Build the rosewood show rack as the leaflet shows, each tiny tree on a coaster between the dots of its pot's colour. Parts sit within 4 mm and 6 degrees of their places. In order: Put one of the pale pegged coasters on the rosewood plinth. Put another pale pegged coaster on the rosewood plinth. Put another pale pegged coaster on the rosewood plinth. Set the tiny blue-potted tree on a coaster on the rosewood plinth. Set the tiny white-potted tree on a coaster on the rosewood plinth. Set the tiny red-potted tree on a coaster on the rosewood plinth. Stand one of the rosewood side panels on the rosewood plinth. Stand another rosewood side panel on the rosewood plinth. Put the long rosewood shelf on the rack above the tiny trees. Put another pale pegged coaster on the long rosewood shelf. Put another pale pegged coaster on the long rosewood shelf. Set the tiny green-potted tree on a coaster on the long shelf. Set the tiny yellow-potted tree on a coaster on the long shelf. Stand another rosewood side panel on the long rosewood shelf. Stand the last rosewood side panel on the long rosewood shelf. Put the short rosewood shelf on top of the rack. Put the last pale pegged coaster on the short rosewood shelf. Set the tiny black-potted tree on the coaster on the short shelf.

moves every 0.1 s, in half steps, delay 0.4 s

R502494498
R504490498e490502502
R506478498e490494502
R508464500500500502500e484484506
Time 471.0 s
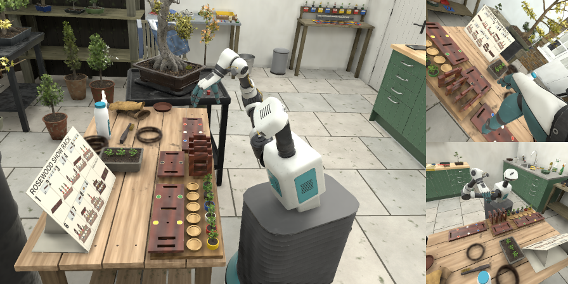C531 R502652597500600500408500461096t515488623i521606624m504606625r487607622l472604602e562665643

R508450500e482472506
R506442498500500502500e500448506
R504432496e538416504
R504436496e522428504
R502440496e504442506
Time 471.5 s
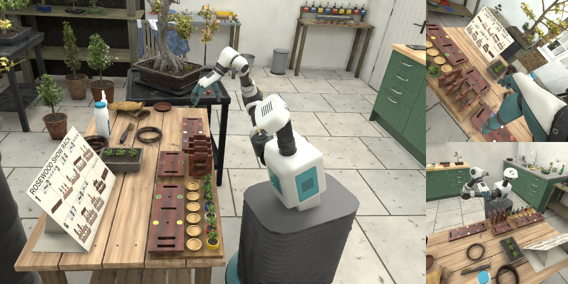C531 R503648598499600500408499461096t515488623i521606624m504606625r487607622l472604602e561661643

R498448496e486458508
R498448496e500448506
R504444496500500502500e506448506
R510440498500500504500e506450506
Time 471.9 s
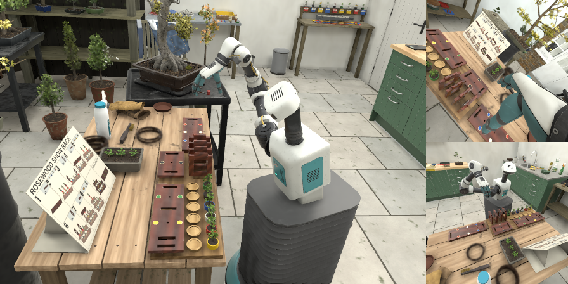C531 R504637598499600500408499461096t515488623i521606624m504606625r487607622l472604602e567646644

R506446498500500502500e496458506
R496456494e488460506
R492460494500500498500e490460504
R496460494e484466504
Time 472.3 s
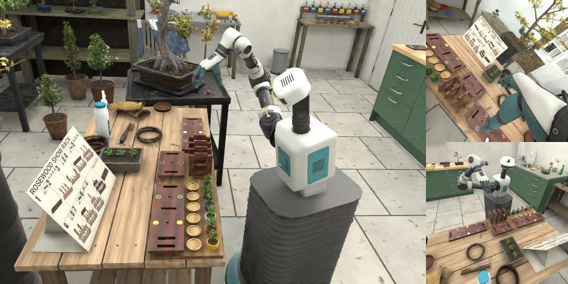C531 R504627598499600499408499461096t515488623i521606624m504606625r487607622l472604602e570634645

R500456496e490462504
R500456496e494460504
R498456496e502454504
R498464494500500498500e482474504
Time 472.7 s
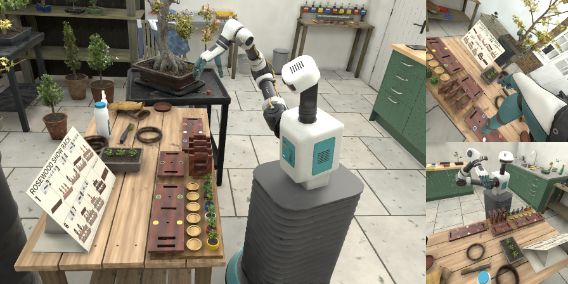C531 R503619598499600499408499461096t515488623i521606624m504606625r487607622l472604602e570625646

R496474494e440512504
Re444524501
Re474514499
R500496496502500500500e500502500
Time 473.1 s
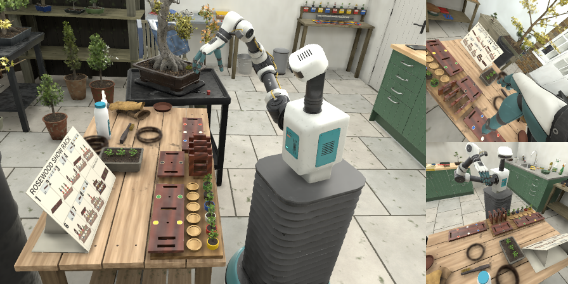C531 R503612598499600499408499461096t515488623i521606624m504606625r487607622l472604602e570616647

hold
hold
hold
B496501501
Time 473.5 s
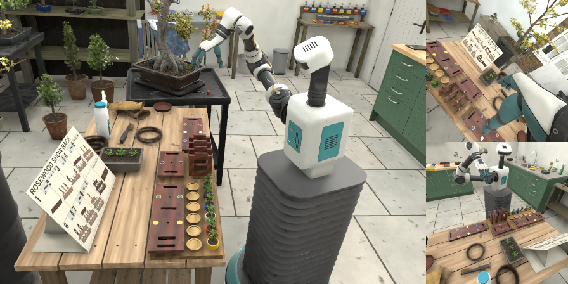C531 R502610597500600499408500461096t515488623i521606624m504606625r487607622l472604602e564619647

B486502503
B472504506
B458505509
B448507512
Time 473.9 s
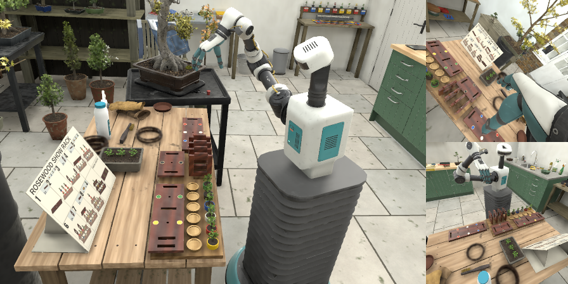C531 R503610597500600500408500461096t515488623i521606624m504606625r487607622l472604602e564619647

B442507513
B439508514
B439508514
B445507513
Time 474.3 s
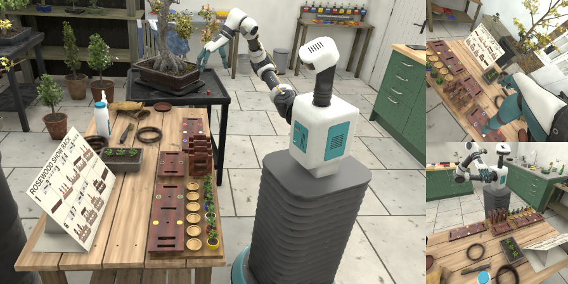C531 R514610598500600500409500459096t515488623i521606624m504606625r487607622l472604602e577619651

B452506511
B464504508
B476503505
R492496494 B491501502
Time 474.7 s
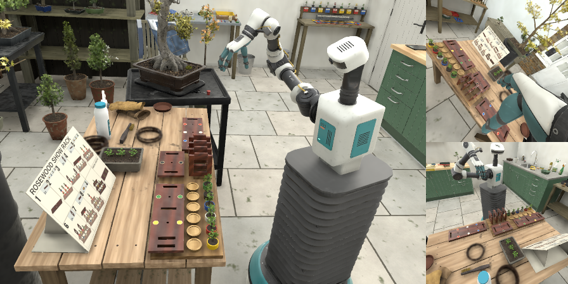C531 R537610602500600500411500455096t515488623i521606624m504606625r487607622l472604602e597619656

hold
hold
hold
hold
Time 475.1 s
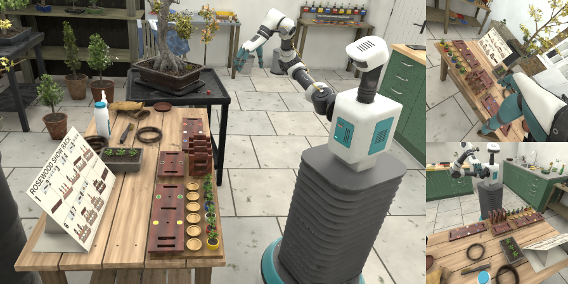C531 R549610605500600500412499453096t515488623i521606624m504606625r487607622l472604602e605619659

hold
hold
hold
hold
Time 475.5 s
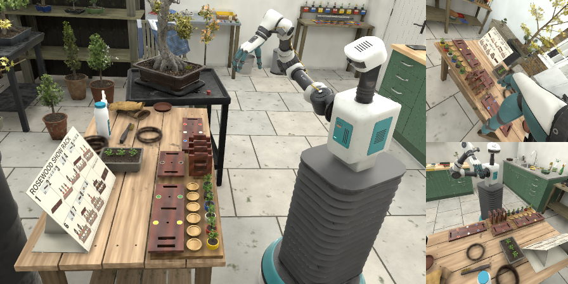C531 R547610604500600500412500453096t515488623i521606624m504606625r487607622l472604602e605619659

hold
R498494494
R492498494500498500500
R482502491502494502500
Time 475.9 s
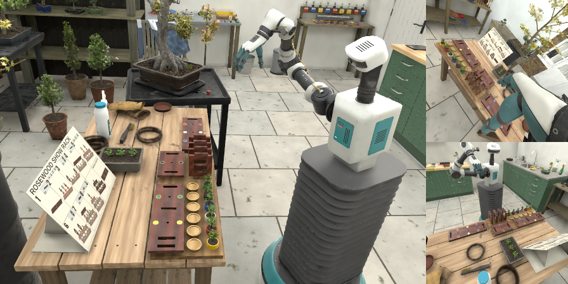C531 R548610604500600500412500453096t515488623i521606624m504606625r487607622l472604602e605619659

R471508486502490502500
R461514482502488502500e455528485
R453520477500486502500e439540480
R443528473500484504500e433546474
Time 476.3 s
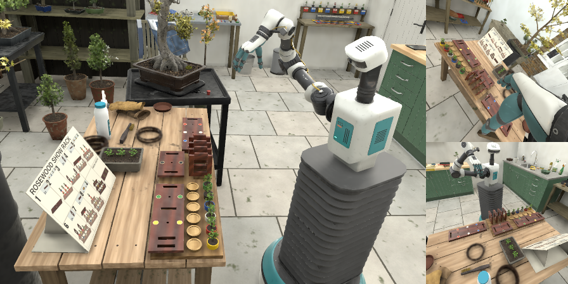C531 R547610604500600500412500453096t515488623i521606624m504606625r487607622l472604602e603620658

R438536468502484504500e436548470
R436542464502482502500e434554464
R434550458502482502500e434560458
R433558454500480502500e439566452
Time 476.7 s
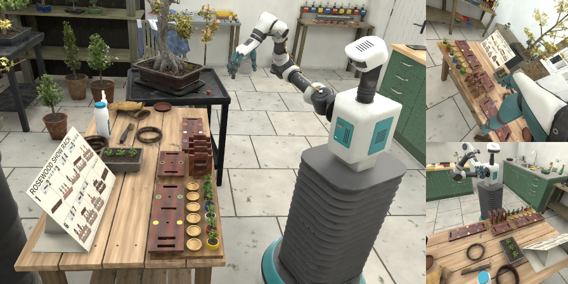C531 R539615601498600500416499445096t515488623i521606624m504606625r487607622l472604602e593627655

R435568450500480502500
R439574446500482502500
R445578445500482502500
R453580443500484500500
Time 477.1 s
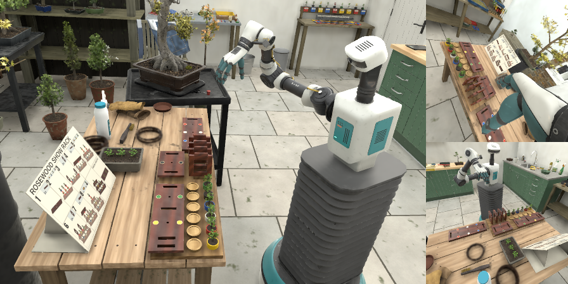C531 R526625594497600501424498435096t515488623i521606624m504606625r487607622l472604602e579639646

R459582444500484500500
R467582444500486498500
R475578444500486498500
R483572449502488498500
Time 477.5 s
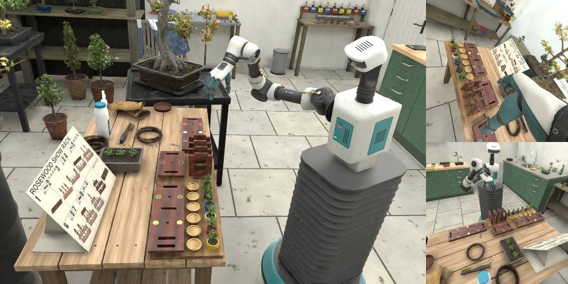C531 R514641584497600500433498426096t515488623i521606624m504606625r487607622l472604602e570654634

R489564455502490498500
R492556459500492498500
R496546468500494500500
R499534474500494500500
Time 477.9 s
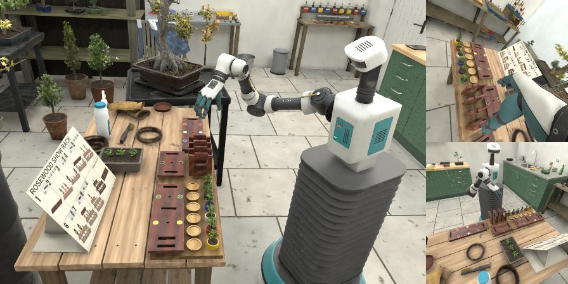C531 R507657573499600499441499420096t515488623i521606624m504606625r487607622l472604602e566668621

R501520484
R503508490
hold
hold
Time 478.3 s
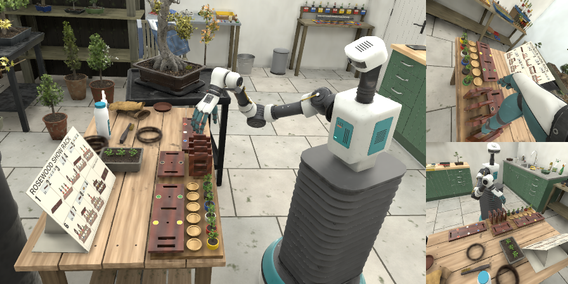C531 R505669566500600500445500417096t515488623i521606624m504606625r487607622l472604602e567676614

hold
hold
hold
R504492498
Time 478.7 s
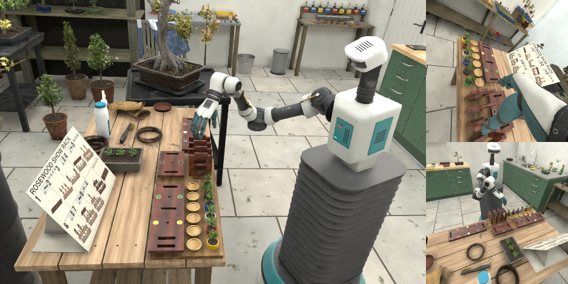C531 R505671564500600500446500416096t515488623i521606624m504606625r487607622l472604602e567677613

R506492498
hold
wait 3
Ri499500500m500490500r500497501
Ri497500500m500466493r500476499l501488505
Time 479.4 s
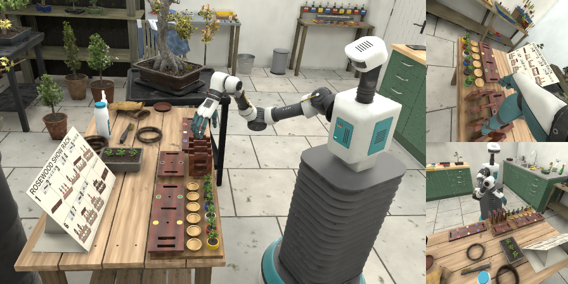C531 R505670564500600500446500416096t515488623i521606624m504606625r487607622l472604602e567677613

Ri495500500m501445471r501442481l505457504
Ri495500500m502451457r502440455l507437481
Rm502473461r502461451l505450456
Rm501492479r501488467l503477458
Rm501498493r501499488
Rm500499495r501500497l500501491
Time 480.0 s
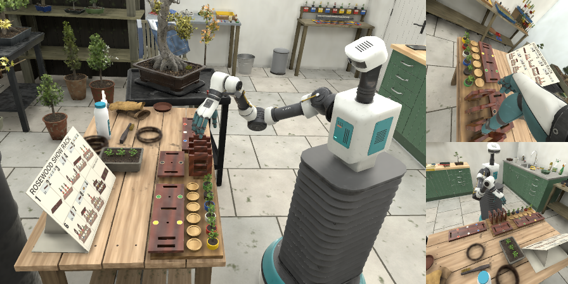C531 R505670564500600500446500416079t515488623i517605624m505560608r488563614l475575609e567677613

Rr501500498l500501496
Rr500500498l500501497
Rr500501496
hold
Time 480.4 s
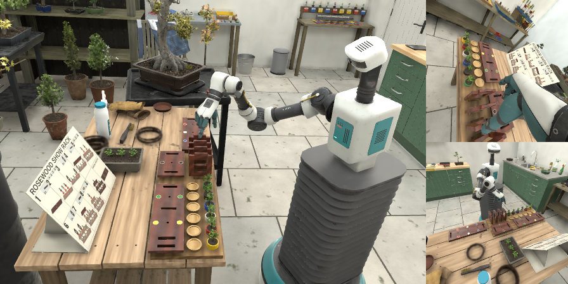C531 R505670564500600500446500416072t515488623i515605624m506544578r490539571l479538564e567677613

Rr500500498
Rr500500499
R501498486t500510502i500484502
R500504462t500512502i500483502
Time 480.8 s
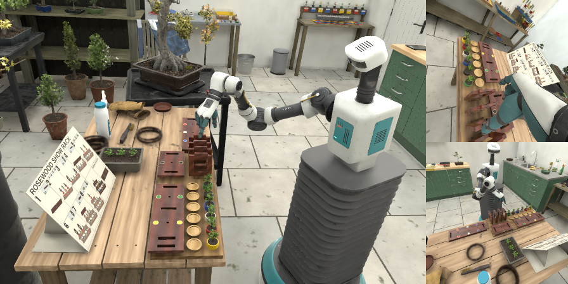C531 R505670564500600500446500416072t515488623i515605624m506543575r490540567l479539560e567677613

R498512432t500512501i500485501
R497516410t500510500i500496500
R496520396i500501500
R494522387500502500500t500507501i500490500m500500499r500500499l500500499
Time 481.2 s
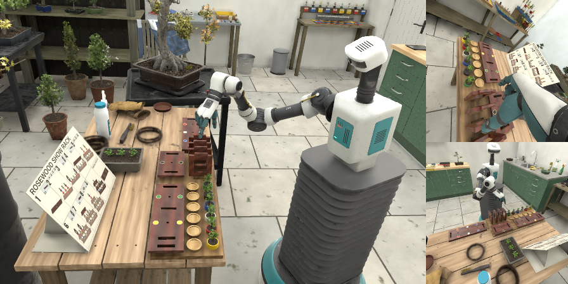C531 R505671561500600500446500416057t515496625i515592626m506543575r490540566l479539560e566679608

R495524386t500501500i500498500r499500500
R495524384t500505500i500496500
R495522384502502502500t501523497i502482498m500500498r500500498l501500498
R495522384t500501499i500502499m500500501r500500501l501500501
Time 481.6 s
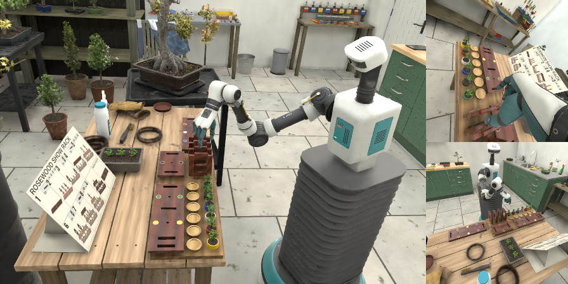C531 R504676542500600499446500416045t515506625i515587626m506543574r490540566l478539560e565685580

R495524384i500506500m500500501
R495524384500502500500r500500501l500500501
R495524384
R495522384500502502500
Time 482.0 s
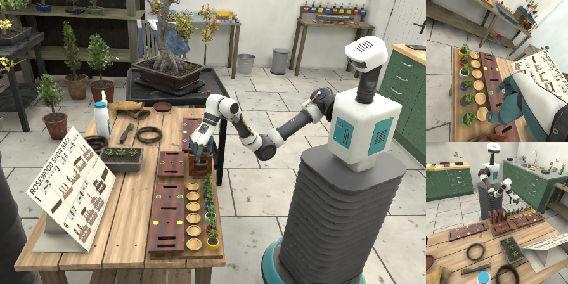C531 R502681519500600500445500417024t516520624i516574625m506543573r490540565l479539558e570685555

R495526386500502502500
R493528383
R492534389498502502500
R493540403
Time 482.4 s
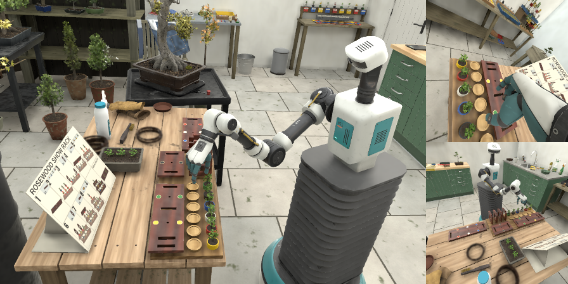C531 R500686496501600501444501417041t515508624i515586626m506543574r490540566l479539559e575679539

R496546424
R499550448
R500542472
R501522490
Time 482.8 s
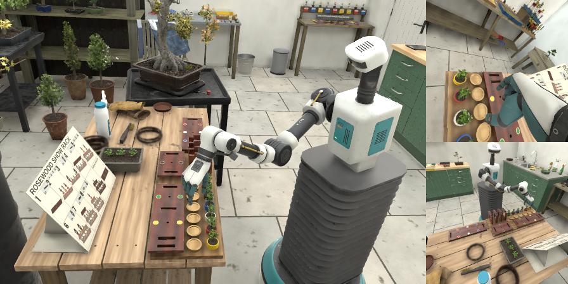C531 R499693474501600501443501418041t515508624i515586626m506543574r490540566l479539559e577670529

hold
R502498500500502500500
hold
R502496500
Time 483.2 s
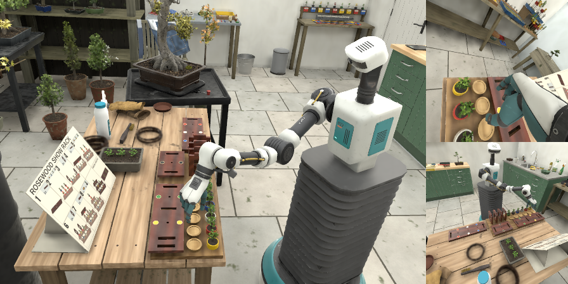C531 R498702466500600500443500418041t515508624i515586626m506543574r490540566l479539559e578667527

hold
hold
hold
R502496502
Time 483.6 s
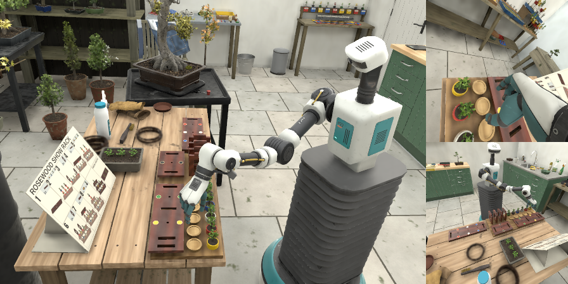C531 R498702467500600500443500418041t515508624i515586626m506543574r490540566l479539559e578667527

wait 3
R504522498
R504548498
R504568500
R502568500500500502500
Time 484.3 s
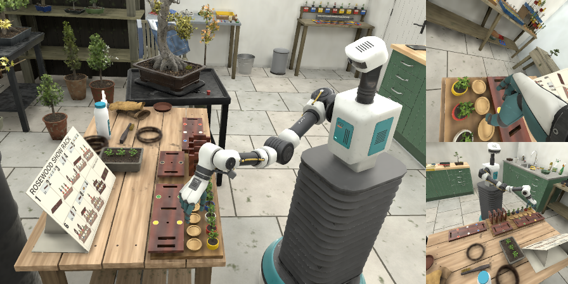C531 R498702467500600500442500418041t515508624i515586626m506543574r490540566l479539559e577667527

R502560500
R502546498
R502532500
R504522500
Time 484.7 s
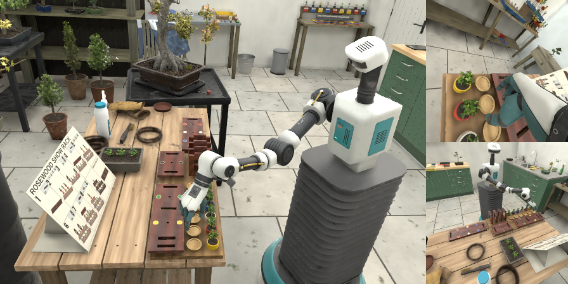C531 R498714467500600500443501418041t515508624i515586626m506543574r490540566l479539559e578670528

R504510500
hold
hold
Rt500514500i500489499
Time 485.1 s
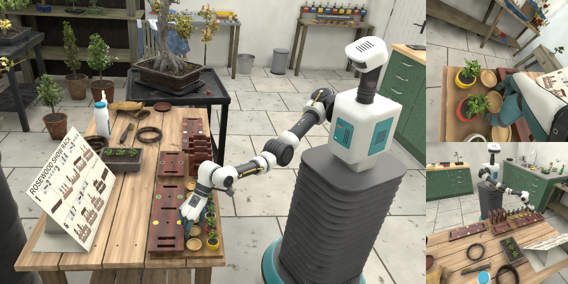C531 R498722467500600500443500418041t515508624i515586626m506543574r490540566l479539559e578671529

hold
Rt500512500i500489500
Rt500502500i500498500
Rt501509499i501490499m500500498r500501498l500500498
Rt502517497i502482497m500500497r500500497
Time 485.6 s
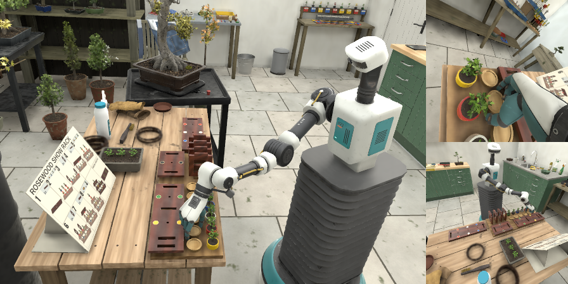C531 R498722466500600500442500418034t515514624i515581625m506543574r490540566l479539559e578671529

R502494500t501520496i502480497m500500497r500500497l501500497
R502484500t501522496i502479496m500500497r500500497
R502472500t501521496m500500497r500500497l501501498
R504460500m500500497r500500497l501501498
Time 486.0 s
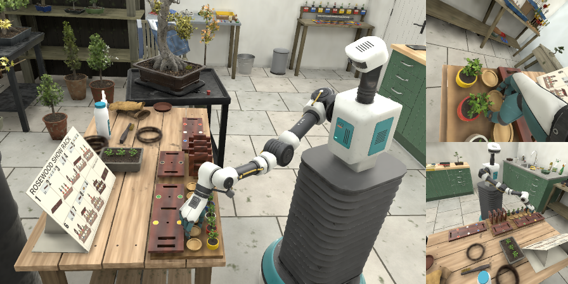C531 R498722466500600500443500418031t515515625i515579625m506543573r490540564l478539558e578671529

R504448506m500500497r500500497l500500498
R503436514m500500497l500500498
R500424534m500500497r500501497l500500498
R499420560500498500500
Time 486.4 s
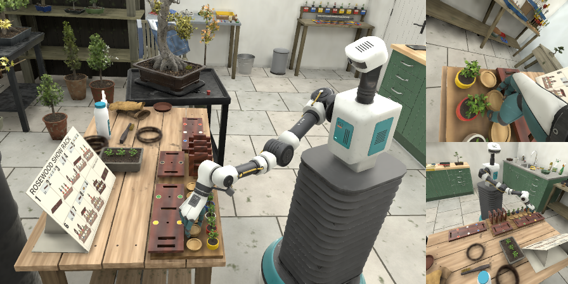C531 R498718467500600500442500418030t515516624i515579625m506544569r490540561l479540555e578671528

R497424582m500500497l500501498
R495428596
R494432604500498500500m500501498r500501499
R494436608
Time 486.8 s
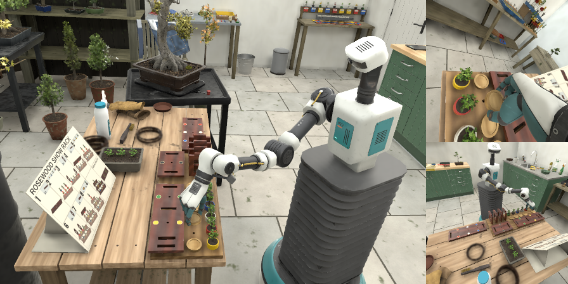C531 R498705473500600500443500418030t515516624i515579625m506544565r490541558l479540553e578673530

R496442610500496498500
R494444612m500501500r499501499l500501499
R494448612502496498500
R493450614
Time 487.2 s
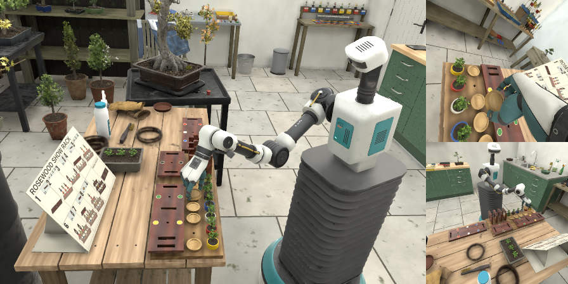C531 R496692493499600499444499417031t515516624i515579625m506544563r490542557l478541551e575679539

R495454614500496500500
R495460616
R493466616500496500500
R493470618
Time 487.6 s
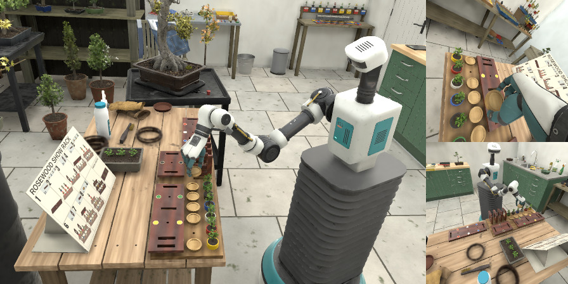C531 R495682515500600500445500416031t515516624i515579625m506545563r490542556l478542551e567680553

R495478620500496498500
R495484622500496498500
R493490622500496500500
R493496620500496500500
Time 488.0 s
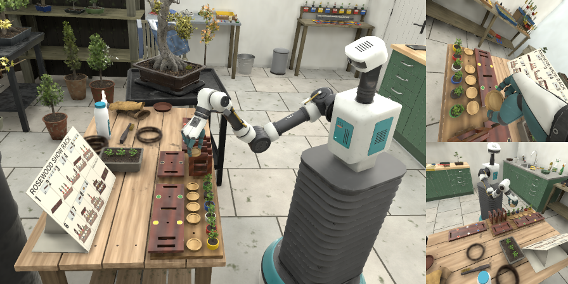C531 R493676538499600500447499415031t515516624i515579625m506545563r490542556l478542551e562680574

R495506618
R495514618500498500500
R495522618500498500500
R495530618500496500500
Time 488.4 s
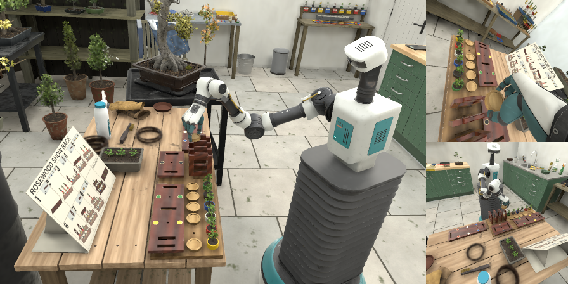C531 R491674563500600500450500414031t515516624i515579625m506545563r490542556l478542551e561676599

R495538616
R496542610500498500500
R494546610500498500500
R496552608500496500500
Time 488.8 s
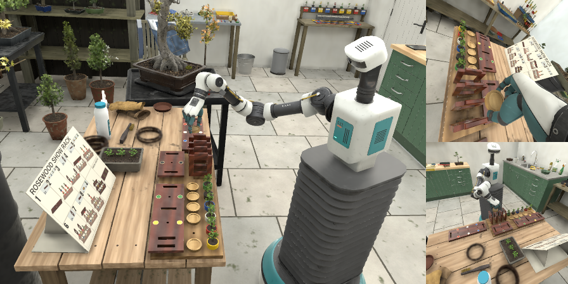C531 R490679586500600500451500413031t515516624i515579625m506545563r490542556l478542551e567670621

R496558602
R496564598
R497572588
R498576570502498502500
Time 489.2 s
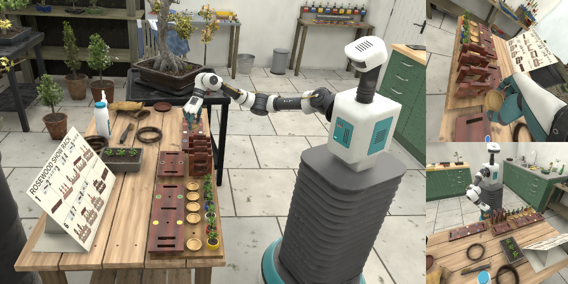C531 R488689608501600499453500412031t515516624i515579625m506545563r490542556l478542551e573664633

R501576546
R503568522
R506546506
R506522500
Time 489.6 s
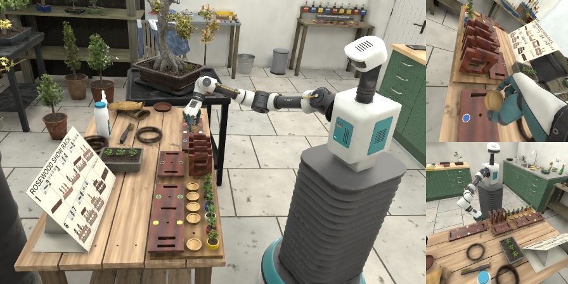C531 R487704626500600499454499411031t515516624i515579625m506545563r490542556l478542551e573664633

hold
hold
hold
hold
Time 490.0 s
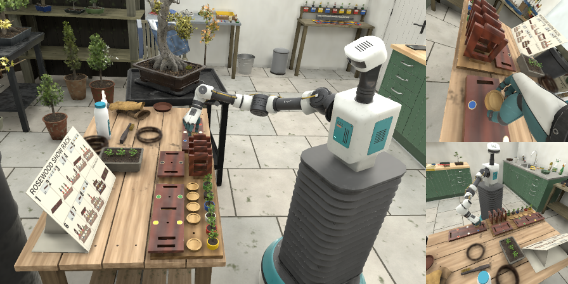C531 R487714629500600500454500411031t515516624i515579625m506545563r490542556l478542551e572666631

hold
R504494496
R506492496
R506494496
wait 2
R506504498
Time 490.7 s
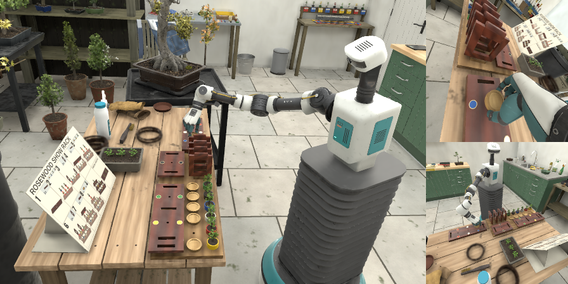C531 R487714629500600500454500411031t515516624i515579625m506545563r490542556l478542551e572667631

R506510498
R506516500
R506514500500500500500
R506512498
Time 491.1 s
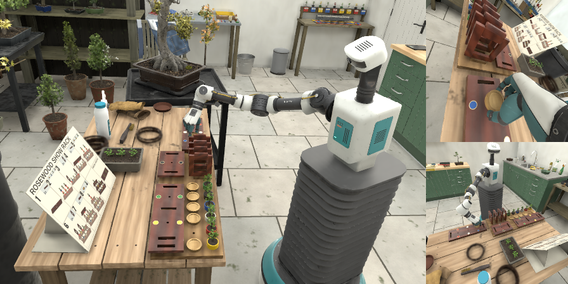C531 R487714629500600500454500411031t515516624i515579625m506545563r490542556l478542551e572667631

R506510498
R504510498
R504510498
hold
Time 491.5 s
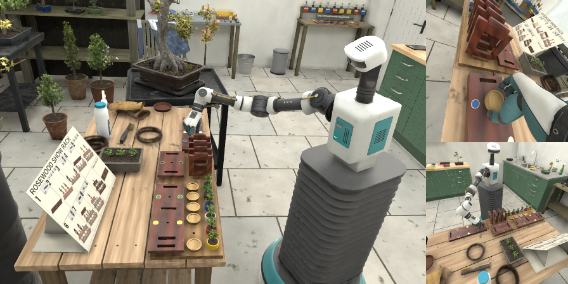C531 R487718629500600500455500411031t515516624i515579625m506545563r490542556l478542551e572668630

hold
Rt501516498i501484498
Rt501505500i501495500
Rt500499500i500501500
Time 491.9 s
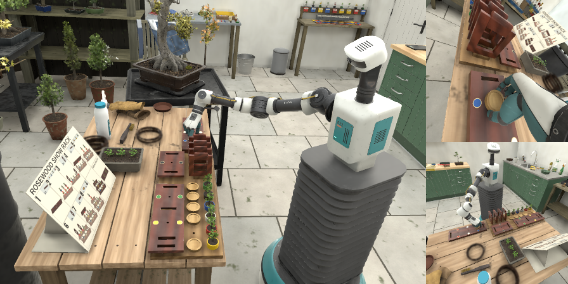C531 R487721629500600500455500411031t515516624i515579625m506545563r490542556l478542551e572668629

Rt500497500i500503500
Rt500495500i500505500
Rt500491500i500507500m500499505r500500503l501498504
Rt500490500i500508500m500500506r500499503l500499503
Rt500491500i500507500m500500506r500498507l501498506
Ri500506500m500500506r500499504
Rt500501500m500499505l500500503
R504494496t500503500m500499504r500500502l500500502
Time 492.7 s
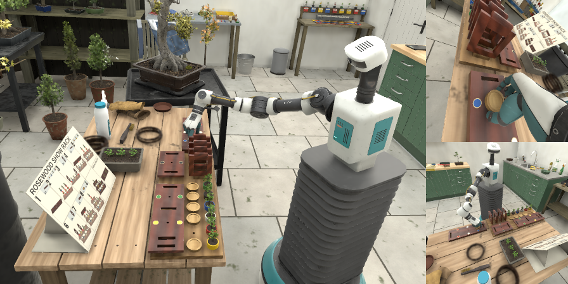C531 R487721629500600500455500411039t515510625i515584625m506544565r490542557l478541552e572668629

R504470496
R504442492t500502500i500499500r500499504l501499502
R501418476t500506500i500492500m500500499r500500502
R499412454t500501500i500496500m500500501r500500502
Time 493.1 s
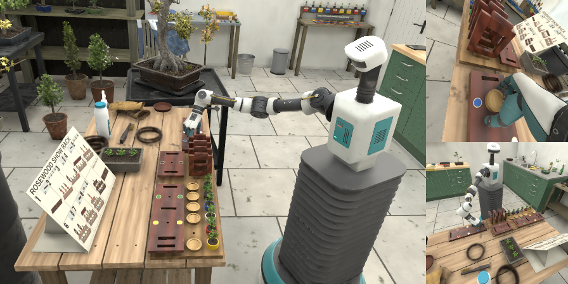C531 R487721629500600500454500411047t515504625i515589625m506544573r490541562l478540557e572668629

R496414430t500506500i500494500m500500499r501500500
R493418413500502500500t500498500i500501500m500500501
R492428403
R490430397r499500500
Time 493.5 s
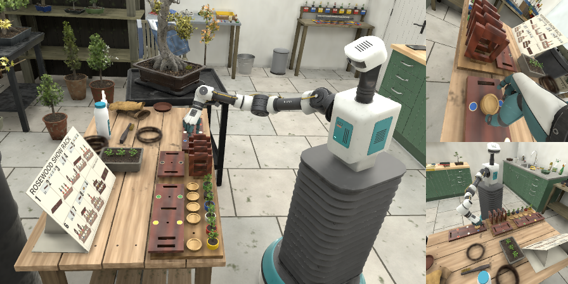C531 R487710626500600500455500411041t515509625i515586625m506544573r490540566l479539559e573666632

R490436397
R490438395498502500500
R492442393
R496446394500502500500
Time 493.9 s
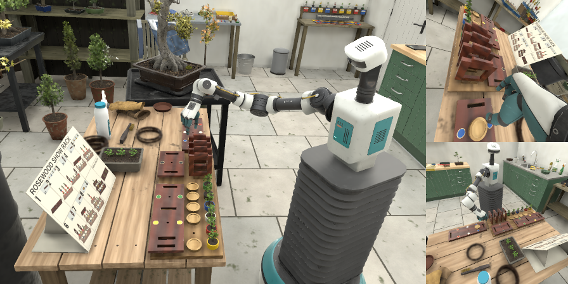C531 R485695609500600500454500411041t515508625i515586625m506544574r491540566l479539559e569667626

R498452390
R501456386500502500500
R503464384500502500500
R505470380
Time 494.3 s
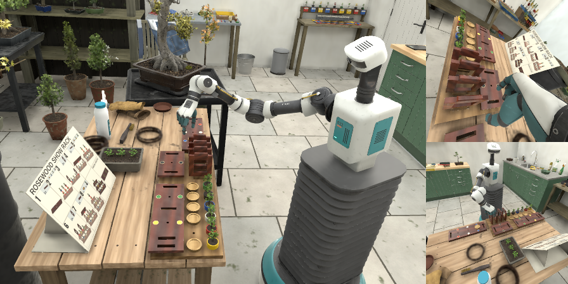C531 R482684588500600499453500412042t515508625i515586625m506544574r490540566l479539559e562670612

R507480380500502500500
R511486380
R515494381
R517500381500502502500
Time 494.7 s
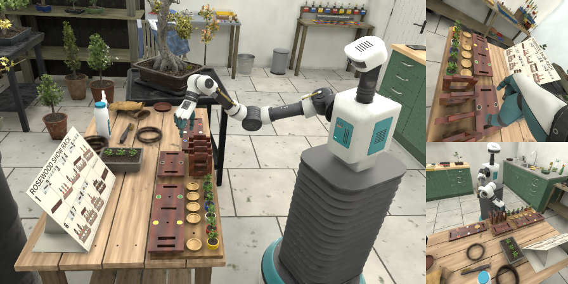C531 R482676566500600500452500412042t515508625i515586625m506544574r490540566l479539559e557670592

R521510383
R523516383500502500500
R525522385
R526528387500502500500
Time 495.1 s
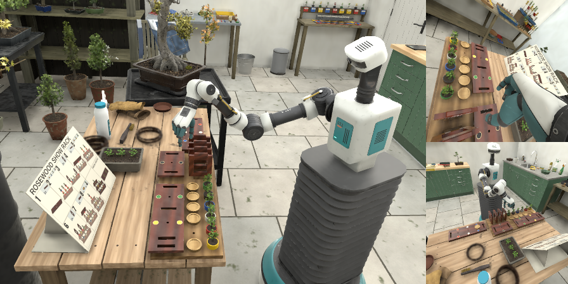C531 R483674542501600500451500413042t515508625i515586625m506544574r490540566l479539559e557671572

R528534389
R530540390
R530544394500502502500
R532550398
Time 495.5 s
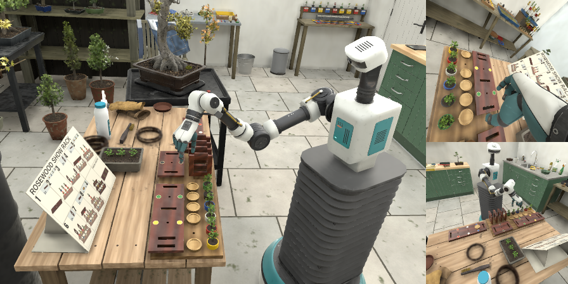C531 R487678519501600500450500413042t515508625i515586625m506544574r490540566l479539559e562673555

R527554409
R525556421
R517556445
R512550467
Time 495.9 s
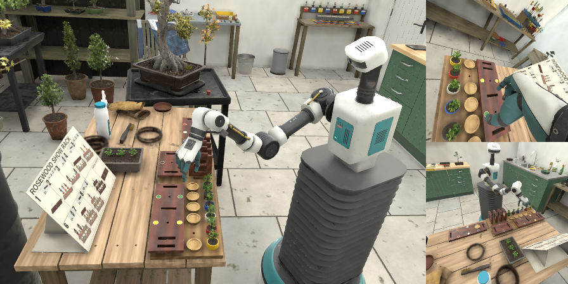C531 R493687498501600500449500414042t515508625i515586625m506544574r490540566l479539559e570675541

R507532486
R504510494
hold
hold
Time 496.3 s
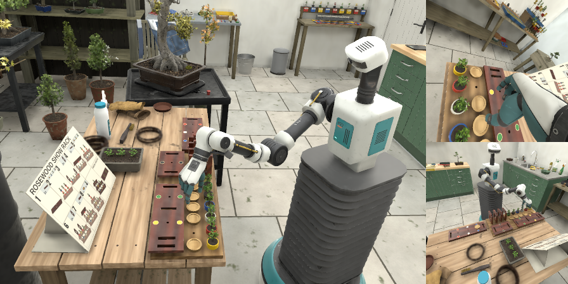C531 R497699484501600500449500414042t515508625i515586625m506544574r490540566l479539559e576676535

hold
hold
hold
R502498502
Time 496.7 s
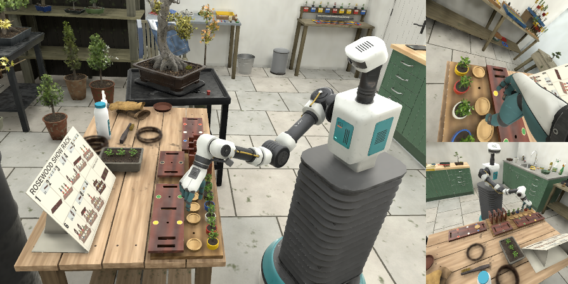C531 R497702482500600499449500414042t515508625i515586625m506544574r490540566l479539559e576677535

hold
hold
R502496500
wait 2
R502520498502502500500
R502546498
R504566498
R502566500
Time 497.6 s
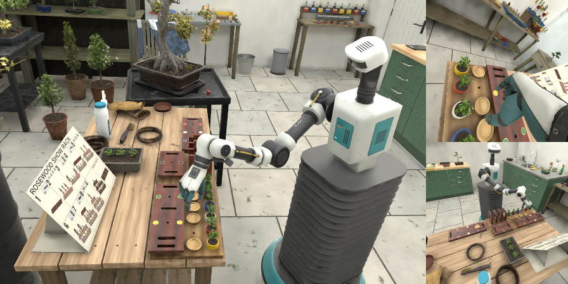C531 R497702483500600499449500414042t515508625i515586625m506544574r490540566l479539559e576677536

R504558500
R504546500
R502532500
R502522500
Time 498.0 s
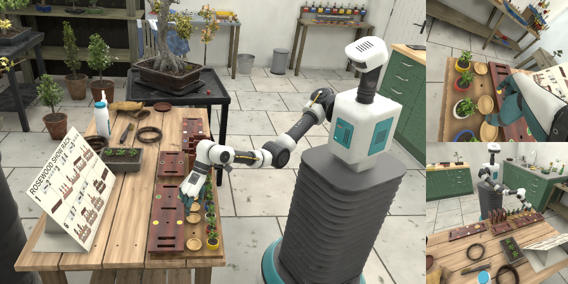C531 R497712483500600500448501415042t515508625i515586625m506544574r490540566l479539559e578680536

R502510500
hold
hold
Rt500505500i500494500
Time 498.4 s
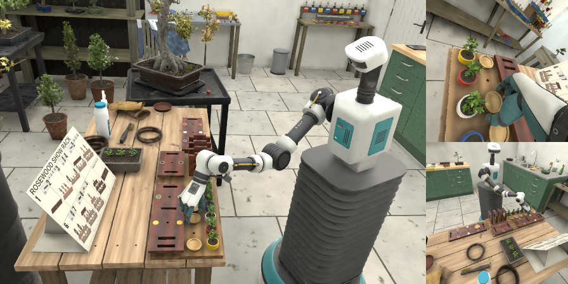C531 R497721483500600500448501415042t515508625i515586625m506544574r490540566l479539559e579682537

Rt500511500i500488500
Rt500511500i500488500
Rt500510500i500488500
Rt501501500i501496500
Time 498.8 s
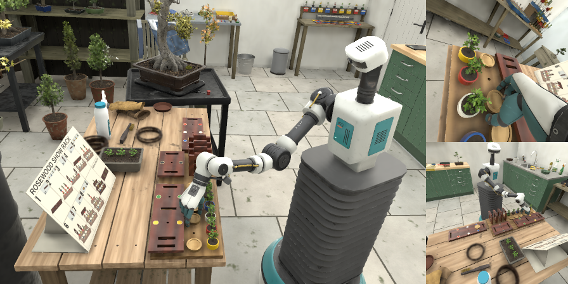C531 R497722483500600500448500415042t515508625i515586625m506544574r490540566l479539559e579682537

Rt501509498i502489498m500500497r500500498l500501498
Rt501517497i502481497r500500497l501500497
Rt501519496i502480496m500500497l501500497
R504496500t501521496i502478496m500500497r500500497l501501498
R504488500m500500497r500500497l501501498
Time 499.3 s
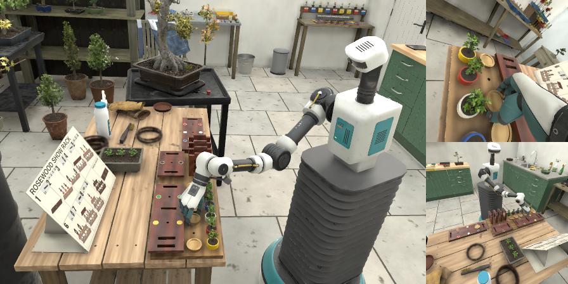C531 R497722483500600500448500415032t515514625i515579626m506544574r490540565l479539559e579682537

R502478500m500500497l500500498
R502464498m500500497r500501497l500500498
R502452500
R502440508m500500497r500501497l500501498
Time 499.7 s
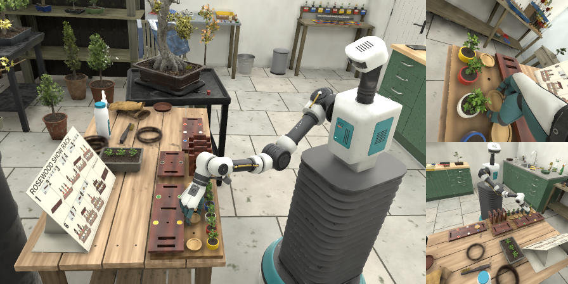C531 R497722483500600500448500415031t515515624i515578625m506544570r490540561l479540555e579682538

R501430522500504500500
R499424550500512500500m500500497r500501498l500501498
R498424576500520500500
R497428596500526500500
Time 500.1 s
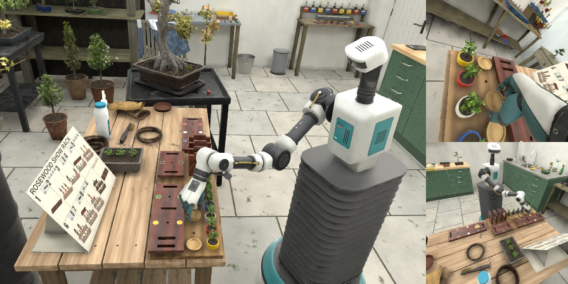C531 R497714483500600500448500415031t515515624i515578625m506544566r490541559l478540553e578681537

R496434602500528500500m500501499r500501499l500501499
R494442608502532498500
R494446612502534498500
R494450614500536500500
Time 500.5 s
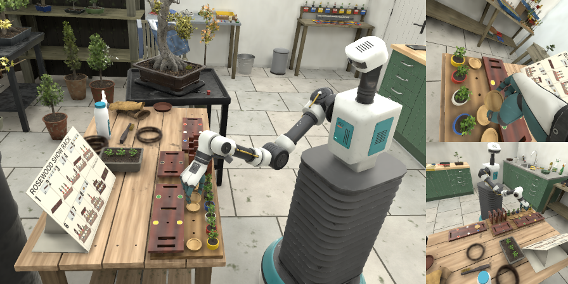C531 R496700497500600500438500421031t515515624i515578625m506544564r490542557l478541551e577683542

R496454612500538500500
R493456616500542500500
R493462616502542500500
R493468620502544500500
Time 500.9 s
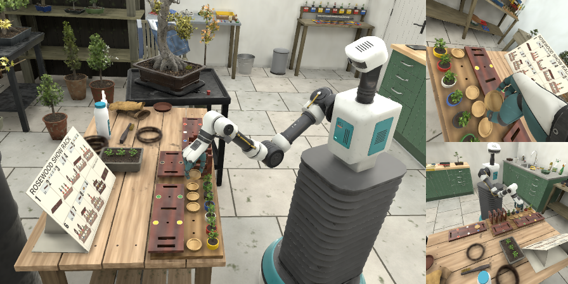C531 R494689518500600500422500437031t515515624i515578625m506545563r490542556l478542551e574687552

R495472618500544500500
R495478620500546500500
R495482620502546500500
R493488622502546500500
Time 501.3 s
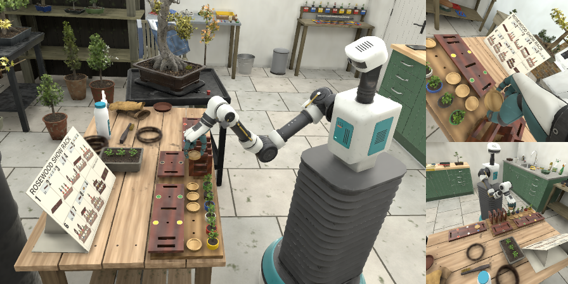C531 R492682542500600500407500462031t515515624i515578625m506545563r490542556l478542551e570689566

R493494622500546500500
R493500620500546500500
R495502622502548500500
R495508620502546500500
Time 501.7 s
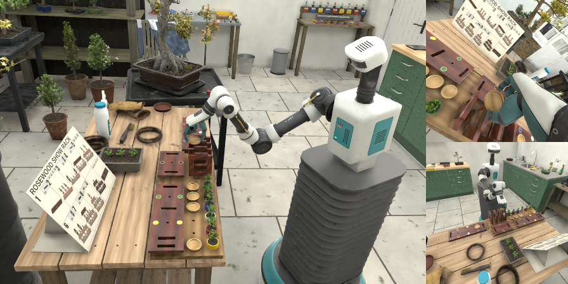C531 R491679566500600500400500494031t515515624i515578625m506545563r490542556l478542551e568688584

R493514618500544500500
R493520618500542500500
R493524618500542500500
R495530618502542500500
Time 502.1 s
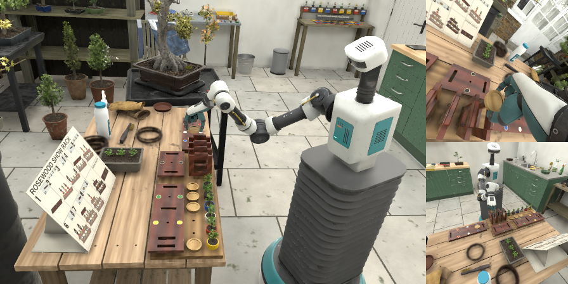C531 R489681590500600500403500525031t515515624i515578625m506545563r490542556l478542551e569686604

R495534616502540500500
R495538614502536500500
R494540610500532502500
R494548610500532502500
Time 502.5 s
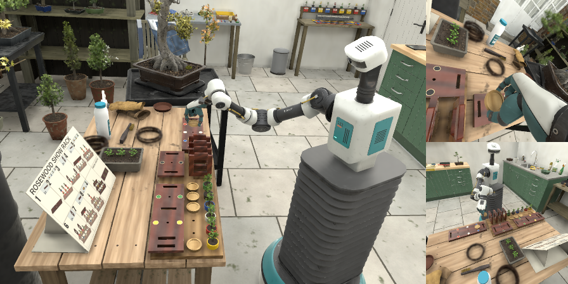C531 R487686614500600500415501552031t515515624i515578625m506545563r490542556l478542551e574680622

R496552604500528502500
R497560592502524500500
R498564574502520500500
R499564546
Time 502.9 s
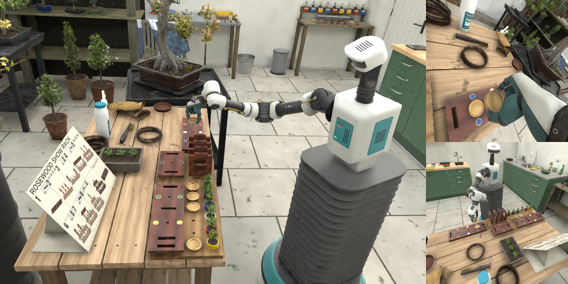C531 R486695637500600500429500571031t515515624i515578625m506545563r490542556l478542551e579675632

R501556520
R504534504
R504512500
hold
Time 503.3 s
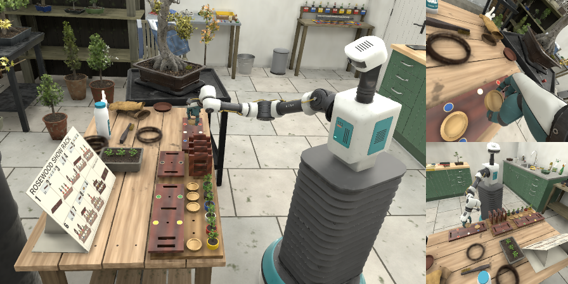C531 R484708652500600500440500580031t515515624i515578625m506545563r490542556l478542551e580676633

hold
hold
hold
hold
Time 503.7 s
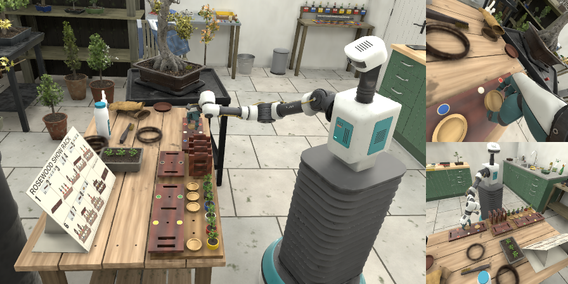C531 R484713653500600500440500580031t515515624i515578625m506545563r490542556l478542551e581678632

R504494496
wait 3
R504506500
R504516502500500502500
R504520500
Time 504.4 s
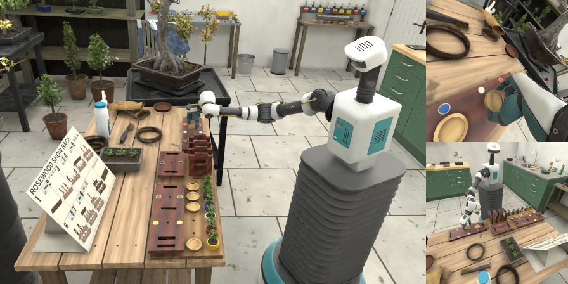C531 R485713653500600500439500580031t515515624i515578625m506545563r490542556l478542551e581678632

R504518500
R504516500
R504514500
R502510498
R502508498
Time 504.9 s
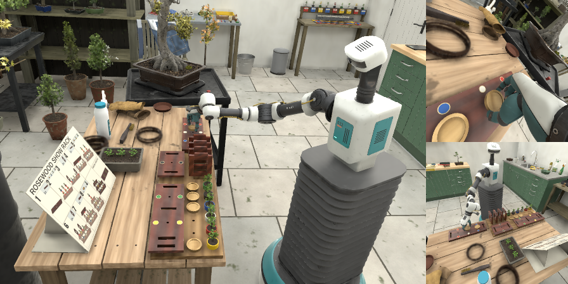C531 R485717653499600500439500580031t515515624i515578625m506545563r490542556l478542551e582679632

R502504498
hold
R504498500
hold
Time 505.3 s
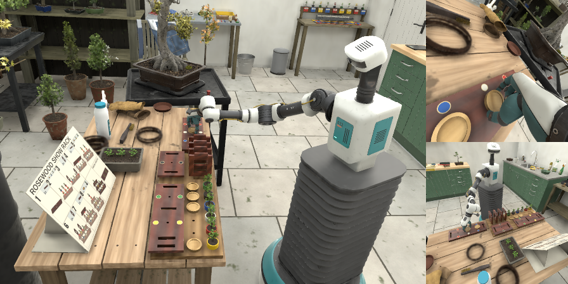C531 R485720653500600500439500580031t515515624i515578625m506545563r490542556l478542551e582681631

hold
Rt500510499i501489499
Rt500501500i500499500
Rt500498500i500502500
Rt500496500i500504500
Rt500492500i500507500m500499503r500499502l500499501
Rt500492500i500508500m500500506r500497503l501497503
Rt500492500i500507500m500500506r500498506l501498506
Rt500494500i500503500m500500506l501499504
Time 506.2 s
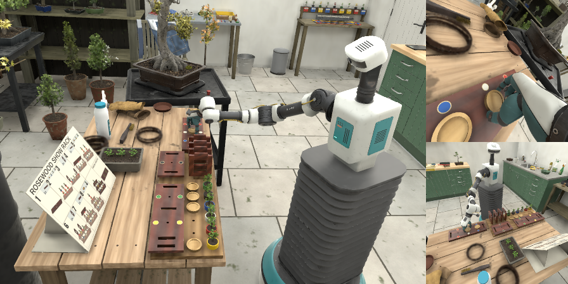C531 R485721653499600500439499580034t515513624i515581625m506545563r490542556l478542551e582681631

R504482498t499494500i500499500m500499505r500500503l500500502
R504456496m500499504r500500502l500500502
R505426484500498500500t499500500i500498500m500500503r500500502
R506410460500490500500t500503500r500500502
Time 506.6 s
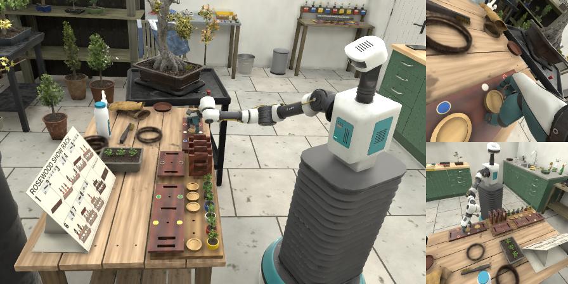C531 R485721653500600500439500580044t516508624i515588625m506544569r490540561l478540556e582681631

R508410434500482500500m500500501r500500502l500500502
R509416416500476500500r500500502
R510422402500470500500
R508428396500466500500t500501500l501500501
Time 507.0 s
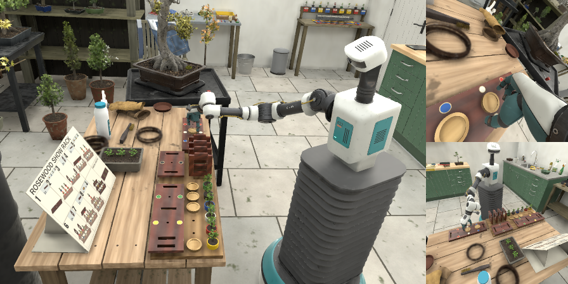C531 R485710650500600500438500578046t515505624i515587625m506544574r490540564l478540557e581677634

R508434392500464500500
R510438392498462500500
R510440390498458500500
R510444390500456500500
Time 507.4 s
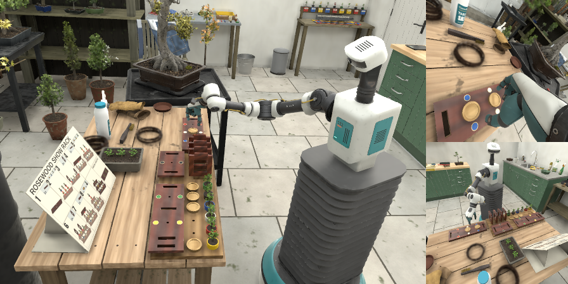C531 R486694632499600501424499565044t515506624i515586625m506543574r490540566l478540559e580675633

R508450386500454500500
R509456382500454500500
R509464380500452500500
R511470378500452498500
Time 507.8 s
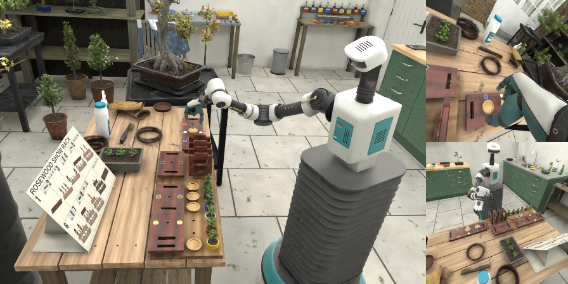C531 R488683610499600500409499541043t515507624i515586625m506543574r490540566l479540560e574679623

R511476378500450498500
R511482378500450500500
R511490376500450500500
R511498376498450500500
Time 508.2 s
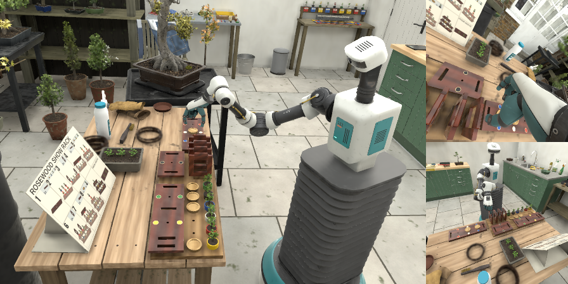C531 R489676586500600500400500509043t515507624i515586625m506543574r490540566l479540560e568684604

R509506376498452500500
R509512378500454500500
R511516378500454500500
R511524378500454500500
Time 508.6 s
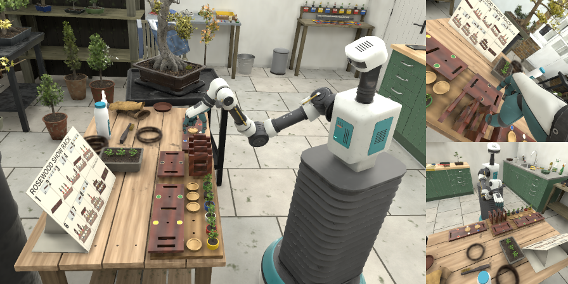C531 R491674562500600500403500475043t515507624i515586625m506543574r490540566l479540560e565685583

R511530382498456500500
R511536384498460502500
R510540386500462502500
R510544388500464500500
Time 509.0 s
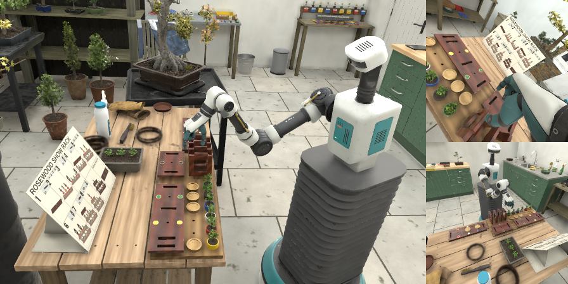C531 R492678538500600500416500446043t515507624i515586625m506543574r490540566l479540560e567685565

R508550394500468500500
R507556408498474500500
R508556428498480502500
R507556452500484502500
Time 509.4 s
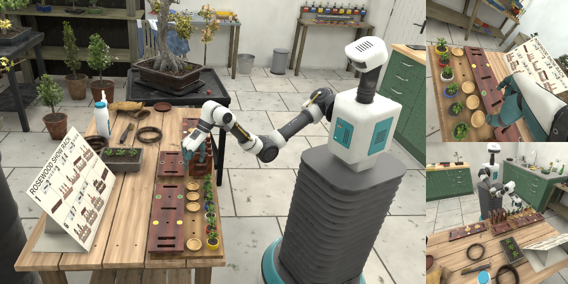C531 R494687515500600500434500425043t515507624i515586625m506543574r490540566l479540560e570683552

R505544474500490502500
hold
R502502498
R502496500500500500500
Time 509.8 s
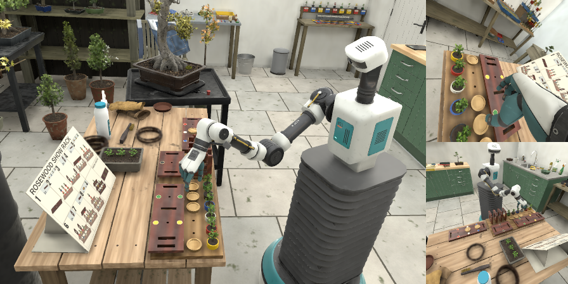C531 R495699500500600500446500416043t515507624i515586625m506543574r490540566l479540560e574683545

hold
hold
hold
hold
hold
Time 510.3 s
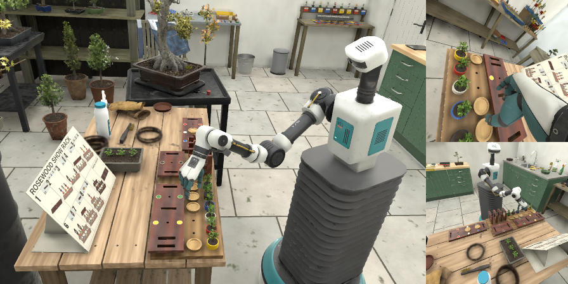C531 R495702499500600500448500415043t515507624i515586625m506543574r490540566l479540560e574683545

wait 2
R504522500t500503500i500497500
R506548500t500508500i500492500m500500498r500501498l500500498
R506570500t500501500i499500500m500501500r500500501l500499500
R504566498t500498500i500503500m500500501r500500501
R504560498m500500501
R504546500
R504534500
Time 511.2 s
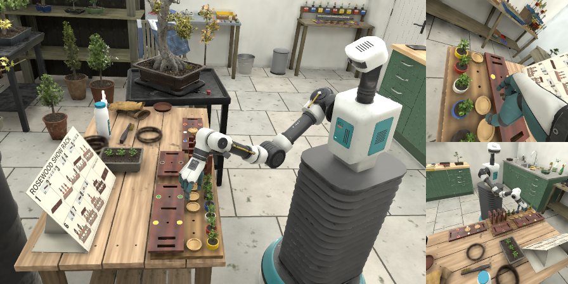C531 R495708499500600500448500415036t515511624i515581626m506544573r490540565l479540559e576686546

R502522500
R502510498
hold
hold
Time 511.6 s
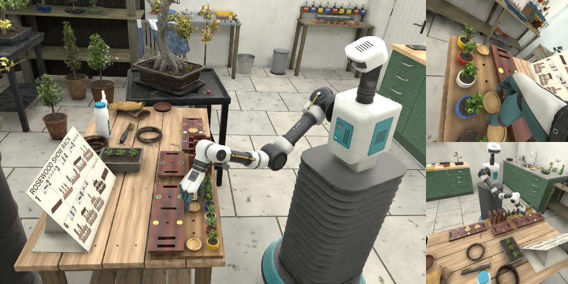C531 R495720499500600500448500415042t515508624i515586626m506544574r490540566l479539560e578689547

Rt500507500i500494500
Rt500513500i500488500
hold
Rt500510500i500489500
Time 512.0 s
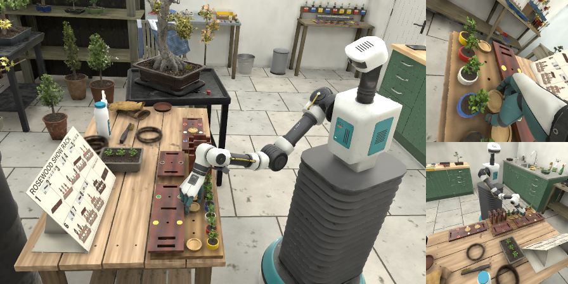C531 R495722499500600500448500415042t515508624i515586625m506544574r490540566l479539560e579690547

Rt501504499i501494499m500500499r500500499
Rt502512498i502486498m500500497r500500497l500501498
R502498500t502519496i503480496l501500497
R504490500m500500497r500500497l501501497
R504478500t501521496i502478496m500500497r500500497l501501497
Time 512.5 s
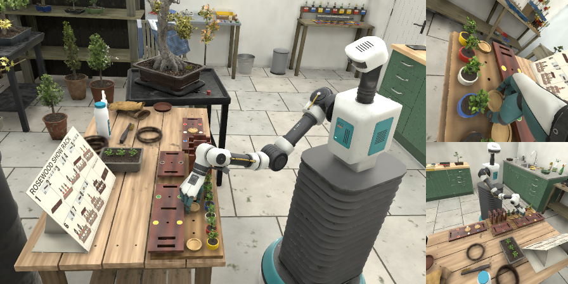C531 R495722499500600500448500415032t515515625i514580626m506544574r490540566l479539559e579690547

R502464500m500500497r500500497
R502452500m500500497r500500497l500500498
R500438506m500500497r500500497l500500498
R497424516500502500500
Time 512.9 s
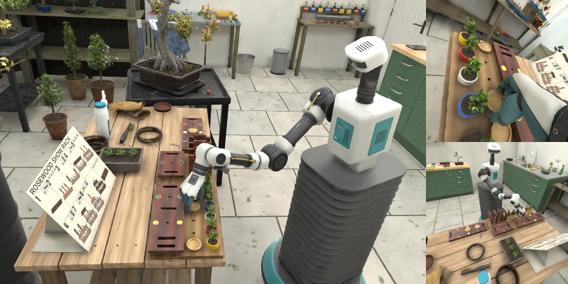C531 R495721499500600500448500415031t515515624i516579625m506544570r490540562l479540556e579689547

R490416539500508500500m500500497r500501497l500501498
R484414561500516500500
R479418583500522500500m500500497l500501498
R477426593500524500500m500501498r499501499
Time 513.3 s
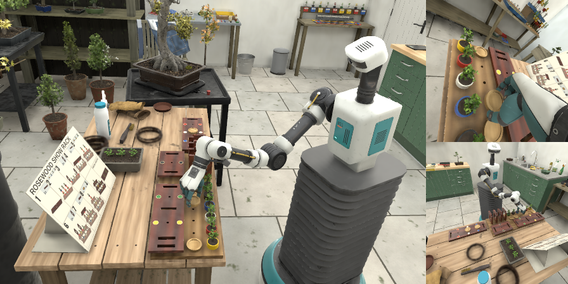C531 R495710500500600500448500415031t515515624i515578625m506544567r491540559l479540553e576687547

R474432603502528500500
R472438605500530500500
R472444607500534500500r500502499l500501500
R474448607500536498500
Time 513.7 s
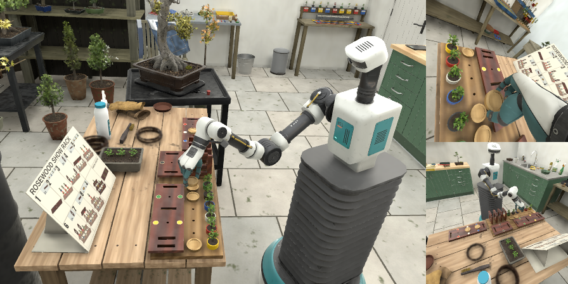C531 R491695515500600500437500423031t515515624i515578625m506544563r490541557l479541551e571685554

R476452611502538500500
R476458613502538500500
R477464615500540500500
R481468615500542500500
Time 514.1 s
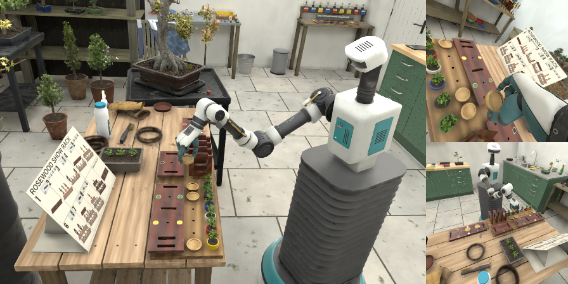C531 R485684536500600500421500439031t515515624i515578625m506545563r490543556l478542551e565682567

R483476619502542500500
R487482619502542500500
R489488622502544500500
R493492622500544502500
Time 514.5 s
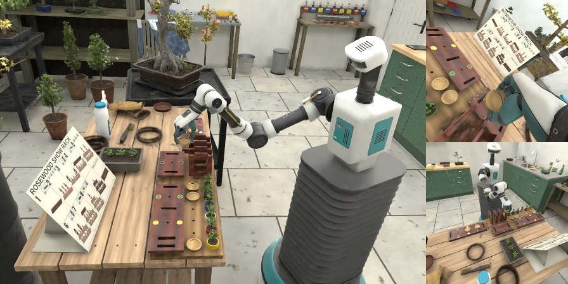C531 R480677559500600500407500463031t515515624i515578625m506545563r490543556l478542551e561679581

R495500622500544500500
R497504622500544500500
R499510620502544500500
R503514620502544500500
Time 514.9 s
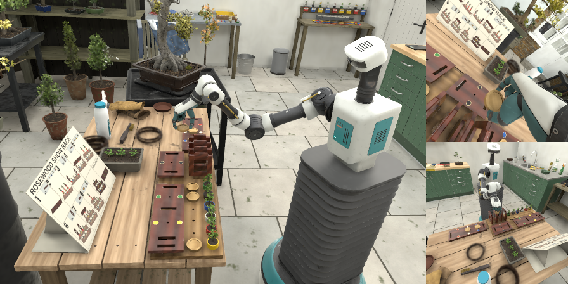C531 R477675584500600500400500492031t515515624i515578625m506545563r490543556l478542551e561677597

R505520620502544500500
R507524619500542502500
R509528617500540502500
R511530617502538500500
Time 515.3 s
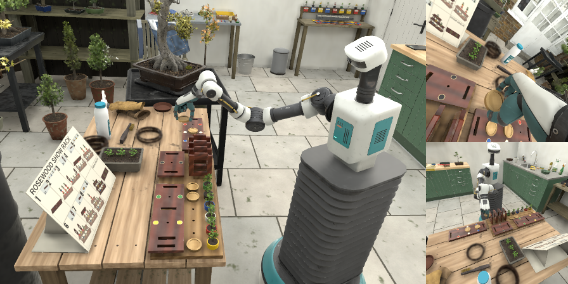C531 R476677608501600500402501522031t515515624i515578625m506545563r490543556l478542551e565675612

R513534615502538500500
R514538613502536500500
R516542613500534500500
R516544611500532500500
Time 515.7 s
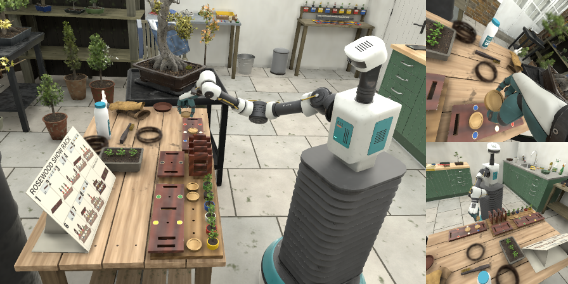C531 R477684632500600500412500548031t515515624i515578625m506545563r490543556l478542551e571672626

R518548609502530500500
R518552603502526500500
R517558591502522502500
R514564573500518502500
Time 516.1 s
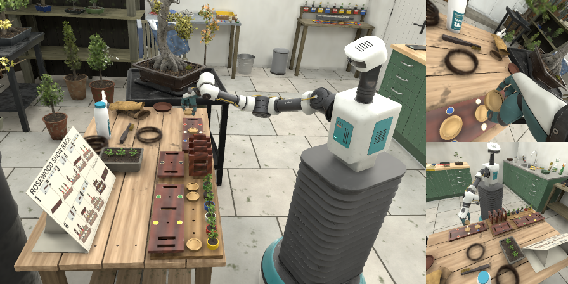C531 R479693655501600500426501568031t515515624i515578625m506545563r490543556l478542551e575668633

R509566545
R507558520502504500500
R504534502
R504512498
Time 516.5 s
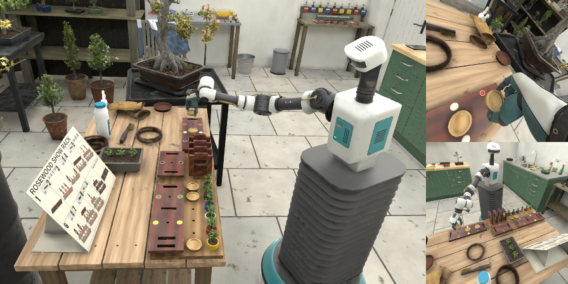C531 R482705674500600500438500579031t515515624i515578625m506545563r490543556l478542551e576668634

hold
hold
hold
hold
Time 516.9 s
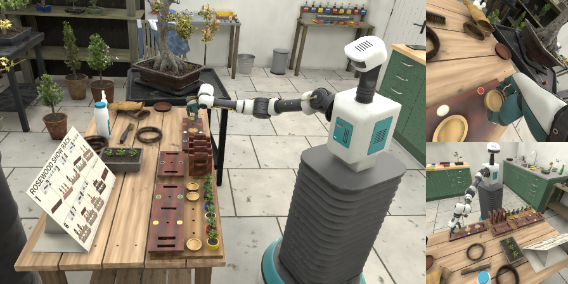C531 R482713677500600500440500580031t515515624i515578625m506545563r490543556l478542551e575671631

R506496496
R506494494
R506494496
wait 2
R508504498498500502500
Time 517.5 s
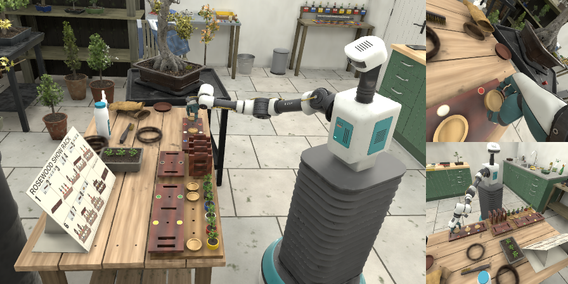C531 R482714676500600501440500580031t515515624i515578625m506545563r490543556l478542551e575671632

R510514499
R510518501
R506518500
R504516498
R504512496
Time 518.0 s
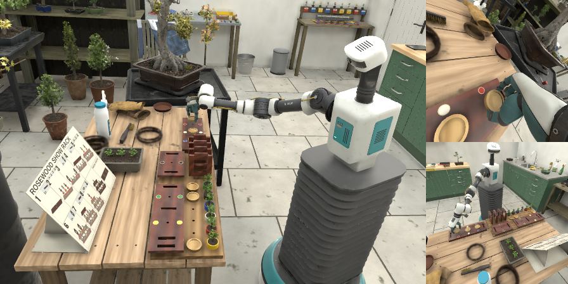C531 R483715676500600500440500580031t515515624i515578625m506545563r490543556l478542551e576671633

R504510498t500521496
R506508498
R506504498
hold
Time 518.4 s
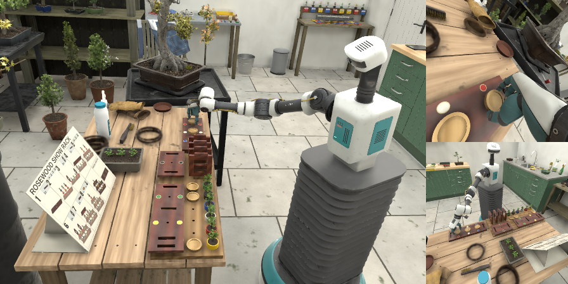C531 R483719676500600500440500580031t515515624i515578625m506545563r490543556l478542551e576673631

hold
R504498498t500510499i501489499
Rt500501500i500500501
Rt500498500i500502500
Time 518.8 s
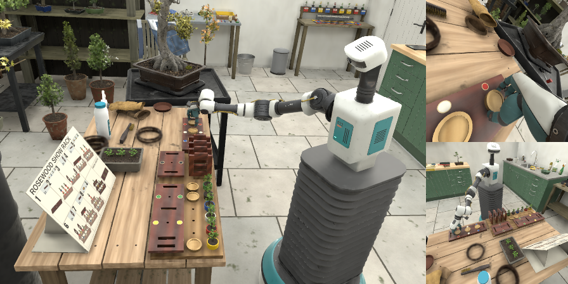C531 R483721676500600500440500580031t514515624i515578625m506545563r490543556l478542551e576673631

Rt500496500i500504500
Rt500493500i500508500m500499503r500499502l500499501
Rt500493500i500509500m500500506r500497503l501498505
Rt501496500i500509500m500500506r500499505l500499503
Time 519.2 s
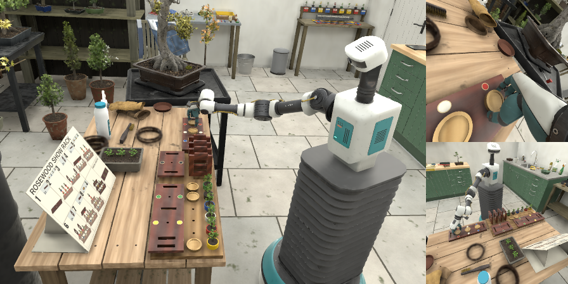C531 R483721676499600500440500580034t514514624i515580626m506545563r490543556l478542551e576673631

Ri500508499m500500506r500499503l501498505
R504484500m500499505r500501504l500499504
R504458500m500499504r500499505
R504448498i500499500r500499505
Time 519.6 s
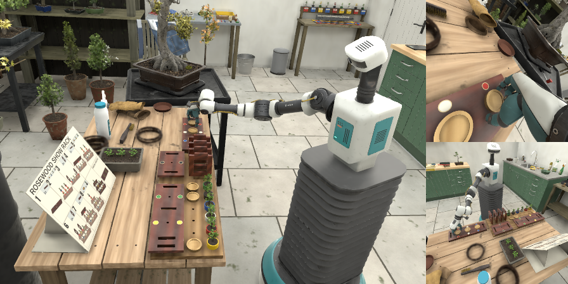C531 R483721676499600500440500580043t514507624i515585626m506544568r490541559l478540554e576673631

R506464498i500496500l501500501
Rm500500501l501500501
hold
hold
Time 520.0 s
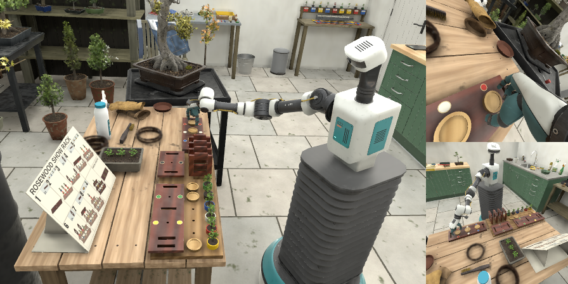C531 R483715677500600500440500580045t515507624i515591625m506543573r490540565l478539558e577672633

hold
B494497500
B484493500
B478490501
B479490501
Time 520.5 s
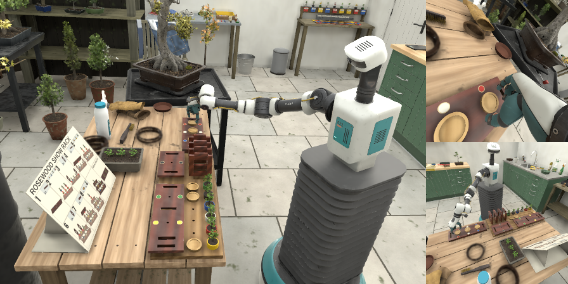C531 R483714677500600500440500580043t515507624i515587625m506543574r490540566l479539559e577671633

B488494500
hold
hold
hold
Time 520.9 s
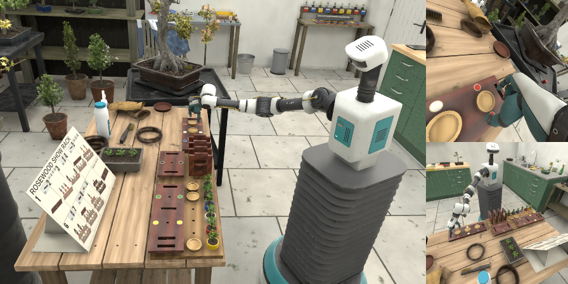C531 R487714682500600500440500580043t515507624i515587625m506543574r490540566l479539559e582671640

hold
hold
hold
hold
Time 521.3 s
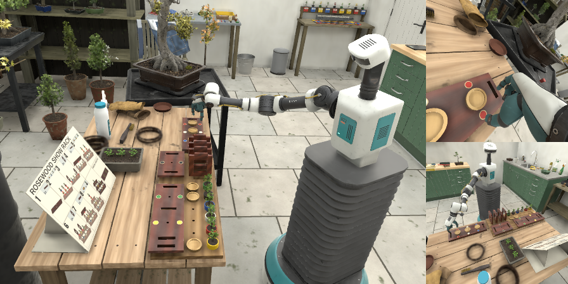C531 R488714683500600500439500580043t515507624i515587625m506543574r490540566l479539559e582671640

hold
hold
Rt500499500i500501501m500500502
Rt500494501i503507502m499503518
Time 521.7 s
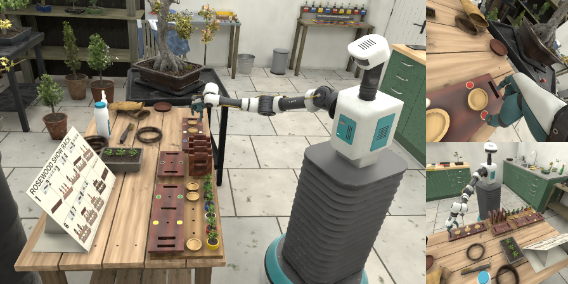C531 R489714684500600500440500580043t515507624i515587625m506543574r490540566l479539559e582671640

Rt500487500i505511501m498519539
Rt500484499i506516498m500552546
Rt500487498i506512498m501555533
Rm502541512
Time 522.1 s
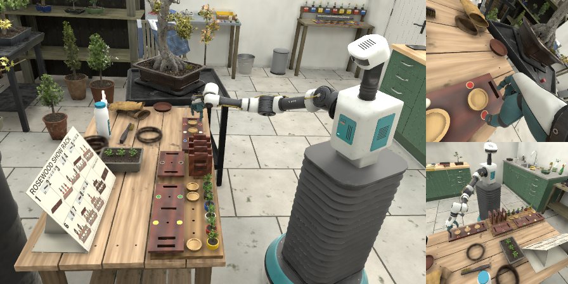C531 R488714684500600500440500580044t515506624i515588625m506543576r490540566l479539559e582671640

Rm501520500
hold
Rt500503501i500495501m500498499
R503484478500496500500t500511501i500485501m500488500
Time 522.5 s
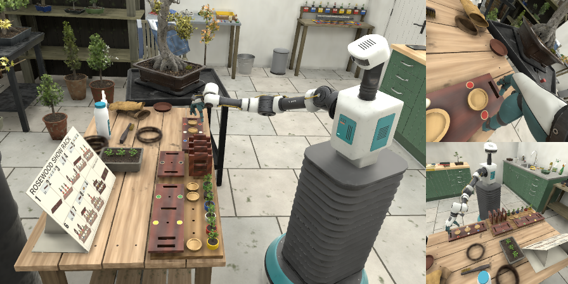C531 R488714684500600500440500580095t515489623i523605624m506594626r490540566l479539559e582671640

R503470452500492500500i500485501m500488500
R500456424500488500500t500513500i500488500m500488500
R499448406498484500500t500511500i500489500m500488500
R498442396498478500500t500513500i500495500m500489500
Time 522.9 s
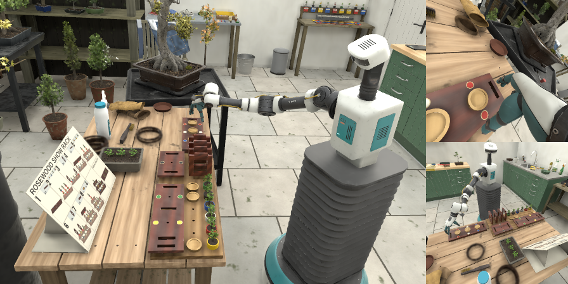C531 R488714683500600500439500580096t515489624i524603625m506603625r490540566l479539559e583671641

R497440388498474500500t500506500i500495500m500495500
R499442384498472500500t500505500i500497500m500497500
R499444384496472500500i500498500m500498500
R501446382496470500500t500501500i500499500m500499500
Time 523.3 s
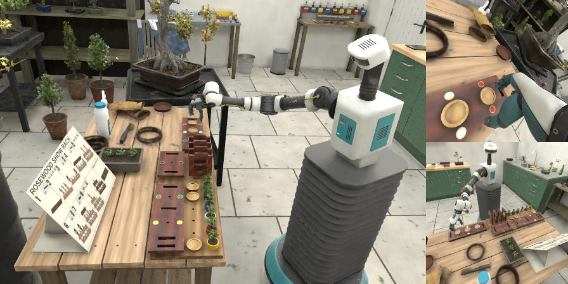C531 R488706668500600499432500574065t515505624i524585626m506586625r490540566l479539559e586671644

R501450384496468500500t500505500i500497500m500497500r500500499
R503452380498464500500t500501500i500499500m501500500r499500500
R505454380498464500500m500501500
R507458380496462500500i500501500m500501500
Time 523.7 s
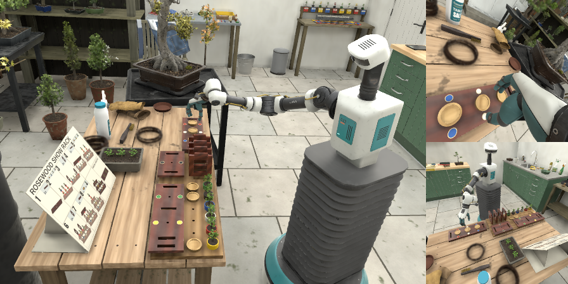C531 R487696646500600498420501560055t515512624i524582626m506581625r490540566l479539559e583673640

R507462378496462500500
R509466376496462500500r501500500
R511468374498462500500
R515472377498460500500
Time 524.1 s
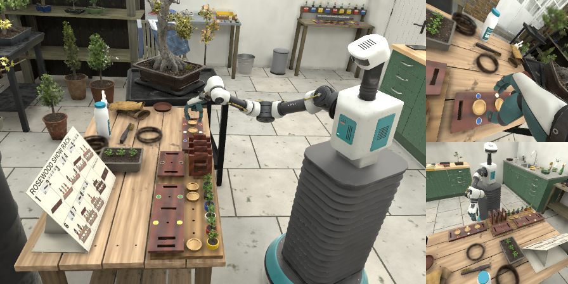C531 R487687622500600497408502539053t515513624i524580626m506581625r490540566l479539559e578678628

R517476375496460500500
R519482375496460500500
R519484377496462502500
R521490377498462502500
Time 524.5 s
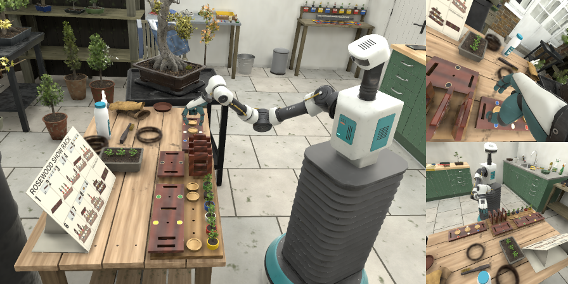C531 R488681598502600495401502513053t515513624i524581626m506581625r490540566l479539559e572682611

R523494375498462500500
R527500375498462500500
R529504375496462500500
R533510378496464500500
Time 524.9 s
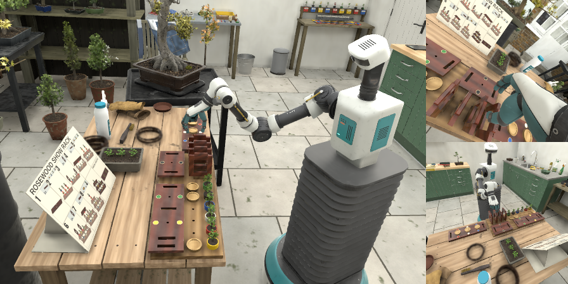C531 R492678573503600494401502486053t515513624i524581626m506581625r490540566l479539559e570685592

R535514380496466500500
R537518380498468500500
R537524380498470500500
R537528384498472502500
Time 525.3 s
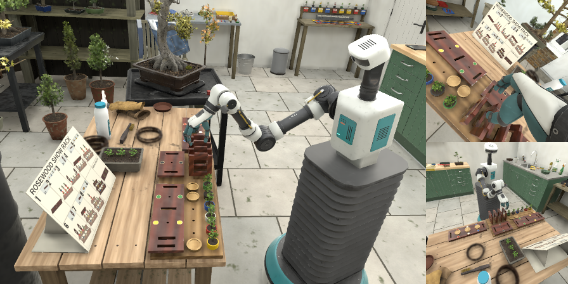C531 R497679548505600493408502461053t515513624i524581626m506581625r490540566l479539559e572685573

R539536386498474502500
R538542396498476500500
R533548408498480500500
R526552429498484500500
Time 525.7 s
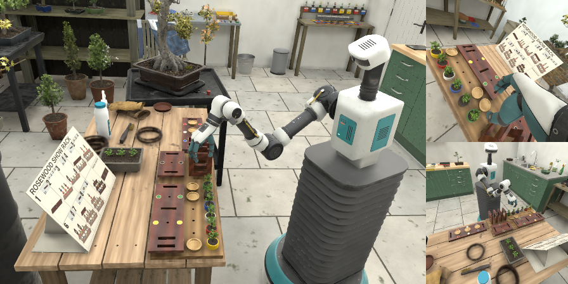C531 R504683524506600493419501442053t515513624i524581626m506581625r490540566l479539559e579685557

R519552453498488500500
R509536477
R504516492
R502498498500500502500
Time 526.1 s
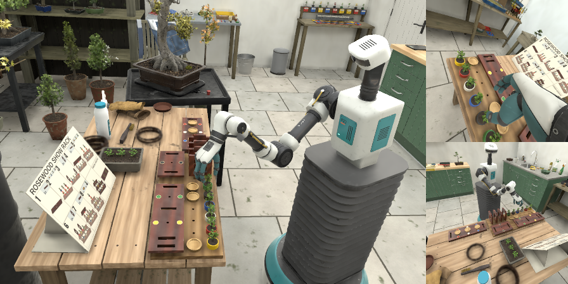C531 R510693504507599493429500430053t515513624i524581626m506581625r490540566l479539559e587686547

R504496500
hold
R502506500
R500528498
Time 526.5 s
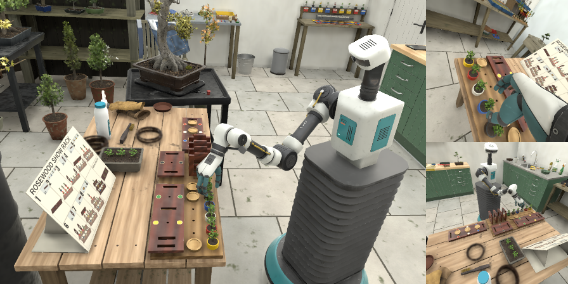C531 R512699500508599493432500427053t515513624i524581626m506581625r490540566l479539559e589688546

R500552500
R502566500
R502564500
R504556498
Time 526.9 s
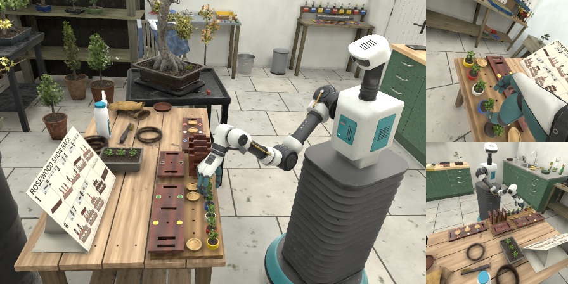C531 R512700500507599493432500427053t515513624i524581626m506581625r490540566l479539559e589689547

R502542498
R502530500500500500500
R502518500
hold
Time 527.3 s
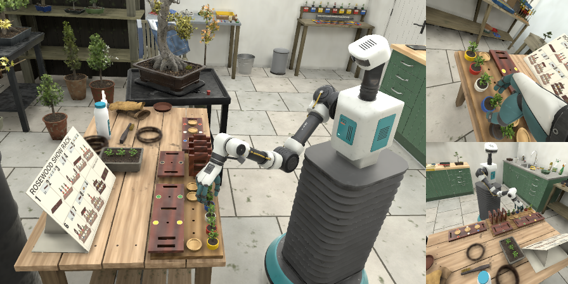C531 R511713500507599493432500427053t515513624i524581626m506581625r490540566l479539559e593693549

hold
hold
hold
hold
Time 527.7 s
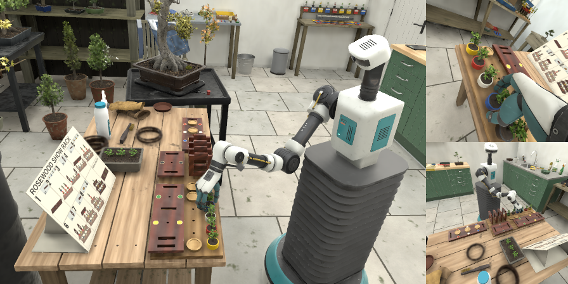C531 R511719500508599493432500427053t515513624i524581626m506581625r490540566l479539559e593694550

R500496500
R500496502
hold
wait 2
Rt500510500i500491500m500490500
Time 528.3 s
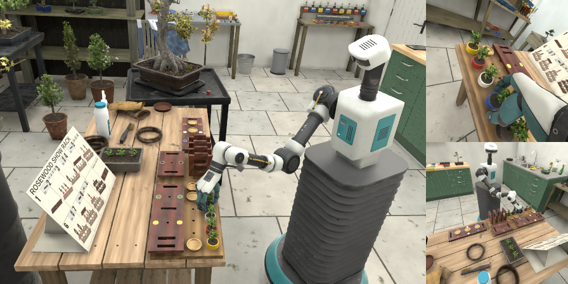C531 R511719500508599493432500427053t515513624i524581626m506581625r490540566l479539559e593694550

Rt500503500i500499500m500498500
Ri500498500m500498500
Rt500504500i500494500m500495500
Rt500504500i500495500m500495500
Rt500504500i500494500m500495500
Rt500501500i500498500m500499500
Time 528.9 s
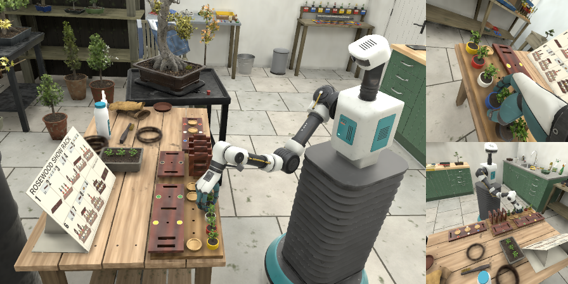C531 R511719500508599493432500427044t515518625i524577626m506576625r490540566l479539559e593694550

Rt500505499i500496499m500498499r500500499
Rt500510498i499495499m500496499r500500497l500500498
Rt501512498i499494499m500495499
R502494498m500495499r500500497l501500497
R502484498t501512498i500493499m500494498r500500497
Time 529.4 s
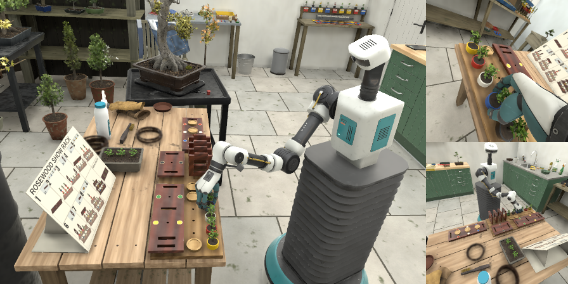C531 R511719500508599493432500427037t515520625i524572626m506572625r490540566l479539559e593694550

R502472498l501500498
R502460500r500500497l500500498
R502448502
R502432504r499500497l500500498
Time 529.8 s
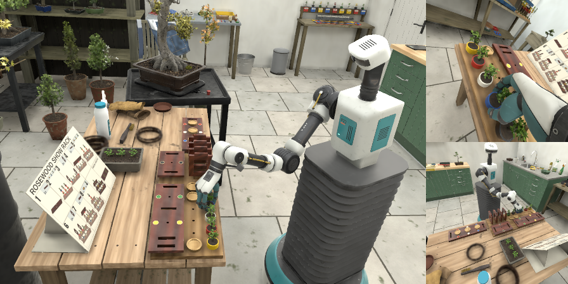C531 R511719500508599493432500427035t515521624i524571626m506572625r491540562l479539556e593694550

R499418516
R496408540r500501498l500501498
R490410568
R485414587
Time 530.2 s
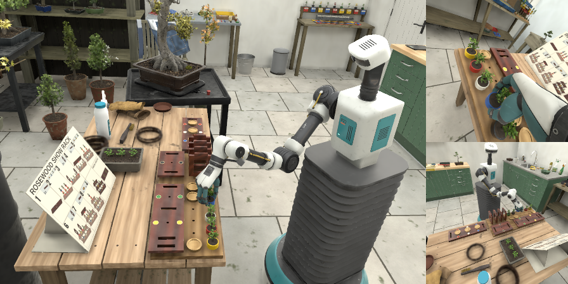C531 R511710501508599493432500427035t515521624i524571626m507571625r491540559l479540554e591692549

R484428599r499501499l500501499
R482436609
R482446611
R481452613t502512498r500501499l500501499
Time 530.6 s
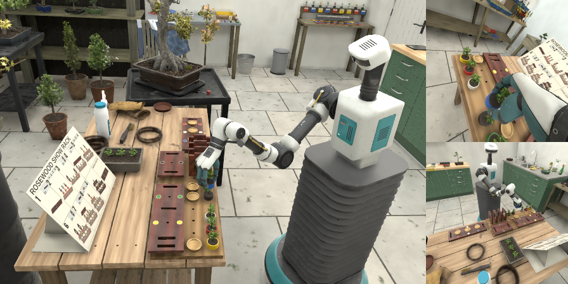C531 R509693512507599493432500427035t515521624i524571626m507571625r491541558l479541552e583688554

R481458615
R481464617
R481472619
R481480621
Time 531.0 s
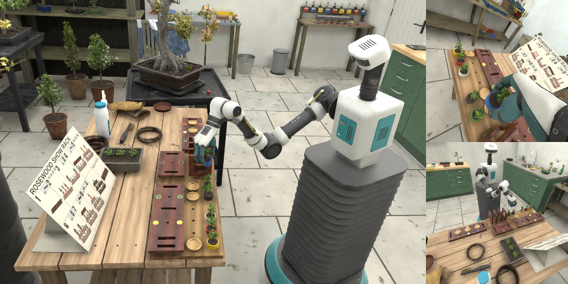C531 R505682534507599493432500427035t515521624i524571626m507571625r490541557l478542551e574686572

R479488623
R479494621
R481502621
R481510621
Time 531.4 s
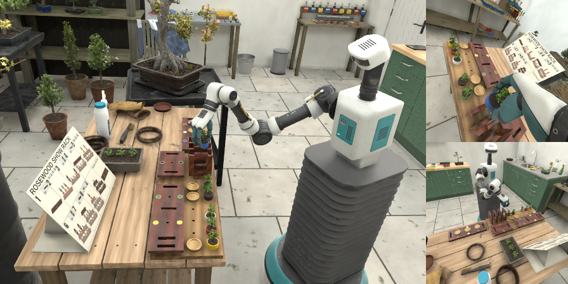C531 R500677558507599493432500427035t516521624i524571626m507571625r490542556l478542551e569682597

R481518619
R479526617
R481534615
R481540615
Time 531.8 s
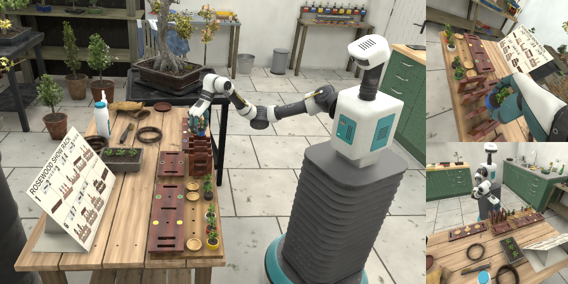C531 R496678583508599493432500427035t516521624i524571626m507571625r490542556l478542551e571674621

R481546613
R482554607
R484564595
R490574576
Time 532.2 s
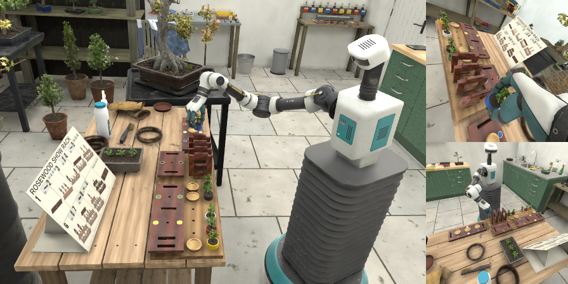C531 R491685606508599493432500427035t516521624i524571626m507571625r490542556l478542551e576668635

R495578552
R500572528
R501554512
R504528500
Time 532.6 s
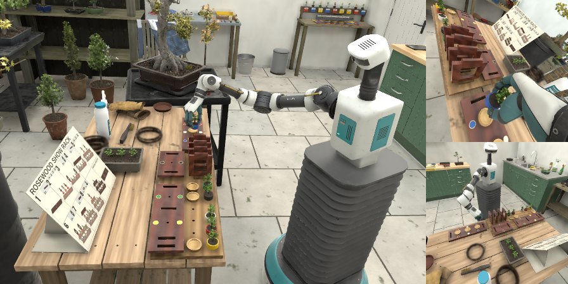C531 R487698625508599492432500427035t516521624i524571626m507571625r490542556l478542551e576665637

R504506498
hold
hold
hold
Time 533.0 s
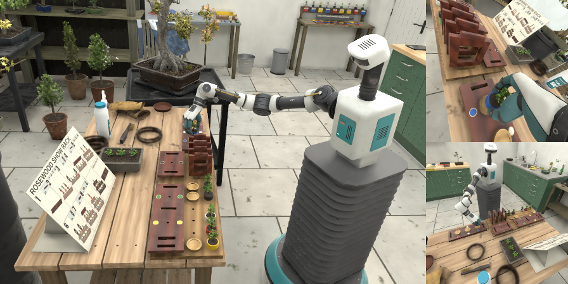C531 R487710629508599492432500427035t516521624i524571626m507571625r490542556l478542551e576668635

hold
hold
R506494496
Rt500512497i498493498m500495499r500501500
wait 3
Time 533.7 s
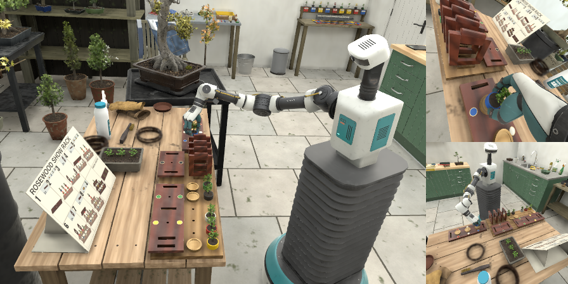C531 R487710629508599493432500427035t516521624i524571626m507571625r490542556l478542551e576668635

R502502500
R500510502
R500514500502500500500
R502514498
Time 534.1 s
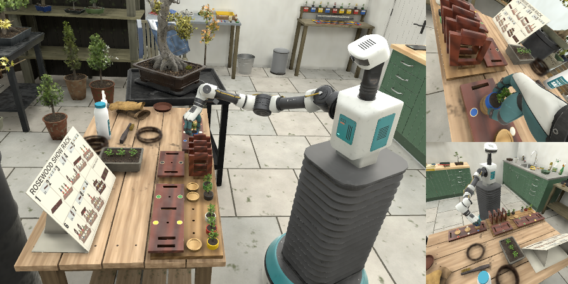C531 R487710629508599493432500427035t515521624i523571625m507571625r490543556l478542551e576668635

R504514498
R504510500
R504504498
R504498498500500502500
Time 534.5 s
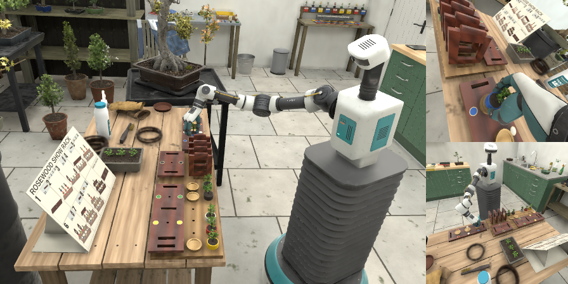C531 R486713629508599493432500427035t515521624i523571625m507571625r490543556l478542551e575669633

hold
hold
hold
Rt500506499i500497499m500498499
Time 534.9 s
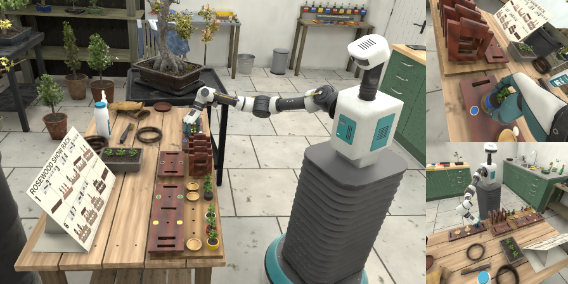C531 R486715629508599494432501427035t515521624i523571625m507571625r490543556l478542551e575669633

Rt500501500i500499500m500499500
Rt500498500i500502500m500502500
Rt500496500i500504500m500504500
Rt500491500i500511500m500511500r500499502l500499501
Rt500491500m500510500r500497503l501498505
Rt500495500r500498506l500498503
Ri500502500m500502500l501498506
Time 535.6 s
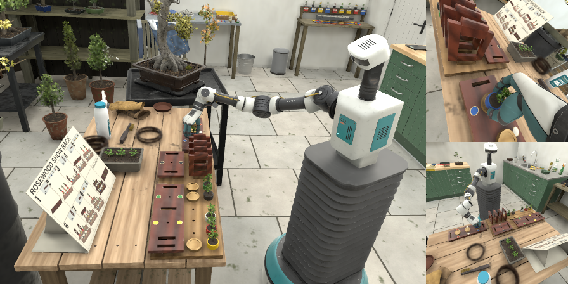C531 R486715629507600493432500427040t515518624i523573625m507573625r490543556l478542551e575669633

Rr500500503
Rr500500502l501499504
R504480498r500500502
R504454498r500500502
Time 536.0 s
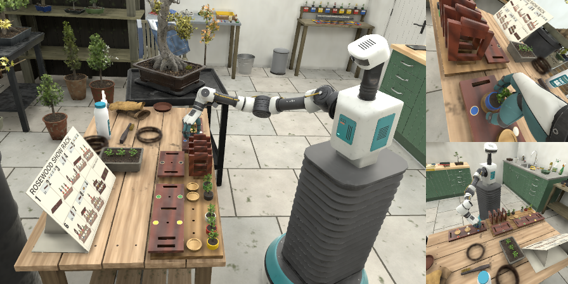C531 R486715630507600493432500427057t515511624i524582625m507583625r490540561l478540555e575669633

R504424498r500500502l500500501
R506402498r500500502
R509394482
R513400453498500498500
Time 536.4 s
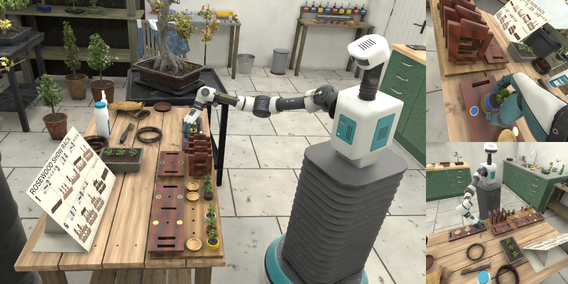C531 R486712629507600494432500427057t515511624i524583625m507583625r490540564l479539559e575668634

R517416423
R520432401496500498500
R522448391496498496500
R523456387496498496500
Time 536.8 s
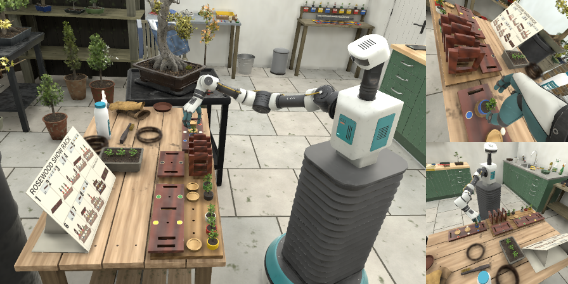C531 R487693626507600493432500427057t515511624i524583625m507583625r490540566l479539560e575664637

R523462385496498496500
R523466383494498496500
R525470381494498496500
R523474383494498496500
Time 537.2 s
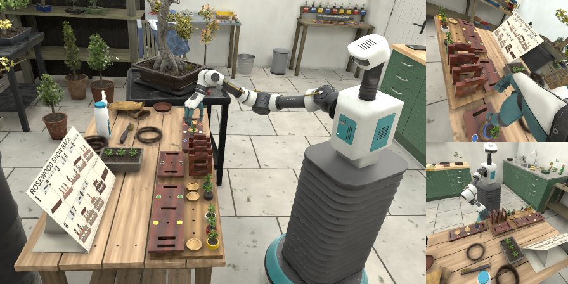C531 R491682605510599492432500426057t515511624i524583625m507583625r490540566l479539560e574667632

R523480381494498494500
R523482381494498494500
R523488381496498494500
R523492383496498496500
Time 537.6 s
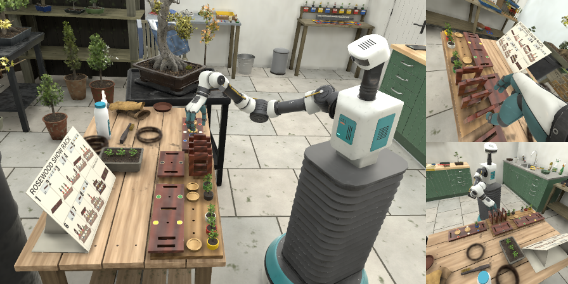C531 R495677582513599489433500426057t515511624i524583625m507583625r490540566l479539560e569673620

R523498381494498496500
R525502381494498496500
R525506379494498494500
R523512383496498494500
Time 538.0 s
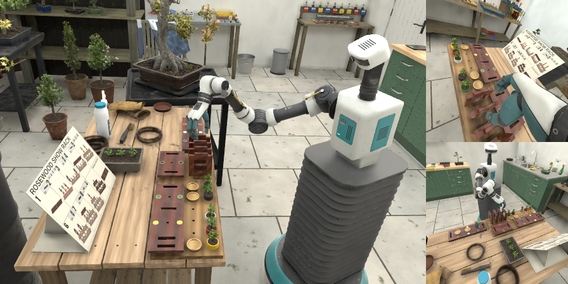C531 R499675559517598486434500425057t515511624i524583625m507583625r490540566l479539560e566677600

R523516381496498494500
R523520383496498496500
R523524385496500496500
R523528385494500498500
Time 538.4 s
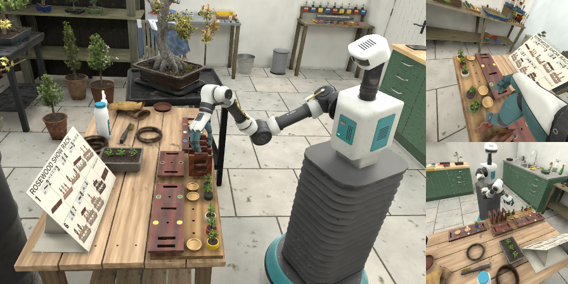C531 R503677535521596482435500424057t515511624i524583625m507583625r490540566l479539560e568680579

R523532387494498498500
R523538387496498498500
R520544395498500498500
R519548407498500498500
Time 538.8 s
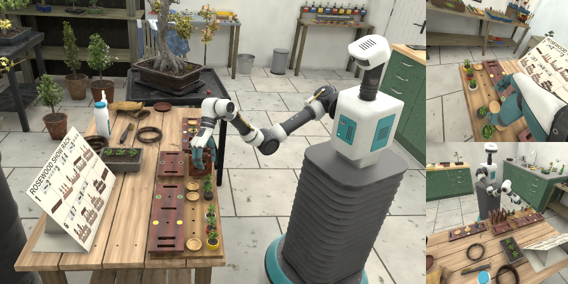C531 R507682512525595480436501423057t515511624i524583625m507583625r490540566l479539560e573680561

R516552429498500498500
R511552453
R508540474498500500500
R505520490
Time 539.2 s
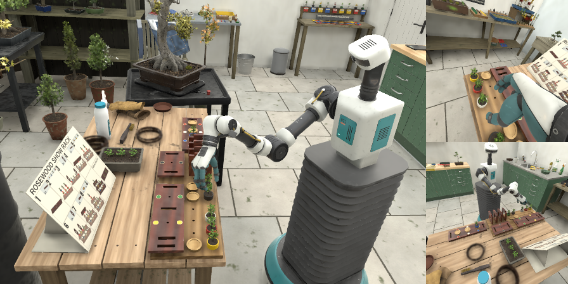C531 R511691491527594478436501423057t515511624i524583625m507583625r490540566l479539560e580679548

hold
hold
hold
hold
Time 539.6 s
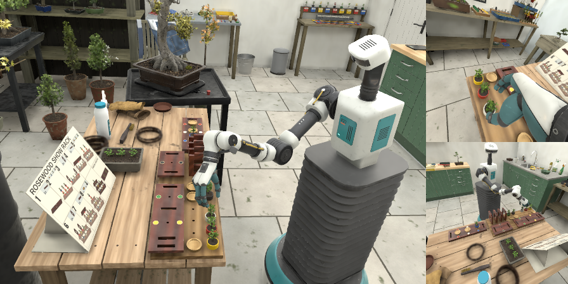C531 R513699484528593477437500423057t515511624i524583625m507583625r490540566l479539560e582680545

hold
R500498500
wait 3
R504520500t500502500i500499500m500499500
R506546498t500506500i500497500m500497500r500500499l500500499
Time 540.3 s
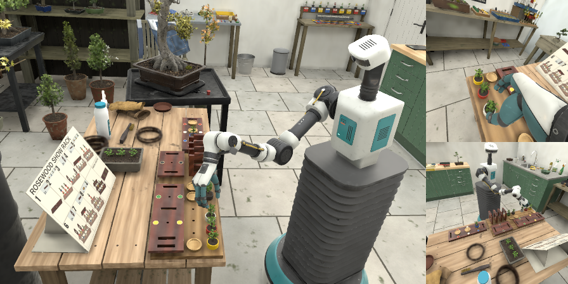C531 R512700484528593477437500423057t515511624i524583625m507583625r490540566l479539560e582680545

R506566500500498500500t500501500i500499500m500499500r499500500l500501500
R504566498r500500501
R502556500r500500501
R504546498
R502530500l500499500
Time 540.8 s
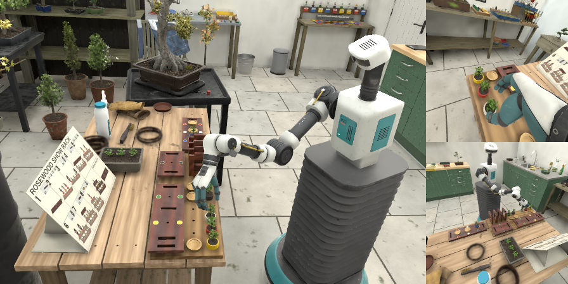C531 R512706484528593477437500423052t515514624i524581625m507581625r490540565l479539559e584683546

R504522500
R502510500
hold
R502496500
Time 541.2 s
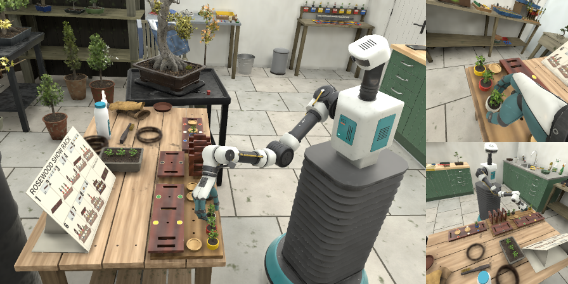C531 R513717484528593477437500422054t515513624i524581625m507581625r490540566l479540560e585685547

hold
hold
Rt500512500i500488500m500488500
Rt500504500i500498500m500498500r500500499
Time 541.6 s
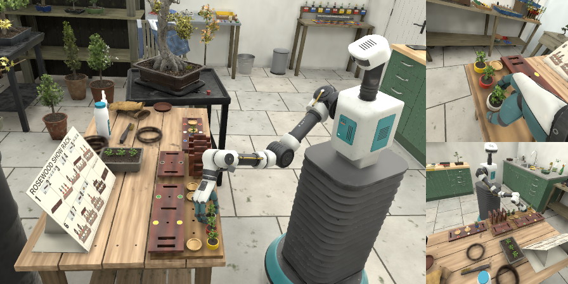C531 R513719484528593477437500422054t515513624i524581625m507581625r490540566l478539560e585685548

Rt500504500i500497500m500497500
Rt500503500i500495500m500495500
Rt500503500i500495500m500495500
Rt500504500i500495500m500495500r500500501
Rt500502500i500499500m500499500
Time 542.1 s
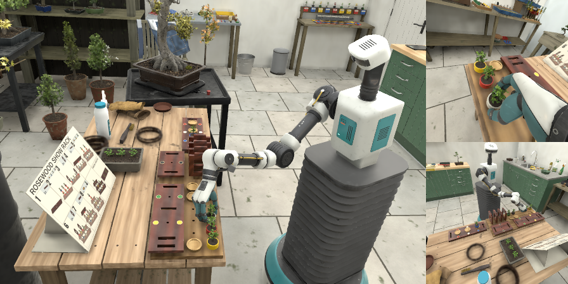C531 R513719484528593477437500422044t515518624i524577625m507577625r490540566l478539560e585685548

Rt500506499i500497499m500497499r500500499l501501499
Rt501511498i499495499m500495498r500500497l501500497
Rt501512498m499494498l501501497
R502492498t501512498i499494499m499493498r500500497
R502482498r500500497l501500497
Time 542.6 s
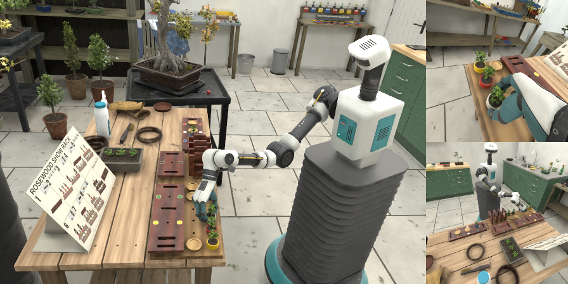C531 R513719484528593477437500422037t515520624i524572626m507573626r490540566l478539560e585685548

R502470498l500500498
R504462500r500500497l500500498
R504450502r500500497l500500498
R502436506
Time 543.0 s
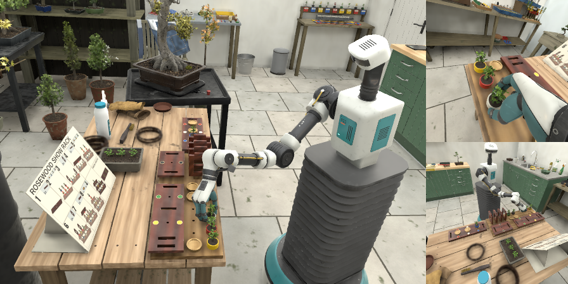C531 R513718484528593477437500422035t515521624i523571625m506572625r490540562l479540556e585685548

R499424522500506500500r500501497l500501498
R495418550500514500500
R492420576500522500500
R489426593500526500500t500512498r499501499l500501499
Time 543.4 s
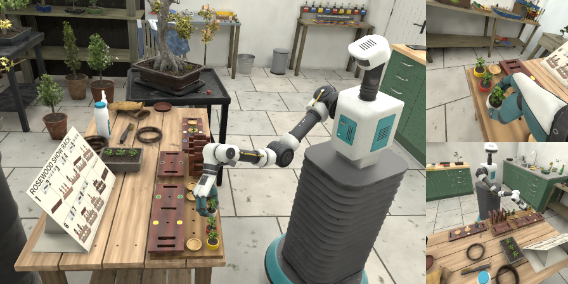C531 R513710485528593477437500422035t515521624i523571625m506572625r490540559l479540553e584684547

R488432601500530500500
R488442605500534498500
R488444607500536498500r500502499
R488448607500538498500
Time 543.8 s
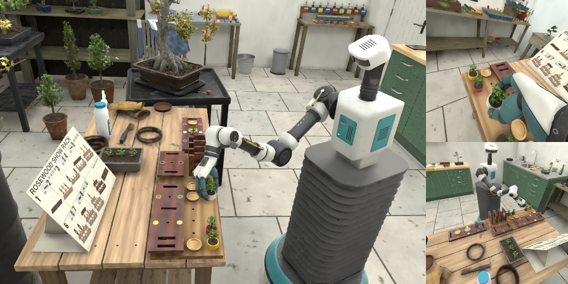C531 R510694498524593474427499431035t515521624i523571625m506572625r490541557l478541552e582686552

R488448609502540500500
R488452609502542500500
R487456611500544500500
R485460611500546500500
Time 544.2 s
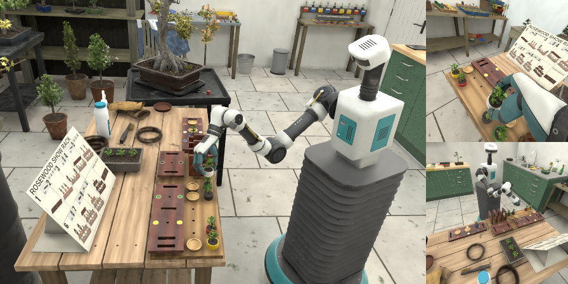C531 R507684519518593468413500451035t515521624i523571625m506572625r490543556l478541551e579689564

R485464615500548500500
R487468613502548500500
R487472617502550500500
R487478615500550500500
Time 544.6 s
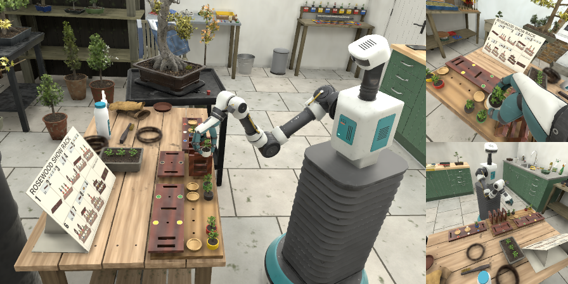C531 R504676541507593464402500480035t515521624i523571625m506572625r490543556l478541551e575690580

R485484617500550500500
R487490617500550500500
R487496615500550500500
R487502615502550500500
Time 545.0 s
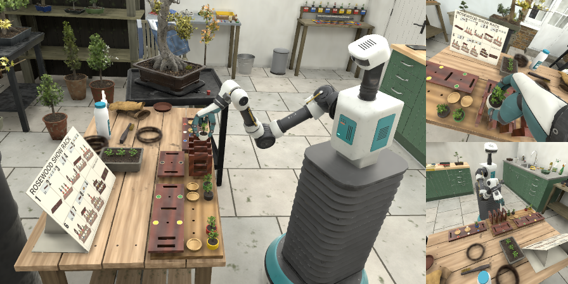C531 R500671564495593464401500513035t515521624i523571625m506572625r490543556l478541551e574689598

R485510613502548500500
R485518613500548500500
R485524613500546500500
R487530611500546500500
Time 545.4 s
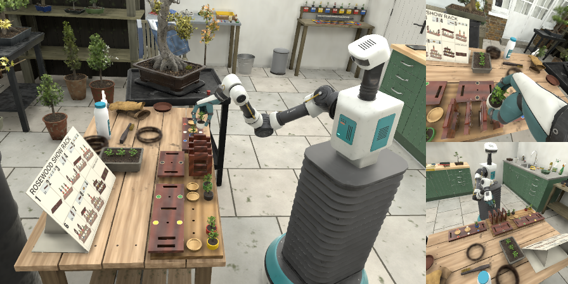C531 R496671588483593468411500546035t515521624i523571625m506572625r490543556l478541551e576684618

R488536609502544500500
R488542607500542500500
R486544605500538500500
R486548603500536500500
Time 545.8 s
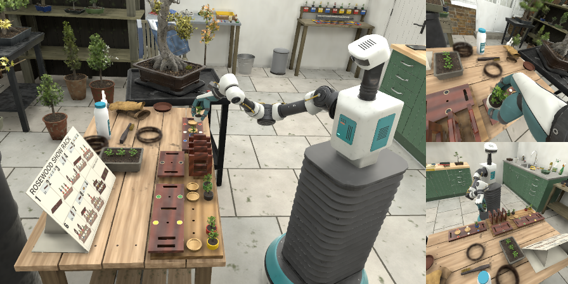C531 R493676611474593474430500572035t515521624i523571625m506572625r490543556l478541551e582678635

R486554599502534500500
R488562595502530500500
R489570584502526500500
R492574568500520500500
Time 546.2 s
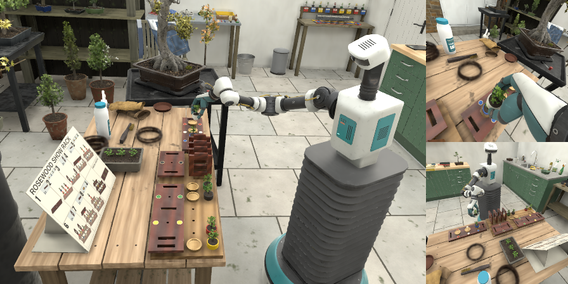C531 R489685633469593482452501588035t514521624i523571625m506572625r490543556l478541551e588672645

R497574544500512500500
R501566522
R504548506502502502500
R502522498
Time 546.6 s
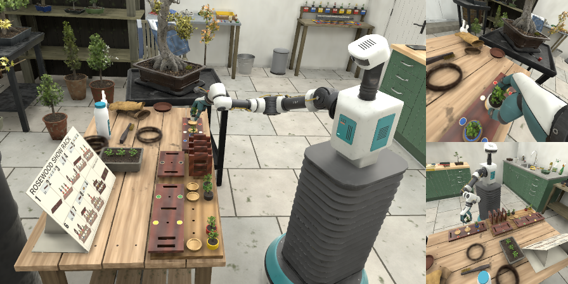C531 R486700650466593488469501595035t514521624i523571625m506572625r490543556l478541551e589675644

R502502498
hold
Rm501494499
hold
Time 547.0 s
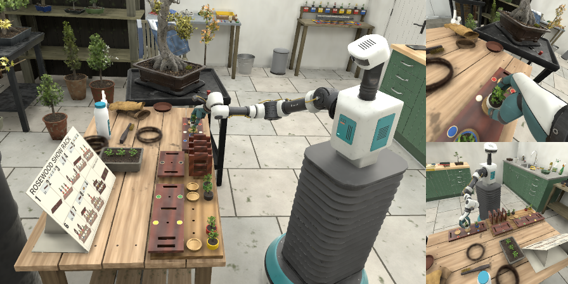C531 R486710653466593490471500596035t514521624i523571625m506572625r490543556l478541551e591679642

R500502500
R498508502
R498514502
R500512500500500500500
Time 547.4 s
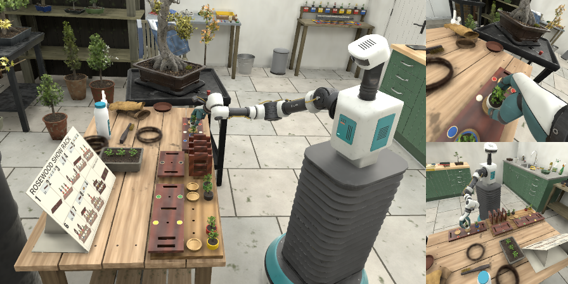C531 R486710653466593490471500596035t514521624i523571625m507572626r490543556l478541551e590679642

R502512498
R502510498
hold
hold
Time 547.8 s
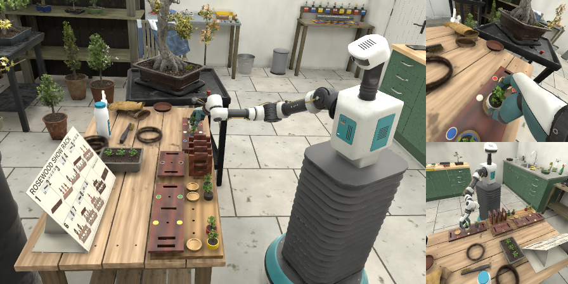C531 R485713654466593490471500596035t514521624i524571625m507572626r490543556l478541551e590681640

hold
Rt500506499i500497500m500497499
Rt499500500i500499500m500499500
Rt500498500i500502500m500502500
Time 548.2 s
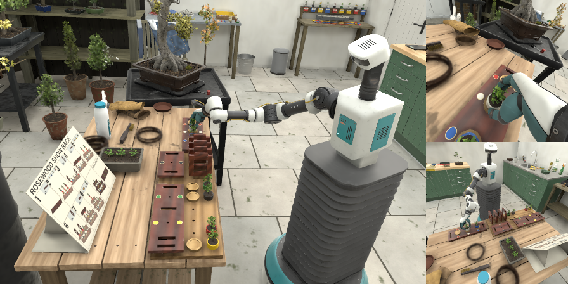C531 R485715653466593490471500596035t514521624i524571625m507572626r490543556l478541551e590682639

Rt500496500i500504500m500504500
Rt501490500i500511500m500511500r500499502l500499502
Rr500497503l500499504
Rt501495500m499506500r500499505l500499503
Rt500499500m499501499r500499503l501499505
Rr500500502l501499504
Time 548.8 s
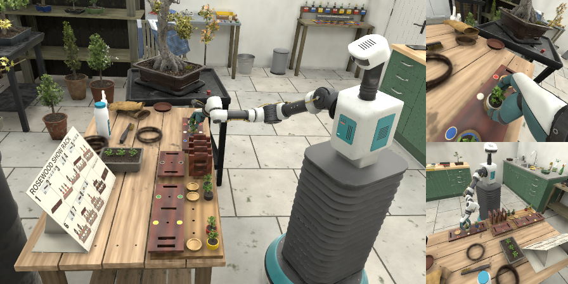C531 R485715653466593490471500596042t514518624i524574626m507575626r490543556l478541551e590682639

Rr500500502l501499504
R504482500r500500502
R504456500r500500502
R502424500r500500502
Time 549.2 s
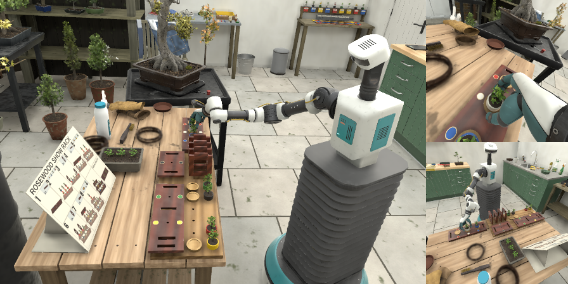C531 R485715653466593490471500596057t515511625i524582626m506583625r490541561l478540556e590682639

R502404498r500500502
R505398480500496500500r500500502
R511406449500490500500
R517428417500482498500r500499501
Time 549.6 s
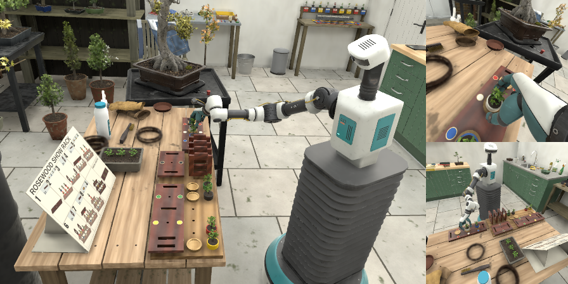C531 R485711654466593490471500596057t515511625i524582626m506582625r490541563l479539559e589679642

R520450395500476498500
R521468385502470500500r500500501
R521478383502468500500
R519482383502464500500
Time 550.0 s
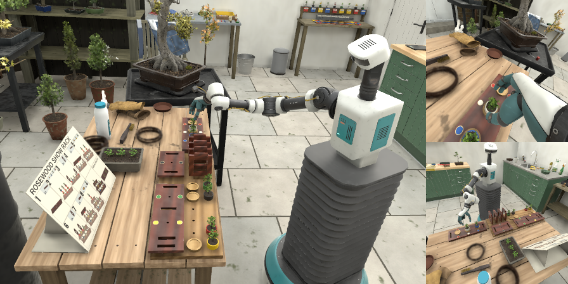C531 R486693648466593488467500595057t515511625i524582626m506582625r490541565l479539559e587673643

R519484381500462500500
R519486381502460500500
R519488383502458500500
R519488383502456500500
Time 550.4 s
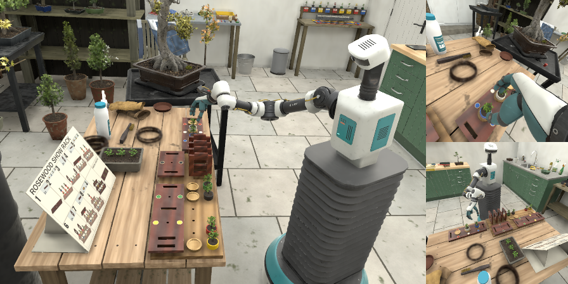C531 R490687625469594483449499586057t515511625i524582626m506582625r490540566l479539559e585681635

R519490383502454500500
R519492381502454498500
R519492381502452500500
R519492383502452500500
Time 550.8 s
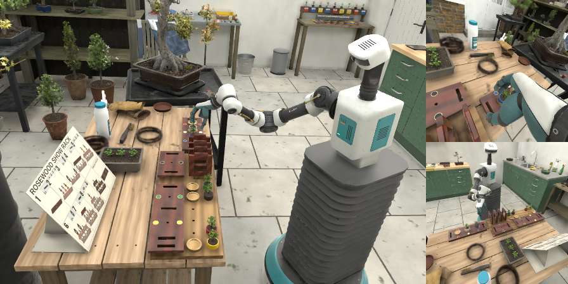C531 R493685601475594477427498569057t515511625i524582626m506582625r490540566l479539559e582690620

R519494383502450500500
R519496381502450500500
R519498379502450500500
R519498379502450500500
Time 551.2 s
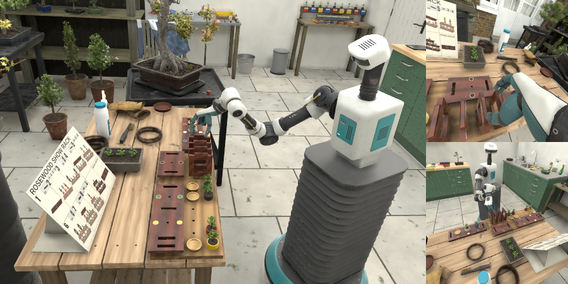C531 R497684578484595472409497542057t515511625i524582626m506582625r490540566l479539559e581696601

R519498379502450500500
R519500381502450500500
R519502381502450500500
R519502379502452500500
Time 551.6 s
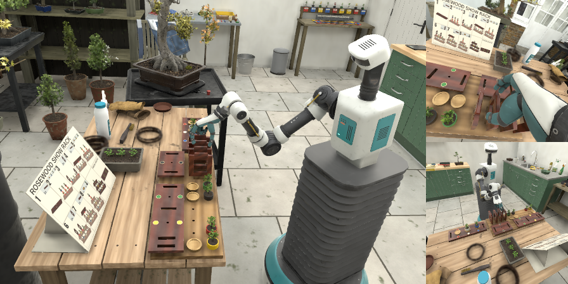C531 R500684554494595470400497509057t515511625i524582626m506582625r490540566l479539559e581696581

R519502381502454500500
R521504379502456500500
R521506381502458500500
R521508379502458500500
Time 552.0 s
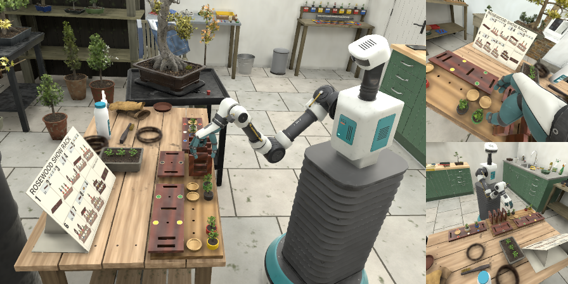C531 R504685530505596471403497475057t515511625i524582626m506582625r490540566l479539559e582692564

R519508381502460500500
R519510383502464500500
R521514383500466502500
R521520389500470502500
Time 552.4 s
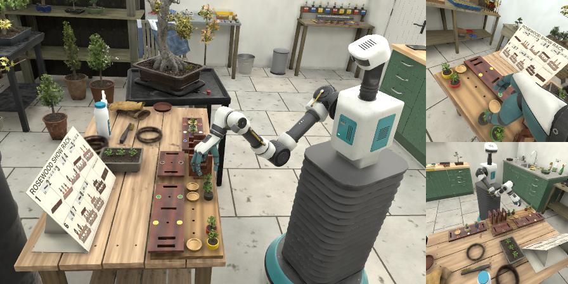C531 R508686507513596476415499447057t515511625i524582626m506582625r490540566l479539559e583685550

R518528399500476500500
R515536419500480500500
R509544444500486500500
R506538470500492502500
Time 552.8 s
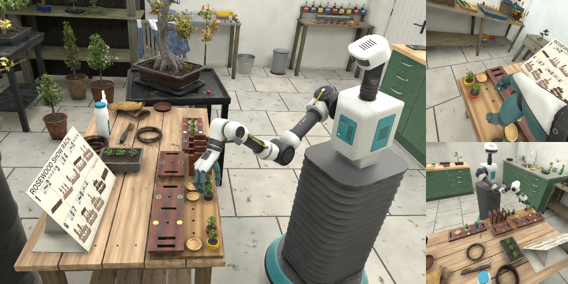C531 R512689484519596481432499427057t515511625i524582626m506582625r490540566l479539559e584675539

hold
hold
hold
R502498500500500500500
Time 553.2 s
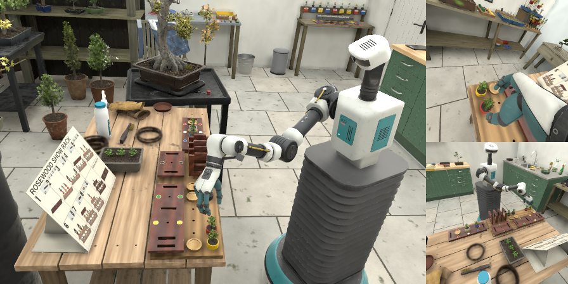C531 R514697469522596485442500419057t515511625i524582626m506582625r490540566l479539559e583669535

R502498500
hold
R502500500t500501500
R502522500t500505500i500498500m500498500r500500499
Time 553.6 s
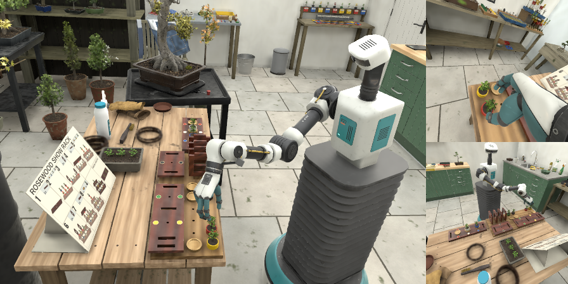C531 R514699468521597485442500418057t515511625i524582626m506582625r490540566l479539559e584670535

R502546500t500501500i500500499m501500500r499500500
R504564500t500504500i500497500m500497500r500500499
R502568500t500499500i500501500m500500501r500500501
R502560500i500500501m499500500
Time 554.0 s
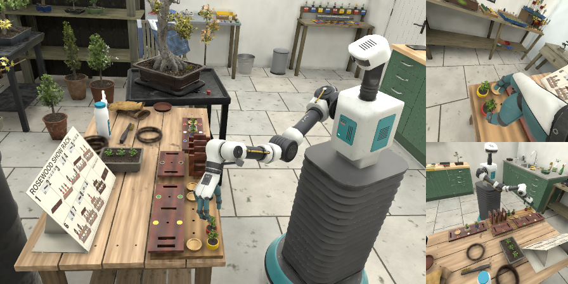C531 R514700468521597485442500418056t515511625i524582626m506582625r490540566l479539559e584670535

R502546500i500501500m500501500
R504532498
R504522500
R504510500r500500499
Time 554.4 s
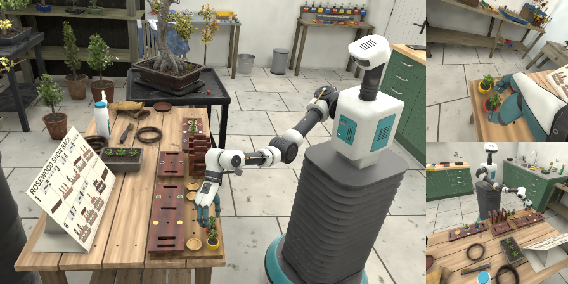C531 R514712468521597485442500418052t515514625i524581625m506581626r490540566l479539559e584673537

hold
hold
hold
Rt500512500i500488500m500488500
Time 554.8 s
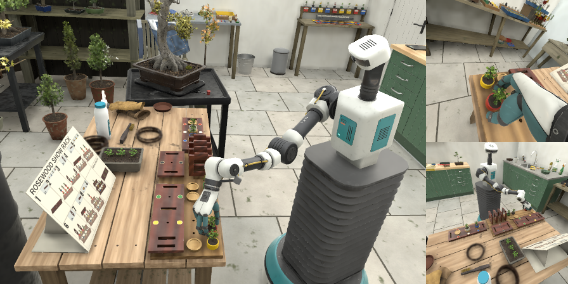C531 R514719468521597485442500418054t515513625i524581625m506581625r490540567l479539559e585674537

Rt500504500i500498500m500498500
Rt501508499i499496500m500496499r500500498l500500498
Rt500504500i500495500m500495500r500500501l500500501
Ri500494500m500495500r500500501l500500501
Rt500503500i500494500m500499500r500500501
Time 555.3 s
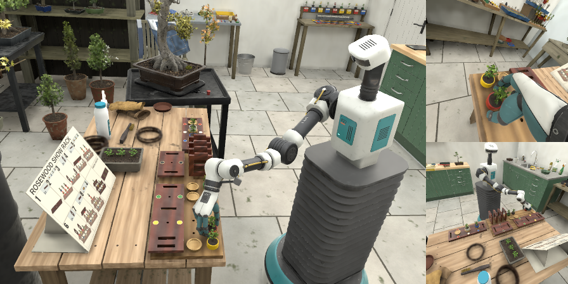C531 R514719468521597485442500418041t515519625i524575626m506575626r490540566l479539559e585674537

Ri500500499m500500499
Rt501509498i499498499m500498499r500500497l500500498
Rt501512498i499496499m500495499l501500497
Ri499495499r500500497
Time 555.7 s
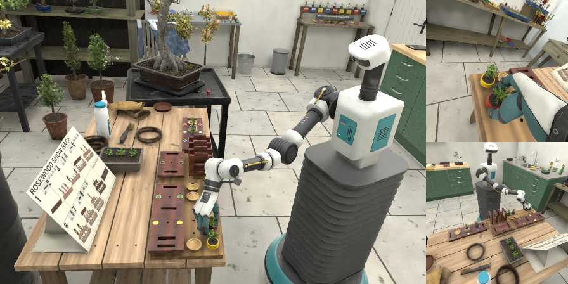C531 R514719468521597485442500418037t515520625i524572626m506573626r490540566l479539560e585674537

R502492500t501511498i500493499m500493499r500500497l501501497
R502482500r500500497
R502468500r500500497l501500498
R504458498r500500497l500500498
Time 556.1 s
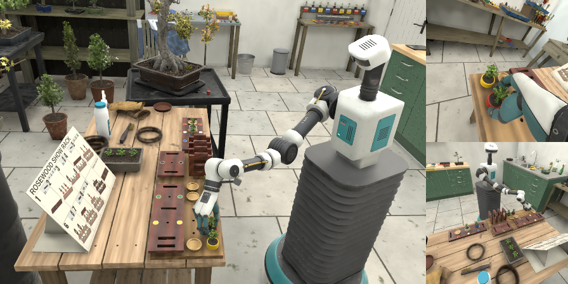C531 R514719468521597485442500418036t515523624i523573625m506574625r490540563l479539557e585674537

R504446504
R501430512i499494499r500501497l500500498
R496420534500506500500
R492420562500514500500l500501498
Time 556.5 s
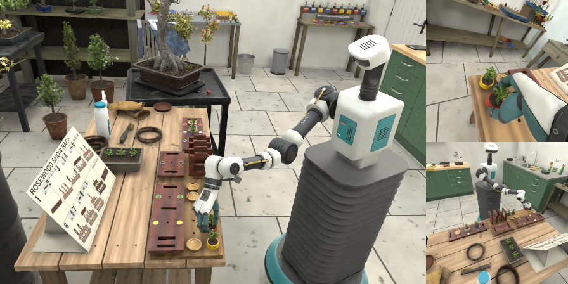C531 R514715468521597485442500418035t516523624i524572625m506573626r490540560l479540554e585673537

R491428590502520500500
R488434605502524500500m500494498r499501499
R487440613500528500500
R485446617500530498500
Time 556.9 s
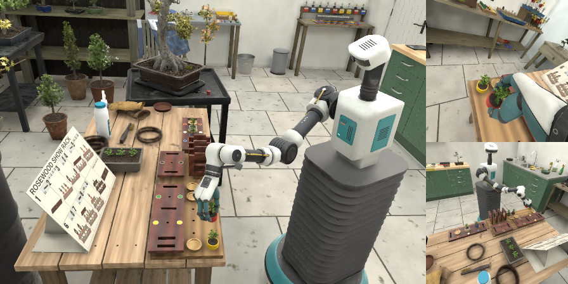C531 R513701475520597484439499421035t516523624i524572625m506573626r490541557l479540552e585675538

R487452617500532498500r500502499l500501499
R485454617502534500500
R487456619502536500500
R485456619500536500500
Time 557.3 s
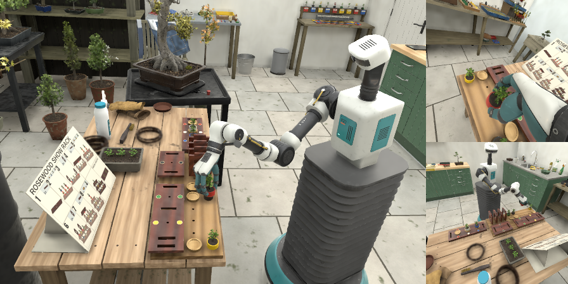C531 R510689496517597480425499433035t516522624i524572625m506573625r490542557l478541551e583683547

R485462619500538498500
R485464621500540498500
R487466619502542500500
R487470619502542500500
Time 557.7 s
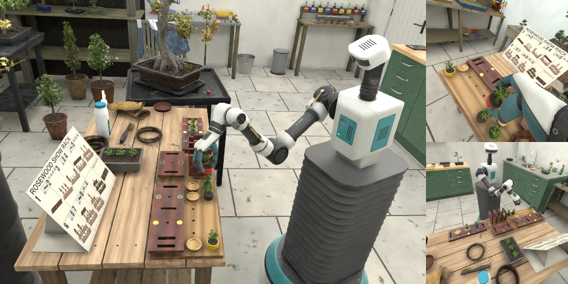C531 R506681520511597477412499453035t516522624i524572625m506573625r490543556l478542550e579687559

R485472621502544500500
R485476623500544500500
R485478623500544500500
R487482625500546500500
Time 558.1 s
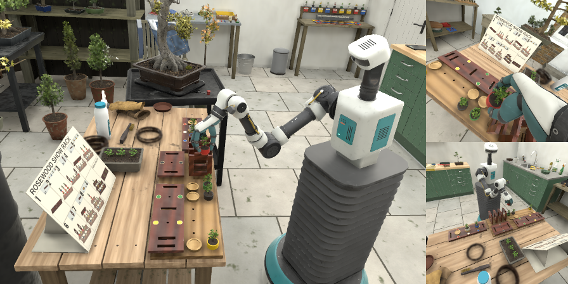C531 R503675544505597474402500480035t516522624i524572625m506573625r490543556l478542550e575689575

R487488621500546500500
R487492621502546500500
R485494621502544500500
R485498623502544500500
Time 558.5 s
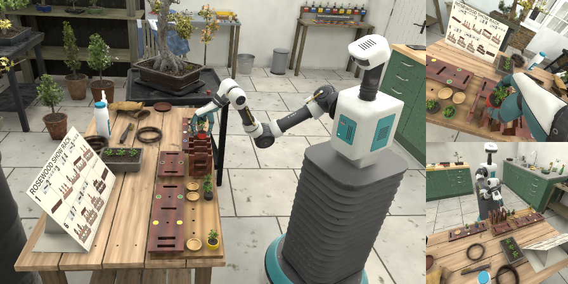C531 R499672569497596474401500511035t516522624i524572625m506573625r490543556l478542550e572687596

R485502623500544500500
R487508621500544500500
R487512621500542500500
R485516619502542502500
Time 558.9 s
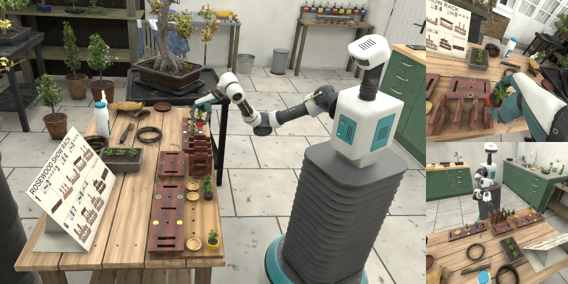C531 R495671594489597477409500541035t516522624i524572625m506573625r490543556l478542550e575682618

R485520617502540502500
R485524619500538500500
R485528617500536500500
R487532617500536500500
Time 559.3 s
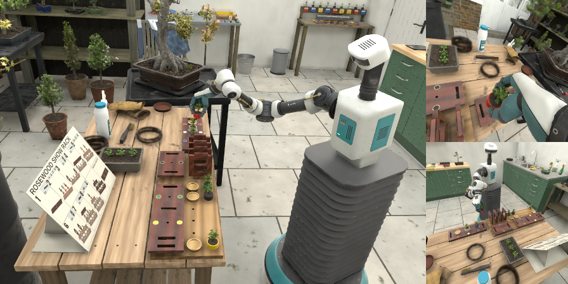C531 R491674618483597480425500566035t516522624i524572625m506573625r490543556l478542550e581673637

R487538615502534500500
R487542615502532502500
R486548609502530502500
R488556605502528500500
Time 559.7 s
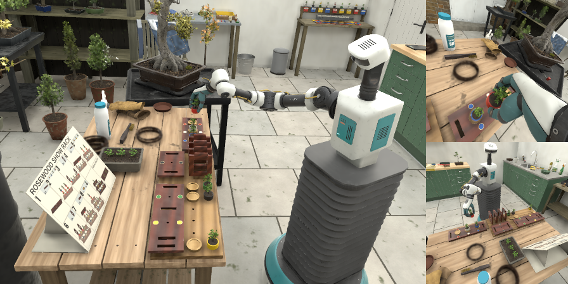C531 R488681642479597485444501583035t516522624i524572625m506573625r490543556l478542550e586666647

R489566593500522500500
R492574576502518500500
R495576552502512500500
R501572524
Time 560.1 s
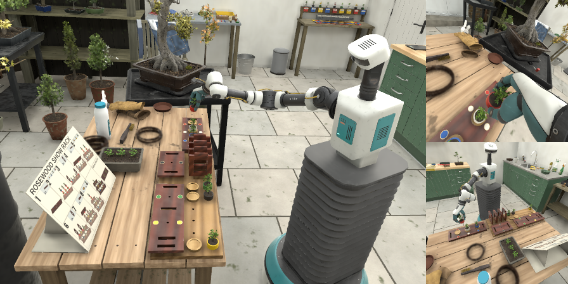C531 R484691665476597490462500593035t516522624i524572625m506573625r490543556l478542550e585667645

R502552506
R504524500
hold
hold
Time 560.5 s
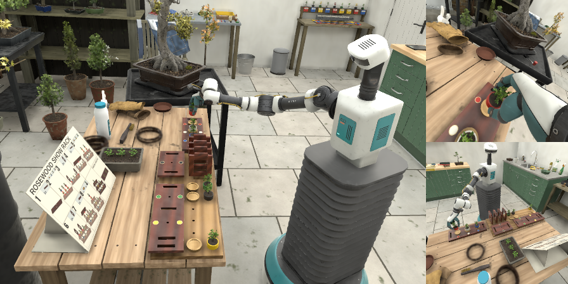C531 R482706677476597492471500596035t516522624i524572625m506573625r490543556l478542550e581672639

hold
R504496498
R504496496
hold
hold
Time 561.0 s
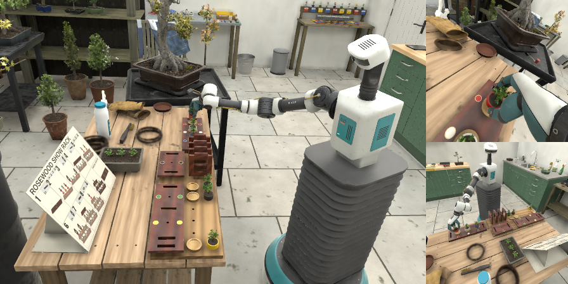C531 R482709677475597493471500596035t516522624i524572625m506573625r490543556l478542550e582673638

hold
R508504496
R510514497
R510518497
R506516498
R504514498500500500500
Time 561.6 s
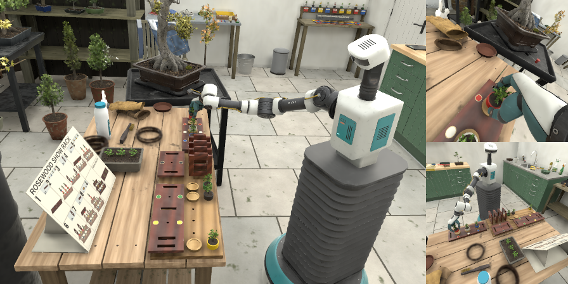C531 R483710677476597493471500596035t516522624i524572625m506573625r490543556l478542550e582673638

R502512498
hold
R504498498
hold
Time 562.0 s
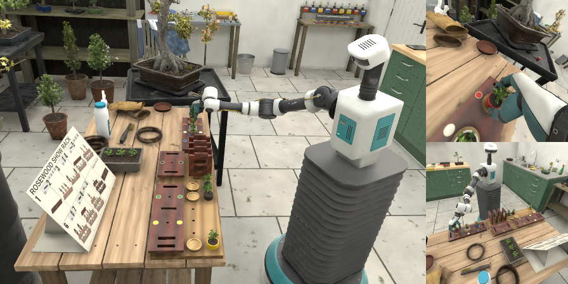C531 R483714677476597493471500596035t516522624i524572625m506573625r490543556l478542550e583675638

hold
hold
Rt501506499i499497500m500497499
Rt499500500i500500501m500499500
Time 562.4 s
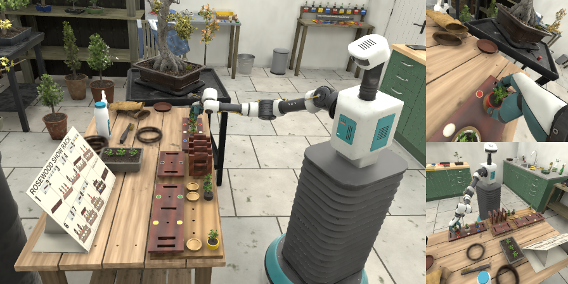C531 R483715676476597493471500596035t516522625i524572625m506573625r490543556l478542550e583675637

Rt500498500i500502500m500502500
Rt500496500i500504500m500504500
Rt500489500i500510499m500510500r500499502l500499501
Ri500508500r500496504l501498505
R504494498500500500500t499493500m500505500r500499505l500499504
Rt499498500r500499503l501498504
Rr500501504l501499504
Rl501499504
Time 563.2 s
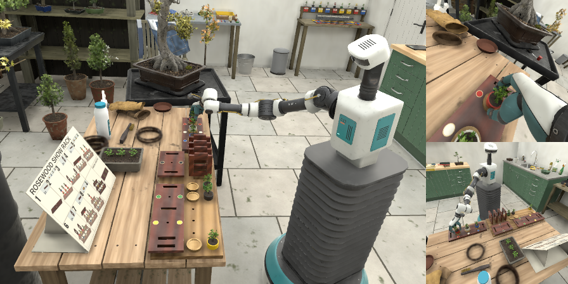C531 R483716676476597493471500596050t516515625i524580626m507580625r490543557l478541551e583675637

R504484500r500501503
R504460500r500500502
R504434500l500500501
R504420498r500499501
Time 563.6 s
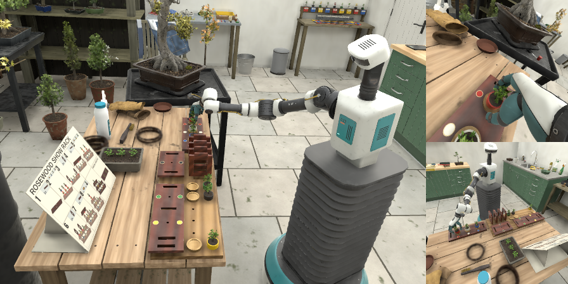C531 R483715676476597493471500596057t515511625i524583626m507583625r490541562l479539557e583675637

R504416498r500499501
R504424498
R504444498
R506470500
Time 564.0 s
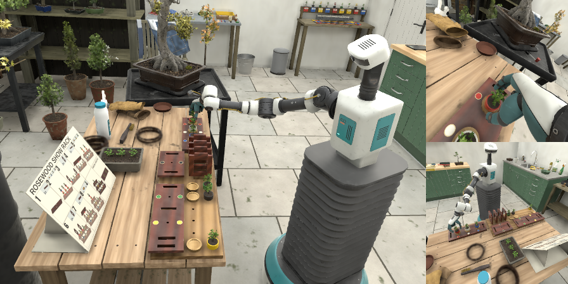C531 R483708677476597493471500596057t515511625i524583626m507583625r490541565l479539559e582672640

hold
hold
hold
hold
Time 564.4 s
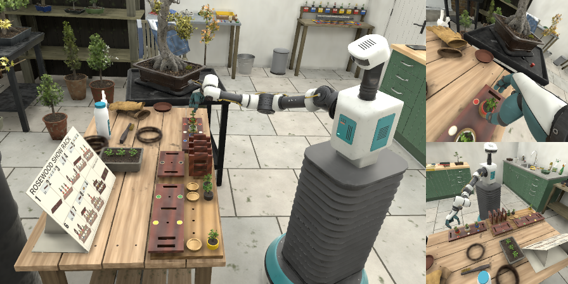C531 R483695676476597493471500596057t515511625i524583626m507583625r490540566l479539559e581668641

Rt500498500i499503500m499495498
Rt500491501i496511501m498479489
Rt500483500i494518500m499466471
Rt500481498i494518498m501468456
Rt501486497i495511497m502482462
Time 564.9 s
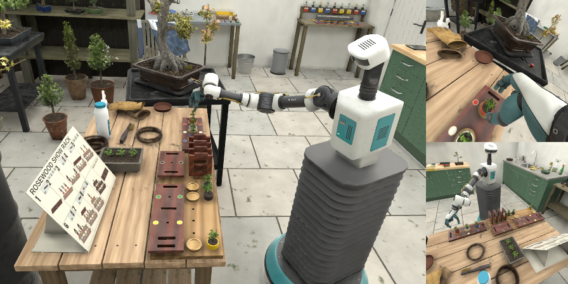C531 R483695677476597493471500596057t515510625i524583626m506582625r490540566l479539559e581668642

hold
Rt500497499
Rm500500498
hold
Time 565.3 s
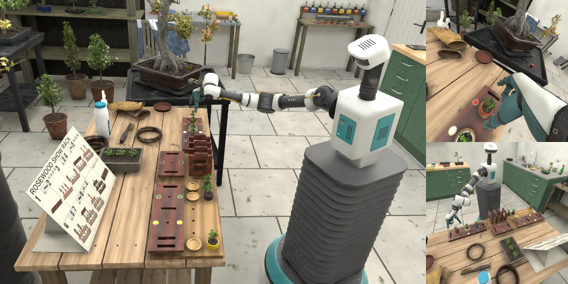C531 R483695677476597493471500596068t515491624i517604625m506544582r490540566l479539559e581668642

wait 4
R506490472502494498500t500513502i499493501
R509482442504488496500t500516502i499488501
R515476413508482494500t500511501i500489500
R518474401510476495500t500504500
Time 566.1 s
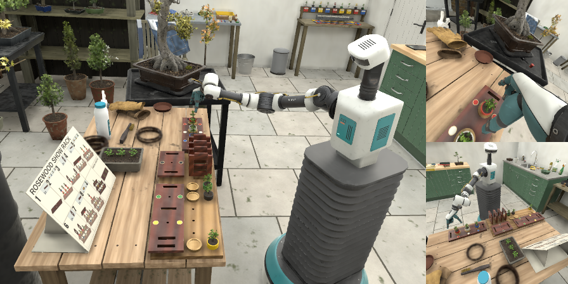C531 R483695677476597493471500596070t515488623i516603625m506544575r490540566l479539559e581668642

R516474391512470493500t500503500
R517472385513464491500t500504500i500499500
R517470379515460489500t500509500i500494501m500500498r500500499l500500499
R517470379517456487500t500501500i500499500m500500499r500500501l501500500
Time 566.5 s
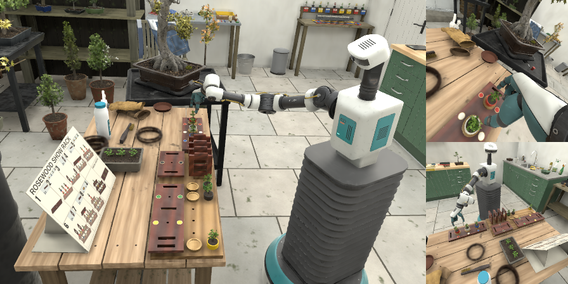C531 R485692662480598495460496592050t515502625i515590625m506544575r490540566l479539559e584670643

R515470379519454487500t500498500
R515470381519454487500m500500501r500500501l500500501
R517470379519452487500
R517472379519452485500
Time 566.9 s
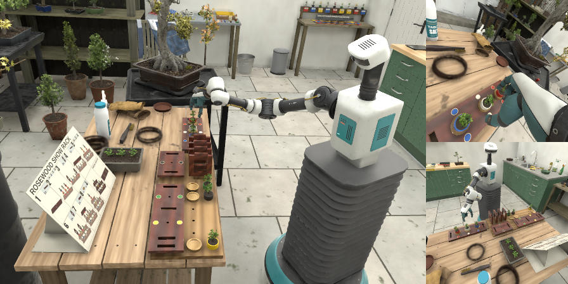C531 R488687639487599501437491577042t515508625i515587626m506544573r490540565l479539559e582677635

R517472379519452485500
R517472379519452487500
R519472381519454487500
R519472381519456487500
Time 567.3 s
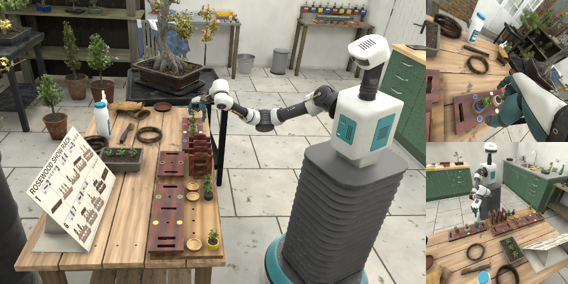C531 R491682616494599511415489552047t515504625i515589625m506544574r490540566l478539560e576685616

R519474381517460489500
R517478381515462491500
R517488387513466491500
R516500399512472493500
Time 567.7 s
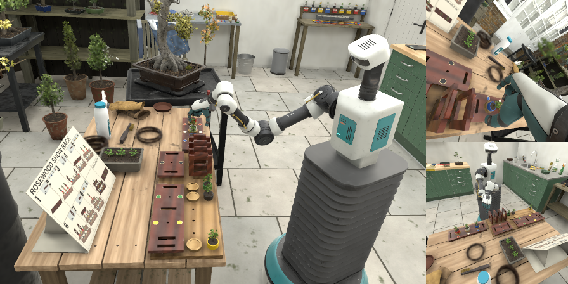C531 R495676592498597523403493521047t515504625i515589625m506544574r490540566l478539560e572688591

R515520423508480494500
R511530449506486496500
R505524476
hold
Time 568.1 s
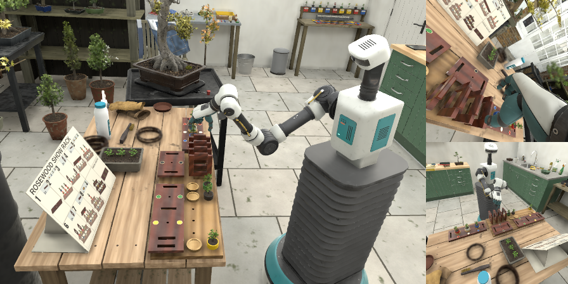C531 R497674570497595532400498498047t515504625i515589625m506544574r490540566l478539560e574686569

hold
hold
R504520500
R504544500
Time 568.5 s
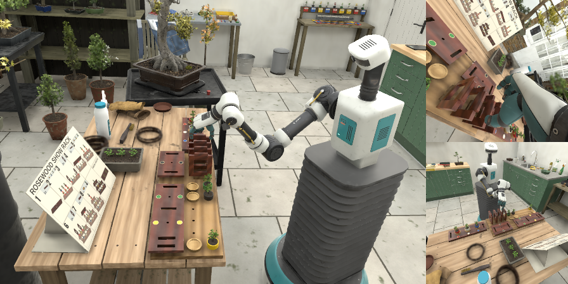C531 R498679564497594534400500492047t515504625i515589625m506544574r490540566l478539560e578688564

R502554500
R502544498
R502534498
R504522498
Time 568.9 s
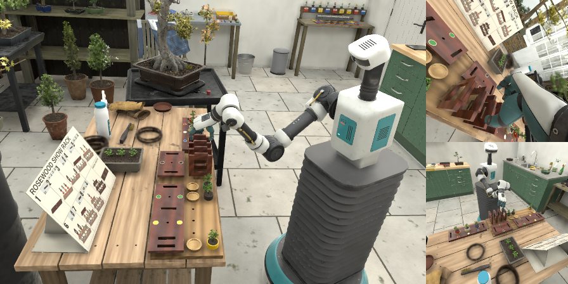C531 R499684564497594534400500492047t515504625i515589625m506544574r490540566l478539560e580691565

R504510500
hold
R502502500
hold
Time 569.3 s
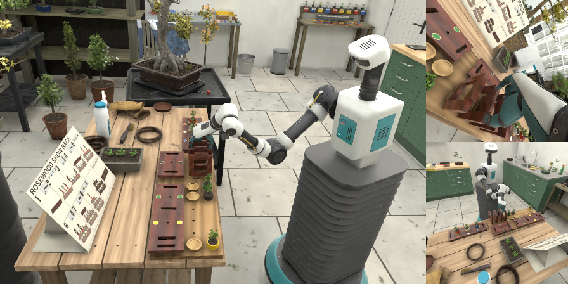C531 R499691564497594534400500492047t514504625i515589625m506544574r490540566l478539560e583694567

Rt502500500
Rt502511500i500488500
hold
Ri500493500
Rt502499500i501499500
Rt502504500i501492500m500500499r500500499l501500499
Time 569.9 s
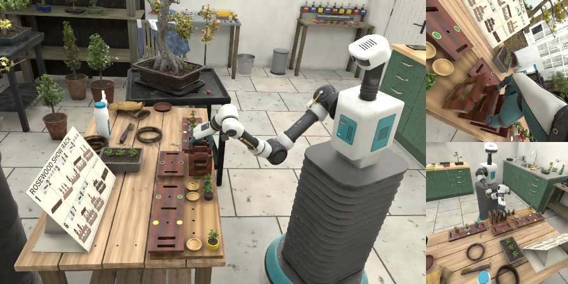C531 R499691564497594534400500492047t514504624i515589625m506544574r490540566l478539560e583694567

Rt503511499i502486499m500500497r500500497l501500497
Rt503516499i502482498
Rm500500497r500500497l501500497
R504498498500500498500t503518498i502481497m500500497r500500497l501500497
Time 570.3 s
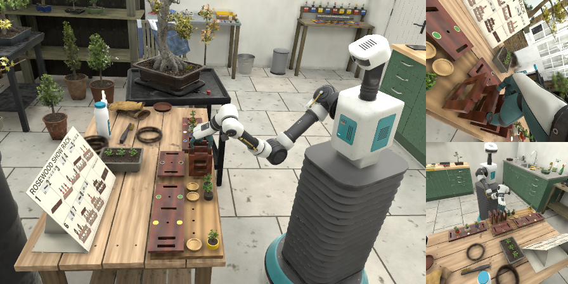C531 R498691564497594534400500492038t513510624i515583625m506544574r490540566l479539560e583694567

R504488498m500500497r500500497
R502476498t502518498m500500497r500500497l500500498
R502462500m500500497r500500497l500500498
R504446500
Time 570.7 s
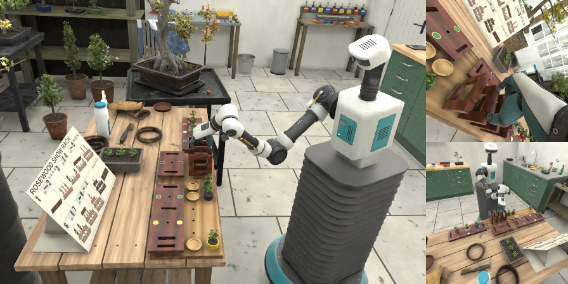C531 R498691564497594534400500492036t514511624i515581625m506544570r490540562l480539556e583694567

R504432500t500518498m500500497r500501497l500501498
R502414500
R500398500
R498386508m500501498r499501499l500501499
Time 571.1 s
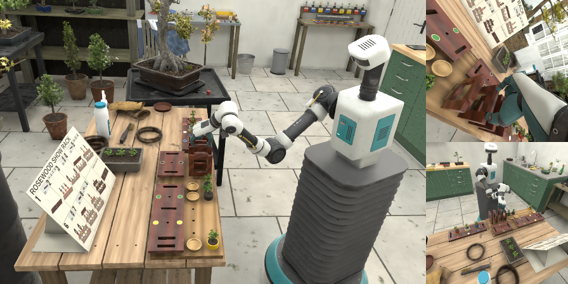C531 R498686564497594534400500492036t515511624i515581625m506544567r491540559l479539553e580691566

R491384519
R480390541
R466406562r500502499l500501500
R457426580
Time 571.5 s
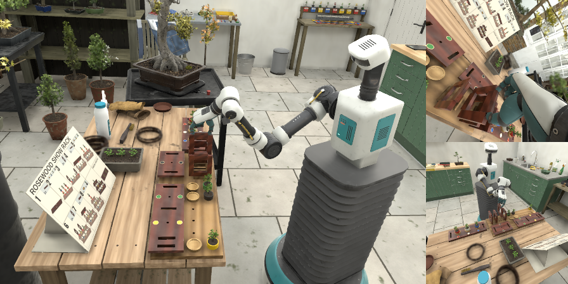C531 R498667564497594534400500492036t514511624i515580625m506544564r490541557l479540552e572680562

R451440591
R450452595
R448460597
R448468601
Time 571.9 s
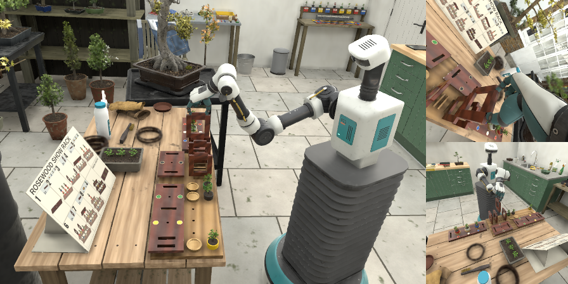C531 R491649576498594534400501492037t514511624i515580625m506545563r490543556l478541551e562665569

R450476603
R454482607
R462488610
R469494612
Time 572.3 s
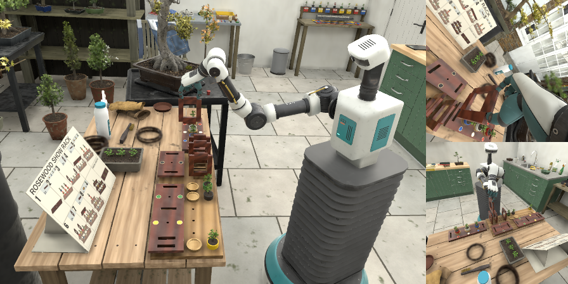C531 R481641595498594534400501492037t514511624i515580625m506545563r490543556l478542551e556654582

R477502613
R485510615
R493518616
R503524616
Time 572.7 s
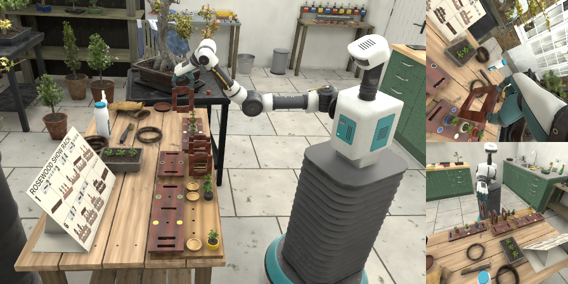C531 R472640617498594534400501492037t514511624i515580625m506545563r490543556l478542551e555645594

R511530615
R520536609
R526542606
R530544604500500500500
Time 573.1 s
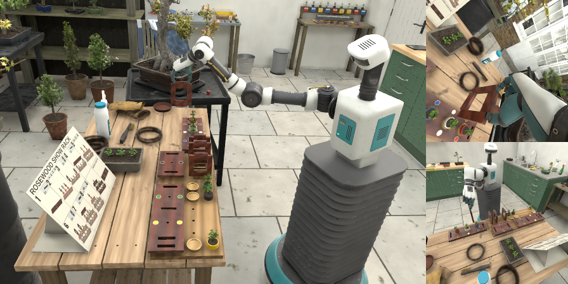C531 R469644641498594534400501492037t514511624i515580625m506545563r490543556l478542551e556641607

R532548602
R532554600
R530562596
R529570588
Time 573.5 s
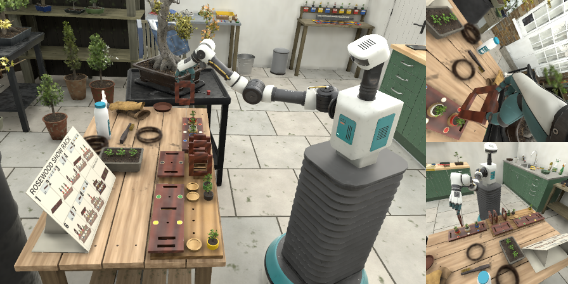C531 R473652663498594534400501492037t514511624i515580625m506545563r490543556l478542551e561644621

R526580578
R522586561
R518588541
R513584521
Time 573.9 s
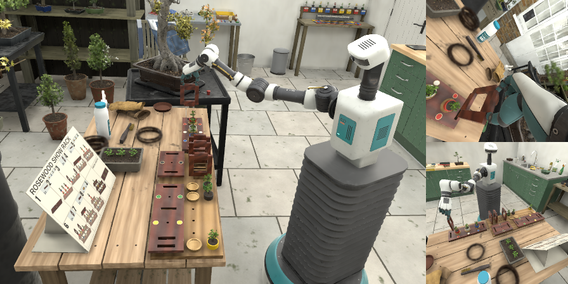C531 R478665682498594533400501492037t514511624i515580625m506545563r490543556l478542551e567647633

R510572507
R508548498
R508520494
hold
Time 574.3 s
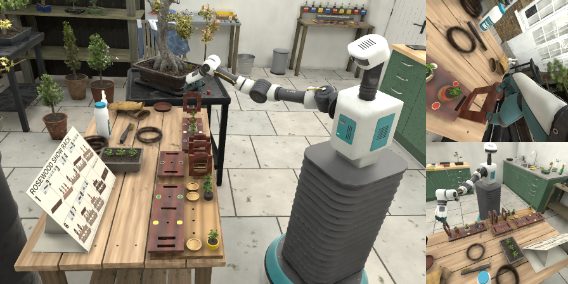C531 R480683692498594533400501492037t514511624i515580625m506545563r490543556l478542551e572651638

hold
R506496496
hold
hold
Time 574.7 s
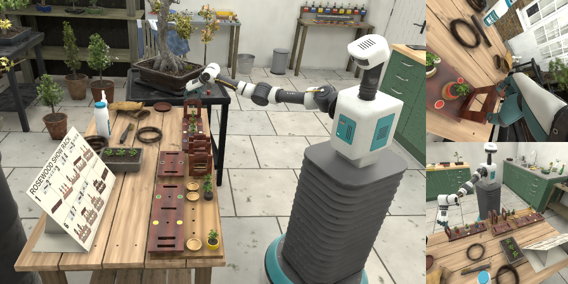C531 R481690693498594534400501492037t514511624i515580625m506545563r490543556l478542551e574655639

hold
hold
R508494494
R510494495
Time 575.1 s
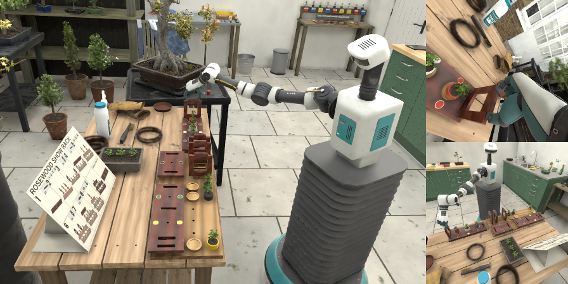C531 R481690693498594534400501492037t514511624i515580625m506545563r490543556l478542551e573654639

R510494495
hold
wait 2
R506492498
R504490498
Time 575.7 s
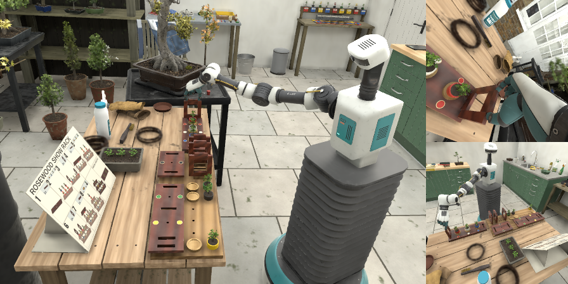C531 R481690692498594534400501492037t514511624i515580625m506545563r490543556l478542551e575656640

hold
R506500496
R508504496
R508508496
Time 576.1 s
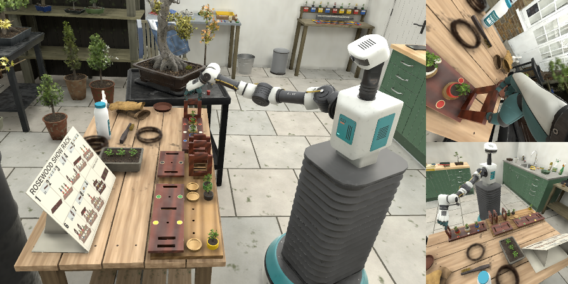C531 R481690692498594533400501492037t514511624i515580625m506545563r490543556l478542551e574655640

R508510498
R506510498
hold
R506498496
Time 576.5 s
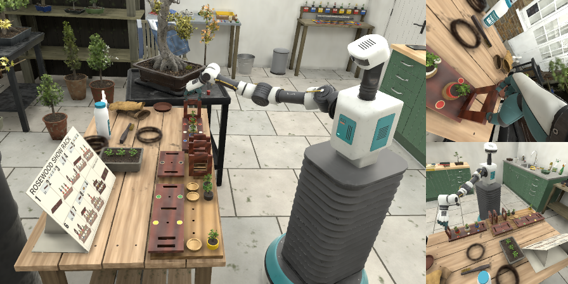C531 R481691692498594533400501492037t514511624i515580625m506545563r490543556l478542551e574655640

hold
hold
R508500496t501509499i501491499
Rt500501500i501500500
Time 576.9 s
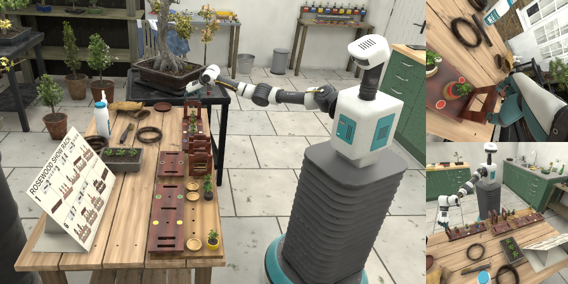C531 R481693693498594534400501492037t514511624i515580625m506545563r490543556l478542551e574655639

Rt500498500i500502500
Rt500496500i500504500
Rt500493500i500508500m500499503r500499502l500499501
Rt501494500i500509500m500500506r500497503l500499504
Ri500509500m500500506r500499505l500499503
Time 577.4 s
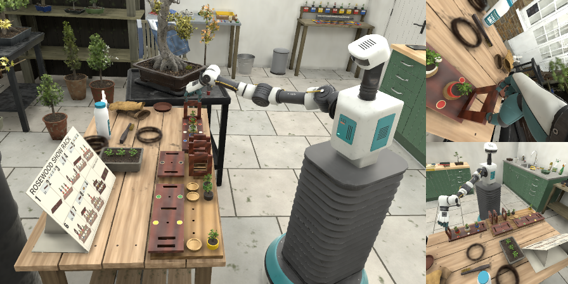C531 R481693692497594534400500492039t514510624i515582625m506545563r490543556l478542551e574656639

Rm500500506r500499503l501499505
R506482496m500499505r500500502l501499504
R506454494t501500500i501501501m500499504r500501504l501499504
R505432478t500501500i500499501m500500503r500500504
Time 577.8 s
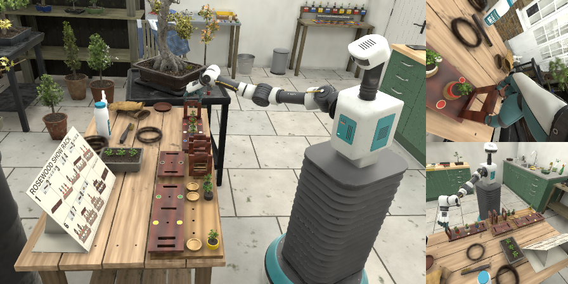C531 R481693693498594534400500492049t514503624i515590625m506544568r490541559l478540554e574656640

R505428448i500497500
R503442416t500501500l500500501
R500458392i500498500r500499501
R499474380r500499501
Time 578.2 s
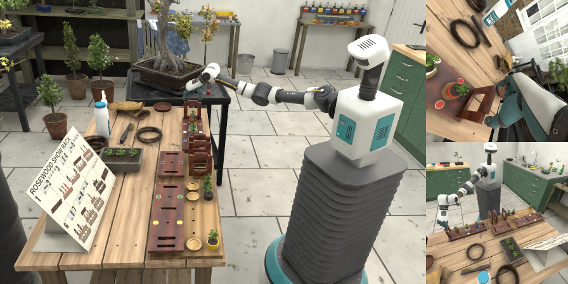C531 R480686691498594534400501492050t515503624i515593626m506543573r490541564l479539559e574654640

R497484376
R499488376
R501490378
R503488376
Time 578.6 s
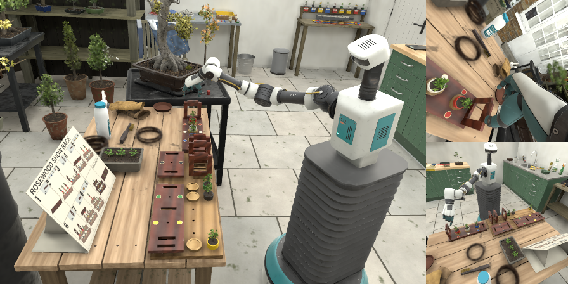C531 R480678672498594534400501492048t515504624i515590625m506544574r490540565l479539560e578659642

R505488376
R509488376
R513490375
R515490377
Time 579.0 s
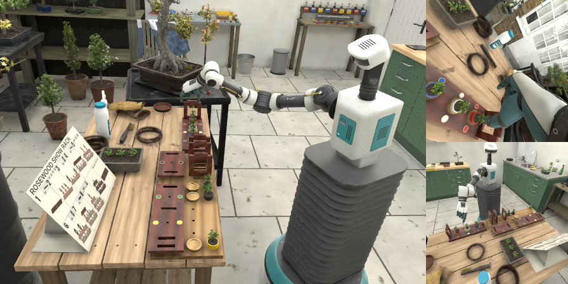C531 R479676648498594534400500492048t515504624i515589626m506544574r490540566l479539560e575667634

R519488377
R521488377
R525488379
R529490379500498502500
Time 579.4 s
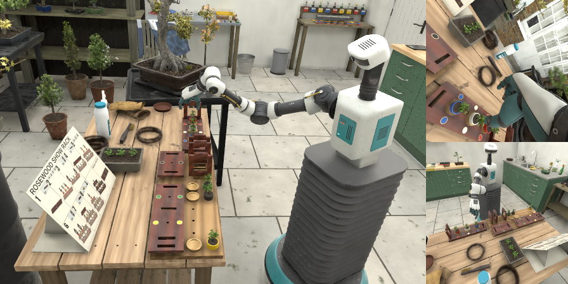C531 R481675623498594534400500492048t515504624i515589626m506544574r490540566l479539560e570675618

R531490380
R535490382500500500500
R537488382
R539492382
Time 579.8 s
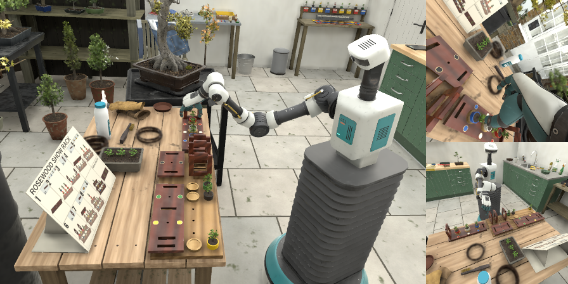C531 R485673599497594534400500491048t515504624i515589626m506544574r490540566l479539560e568680597

R541494382
R541502386
R538510398
R533522414
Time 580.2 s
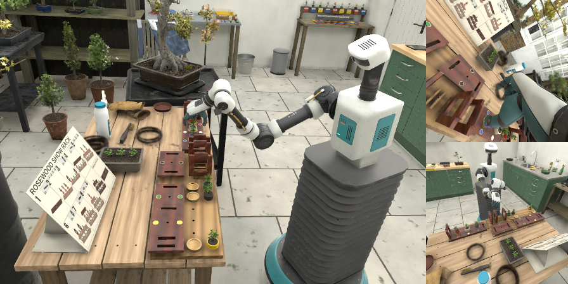C531 R492672576497594533400500491048t515504624i515589626m506544574r490540566l479539560e570682574

R524534439
R514534465
R507520486
hold
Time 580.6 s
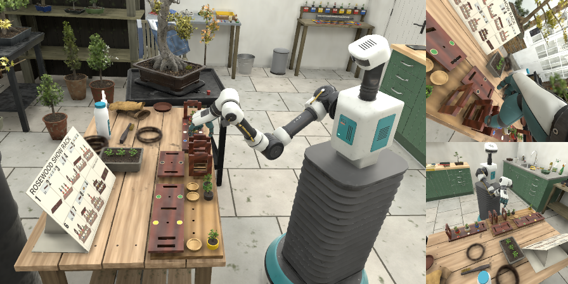C531 R499674555497594534400500491048t515504624i515589626m506544574r490540566l479539560e578683556

hold
hold
hold
hold
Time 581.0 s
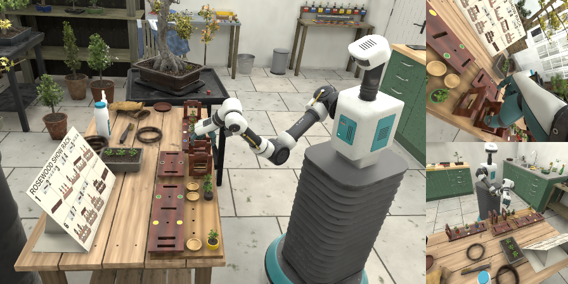C531 R501679551497594534400500491048t515504624i515589626m506544574r490540566l479539560e581686553

R500496502
R498496502
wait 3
R502520498
R500544498
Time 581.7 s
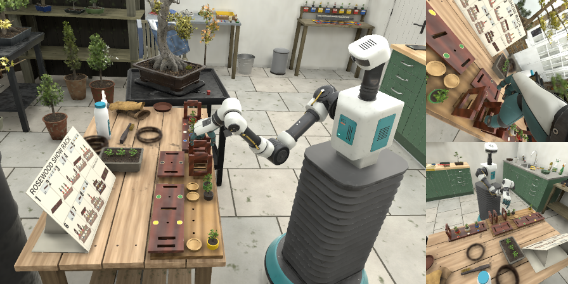C531 R500679551497594534400500491048t515504624i515589626m506544574r490540566l479539560e581685554

R502556498
R502546500
R502532500
R502522500
R502510498
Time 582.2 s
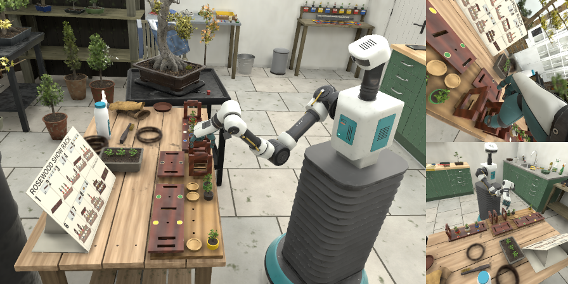C531 R500685551497594534400500491048t515504624i515589626m506544574r490540566l479539560e584689555

hold
Rt501501500
hold
hold
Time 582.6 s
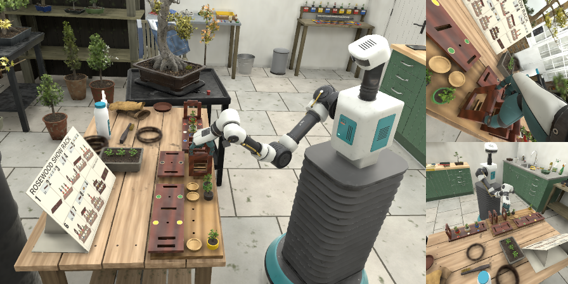C531 R500691551497594534400500491048t515503624i515589626m506544574r490540566l479539560e586692556

Rt501512500i501489500
Rt501513500
R504502500i501489500
Rt502504500i501497500
Rt502510500i501491500m500500497r500501498l500500498
Rt502516499i501484499r500500497l501500497
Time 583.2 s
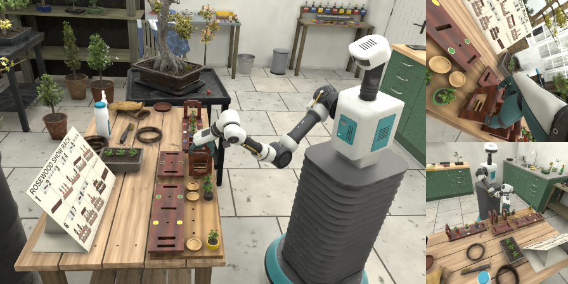C531 R500691551497594534400500491043t514507624i514586626m506544574r490540566l479539560e585692556

R504498500t502517498i502483498m500500497
R504488500t503518498i502482498m500500497r500500497l501501497
R502476500t502518498m500500497r500500497
R502460498m500500497l500500498
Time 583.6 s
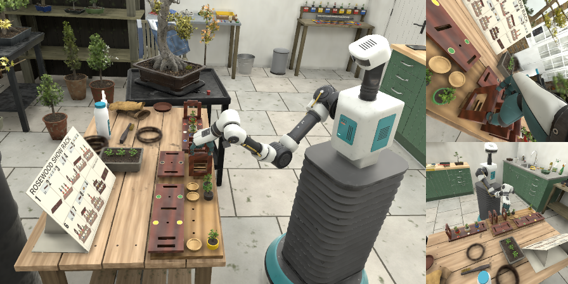C531 R500691551497594533400499491036t514512624i515582626m506544572r490540564l479539558e586692556

R502444502m500500497r500500497l500500498
R499428510
R492414526m500500497r500501497l500501498
R486404541
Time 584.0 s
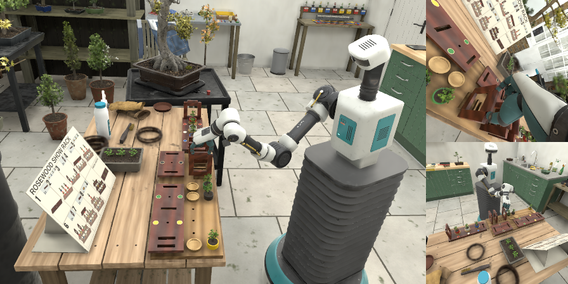C531 R499688551497594534400500491036t515512625i515582626m506544569r490540561l479540555e584690555

R481396557m500500497l500501498
R478394565m500501498r499501499
R476396571
R474400575
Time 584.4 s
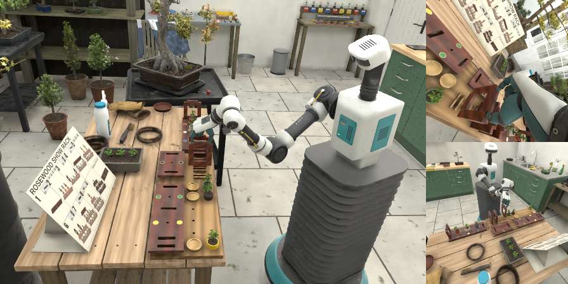C531 R498673555497594534400500491036t515512625i515582626m506544565r491541558l479541553e576682556

R475420585m500500499r500501499l500501499
R478444601
R484486609
R490524610
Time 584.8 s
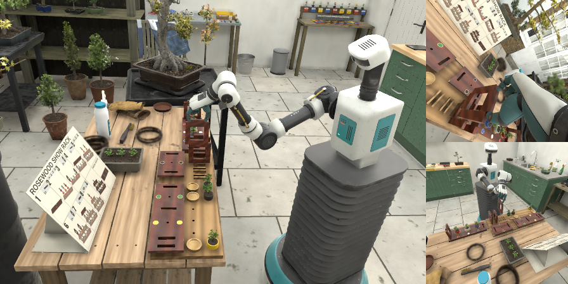C531 R492653569497594533400500491036t515512625i515582626m506545563r490542557l478541551e565668564

R496558600
R503578588502498502500
R506590576
R506598568
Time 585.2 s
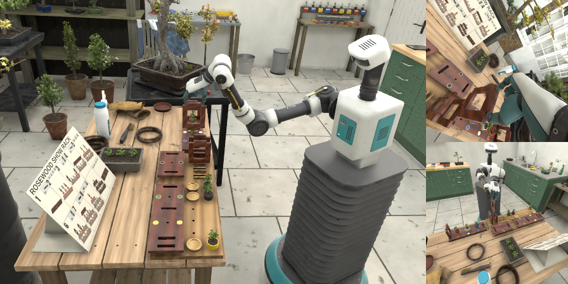C531 R488649590497594533400500491036t515512625i515582626m506545562r490542556l478542551e560665582

R503600556
R504598542
R503590524
R503576510
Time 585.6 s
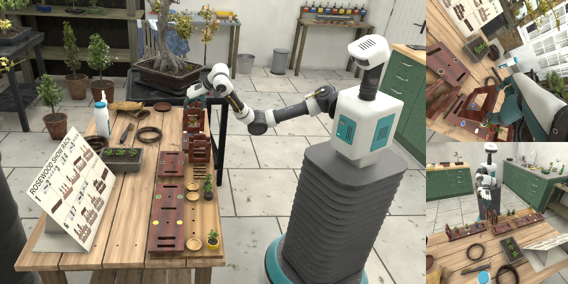C531 R488667606496594534400500490036t515512625i515582626m506545562r490542556l478542551e567678605

R504552502
R504524500
hold
R502494498
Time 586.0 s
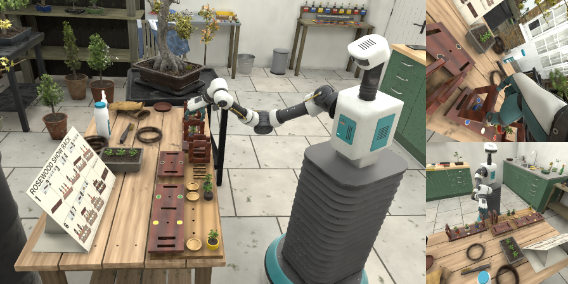C531 R488686613496594534400500491036t515512625i515582626m506545562r490542556l478542551e577685617

hold
hold
hold
R502494500
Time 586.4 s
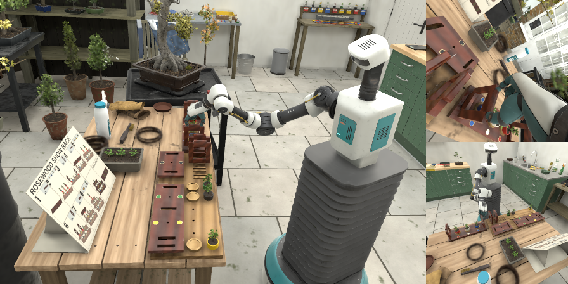C531 R488689613496594534400500491036t515512625i515582626m506545562r490542556l478542551e578686618

R502498500
R502500500
R504506500
R504506500
R502510498500500498500t500518497r500501500
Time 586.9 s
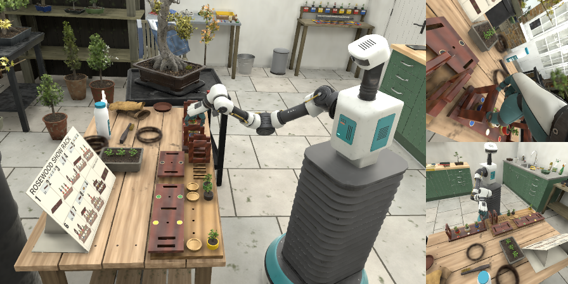C531 R488689613496594534400500491036t515512625i515582626m506545562r490542556l478542551e578686618

R500510498
R500506498
hold
hold
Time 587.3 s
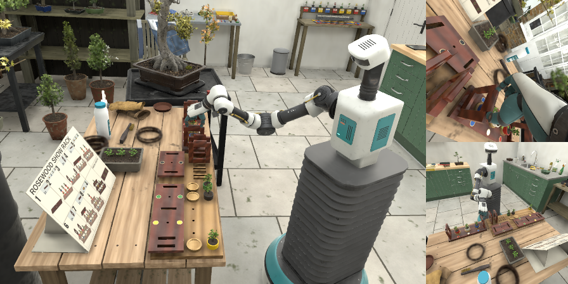C531 R488691613496594534400500491036t515512625i515582626m506545562r490542556l478542551e579687619

Rt500509499i501491499
Rt500500501i501500500
Rt500498500i500502500
Rt500496500i500504500
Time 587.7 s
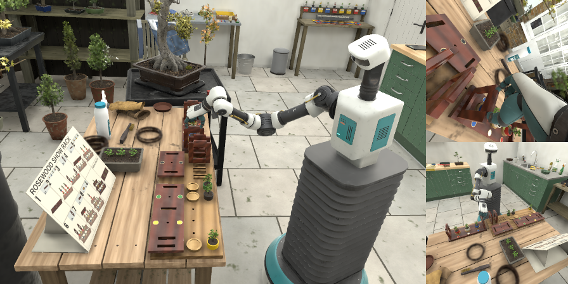C531 R488693613497594534400500491037t514511624i515582625m506545562r490543556l478542551e579687618

R502500500500500498500t500493499i500508500m500499503r500499502l500499501
Rt501493500i500508500m500499507r500500504l501497503
Rt501496500i500508500m500498507r500499504l500499504
R502498498m500499507r500498506l500499503
R502490498t501500500m500500505r500498505l501499506
R502474498t501505500i501498500m500501504r500499505l501499505
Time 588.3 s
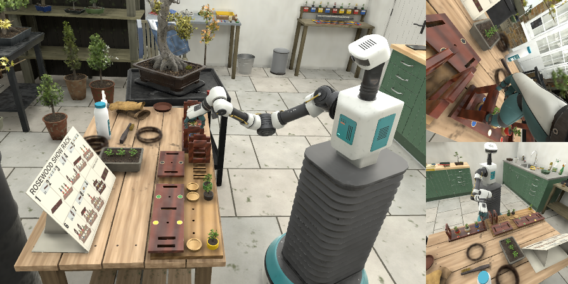C531 R488693613497594534400501491046t514505624i515588626m506544565r490542558l478541552e579687618

R502460498t501512500i501489500m500501500r500500501l501500502
R504452498t501518499i501482500m500500497r500500497l500500498
R504462500t500496500i500501500m500500501r500500501l500500501
hold
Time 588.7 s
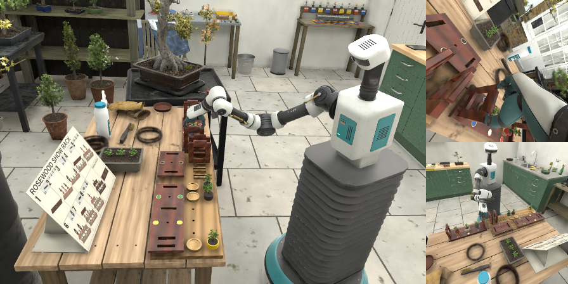C531 R488692613498594534400501491049t515504624i515592626m506543573r490540564l479539558e578687618

R502492500r500500502l500500502
Ri500503500r500500501l500500501
hold
B501501500
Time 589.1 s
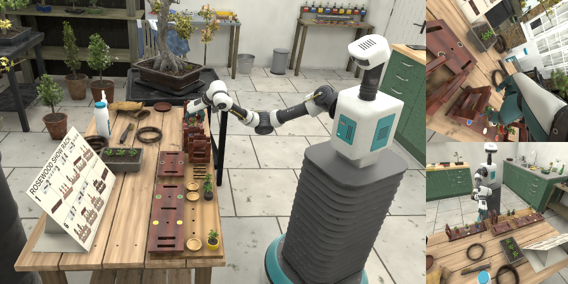C531 R488685613498594534400501491041t515509624i515587626m506543573r490540565l479539559e576684617

B505506496
B514516490
B524528484
B532537479
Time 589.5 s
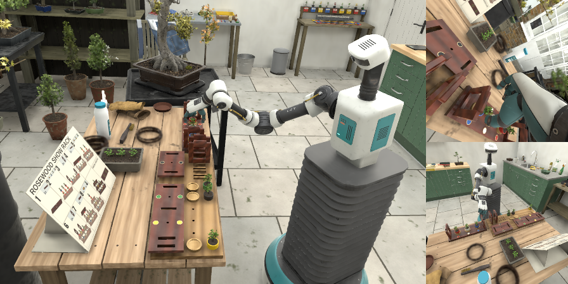C531 R488685613498594534400501491048t515504624i515590626m506543574r490540566l478539560e576684616

B537542476
B539544474
B538543475
B533537478
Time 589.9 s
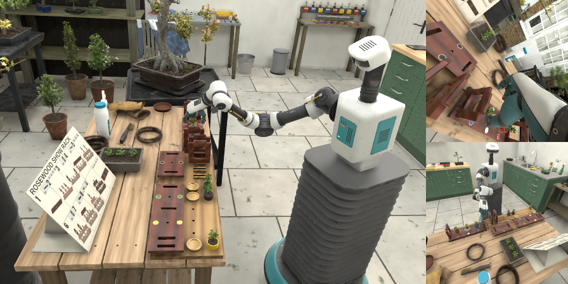C531 R488685607499594534400501495048t515504624i515590626m506543574r490540566l478539560e575684606

B526529483
B516519489
hold
hold
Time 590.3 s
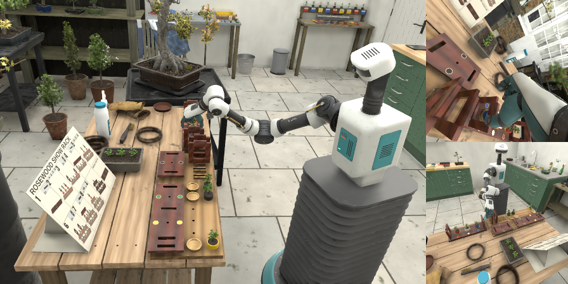C531 R485685596502594534400501502048t515504624i515590626m506543574r490540566l478539560e573684590

hold
hold
hold
hold
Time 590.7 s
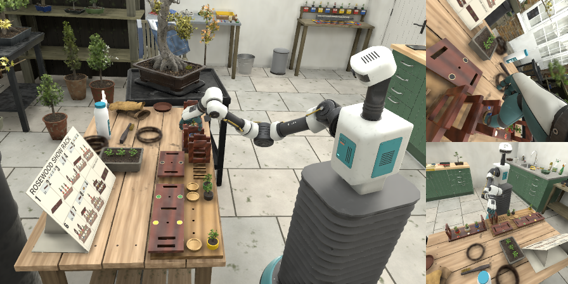C531 R485685594502594534400501504048t515504624i515590626m506543574r490540566l478539560e573684587

hold
hold
hold
Rt500498500i500503499m500500501
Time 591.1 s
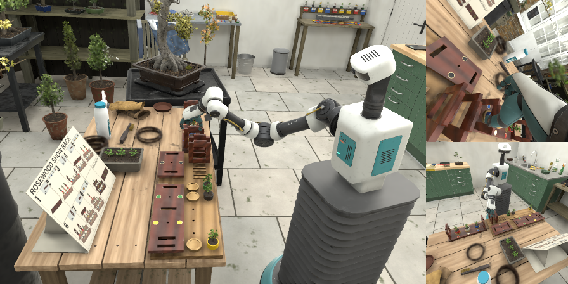C531 R485685594503594534400501504048t515504624i515590626m506543574r490540566l478539560e573684586

Rt500488499i501513496m499503511r500499505l500500502
Rt498475495i503524492m497529536r498510530l501499516
Rt499469488i505531486m497560538r494547548l497523541
Rt503472483i505527485m499574522r497579536l492566537
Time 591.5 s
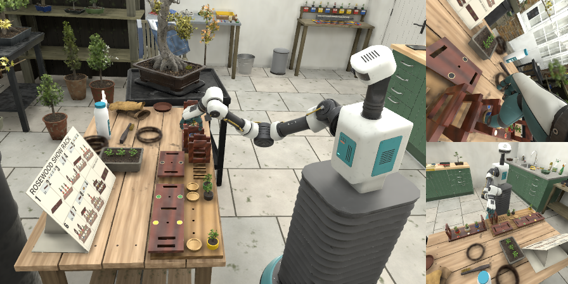C531 R485685594502594534400501504048t515504624i515590626m506543574r490540566l478539560e573684586

Rt501483487m500562499r498575511l489585506
Rt500493493i501508494r502545492l491563484
Rt499498497l500523485
Rt500500499i500500501m500501500r501507497l502505494
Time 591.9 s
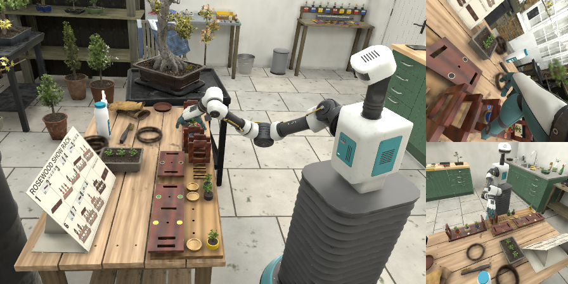C531 R485685594503594534400501504096t515472614i520622613m503597616r486581615l476560602e573684586

R501498482t500504504i500495504m500496504r500499503l504496504
R499500456498500500500m500495504
R494504424496498500500i500494504m500495504r500495504l501497503
R491506406496498500500t500504503i500496504m500495504r500496503l500499501
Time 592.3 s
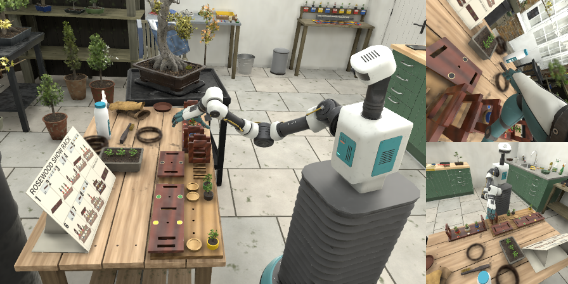C531 R485685594502594534400501504096t515464607i521630607m504630609r488626607l470621588e573684586

R490510392494498500500
R491510386494498500500t500503502i500497503r500499501
R491510382492496501500i500499500
R489508382492496501500t500502501i500497501m500499500
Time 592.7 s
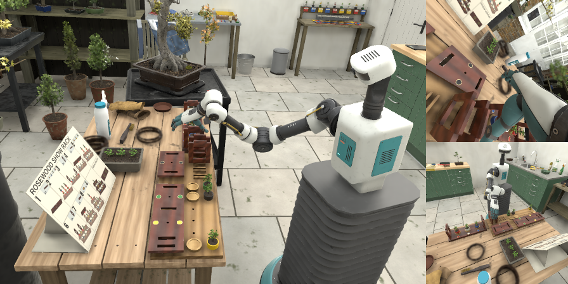C531 R484686582502595532400501503096t515469611i521623612m504623614r487623612l471618591e569688574

R489508384490496501500i500499501
R489510382490496501500t500502502i500498502m500499501
R489510382490496501500t499500500i500501500m500500501
R489510382490496501500t500499500
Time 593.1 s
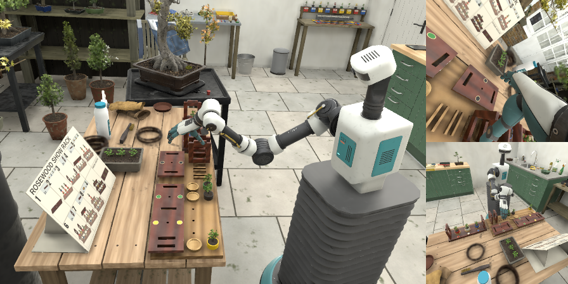C531 R481689559501596527400501501096t515472614i521620614m504621616r487622613l471618591e567690553

R491510384490496501500t500499499
R491510382490496501500
R489510382490496501500
R489510382490498501500
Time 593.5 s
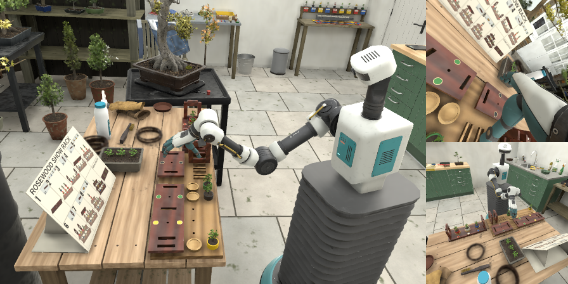C531 R479692536501598521400501499096t515473615i521620615m504621617r487622613l471618591e567688535

R489514384490498501500
R489516382490496501500
R490522390492496501500
R493530402494498500500
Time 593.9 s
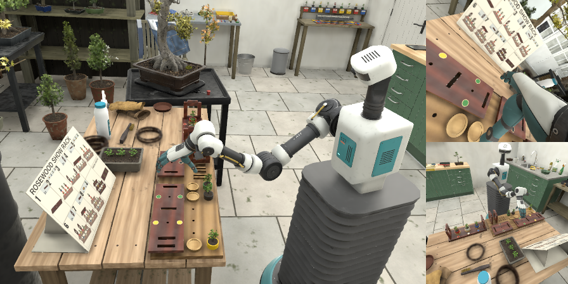C531 R476694512500599514400501496096t515473614i521621615m504621617r487622613l471618591e569683521

R494538424494498502500
R498542448
R500536474
R501516490498500500500
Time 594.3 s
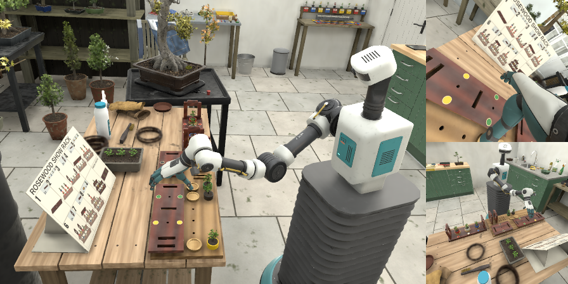C531 R474700490500600509400501494096t515473614i521621615m504621617r487622613l471618591e570677511

R502500498
hold
R504496500
R504502500
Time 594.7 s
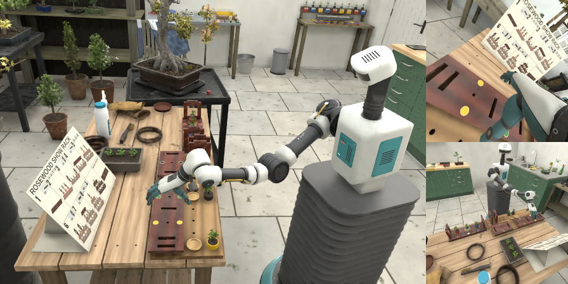C531 R473707483500600507400500494096t515473614i521621615m504621617r487622613l471618591e571676509

R502522500
R502542502
R502556502
R502556500
R502550500
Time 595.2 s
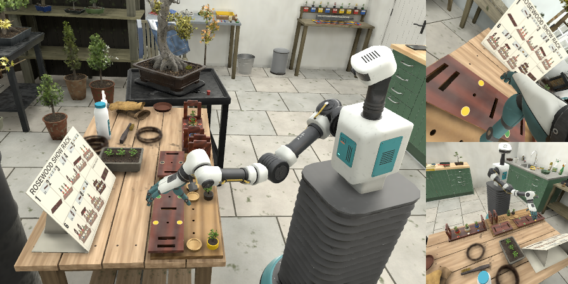C531 R473707483500600507400500494096t515473614i521621615m504621617r487622613l471618591e571676509

R502538500
R504526500
R504516498
hold
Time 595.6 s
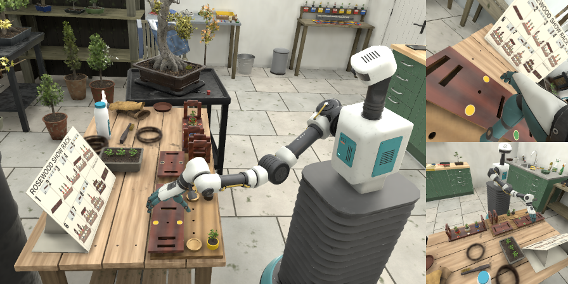C531 R473718483500600507400500494096t515473614i521621615m504621617r487622613l471618591e572679510

R502500500
hold
hold
Rt500501501i500498502m500498501r500498501
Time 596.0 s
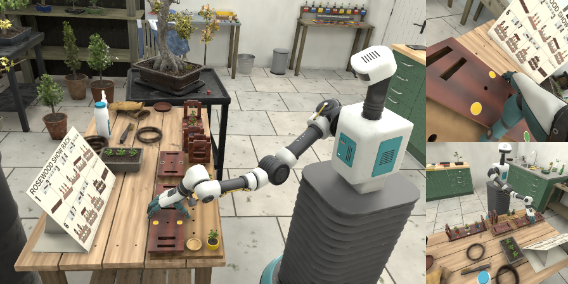C531 R473724483500600507400500494096t515473614i521621615m504621617r487622613l471618591e572680510

Rt500509506i500487508m500488508r500487508l501490508
Rt500512508i500488508m500488508
Rt500506504i500497501m500496502r500494504l500493506
Rt501505501i500495501m500504496l500499501
Rm500506495r500501499
R504500498t501509503i500488506m500494503r500498500l500495504
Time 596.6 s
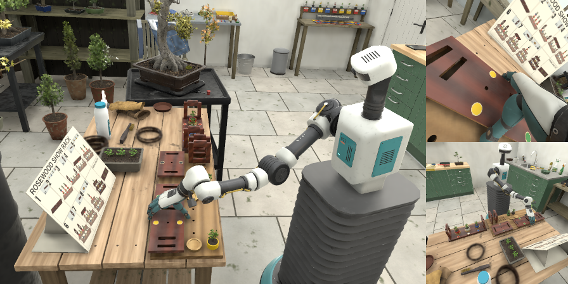C531 R473724483499600507400500494096t515475616i521619617m504614621r488615617l472613596e572680511

Rt500513506i500488507l500493505
R504496498t500512505
R504498500t501514505i500486506r500500501
Rt501516506i499484507r500501500l501500500
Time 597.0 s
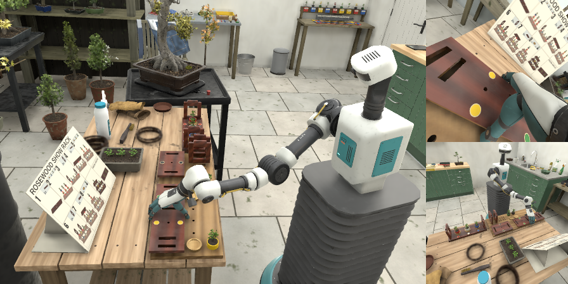C531 R473724483500600507400500494096t515478617i521616618m504616619r487614618l472609599e572680511

R504498500
Rt500515505r500498501
Rr500498501l500498501
hold
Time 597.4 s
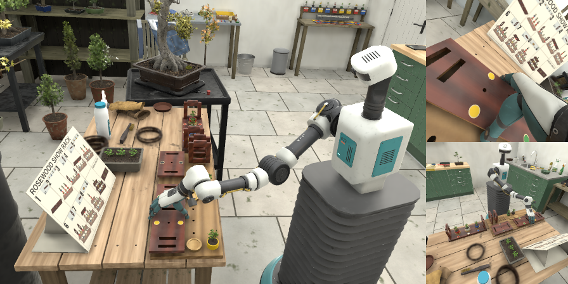C531 R473723483499600506400499494096t515477618i521618618m504609624r488613618l472604603e572680510

Rt499517505i499482507r500498501
hold
Rt499518506i500482507m500496501r500497501
R504496500t499518506i500482507m500494501r500495501
R504488500t498519506r500495502
R504476500t498521506r500496501
R502462498t498523506
R502448502t498523506m500492501r500495502
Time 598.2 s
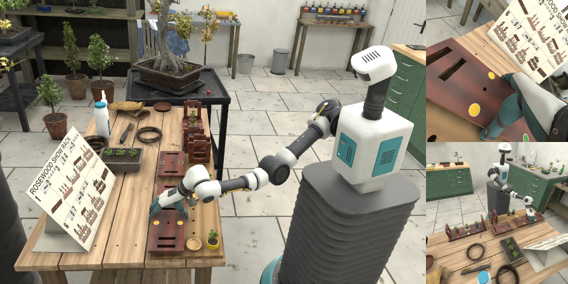C531 R473723483499600507400499494096t516478619i521617619m504610624r487612619l472602603e572680510

R503434516t498523505m501490501
R505426538t500524505i500485505r500498501
R505426566t501490499i501505499m500503501l500503498
R509430586t501485498
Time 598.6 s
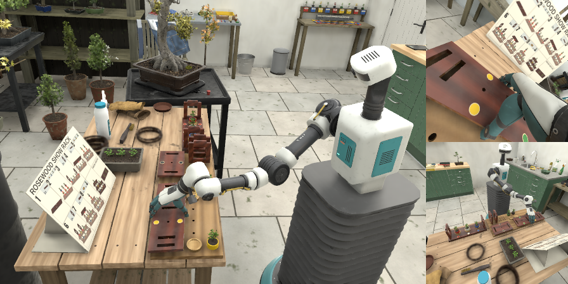C531 R473718483499600507400500494096t515484620i521610622m504611624r487609620l472602603e572679510

R508446578m499504500
R507470544l499500500
Rl500499501
hold
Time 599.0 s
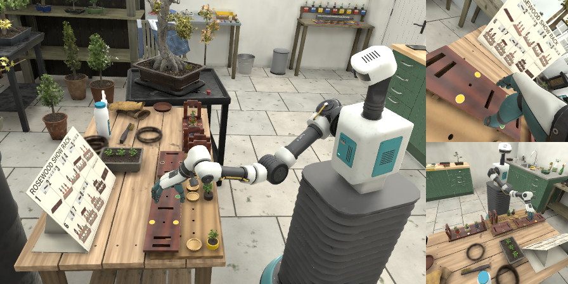C531 R473704495499600506400500494096t515492624i521604625m504606625r487607621l472604602e571681514

R502496498l500501500
hold
hold
hold
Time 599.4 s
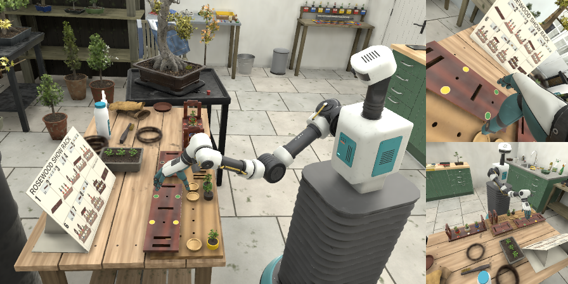C531 R474701500500600507400500493096t515487623i521606624m504607625r487607621l472604602e570682517

hold
hold
hold
hold
hold
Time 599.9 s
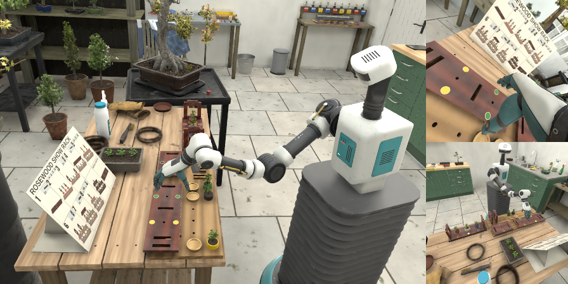C531 R474701500500600507400500494096t515487623i521606624m504607625r487607621l472604602e570682517

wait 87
R502496496t500502501i500498500m500498500r500498501l500499501
R496498474t500493496i500510494m500510494r500510495l500509493
R490498449t500487492i500515490m500513492r500512493l500510492
R484500427500502500500t499487492i500516490m500513492r500511493
R484504421500504502500t500492495r500507495l499507494
R487520439500504502500t500496498l500504497
R495534460
R499528486t500500499l500501499
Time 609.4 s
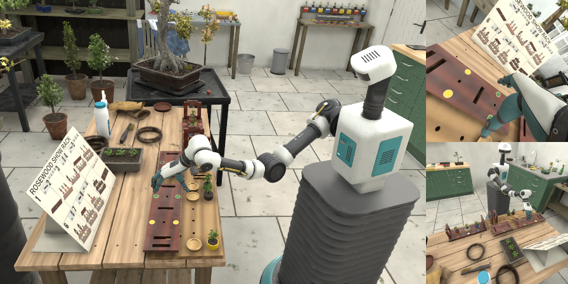C531 R472701494500600507400500494096t515478617i521615620m504616619r487616616l472612596e569677513

R502508494
hold
hold
hold
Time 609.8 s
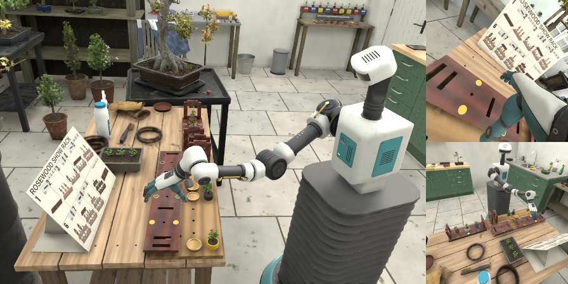C531 R470706484500600507400500496096t515473615i521620615m504620616r487621612l472617592e568672509

R502518500
R502542500
R502560500
R502558500500502500500
R504548500
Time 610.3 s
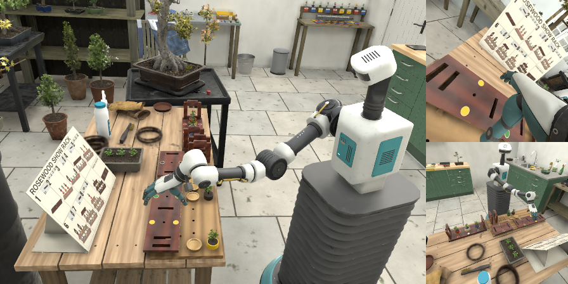C531 R470707483499600507400500496096t515474615i521620615m504620616r487621612l472618591e568673509

R504538500500500500500
R502526500
R502518500
hold
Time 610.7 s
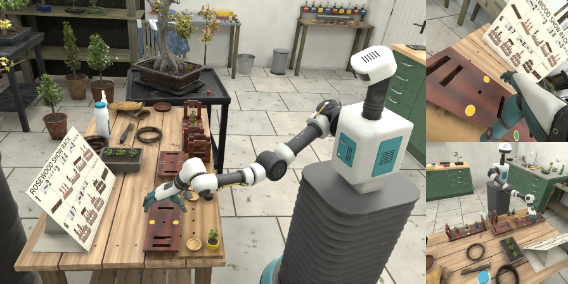C531 R470718483500600507400500497096t515473615i521620615m504621616r487621612l472618591e569675510

R504500500
hold
hold
hold
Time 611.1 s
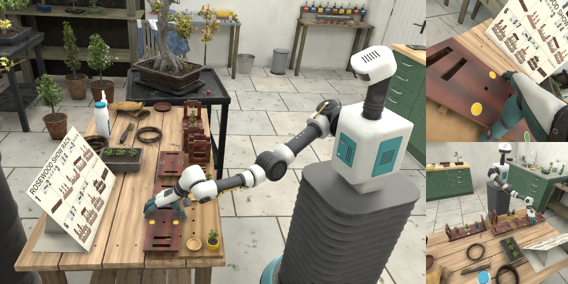C531 R470724483500600507400500496096t515473615i521620615m504621616r487621612l472618591e569675510

Rt500507505i500489507m500489508r500488508l500491508
Rt500512507
Rt500509506i500502499m500488508r500488507l500490508
Rt501505501i499498500m500503497r500499500l500499501
R504502500t501507501r500501499
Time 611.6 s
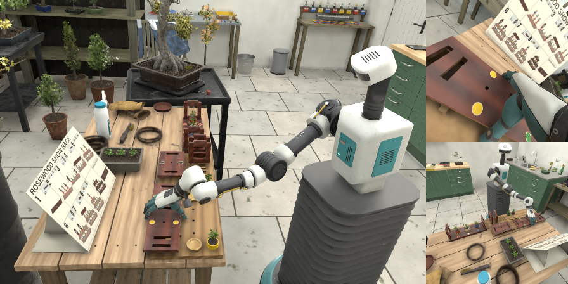C531 R470724483500600507400500496096t515474615i521619616m504619618r487619614l472616593e569675510

Rt501513504i500487507m500494501r500498501l500495503
R502498500t500513505i500487507r500498501
R504496500t500513505i500486507m500492504r500497501
Rt500516506r500497501l500498501
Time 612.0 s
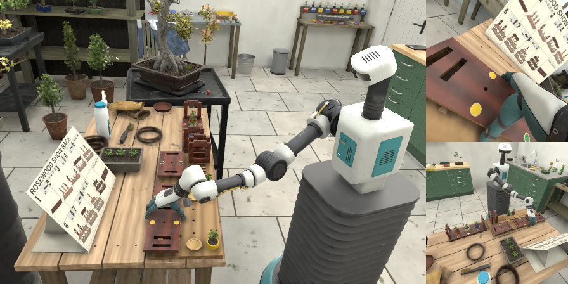C531 R470724483500600506400500496096t515479618i521618617m504614621r487615618l471610599e569675510

R506498500t500518506i500486506
Rt500519506i500485506l500501500
R504496500t500521506m500495501
Rt499521506i500483506
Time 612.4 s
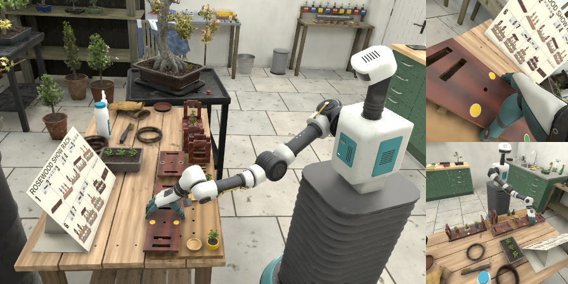C531 R469723483499600507400499496096t515479618i521616619m504610624r487612619l472604602e569675510

Rt499521506l501498501
hold
Rt499523506i500483506m500493501r501497501
Rt499524506i500482506l500499501
Rt499526506
R502488500
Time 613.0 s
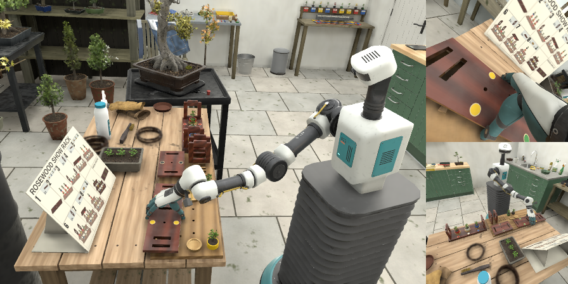C531 R470723483499600507400499496096t515480619i521615619m504610624r488613619l472604603e569675510

R502478500t498527506i500481507m500492502
R502464500
R502456500t498528506i500480507m500488502r500495501
R504464498
R504478498t498530506i499478507
Rr500497501
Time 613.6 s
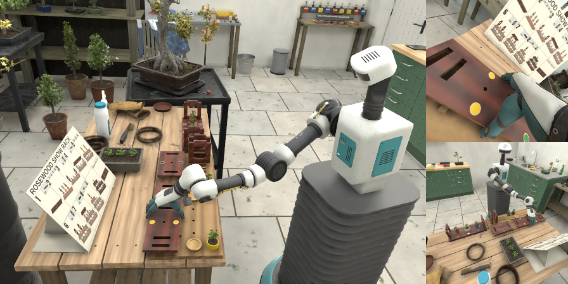C531 R470721483500600507400500496096t515482620i522615619m504612624r488614618l472603603e569675510

hold
hold
R503488508
R501484518
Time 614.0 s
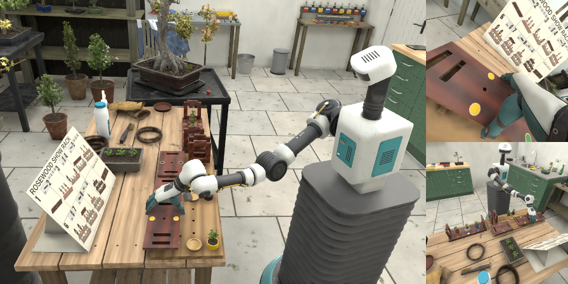C531 R470717483500600506400500496096t515482620i522615619m503612624r488613618l472603603e569675510

R500480528
R498478532t498529506i499479507m501488502r500496501l500499501
R499472542
R498466554
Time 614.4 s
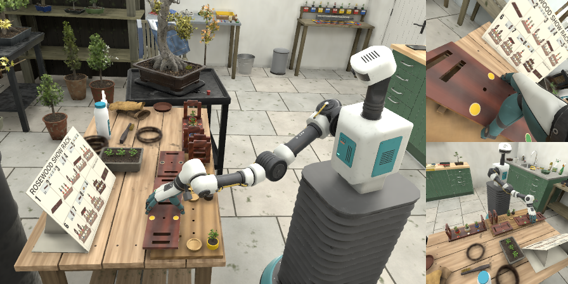C531 R469716485500600507400500496096t515482620i522615619m503612624r488614618l472603603e569675511

R497458568
R494452581
R495450589
R495448595
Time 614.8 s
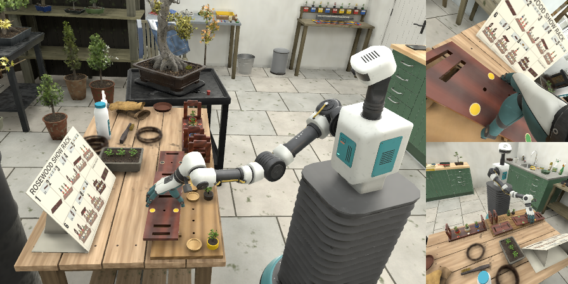C531 R469712493500600506400500496096t515482620i522615619m504612624r488613618l472601604e568678514

R497448594
R497450594
R497450594500498500500
R499452598t498528506r500497501l499500500
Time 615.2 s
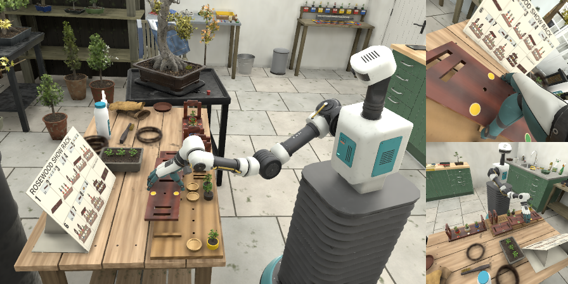C531 R467704510500600506400500496096t515481620i521615619m504612624r488613618l472601604e566681524

R501452598
R503456598
R503456596500500500500
R504458600
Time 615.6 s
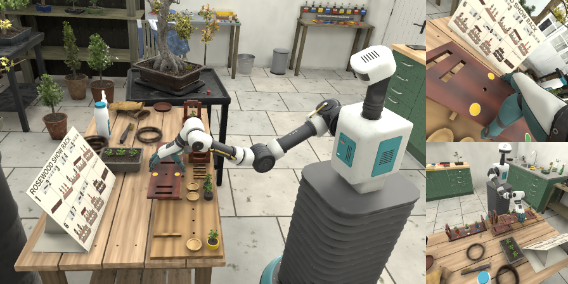C531 R466695529500600506400500495096t515481620i521615619m504612624r488613618l472601604e562681536

R506458600
R508460602500500500500
R510462600
R512466601
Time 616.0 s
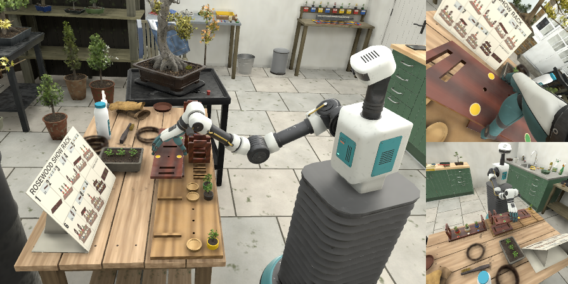C531 R466688549500600506400500495096t515481620i521615619m504612624r488613618l472600605e559679550

R514466601
R516470601500500500500t498527505r500496501l500499500
R516472601
R518474601
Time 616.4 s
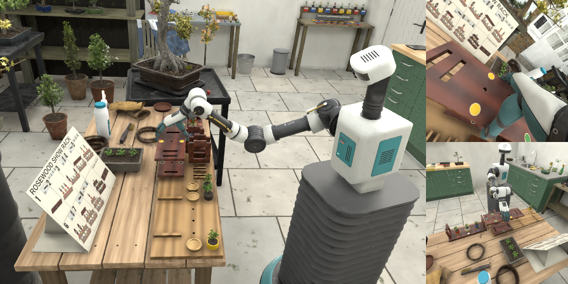C531 R467682569500600505400500495096t515481620i521615619m504612624r488613618l472600605e559676566

R520474603498500502500l500502499
R522476603
R526482602
R528484602500498500500
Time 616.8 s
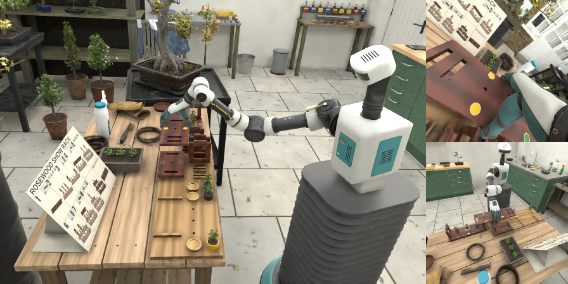C531 R470678590500600505400501495096t515483620i521616619m504612624r488614617l473597606e561671582

R530488600
R530488602
R532492600t497523504i499478507l499501499
R534496600
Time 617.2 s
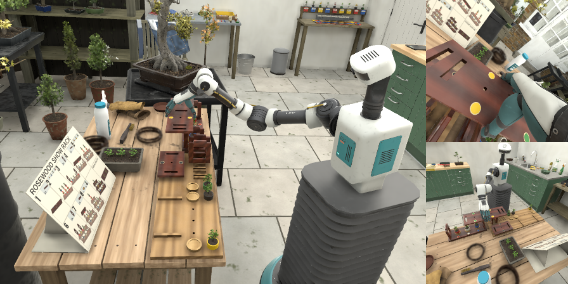C531 R474675610500600504400500494096t515483621i521617619m504613624r488614617l473599605e567665596

R536502598
R535508596i500477508r500494502
R531520586
R527530570
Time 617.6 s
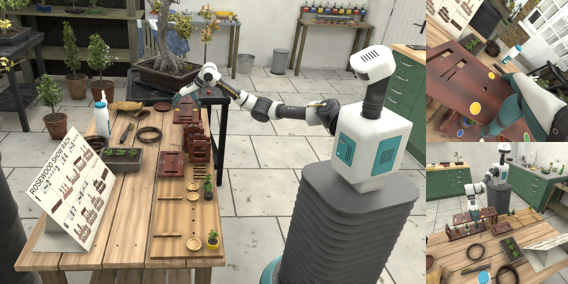C531 R479675631500600504400500493096t515483620i521617619m504613624r487614617l473598606e572658606

R519542543
R514542521
R508528503
hold
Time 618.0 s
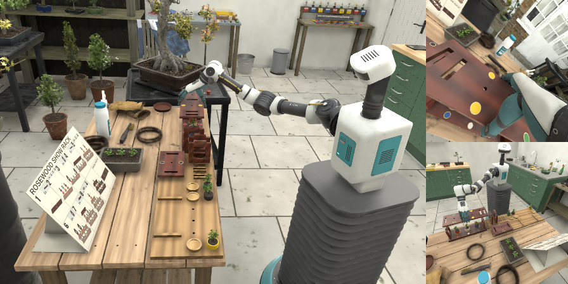C531 R484680649500600503400500493096t515483621i521617619m504613624r487614617l473598606e574653609

R506494496
Ri500475508r501493502l499503499
hold
hold
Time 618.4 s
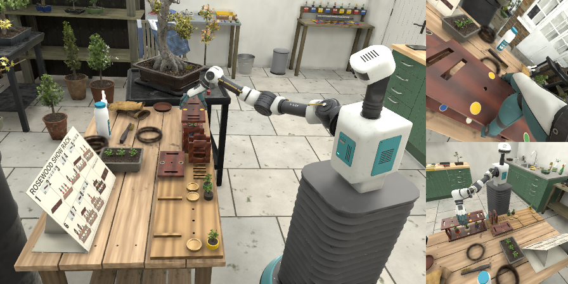C531 R485687652500600504400500493096t515483621i521617619m504613624r487614617l473598606e575654610

hold
R510492493i499477507m501486501l500499501
hold
R510492493
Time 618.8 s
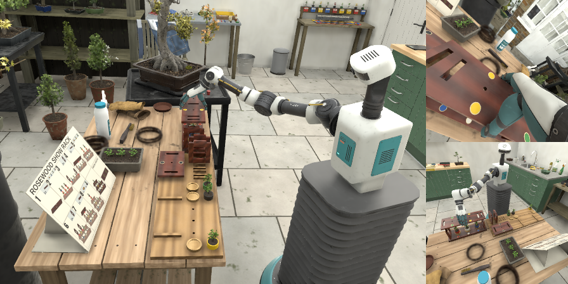C531 R485687652500600504400500493096t515483620i522617619m504613624r488614617l472600605e575654610

hold
hold
hold
R506506498500496504500
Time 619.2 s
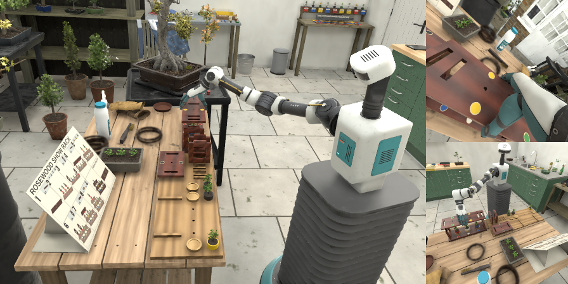C531 R486686651500600504400500493096t515483620i522616619m504613624r488614617l472599605e576655611

R506518498503494508500
R506526498
R506522498
R506516496
R506510496i499477508r500493503l500501500
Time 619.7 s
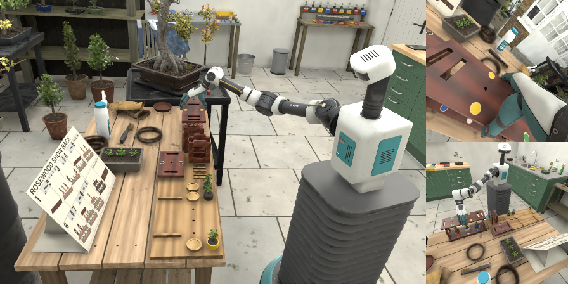C531 R485688651498600504400499492096t515483620i522616619m504613624r488614617l472599605e578656613

R506506496
R506504498
R508506497i499475508m500486502r500491503l501499500
R508504497
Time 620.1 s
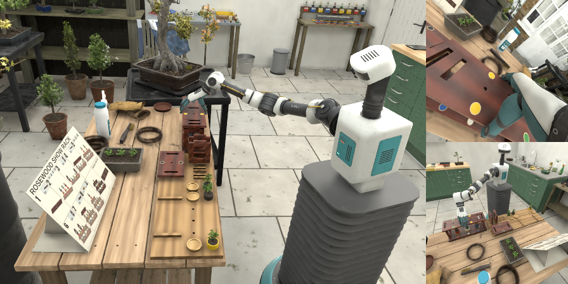C531 R485694651497600505400497491096t515483620i522616619m504613624r488614617l472599605e580657613

hold
hold
R506498496t497517504i500482506m500490501r500493503l500499501
Rt499506502i500494503m500497501r500498501l499500500
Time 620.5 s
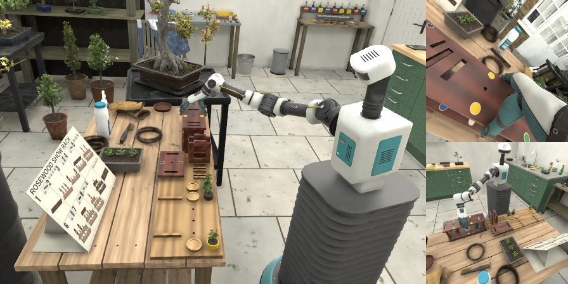C531 R485696651496600505400497491096t515483620i521617619m504613624r488614618l473599605e580658613

Rt500499499i500501499m500501499r500501499l500501499
Rt500497498i500503498m500503498r500503498l500503498
Rt500496498i500504497m500505497r500504497l500506497
Rt504490494i500506495m500508493r500509493l499517489
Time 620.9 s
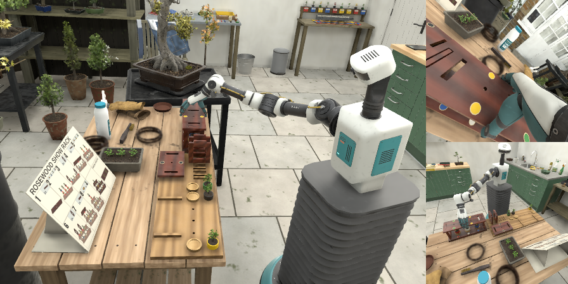C531 R485696651496600505400497491096t515482620i521617619m504613623r487614618l473599605e580658613

Rt499492495i500503497r500505496l498522483
R506496498t500496497i500500499m500503496r500502498l499513489
Rt497501499i500498501m500500499r500499501
Rt499501500i500498501
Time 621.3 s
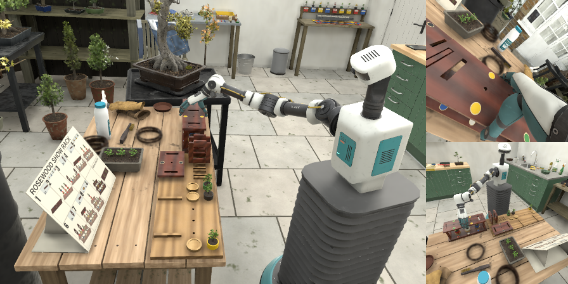C531 R485696651496600505400497491096t516477617i521622615m504619620r487619614l473604602e580658613

R506492498
R506474498
R506456498
R506442498
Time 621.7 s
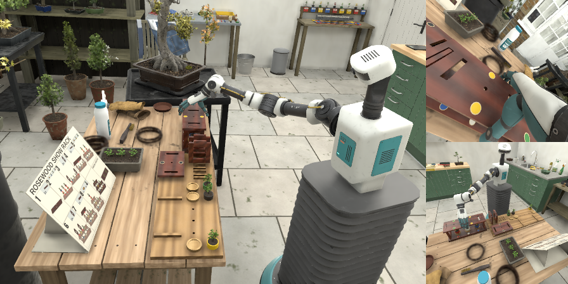C531 R485697651496600505400497491096t515474615i521621614m504621616r487621612l472615594e580658613

R506444496
R506462496
hold
hold
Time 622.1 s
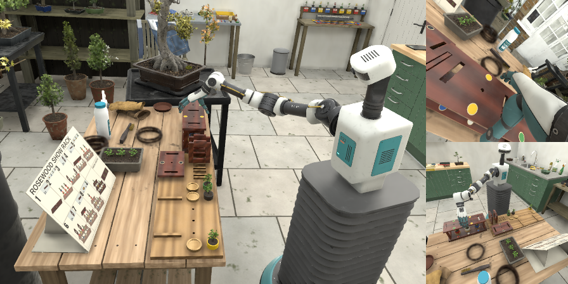C531 R485690652496600505400497491096t515473614i521621615m504621616r487621612l472615594e579656613

R506496498
hold
B499498501
B495491505
B490483510
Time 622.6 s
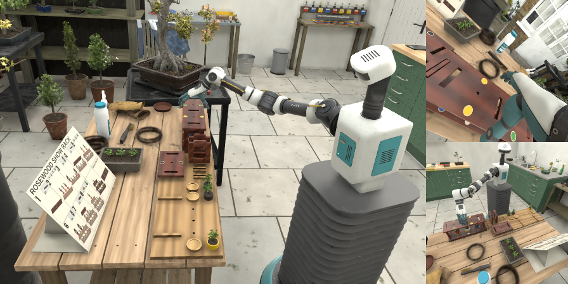C531 R485686651496600505400497491096t515473614i521621615m504621616r487621612l472615594e579655613

B487477512
B487477512
B490482510
B495491505
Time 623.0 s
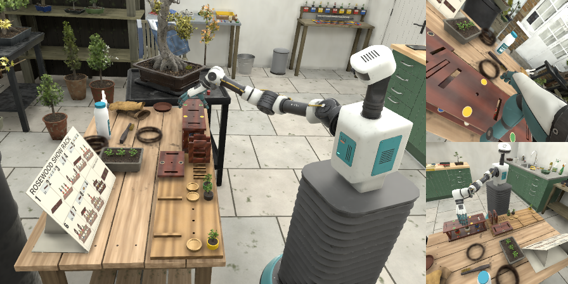C531 R484686652496600505401497489096t515473614i521621615m504621616r487621612l472615594e578655616

hold
hold
hold
hold
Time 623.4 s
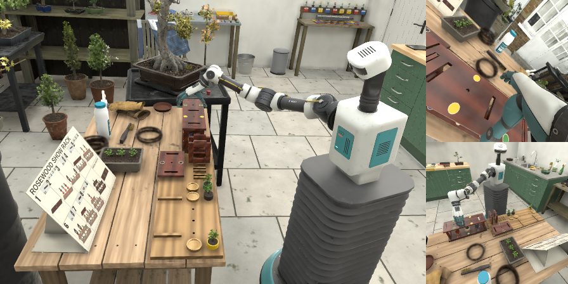C531 R482687658496600504401497487096t515473614i521621615m504621616r487621612l472615594e577655623

hold
hold
hold
hold
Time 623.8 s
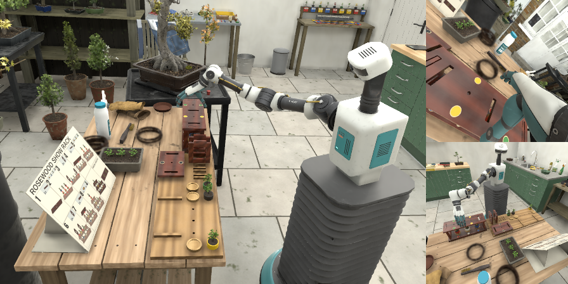C531 R482686656496600505401497487096t515473614i521621615m504621616r487621612l472615594e576655622

hold
hold
hold
Rt500501501i499498501m500495501
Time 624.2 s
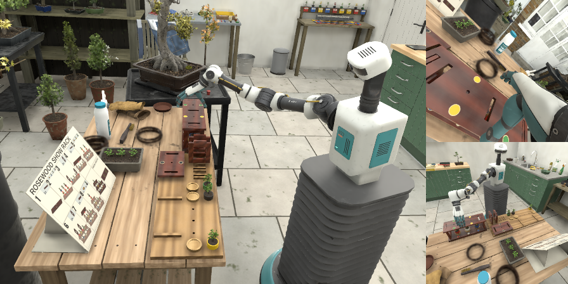C531 R482686657496600505401497487096t515473614i521621615m504621616r487621612l472615594e576655622

Rt501505504i497494505m500470503r500485504l499498501
Rt502509506i495489507m501438487r500445499l501469512
Rt499513507i495487507m502434469r501427475l505437501
Rt502510506i497490505m502455458r502439451l506430471
Rr502472459l505457454
Rt500503501r501493477
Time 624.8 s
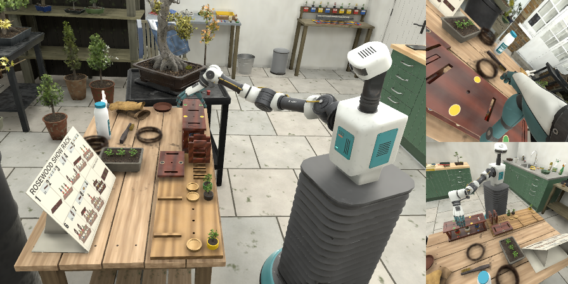C531 R482686657496600505401497487096t515475616i519618618m504603619r487612615l472612597e576655622

Rm500499495
R506496494t498506501i500496501r500500496l500501496
R499494474500502500500t499518502i500488502l500500498
R490490446502504500500i499485501
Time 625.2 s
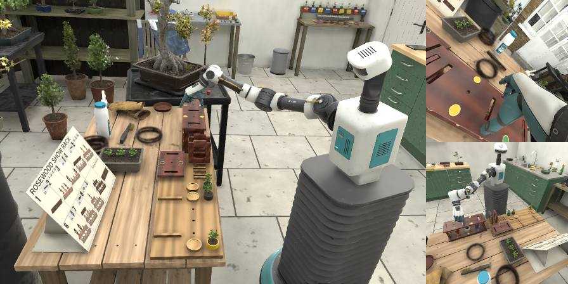C531 R482686657496600505401497487073t517487623i515606623m506545577r489540571l478538568e577655622

R481488415504506500500t500514500i500486500
R476488397506508500500t500502500i500497500
R476488383506512498500t500513499i501487500m500499498r500500498l500500498
R476488377506514498500t500501500i500497500m500499500r501500500l501500500
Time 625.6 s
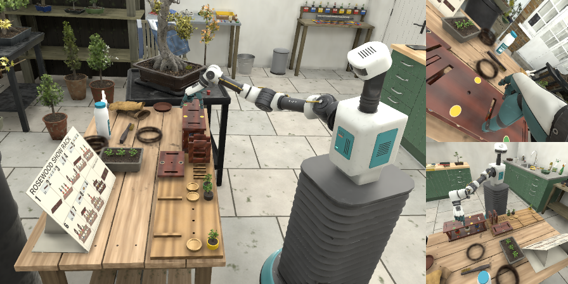C531 R481686654496600505401497488057t515498624i515598625m506544574r490540566l478539560e577657622

R480488373506514498500m500500501
R481490371508516498500r500500501
R488492372510516498500
R491494372510518498500
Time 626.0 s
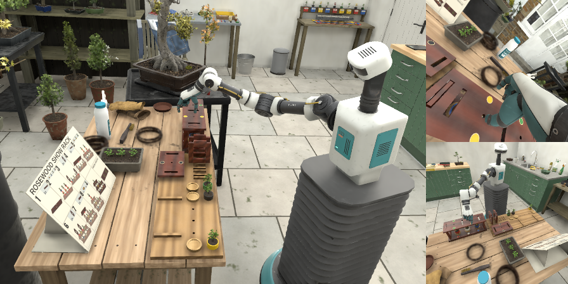C531 R476684634498600509400498494038t515511624i516584626m506544573r490540565l478539559e574665615

R495498372510518498500
R501498372510518498500
R509502372510518498500
R516504373510520498500
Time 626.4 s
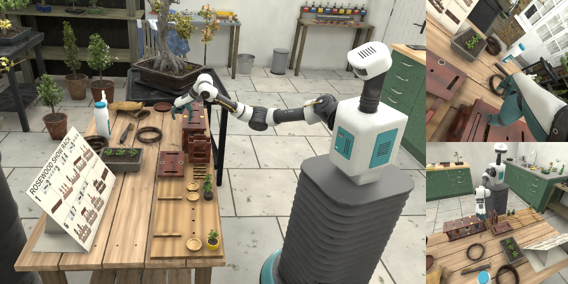C531 R472683608501599514400500505042t515508624i515585625m506544574r490540566l479539560e565675594

R524508375510520498500
R530510379510518498500
R538514381510516498500
R546518382510516496500
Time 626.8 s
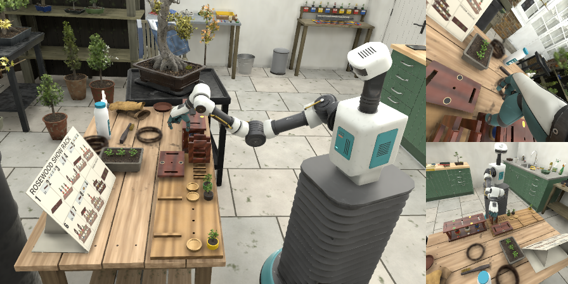C531 R472684583504598520402500518042t515508624i515586625m506544575r490540566l479539560e560680569

R552524386508516496500
R556528388508516498500
R552534398508514498500
R549540408506510498500
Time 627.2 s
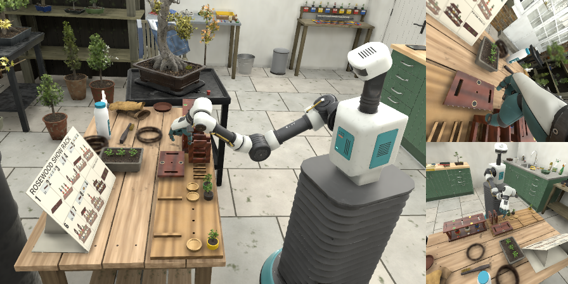C531 R478686559508596526404500530042t515508624i515586625m506544575r490540566l479539560e564683547

R538548431504508498500
R524550453502506500500
R513536478
R506516492
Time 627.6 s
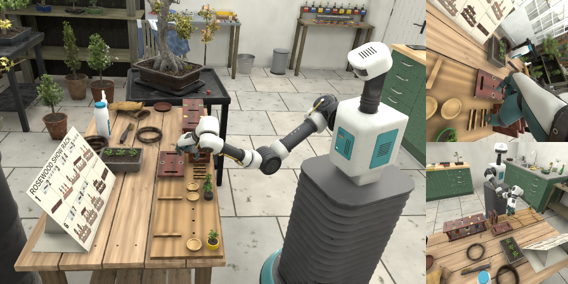C531 R489693538513595530408500539042t515508624i515586625m506544575r490540566l479539560e573686530

R502500498500500500500
hold
hold
hold
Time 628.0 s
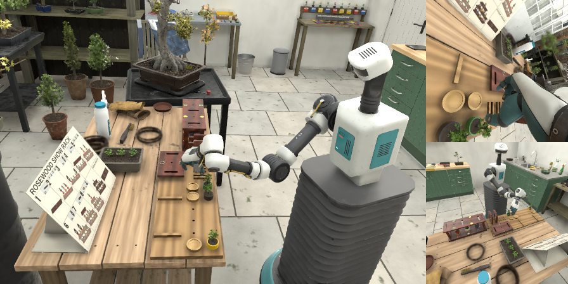C531 R493702530514594531409500542042t515508624i515586625m506544575r490540566l479539560e577689526

hold
R500496502
R498496502
R500496502
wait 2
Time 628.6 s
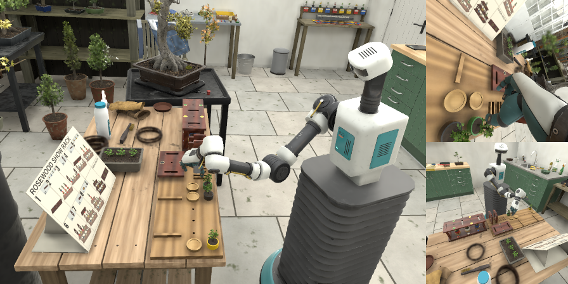C531 R493702530514594531409500542042t515508624i515586625m506544575r490540566l479539560e577689526

R502522500
R502548500
R502568500
R502566500
R502560500
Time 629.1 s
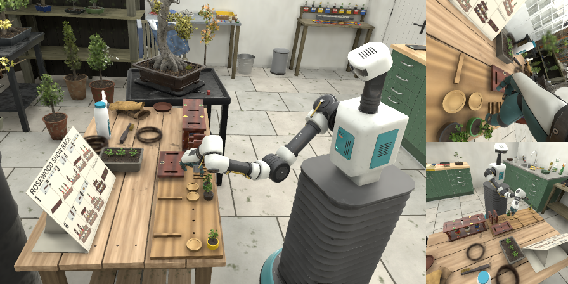C531 R492702530514594531409500542042t515508624i515586625m506544575r490540566l479539560e577689527

R502548500
R502534500
R502522500
R502508500
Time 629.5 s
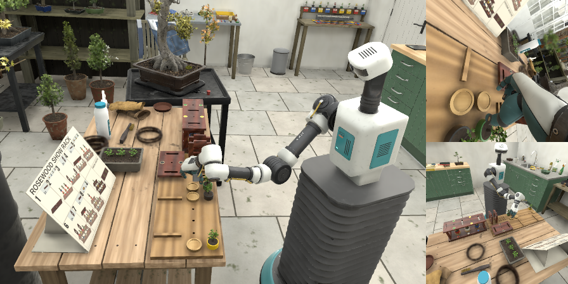C531 R492715530515594531409500542042t515508624i515586625m506544575r490540566l479539560e580693529

hold
hold
Rt500512500i500487500
Rt500513500
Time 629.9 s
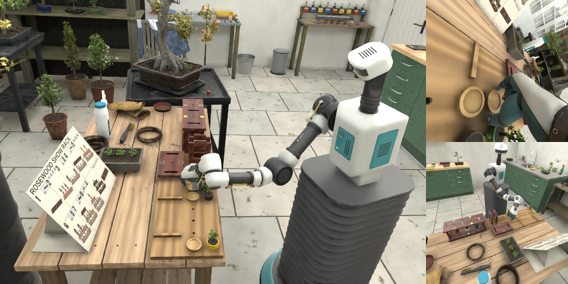C531 R492722530514594531409500542042t515508624i515586625m506544575r490540566l479539560e582694529

Ri500488500
Rt501501500i501497500
Rt501508499i501490499m500500498r500500498l500500498
Rt502516498i502482497m500500497r500500497l500500497
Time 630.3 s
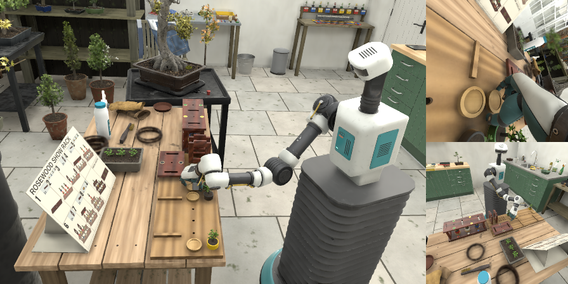C531 R492722530514594531409500542033t514513625i515579625m506544575r490540566l479539560e581694529

R504494498t502520497i502480496m500500497
R504486498t502521496i502478495m500500497r500500497l501500497
R502472498t502522496m500500497r500500497
R502460500m500500497l501501498
R502448504t501521496i503479496m500500497r500500497l500500498
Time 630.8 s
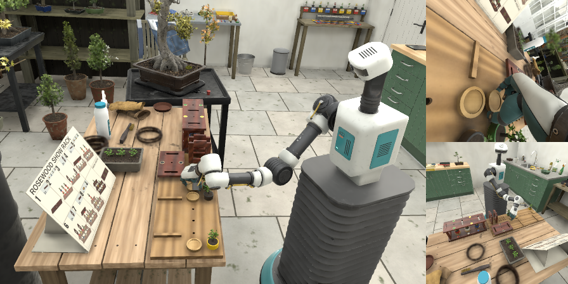C531 R492722530514594531409500542031t515514624i515577625m506544572r490540563l479539557e581694529

R502436512
R501424532m500500497r500501497l500500498
R498420558500498500500
R497422580500494500500m500500497l500501498
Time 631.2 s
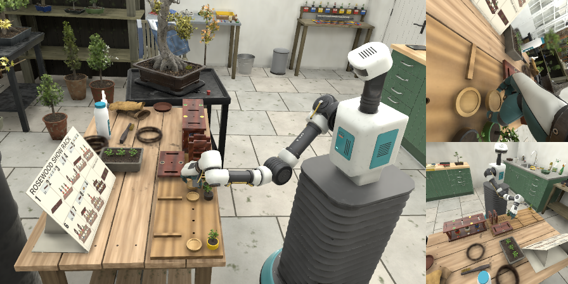C531 R492716530514594531409500542031t515515624i514577625m506544568r490540560l479540555e580693529

R497426594
R497430598502494500500m500501498r500501499l500501499
R496432604502492500500
R496436604502492500500
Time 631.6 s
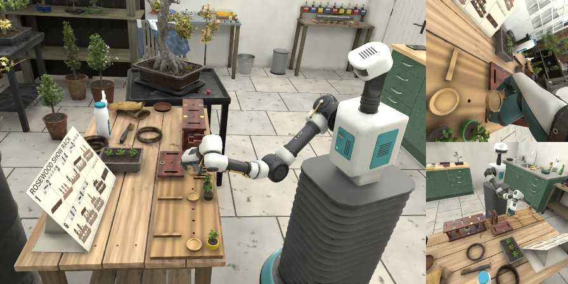C531 R491701541514594531409500541031t515515624i515577625m506544565r490541558l479540552e576692534

R496440606500492500500r499501499l500501499
R496442608500492500500
R496446610500492500500
R496448612500490500500
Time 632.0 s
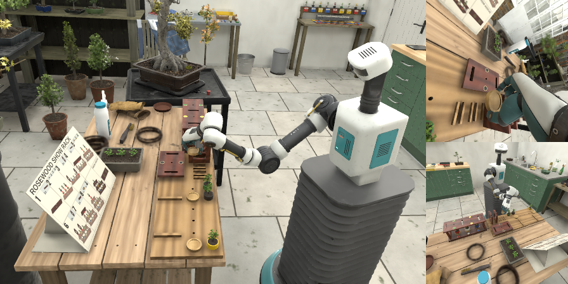C531 R490689561512594532407500536031t515515624i515577625m506545563r490541557l478541551e569690548

R496452612500490500500
R496458612500490500500
R496464614502492502500
R496468616502490502500
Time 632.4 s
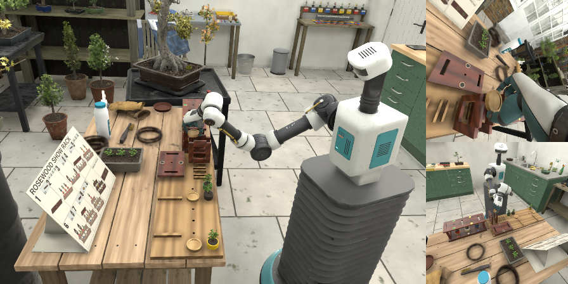C531 R489679583511594532405500530031t515515624i515577625m506545563r490542556l478542551e564686569

R496472618500490502500
R496476618500490500500
R496482616500492500500
R496486616500492502500
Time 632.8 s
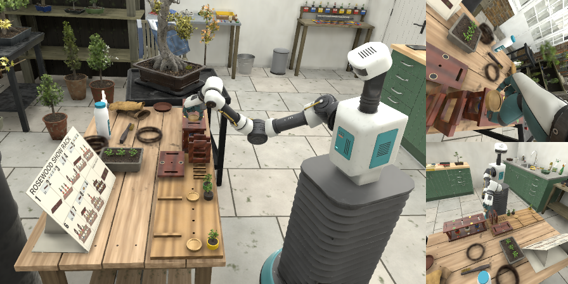C531 R487672606508594534403500524031t515515624i515577625m506545563r490542556l478542551e566678592

R494490618500492502500
R494494620500492502500
R494500620500492500500
R496506620500492502500
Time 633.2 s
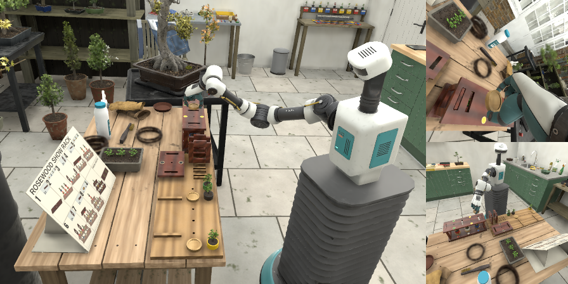C531 R486669630507594534402500518031t515515624i515577625m506545563r490542556l478542551e572668612

R496512616500492502500
R496522608
R495534594502496500500
R496546570502496500500
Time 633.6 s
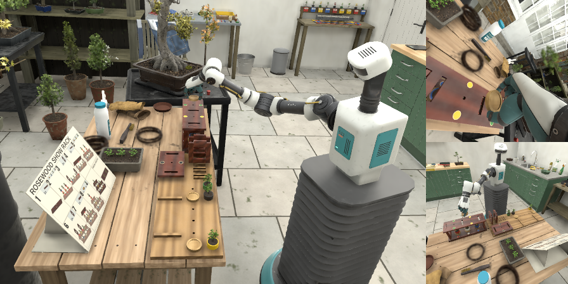C531 R484670655505594533401501513031t515515624i515577625m506545563r490542556l478542551e576659620

R501554538
R502548512
R504526500
hold
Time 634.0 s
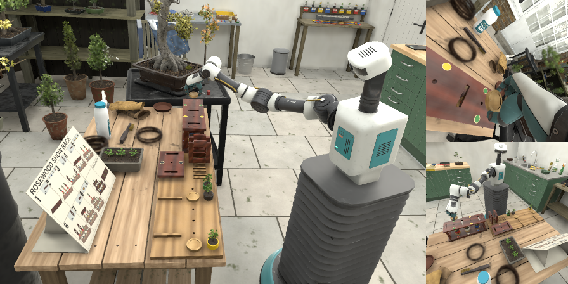C531 R483676674503594533400500510031t515515624i515577625m506545563r490542556l478542551e570653616

hold
hold
hold
R508496494t500521496r500501500
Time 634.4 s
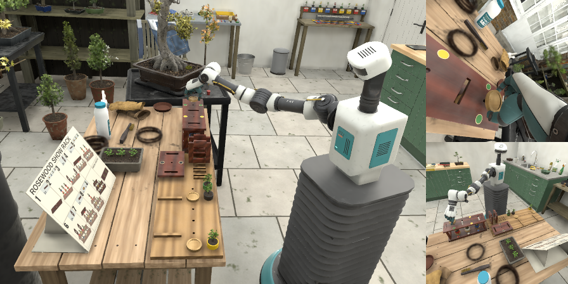C531 R482683677503594534400500509031t515515624i515577625m506545563r490542556l478542551e570654616

R508496492
hold
R508496496
hold
hold
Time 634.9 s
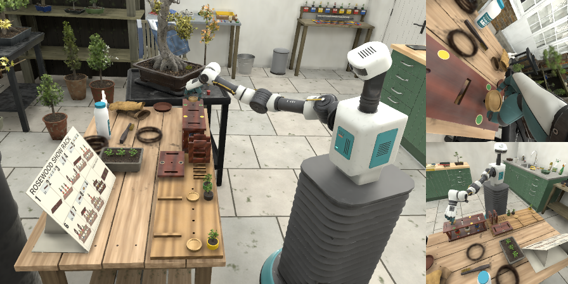C531 R482683676503594534400500509031t514515624i515577625m506545563r490543556l478542551e570655616

R506504500500500502500
R504512500500500504500
R504516500
R506516498
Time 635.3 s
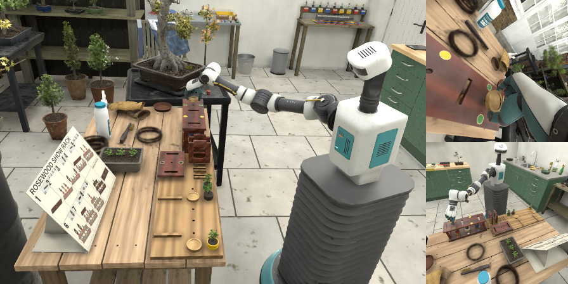C531 R483683676503594534400500509031t514515624i515577625m506545563r490543556l478542551e571655617

R506514498500500502500
R506512496
R506510498
R506510498
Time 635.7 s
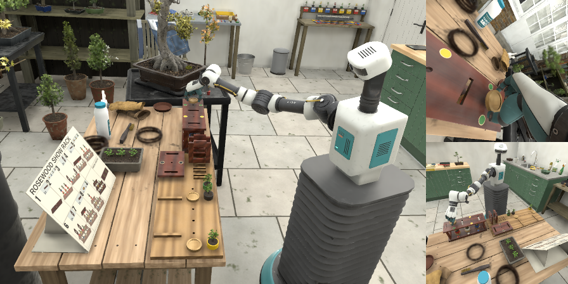C531 R482686676502594534400499509031t514515624i515577625m506545563r490543556l478542551e573657618

hold
R506500496
Rt503521497
hold
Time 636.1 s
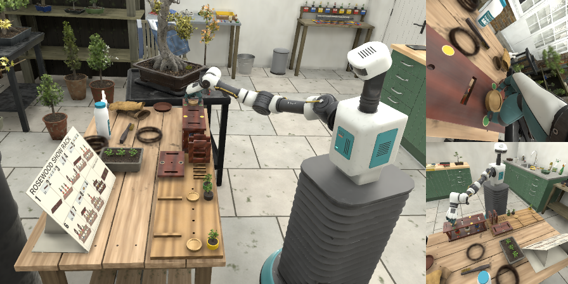C531 R482689676501594534400498509031t514515624i515577625m506545563r490543556l478542551e574658619

hold
Rt502511499i501489499
Rt499500500i500499500
Rt500498500i500502500
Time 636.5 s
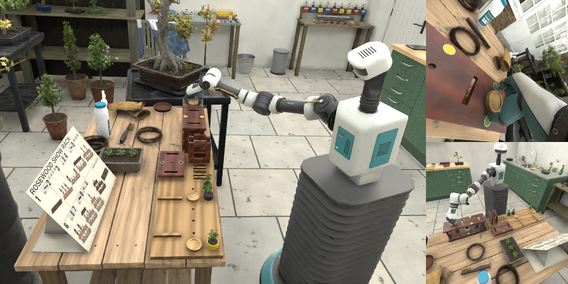C531 R482690676501594534400498509031t513515624i515577625m506545563r490543556l478542551e574658619

Rt500496500i500504500
Rt501492500i500508500m500499503r500499502l500499501
Rt502491500i500508500m500499506r500498504l501498505
Rt503492500r500499503l500499504
Rt504494500i500501500m500500506r500499506l501498504
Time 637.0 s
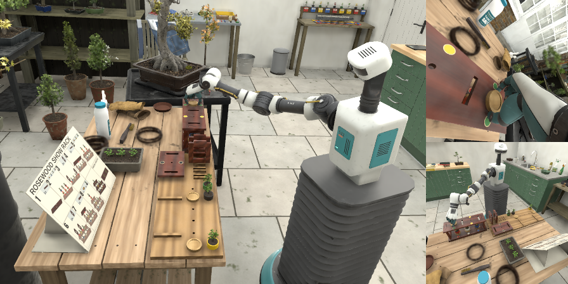C531 R482690676501594534400498509034t512513624i515580626m506545563r490543556l478542551e574658618

R506482498t504496500i500499500m500500505l501499504
R506456496t504497500m500500504r500499505l501499504
R501436476500498502500t501501500m500500503r500500502
R498432442498496500500t499503500r500500502
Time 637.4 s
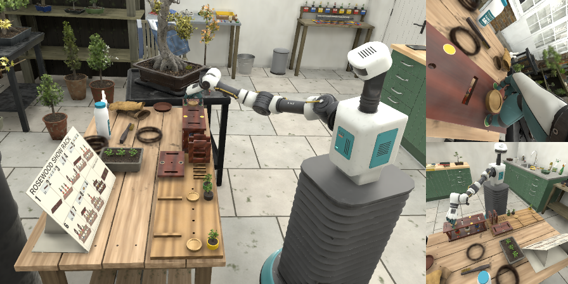C531 R483690676501594534400498509045t513506624i515588626m506544569r490541560l478540555e574658618

R497450410496494498500t499504500l500500501
R494470390496492498500t499503500
R492490380494490498500
R490500378494488496500
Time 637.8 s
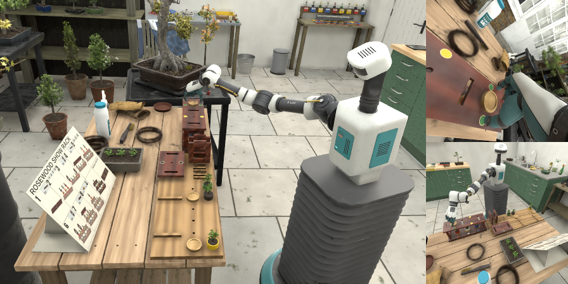C531 R482682674501594534400498508047t516504624i515587626m506544574r490540565l479539559e574657619

R490504378492486496500
R490506376492486496500
R492504378492486496500
R494504378492484496500
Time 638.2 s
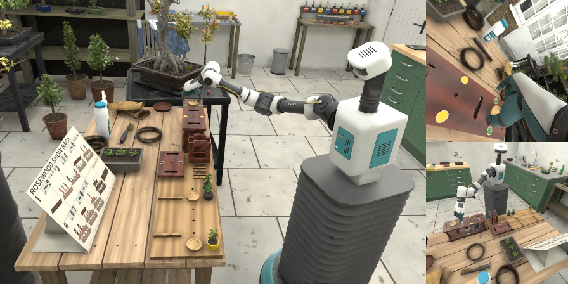C531 R480677652500595531400499502043t515507624i515587626m506544574r490541566l478539559e576662619

R496504378492484496500
R498506376492484496500
R498504378492482496500
R500504378490482496500
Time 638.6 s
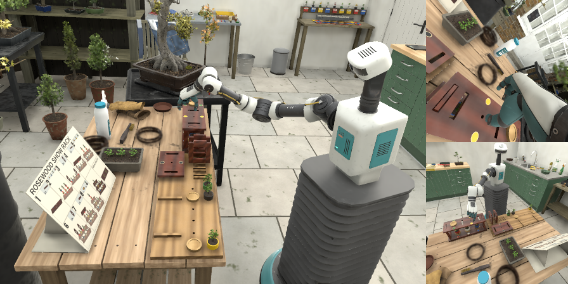C531 R477679628500596527400502493043t515507624i515587626m506544574r490541566l478539559e572669611

R502504378490482496500
R504506378492482494500
R504504380492480494500
R506504378490480494500
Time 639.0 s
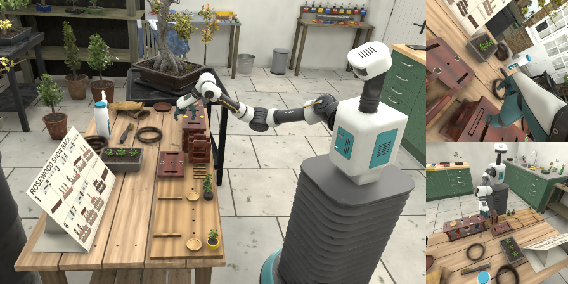C531 R476681604499598521402504481043t515507624i515587626m506544574r490541566l478539559e567675598

R508504378490480496500
R510506380490480496500
R512506380490480496500
R514506379490480494500
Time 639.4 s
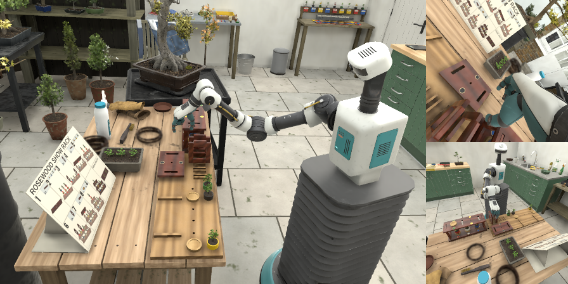C531 R476683579501599515405506468043t515507624i515587626m506544574r490541566l478539559e563679583

R514504379492482494500
R516504379492482496500
R518504379490482496500
R520506381490482496500
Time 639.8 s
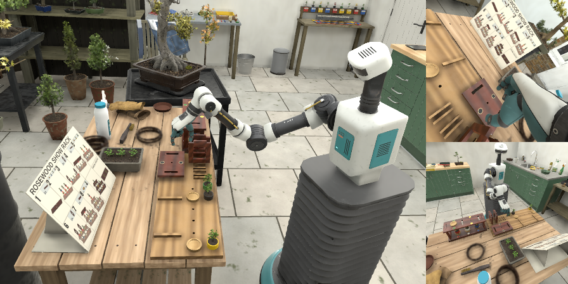C531 R478684555502600509411505455043t515507624i515587626m506544574r490541566l478539559e561682567

R522506379492482496500
R524506379492480496500
R524504379492482496500
R526506381492482496500
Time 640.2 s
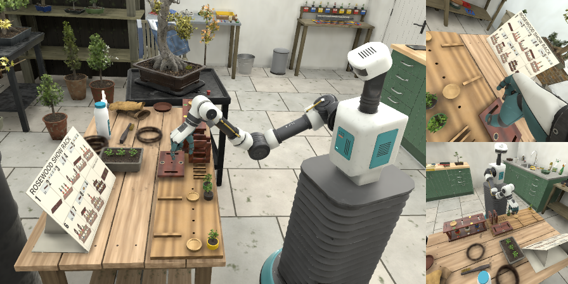C531 R481686531504600503417505444043t515507624i515587626m506544574r490541566l478539559e562682551

R528504381492484496500
R530506383492484496500
R532506381492486496500
R532506381492486498500
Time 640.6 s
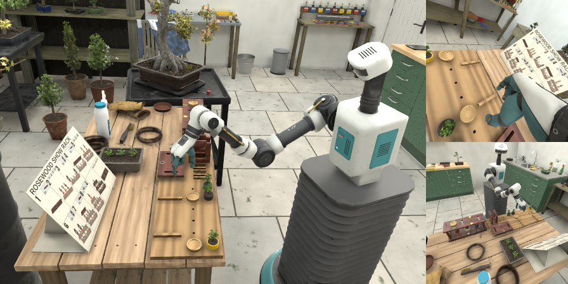C531 R485688507507600498425504434043t515507624i515587626m506544574r490541566l478539559e565680536

R534506381492486498500
R534510385494488498500
R532516391494490498500
R531526401494490498500
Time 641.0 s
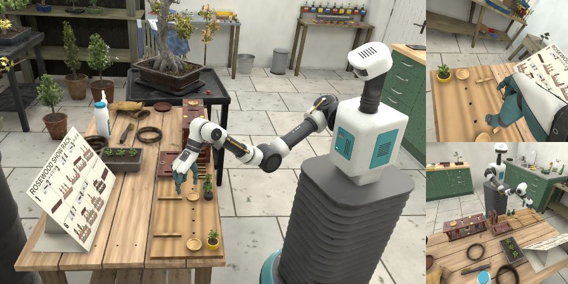C531 R491690484510599494433503426043t515507624i515587626m506544574r490541566l478539559e569676523

R525534421496492498500
R516540445498494500500
R511536470498496500500
R506520486
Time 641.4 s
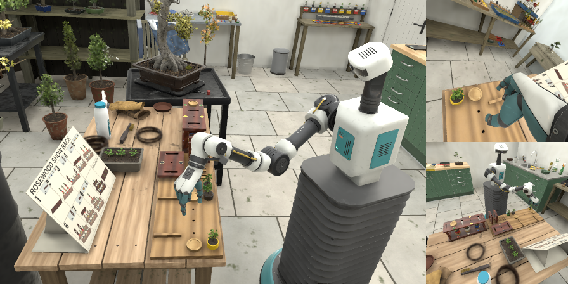C531 R497693461513599491439501421043t515507624i515587626m506544574r490541566l478539559e573671513

hold
hold
hold
hold
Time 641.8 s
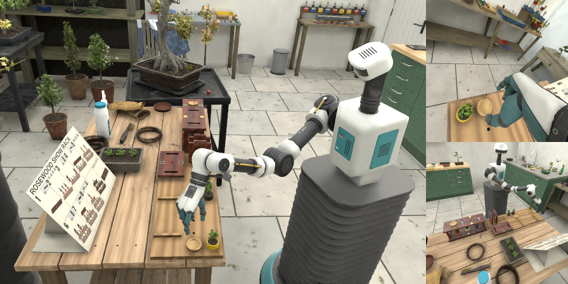C531 R500701451514598490443500418043t515507624i515587626m506544574r490541566l478539559e575670511

hold
R502498504
R500498504
hold
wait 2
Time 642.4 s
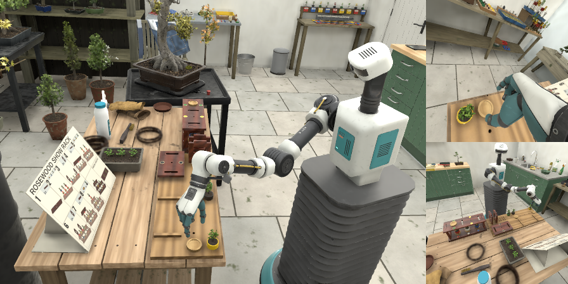C531 R499701451514598489443499418043t515507624i515587626m506544574r490541566l478539559e575670511

R504522498t500502500i500499500
R504548498t500508500i500494500m500500499r500500499l500501499
R504570498t500504500i500497500r500499500l501500500
R502570498t500498500i500501500m500499500
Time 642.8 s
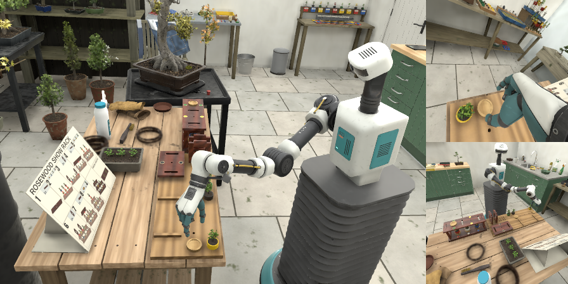C531 R499701451514598489443499418043t515507624i515587626m506544574r490541566l478539559e574670511

R504562498m500500501r500500501
R504550500
R502534500t500499500
R502524500
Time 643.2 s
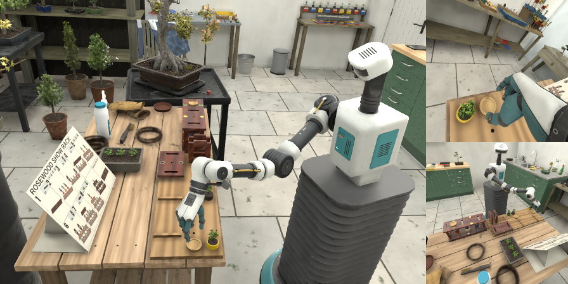C531 R499711451514598490443500418036t515512624i515583626m506544574r490540566l479539559e575673512

R502510500
hold
hold
Rt500506500i500495500
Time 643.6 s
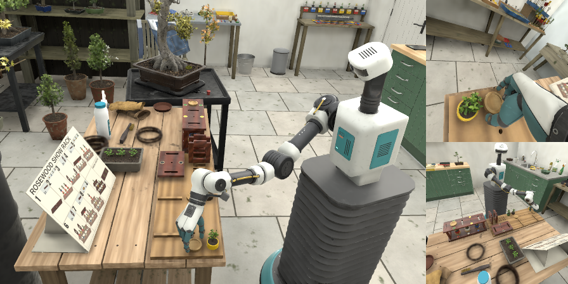C531 R499721451514598490443500418042t515508624i515586626m506544575r490540566l479539560e575674513

Rt500512500i500489500
Rt500512500i500489500
Rt499511500i500489500
Rt500502500i501495499m500500499r500500499
Rt500510499i501488498m500500497r500500497l500501498
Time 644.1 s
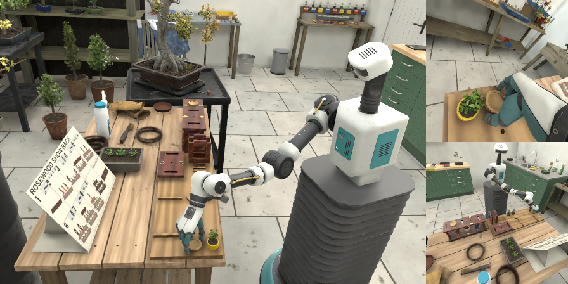C531 R499722451514598490443500418039t515510624i515583626m506544575r490540566l479539560e575674513

Rt501518497i502481496l500500497
Rt501520496i502481496m500500497r500500497
Rt501522496i502479496m500500497r500500497l501500497
R504488500m500500497r500500497
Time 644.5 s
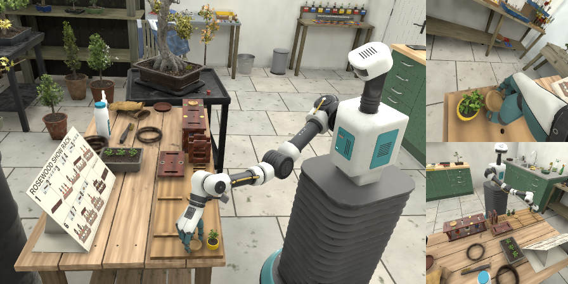C531 R499722451514598490443500418032t515514625i515578626m506544574r490540566l479539559e575674513

R504478500m500500497r500500497l501501498
R502464498m500500497r500500497l500500498
R502456500
R500442510500502500500i503479496m500500497r500501497l500500498
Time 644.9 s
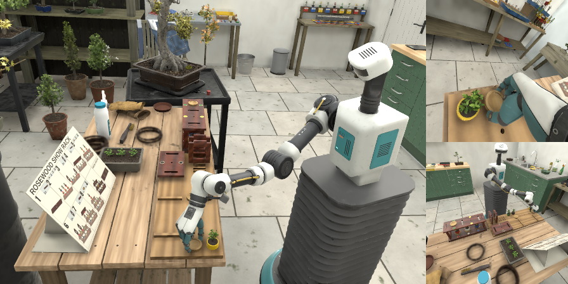C531 R499722451514598490443500418031t515515624i515577625m506544570r490540561l479539555e576675513

R497434526
R486434557502504500500m500500497l500501499
R479444585502506500500
R474456605500508500500m500501498r499501499l500501499
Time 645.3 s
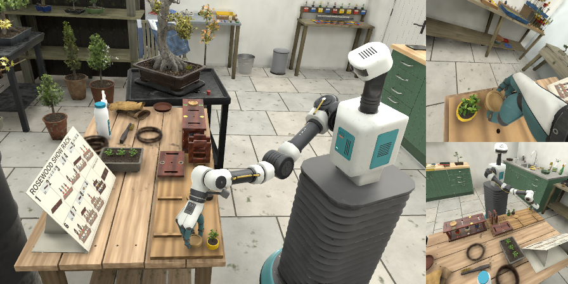C531 R499714452514598489442499418031t515515624i515577625m506544566r490540558l479539553e576674512

R474464611500508498500
R472468615500508498500
R472472617500510500500r500502499l500501499
R474476615500510500500
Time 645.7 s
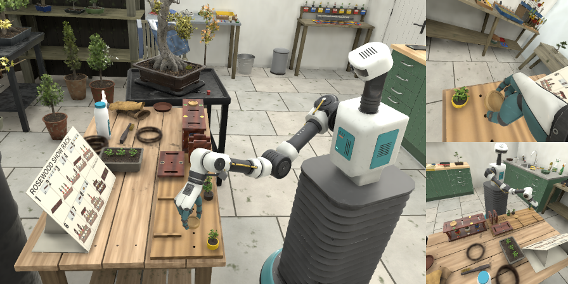C531 R495703466513599489439500421031t515515624i515577625m506544563r490541557l478540552e573678518

R476474617502510500500
R478474617502512500500
R480474619500512500500
R482474617500514500500
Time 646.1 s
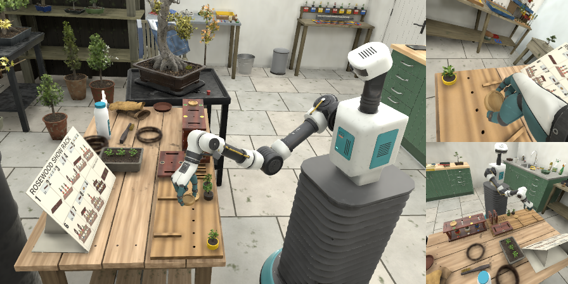C531 R489698490513598488434499425031t515515624i515577625m506545563r490543556l478541551e568682532

R484474617500514500500
R486474619500514500500
R488474620500512498500
R492474618502514498500
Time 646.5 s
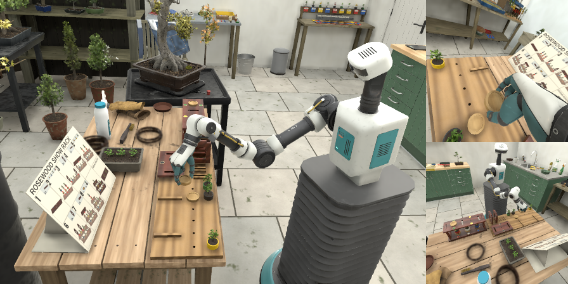C531 R484694513512599487428500431031t515515624i515577625m506545563r490543556l478542551e564684549

R494474618502514500500
R496474618500514500500t503521496
R496472620500514500500
R498474620500514500500
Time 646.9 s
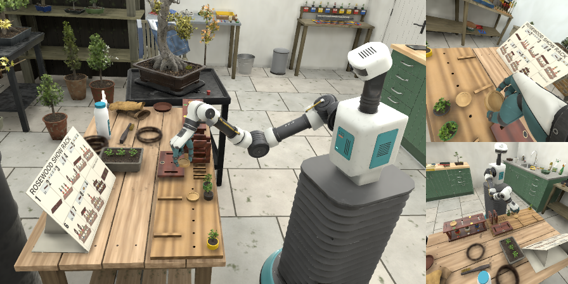C531 R482689537511598486422500438031t515515624i515577625m506545563r490543556l478542551e562682568

R500474620500514500500
R502474620500514500500
R506472620500514500500
R508474618500512502500
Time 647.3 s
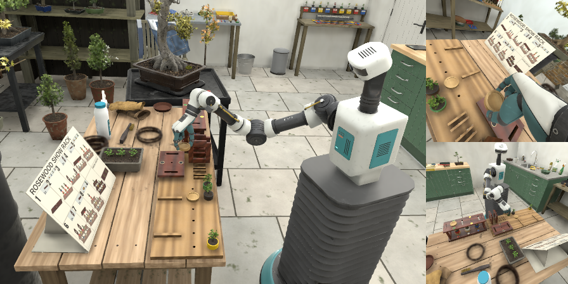C531 R480685561510598486416501446031t516515624i515577625m506545563r490543556l478542551e563678587

R510474618502512502500
R512474620502512500500
R514472618500512500500
R514474618500512500500
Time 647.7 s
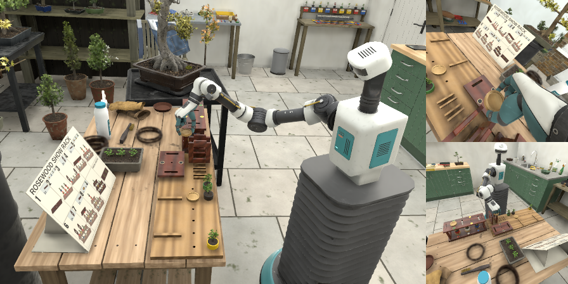C531 R481680585508598485411500454031t516515624i515577625m506545563r490543556l478542551e568670605

R518474619500510500500
R518478619500510500500
R520484619502508502500
R518500607502508502500
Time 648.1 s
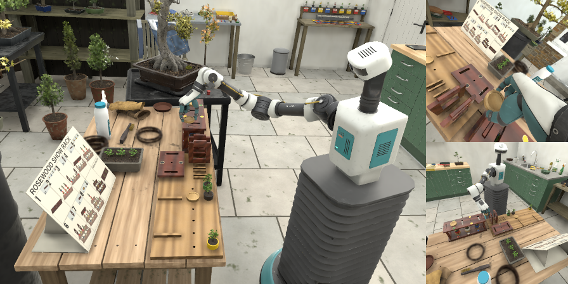C531 R482676609507598484408500461031t516515624i515577625m506545563r490543556l478542551e573661617

R517514595502506500500t500521496
R514534560
R509546528
R506534506
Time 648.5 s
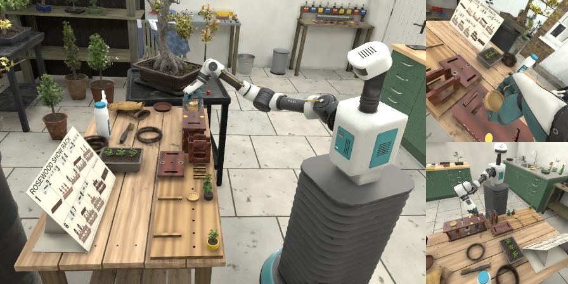C531 R485674633505599484406500467031t516515624i515577625m506545563r490543556l478542551e574653621

R506512500
hold
hold
hold
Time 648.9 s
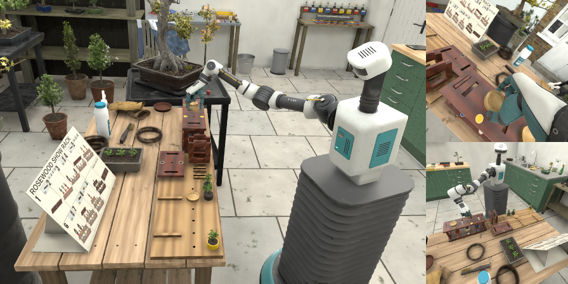C531 R486681641506599484405501468031t515515624i515577625m506545563r490543556l478542551e573652620

hold
hold
R508496494
R508496492
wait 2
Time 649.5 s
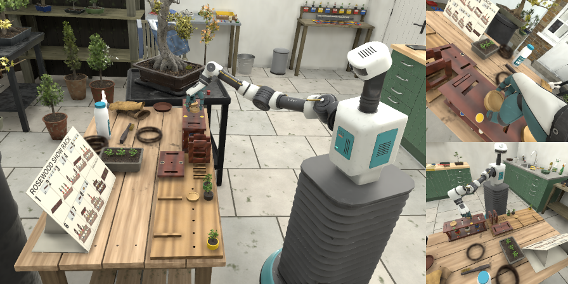C531 R486682641506599484405501468031t515515624i515577625m506545563r490543556l478542551e574652620

hold
R502506498498500500500
R500516498
R500524496
R504522498
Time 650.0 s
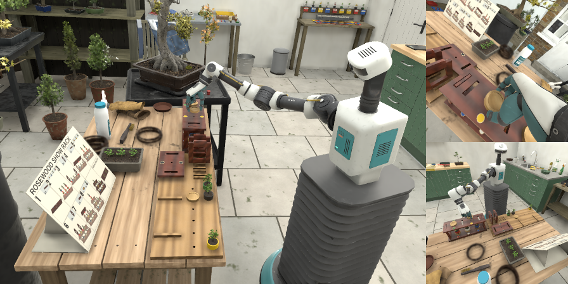C531 R487682641506599484405501468031t515515624i515577625m506545563r490543556l478542551e575653621

R506518498
R506512498
R506510496
R506510496
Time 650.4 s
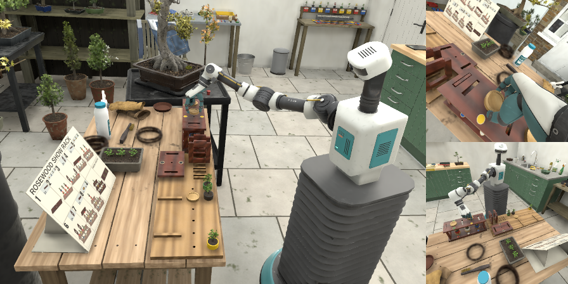C531 R486686641506598483405500468031t515515624i515577625m506545563r490543556l478542551e574654620

hold
R506500498
hold
hold
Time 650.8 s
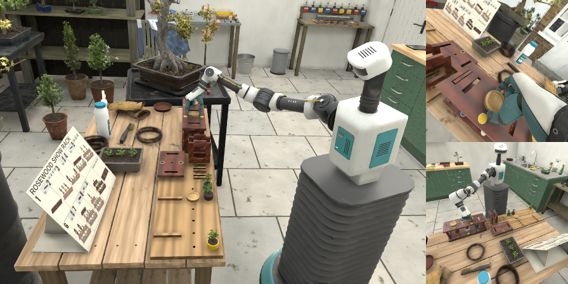C531 R486689641506598483405500468031t515515624i515577625m506545563r490543556l478542551e574655620

Rt501511499i501489499
Rt500499500i500499500
Rt500498500i500502500
Rt500496500i500504500
Rt500493500i500508500m500499503r500499502l500499501
Rt500493500i500509500m500499507r500496504l501498505
Rt500494500i500508500m500498507r500499505l500499504
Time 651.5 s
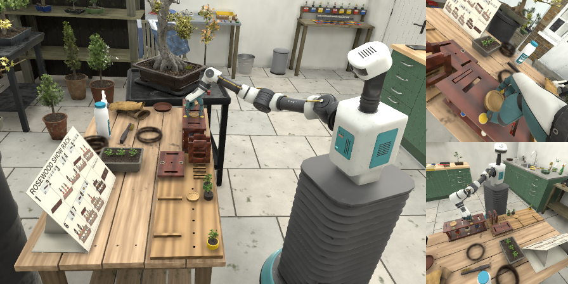C531 R486690641506598484405500468033t515513624i515578625m506545563r490543556l478542551e574655620

Rt500498500i500506500m500500506r500499503l501498504
R506484498m500500505r500501504l501499504
R506458498t500502500i500501500r500499506l501499505
R506448498t500510500i500490500m500500501r500499504l500500502
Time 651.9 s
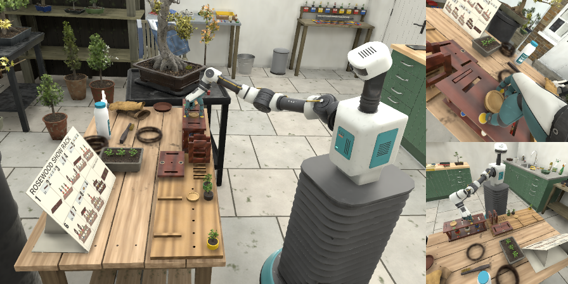C531 R486690641506598484405500468043t515507624i515586625m506544567r490541559l478540553e574655620

R506464496t500517499i501482499m500500497r500500499l500501499
Rt500502500i500498500m500500501r500500501l500500501
Rt500493500i500506500
Ri499509500r500500502
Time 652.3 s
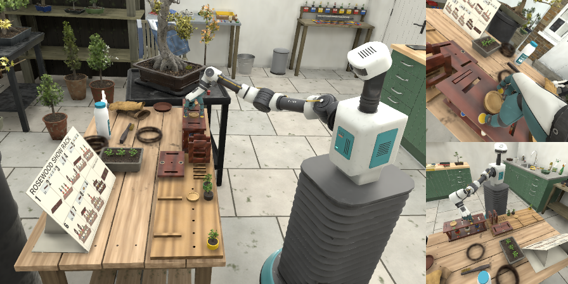C531 R486686641506598484405500468045t515507624i515589626m506543573r490541565l479539559e573653620

hold
hold
Rt500497500i501503500m500500504
Rt500492501i504510501m499503521
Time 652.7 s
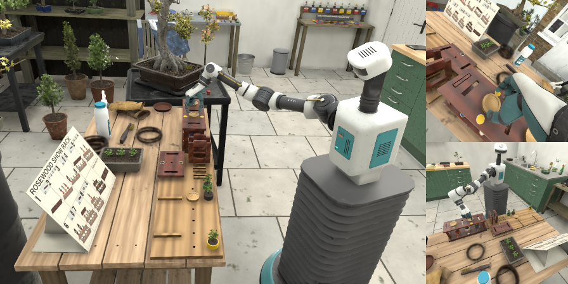C531 R486683641506598484405500468038t515511624i515584626m506543574r490540566l478539560e573653620

Rt500486500i505513501m499523542
Rt500485499i506516499m500555545
Rt500488498i506510498m501553529
Rm501536508
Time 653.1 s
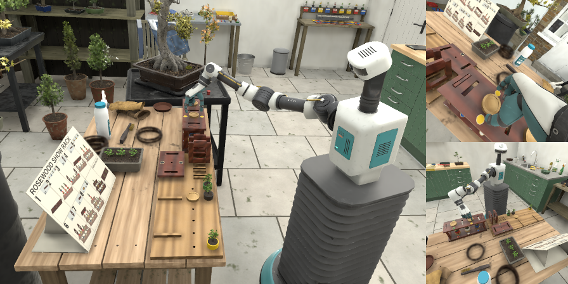C531 R486683641506598484405500468047t515504625i516590626m506543581r490540566l478539560e573653620

Rm501518499
hold
R506494494t500505501i500494501m500493500
R501492470t500511501i500488501m500487500
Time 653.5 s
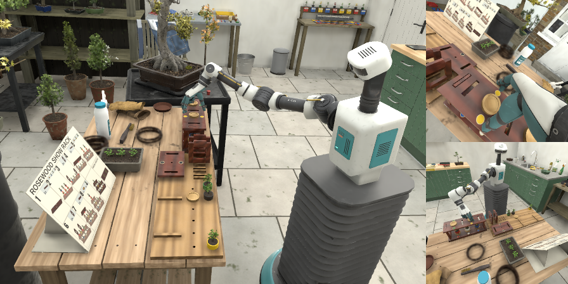C531 R486683641506598484405500468096t515489623i523605625m506597626r490540566l478539560e573653620

R496490440498500500500t500515501i500487500m500487500
R493488412t500513500i500489500m500488500
R490486394496500498500t500512500i500488500m500489500
R490486382494500498500t500503500i500497500m500498500
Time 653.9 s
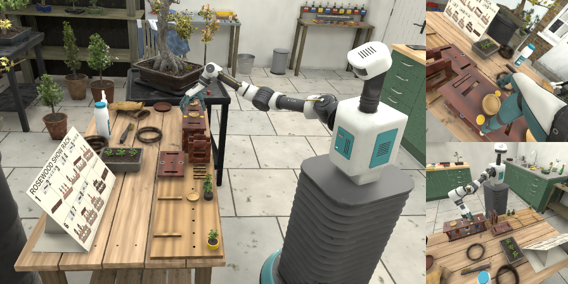C531 R485683639506598483405500468090t515493624i524599626m506596625r490540566l478539560e574653620

R492488378494500498500t500510500i500494500m500496500r500500499l501501499
R496490376494500498500t500502500i500499500m500499500r500499500l501500500
R500492376494500498500t500510500i499495500m500494500r500500499l500500499
R506494374492500498500t500501500i500498500m500498500r500500501l500500501
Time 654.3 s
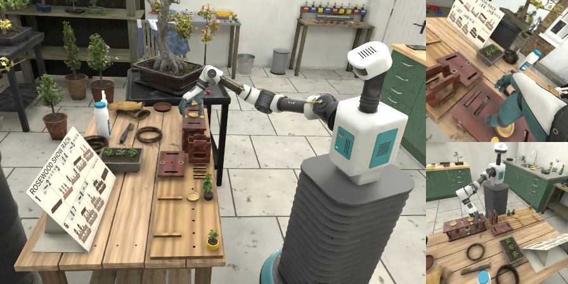C531 R483681620507598481405501468062t515508624i524585625m506584625r490540566l478539560e576659620

R512496378492500498500t500507500i500496500m500497500r500500499l500500499
R520500377492500498500t500498500i500499500m500501500r500500501l500500501
R526502379494500498500
R534508381494500498500i500501500m500501500
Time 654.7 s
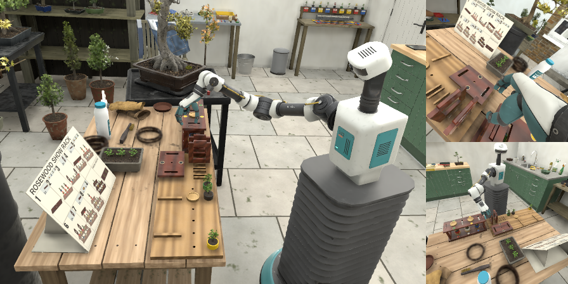C531 R482680595508597477405501468052t515515624i523582625m506581625r490540565l479539559e574666615

R540512385494500498500
R550516388492500498500
R560520392492500498500
R565526400494498498500
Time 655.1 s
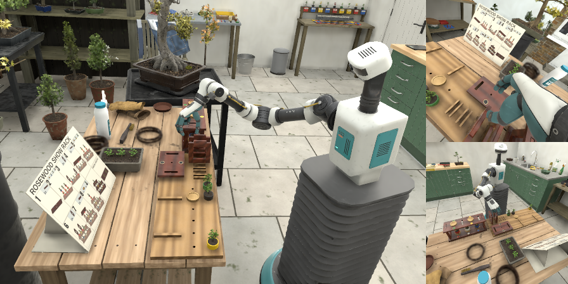C531 R486681571509596473405500468053t515513624i523581625m506581625r490540566l478539560e573676606

R567532402494498498500
R561538410
R553544422496500498500
R540548443
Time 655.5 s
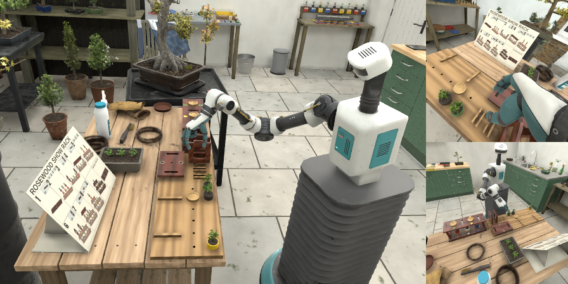C531 R497686550510594469405500468053t515513624i524581625m506581625r490540566l478539560e576688597

R525548465
R511530484
hold
hold
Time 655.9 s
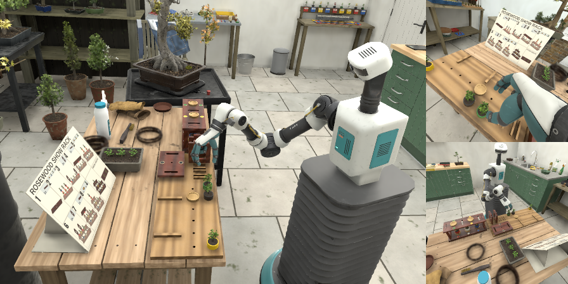C531 R508695534511593466405500468053t515513624i524581625m506581625r490540566l478539560e583700583

R502496500
hold
hold
hold
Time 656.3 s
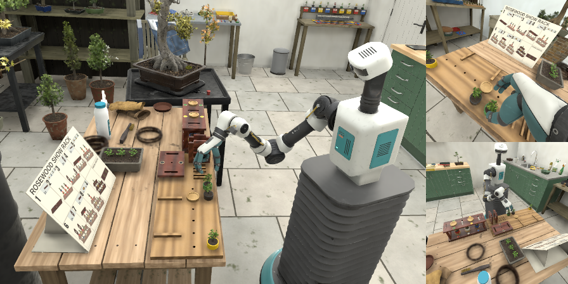C531 R509699532512593466405500468053t515513624i524581625m506581625r490540566l478539560e585703580

R500496500
hold
hold
R502496500
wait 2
R504522498
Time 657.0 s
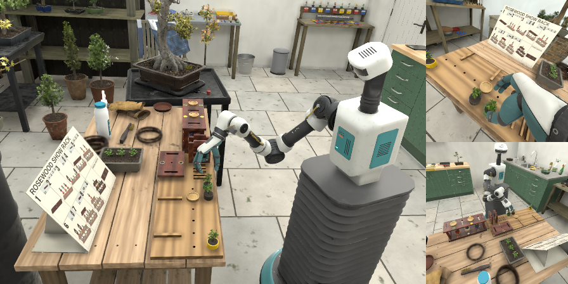C531 R508699532512593466405500468053t515513624i524581625m506581625r490540566l478539560e585703581

R504548498
R504568498
R502568500
R502560498
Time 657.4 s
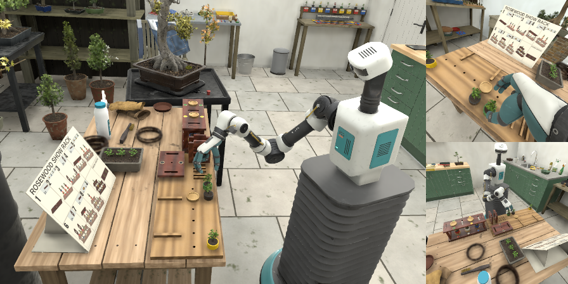C531 R508700532511593466405500468053t515513624i524581625m506581625r490540566l478539560e586703581

R502548498
R502532498
R504524500
hold
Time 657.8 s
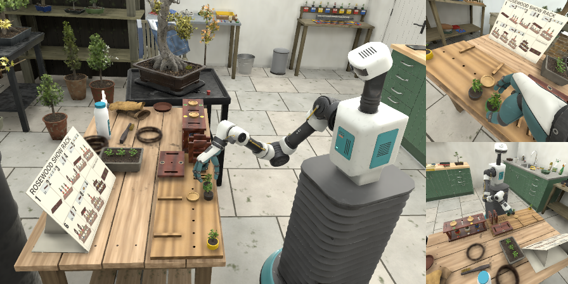C531 R509714532512593466405500468053t515513624i524581625m506581625r490540566l478539560e593707580

R502502500
hold
hold
hold
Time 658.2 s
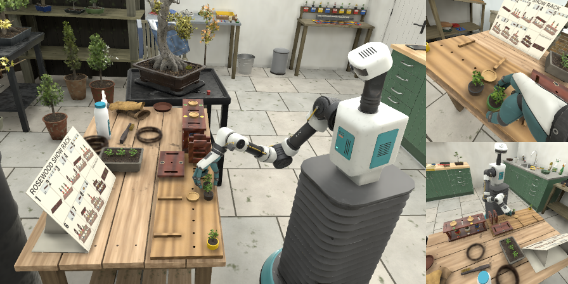C531 R509719532512593466405500468053t515513624i524581625m506581625r490540566l478539560e595709580

Rt500511500i500488500m500488500
hold
Rt500502500i500499500m500499500l500500499
Rt500506499i500499499m500499499r500500498
Rt500511498i499497499m500497499r500500497l501500497
Rt501513498i499494499m500494499r500500497
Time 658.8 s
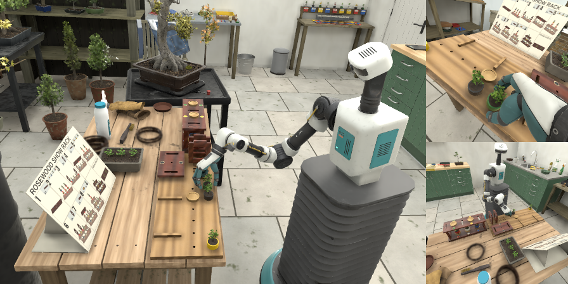C531 R509720532512593466405500468043t515518625i524575626m506576625r490540566l478539560e595709580

Ri499494499m500494499r500500497l501501497
Ri500494499r500500497l501501497
R502492498m500494498r500500497
R502482498r500500497l500500498
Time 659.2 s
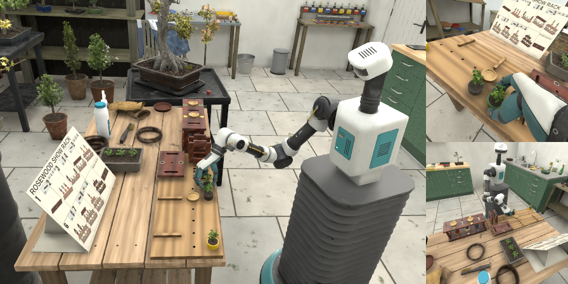C531 R509720532512593466405500468036t515522624i523573625m506574625r490540564l479539558e595709580

R502470498t500511498r500500497l500500498
R502460500
R502448502m500495499r500501498l500501498
R500434506
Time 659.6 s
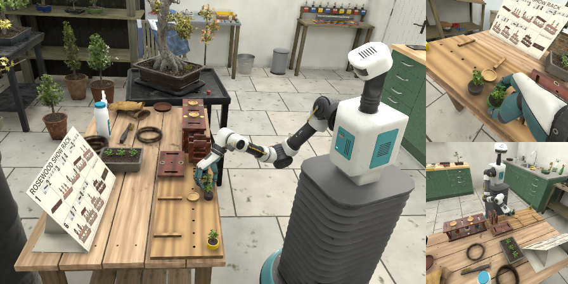C531 R509719532512593466405500468036t515522624i524572625m506573625r490540561l479540555e595708580

R495420518500504500500
R485412541498512500500t501511498r499501499l500501499
R478410561498520500500
R475412579500526500500
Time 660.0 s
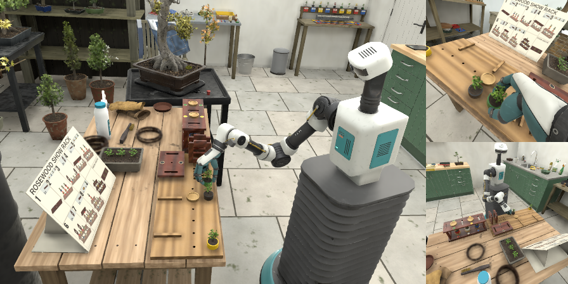C531 R509711533512593466405500468036t515522624i524572625m506573625r490540558l479540553e591706582

R471414585500530500500t502511498r500501499
R469420589500532500500
R469424589500534500500
R469426589500536500500
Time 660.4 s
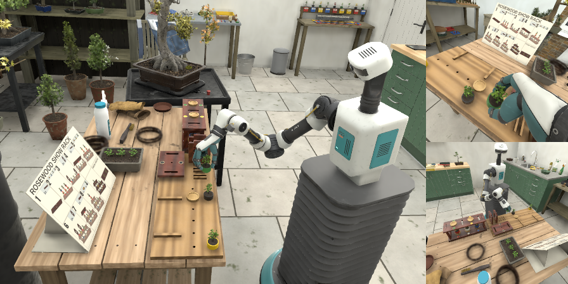C531 R505695542508593464403500477036t515522624i524572625m506573625r490541557l478542551e583696595

R469426591500540500500
R471430593500542500500
R473434595502542500500
R474438601502544500500
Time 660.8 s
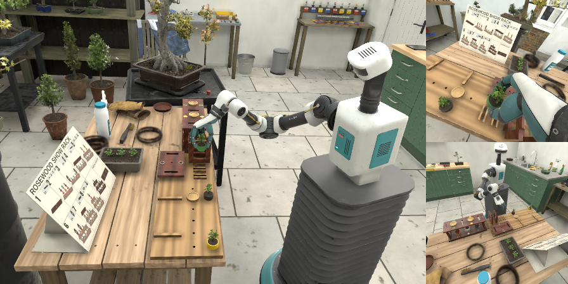C531 R498680560500593463400500499036t516522624i524572625m506573625r490542556l478542551e581680612

R476446603500544502500
R478452607500546502500
R480460611502546500500
R482466613502546500500
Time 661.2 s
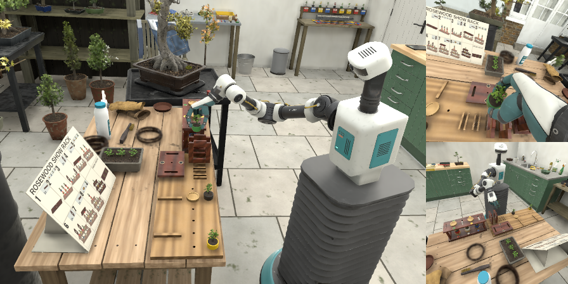C531 R492667579491593465404501527036t516522624i524572625m506573625r490542556l478542551e580668620

R486476613500544500500
R490482614500544500500
R492490616502544500500
R494498616502544500500
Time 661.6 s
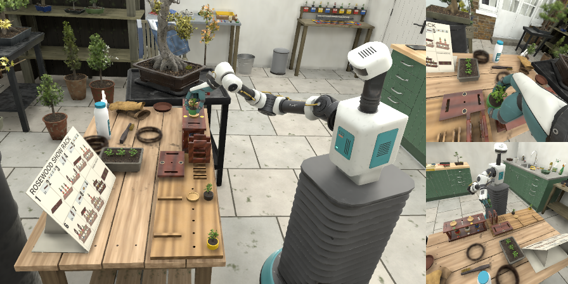C531 R486659601480593470417501556036t516522624i524572625m506573625r490542556l478542551e580661623

R496506616502542500500
R500512614502540500500
R502520616502538500500
R504526612500534500500
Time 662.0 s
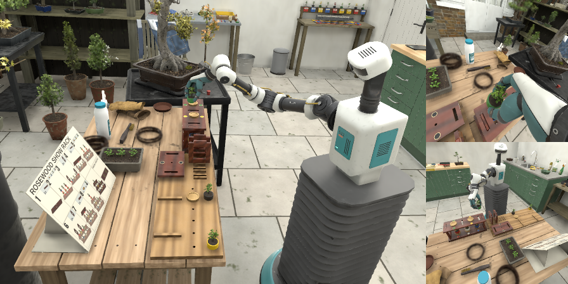C531 R483656625472593477438501578036t516522624i524572625m506573625r490542556l478542551e579658624

R506532612502532500500
R506538610502530502500
R506548600502526500500
R505554586502522500500
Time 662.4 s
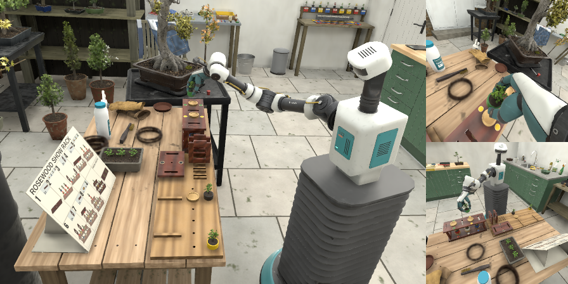C531 R482660648467593485461501592036t516522624i524572625m506573625r490542556l478542551e577657622

R504560560502514500500
R503562532502508500500
R504548510
R504524500
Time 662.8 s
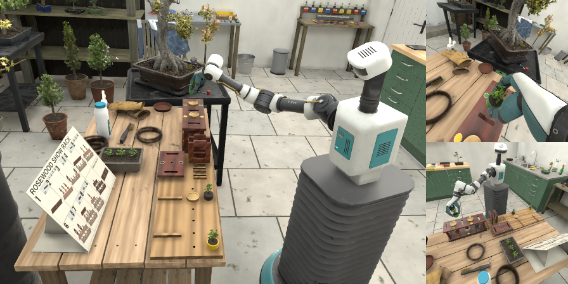C531 R483668670465593491479501598036t516522624i524572625m506573625r490542556l478542551e573656618

hold
hold
hold
hold
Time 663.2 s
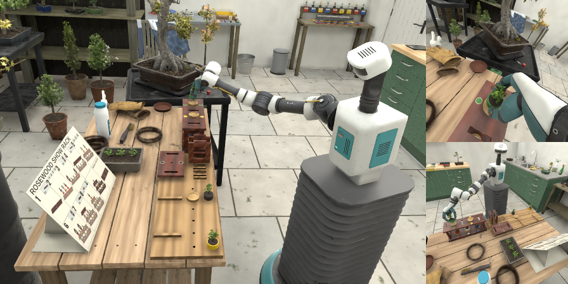C531 R483679677465594494484501599036t516522624i524572625m506573625r490542556l478542551e573659618

hold
R508496496
hold
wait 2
R504502498
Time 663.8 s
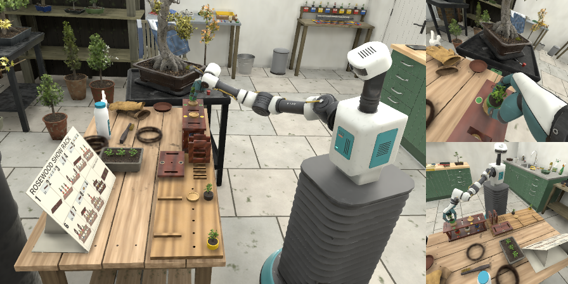C531 R483680677465593494484501599036t516522624i524572625m506573625r490542556l478542551e573659618

R504510498502500502500
R504516498
R506514498
R506512498
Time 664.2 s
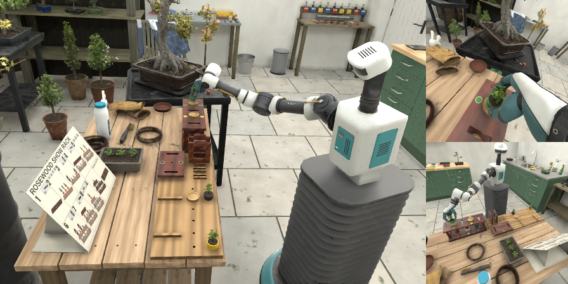C531 R483680677465593494484500599036t516522624i524572625m506573625r490542556l478542551e574659618

R506510498
R504504498
hold
hold
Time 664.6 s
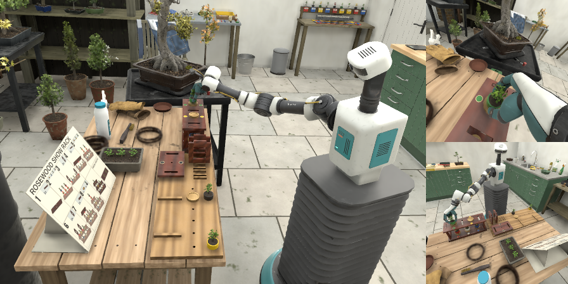C531 R483684677464593495484500599036t516522624i524572625m506573625r490542556l478542551e575661619

hold
hold
R506498498
hold
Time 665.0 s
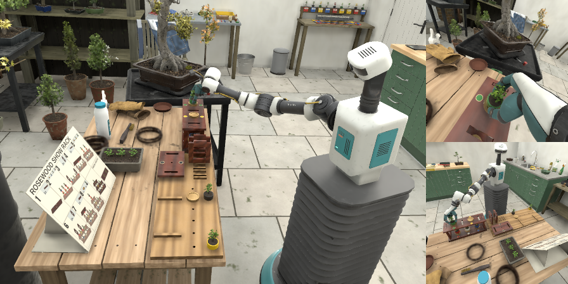C531 R483684677464593495484499599036t516522624i524572625m506573625r490542556l478542551e575661619

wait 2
Rt500506499i499497500m500497499
Rt499500500i500499500m500499500
Rt500498500i500502500m500502500
Rt500496500i500504500m500504500
Rt500490500i500510500m500510500r500499502l500499501
R504496498500500500500t500490500i500508500m500508500r500497503l500498504
Rt499493500i500505500m500504500r500499506l500499503
Rt499498500r500499504l501499506
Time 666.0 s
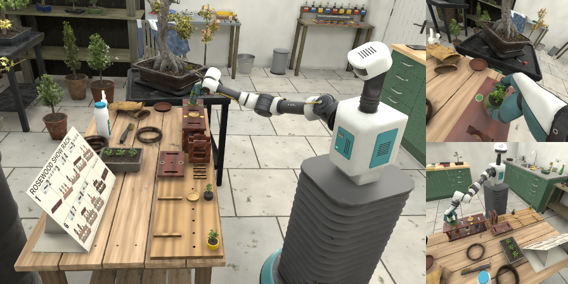C531 R483685677464593495484500599040t516520625i524575625m506575625r490542556l478542551e576661619

Rr500500503
Rr500500502l501499504
R506480498r500500502
R506452498r500500502
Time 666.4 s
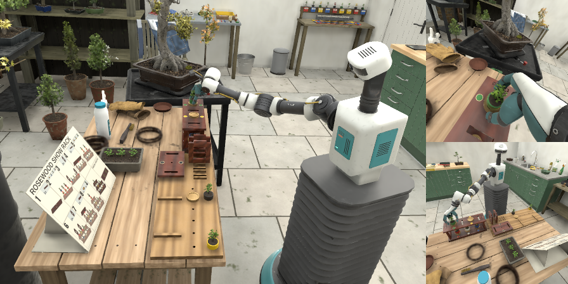C531 R483685677465593495484500599057t515511625i524582625m507582625r490540561l478540555e575661619

R506422498r500500502
R506400496r500500502
R503402474500496500500
R502420436500490500500
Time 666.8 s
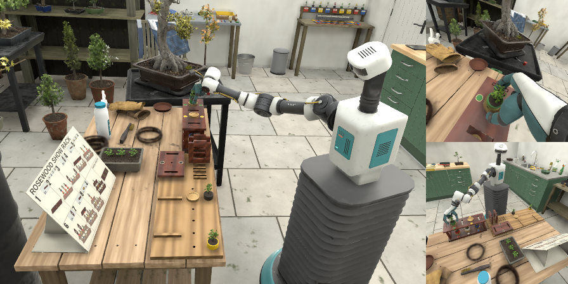C531 R483682677465593495484500599056t515511625i524582625m507582625r490540564l479539559e574660619

R501452404500482500500
R500480386500476500500
R498498380500470500500
R498510374500466500500
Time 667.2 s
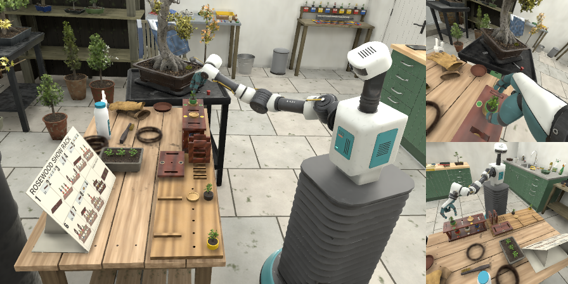C531 R482664672465593494482500598056t515511625i524582625m507582625r490540566l479539559e570655616

R498514374498464500500
R498516376498462500500
R500514378498460500500
R500516376498458500500
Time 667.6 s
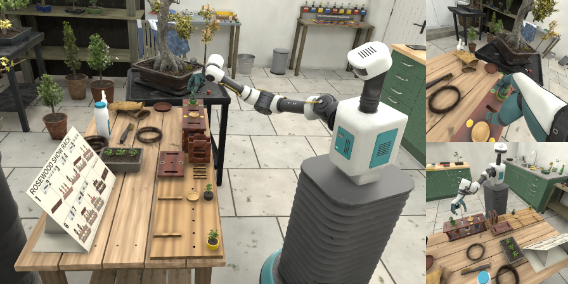C531 R482663649466593488464499593056t515511625i524582625m507582625r490540566l479539559e578659622

R502516376498456498500
R504516374498454498500
R504512378498454500500
R506512378498454500500
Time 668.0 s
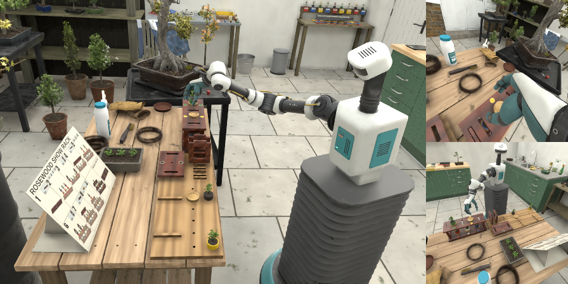C531 R481666625470593480441499581056t515511625i524582625m507582625r490540566l479539559e581662624

R508514380500452500500
R510514378500450500500
R510512380500450500500
R512512378498450500500
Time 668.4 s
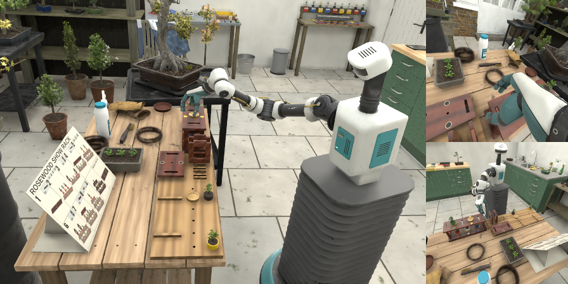C531 R482670600479593471419500559056t515511625i524582625m507582625r490540566l479539559e578670617

R514514377498448500500
R516514377500448500500
R518512379500448500500
R518512379500450500500
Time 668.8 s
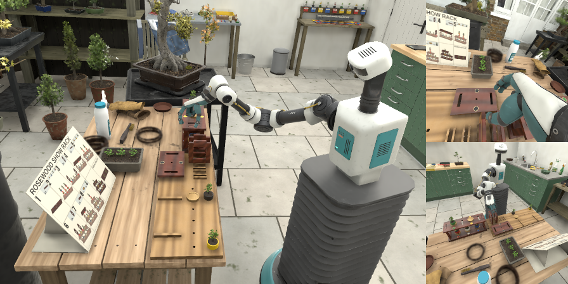C531 R484673576490593466404500528056t515511625i524582625m507582625r490540566l479539559e573679604

R520514379498450500500
R522514379500450500500
R524512381500450500500
R526512379500450500500
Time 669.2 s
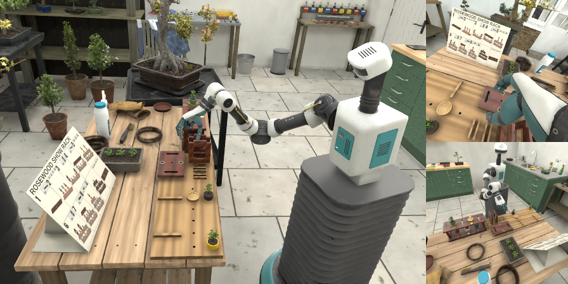C531 R487676552502593465400500493056t515511625i524582625m507582625r490540566l479539559e568685587

R528514379500452500500
R530514381500454500500
R532512379498454500500
R534512381498454500500
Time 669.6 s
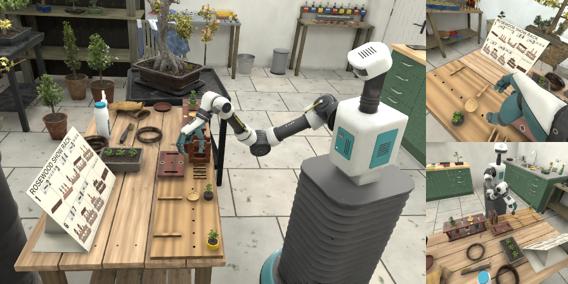C531 R492680528515593467409500459056t515511625i524582625m507582625r490540566l479539559e566687567

R536512383500456500500
R538514381500458502500
R538514381500462502500
R538514383500464500500
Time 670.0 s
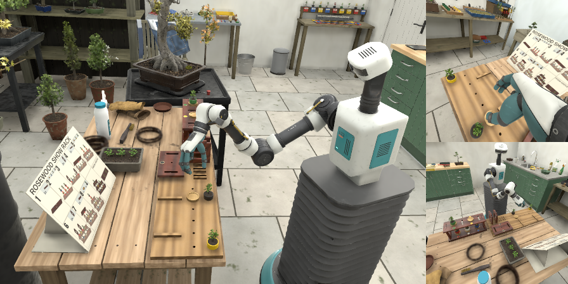C531 R498683505524593473426500433056t515511625i524582625m507582625r490540566l479539559e566686548

R540514383500466500500
R542518384500468500500
R540522391498470500500
R537530401500474500500
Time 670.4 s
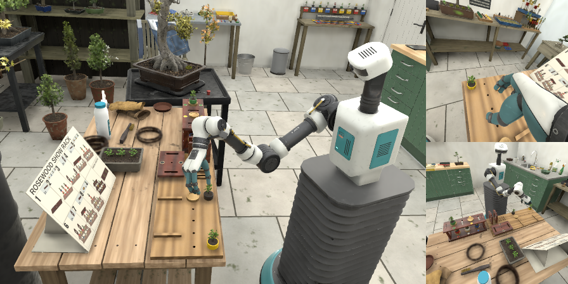C531 R505686481531593481448500415056t515511625i524582625m507582625r490540566l479539559e568681530

R529540421500480502500
R522546445500486502500
R513538472498490502500
R508518490
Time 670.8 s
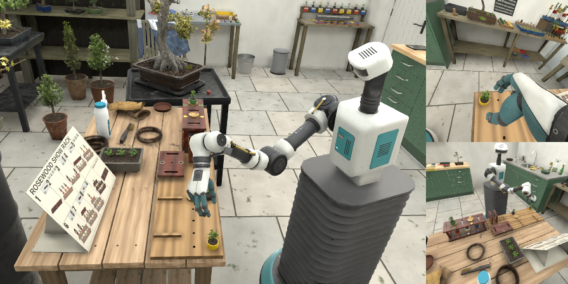C531 R513692460534593488467500406056t515511625i524582625m507582625r490540566l479539559e571673517

hold
hold
hold
hold
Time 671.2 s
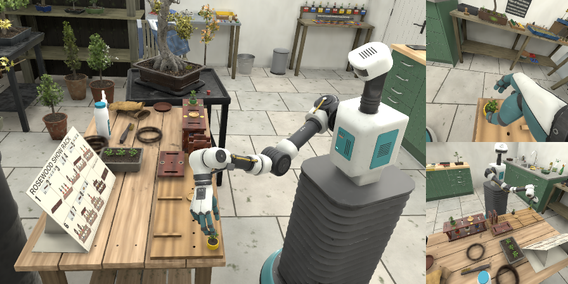C531 R515699452535593491475500403056t515511625i524582625m507582625r490540566l479539559e573672514

hold
R500496500
R498496500
hold
R502496500
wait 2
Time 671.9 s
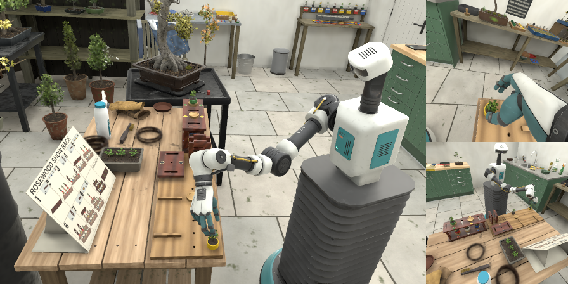C531 R515699452534593490474499403056t515511625i524582625m507582625r490540566l479539559e573671514

R504522500t500503500i500498500m500499500
R504548500502502500500t500507500i499496500m500496500r500501498l500500499
R504568500t500502500i500499500m500499500r500501500l500500501
R504566500t500499500
R504560500500500500500r500500501l500500501
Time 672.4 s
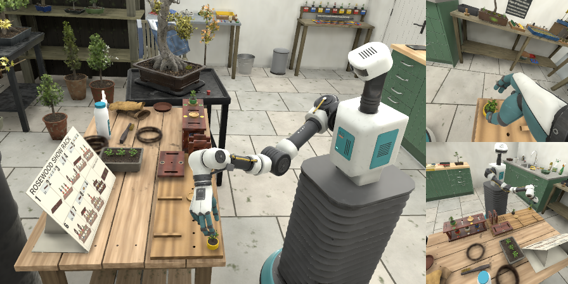C531 R515699452534593490474499403056t515511625i524582625m507582625r490540566l479539559e573672514

R504548500i500501500m500501500
R502532500t500499500
R504522500
R502510500
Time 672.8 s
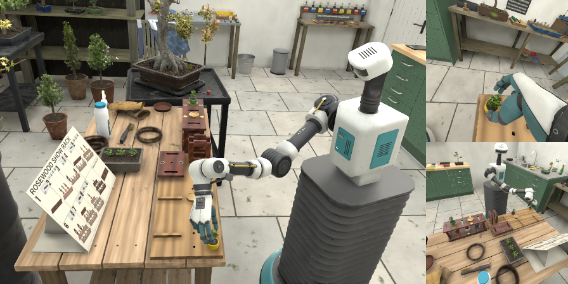C531 R515712452535593491473500404052t515514625i524581625m506581625r490541566l479539560e574675515

hold
hold
R504496500
hold
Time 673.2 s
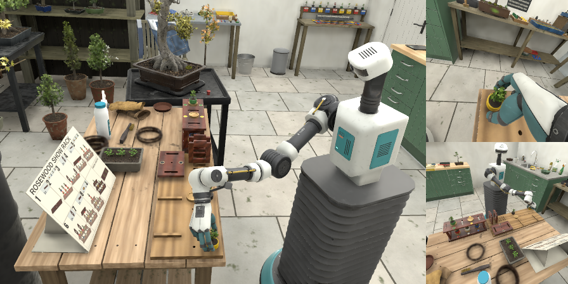C531 R515719452535593491473500404053t515513625i524581625m507581625r490541566l479539560e574676516

hold
Rt500511500i500488500m500488500
Rt500504500i500498500m500498500l500500499
Rt500503500i500497500m500497500
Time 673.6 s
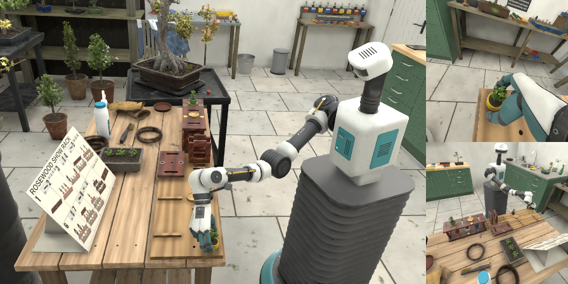C531 R515719453535593491473500404053t515513625i524581625m507581625r490541566l479539560e574676516

Rt500504500i500495500m500495500
Ri500495500m500495500
Ri500494500m500495500
Rt500503499i500499499m500499499
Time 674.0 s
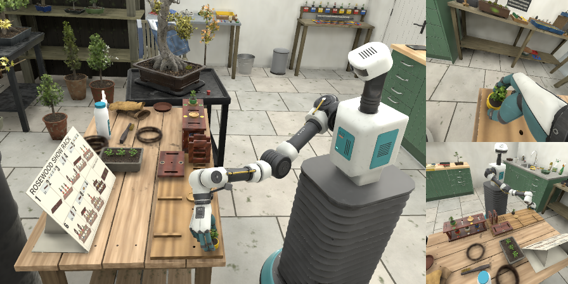C531 R515719453535593491473500404044t515518625i524577625m507577625r490541566l478539559e574676516

Rt501508498i499497499m500497499r500500499l501500499
Rt501511497i499496499m500495498r500500497l501500497
Rt501509499i499497500m500496499
R502492500t500508499i500496500m500495499r500500497
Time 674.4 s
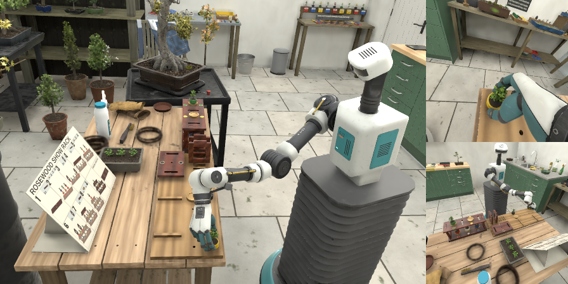C531 R515719453535593491473500404037t515520625i524571626m507573626r490541566l478539559e574676516

R502482500r500500497l501500498
R502470500i500496499l501501498
R504460498r500500497l500501498
R502448500r500500497l500500498
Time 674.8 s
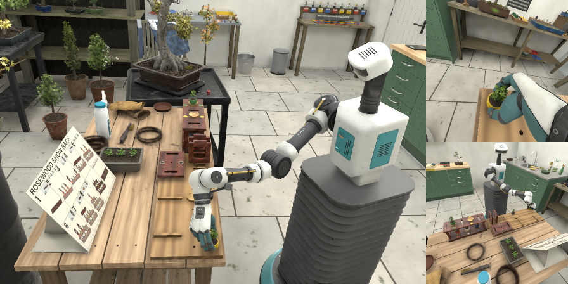C531 R515719453535593491473500404036t515521624i524572626m507573625r490540563l479539556e574676516

R500432506
R493420524500502500500r500501498l500501498
R484414551500506500500t500509498
R475416575500512500500t501510498i499496499m499494498r499501498
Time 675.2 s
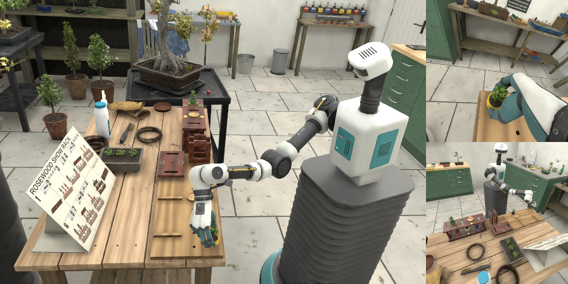C531 R515713452535593491473500404036t515521624i524571625m507573625r490540560l479540554e574675515

R471422589500514500500t501512498i499495499r499501498l500501499
R467428595500514498500
R465432599500516498500r500501499
R466436601500518500500r500502499
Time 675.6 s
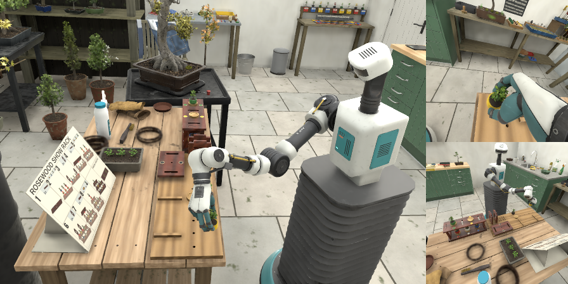C531 R512697461534593489469500405036t515521624i524571625m507573625r490541557l479541552e571675518

R468438601502518500500
R468438603502520500500
R468440605500522500500
R470446607500522500500
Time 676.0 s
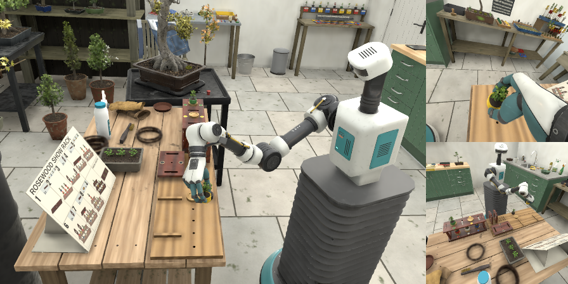C531 R505684481533593485459500409035t515522624i524571625m506573625r490542556l478541551e565676530

R472448607500522500500
R472450609500522500500
R474454611500524500500
R476458613500524500500t500511498
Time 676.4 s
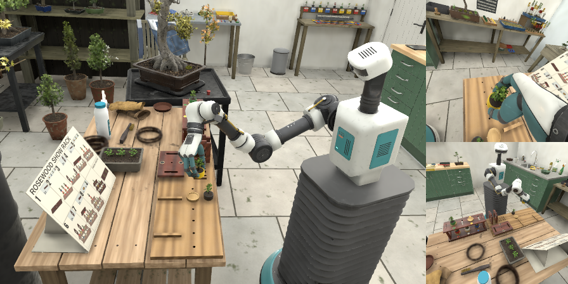C531 R498673502530593481446500416035t515522624i524571625m506573625r490543556l478541551e558674545

R480462615500524500500
R482466617500526500500
R482470619502526500500
R484476619502526500500t499507499i500497500m501495499
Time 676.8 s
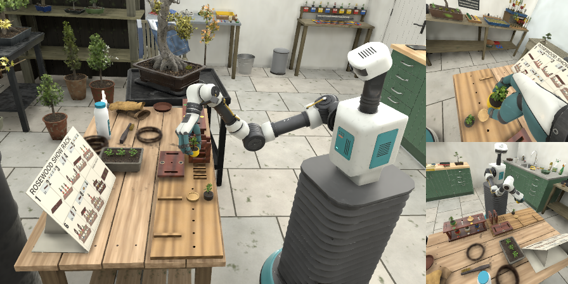C531 R492665524527593476433500426035t515522624i524571625m506573625r490543556l478541551e555670562

R486480619500524500500
R490484620500524500500
R492488622500524500500
R494492622500524500500
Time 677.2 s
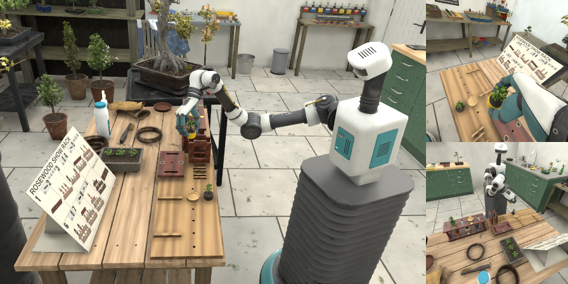C531 R487659547522593472421500439035t514521624i524571625m506573625r490543556l478541551e555666580

R496496622500524500500t501508498r500500501
R498498620500524502500
R500504622502522502500
R502508622502522500500
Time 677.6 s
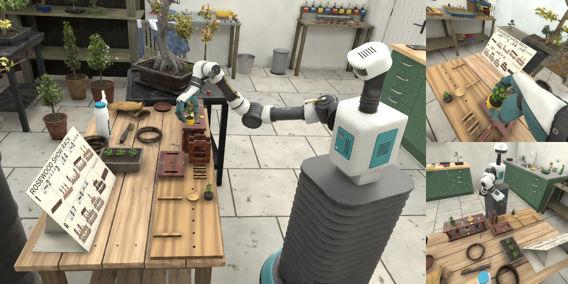C531 R485657572518593468412500452036t514521625i524571626m507573625r490543556l478541551e560662598

R502512622500522500500
R504516620500520500500
R508520620500518500500
R510524618502516500500
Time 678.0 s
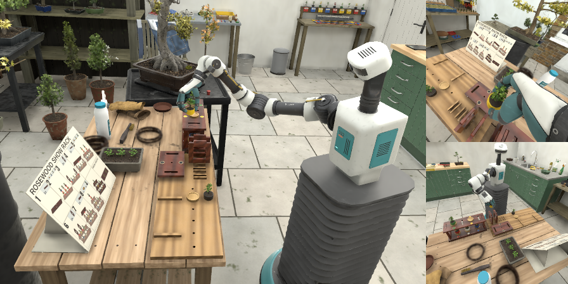C531 R484659596512593466406500467036t514521624i524571626m507573625r490543557l478541551e567657612

R510528616502516502500t502509499m499495498
R508536608502514502500t502510499i499496499m499494498r500500499
R507546596500512500500t502511498
R508554564500508500500i499495499
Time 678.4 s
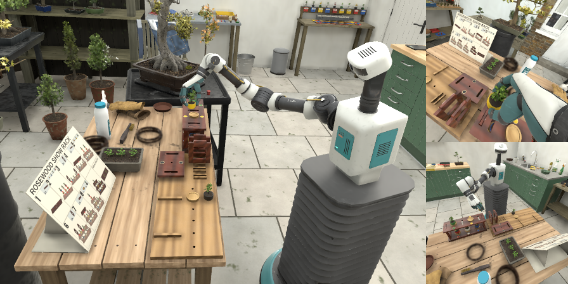C531 R484663620508593465402501479036t514521624i524571626m507573625r490543557l478541551e572652619

R507560534
R506546512
R506522500t500507499i500497499m500496499
hold
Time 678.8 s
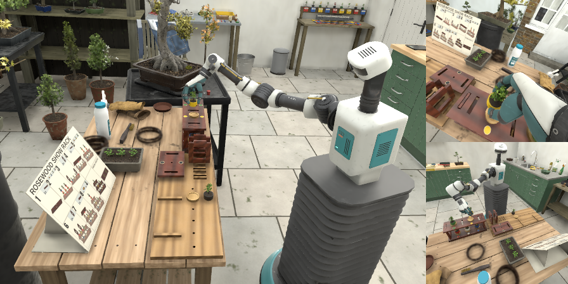C531 R485673640505593464401500487035t515521624i524571625m506572625r490543556l478541551e571648619

hold
Rt500508499
hold
hold
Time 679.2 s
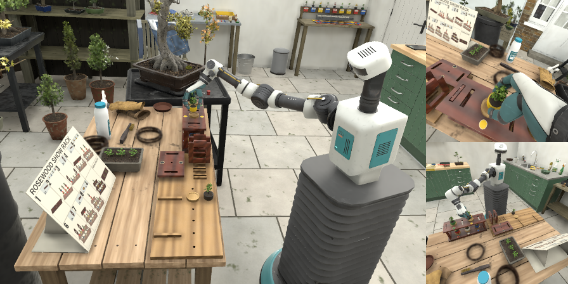C531 R485679642505593464401500488036t515521624i524571625m506572625r490543556l478541551e572650619

R510502496502500500500
R516510489
R516516489
R512516492
R506514496
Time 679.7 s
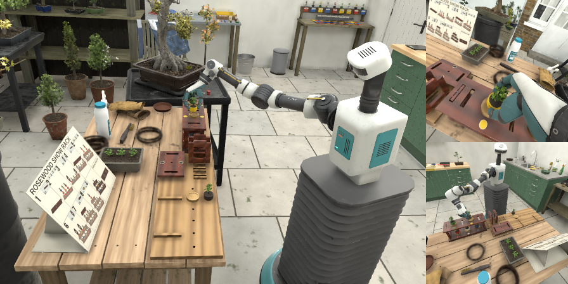C531 R485679641505593465401500488036t515521624i524571625m506572625r490543556l478541551e572650620

R506512496
R506506496
hold
hold
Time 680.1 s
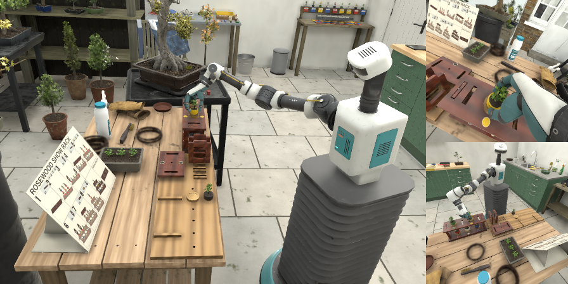C531 R486683641505594465401500488036t515521624i524571625m506572625r490543556l478541551e577653623

hold
hold
R508496494
hold
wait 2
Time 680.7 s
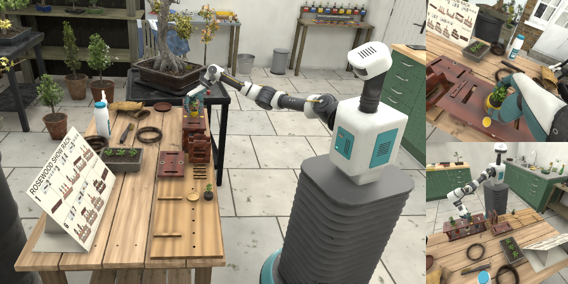C531 R486684641505594465401500488036t515521624i524571625m506572625r490543556l478541551e577653623

R508498496t500506499i499498500
Rt500502500i500499500m500499500
Rt500499500i500501500m500501500
Rt500497500i500503500m500503500
Rt500495500i500505500m500505500
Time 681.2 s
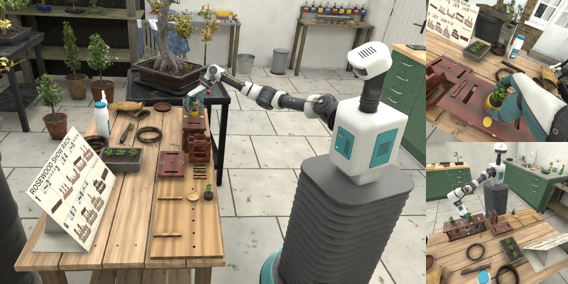C531 R486684640505594465401500488036t515521624i524571625m506573625r490543556l478541551e578653624

Rt500491500i500509500m500510500r500500503l500498502
Ri500508500m500507500r500497506l500498505
Rt500495500r500499504l501498505
Rt500499500r500498506l500500502
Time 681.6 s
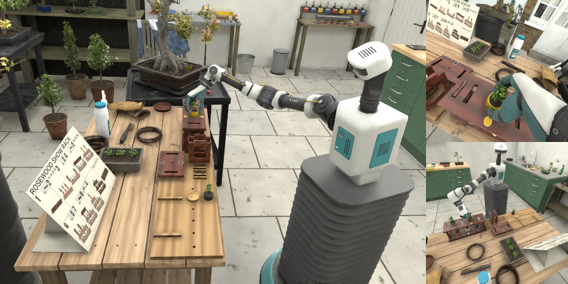C531 R487685640505594465401500488040t515519625i524573625m506575625r490543556l478541551e579653625

Rr500499505l500500502
R506492498r500498503l500500502
R506472498r500500502l501499503
R506448498l501500502
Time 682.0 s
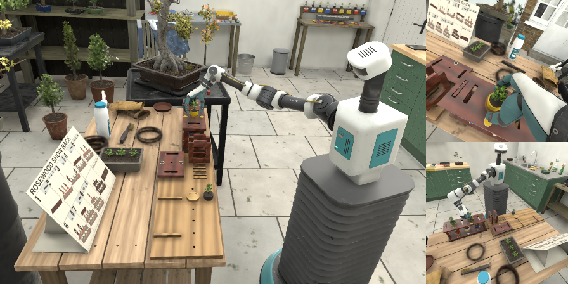C531 R487685640505594465401500488056t515511625i524582625m506583625r490541561l479539556e579653625

R506424498
R506412498l500500501
R506414496l500500501
R506426496
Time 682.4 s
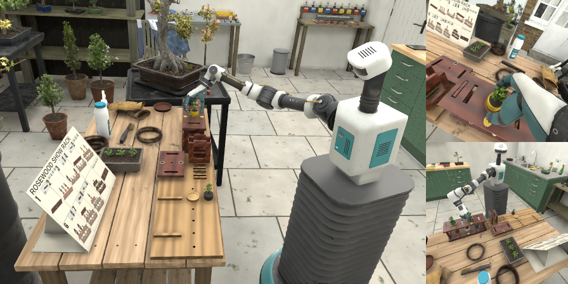C531 R487682640505594465401500488056t515511625i524582625m506583625r490540565l479539558e578652624

R506454496
R506478496
hold
hold
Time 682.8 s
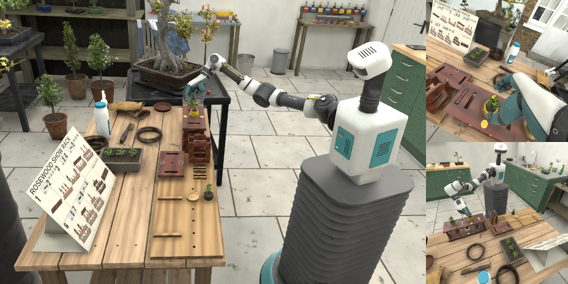C531 R486666640505594465401500488056t515511625i524582625m506583625r490540566l479539559e571646619

hold
B498498499
B492494495
B484488490
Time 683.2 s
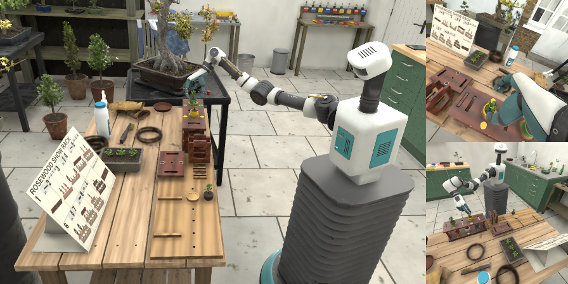C531 R486662640505594465401500488056t515511625i524582625m506583625r490540566l479539560e570644618

B479485486
B480485487
B486490491
hold
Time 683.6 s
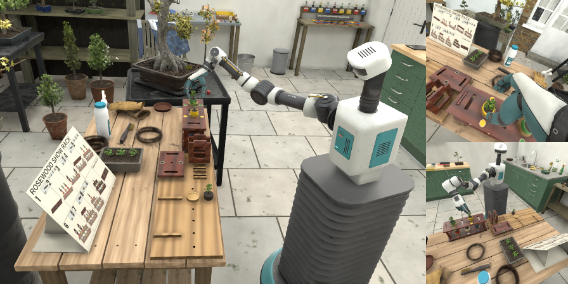C531 R490662645505594465401501489056t515511625i524582625m506583625r490540566l479539560e573644623

hold
hold
hold
hold
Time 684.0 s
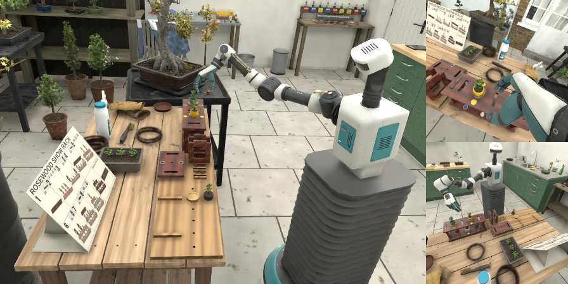C531 R499662659503593464400500492056t515511625i524582625m506583625r490540566l479539560e580644632

R510498503
hold
hold
hold
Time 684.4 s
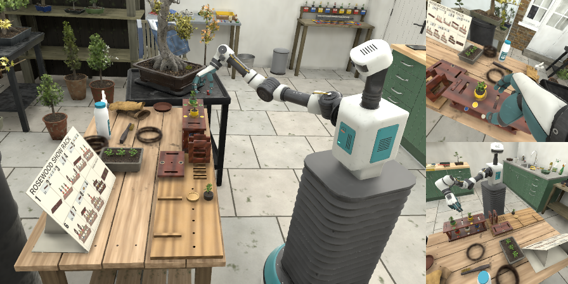C531 R497663656503594465400501492056t515511625i524582625m506583625r490540566l479539560e580644631

Ri500501500m500499500
Rt500495500i498507501m499489496
Rt500487501i495515501m499474483
Rt500480499i494517500m499466464
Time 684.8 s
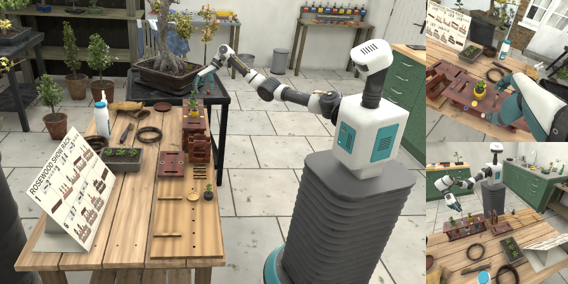C531 R497663657503594465400500492056t515511625i524582625m506583625r490540566l479539560e580644631

Rt501482498i494516497m501473456
Rm501487468
hold
Ri499504499m500500495
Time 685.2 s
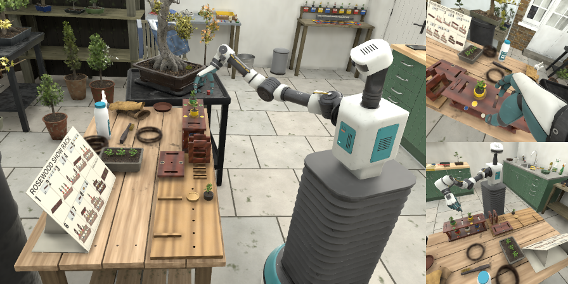C531 R497663657503594465400500492062t515499625i520597626m505556607r490540566l479539560e580644631

Rm500500498
hold
Rt500499500
hold
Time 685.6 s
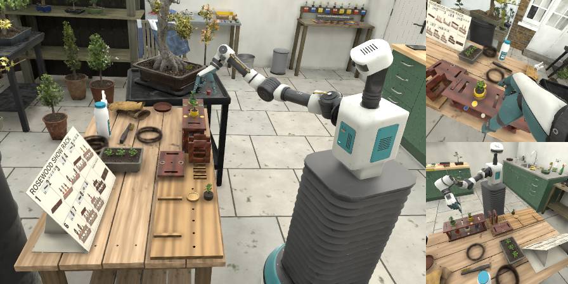C531 R497663657503594465400500492069t515489623i516602625m506543575r490540566l479539560e580644631

hold
R500490468506500502500t500502501i500496502
R493484436512500501500t500512502i500483502
R489482403520500502500i500487501
R487482385524500502500t499513501i499489500
R486488371532500504500t500504500i499500500
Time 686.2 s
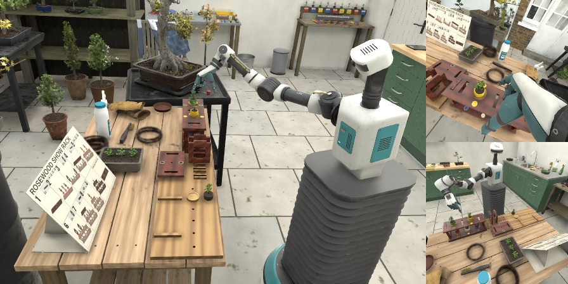C531 R497662657503594465400500492072t515487623i516606624m506543574r490540566l479539560e581646632

R488492365536498503500t500501499i500498500
R494502364540498505500t500502499i500499500
R500510364542498505500t499499500i500501500
R512526369542500505500t500506500i500495500m500500499r500500499l500500499
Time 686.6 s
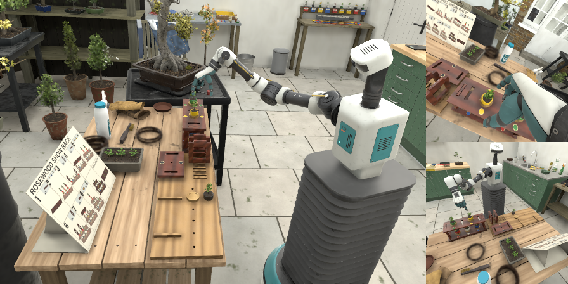C531 R494660638502598480400501492051t515501625i515590625m506543574r490540566l479539560e584655633

R519538376538500503500t500501500i500499500m501500500r499500500l501500500
R522554390534500501500t500506500i500495500m500500499r500500499l500500499
R519560408530500502500t500499500i500502500m500500501r500500501l500500501
R513564437522500500500
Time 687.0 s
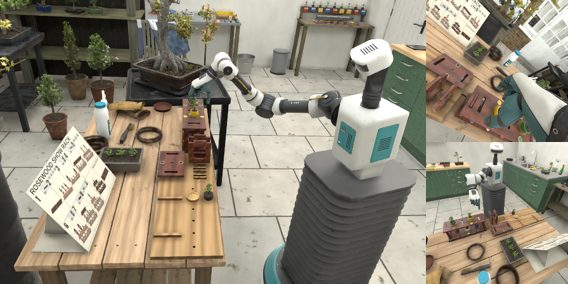C531 R493662613499600507400500491050t515502624i515591626m506543574r490540566l479539560e574670613

R509556465516500501500
R505536486
R504512496
hold
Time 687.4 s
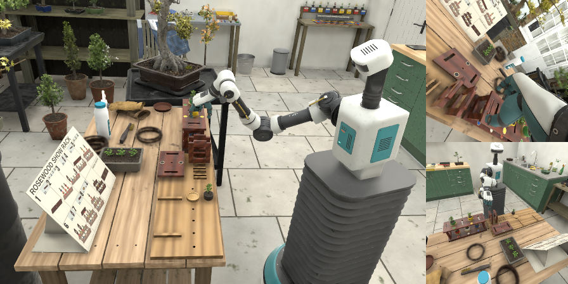C531 R496673593497596529400499491045t515506625i515587626m506543574r490540566l479539559e574686589

hold
R502496498
hold
R500496498
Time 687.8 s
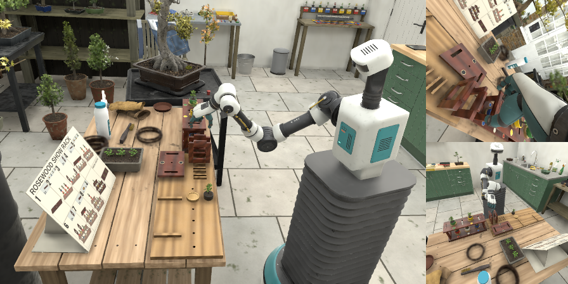C531 R497679590497594534400500491047t515504625i515589626m506543575r490540566l479539560e576690586

R498496500
hold
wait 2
R504520500
R504542500
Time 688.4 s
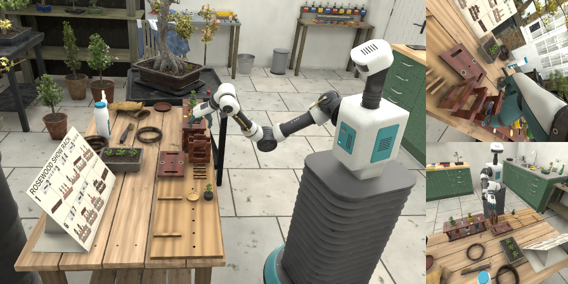C531 R496679590497594534400500491047t515504625i515589626m506543575r490540566l479539560e576689586

R504554500
R504544500
R504534500
R504522498
R502510498
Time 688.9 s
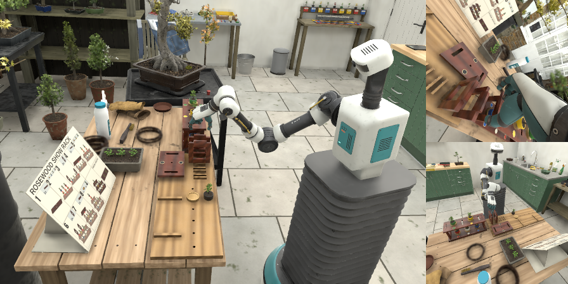C531 R496685590497594534400500491047t515504625i515589626m506543575r490540566l479539560e579693587

hold
hold
Rt501505500i500495500
Rt501511500i500489500
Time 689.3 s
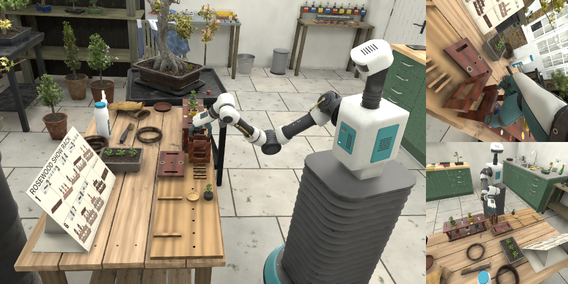C531 R496691590497594534400500491047t514504624i515589626m506543575r490540566l479539560e582695588

Rt501512500
Rt502503500i501498500
Rt502508500i502493500m500500498r500500498l500500498
Rt502514499i502486499m500500497r500500497l501500497
Rt502516498i502484498m500500497
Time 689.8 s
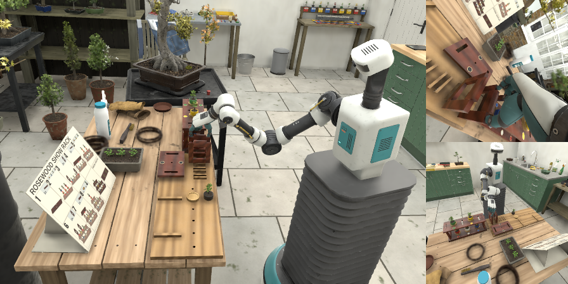C531 R496691590497594534400500491041t513508624i514584626m506543575r490540566l479539560e582695588

R504494500t502518498i502482498m500500497r500500497l501501497
R504484500t503519498i502482498m500500497r500500497
R502470500i502481498m500500497l501500498
R502454500t501519498m500500497r500500497l500500498
R502440502
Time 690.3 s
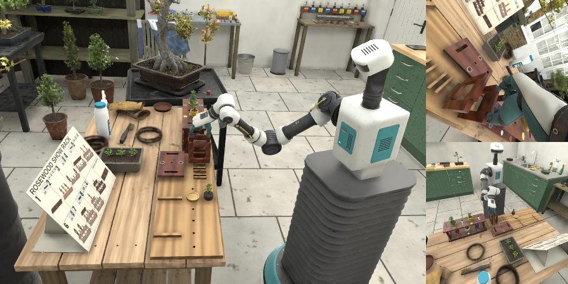C531 R496691590496594534400499491036t513512624i515581625m506543572r490540564l479539557e582695588

R502424506m500500497r500500497l500500498
R499410516
R496398528m500500497r500501498l500501498
R493394545
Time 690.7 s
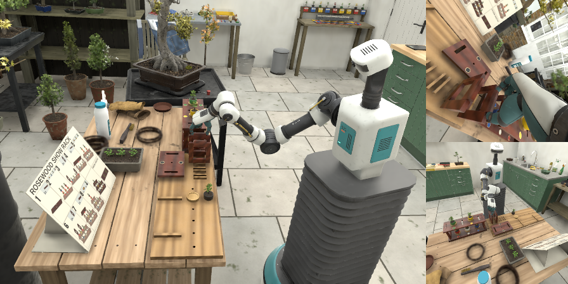C531 R496686591497594534400500491036t515512624i515581626m506544568r490540560l479540554e578692587

R492394557
R491398567m500501498r499501499l500501499
R490402573
R490406575
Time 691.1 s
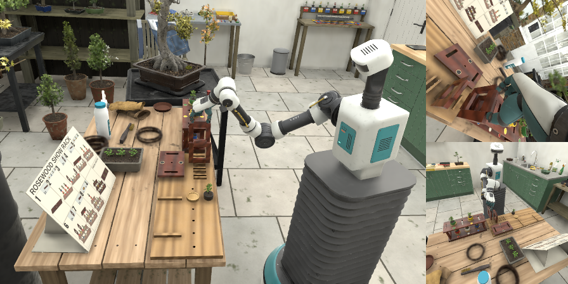C531 R495668595497594534400500491036t514512624i515581626m506544565r490541558l479540552e570680589

R490406579r500501499
R488414583
R487428593
R484450604
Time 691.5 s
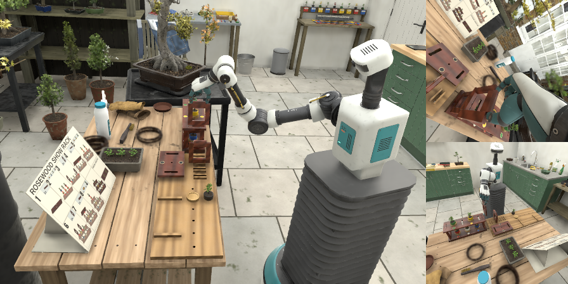C531 R493650609497594534400500491036t514512624i515581626m506545563r490542557l478541551e563664595

R482470610
R483492614
R484514612
R486544599
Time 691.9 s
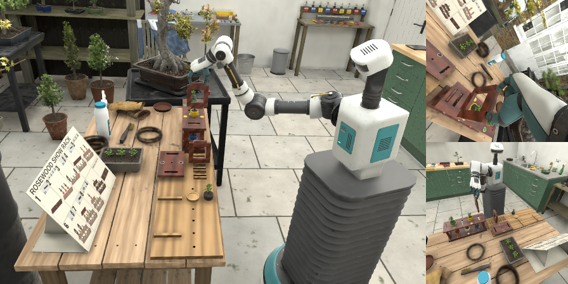C531 R490634626497594533400500491036t514512624i515581626m506545562r490542556l478541551e560648600

R488568581
R492584553502500500500
R498588526
R501580508
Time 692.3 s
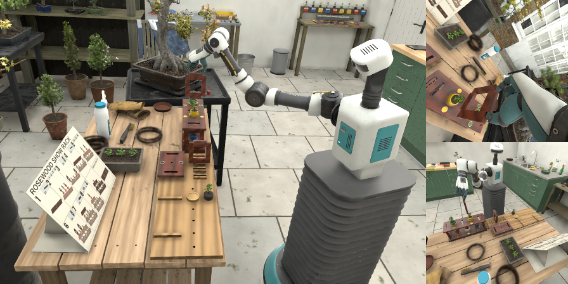C531 R486635649497594533400500491036t514512624i515581626m506545562r490542556l478541551e563640608

R504562502
R506534498
hold
hold
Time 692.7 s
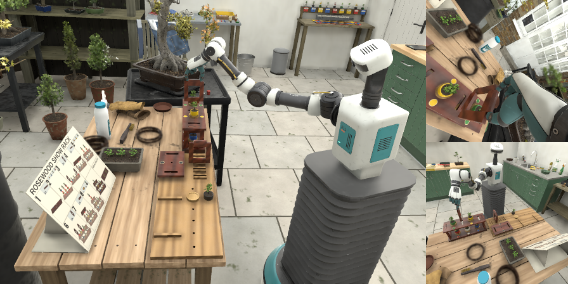C531 R484652659498594534400501491036t514512624i515581626m506545562r490542556l478541551e568649615

hold
hold
hold
hold
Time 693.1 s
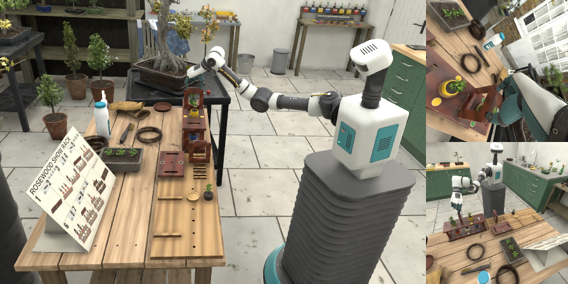C531 R484659659497594534400500491036t514512624i515581626m506545562r490542556l478541551e570653618

R504496500
hold
hold
hold
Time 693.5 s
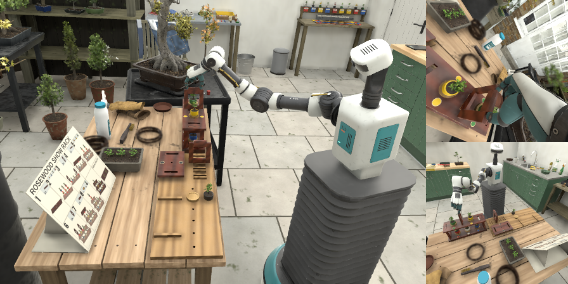C531 R484659659497594534400501491036t514512624i515581626m506545562r490542556l478541551e570653618

R506494498
R504492498
R504496498
R504500498
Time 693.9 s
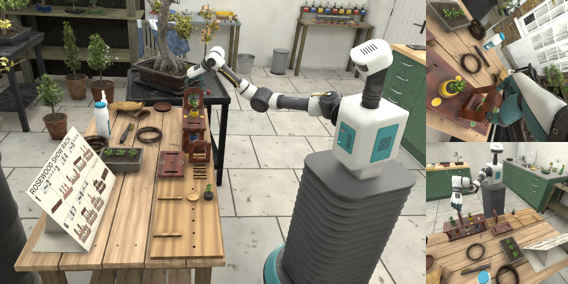C531 R484659659498594534400501491036t514512624i515581626m506545562r490542556l478541551e570653618

R504506498
R504506500
R506508498
R508510497500498502500
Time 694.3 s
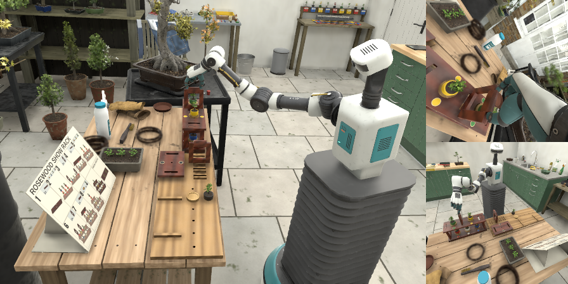C531 R484659659498594534400501491036t514512624i515581626m506545562r490542556l478541551e570653618

R506506498
hold
hold
Rt501514498i501486498r500501500
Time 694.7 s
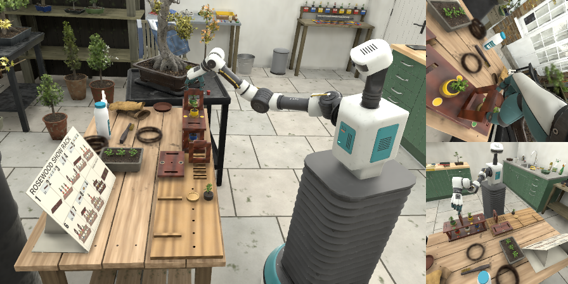C531 R484661659497594534400500491036t514512624i515581626m506545562r490542556l478541551e572655619

Rt500505500i500495500r500501500
R504498498t500499500i500501500r500499500
Rt500497500i500503500r500499500
Rt500495500i500505500
Rt501493500i501508500m500499505r500499504l500500503
Ri501508500m500498507l500499503
Rt501497500i501506500m500499509r500499507l501498506
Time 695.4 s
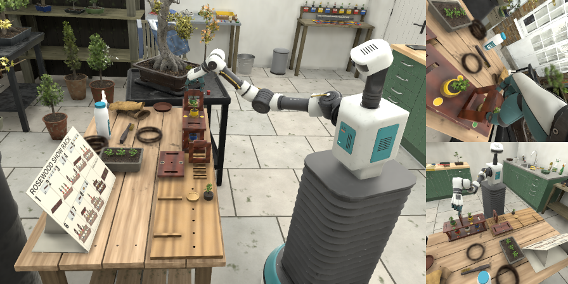C531 R484662659496594534400500490039t514510624i515583626m506545562r490542556l478541551e573656620

R504492498i501504499m500500506
R504468498t501504500i500498500m500501505r500500505l501499505
R505442490t501511500i500489500m500501500r500500501l500500501
R511438457496500500500t501518499i500482500m500500497r500500497l500500498
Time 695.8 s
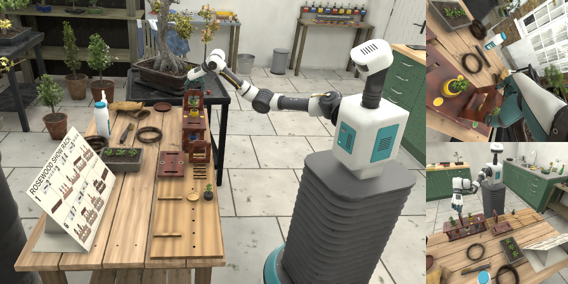C531 R484662659496594534400500490048t514504624i515591626m506543569r490541561l478540555e573656620

R516456421492500501500t500497500i500501500m500500501r500500501l500500501
R520486394488502499500
R521510384482502497500r500500502l500500502
R521524382478500498500r500500501l500500501
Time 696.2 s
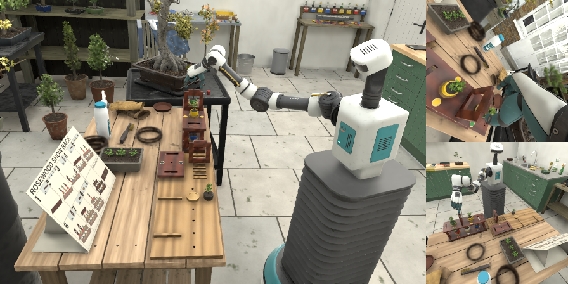C531 R485654656497594533400500490035t516513624i515582626m506544572r490540564l479539558e570652617

R521530382476500498500
R523532380474500496500
R523532380472500496500
R523532380472500496500
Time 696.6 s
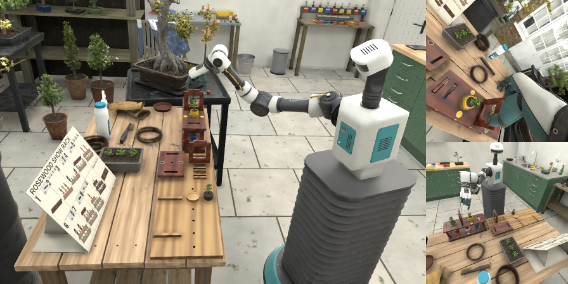C531 R488655634497597523400499491046t515505625i515589626m506544574r490540565l478539559e571660616

R521532382474500498500
R519534384474500498500
R519538384476500498500
R520544394480500498500
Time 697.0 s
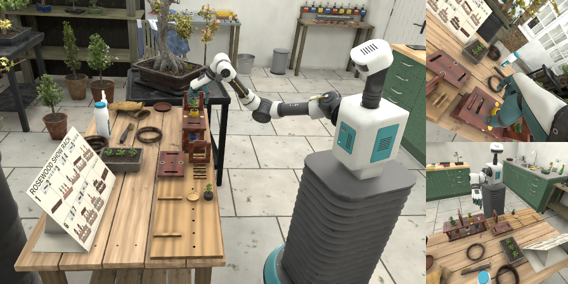C531 R492662610499600505400500491047t515505625i515589626m506544574r490540566l478539560e574668614

R517548410484500497500
R513552435486500497500
R509552459490500499500
R505532482
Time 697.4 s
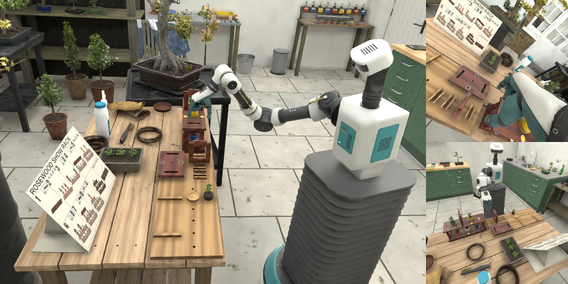C531 R496670587501599490400500492047t515505625i515589626m506544574r490540566l478539560e575678607

R504512494
hold
hold
hold
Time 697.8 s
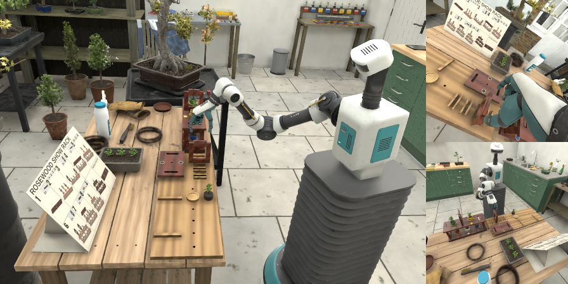C531 R497680578502599483400500492047t515505625i515589626m506544574r490540566l478539560e579685603

R502518502
R502540502
R504548500500498500500
R504540500
R502530500
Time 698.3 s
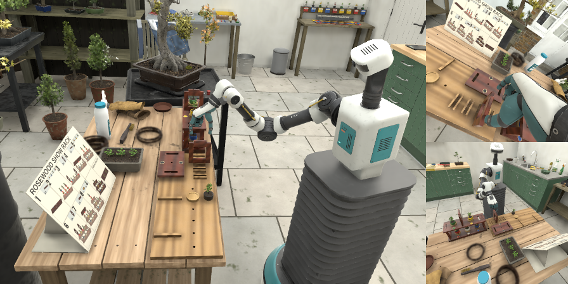C531 R497680578502599483400500492047t515505625i515589626m506544574r490540566l478539560e580686604

R502522498
hold
hold
hold
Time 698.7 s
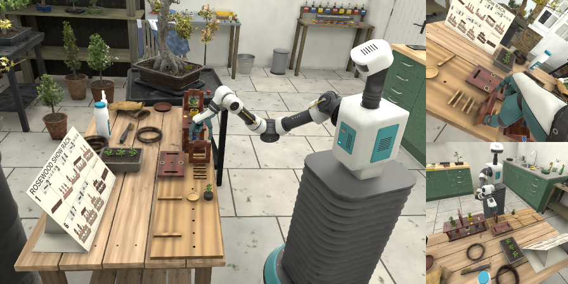C531 R497689578502598483400500491047t515505625i515589626m506544574r490540566l478539560e584689606

Rt500506500i500494500
Rt500512500i500488500
hold
Rt500507500i500495500m500500499l500500499
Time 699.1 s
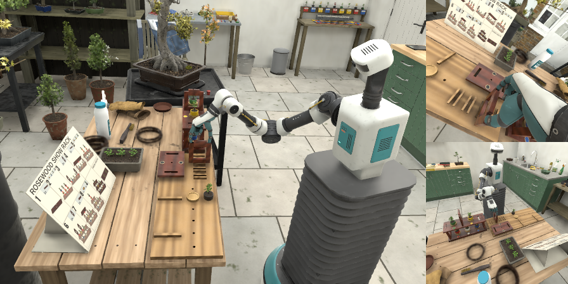C531 R497691578502599483400500491047t515504624i515589626m506544574r490540566l478539560e584690605

Rt501510499i501490499m500500497r500500497l501500497
Rt500516498i501485498
Rm500500497r500500497
R504490500t500519498i501482498m500500497r500500497l501500498
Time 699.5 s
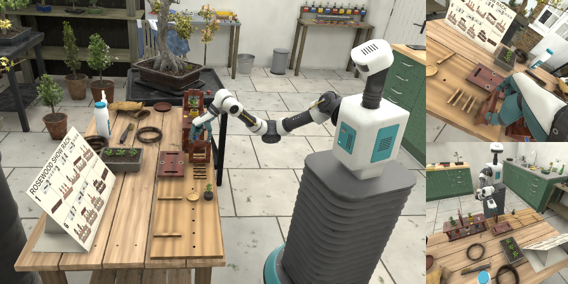C531 R497691578502599483400500491037t515511625i515583626m506544574r490540566l478539559e584690605

R504480500t501519498m500500497l501500498
R502466498m500500497r500500497l500500498
R502454500m500500497r500500497l500500498
R500438504
R499426514m500500497r500501497l500501498
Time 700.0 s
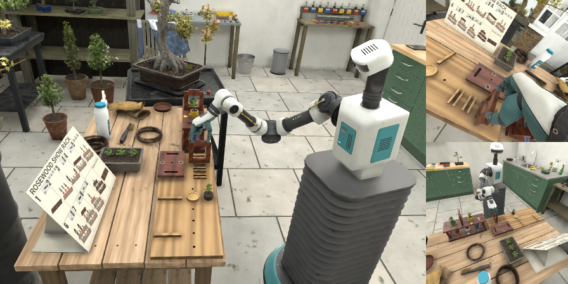C531 R497691578502599483400501491036t515512624i515581625m506544569r490540562l479539556e584689606

R496414530
R492406549
R489402565m500501498r499501499l500501499
R488406575
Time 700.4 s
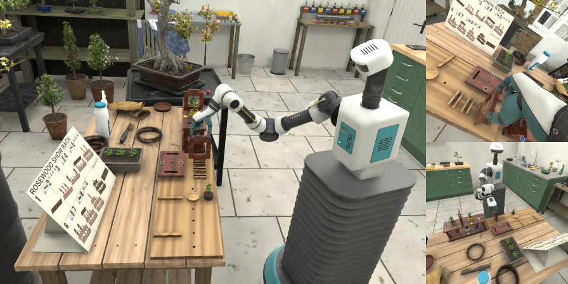C531 R497682579502599483400500491036t515512624i515582625m506544566r490540559l479539554e579685605

R484412583
R483420590r500501499l500501499
R482436600498500502500
R482456604
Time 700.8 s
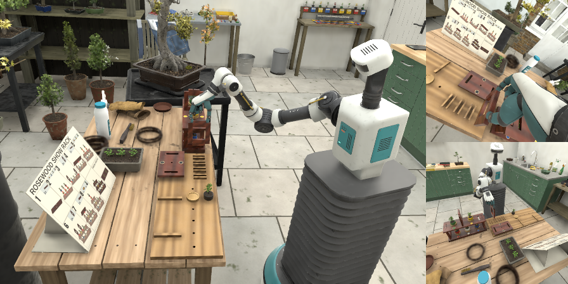C531 R495664589502599483400500491036t515512624i515582625m506544563r490541557l479541552e573671611

R482486600
R484514583
R492540549
R498548520
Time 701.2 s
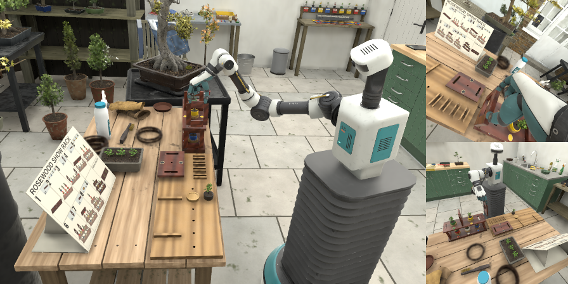C531 R491651608502598482400500491036t515512624i515582625m506545563r490542556l478542551e570658616

R502534504
R504510498
hold
hold
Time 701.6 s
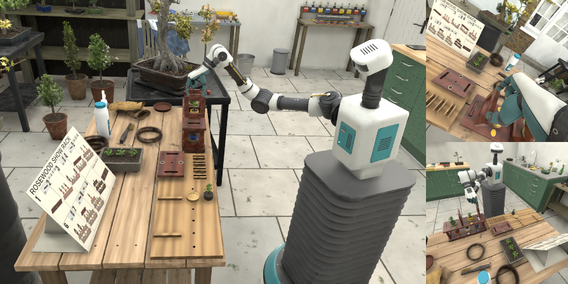C531 R488655622502598481400500491036t515512624i515582625m506545563r490542556l478542551e573657620

hold
R504498500
R504500500
R504502500
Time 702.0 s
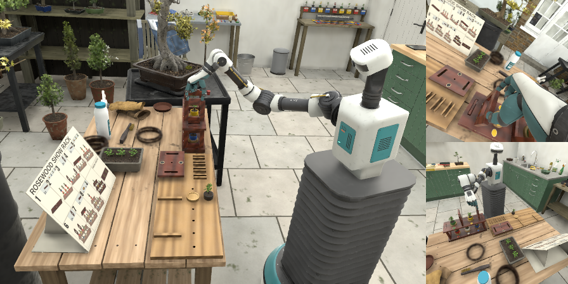C531 R488658622501598482400499491036t515512624i515582625m506545563r490542556l478542551e574658621

R504504500
R504506500
R504506498
R502508496502500498500
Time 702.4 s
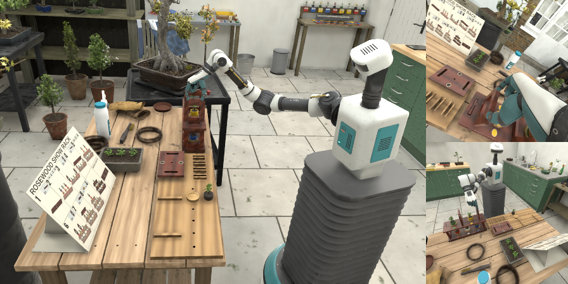C531 R488659623501598482400499491036t515512624i515582625m506545563r490542556l478542551e575658622

R500510494504500498500
hold
R502502496
hold
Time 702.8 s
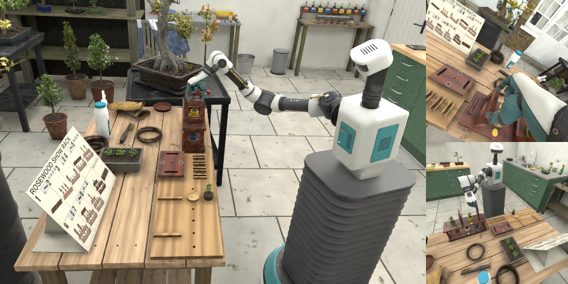C531 R488661623501598482400500491036t515512624i515582625m506545563r490542556l478542551e576659622

hold
Rt500509499i501491499
Rt499500500i500500501
Rt500498500i500502500
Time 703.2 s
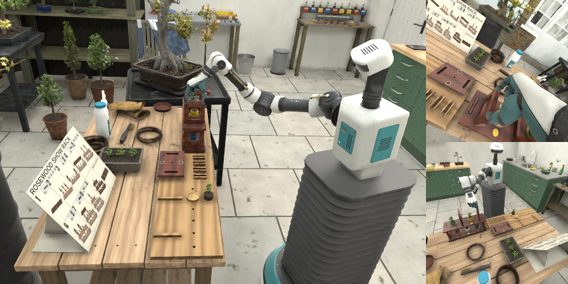C531 R487662622502599484400500491036t515512624i515581625m506545563r490542556l478542551e575660621

Rt500496500i500504500
Rt500493500i500508500m500499503r500499502l500499501
Rt500493500i500508500m500499506r500497503l501497503
Rt500494500i500508500r500499506l500499504
Ri500506499m500500506r500499504l500499503
R504488498t501500500i500502500m500500506r500500507l501499506
R504462498t500509500i500492500m500500504r500500504l501499504
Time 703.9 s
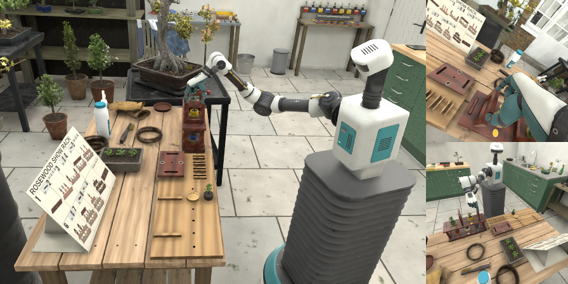C531 R487662622502599484400500491044t515506624i515586626m506544564r490542557l478541551e575660621

R504452498t500516500i501484500m500500499r500501500l501500500
R504466498t500518499i501482499m500500497r500500497
Rt500494500i500506500m500500502r500500502l500500502
R504496500r500500502l500500502
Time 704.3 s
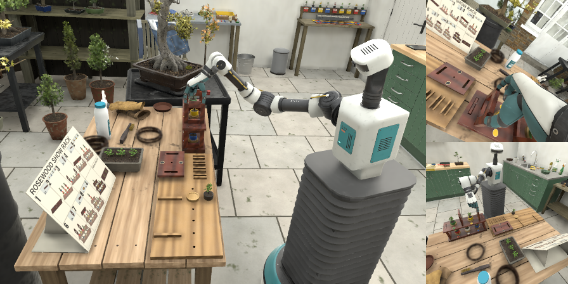C531 R487661622502599483400501491050t515503624i515592625m506543572r490540564l479539557e573659620

Rr500500502
Rr500500501l500500501
hold
Rt500498500i500502500m500500501
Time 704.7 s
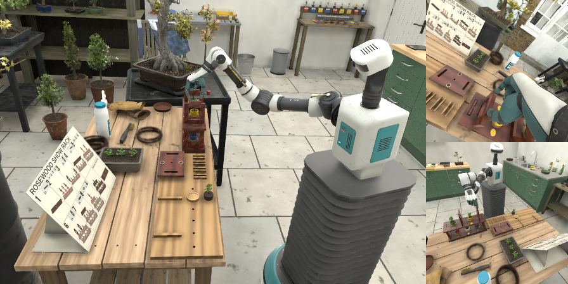C531 R487656622502599483400501491035t515513625i515582626m506543572r490540564l479539558e572657618

Rt500489499i501513496m499502508r499501504l500500502
Rt499477495i503526491m498526534r498507526l500500517
Rt500467487i505534484m498565538r496543548l497520540
Rt501471484m499580523r498575538l493561538
Rt500482486i503512492m500559502r499577514l490582508
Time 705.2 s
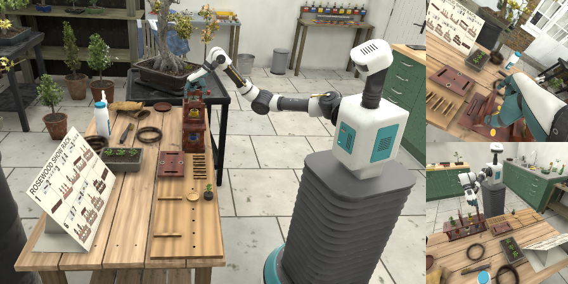C531 R487656622502599483400501491049t515503625i515591626m506544575r490540566l479539560e572657618

Rt500493493i502507495l492563488
Rt499497497i501504497m500510495l499529483
Rm500506497r500510494l500510490
R499504488t500504504i500495504m500498504r500499503l503497503
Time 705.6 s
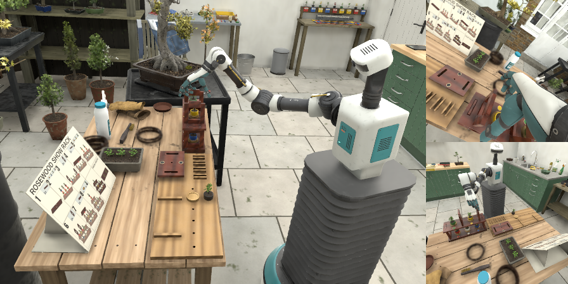C531 R487656622502599483400501491096t516468612i520625610m504612615r488594616l474576605e572657618

R492518469502500500500i500495504m500496504r500498503
R482536445504500500500t500504504i500495504m500495504l502496505
R477548430508500501500t500505504i500496504m500495504r500496503l501498502
R472556418508500501500i500496503
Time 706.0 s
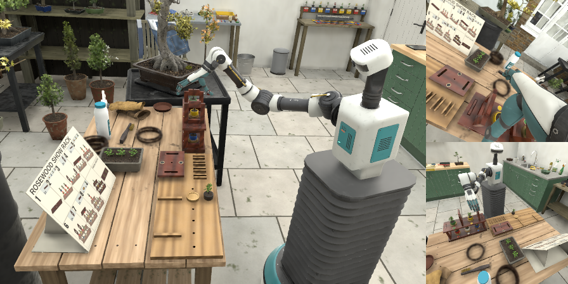C531 R487656622502599483400501491096t515464607i521630607m504630609r488627607l470623586e572657618

R471562412510502501500i500496503
R469562410510502501500i500499501m500499500
R469564408512502501500t500503501i500497501m500498500
R469564408512500503500t500500499i501500500m500499500
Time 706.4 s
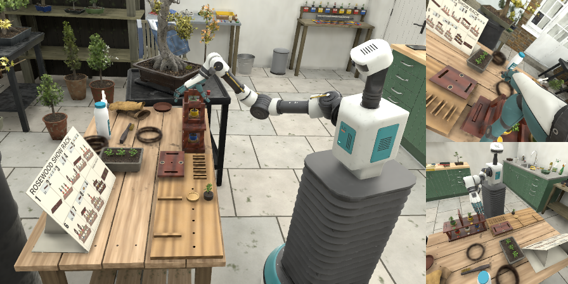C531 R483664611502599487400501491096t515470613i521623613m504623615r488622612l472617592e569664609

R469566408514500503500t500505502i500497502m500498501
R469566410512502501500t499500500i500501500m500501500
R469566410512502501500t501499500
R472568420510500503500
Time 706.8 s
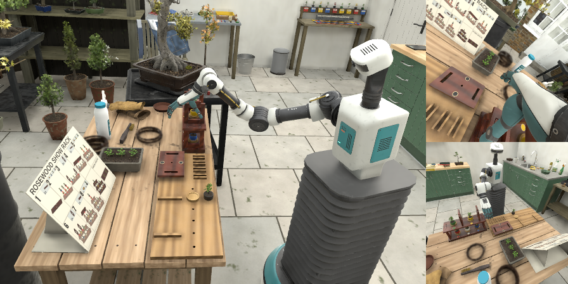C531 R476677594502600494400501492096t515473614i521619615m504620616r488621613l472617592e566673592

R477570432510500503500
R484568449
R492560469504500502500
R497544484
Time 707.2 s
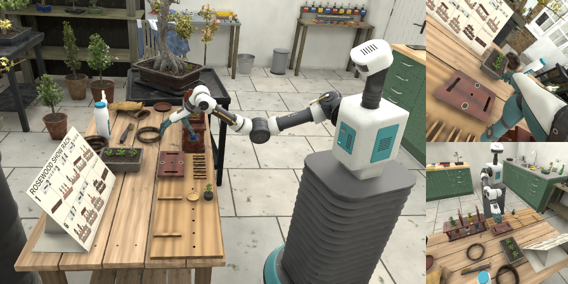C531 R469691576501600502400501493096t515474615i521620615m504621616r488621613l472617592e565676575

R502520494
hold
hold
hold
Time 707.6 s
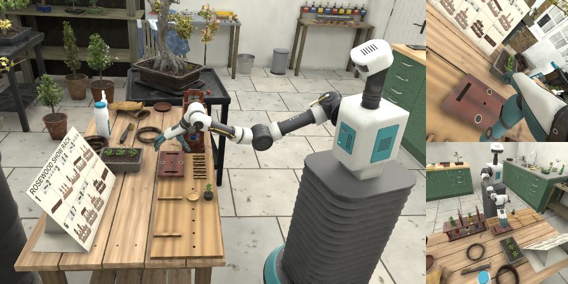C531 R466705568500600507400500493096t515473615i521620615m504621616r488621613l472617592e567679569

hold
R502520500502502500500
R502542500
R504560500
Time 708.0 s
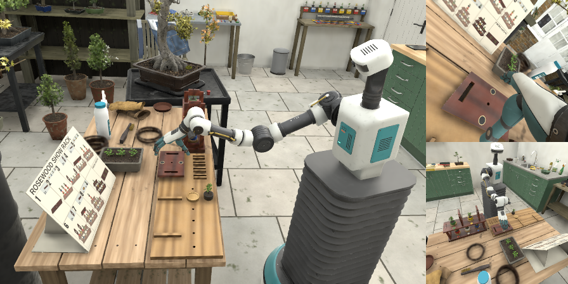C531 R466706567499600507400500493096t515473615i521620615m504621616r488621613l472617592e567679568

R502556500
R502550500
R504538500
R504528500
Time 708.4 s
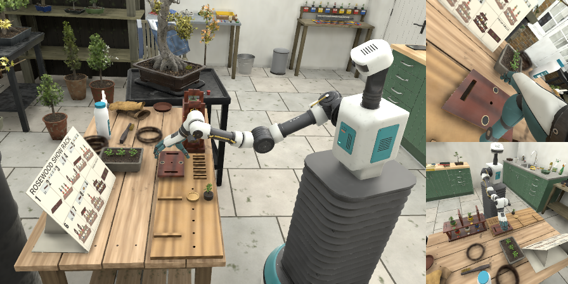C531 R466714567500600507400500494096t515473615i521620615m504621616r488621613l472617592e568681568

R504518500
R502508500
hold
hold
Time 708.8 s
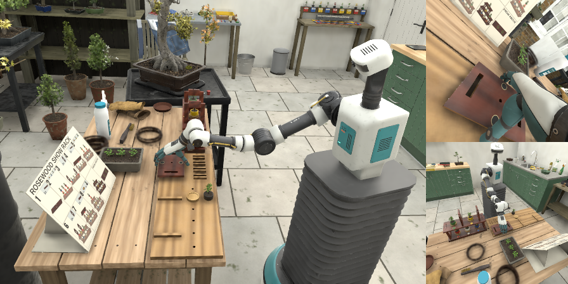C531 R466723568500600507400500494096t515473615i521620615m504621616r488621613l472617592e570683568

hold
Rm500488508r500488508l500488509
hold
Rm500488507r500488507l500490507
Rt500507503i500497501m500503497r500500499l500503498
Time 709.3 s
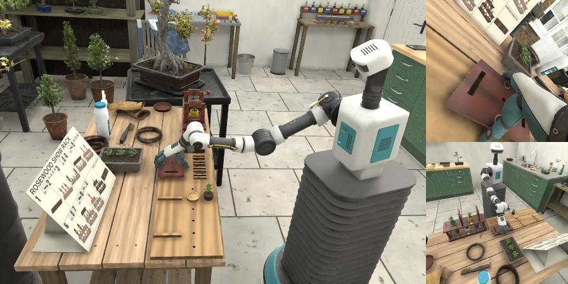C531 R466725568500600507400500494096t515473614i521621615m504621616r488621613l472617592e570683568

R506500500i500497502r500502498
Rt499510504i500495503m500503497r500500499l500504497
R502496498t499506503i500497502
Ri500497502r500498501l500499501
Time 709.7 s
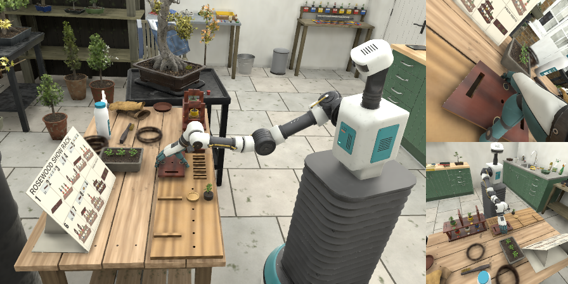C531 R465724568499600508400500494096t516474615i521620615m504610623r488612619l472606601e570683568

Rt500503502i500496502m500499501
R504494500t501505502i500495502m500498501l500498501
R504494500t501506502r500498501
R504494500t501507503
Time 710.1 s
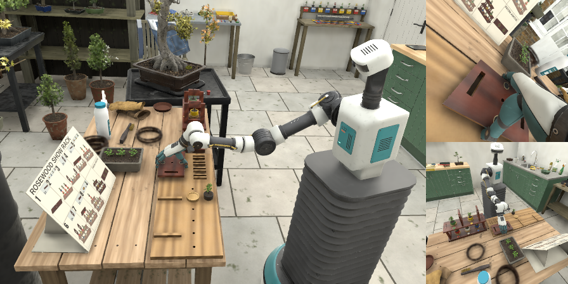C531 R466724568500600507400500494096t515480618i521617617m504613620r487614618l472610599e570683568

Rt500507503i500496503m500498501r500497501
Rt499508503i500495503
Rt499510503i500493503m500497501l499499501
Rt499512503i500491504
Rm500496501r500497501l500499501
R502494500t498512503i500491504r500496501
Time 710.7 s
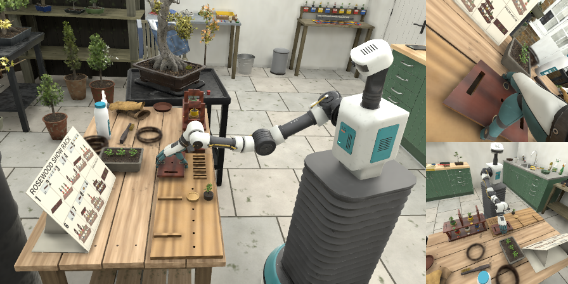C531 R466724568500600507400500494096t516481619i521616617m504612622r487613618l472607600e570683568

R502486500t498512503i500489504m500495501
R502474500
R502462498t498514504i500488505m500494502
R502454498
R504442498t498517504m500493502r501495502
R504430500
R502414502
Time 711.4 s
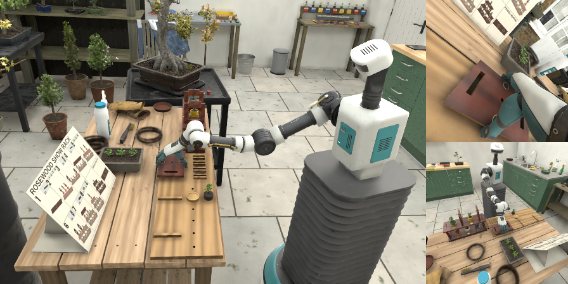C531 R466722568500600507400500494096t516483619i521616618m504612622r487614618l472607600e569683568

R504404504
R507394510
R509392517t498516504r501493502l500499501
R510392529
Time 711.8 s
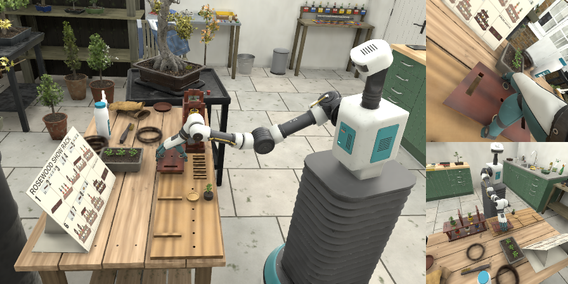C531 R466711568500600507400500494096t516483620i521616618m504612622r487614618l472607600e567680568

R513396539498500500500
R518402547
R520406557
R523410560
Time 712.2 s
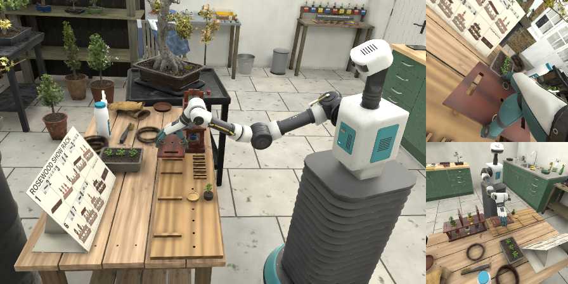C531 R466691570499600507400500494096t516483620i521616618m504612622r487614618l472607601e564673570

R523410564
R523412564498500498500
R523412566
R523418568t497515504i499490504m501493501
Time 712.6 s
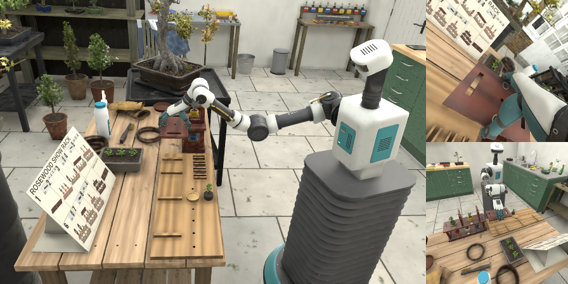C531 R469673580499600506400500494096t516483620i521615618m504612622r487613618l472606601e560666577

R526426574
R528438582498500500500
R531450590
R531464596
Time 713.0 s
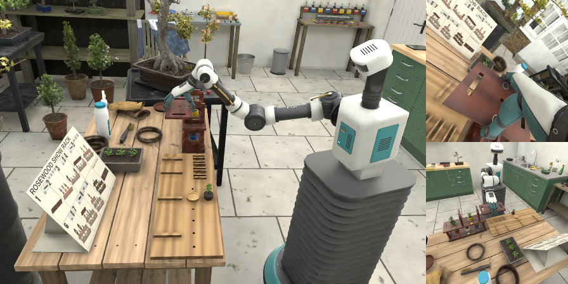C531 R473656594500600505400501494096t516483620i521615618m504612622r487613618l472606601e558656585

R534476600
R534490602l499498501
R534504598
R531520588498500500500
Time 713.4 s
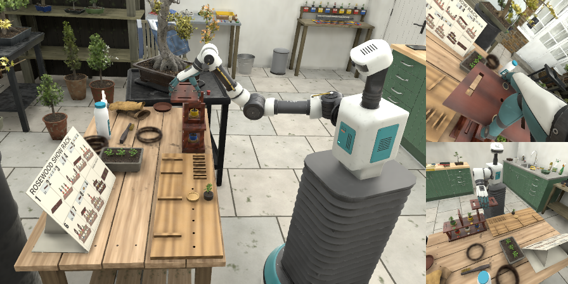C531 R478646611500600504400500494096t515482620i521615618m504612622r487613618l472606601e559649596

R525534570
R517546543
R509548517
R506530502
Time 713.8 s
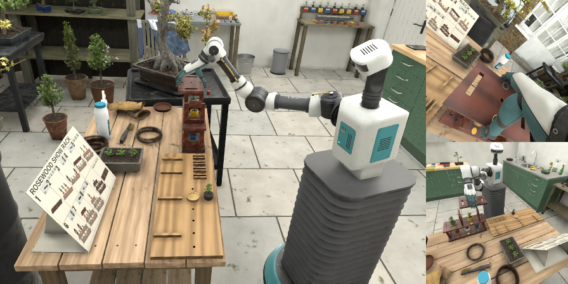C531 R484645631500600504400501494096t515482620i521615618m504612622r487613618l471605601e565648610

R504508498t498515503i500491503r500493503l501500500
hold
hold
Rt497513503r501490503l500499501
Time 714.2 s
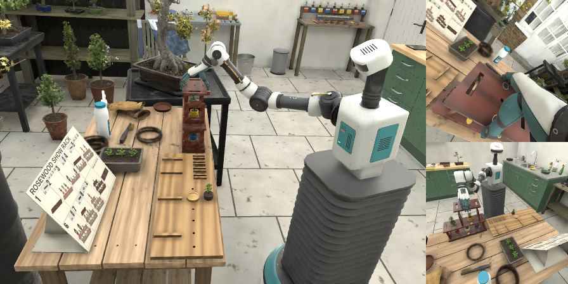C531 R486655639500600503400500493096t515482620i521615618m504612622r487613618l471605601e571654618

R504502500500498502500
R504514500500494504500
R504526502498494504500
R504528502
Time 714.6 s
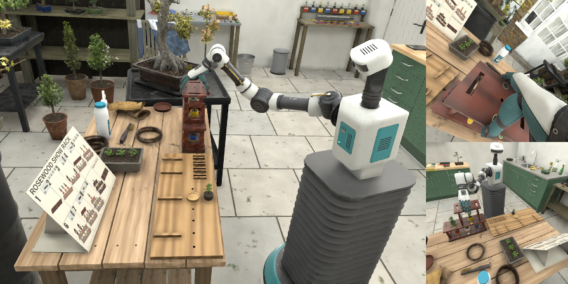C531 R486656638500600503400500494096t516484620i521615618m504612622r487614618l472605601e571654618

R504524500500498502500
R504516498
R506510496
R504504498
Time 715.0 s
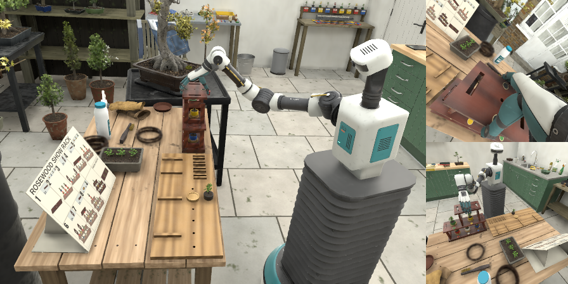C531 R486660639498600502400499490096t516483620i521615618m504612622r487613618l472605602e574657622

R504506500
R504506500
R504504498
R504500498
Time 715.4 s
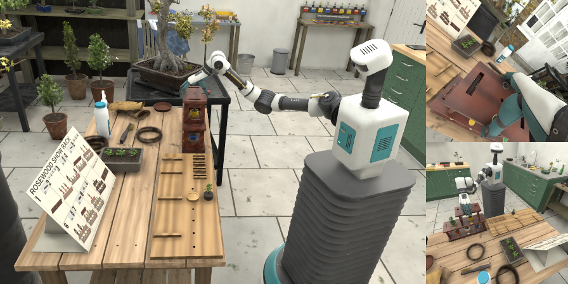C531 R486664639498600503401498490096t516483620i521615618m504612622r487613618l472605602e577659624

hold
hold
R504498498t498506502i500496502m500496501r500495502
Rt500501500i500500501m500500501r500500501
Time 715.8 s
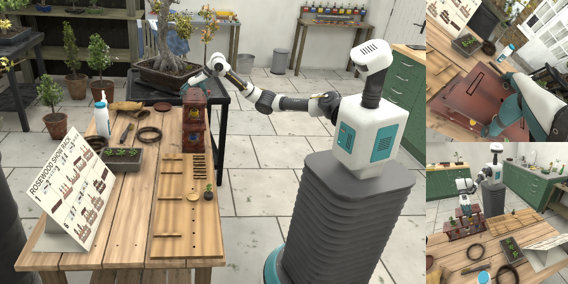C531 R486666639498600503401498490096t516483620i521615618m504612622r487613618l472605602e578659625

Rt500498499i500502499m500502499r500502499l500502498
Rt503496498i500503497m500504497r500504497l500503498
Rt504492496i500505495m500507494r500506495l500509493
Rt498492495i500507494m500508493r500506495l499514488
Rt497495497i500503499m500505496l499513489
Ri500498502m500501499l499507494
R504484500t499500500
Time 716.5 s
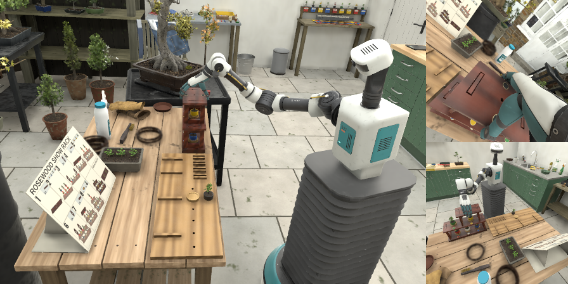C531 R486666639498600503401498490096t517479618i521618616m504616621r487617616l472606601e578659625

R504464500l500499501
R504448498
R504444498
R504454498500500500500
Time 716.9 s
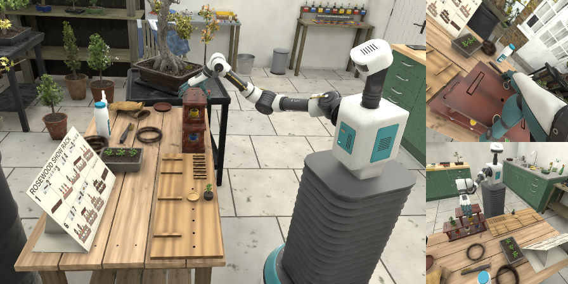C531 R486666639498600503401498490096t515473615i521622614m504621616r487622612l471619591e577659625

hold
R504490500
R504496500
hold
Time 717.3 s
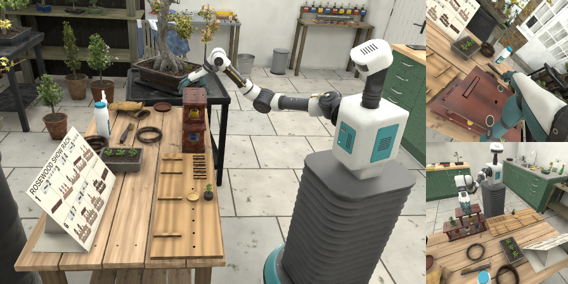C531 R486657639498600503401498490096t515473614i521620615m504621616r487622612l472618592e573655620

hold
Rt500502501i499498502m500493502r500498501
Rt501506504i497494505m500463501r500476506l500493505
Rt501510507i495489508m501434482r501437494l503461515
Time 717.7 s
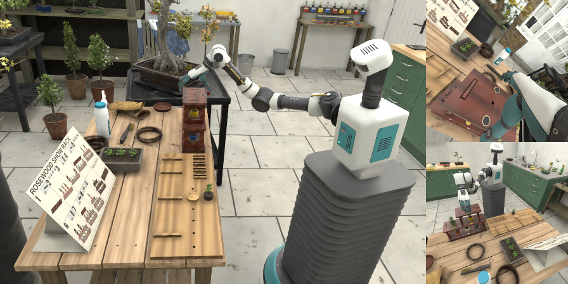C531 R486656639498600502401498490096t515473614i521620615m504621616r487622612l472618592e572654620

Rt498513507i496487507m502436462r502426468l506430497
Rt500510505m501461460r502447450l507432466
Rt500506502r501480462l504461457
Rr501496485l502491469
Rm500499496r501500498l500500492
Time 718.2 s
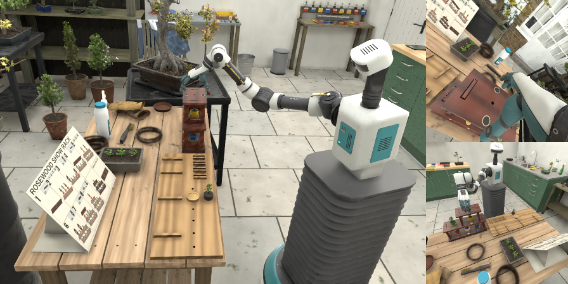C531 R486656639498600502401498490096t516480620i517613621m505568609r488576615l473593605e572654620

Rr501500498l501500498
Rr500500498l501500498
Rr500500498l500501497
Rr500500498l500500498
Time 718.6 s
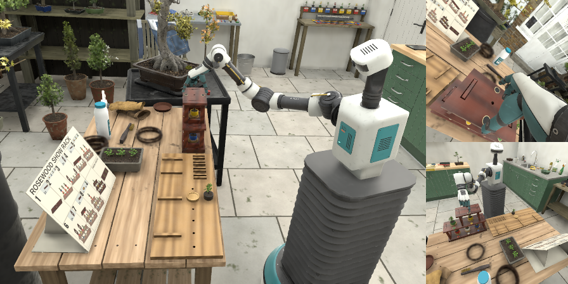C531 R486656639498600502401498490072t515488623i516606623m506544576r490540570l478539563e572654620

Rr500500498l500500499
hold
R503496490t499514502i499485502
R505494465500498500500t499518502i499481502
R507492437500494500500t500516501
R509492411500490500500t500502500i500499500
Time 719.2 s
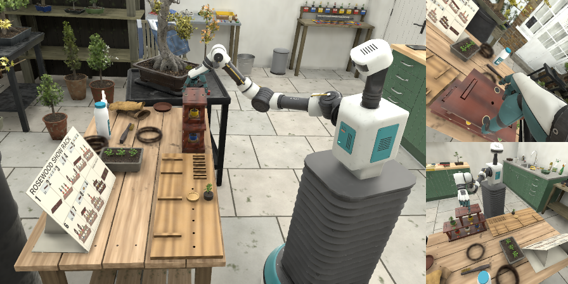C531 R486656639498600502401498490072t515488623i516606623m506543574r490541566l479539560e572654620

R508492397500488500500t501508500i501492500m500500499r500500499l500500499
R509496385500486498500t500505500i500498500m501500500l501500500
R511496381498486498500t501514500i501488500m500500498r500500498l500500499
R511500379498484500500t500499500i500502500m500500499r500500499
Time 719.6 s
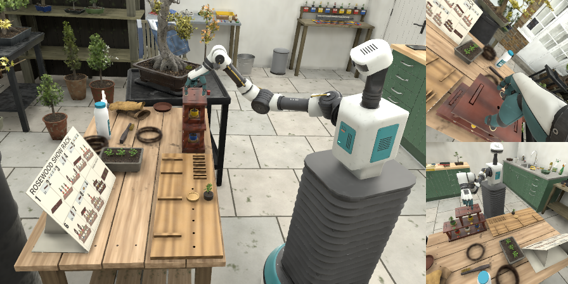C531 R487655629498600502401498486046t515505625i515588626m506543574r490540566l479539560e572657618

R509502381500482500500m500500501r500500501l500500501
R509508381500480498500l500500501
R509510379498478498500
R511516379498478498500
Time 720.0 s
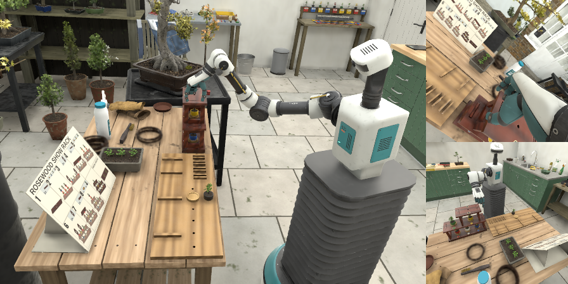C531 R488655606498600502403498477034t516513625i516581626m506544573r490540565l479539559e568663608

R511520381500478500500
R509526385500478500500
R509532385500478500500
R509540387498478498500
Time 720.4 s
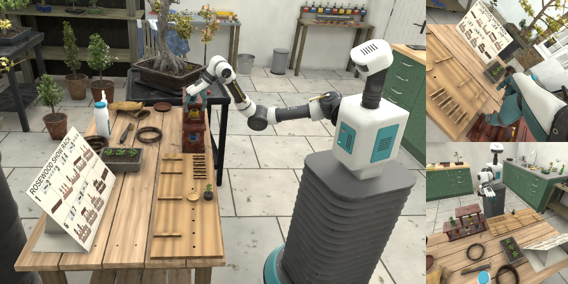C531 R490658582498600501407499463042t515508625i515586626m506543574r490540566l478539560e564669593

R510546391500478498500
R508552397500480498500
R508556397500480500500
R508562399498480500500
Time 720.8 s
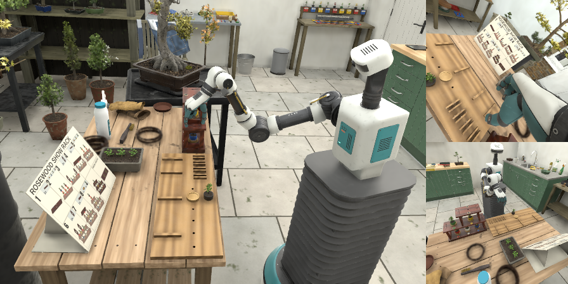C531 R491665559499600501414499450042t515508625i515586626m506543574r490540566l478539560e565675576

R508564399498482500500
R509566403500484500500
R509570407500484500500
R508570419500486500500
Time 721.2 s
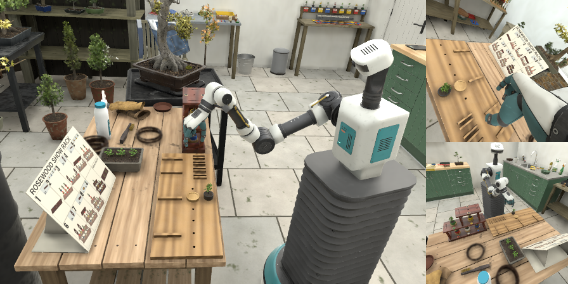C531 R492676539500600500422500438042t515508625i515586626m506543574r490540566l478539560e569680561

R505568435500490500500
R505562456500492500500
R504550474
R503528488
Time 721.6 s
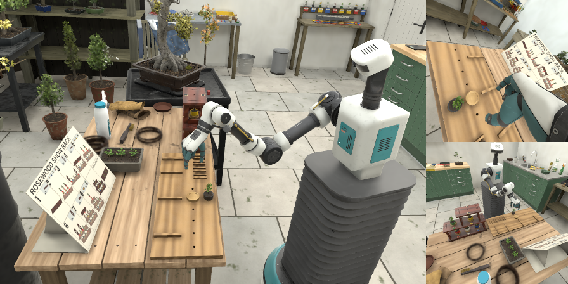C531 R494691521500600500429500430042t515508625i515586626m506543574r490540566l478539560e575685549

hold
hold
hold
hold
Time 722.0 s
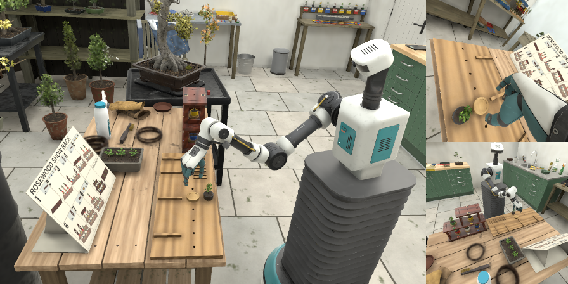C531 R494701514501600500431501427042t515508625i515586626m506543574r490540566l478539560e578687546

hold
R502496500
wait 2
R502520500498498502500
R502548500
R504570502500498500500
R502568500
R504560500
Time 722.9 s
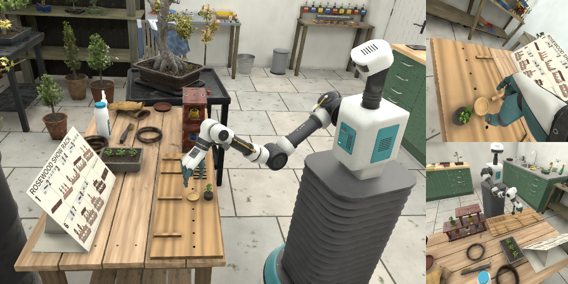C531 R494702514500600500431499427042t515508625i515586626m506543574r490540566l478539560e579688546

R502548500
R502534500
R502524500
hold
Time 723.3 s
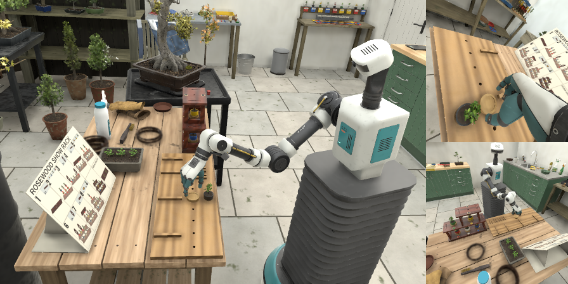C531 R494716514500600499432500427042t515508625i515586626m506543574r490540566l478539560e582692548

hold
Rt500501500i500499500
R502498498t500508500i500492500m500500498r500500498l501500499
Rt501516499i501484499m500500497r500500497l501500497
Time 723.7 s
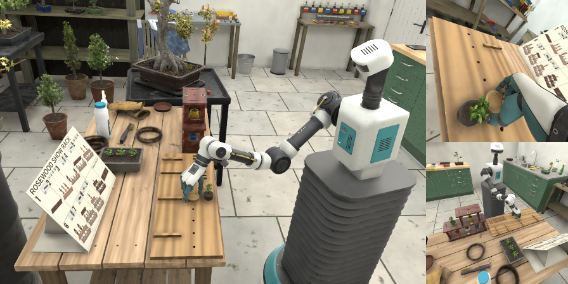C531 R494722515500600499432499427042t515507625i515586626m506543574r490540566l478539560e584694549

Rt501516499i501485499m500500497
Rt501521497i501481497m500500497r500500497l501500497
R502492500t501519497m500500497r500500497l501500497
R502484500t501521496i502480496m500500497
R502472500t501521496i502479496m500500497r500500497l500500498
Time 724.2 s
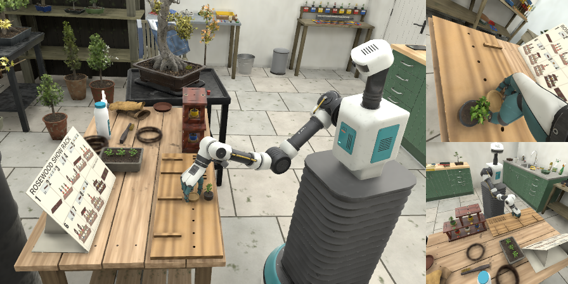C531 R494722514500600500432500427032t515514625i516578625m506544572r490540564l479539557e584694549

R502460498m500500497l500500498
R502448502m500500497r500501497
R503434510
R500424530500504500500m500500497r500501498l500501499
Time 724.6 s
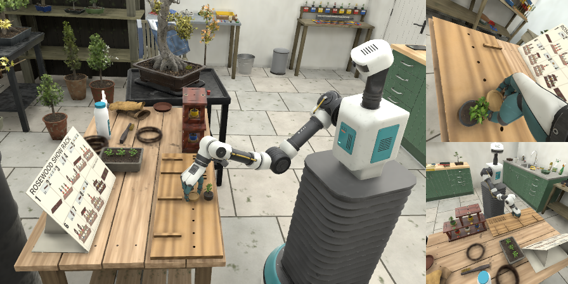C531 R494720515500600500432500427030t515515624i515578625m506544568r490540561l479539554e583693549

R500418552500506500500
R498416572500510500500
R497416587500512500500m500501499r499501499l500501499
R497420592500514500500
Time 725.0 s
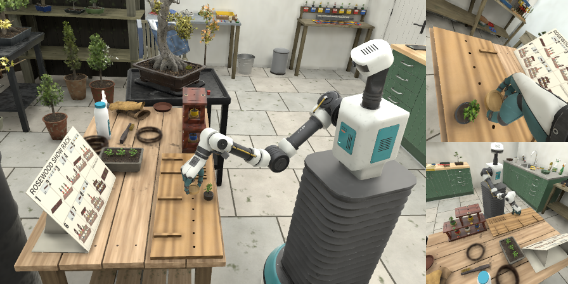C531 R494708517500600500431499427031t515515624i514578625m506544565r490541558l479539553e580691549

R497426594500514500500
R495428597500514498500t500521496i503479496r500501499l500501499
R495428599500516498500
R496430601500518500500
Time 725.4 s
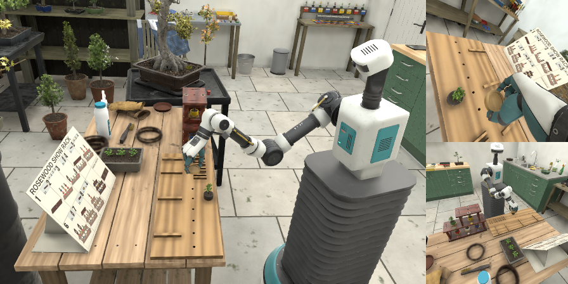C531 R493693533499600499426499433031t515515624i514578625m506544563r490542557l478541552e575688560

R496432601502518500500
R498436602502518500500
R496434603500520500500
R496438607500520500500
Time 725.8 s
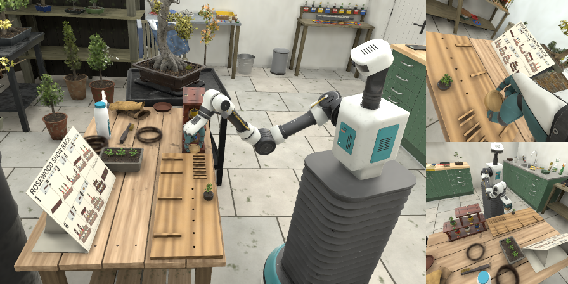C531 R491679553500600499419499441031t514515624i515578625m506545563r490543556l478542551e569683575

R496438607500520500500
R496442607500518500500
R496444605500518500500
R496448607502518500500t503521496
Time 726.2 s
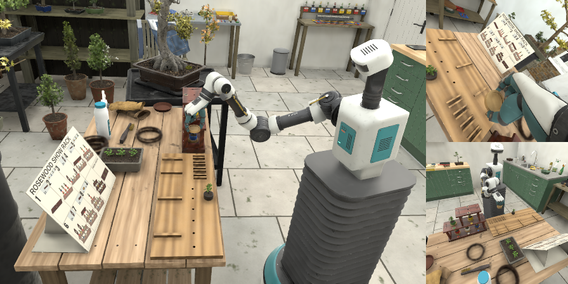C531 R490667574500600500412500452031t514515624i515578625m506545563r490543556l478542551e567675591

R496448609502518500500
R496448611502516502500
R496452611500516502500
R497456613500514500500
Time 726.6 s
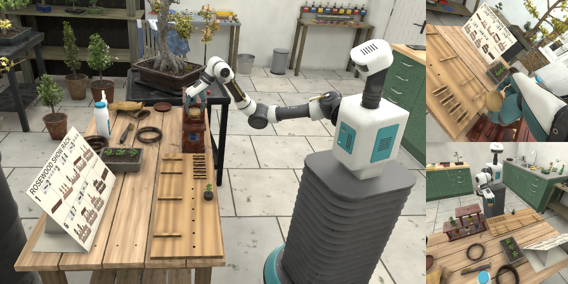C531 R489657595500600500407500464031t514515624i515578625m506545563r490543556l478542551e566665603

R497460613500514500500
R496470611502512500500
R498488602502510502500
R498512576502506502500
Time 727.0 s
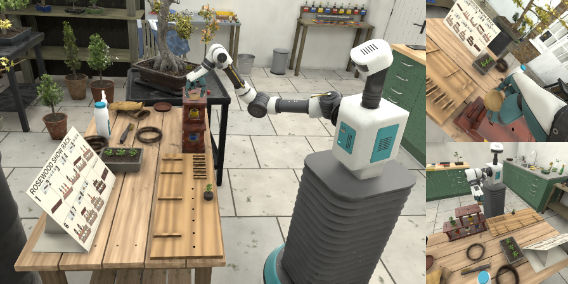C531 R487648618500600499403500474031t516515624i515578625m506545563r490543556l478542551e566653610

R501534544
R501538516
hold
R504502498
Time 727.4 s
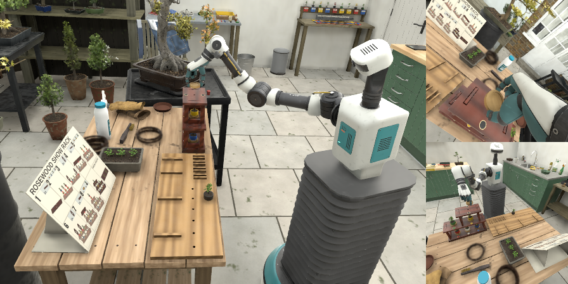C531 R486646638500600499402500481031t516515624i515578625m506545563r490543556l478542551e566643613

hold
hold
hold
hold
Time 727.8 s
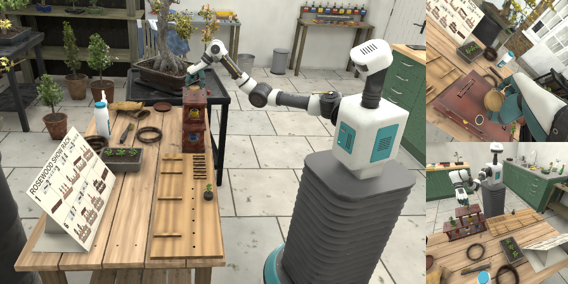C531 R486651641500600500402500481031t516515624i515578625m506545563r490543556l478542551e568646616

R504498498
hold
R506498498
hold
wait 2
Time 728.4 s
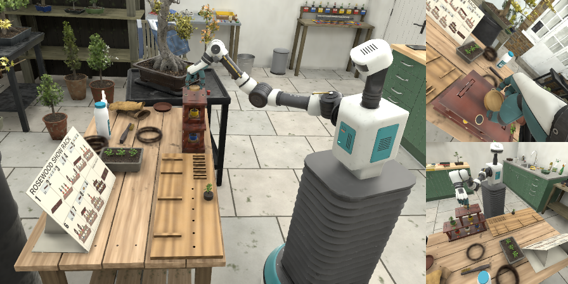C531 R486652641500600500402500481031t516515624i515578625m506545563r490543556l478542551e568647616

R504504496
R504512496498500502500
R504518498
R504516500
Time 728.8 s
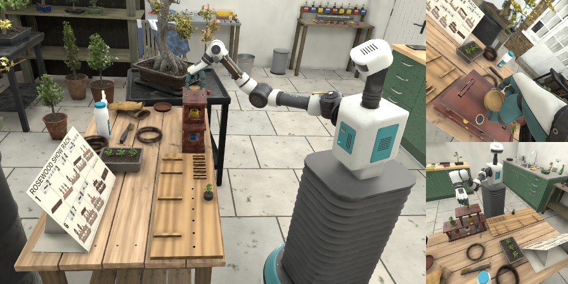C531 R486652641500600500402500481031t516515624i515578625m506545563r490543556l478542551e568647616

R504514500
R504512498
R504512498
R504510498
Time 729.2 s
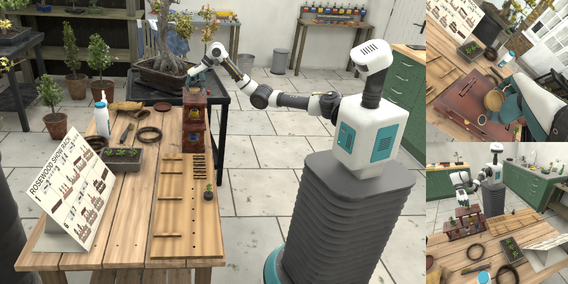C531 R486655640499600499402499481031t516515624i515578625m506545563r490543556l478542551e570650619

hold
hold
Rt501520496
hold
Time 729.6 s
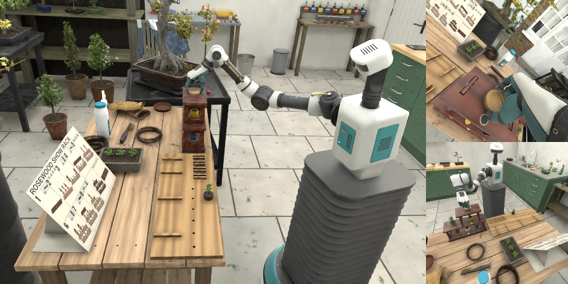C531 R486658640499600499402499481031t516515624i515578625m506545563r490543556l478542551e572652620

hold
Rt500510499i501489499
Rt500500501i500500501
Rt500498500i500502500
Rt500496500i500504500
Rt500492499i500507499m500499503r500499502l500499501
Rt500492500i500507500m500499506r500497503l501497503
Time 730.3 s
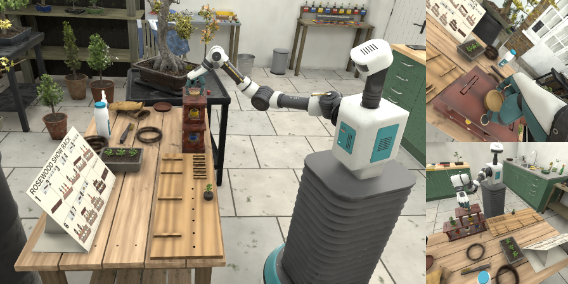C531 R486659640499600499402499481031t515515624i515578626m506545563r490543556l478542551e572652620

Rt500492500i500504500r500498506l501498505
Rt500495500m500500506r500499504
R504484500m500500506r500500503l500500502
R504458500t500501500i500499500r500500505l500500504
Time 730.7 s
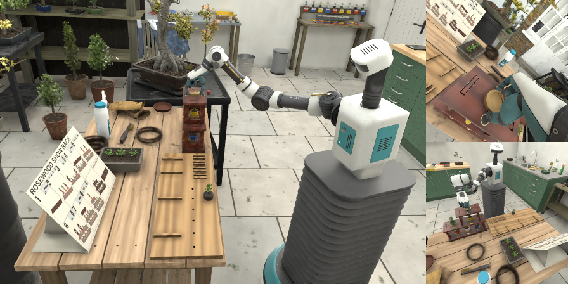C531 R486659640499600499402499481039t515510624i515584626m506544564r490542557l478541551e572652620

R504450498t500512500i500491500m500500501r500500503l500500503
R504466496t501520499i501484499m500500497r500501499l501501500
Rt500504500i500497500m500500501r500500501l501500501
Rt500493500i500508500r500500502
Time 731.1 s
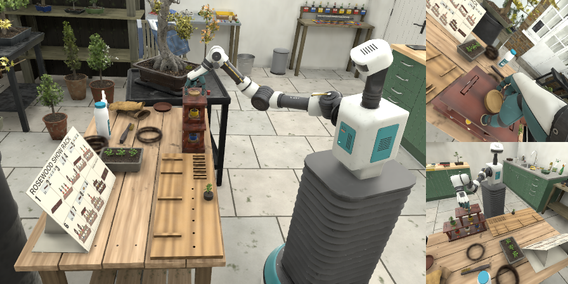C531 R486657641499600499402499481046t515504624i515587626m506543572r490540562l478539556e570650619

Ri499511500r500500502l500500502
Rr500500501l500500501
hold
Rt500497500i501504500m500500504
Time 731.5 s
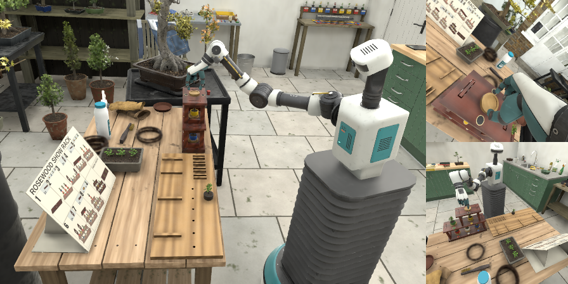C531 R486652640499600499402499481029t516517624i516577626m506543573r490540564l479539558e569647617

Rt500491501i504507501m499503521
Rt500485500i505514500m498524542
Rt500485499i506513499m499555544
Rt500489498i505509499m500553529
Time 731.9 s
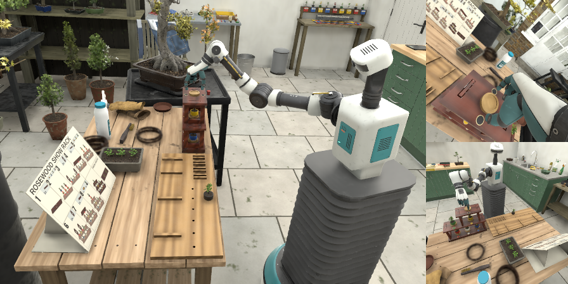C531 R486652640499600499402499481043t515507624i515587625m506543575r490540566l479539559e569647617

Ri504505499m502538509
Ri502504499m502518500
hold
R506496494t500505501i500494501m500494500
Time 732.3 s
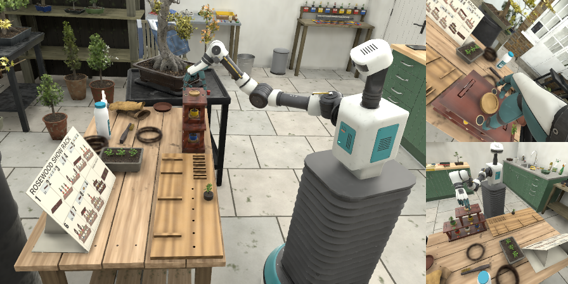C531 R486652641499600499402499481090t515490624i522602625m505589625r490540566l479539559e569647617

R504494470500498500500t500511501i500485501m500488500
R504494442500496500500t500515501i500486501m500488500
R503494411500494500500t500513500i500489500m500489500
R504494395498492498500t500512500i500489500m500488500
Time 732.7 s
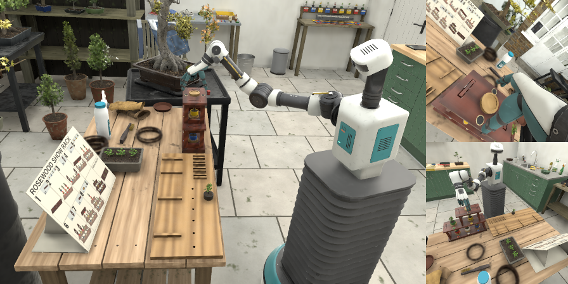C531 R486652640499600499402499481096t515489623i524604625m507604625r490540566l479539559e569648617

R505494385498490498500t500502500i500499500m500499500
R507496379498488498500t500509500i500496500m500496500r500500499l500500499
R509502375498486498500t500502500i500500499r499500500l501500500
R511504377498486498500t500510499i500494499m500493499r500500499l500500499
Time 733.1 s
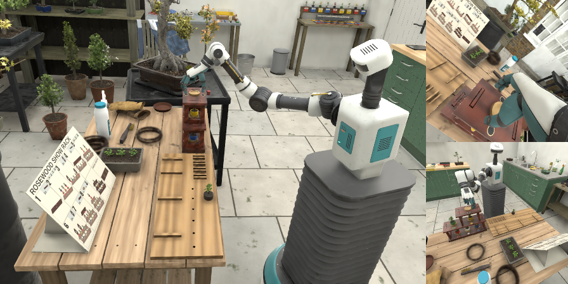C531 R486652625499600499403499477066t515506624i524587626m506588625r490540566l479539559e568653614

R513508377496484498500t500501500i500497500m500496500r500500501l500500501
R515512379496484498500t500506499i500496500m500497499r501500500l500500499
R515518381496484498500t500498500i500500501m500499500r500500501l500500501
R519520382498484498500
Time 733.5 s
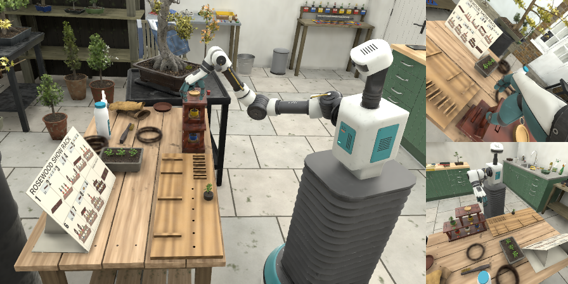C531 R487652601501600498405500469056t515512624i524583625m506584625r490540566l479539559e565660604

R521526382498482498500i500501500
R525532386498482498500
R530540387496482498500
R532546391496484498500
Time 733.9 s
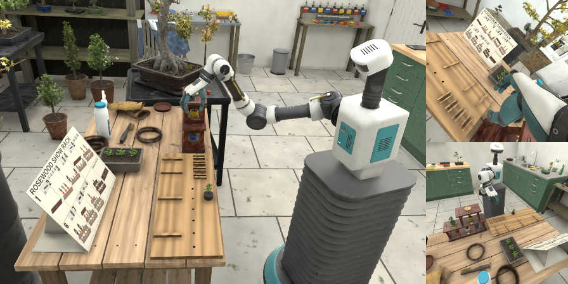C531 R490656577502600496409500459052t515514624i524581626m506581625r490540566l479539560e563667590

R536552395496484498500
R538558399498484498500
R541562403498484498500
R539562405498486498500
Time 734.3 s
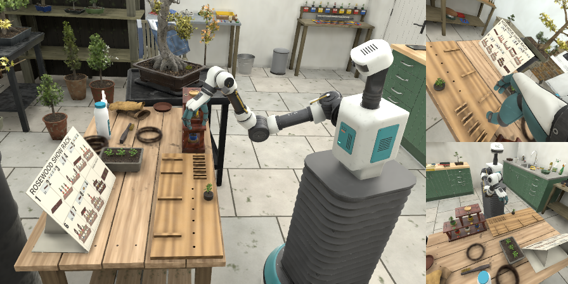C531 R495664555504600494414500448053t515513624i524581625m506581625r490540566l478539560e565675576

R539566407498488498500
R539568411498488498500
R536572419498488500500
R531570431498490500500
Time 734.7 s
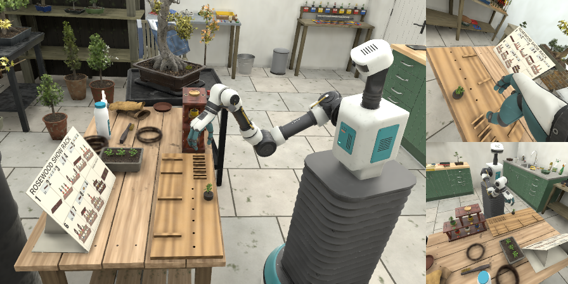C531 R502677536506600493420500439053t515513624i524581625m506581625r490540566l478539560e572685562

R522566452500494500500
R514554471500496500500
R507534485
R504512496
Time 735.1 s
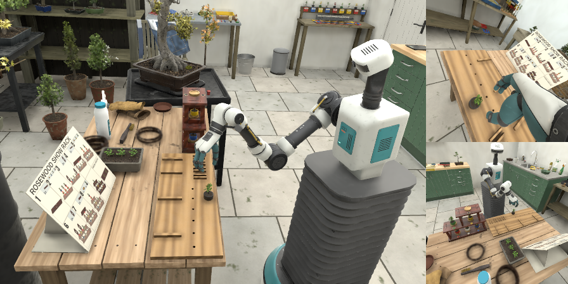C531 R509692520507599492425500434053t515513624i524581625m506581625r490540566l478539560e583693549

hold
hold
hold
hold
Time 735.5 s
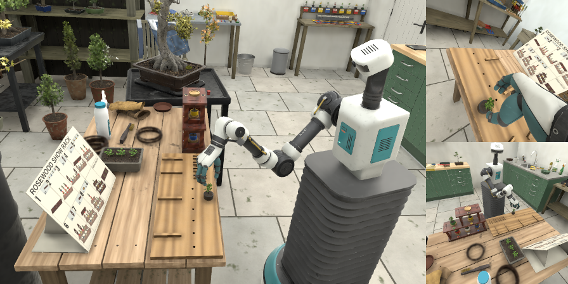C531 R510700516507599492426500432053t515513624i524581625m506581625r490540566l478539560e587696547

hold
R500496500
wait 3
R502520498
R502546498500498500500
R504566500
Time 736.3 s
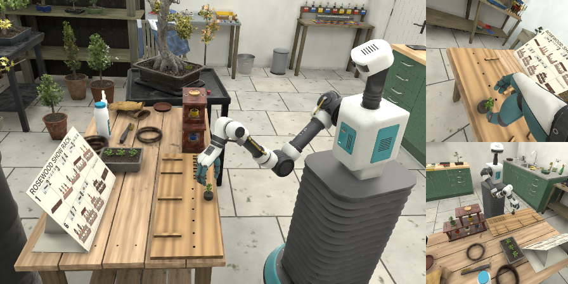C531 R510699516507599492426500432053t515513624i524581625m506581625r490540566l478539560e587696547

R504566500
R504558500
R502546498
R502532498
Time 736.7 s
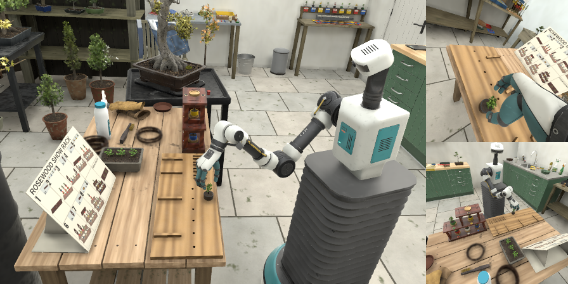C531 R510707516507599493427500432053t515513624i524581625m506581625r490540566l478539560e590699548

R502522500
R502510500
hold
hold
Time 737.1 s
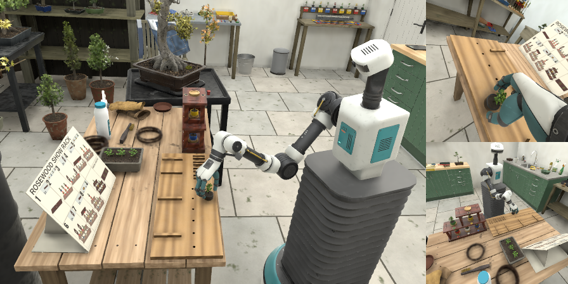C531 R510718516508599493427500432053t515513624i524581625m506581625r490540566l478539560e593702550

Rt500506500i500494500m500495500
Rt500502500i500499500m500499500
Rt500507500i500497500m500498500r500500498l501500499
Rt500504500i500495500m500496500r500500499l501500500
Ri500495500
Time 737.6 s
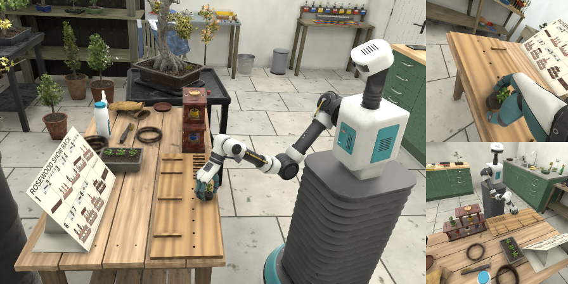C531 R510719516507599492427500432053t515513624i524581625m506581625r490540566l478539560e594703550

Rt500503500i500495500m500496500r500500501
Rt500503500i500495500m500496500
Rt500503500m500496500
Rt500499500i500499500m500499500
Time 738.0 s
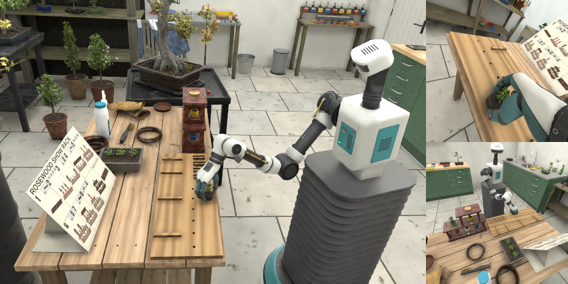C531 R510719516507599492427500432042t515519624i524575625m506576625r490540565l479539559e594703550

Rt500505500i500499500r500500499l500500499
Rt500510498i500497499m500498499r500500497l500500498
Rt501513498i499495499m500496499l500500497
Rt501511498m500495499r500500497
R502488500t501511498i499493499m500493499r500500497l501500497
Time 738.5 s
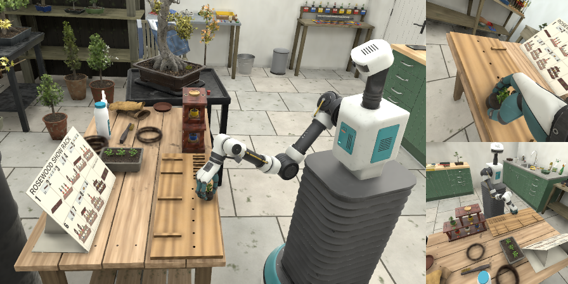C531 R510719516507599492427500432038t515519624i524572626m506573625r490540566l479539560e594703550

R502476500r500500497
R502464498r500500497l501501498
R504456500m500494498r500500497l500500498
R502442504
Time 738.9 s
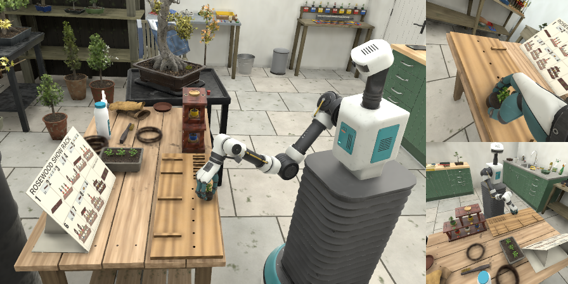C531 R510719516508599492427500432035t515522624i524572625m506573625r490540562l479539556e594703550

R499428512500502500500r500501497l500500498
R495418535500506500500
R491418561500508500500
R486422585500512500500r499501499l500501499
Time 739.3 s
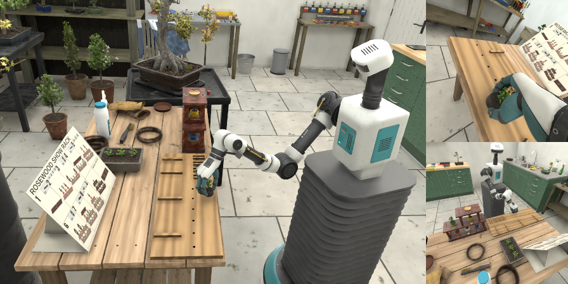C531 R510711516507599492427500432035t515522624i524571626m506572625r490540559l479539554e591701549

R485430595500514500500
R484436602500516500500
R482438604500518500500r500502499l500501499
R482440604500520500500
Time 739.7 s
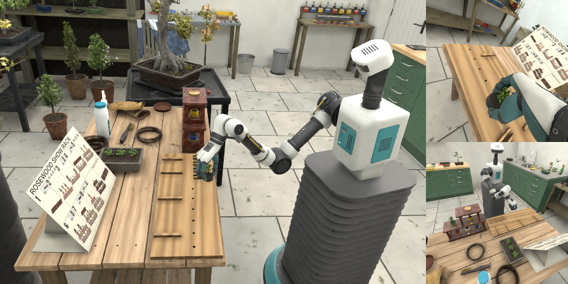C531 R508696527507599492423500436035t515522624i524571626m506572625r490541557l479540552e583697557

R482440604500522500500
R484442604500522500500
R484442606500522500500
R484442606500522500500
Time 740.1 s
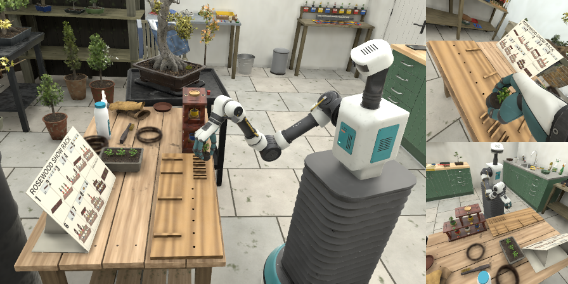C531 R504684548506599491416500445035t515522624i524571626m506572625r490543556l478541551e576691577

R482440606500524500500
R482442604500524500500
R482442604500524502500
R484442604500522502500
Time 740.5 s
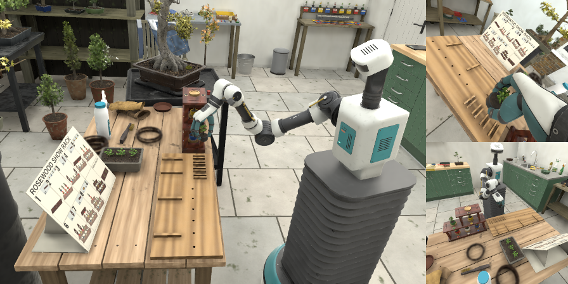C531 R500673569505599490409500459035t515522624i524571626m506572625r490543556l478541551e574682597

R484440604500522502500
R484440606502522500500
R484440606502522500500
R484442602500520500500
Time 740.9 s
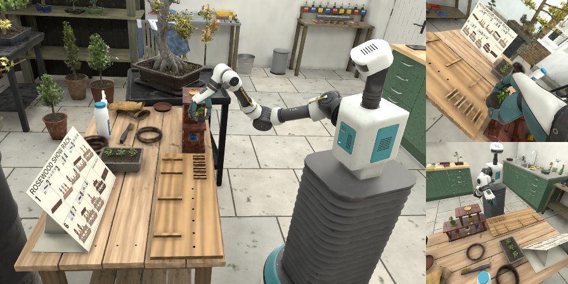C531 R496663590503599489403500474035t515522624i524571626m506572625r490543556l478542551e574671611

R484442604500520502500
R482444606500518502500
R484450606502516500500
R484466600502512500500
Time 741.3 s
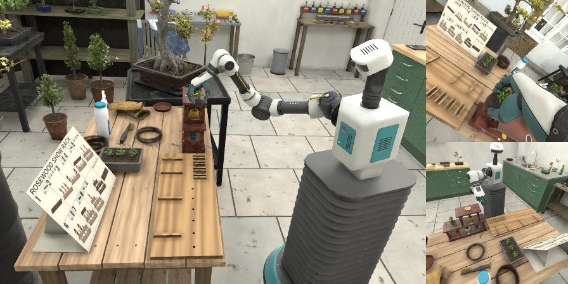C531 R492652611501599489401500489035t515522624i524571626m506572625r490543556l478541551e572660616

R487486587502510500500
R490516559
R498536530
R501532508
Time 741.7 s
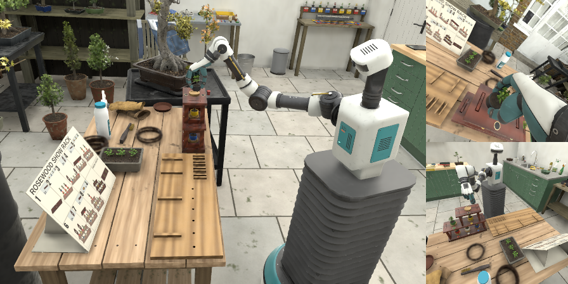C531 R488643632500599488400500500035t515522624i524571626m506572625r490543556l478542551e567646614

R504510500502500502500
R504496496
hold
hold
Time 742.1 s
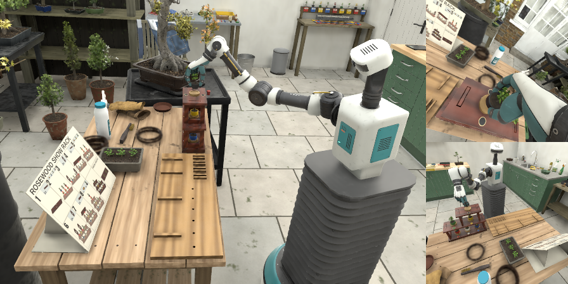C531 R486648641500599489400500502035t515522624i524571626m506572625r490543556l478542551e568645616

hold
hold
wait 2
R504504494
R501512492500500498500
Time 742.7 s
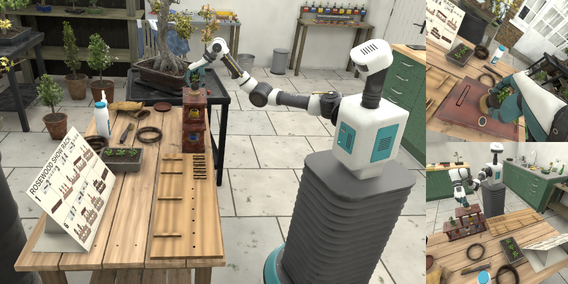C531 R486648641500599489400500502035t515522624i524571626m506572625r490543556l478542551e568646617

R502518494
R502514496
R504512498
R506510500
R506506500
hold
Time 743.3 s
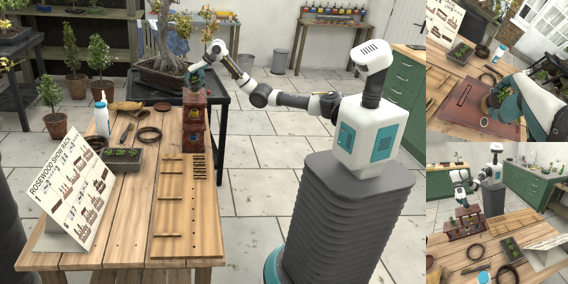C531 R486651640501599489400501502035t515522624i524571626m506572625r490543556l478542551e569648617

hold
hold
Rt501506499i500497499m500497499
Rt500501500i500500501m500500501
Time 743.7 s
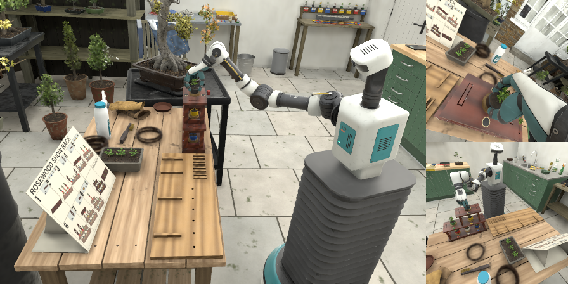C531 R486653640500599489400500502035t515522624i524571626m506572625r490543556l478542551e570650618

Rt500498500i500502500m500502500
Rt500496500i500504500m500504500
Rt500490500i500512499m500510499r500499502l500499501
Rt500478500i500523499m500522500r500497503l501497503
Ri500520500r500498506l501498505
Rr500499504
Rr500500503
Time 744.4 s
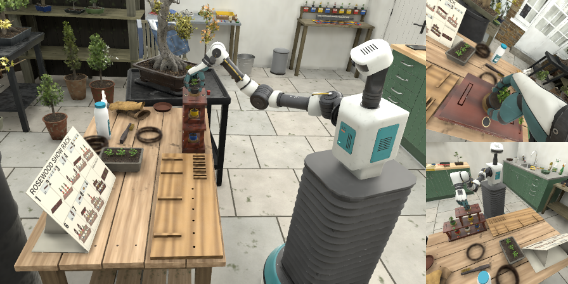C531 R486654640501599489400501502041t516518624i524574626m506576625r490543556l478541551e570650618

Rr500500502l500501503
R504480498r500500502l500500504
R504452498r500500502l500500502
R504422496r500500502l500500501
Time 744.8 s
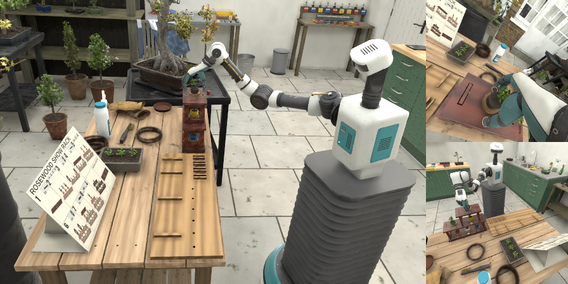C531 R486654640501599489400501502083t516498625i524596626m507596625r490541561l479539556e570650618

R504400496r500500502l500500501
R504406472r500500502
R503434432
R502478398
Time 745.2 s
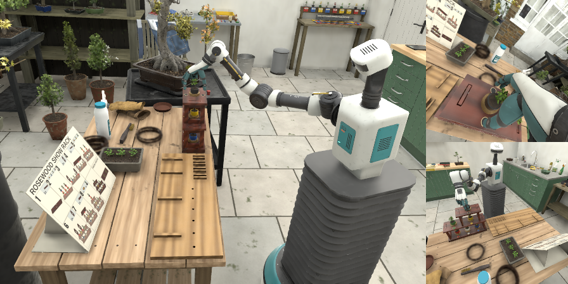C531 R486648640500599489400501502084t515497624i524597626m507596625r490540564l478539559e567644615

R501510382
R501532380
R503540379
R503542381
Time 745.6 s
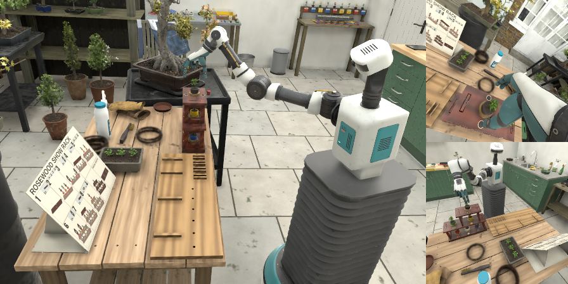C531 R486633632500599489400501502084t515497624i524597626m507596625r490540566l478539560e562637606

R503540381
R501540382
R501540382
R501542384
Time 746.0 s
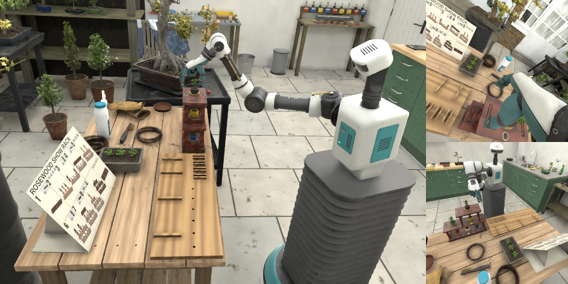C531 R485640609500599490400501502084t516497624i524597626m507596625r490540566l478539560e561652599

R501544382
R500548392
R501552402
R502556426
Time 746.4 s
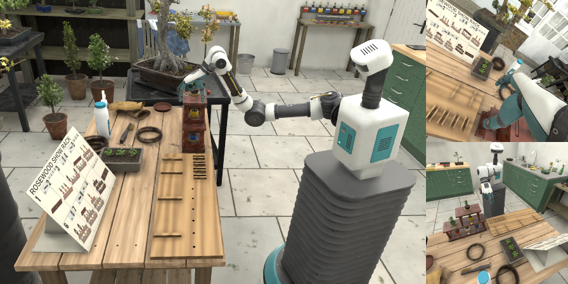C531 R485648586500599489400501502084t516497624i524597626m507596625r490540566l478539560e560662584

R502558450
R502544474
hold
R504502498
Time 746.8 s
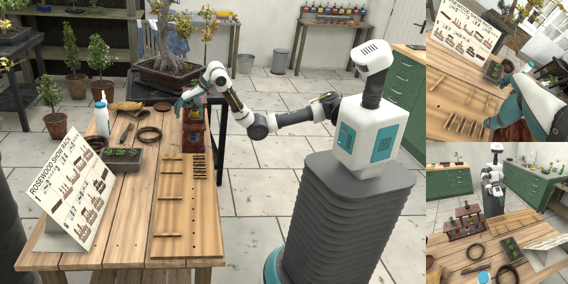C531 R485659565500599489400501502084t516497624i524597626m507596625r490540566l478539560e562671570

hold
hold
hold
hold
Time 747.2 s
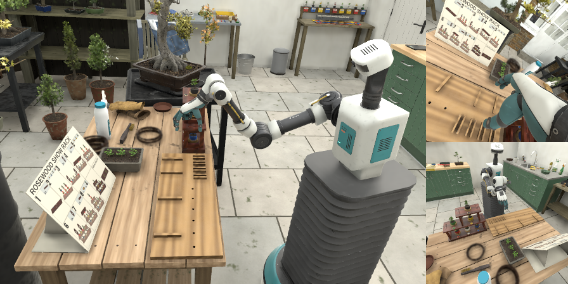C531 R485667560501599489400501502084t516497624i524597626m507596625r490540566l478539560e565675568

hold
hold
hold
hold
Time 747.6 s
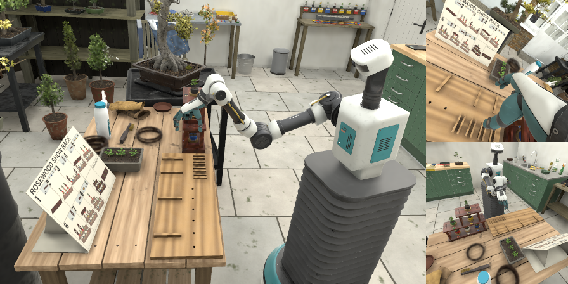C531 R485667560501599489400501502084t516497624i524597626m507596625r490540566l478539560e565675568

hold
hold
hold
hold
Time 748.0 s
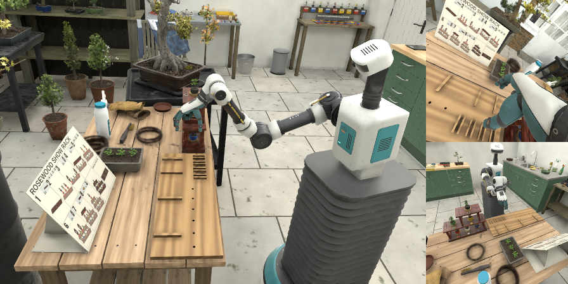C531 R485667560501599489400501502084t516497624i524597626m507596625r490540566l478539560e565675568

done
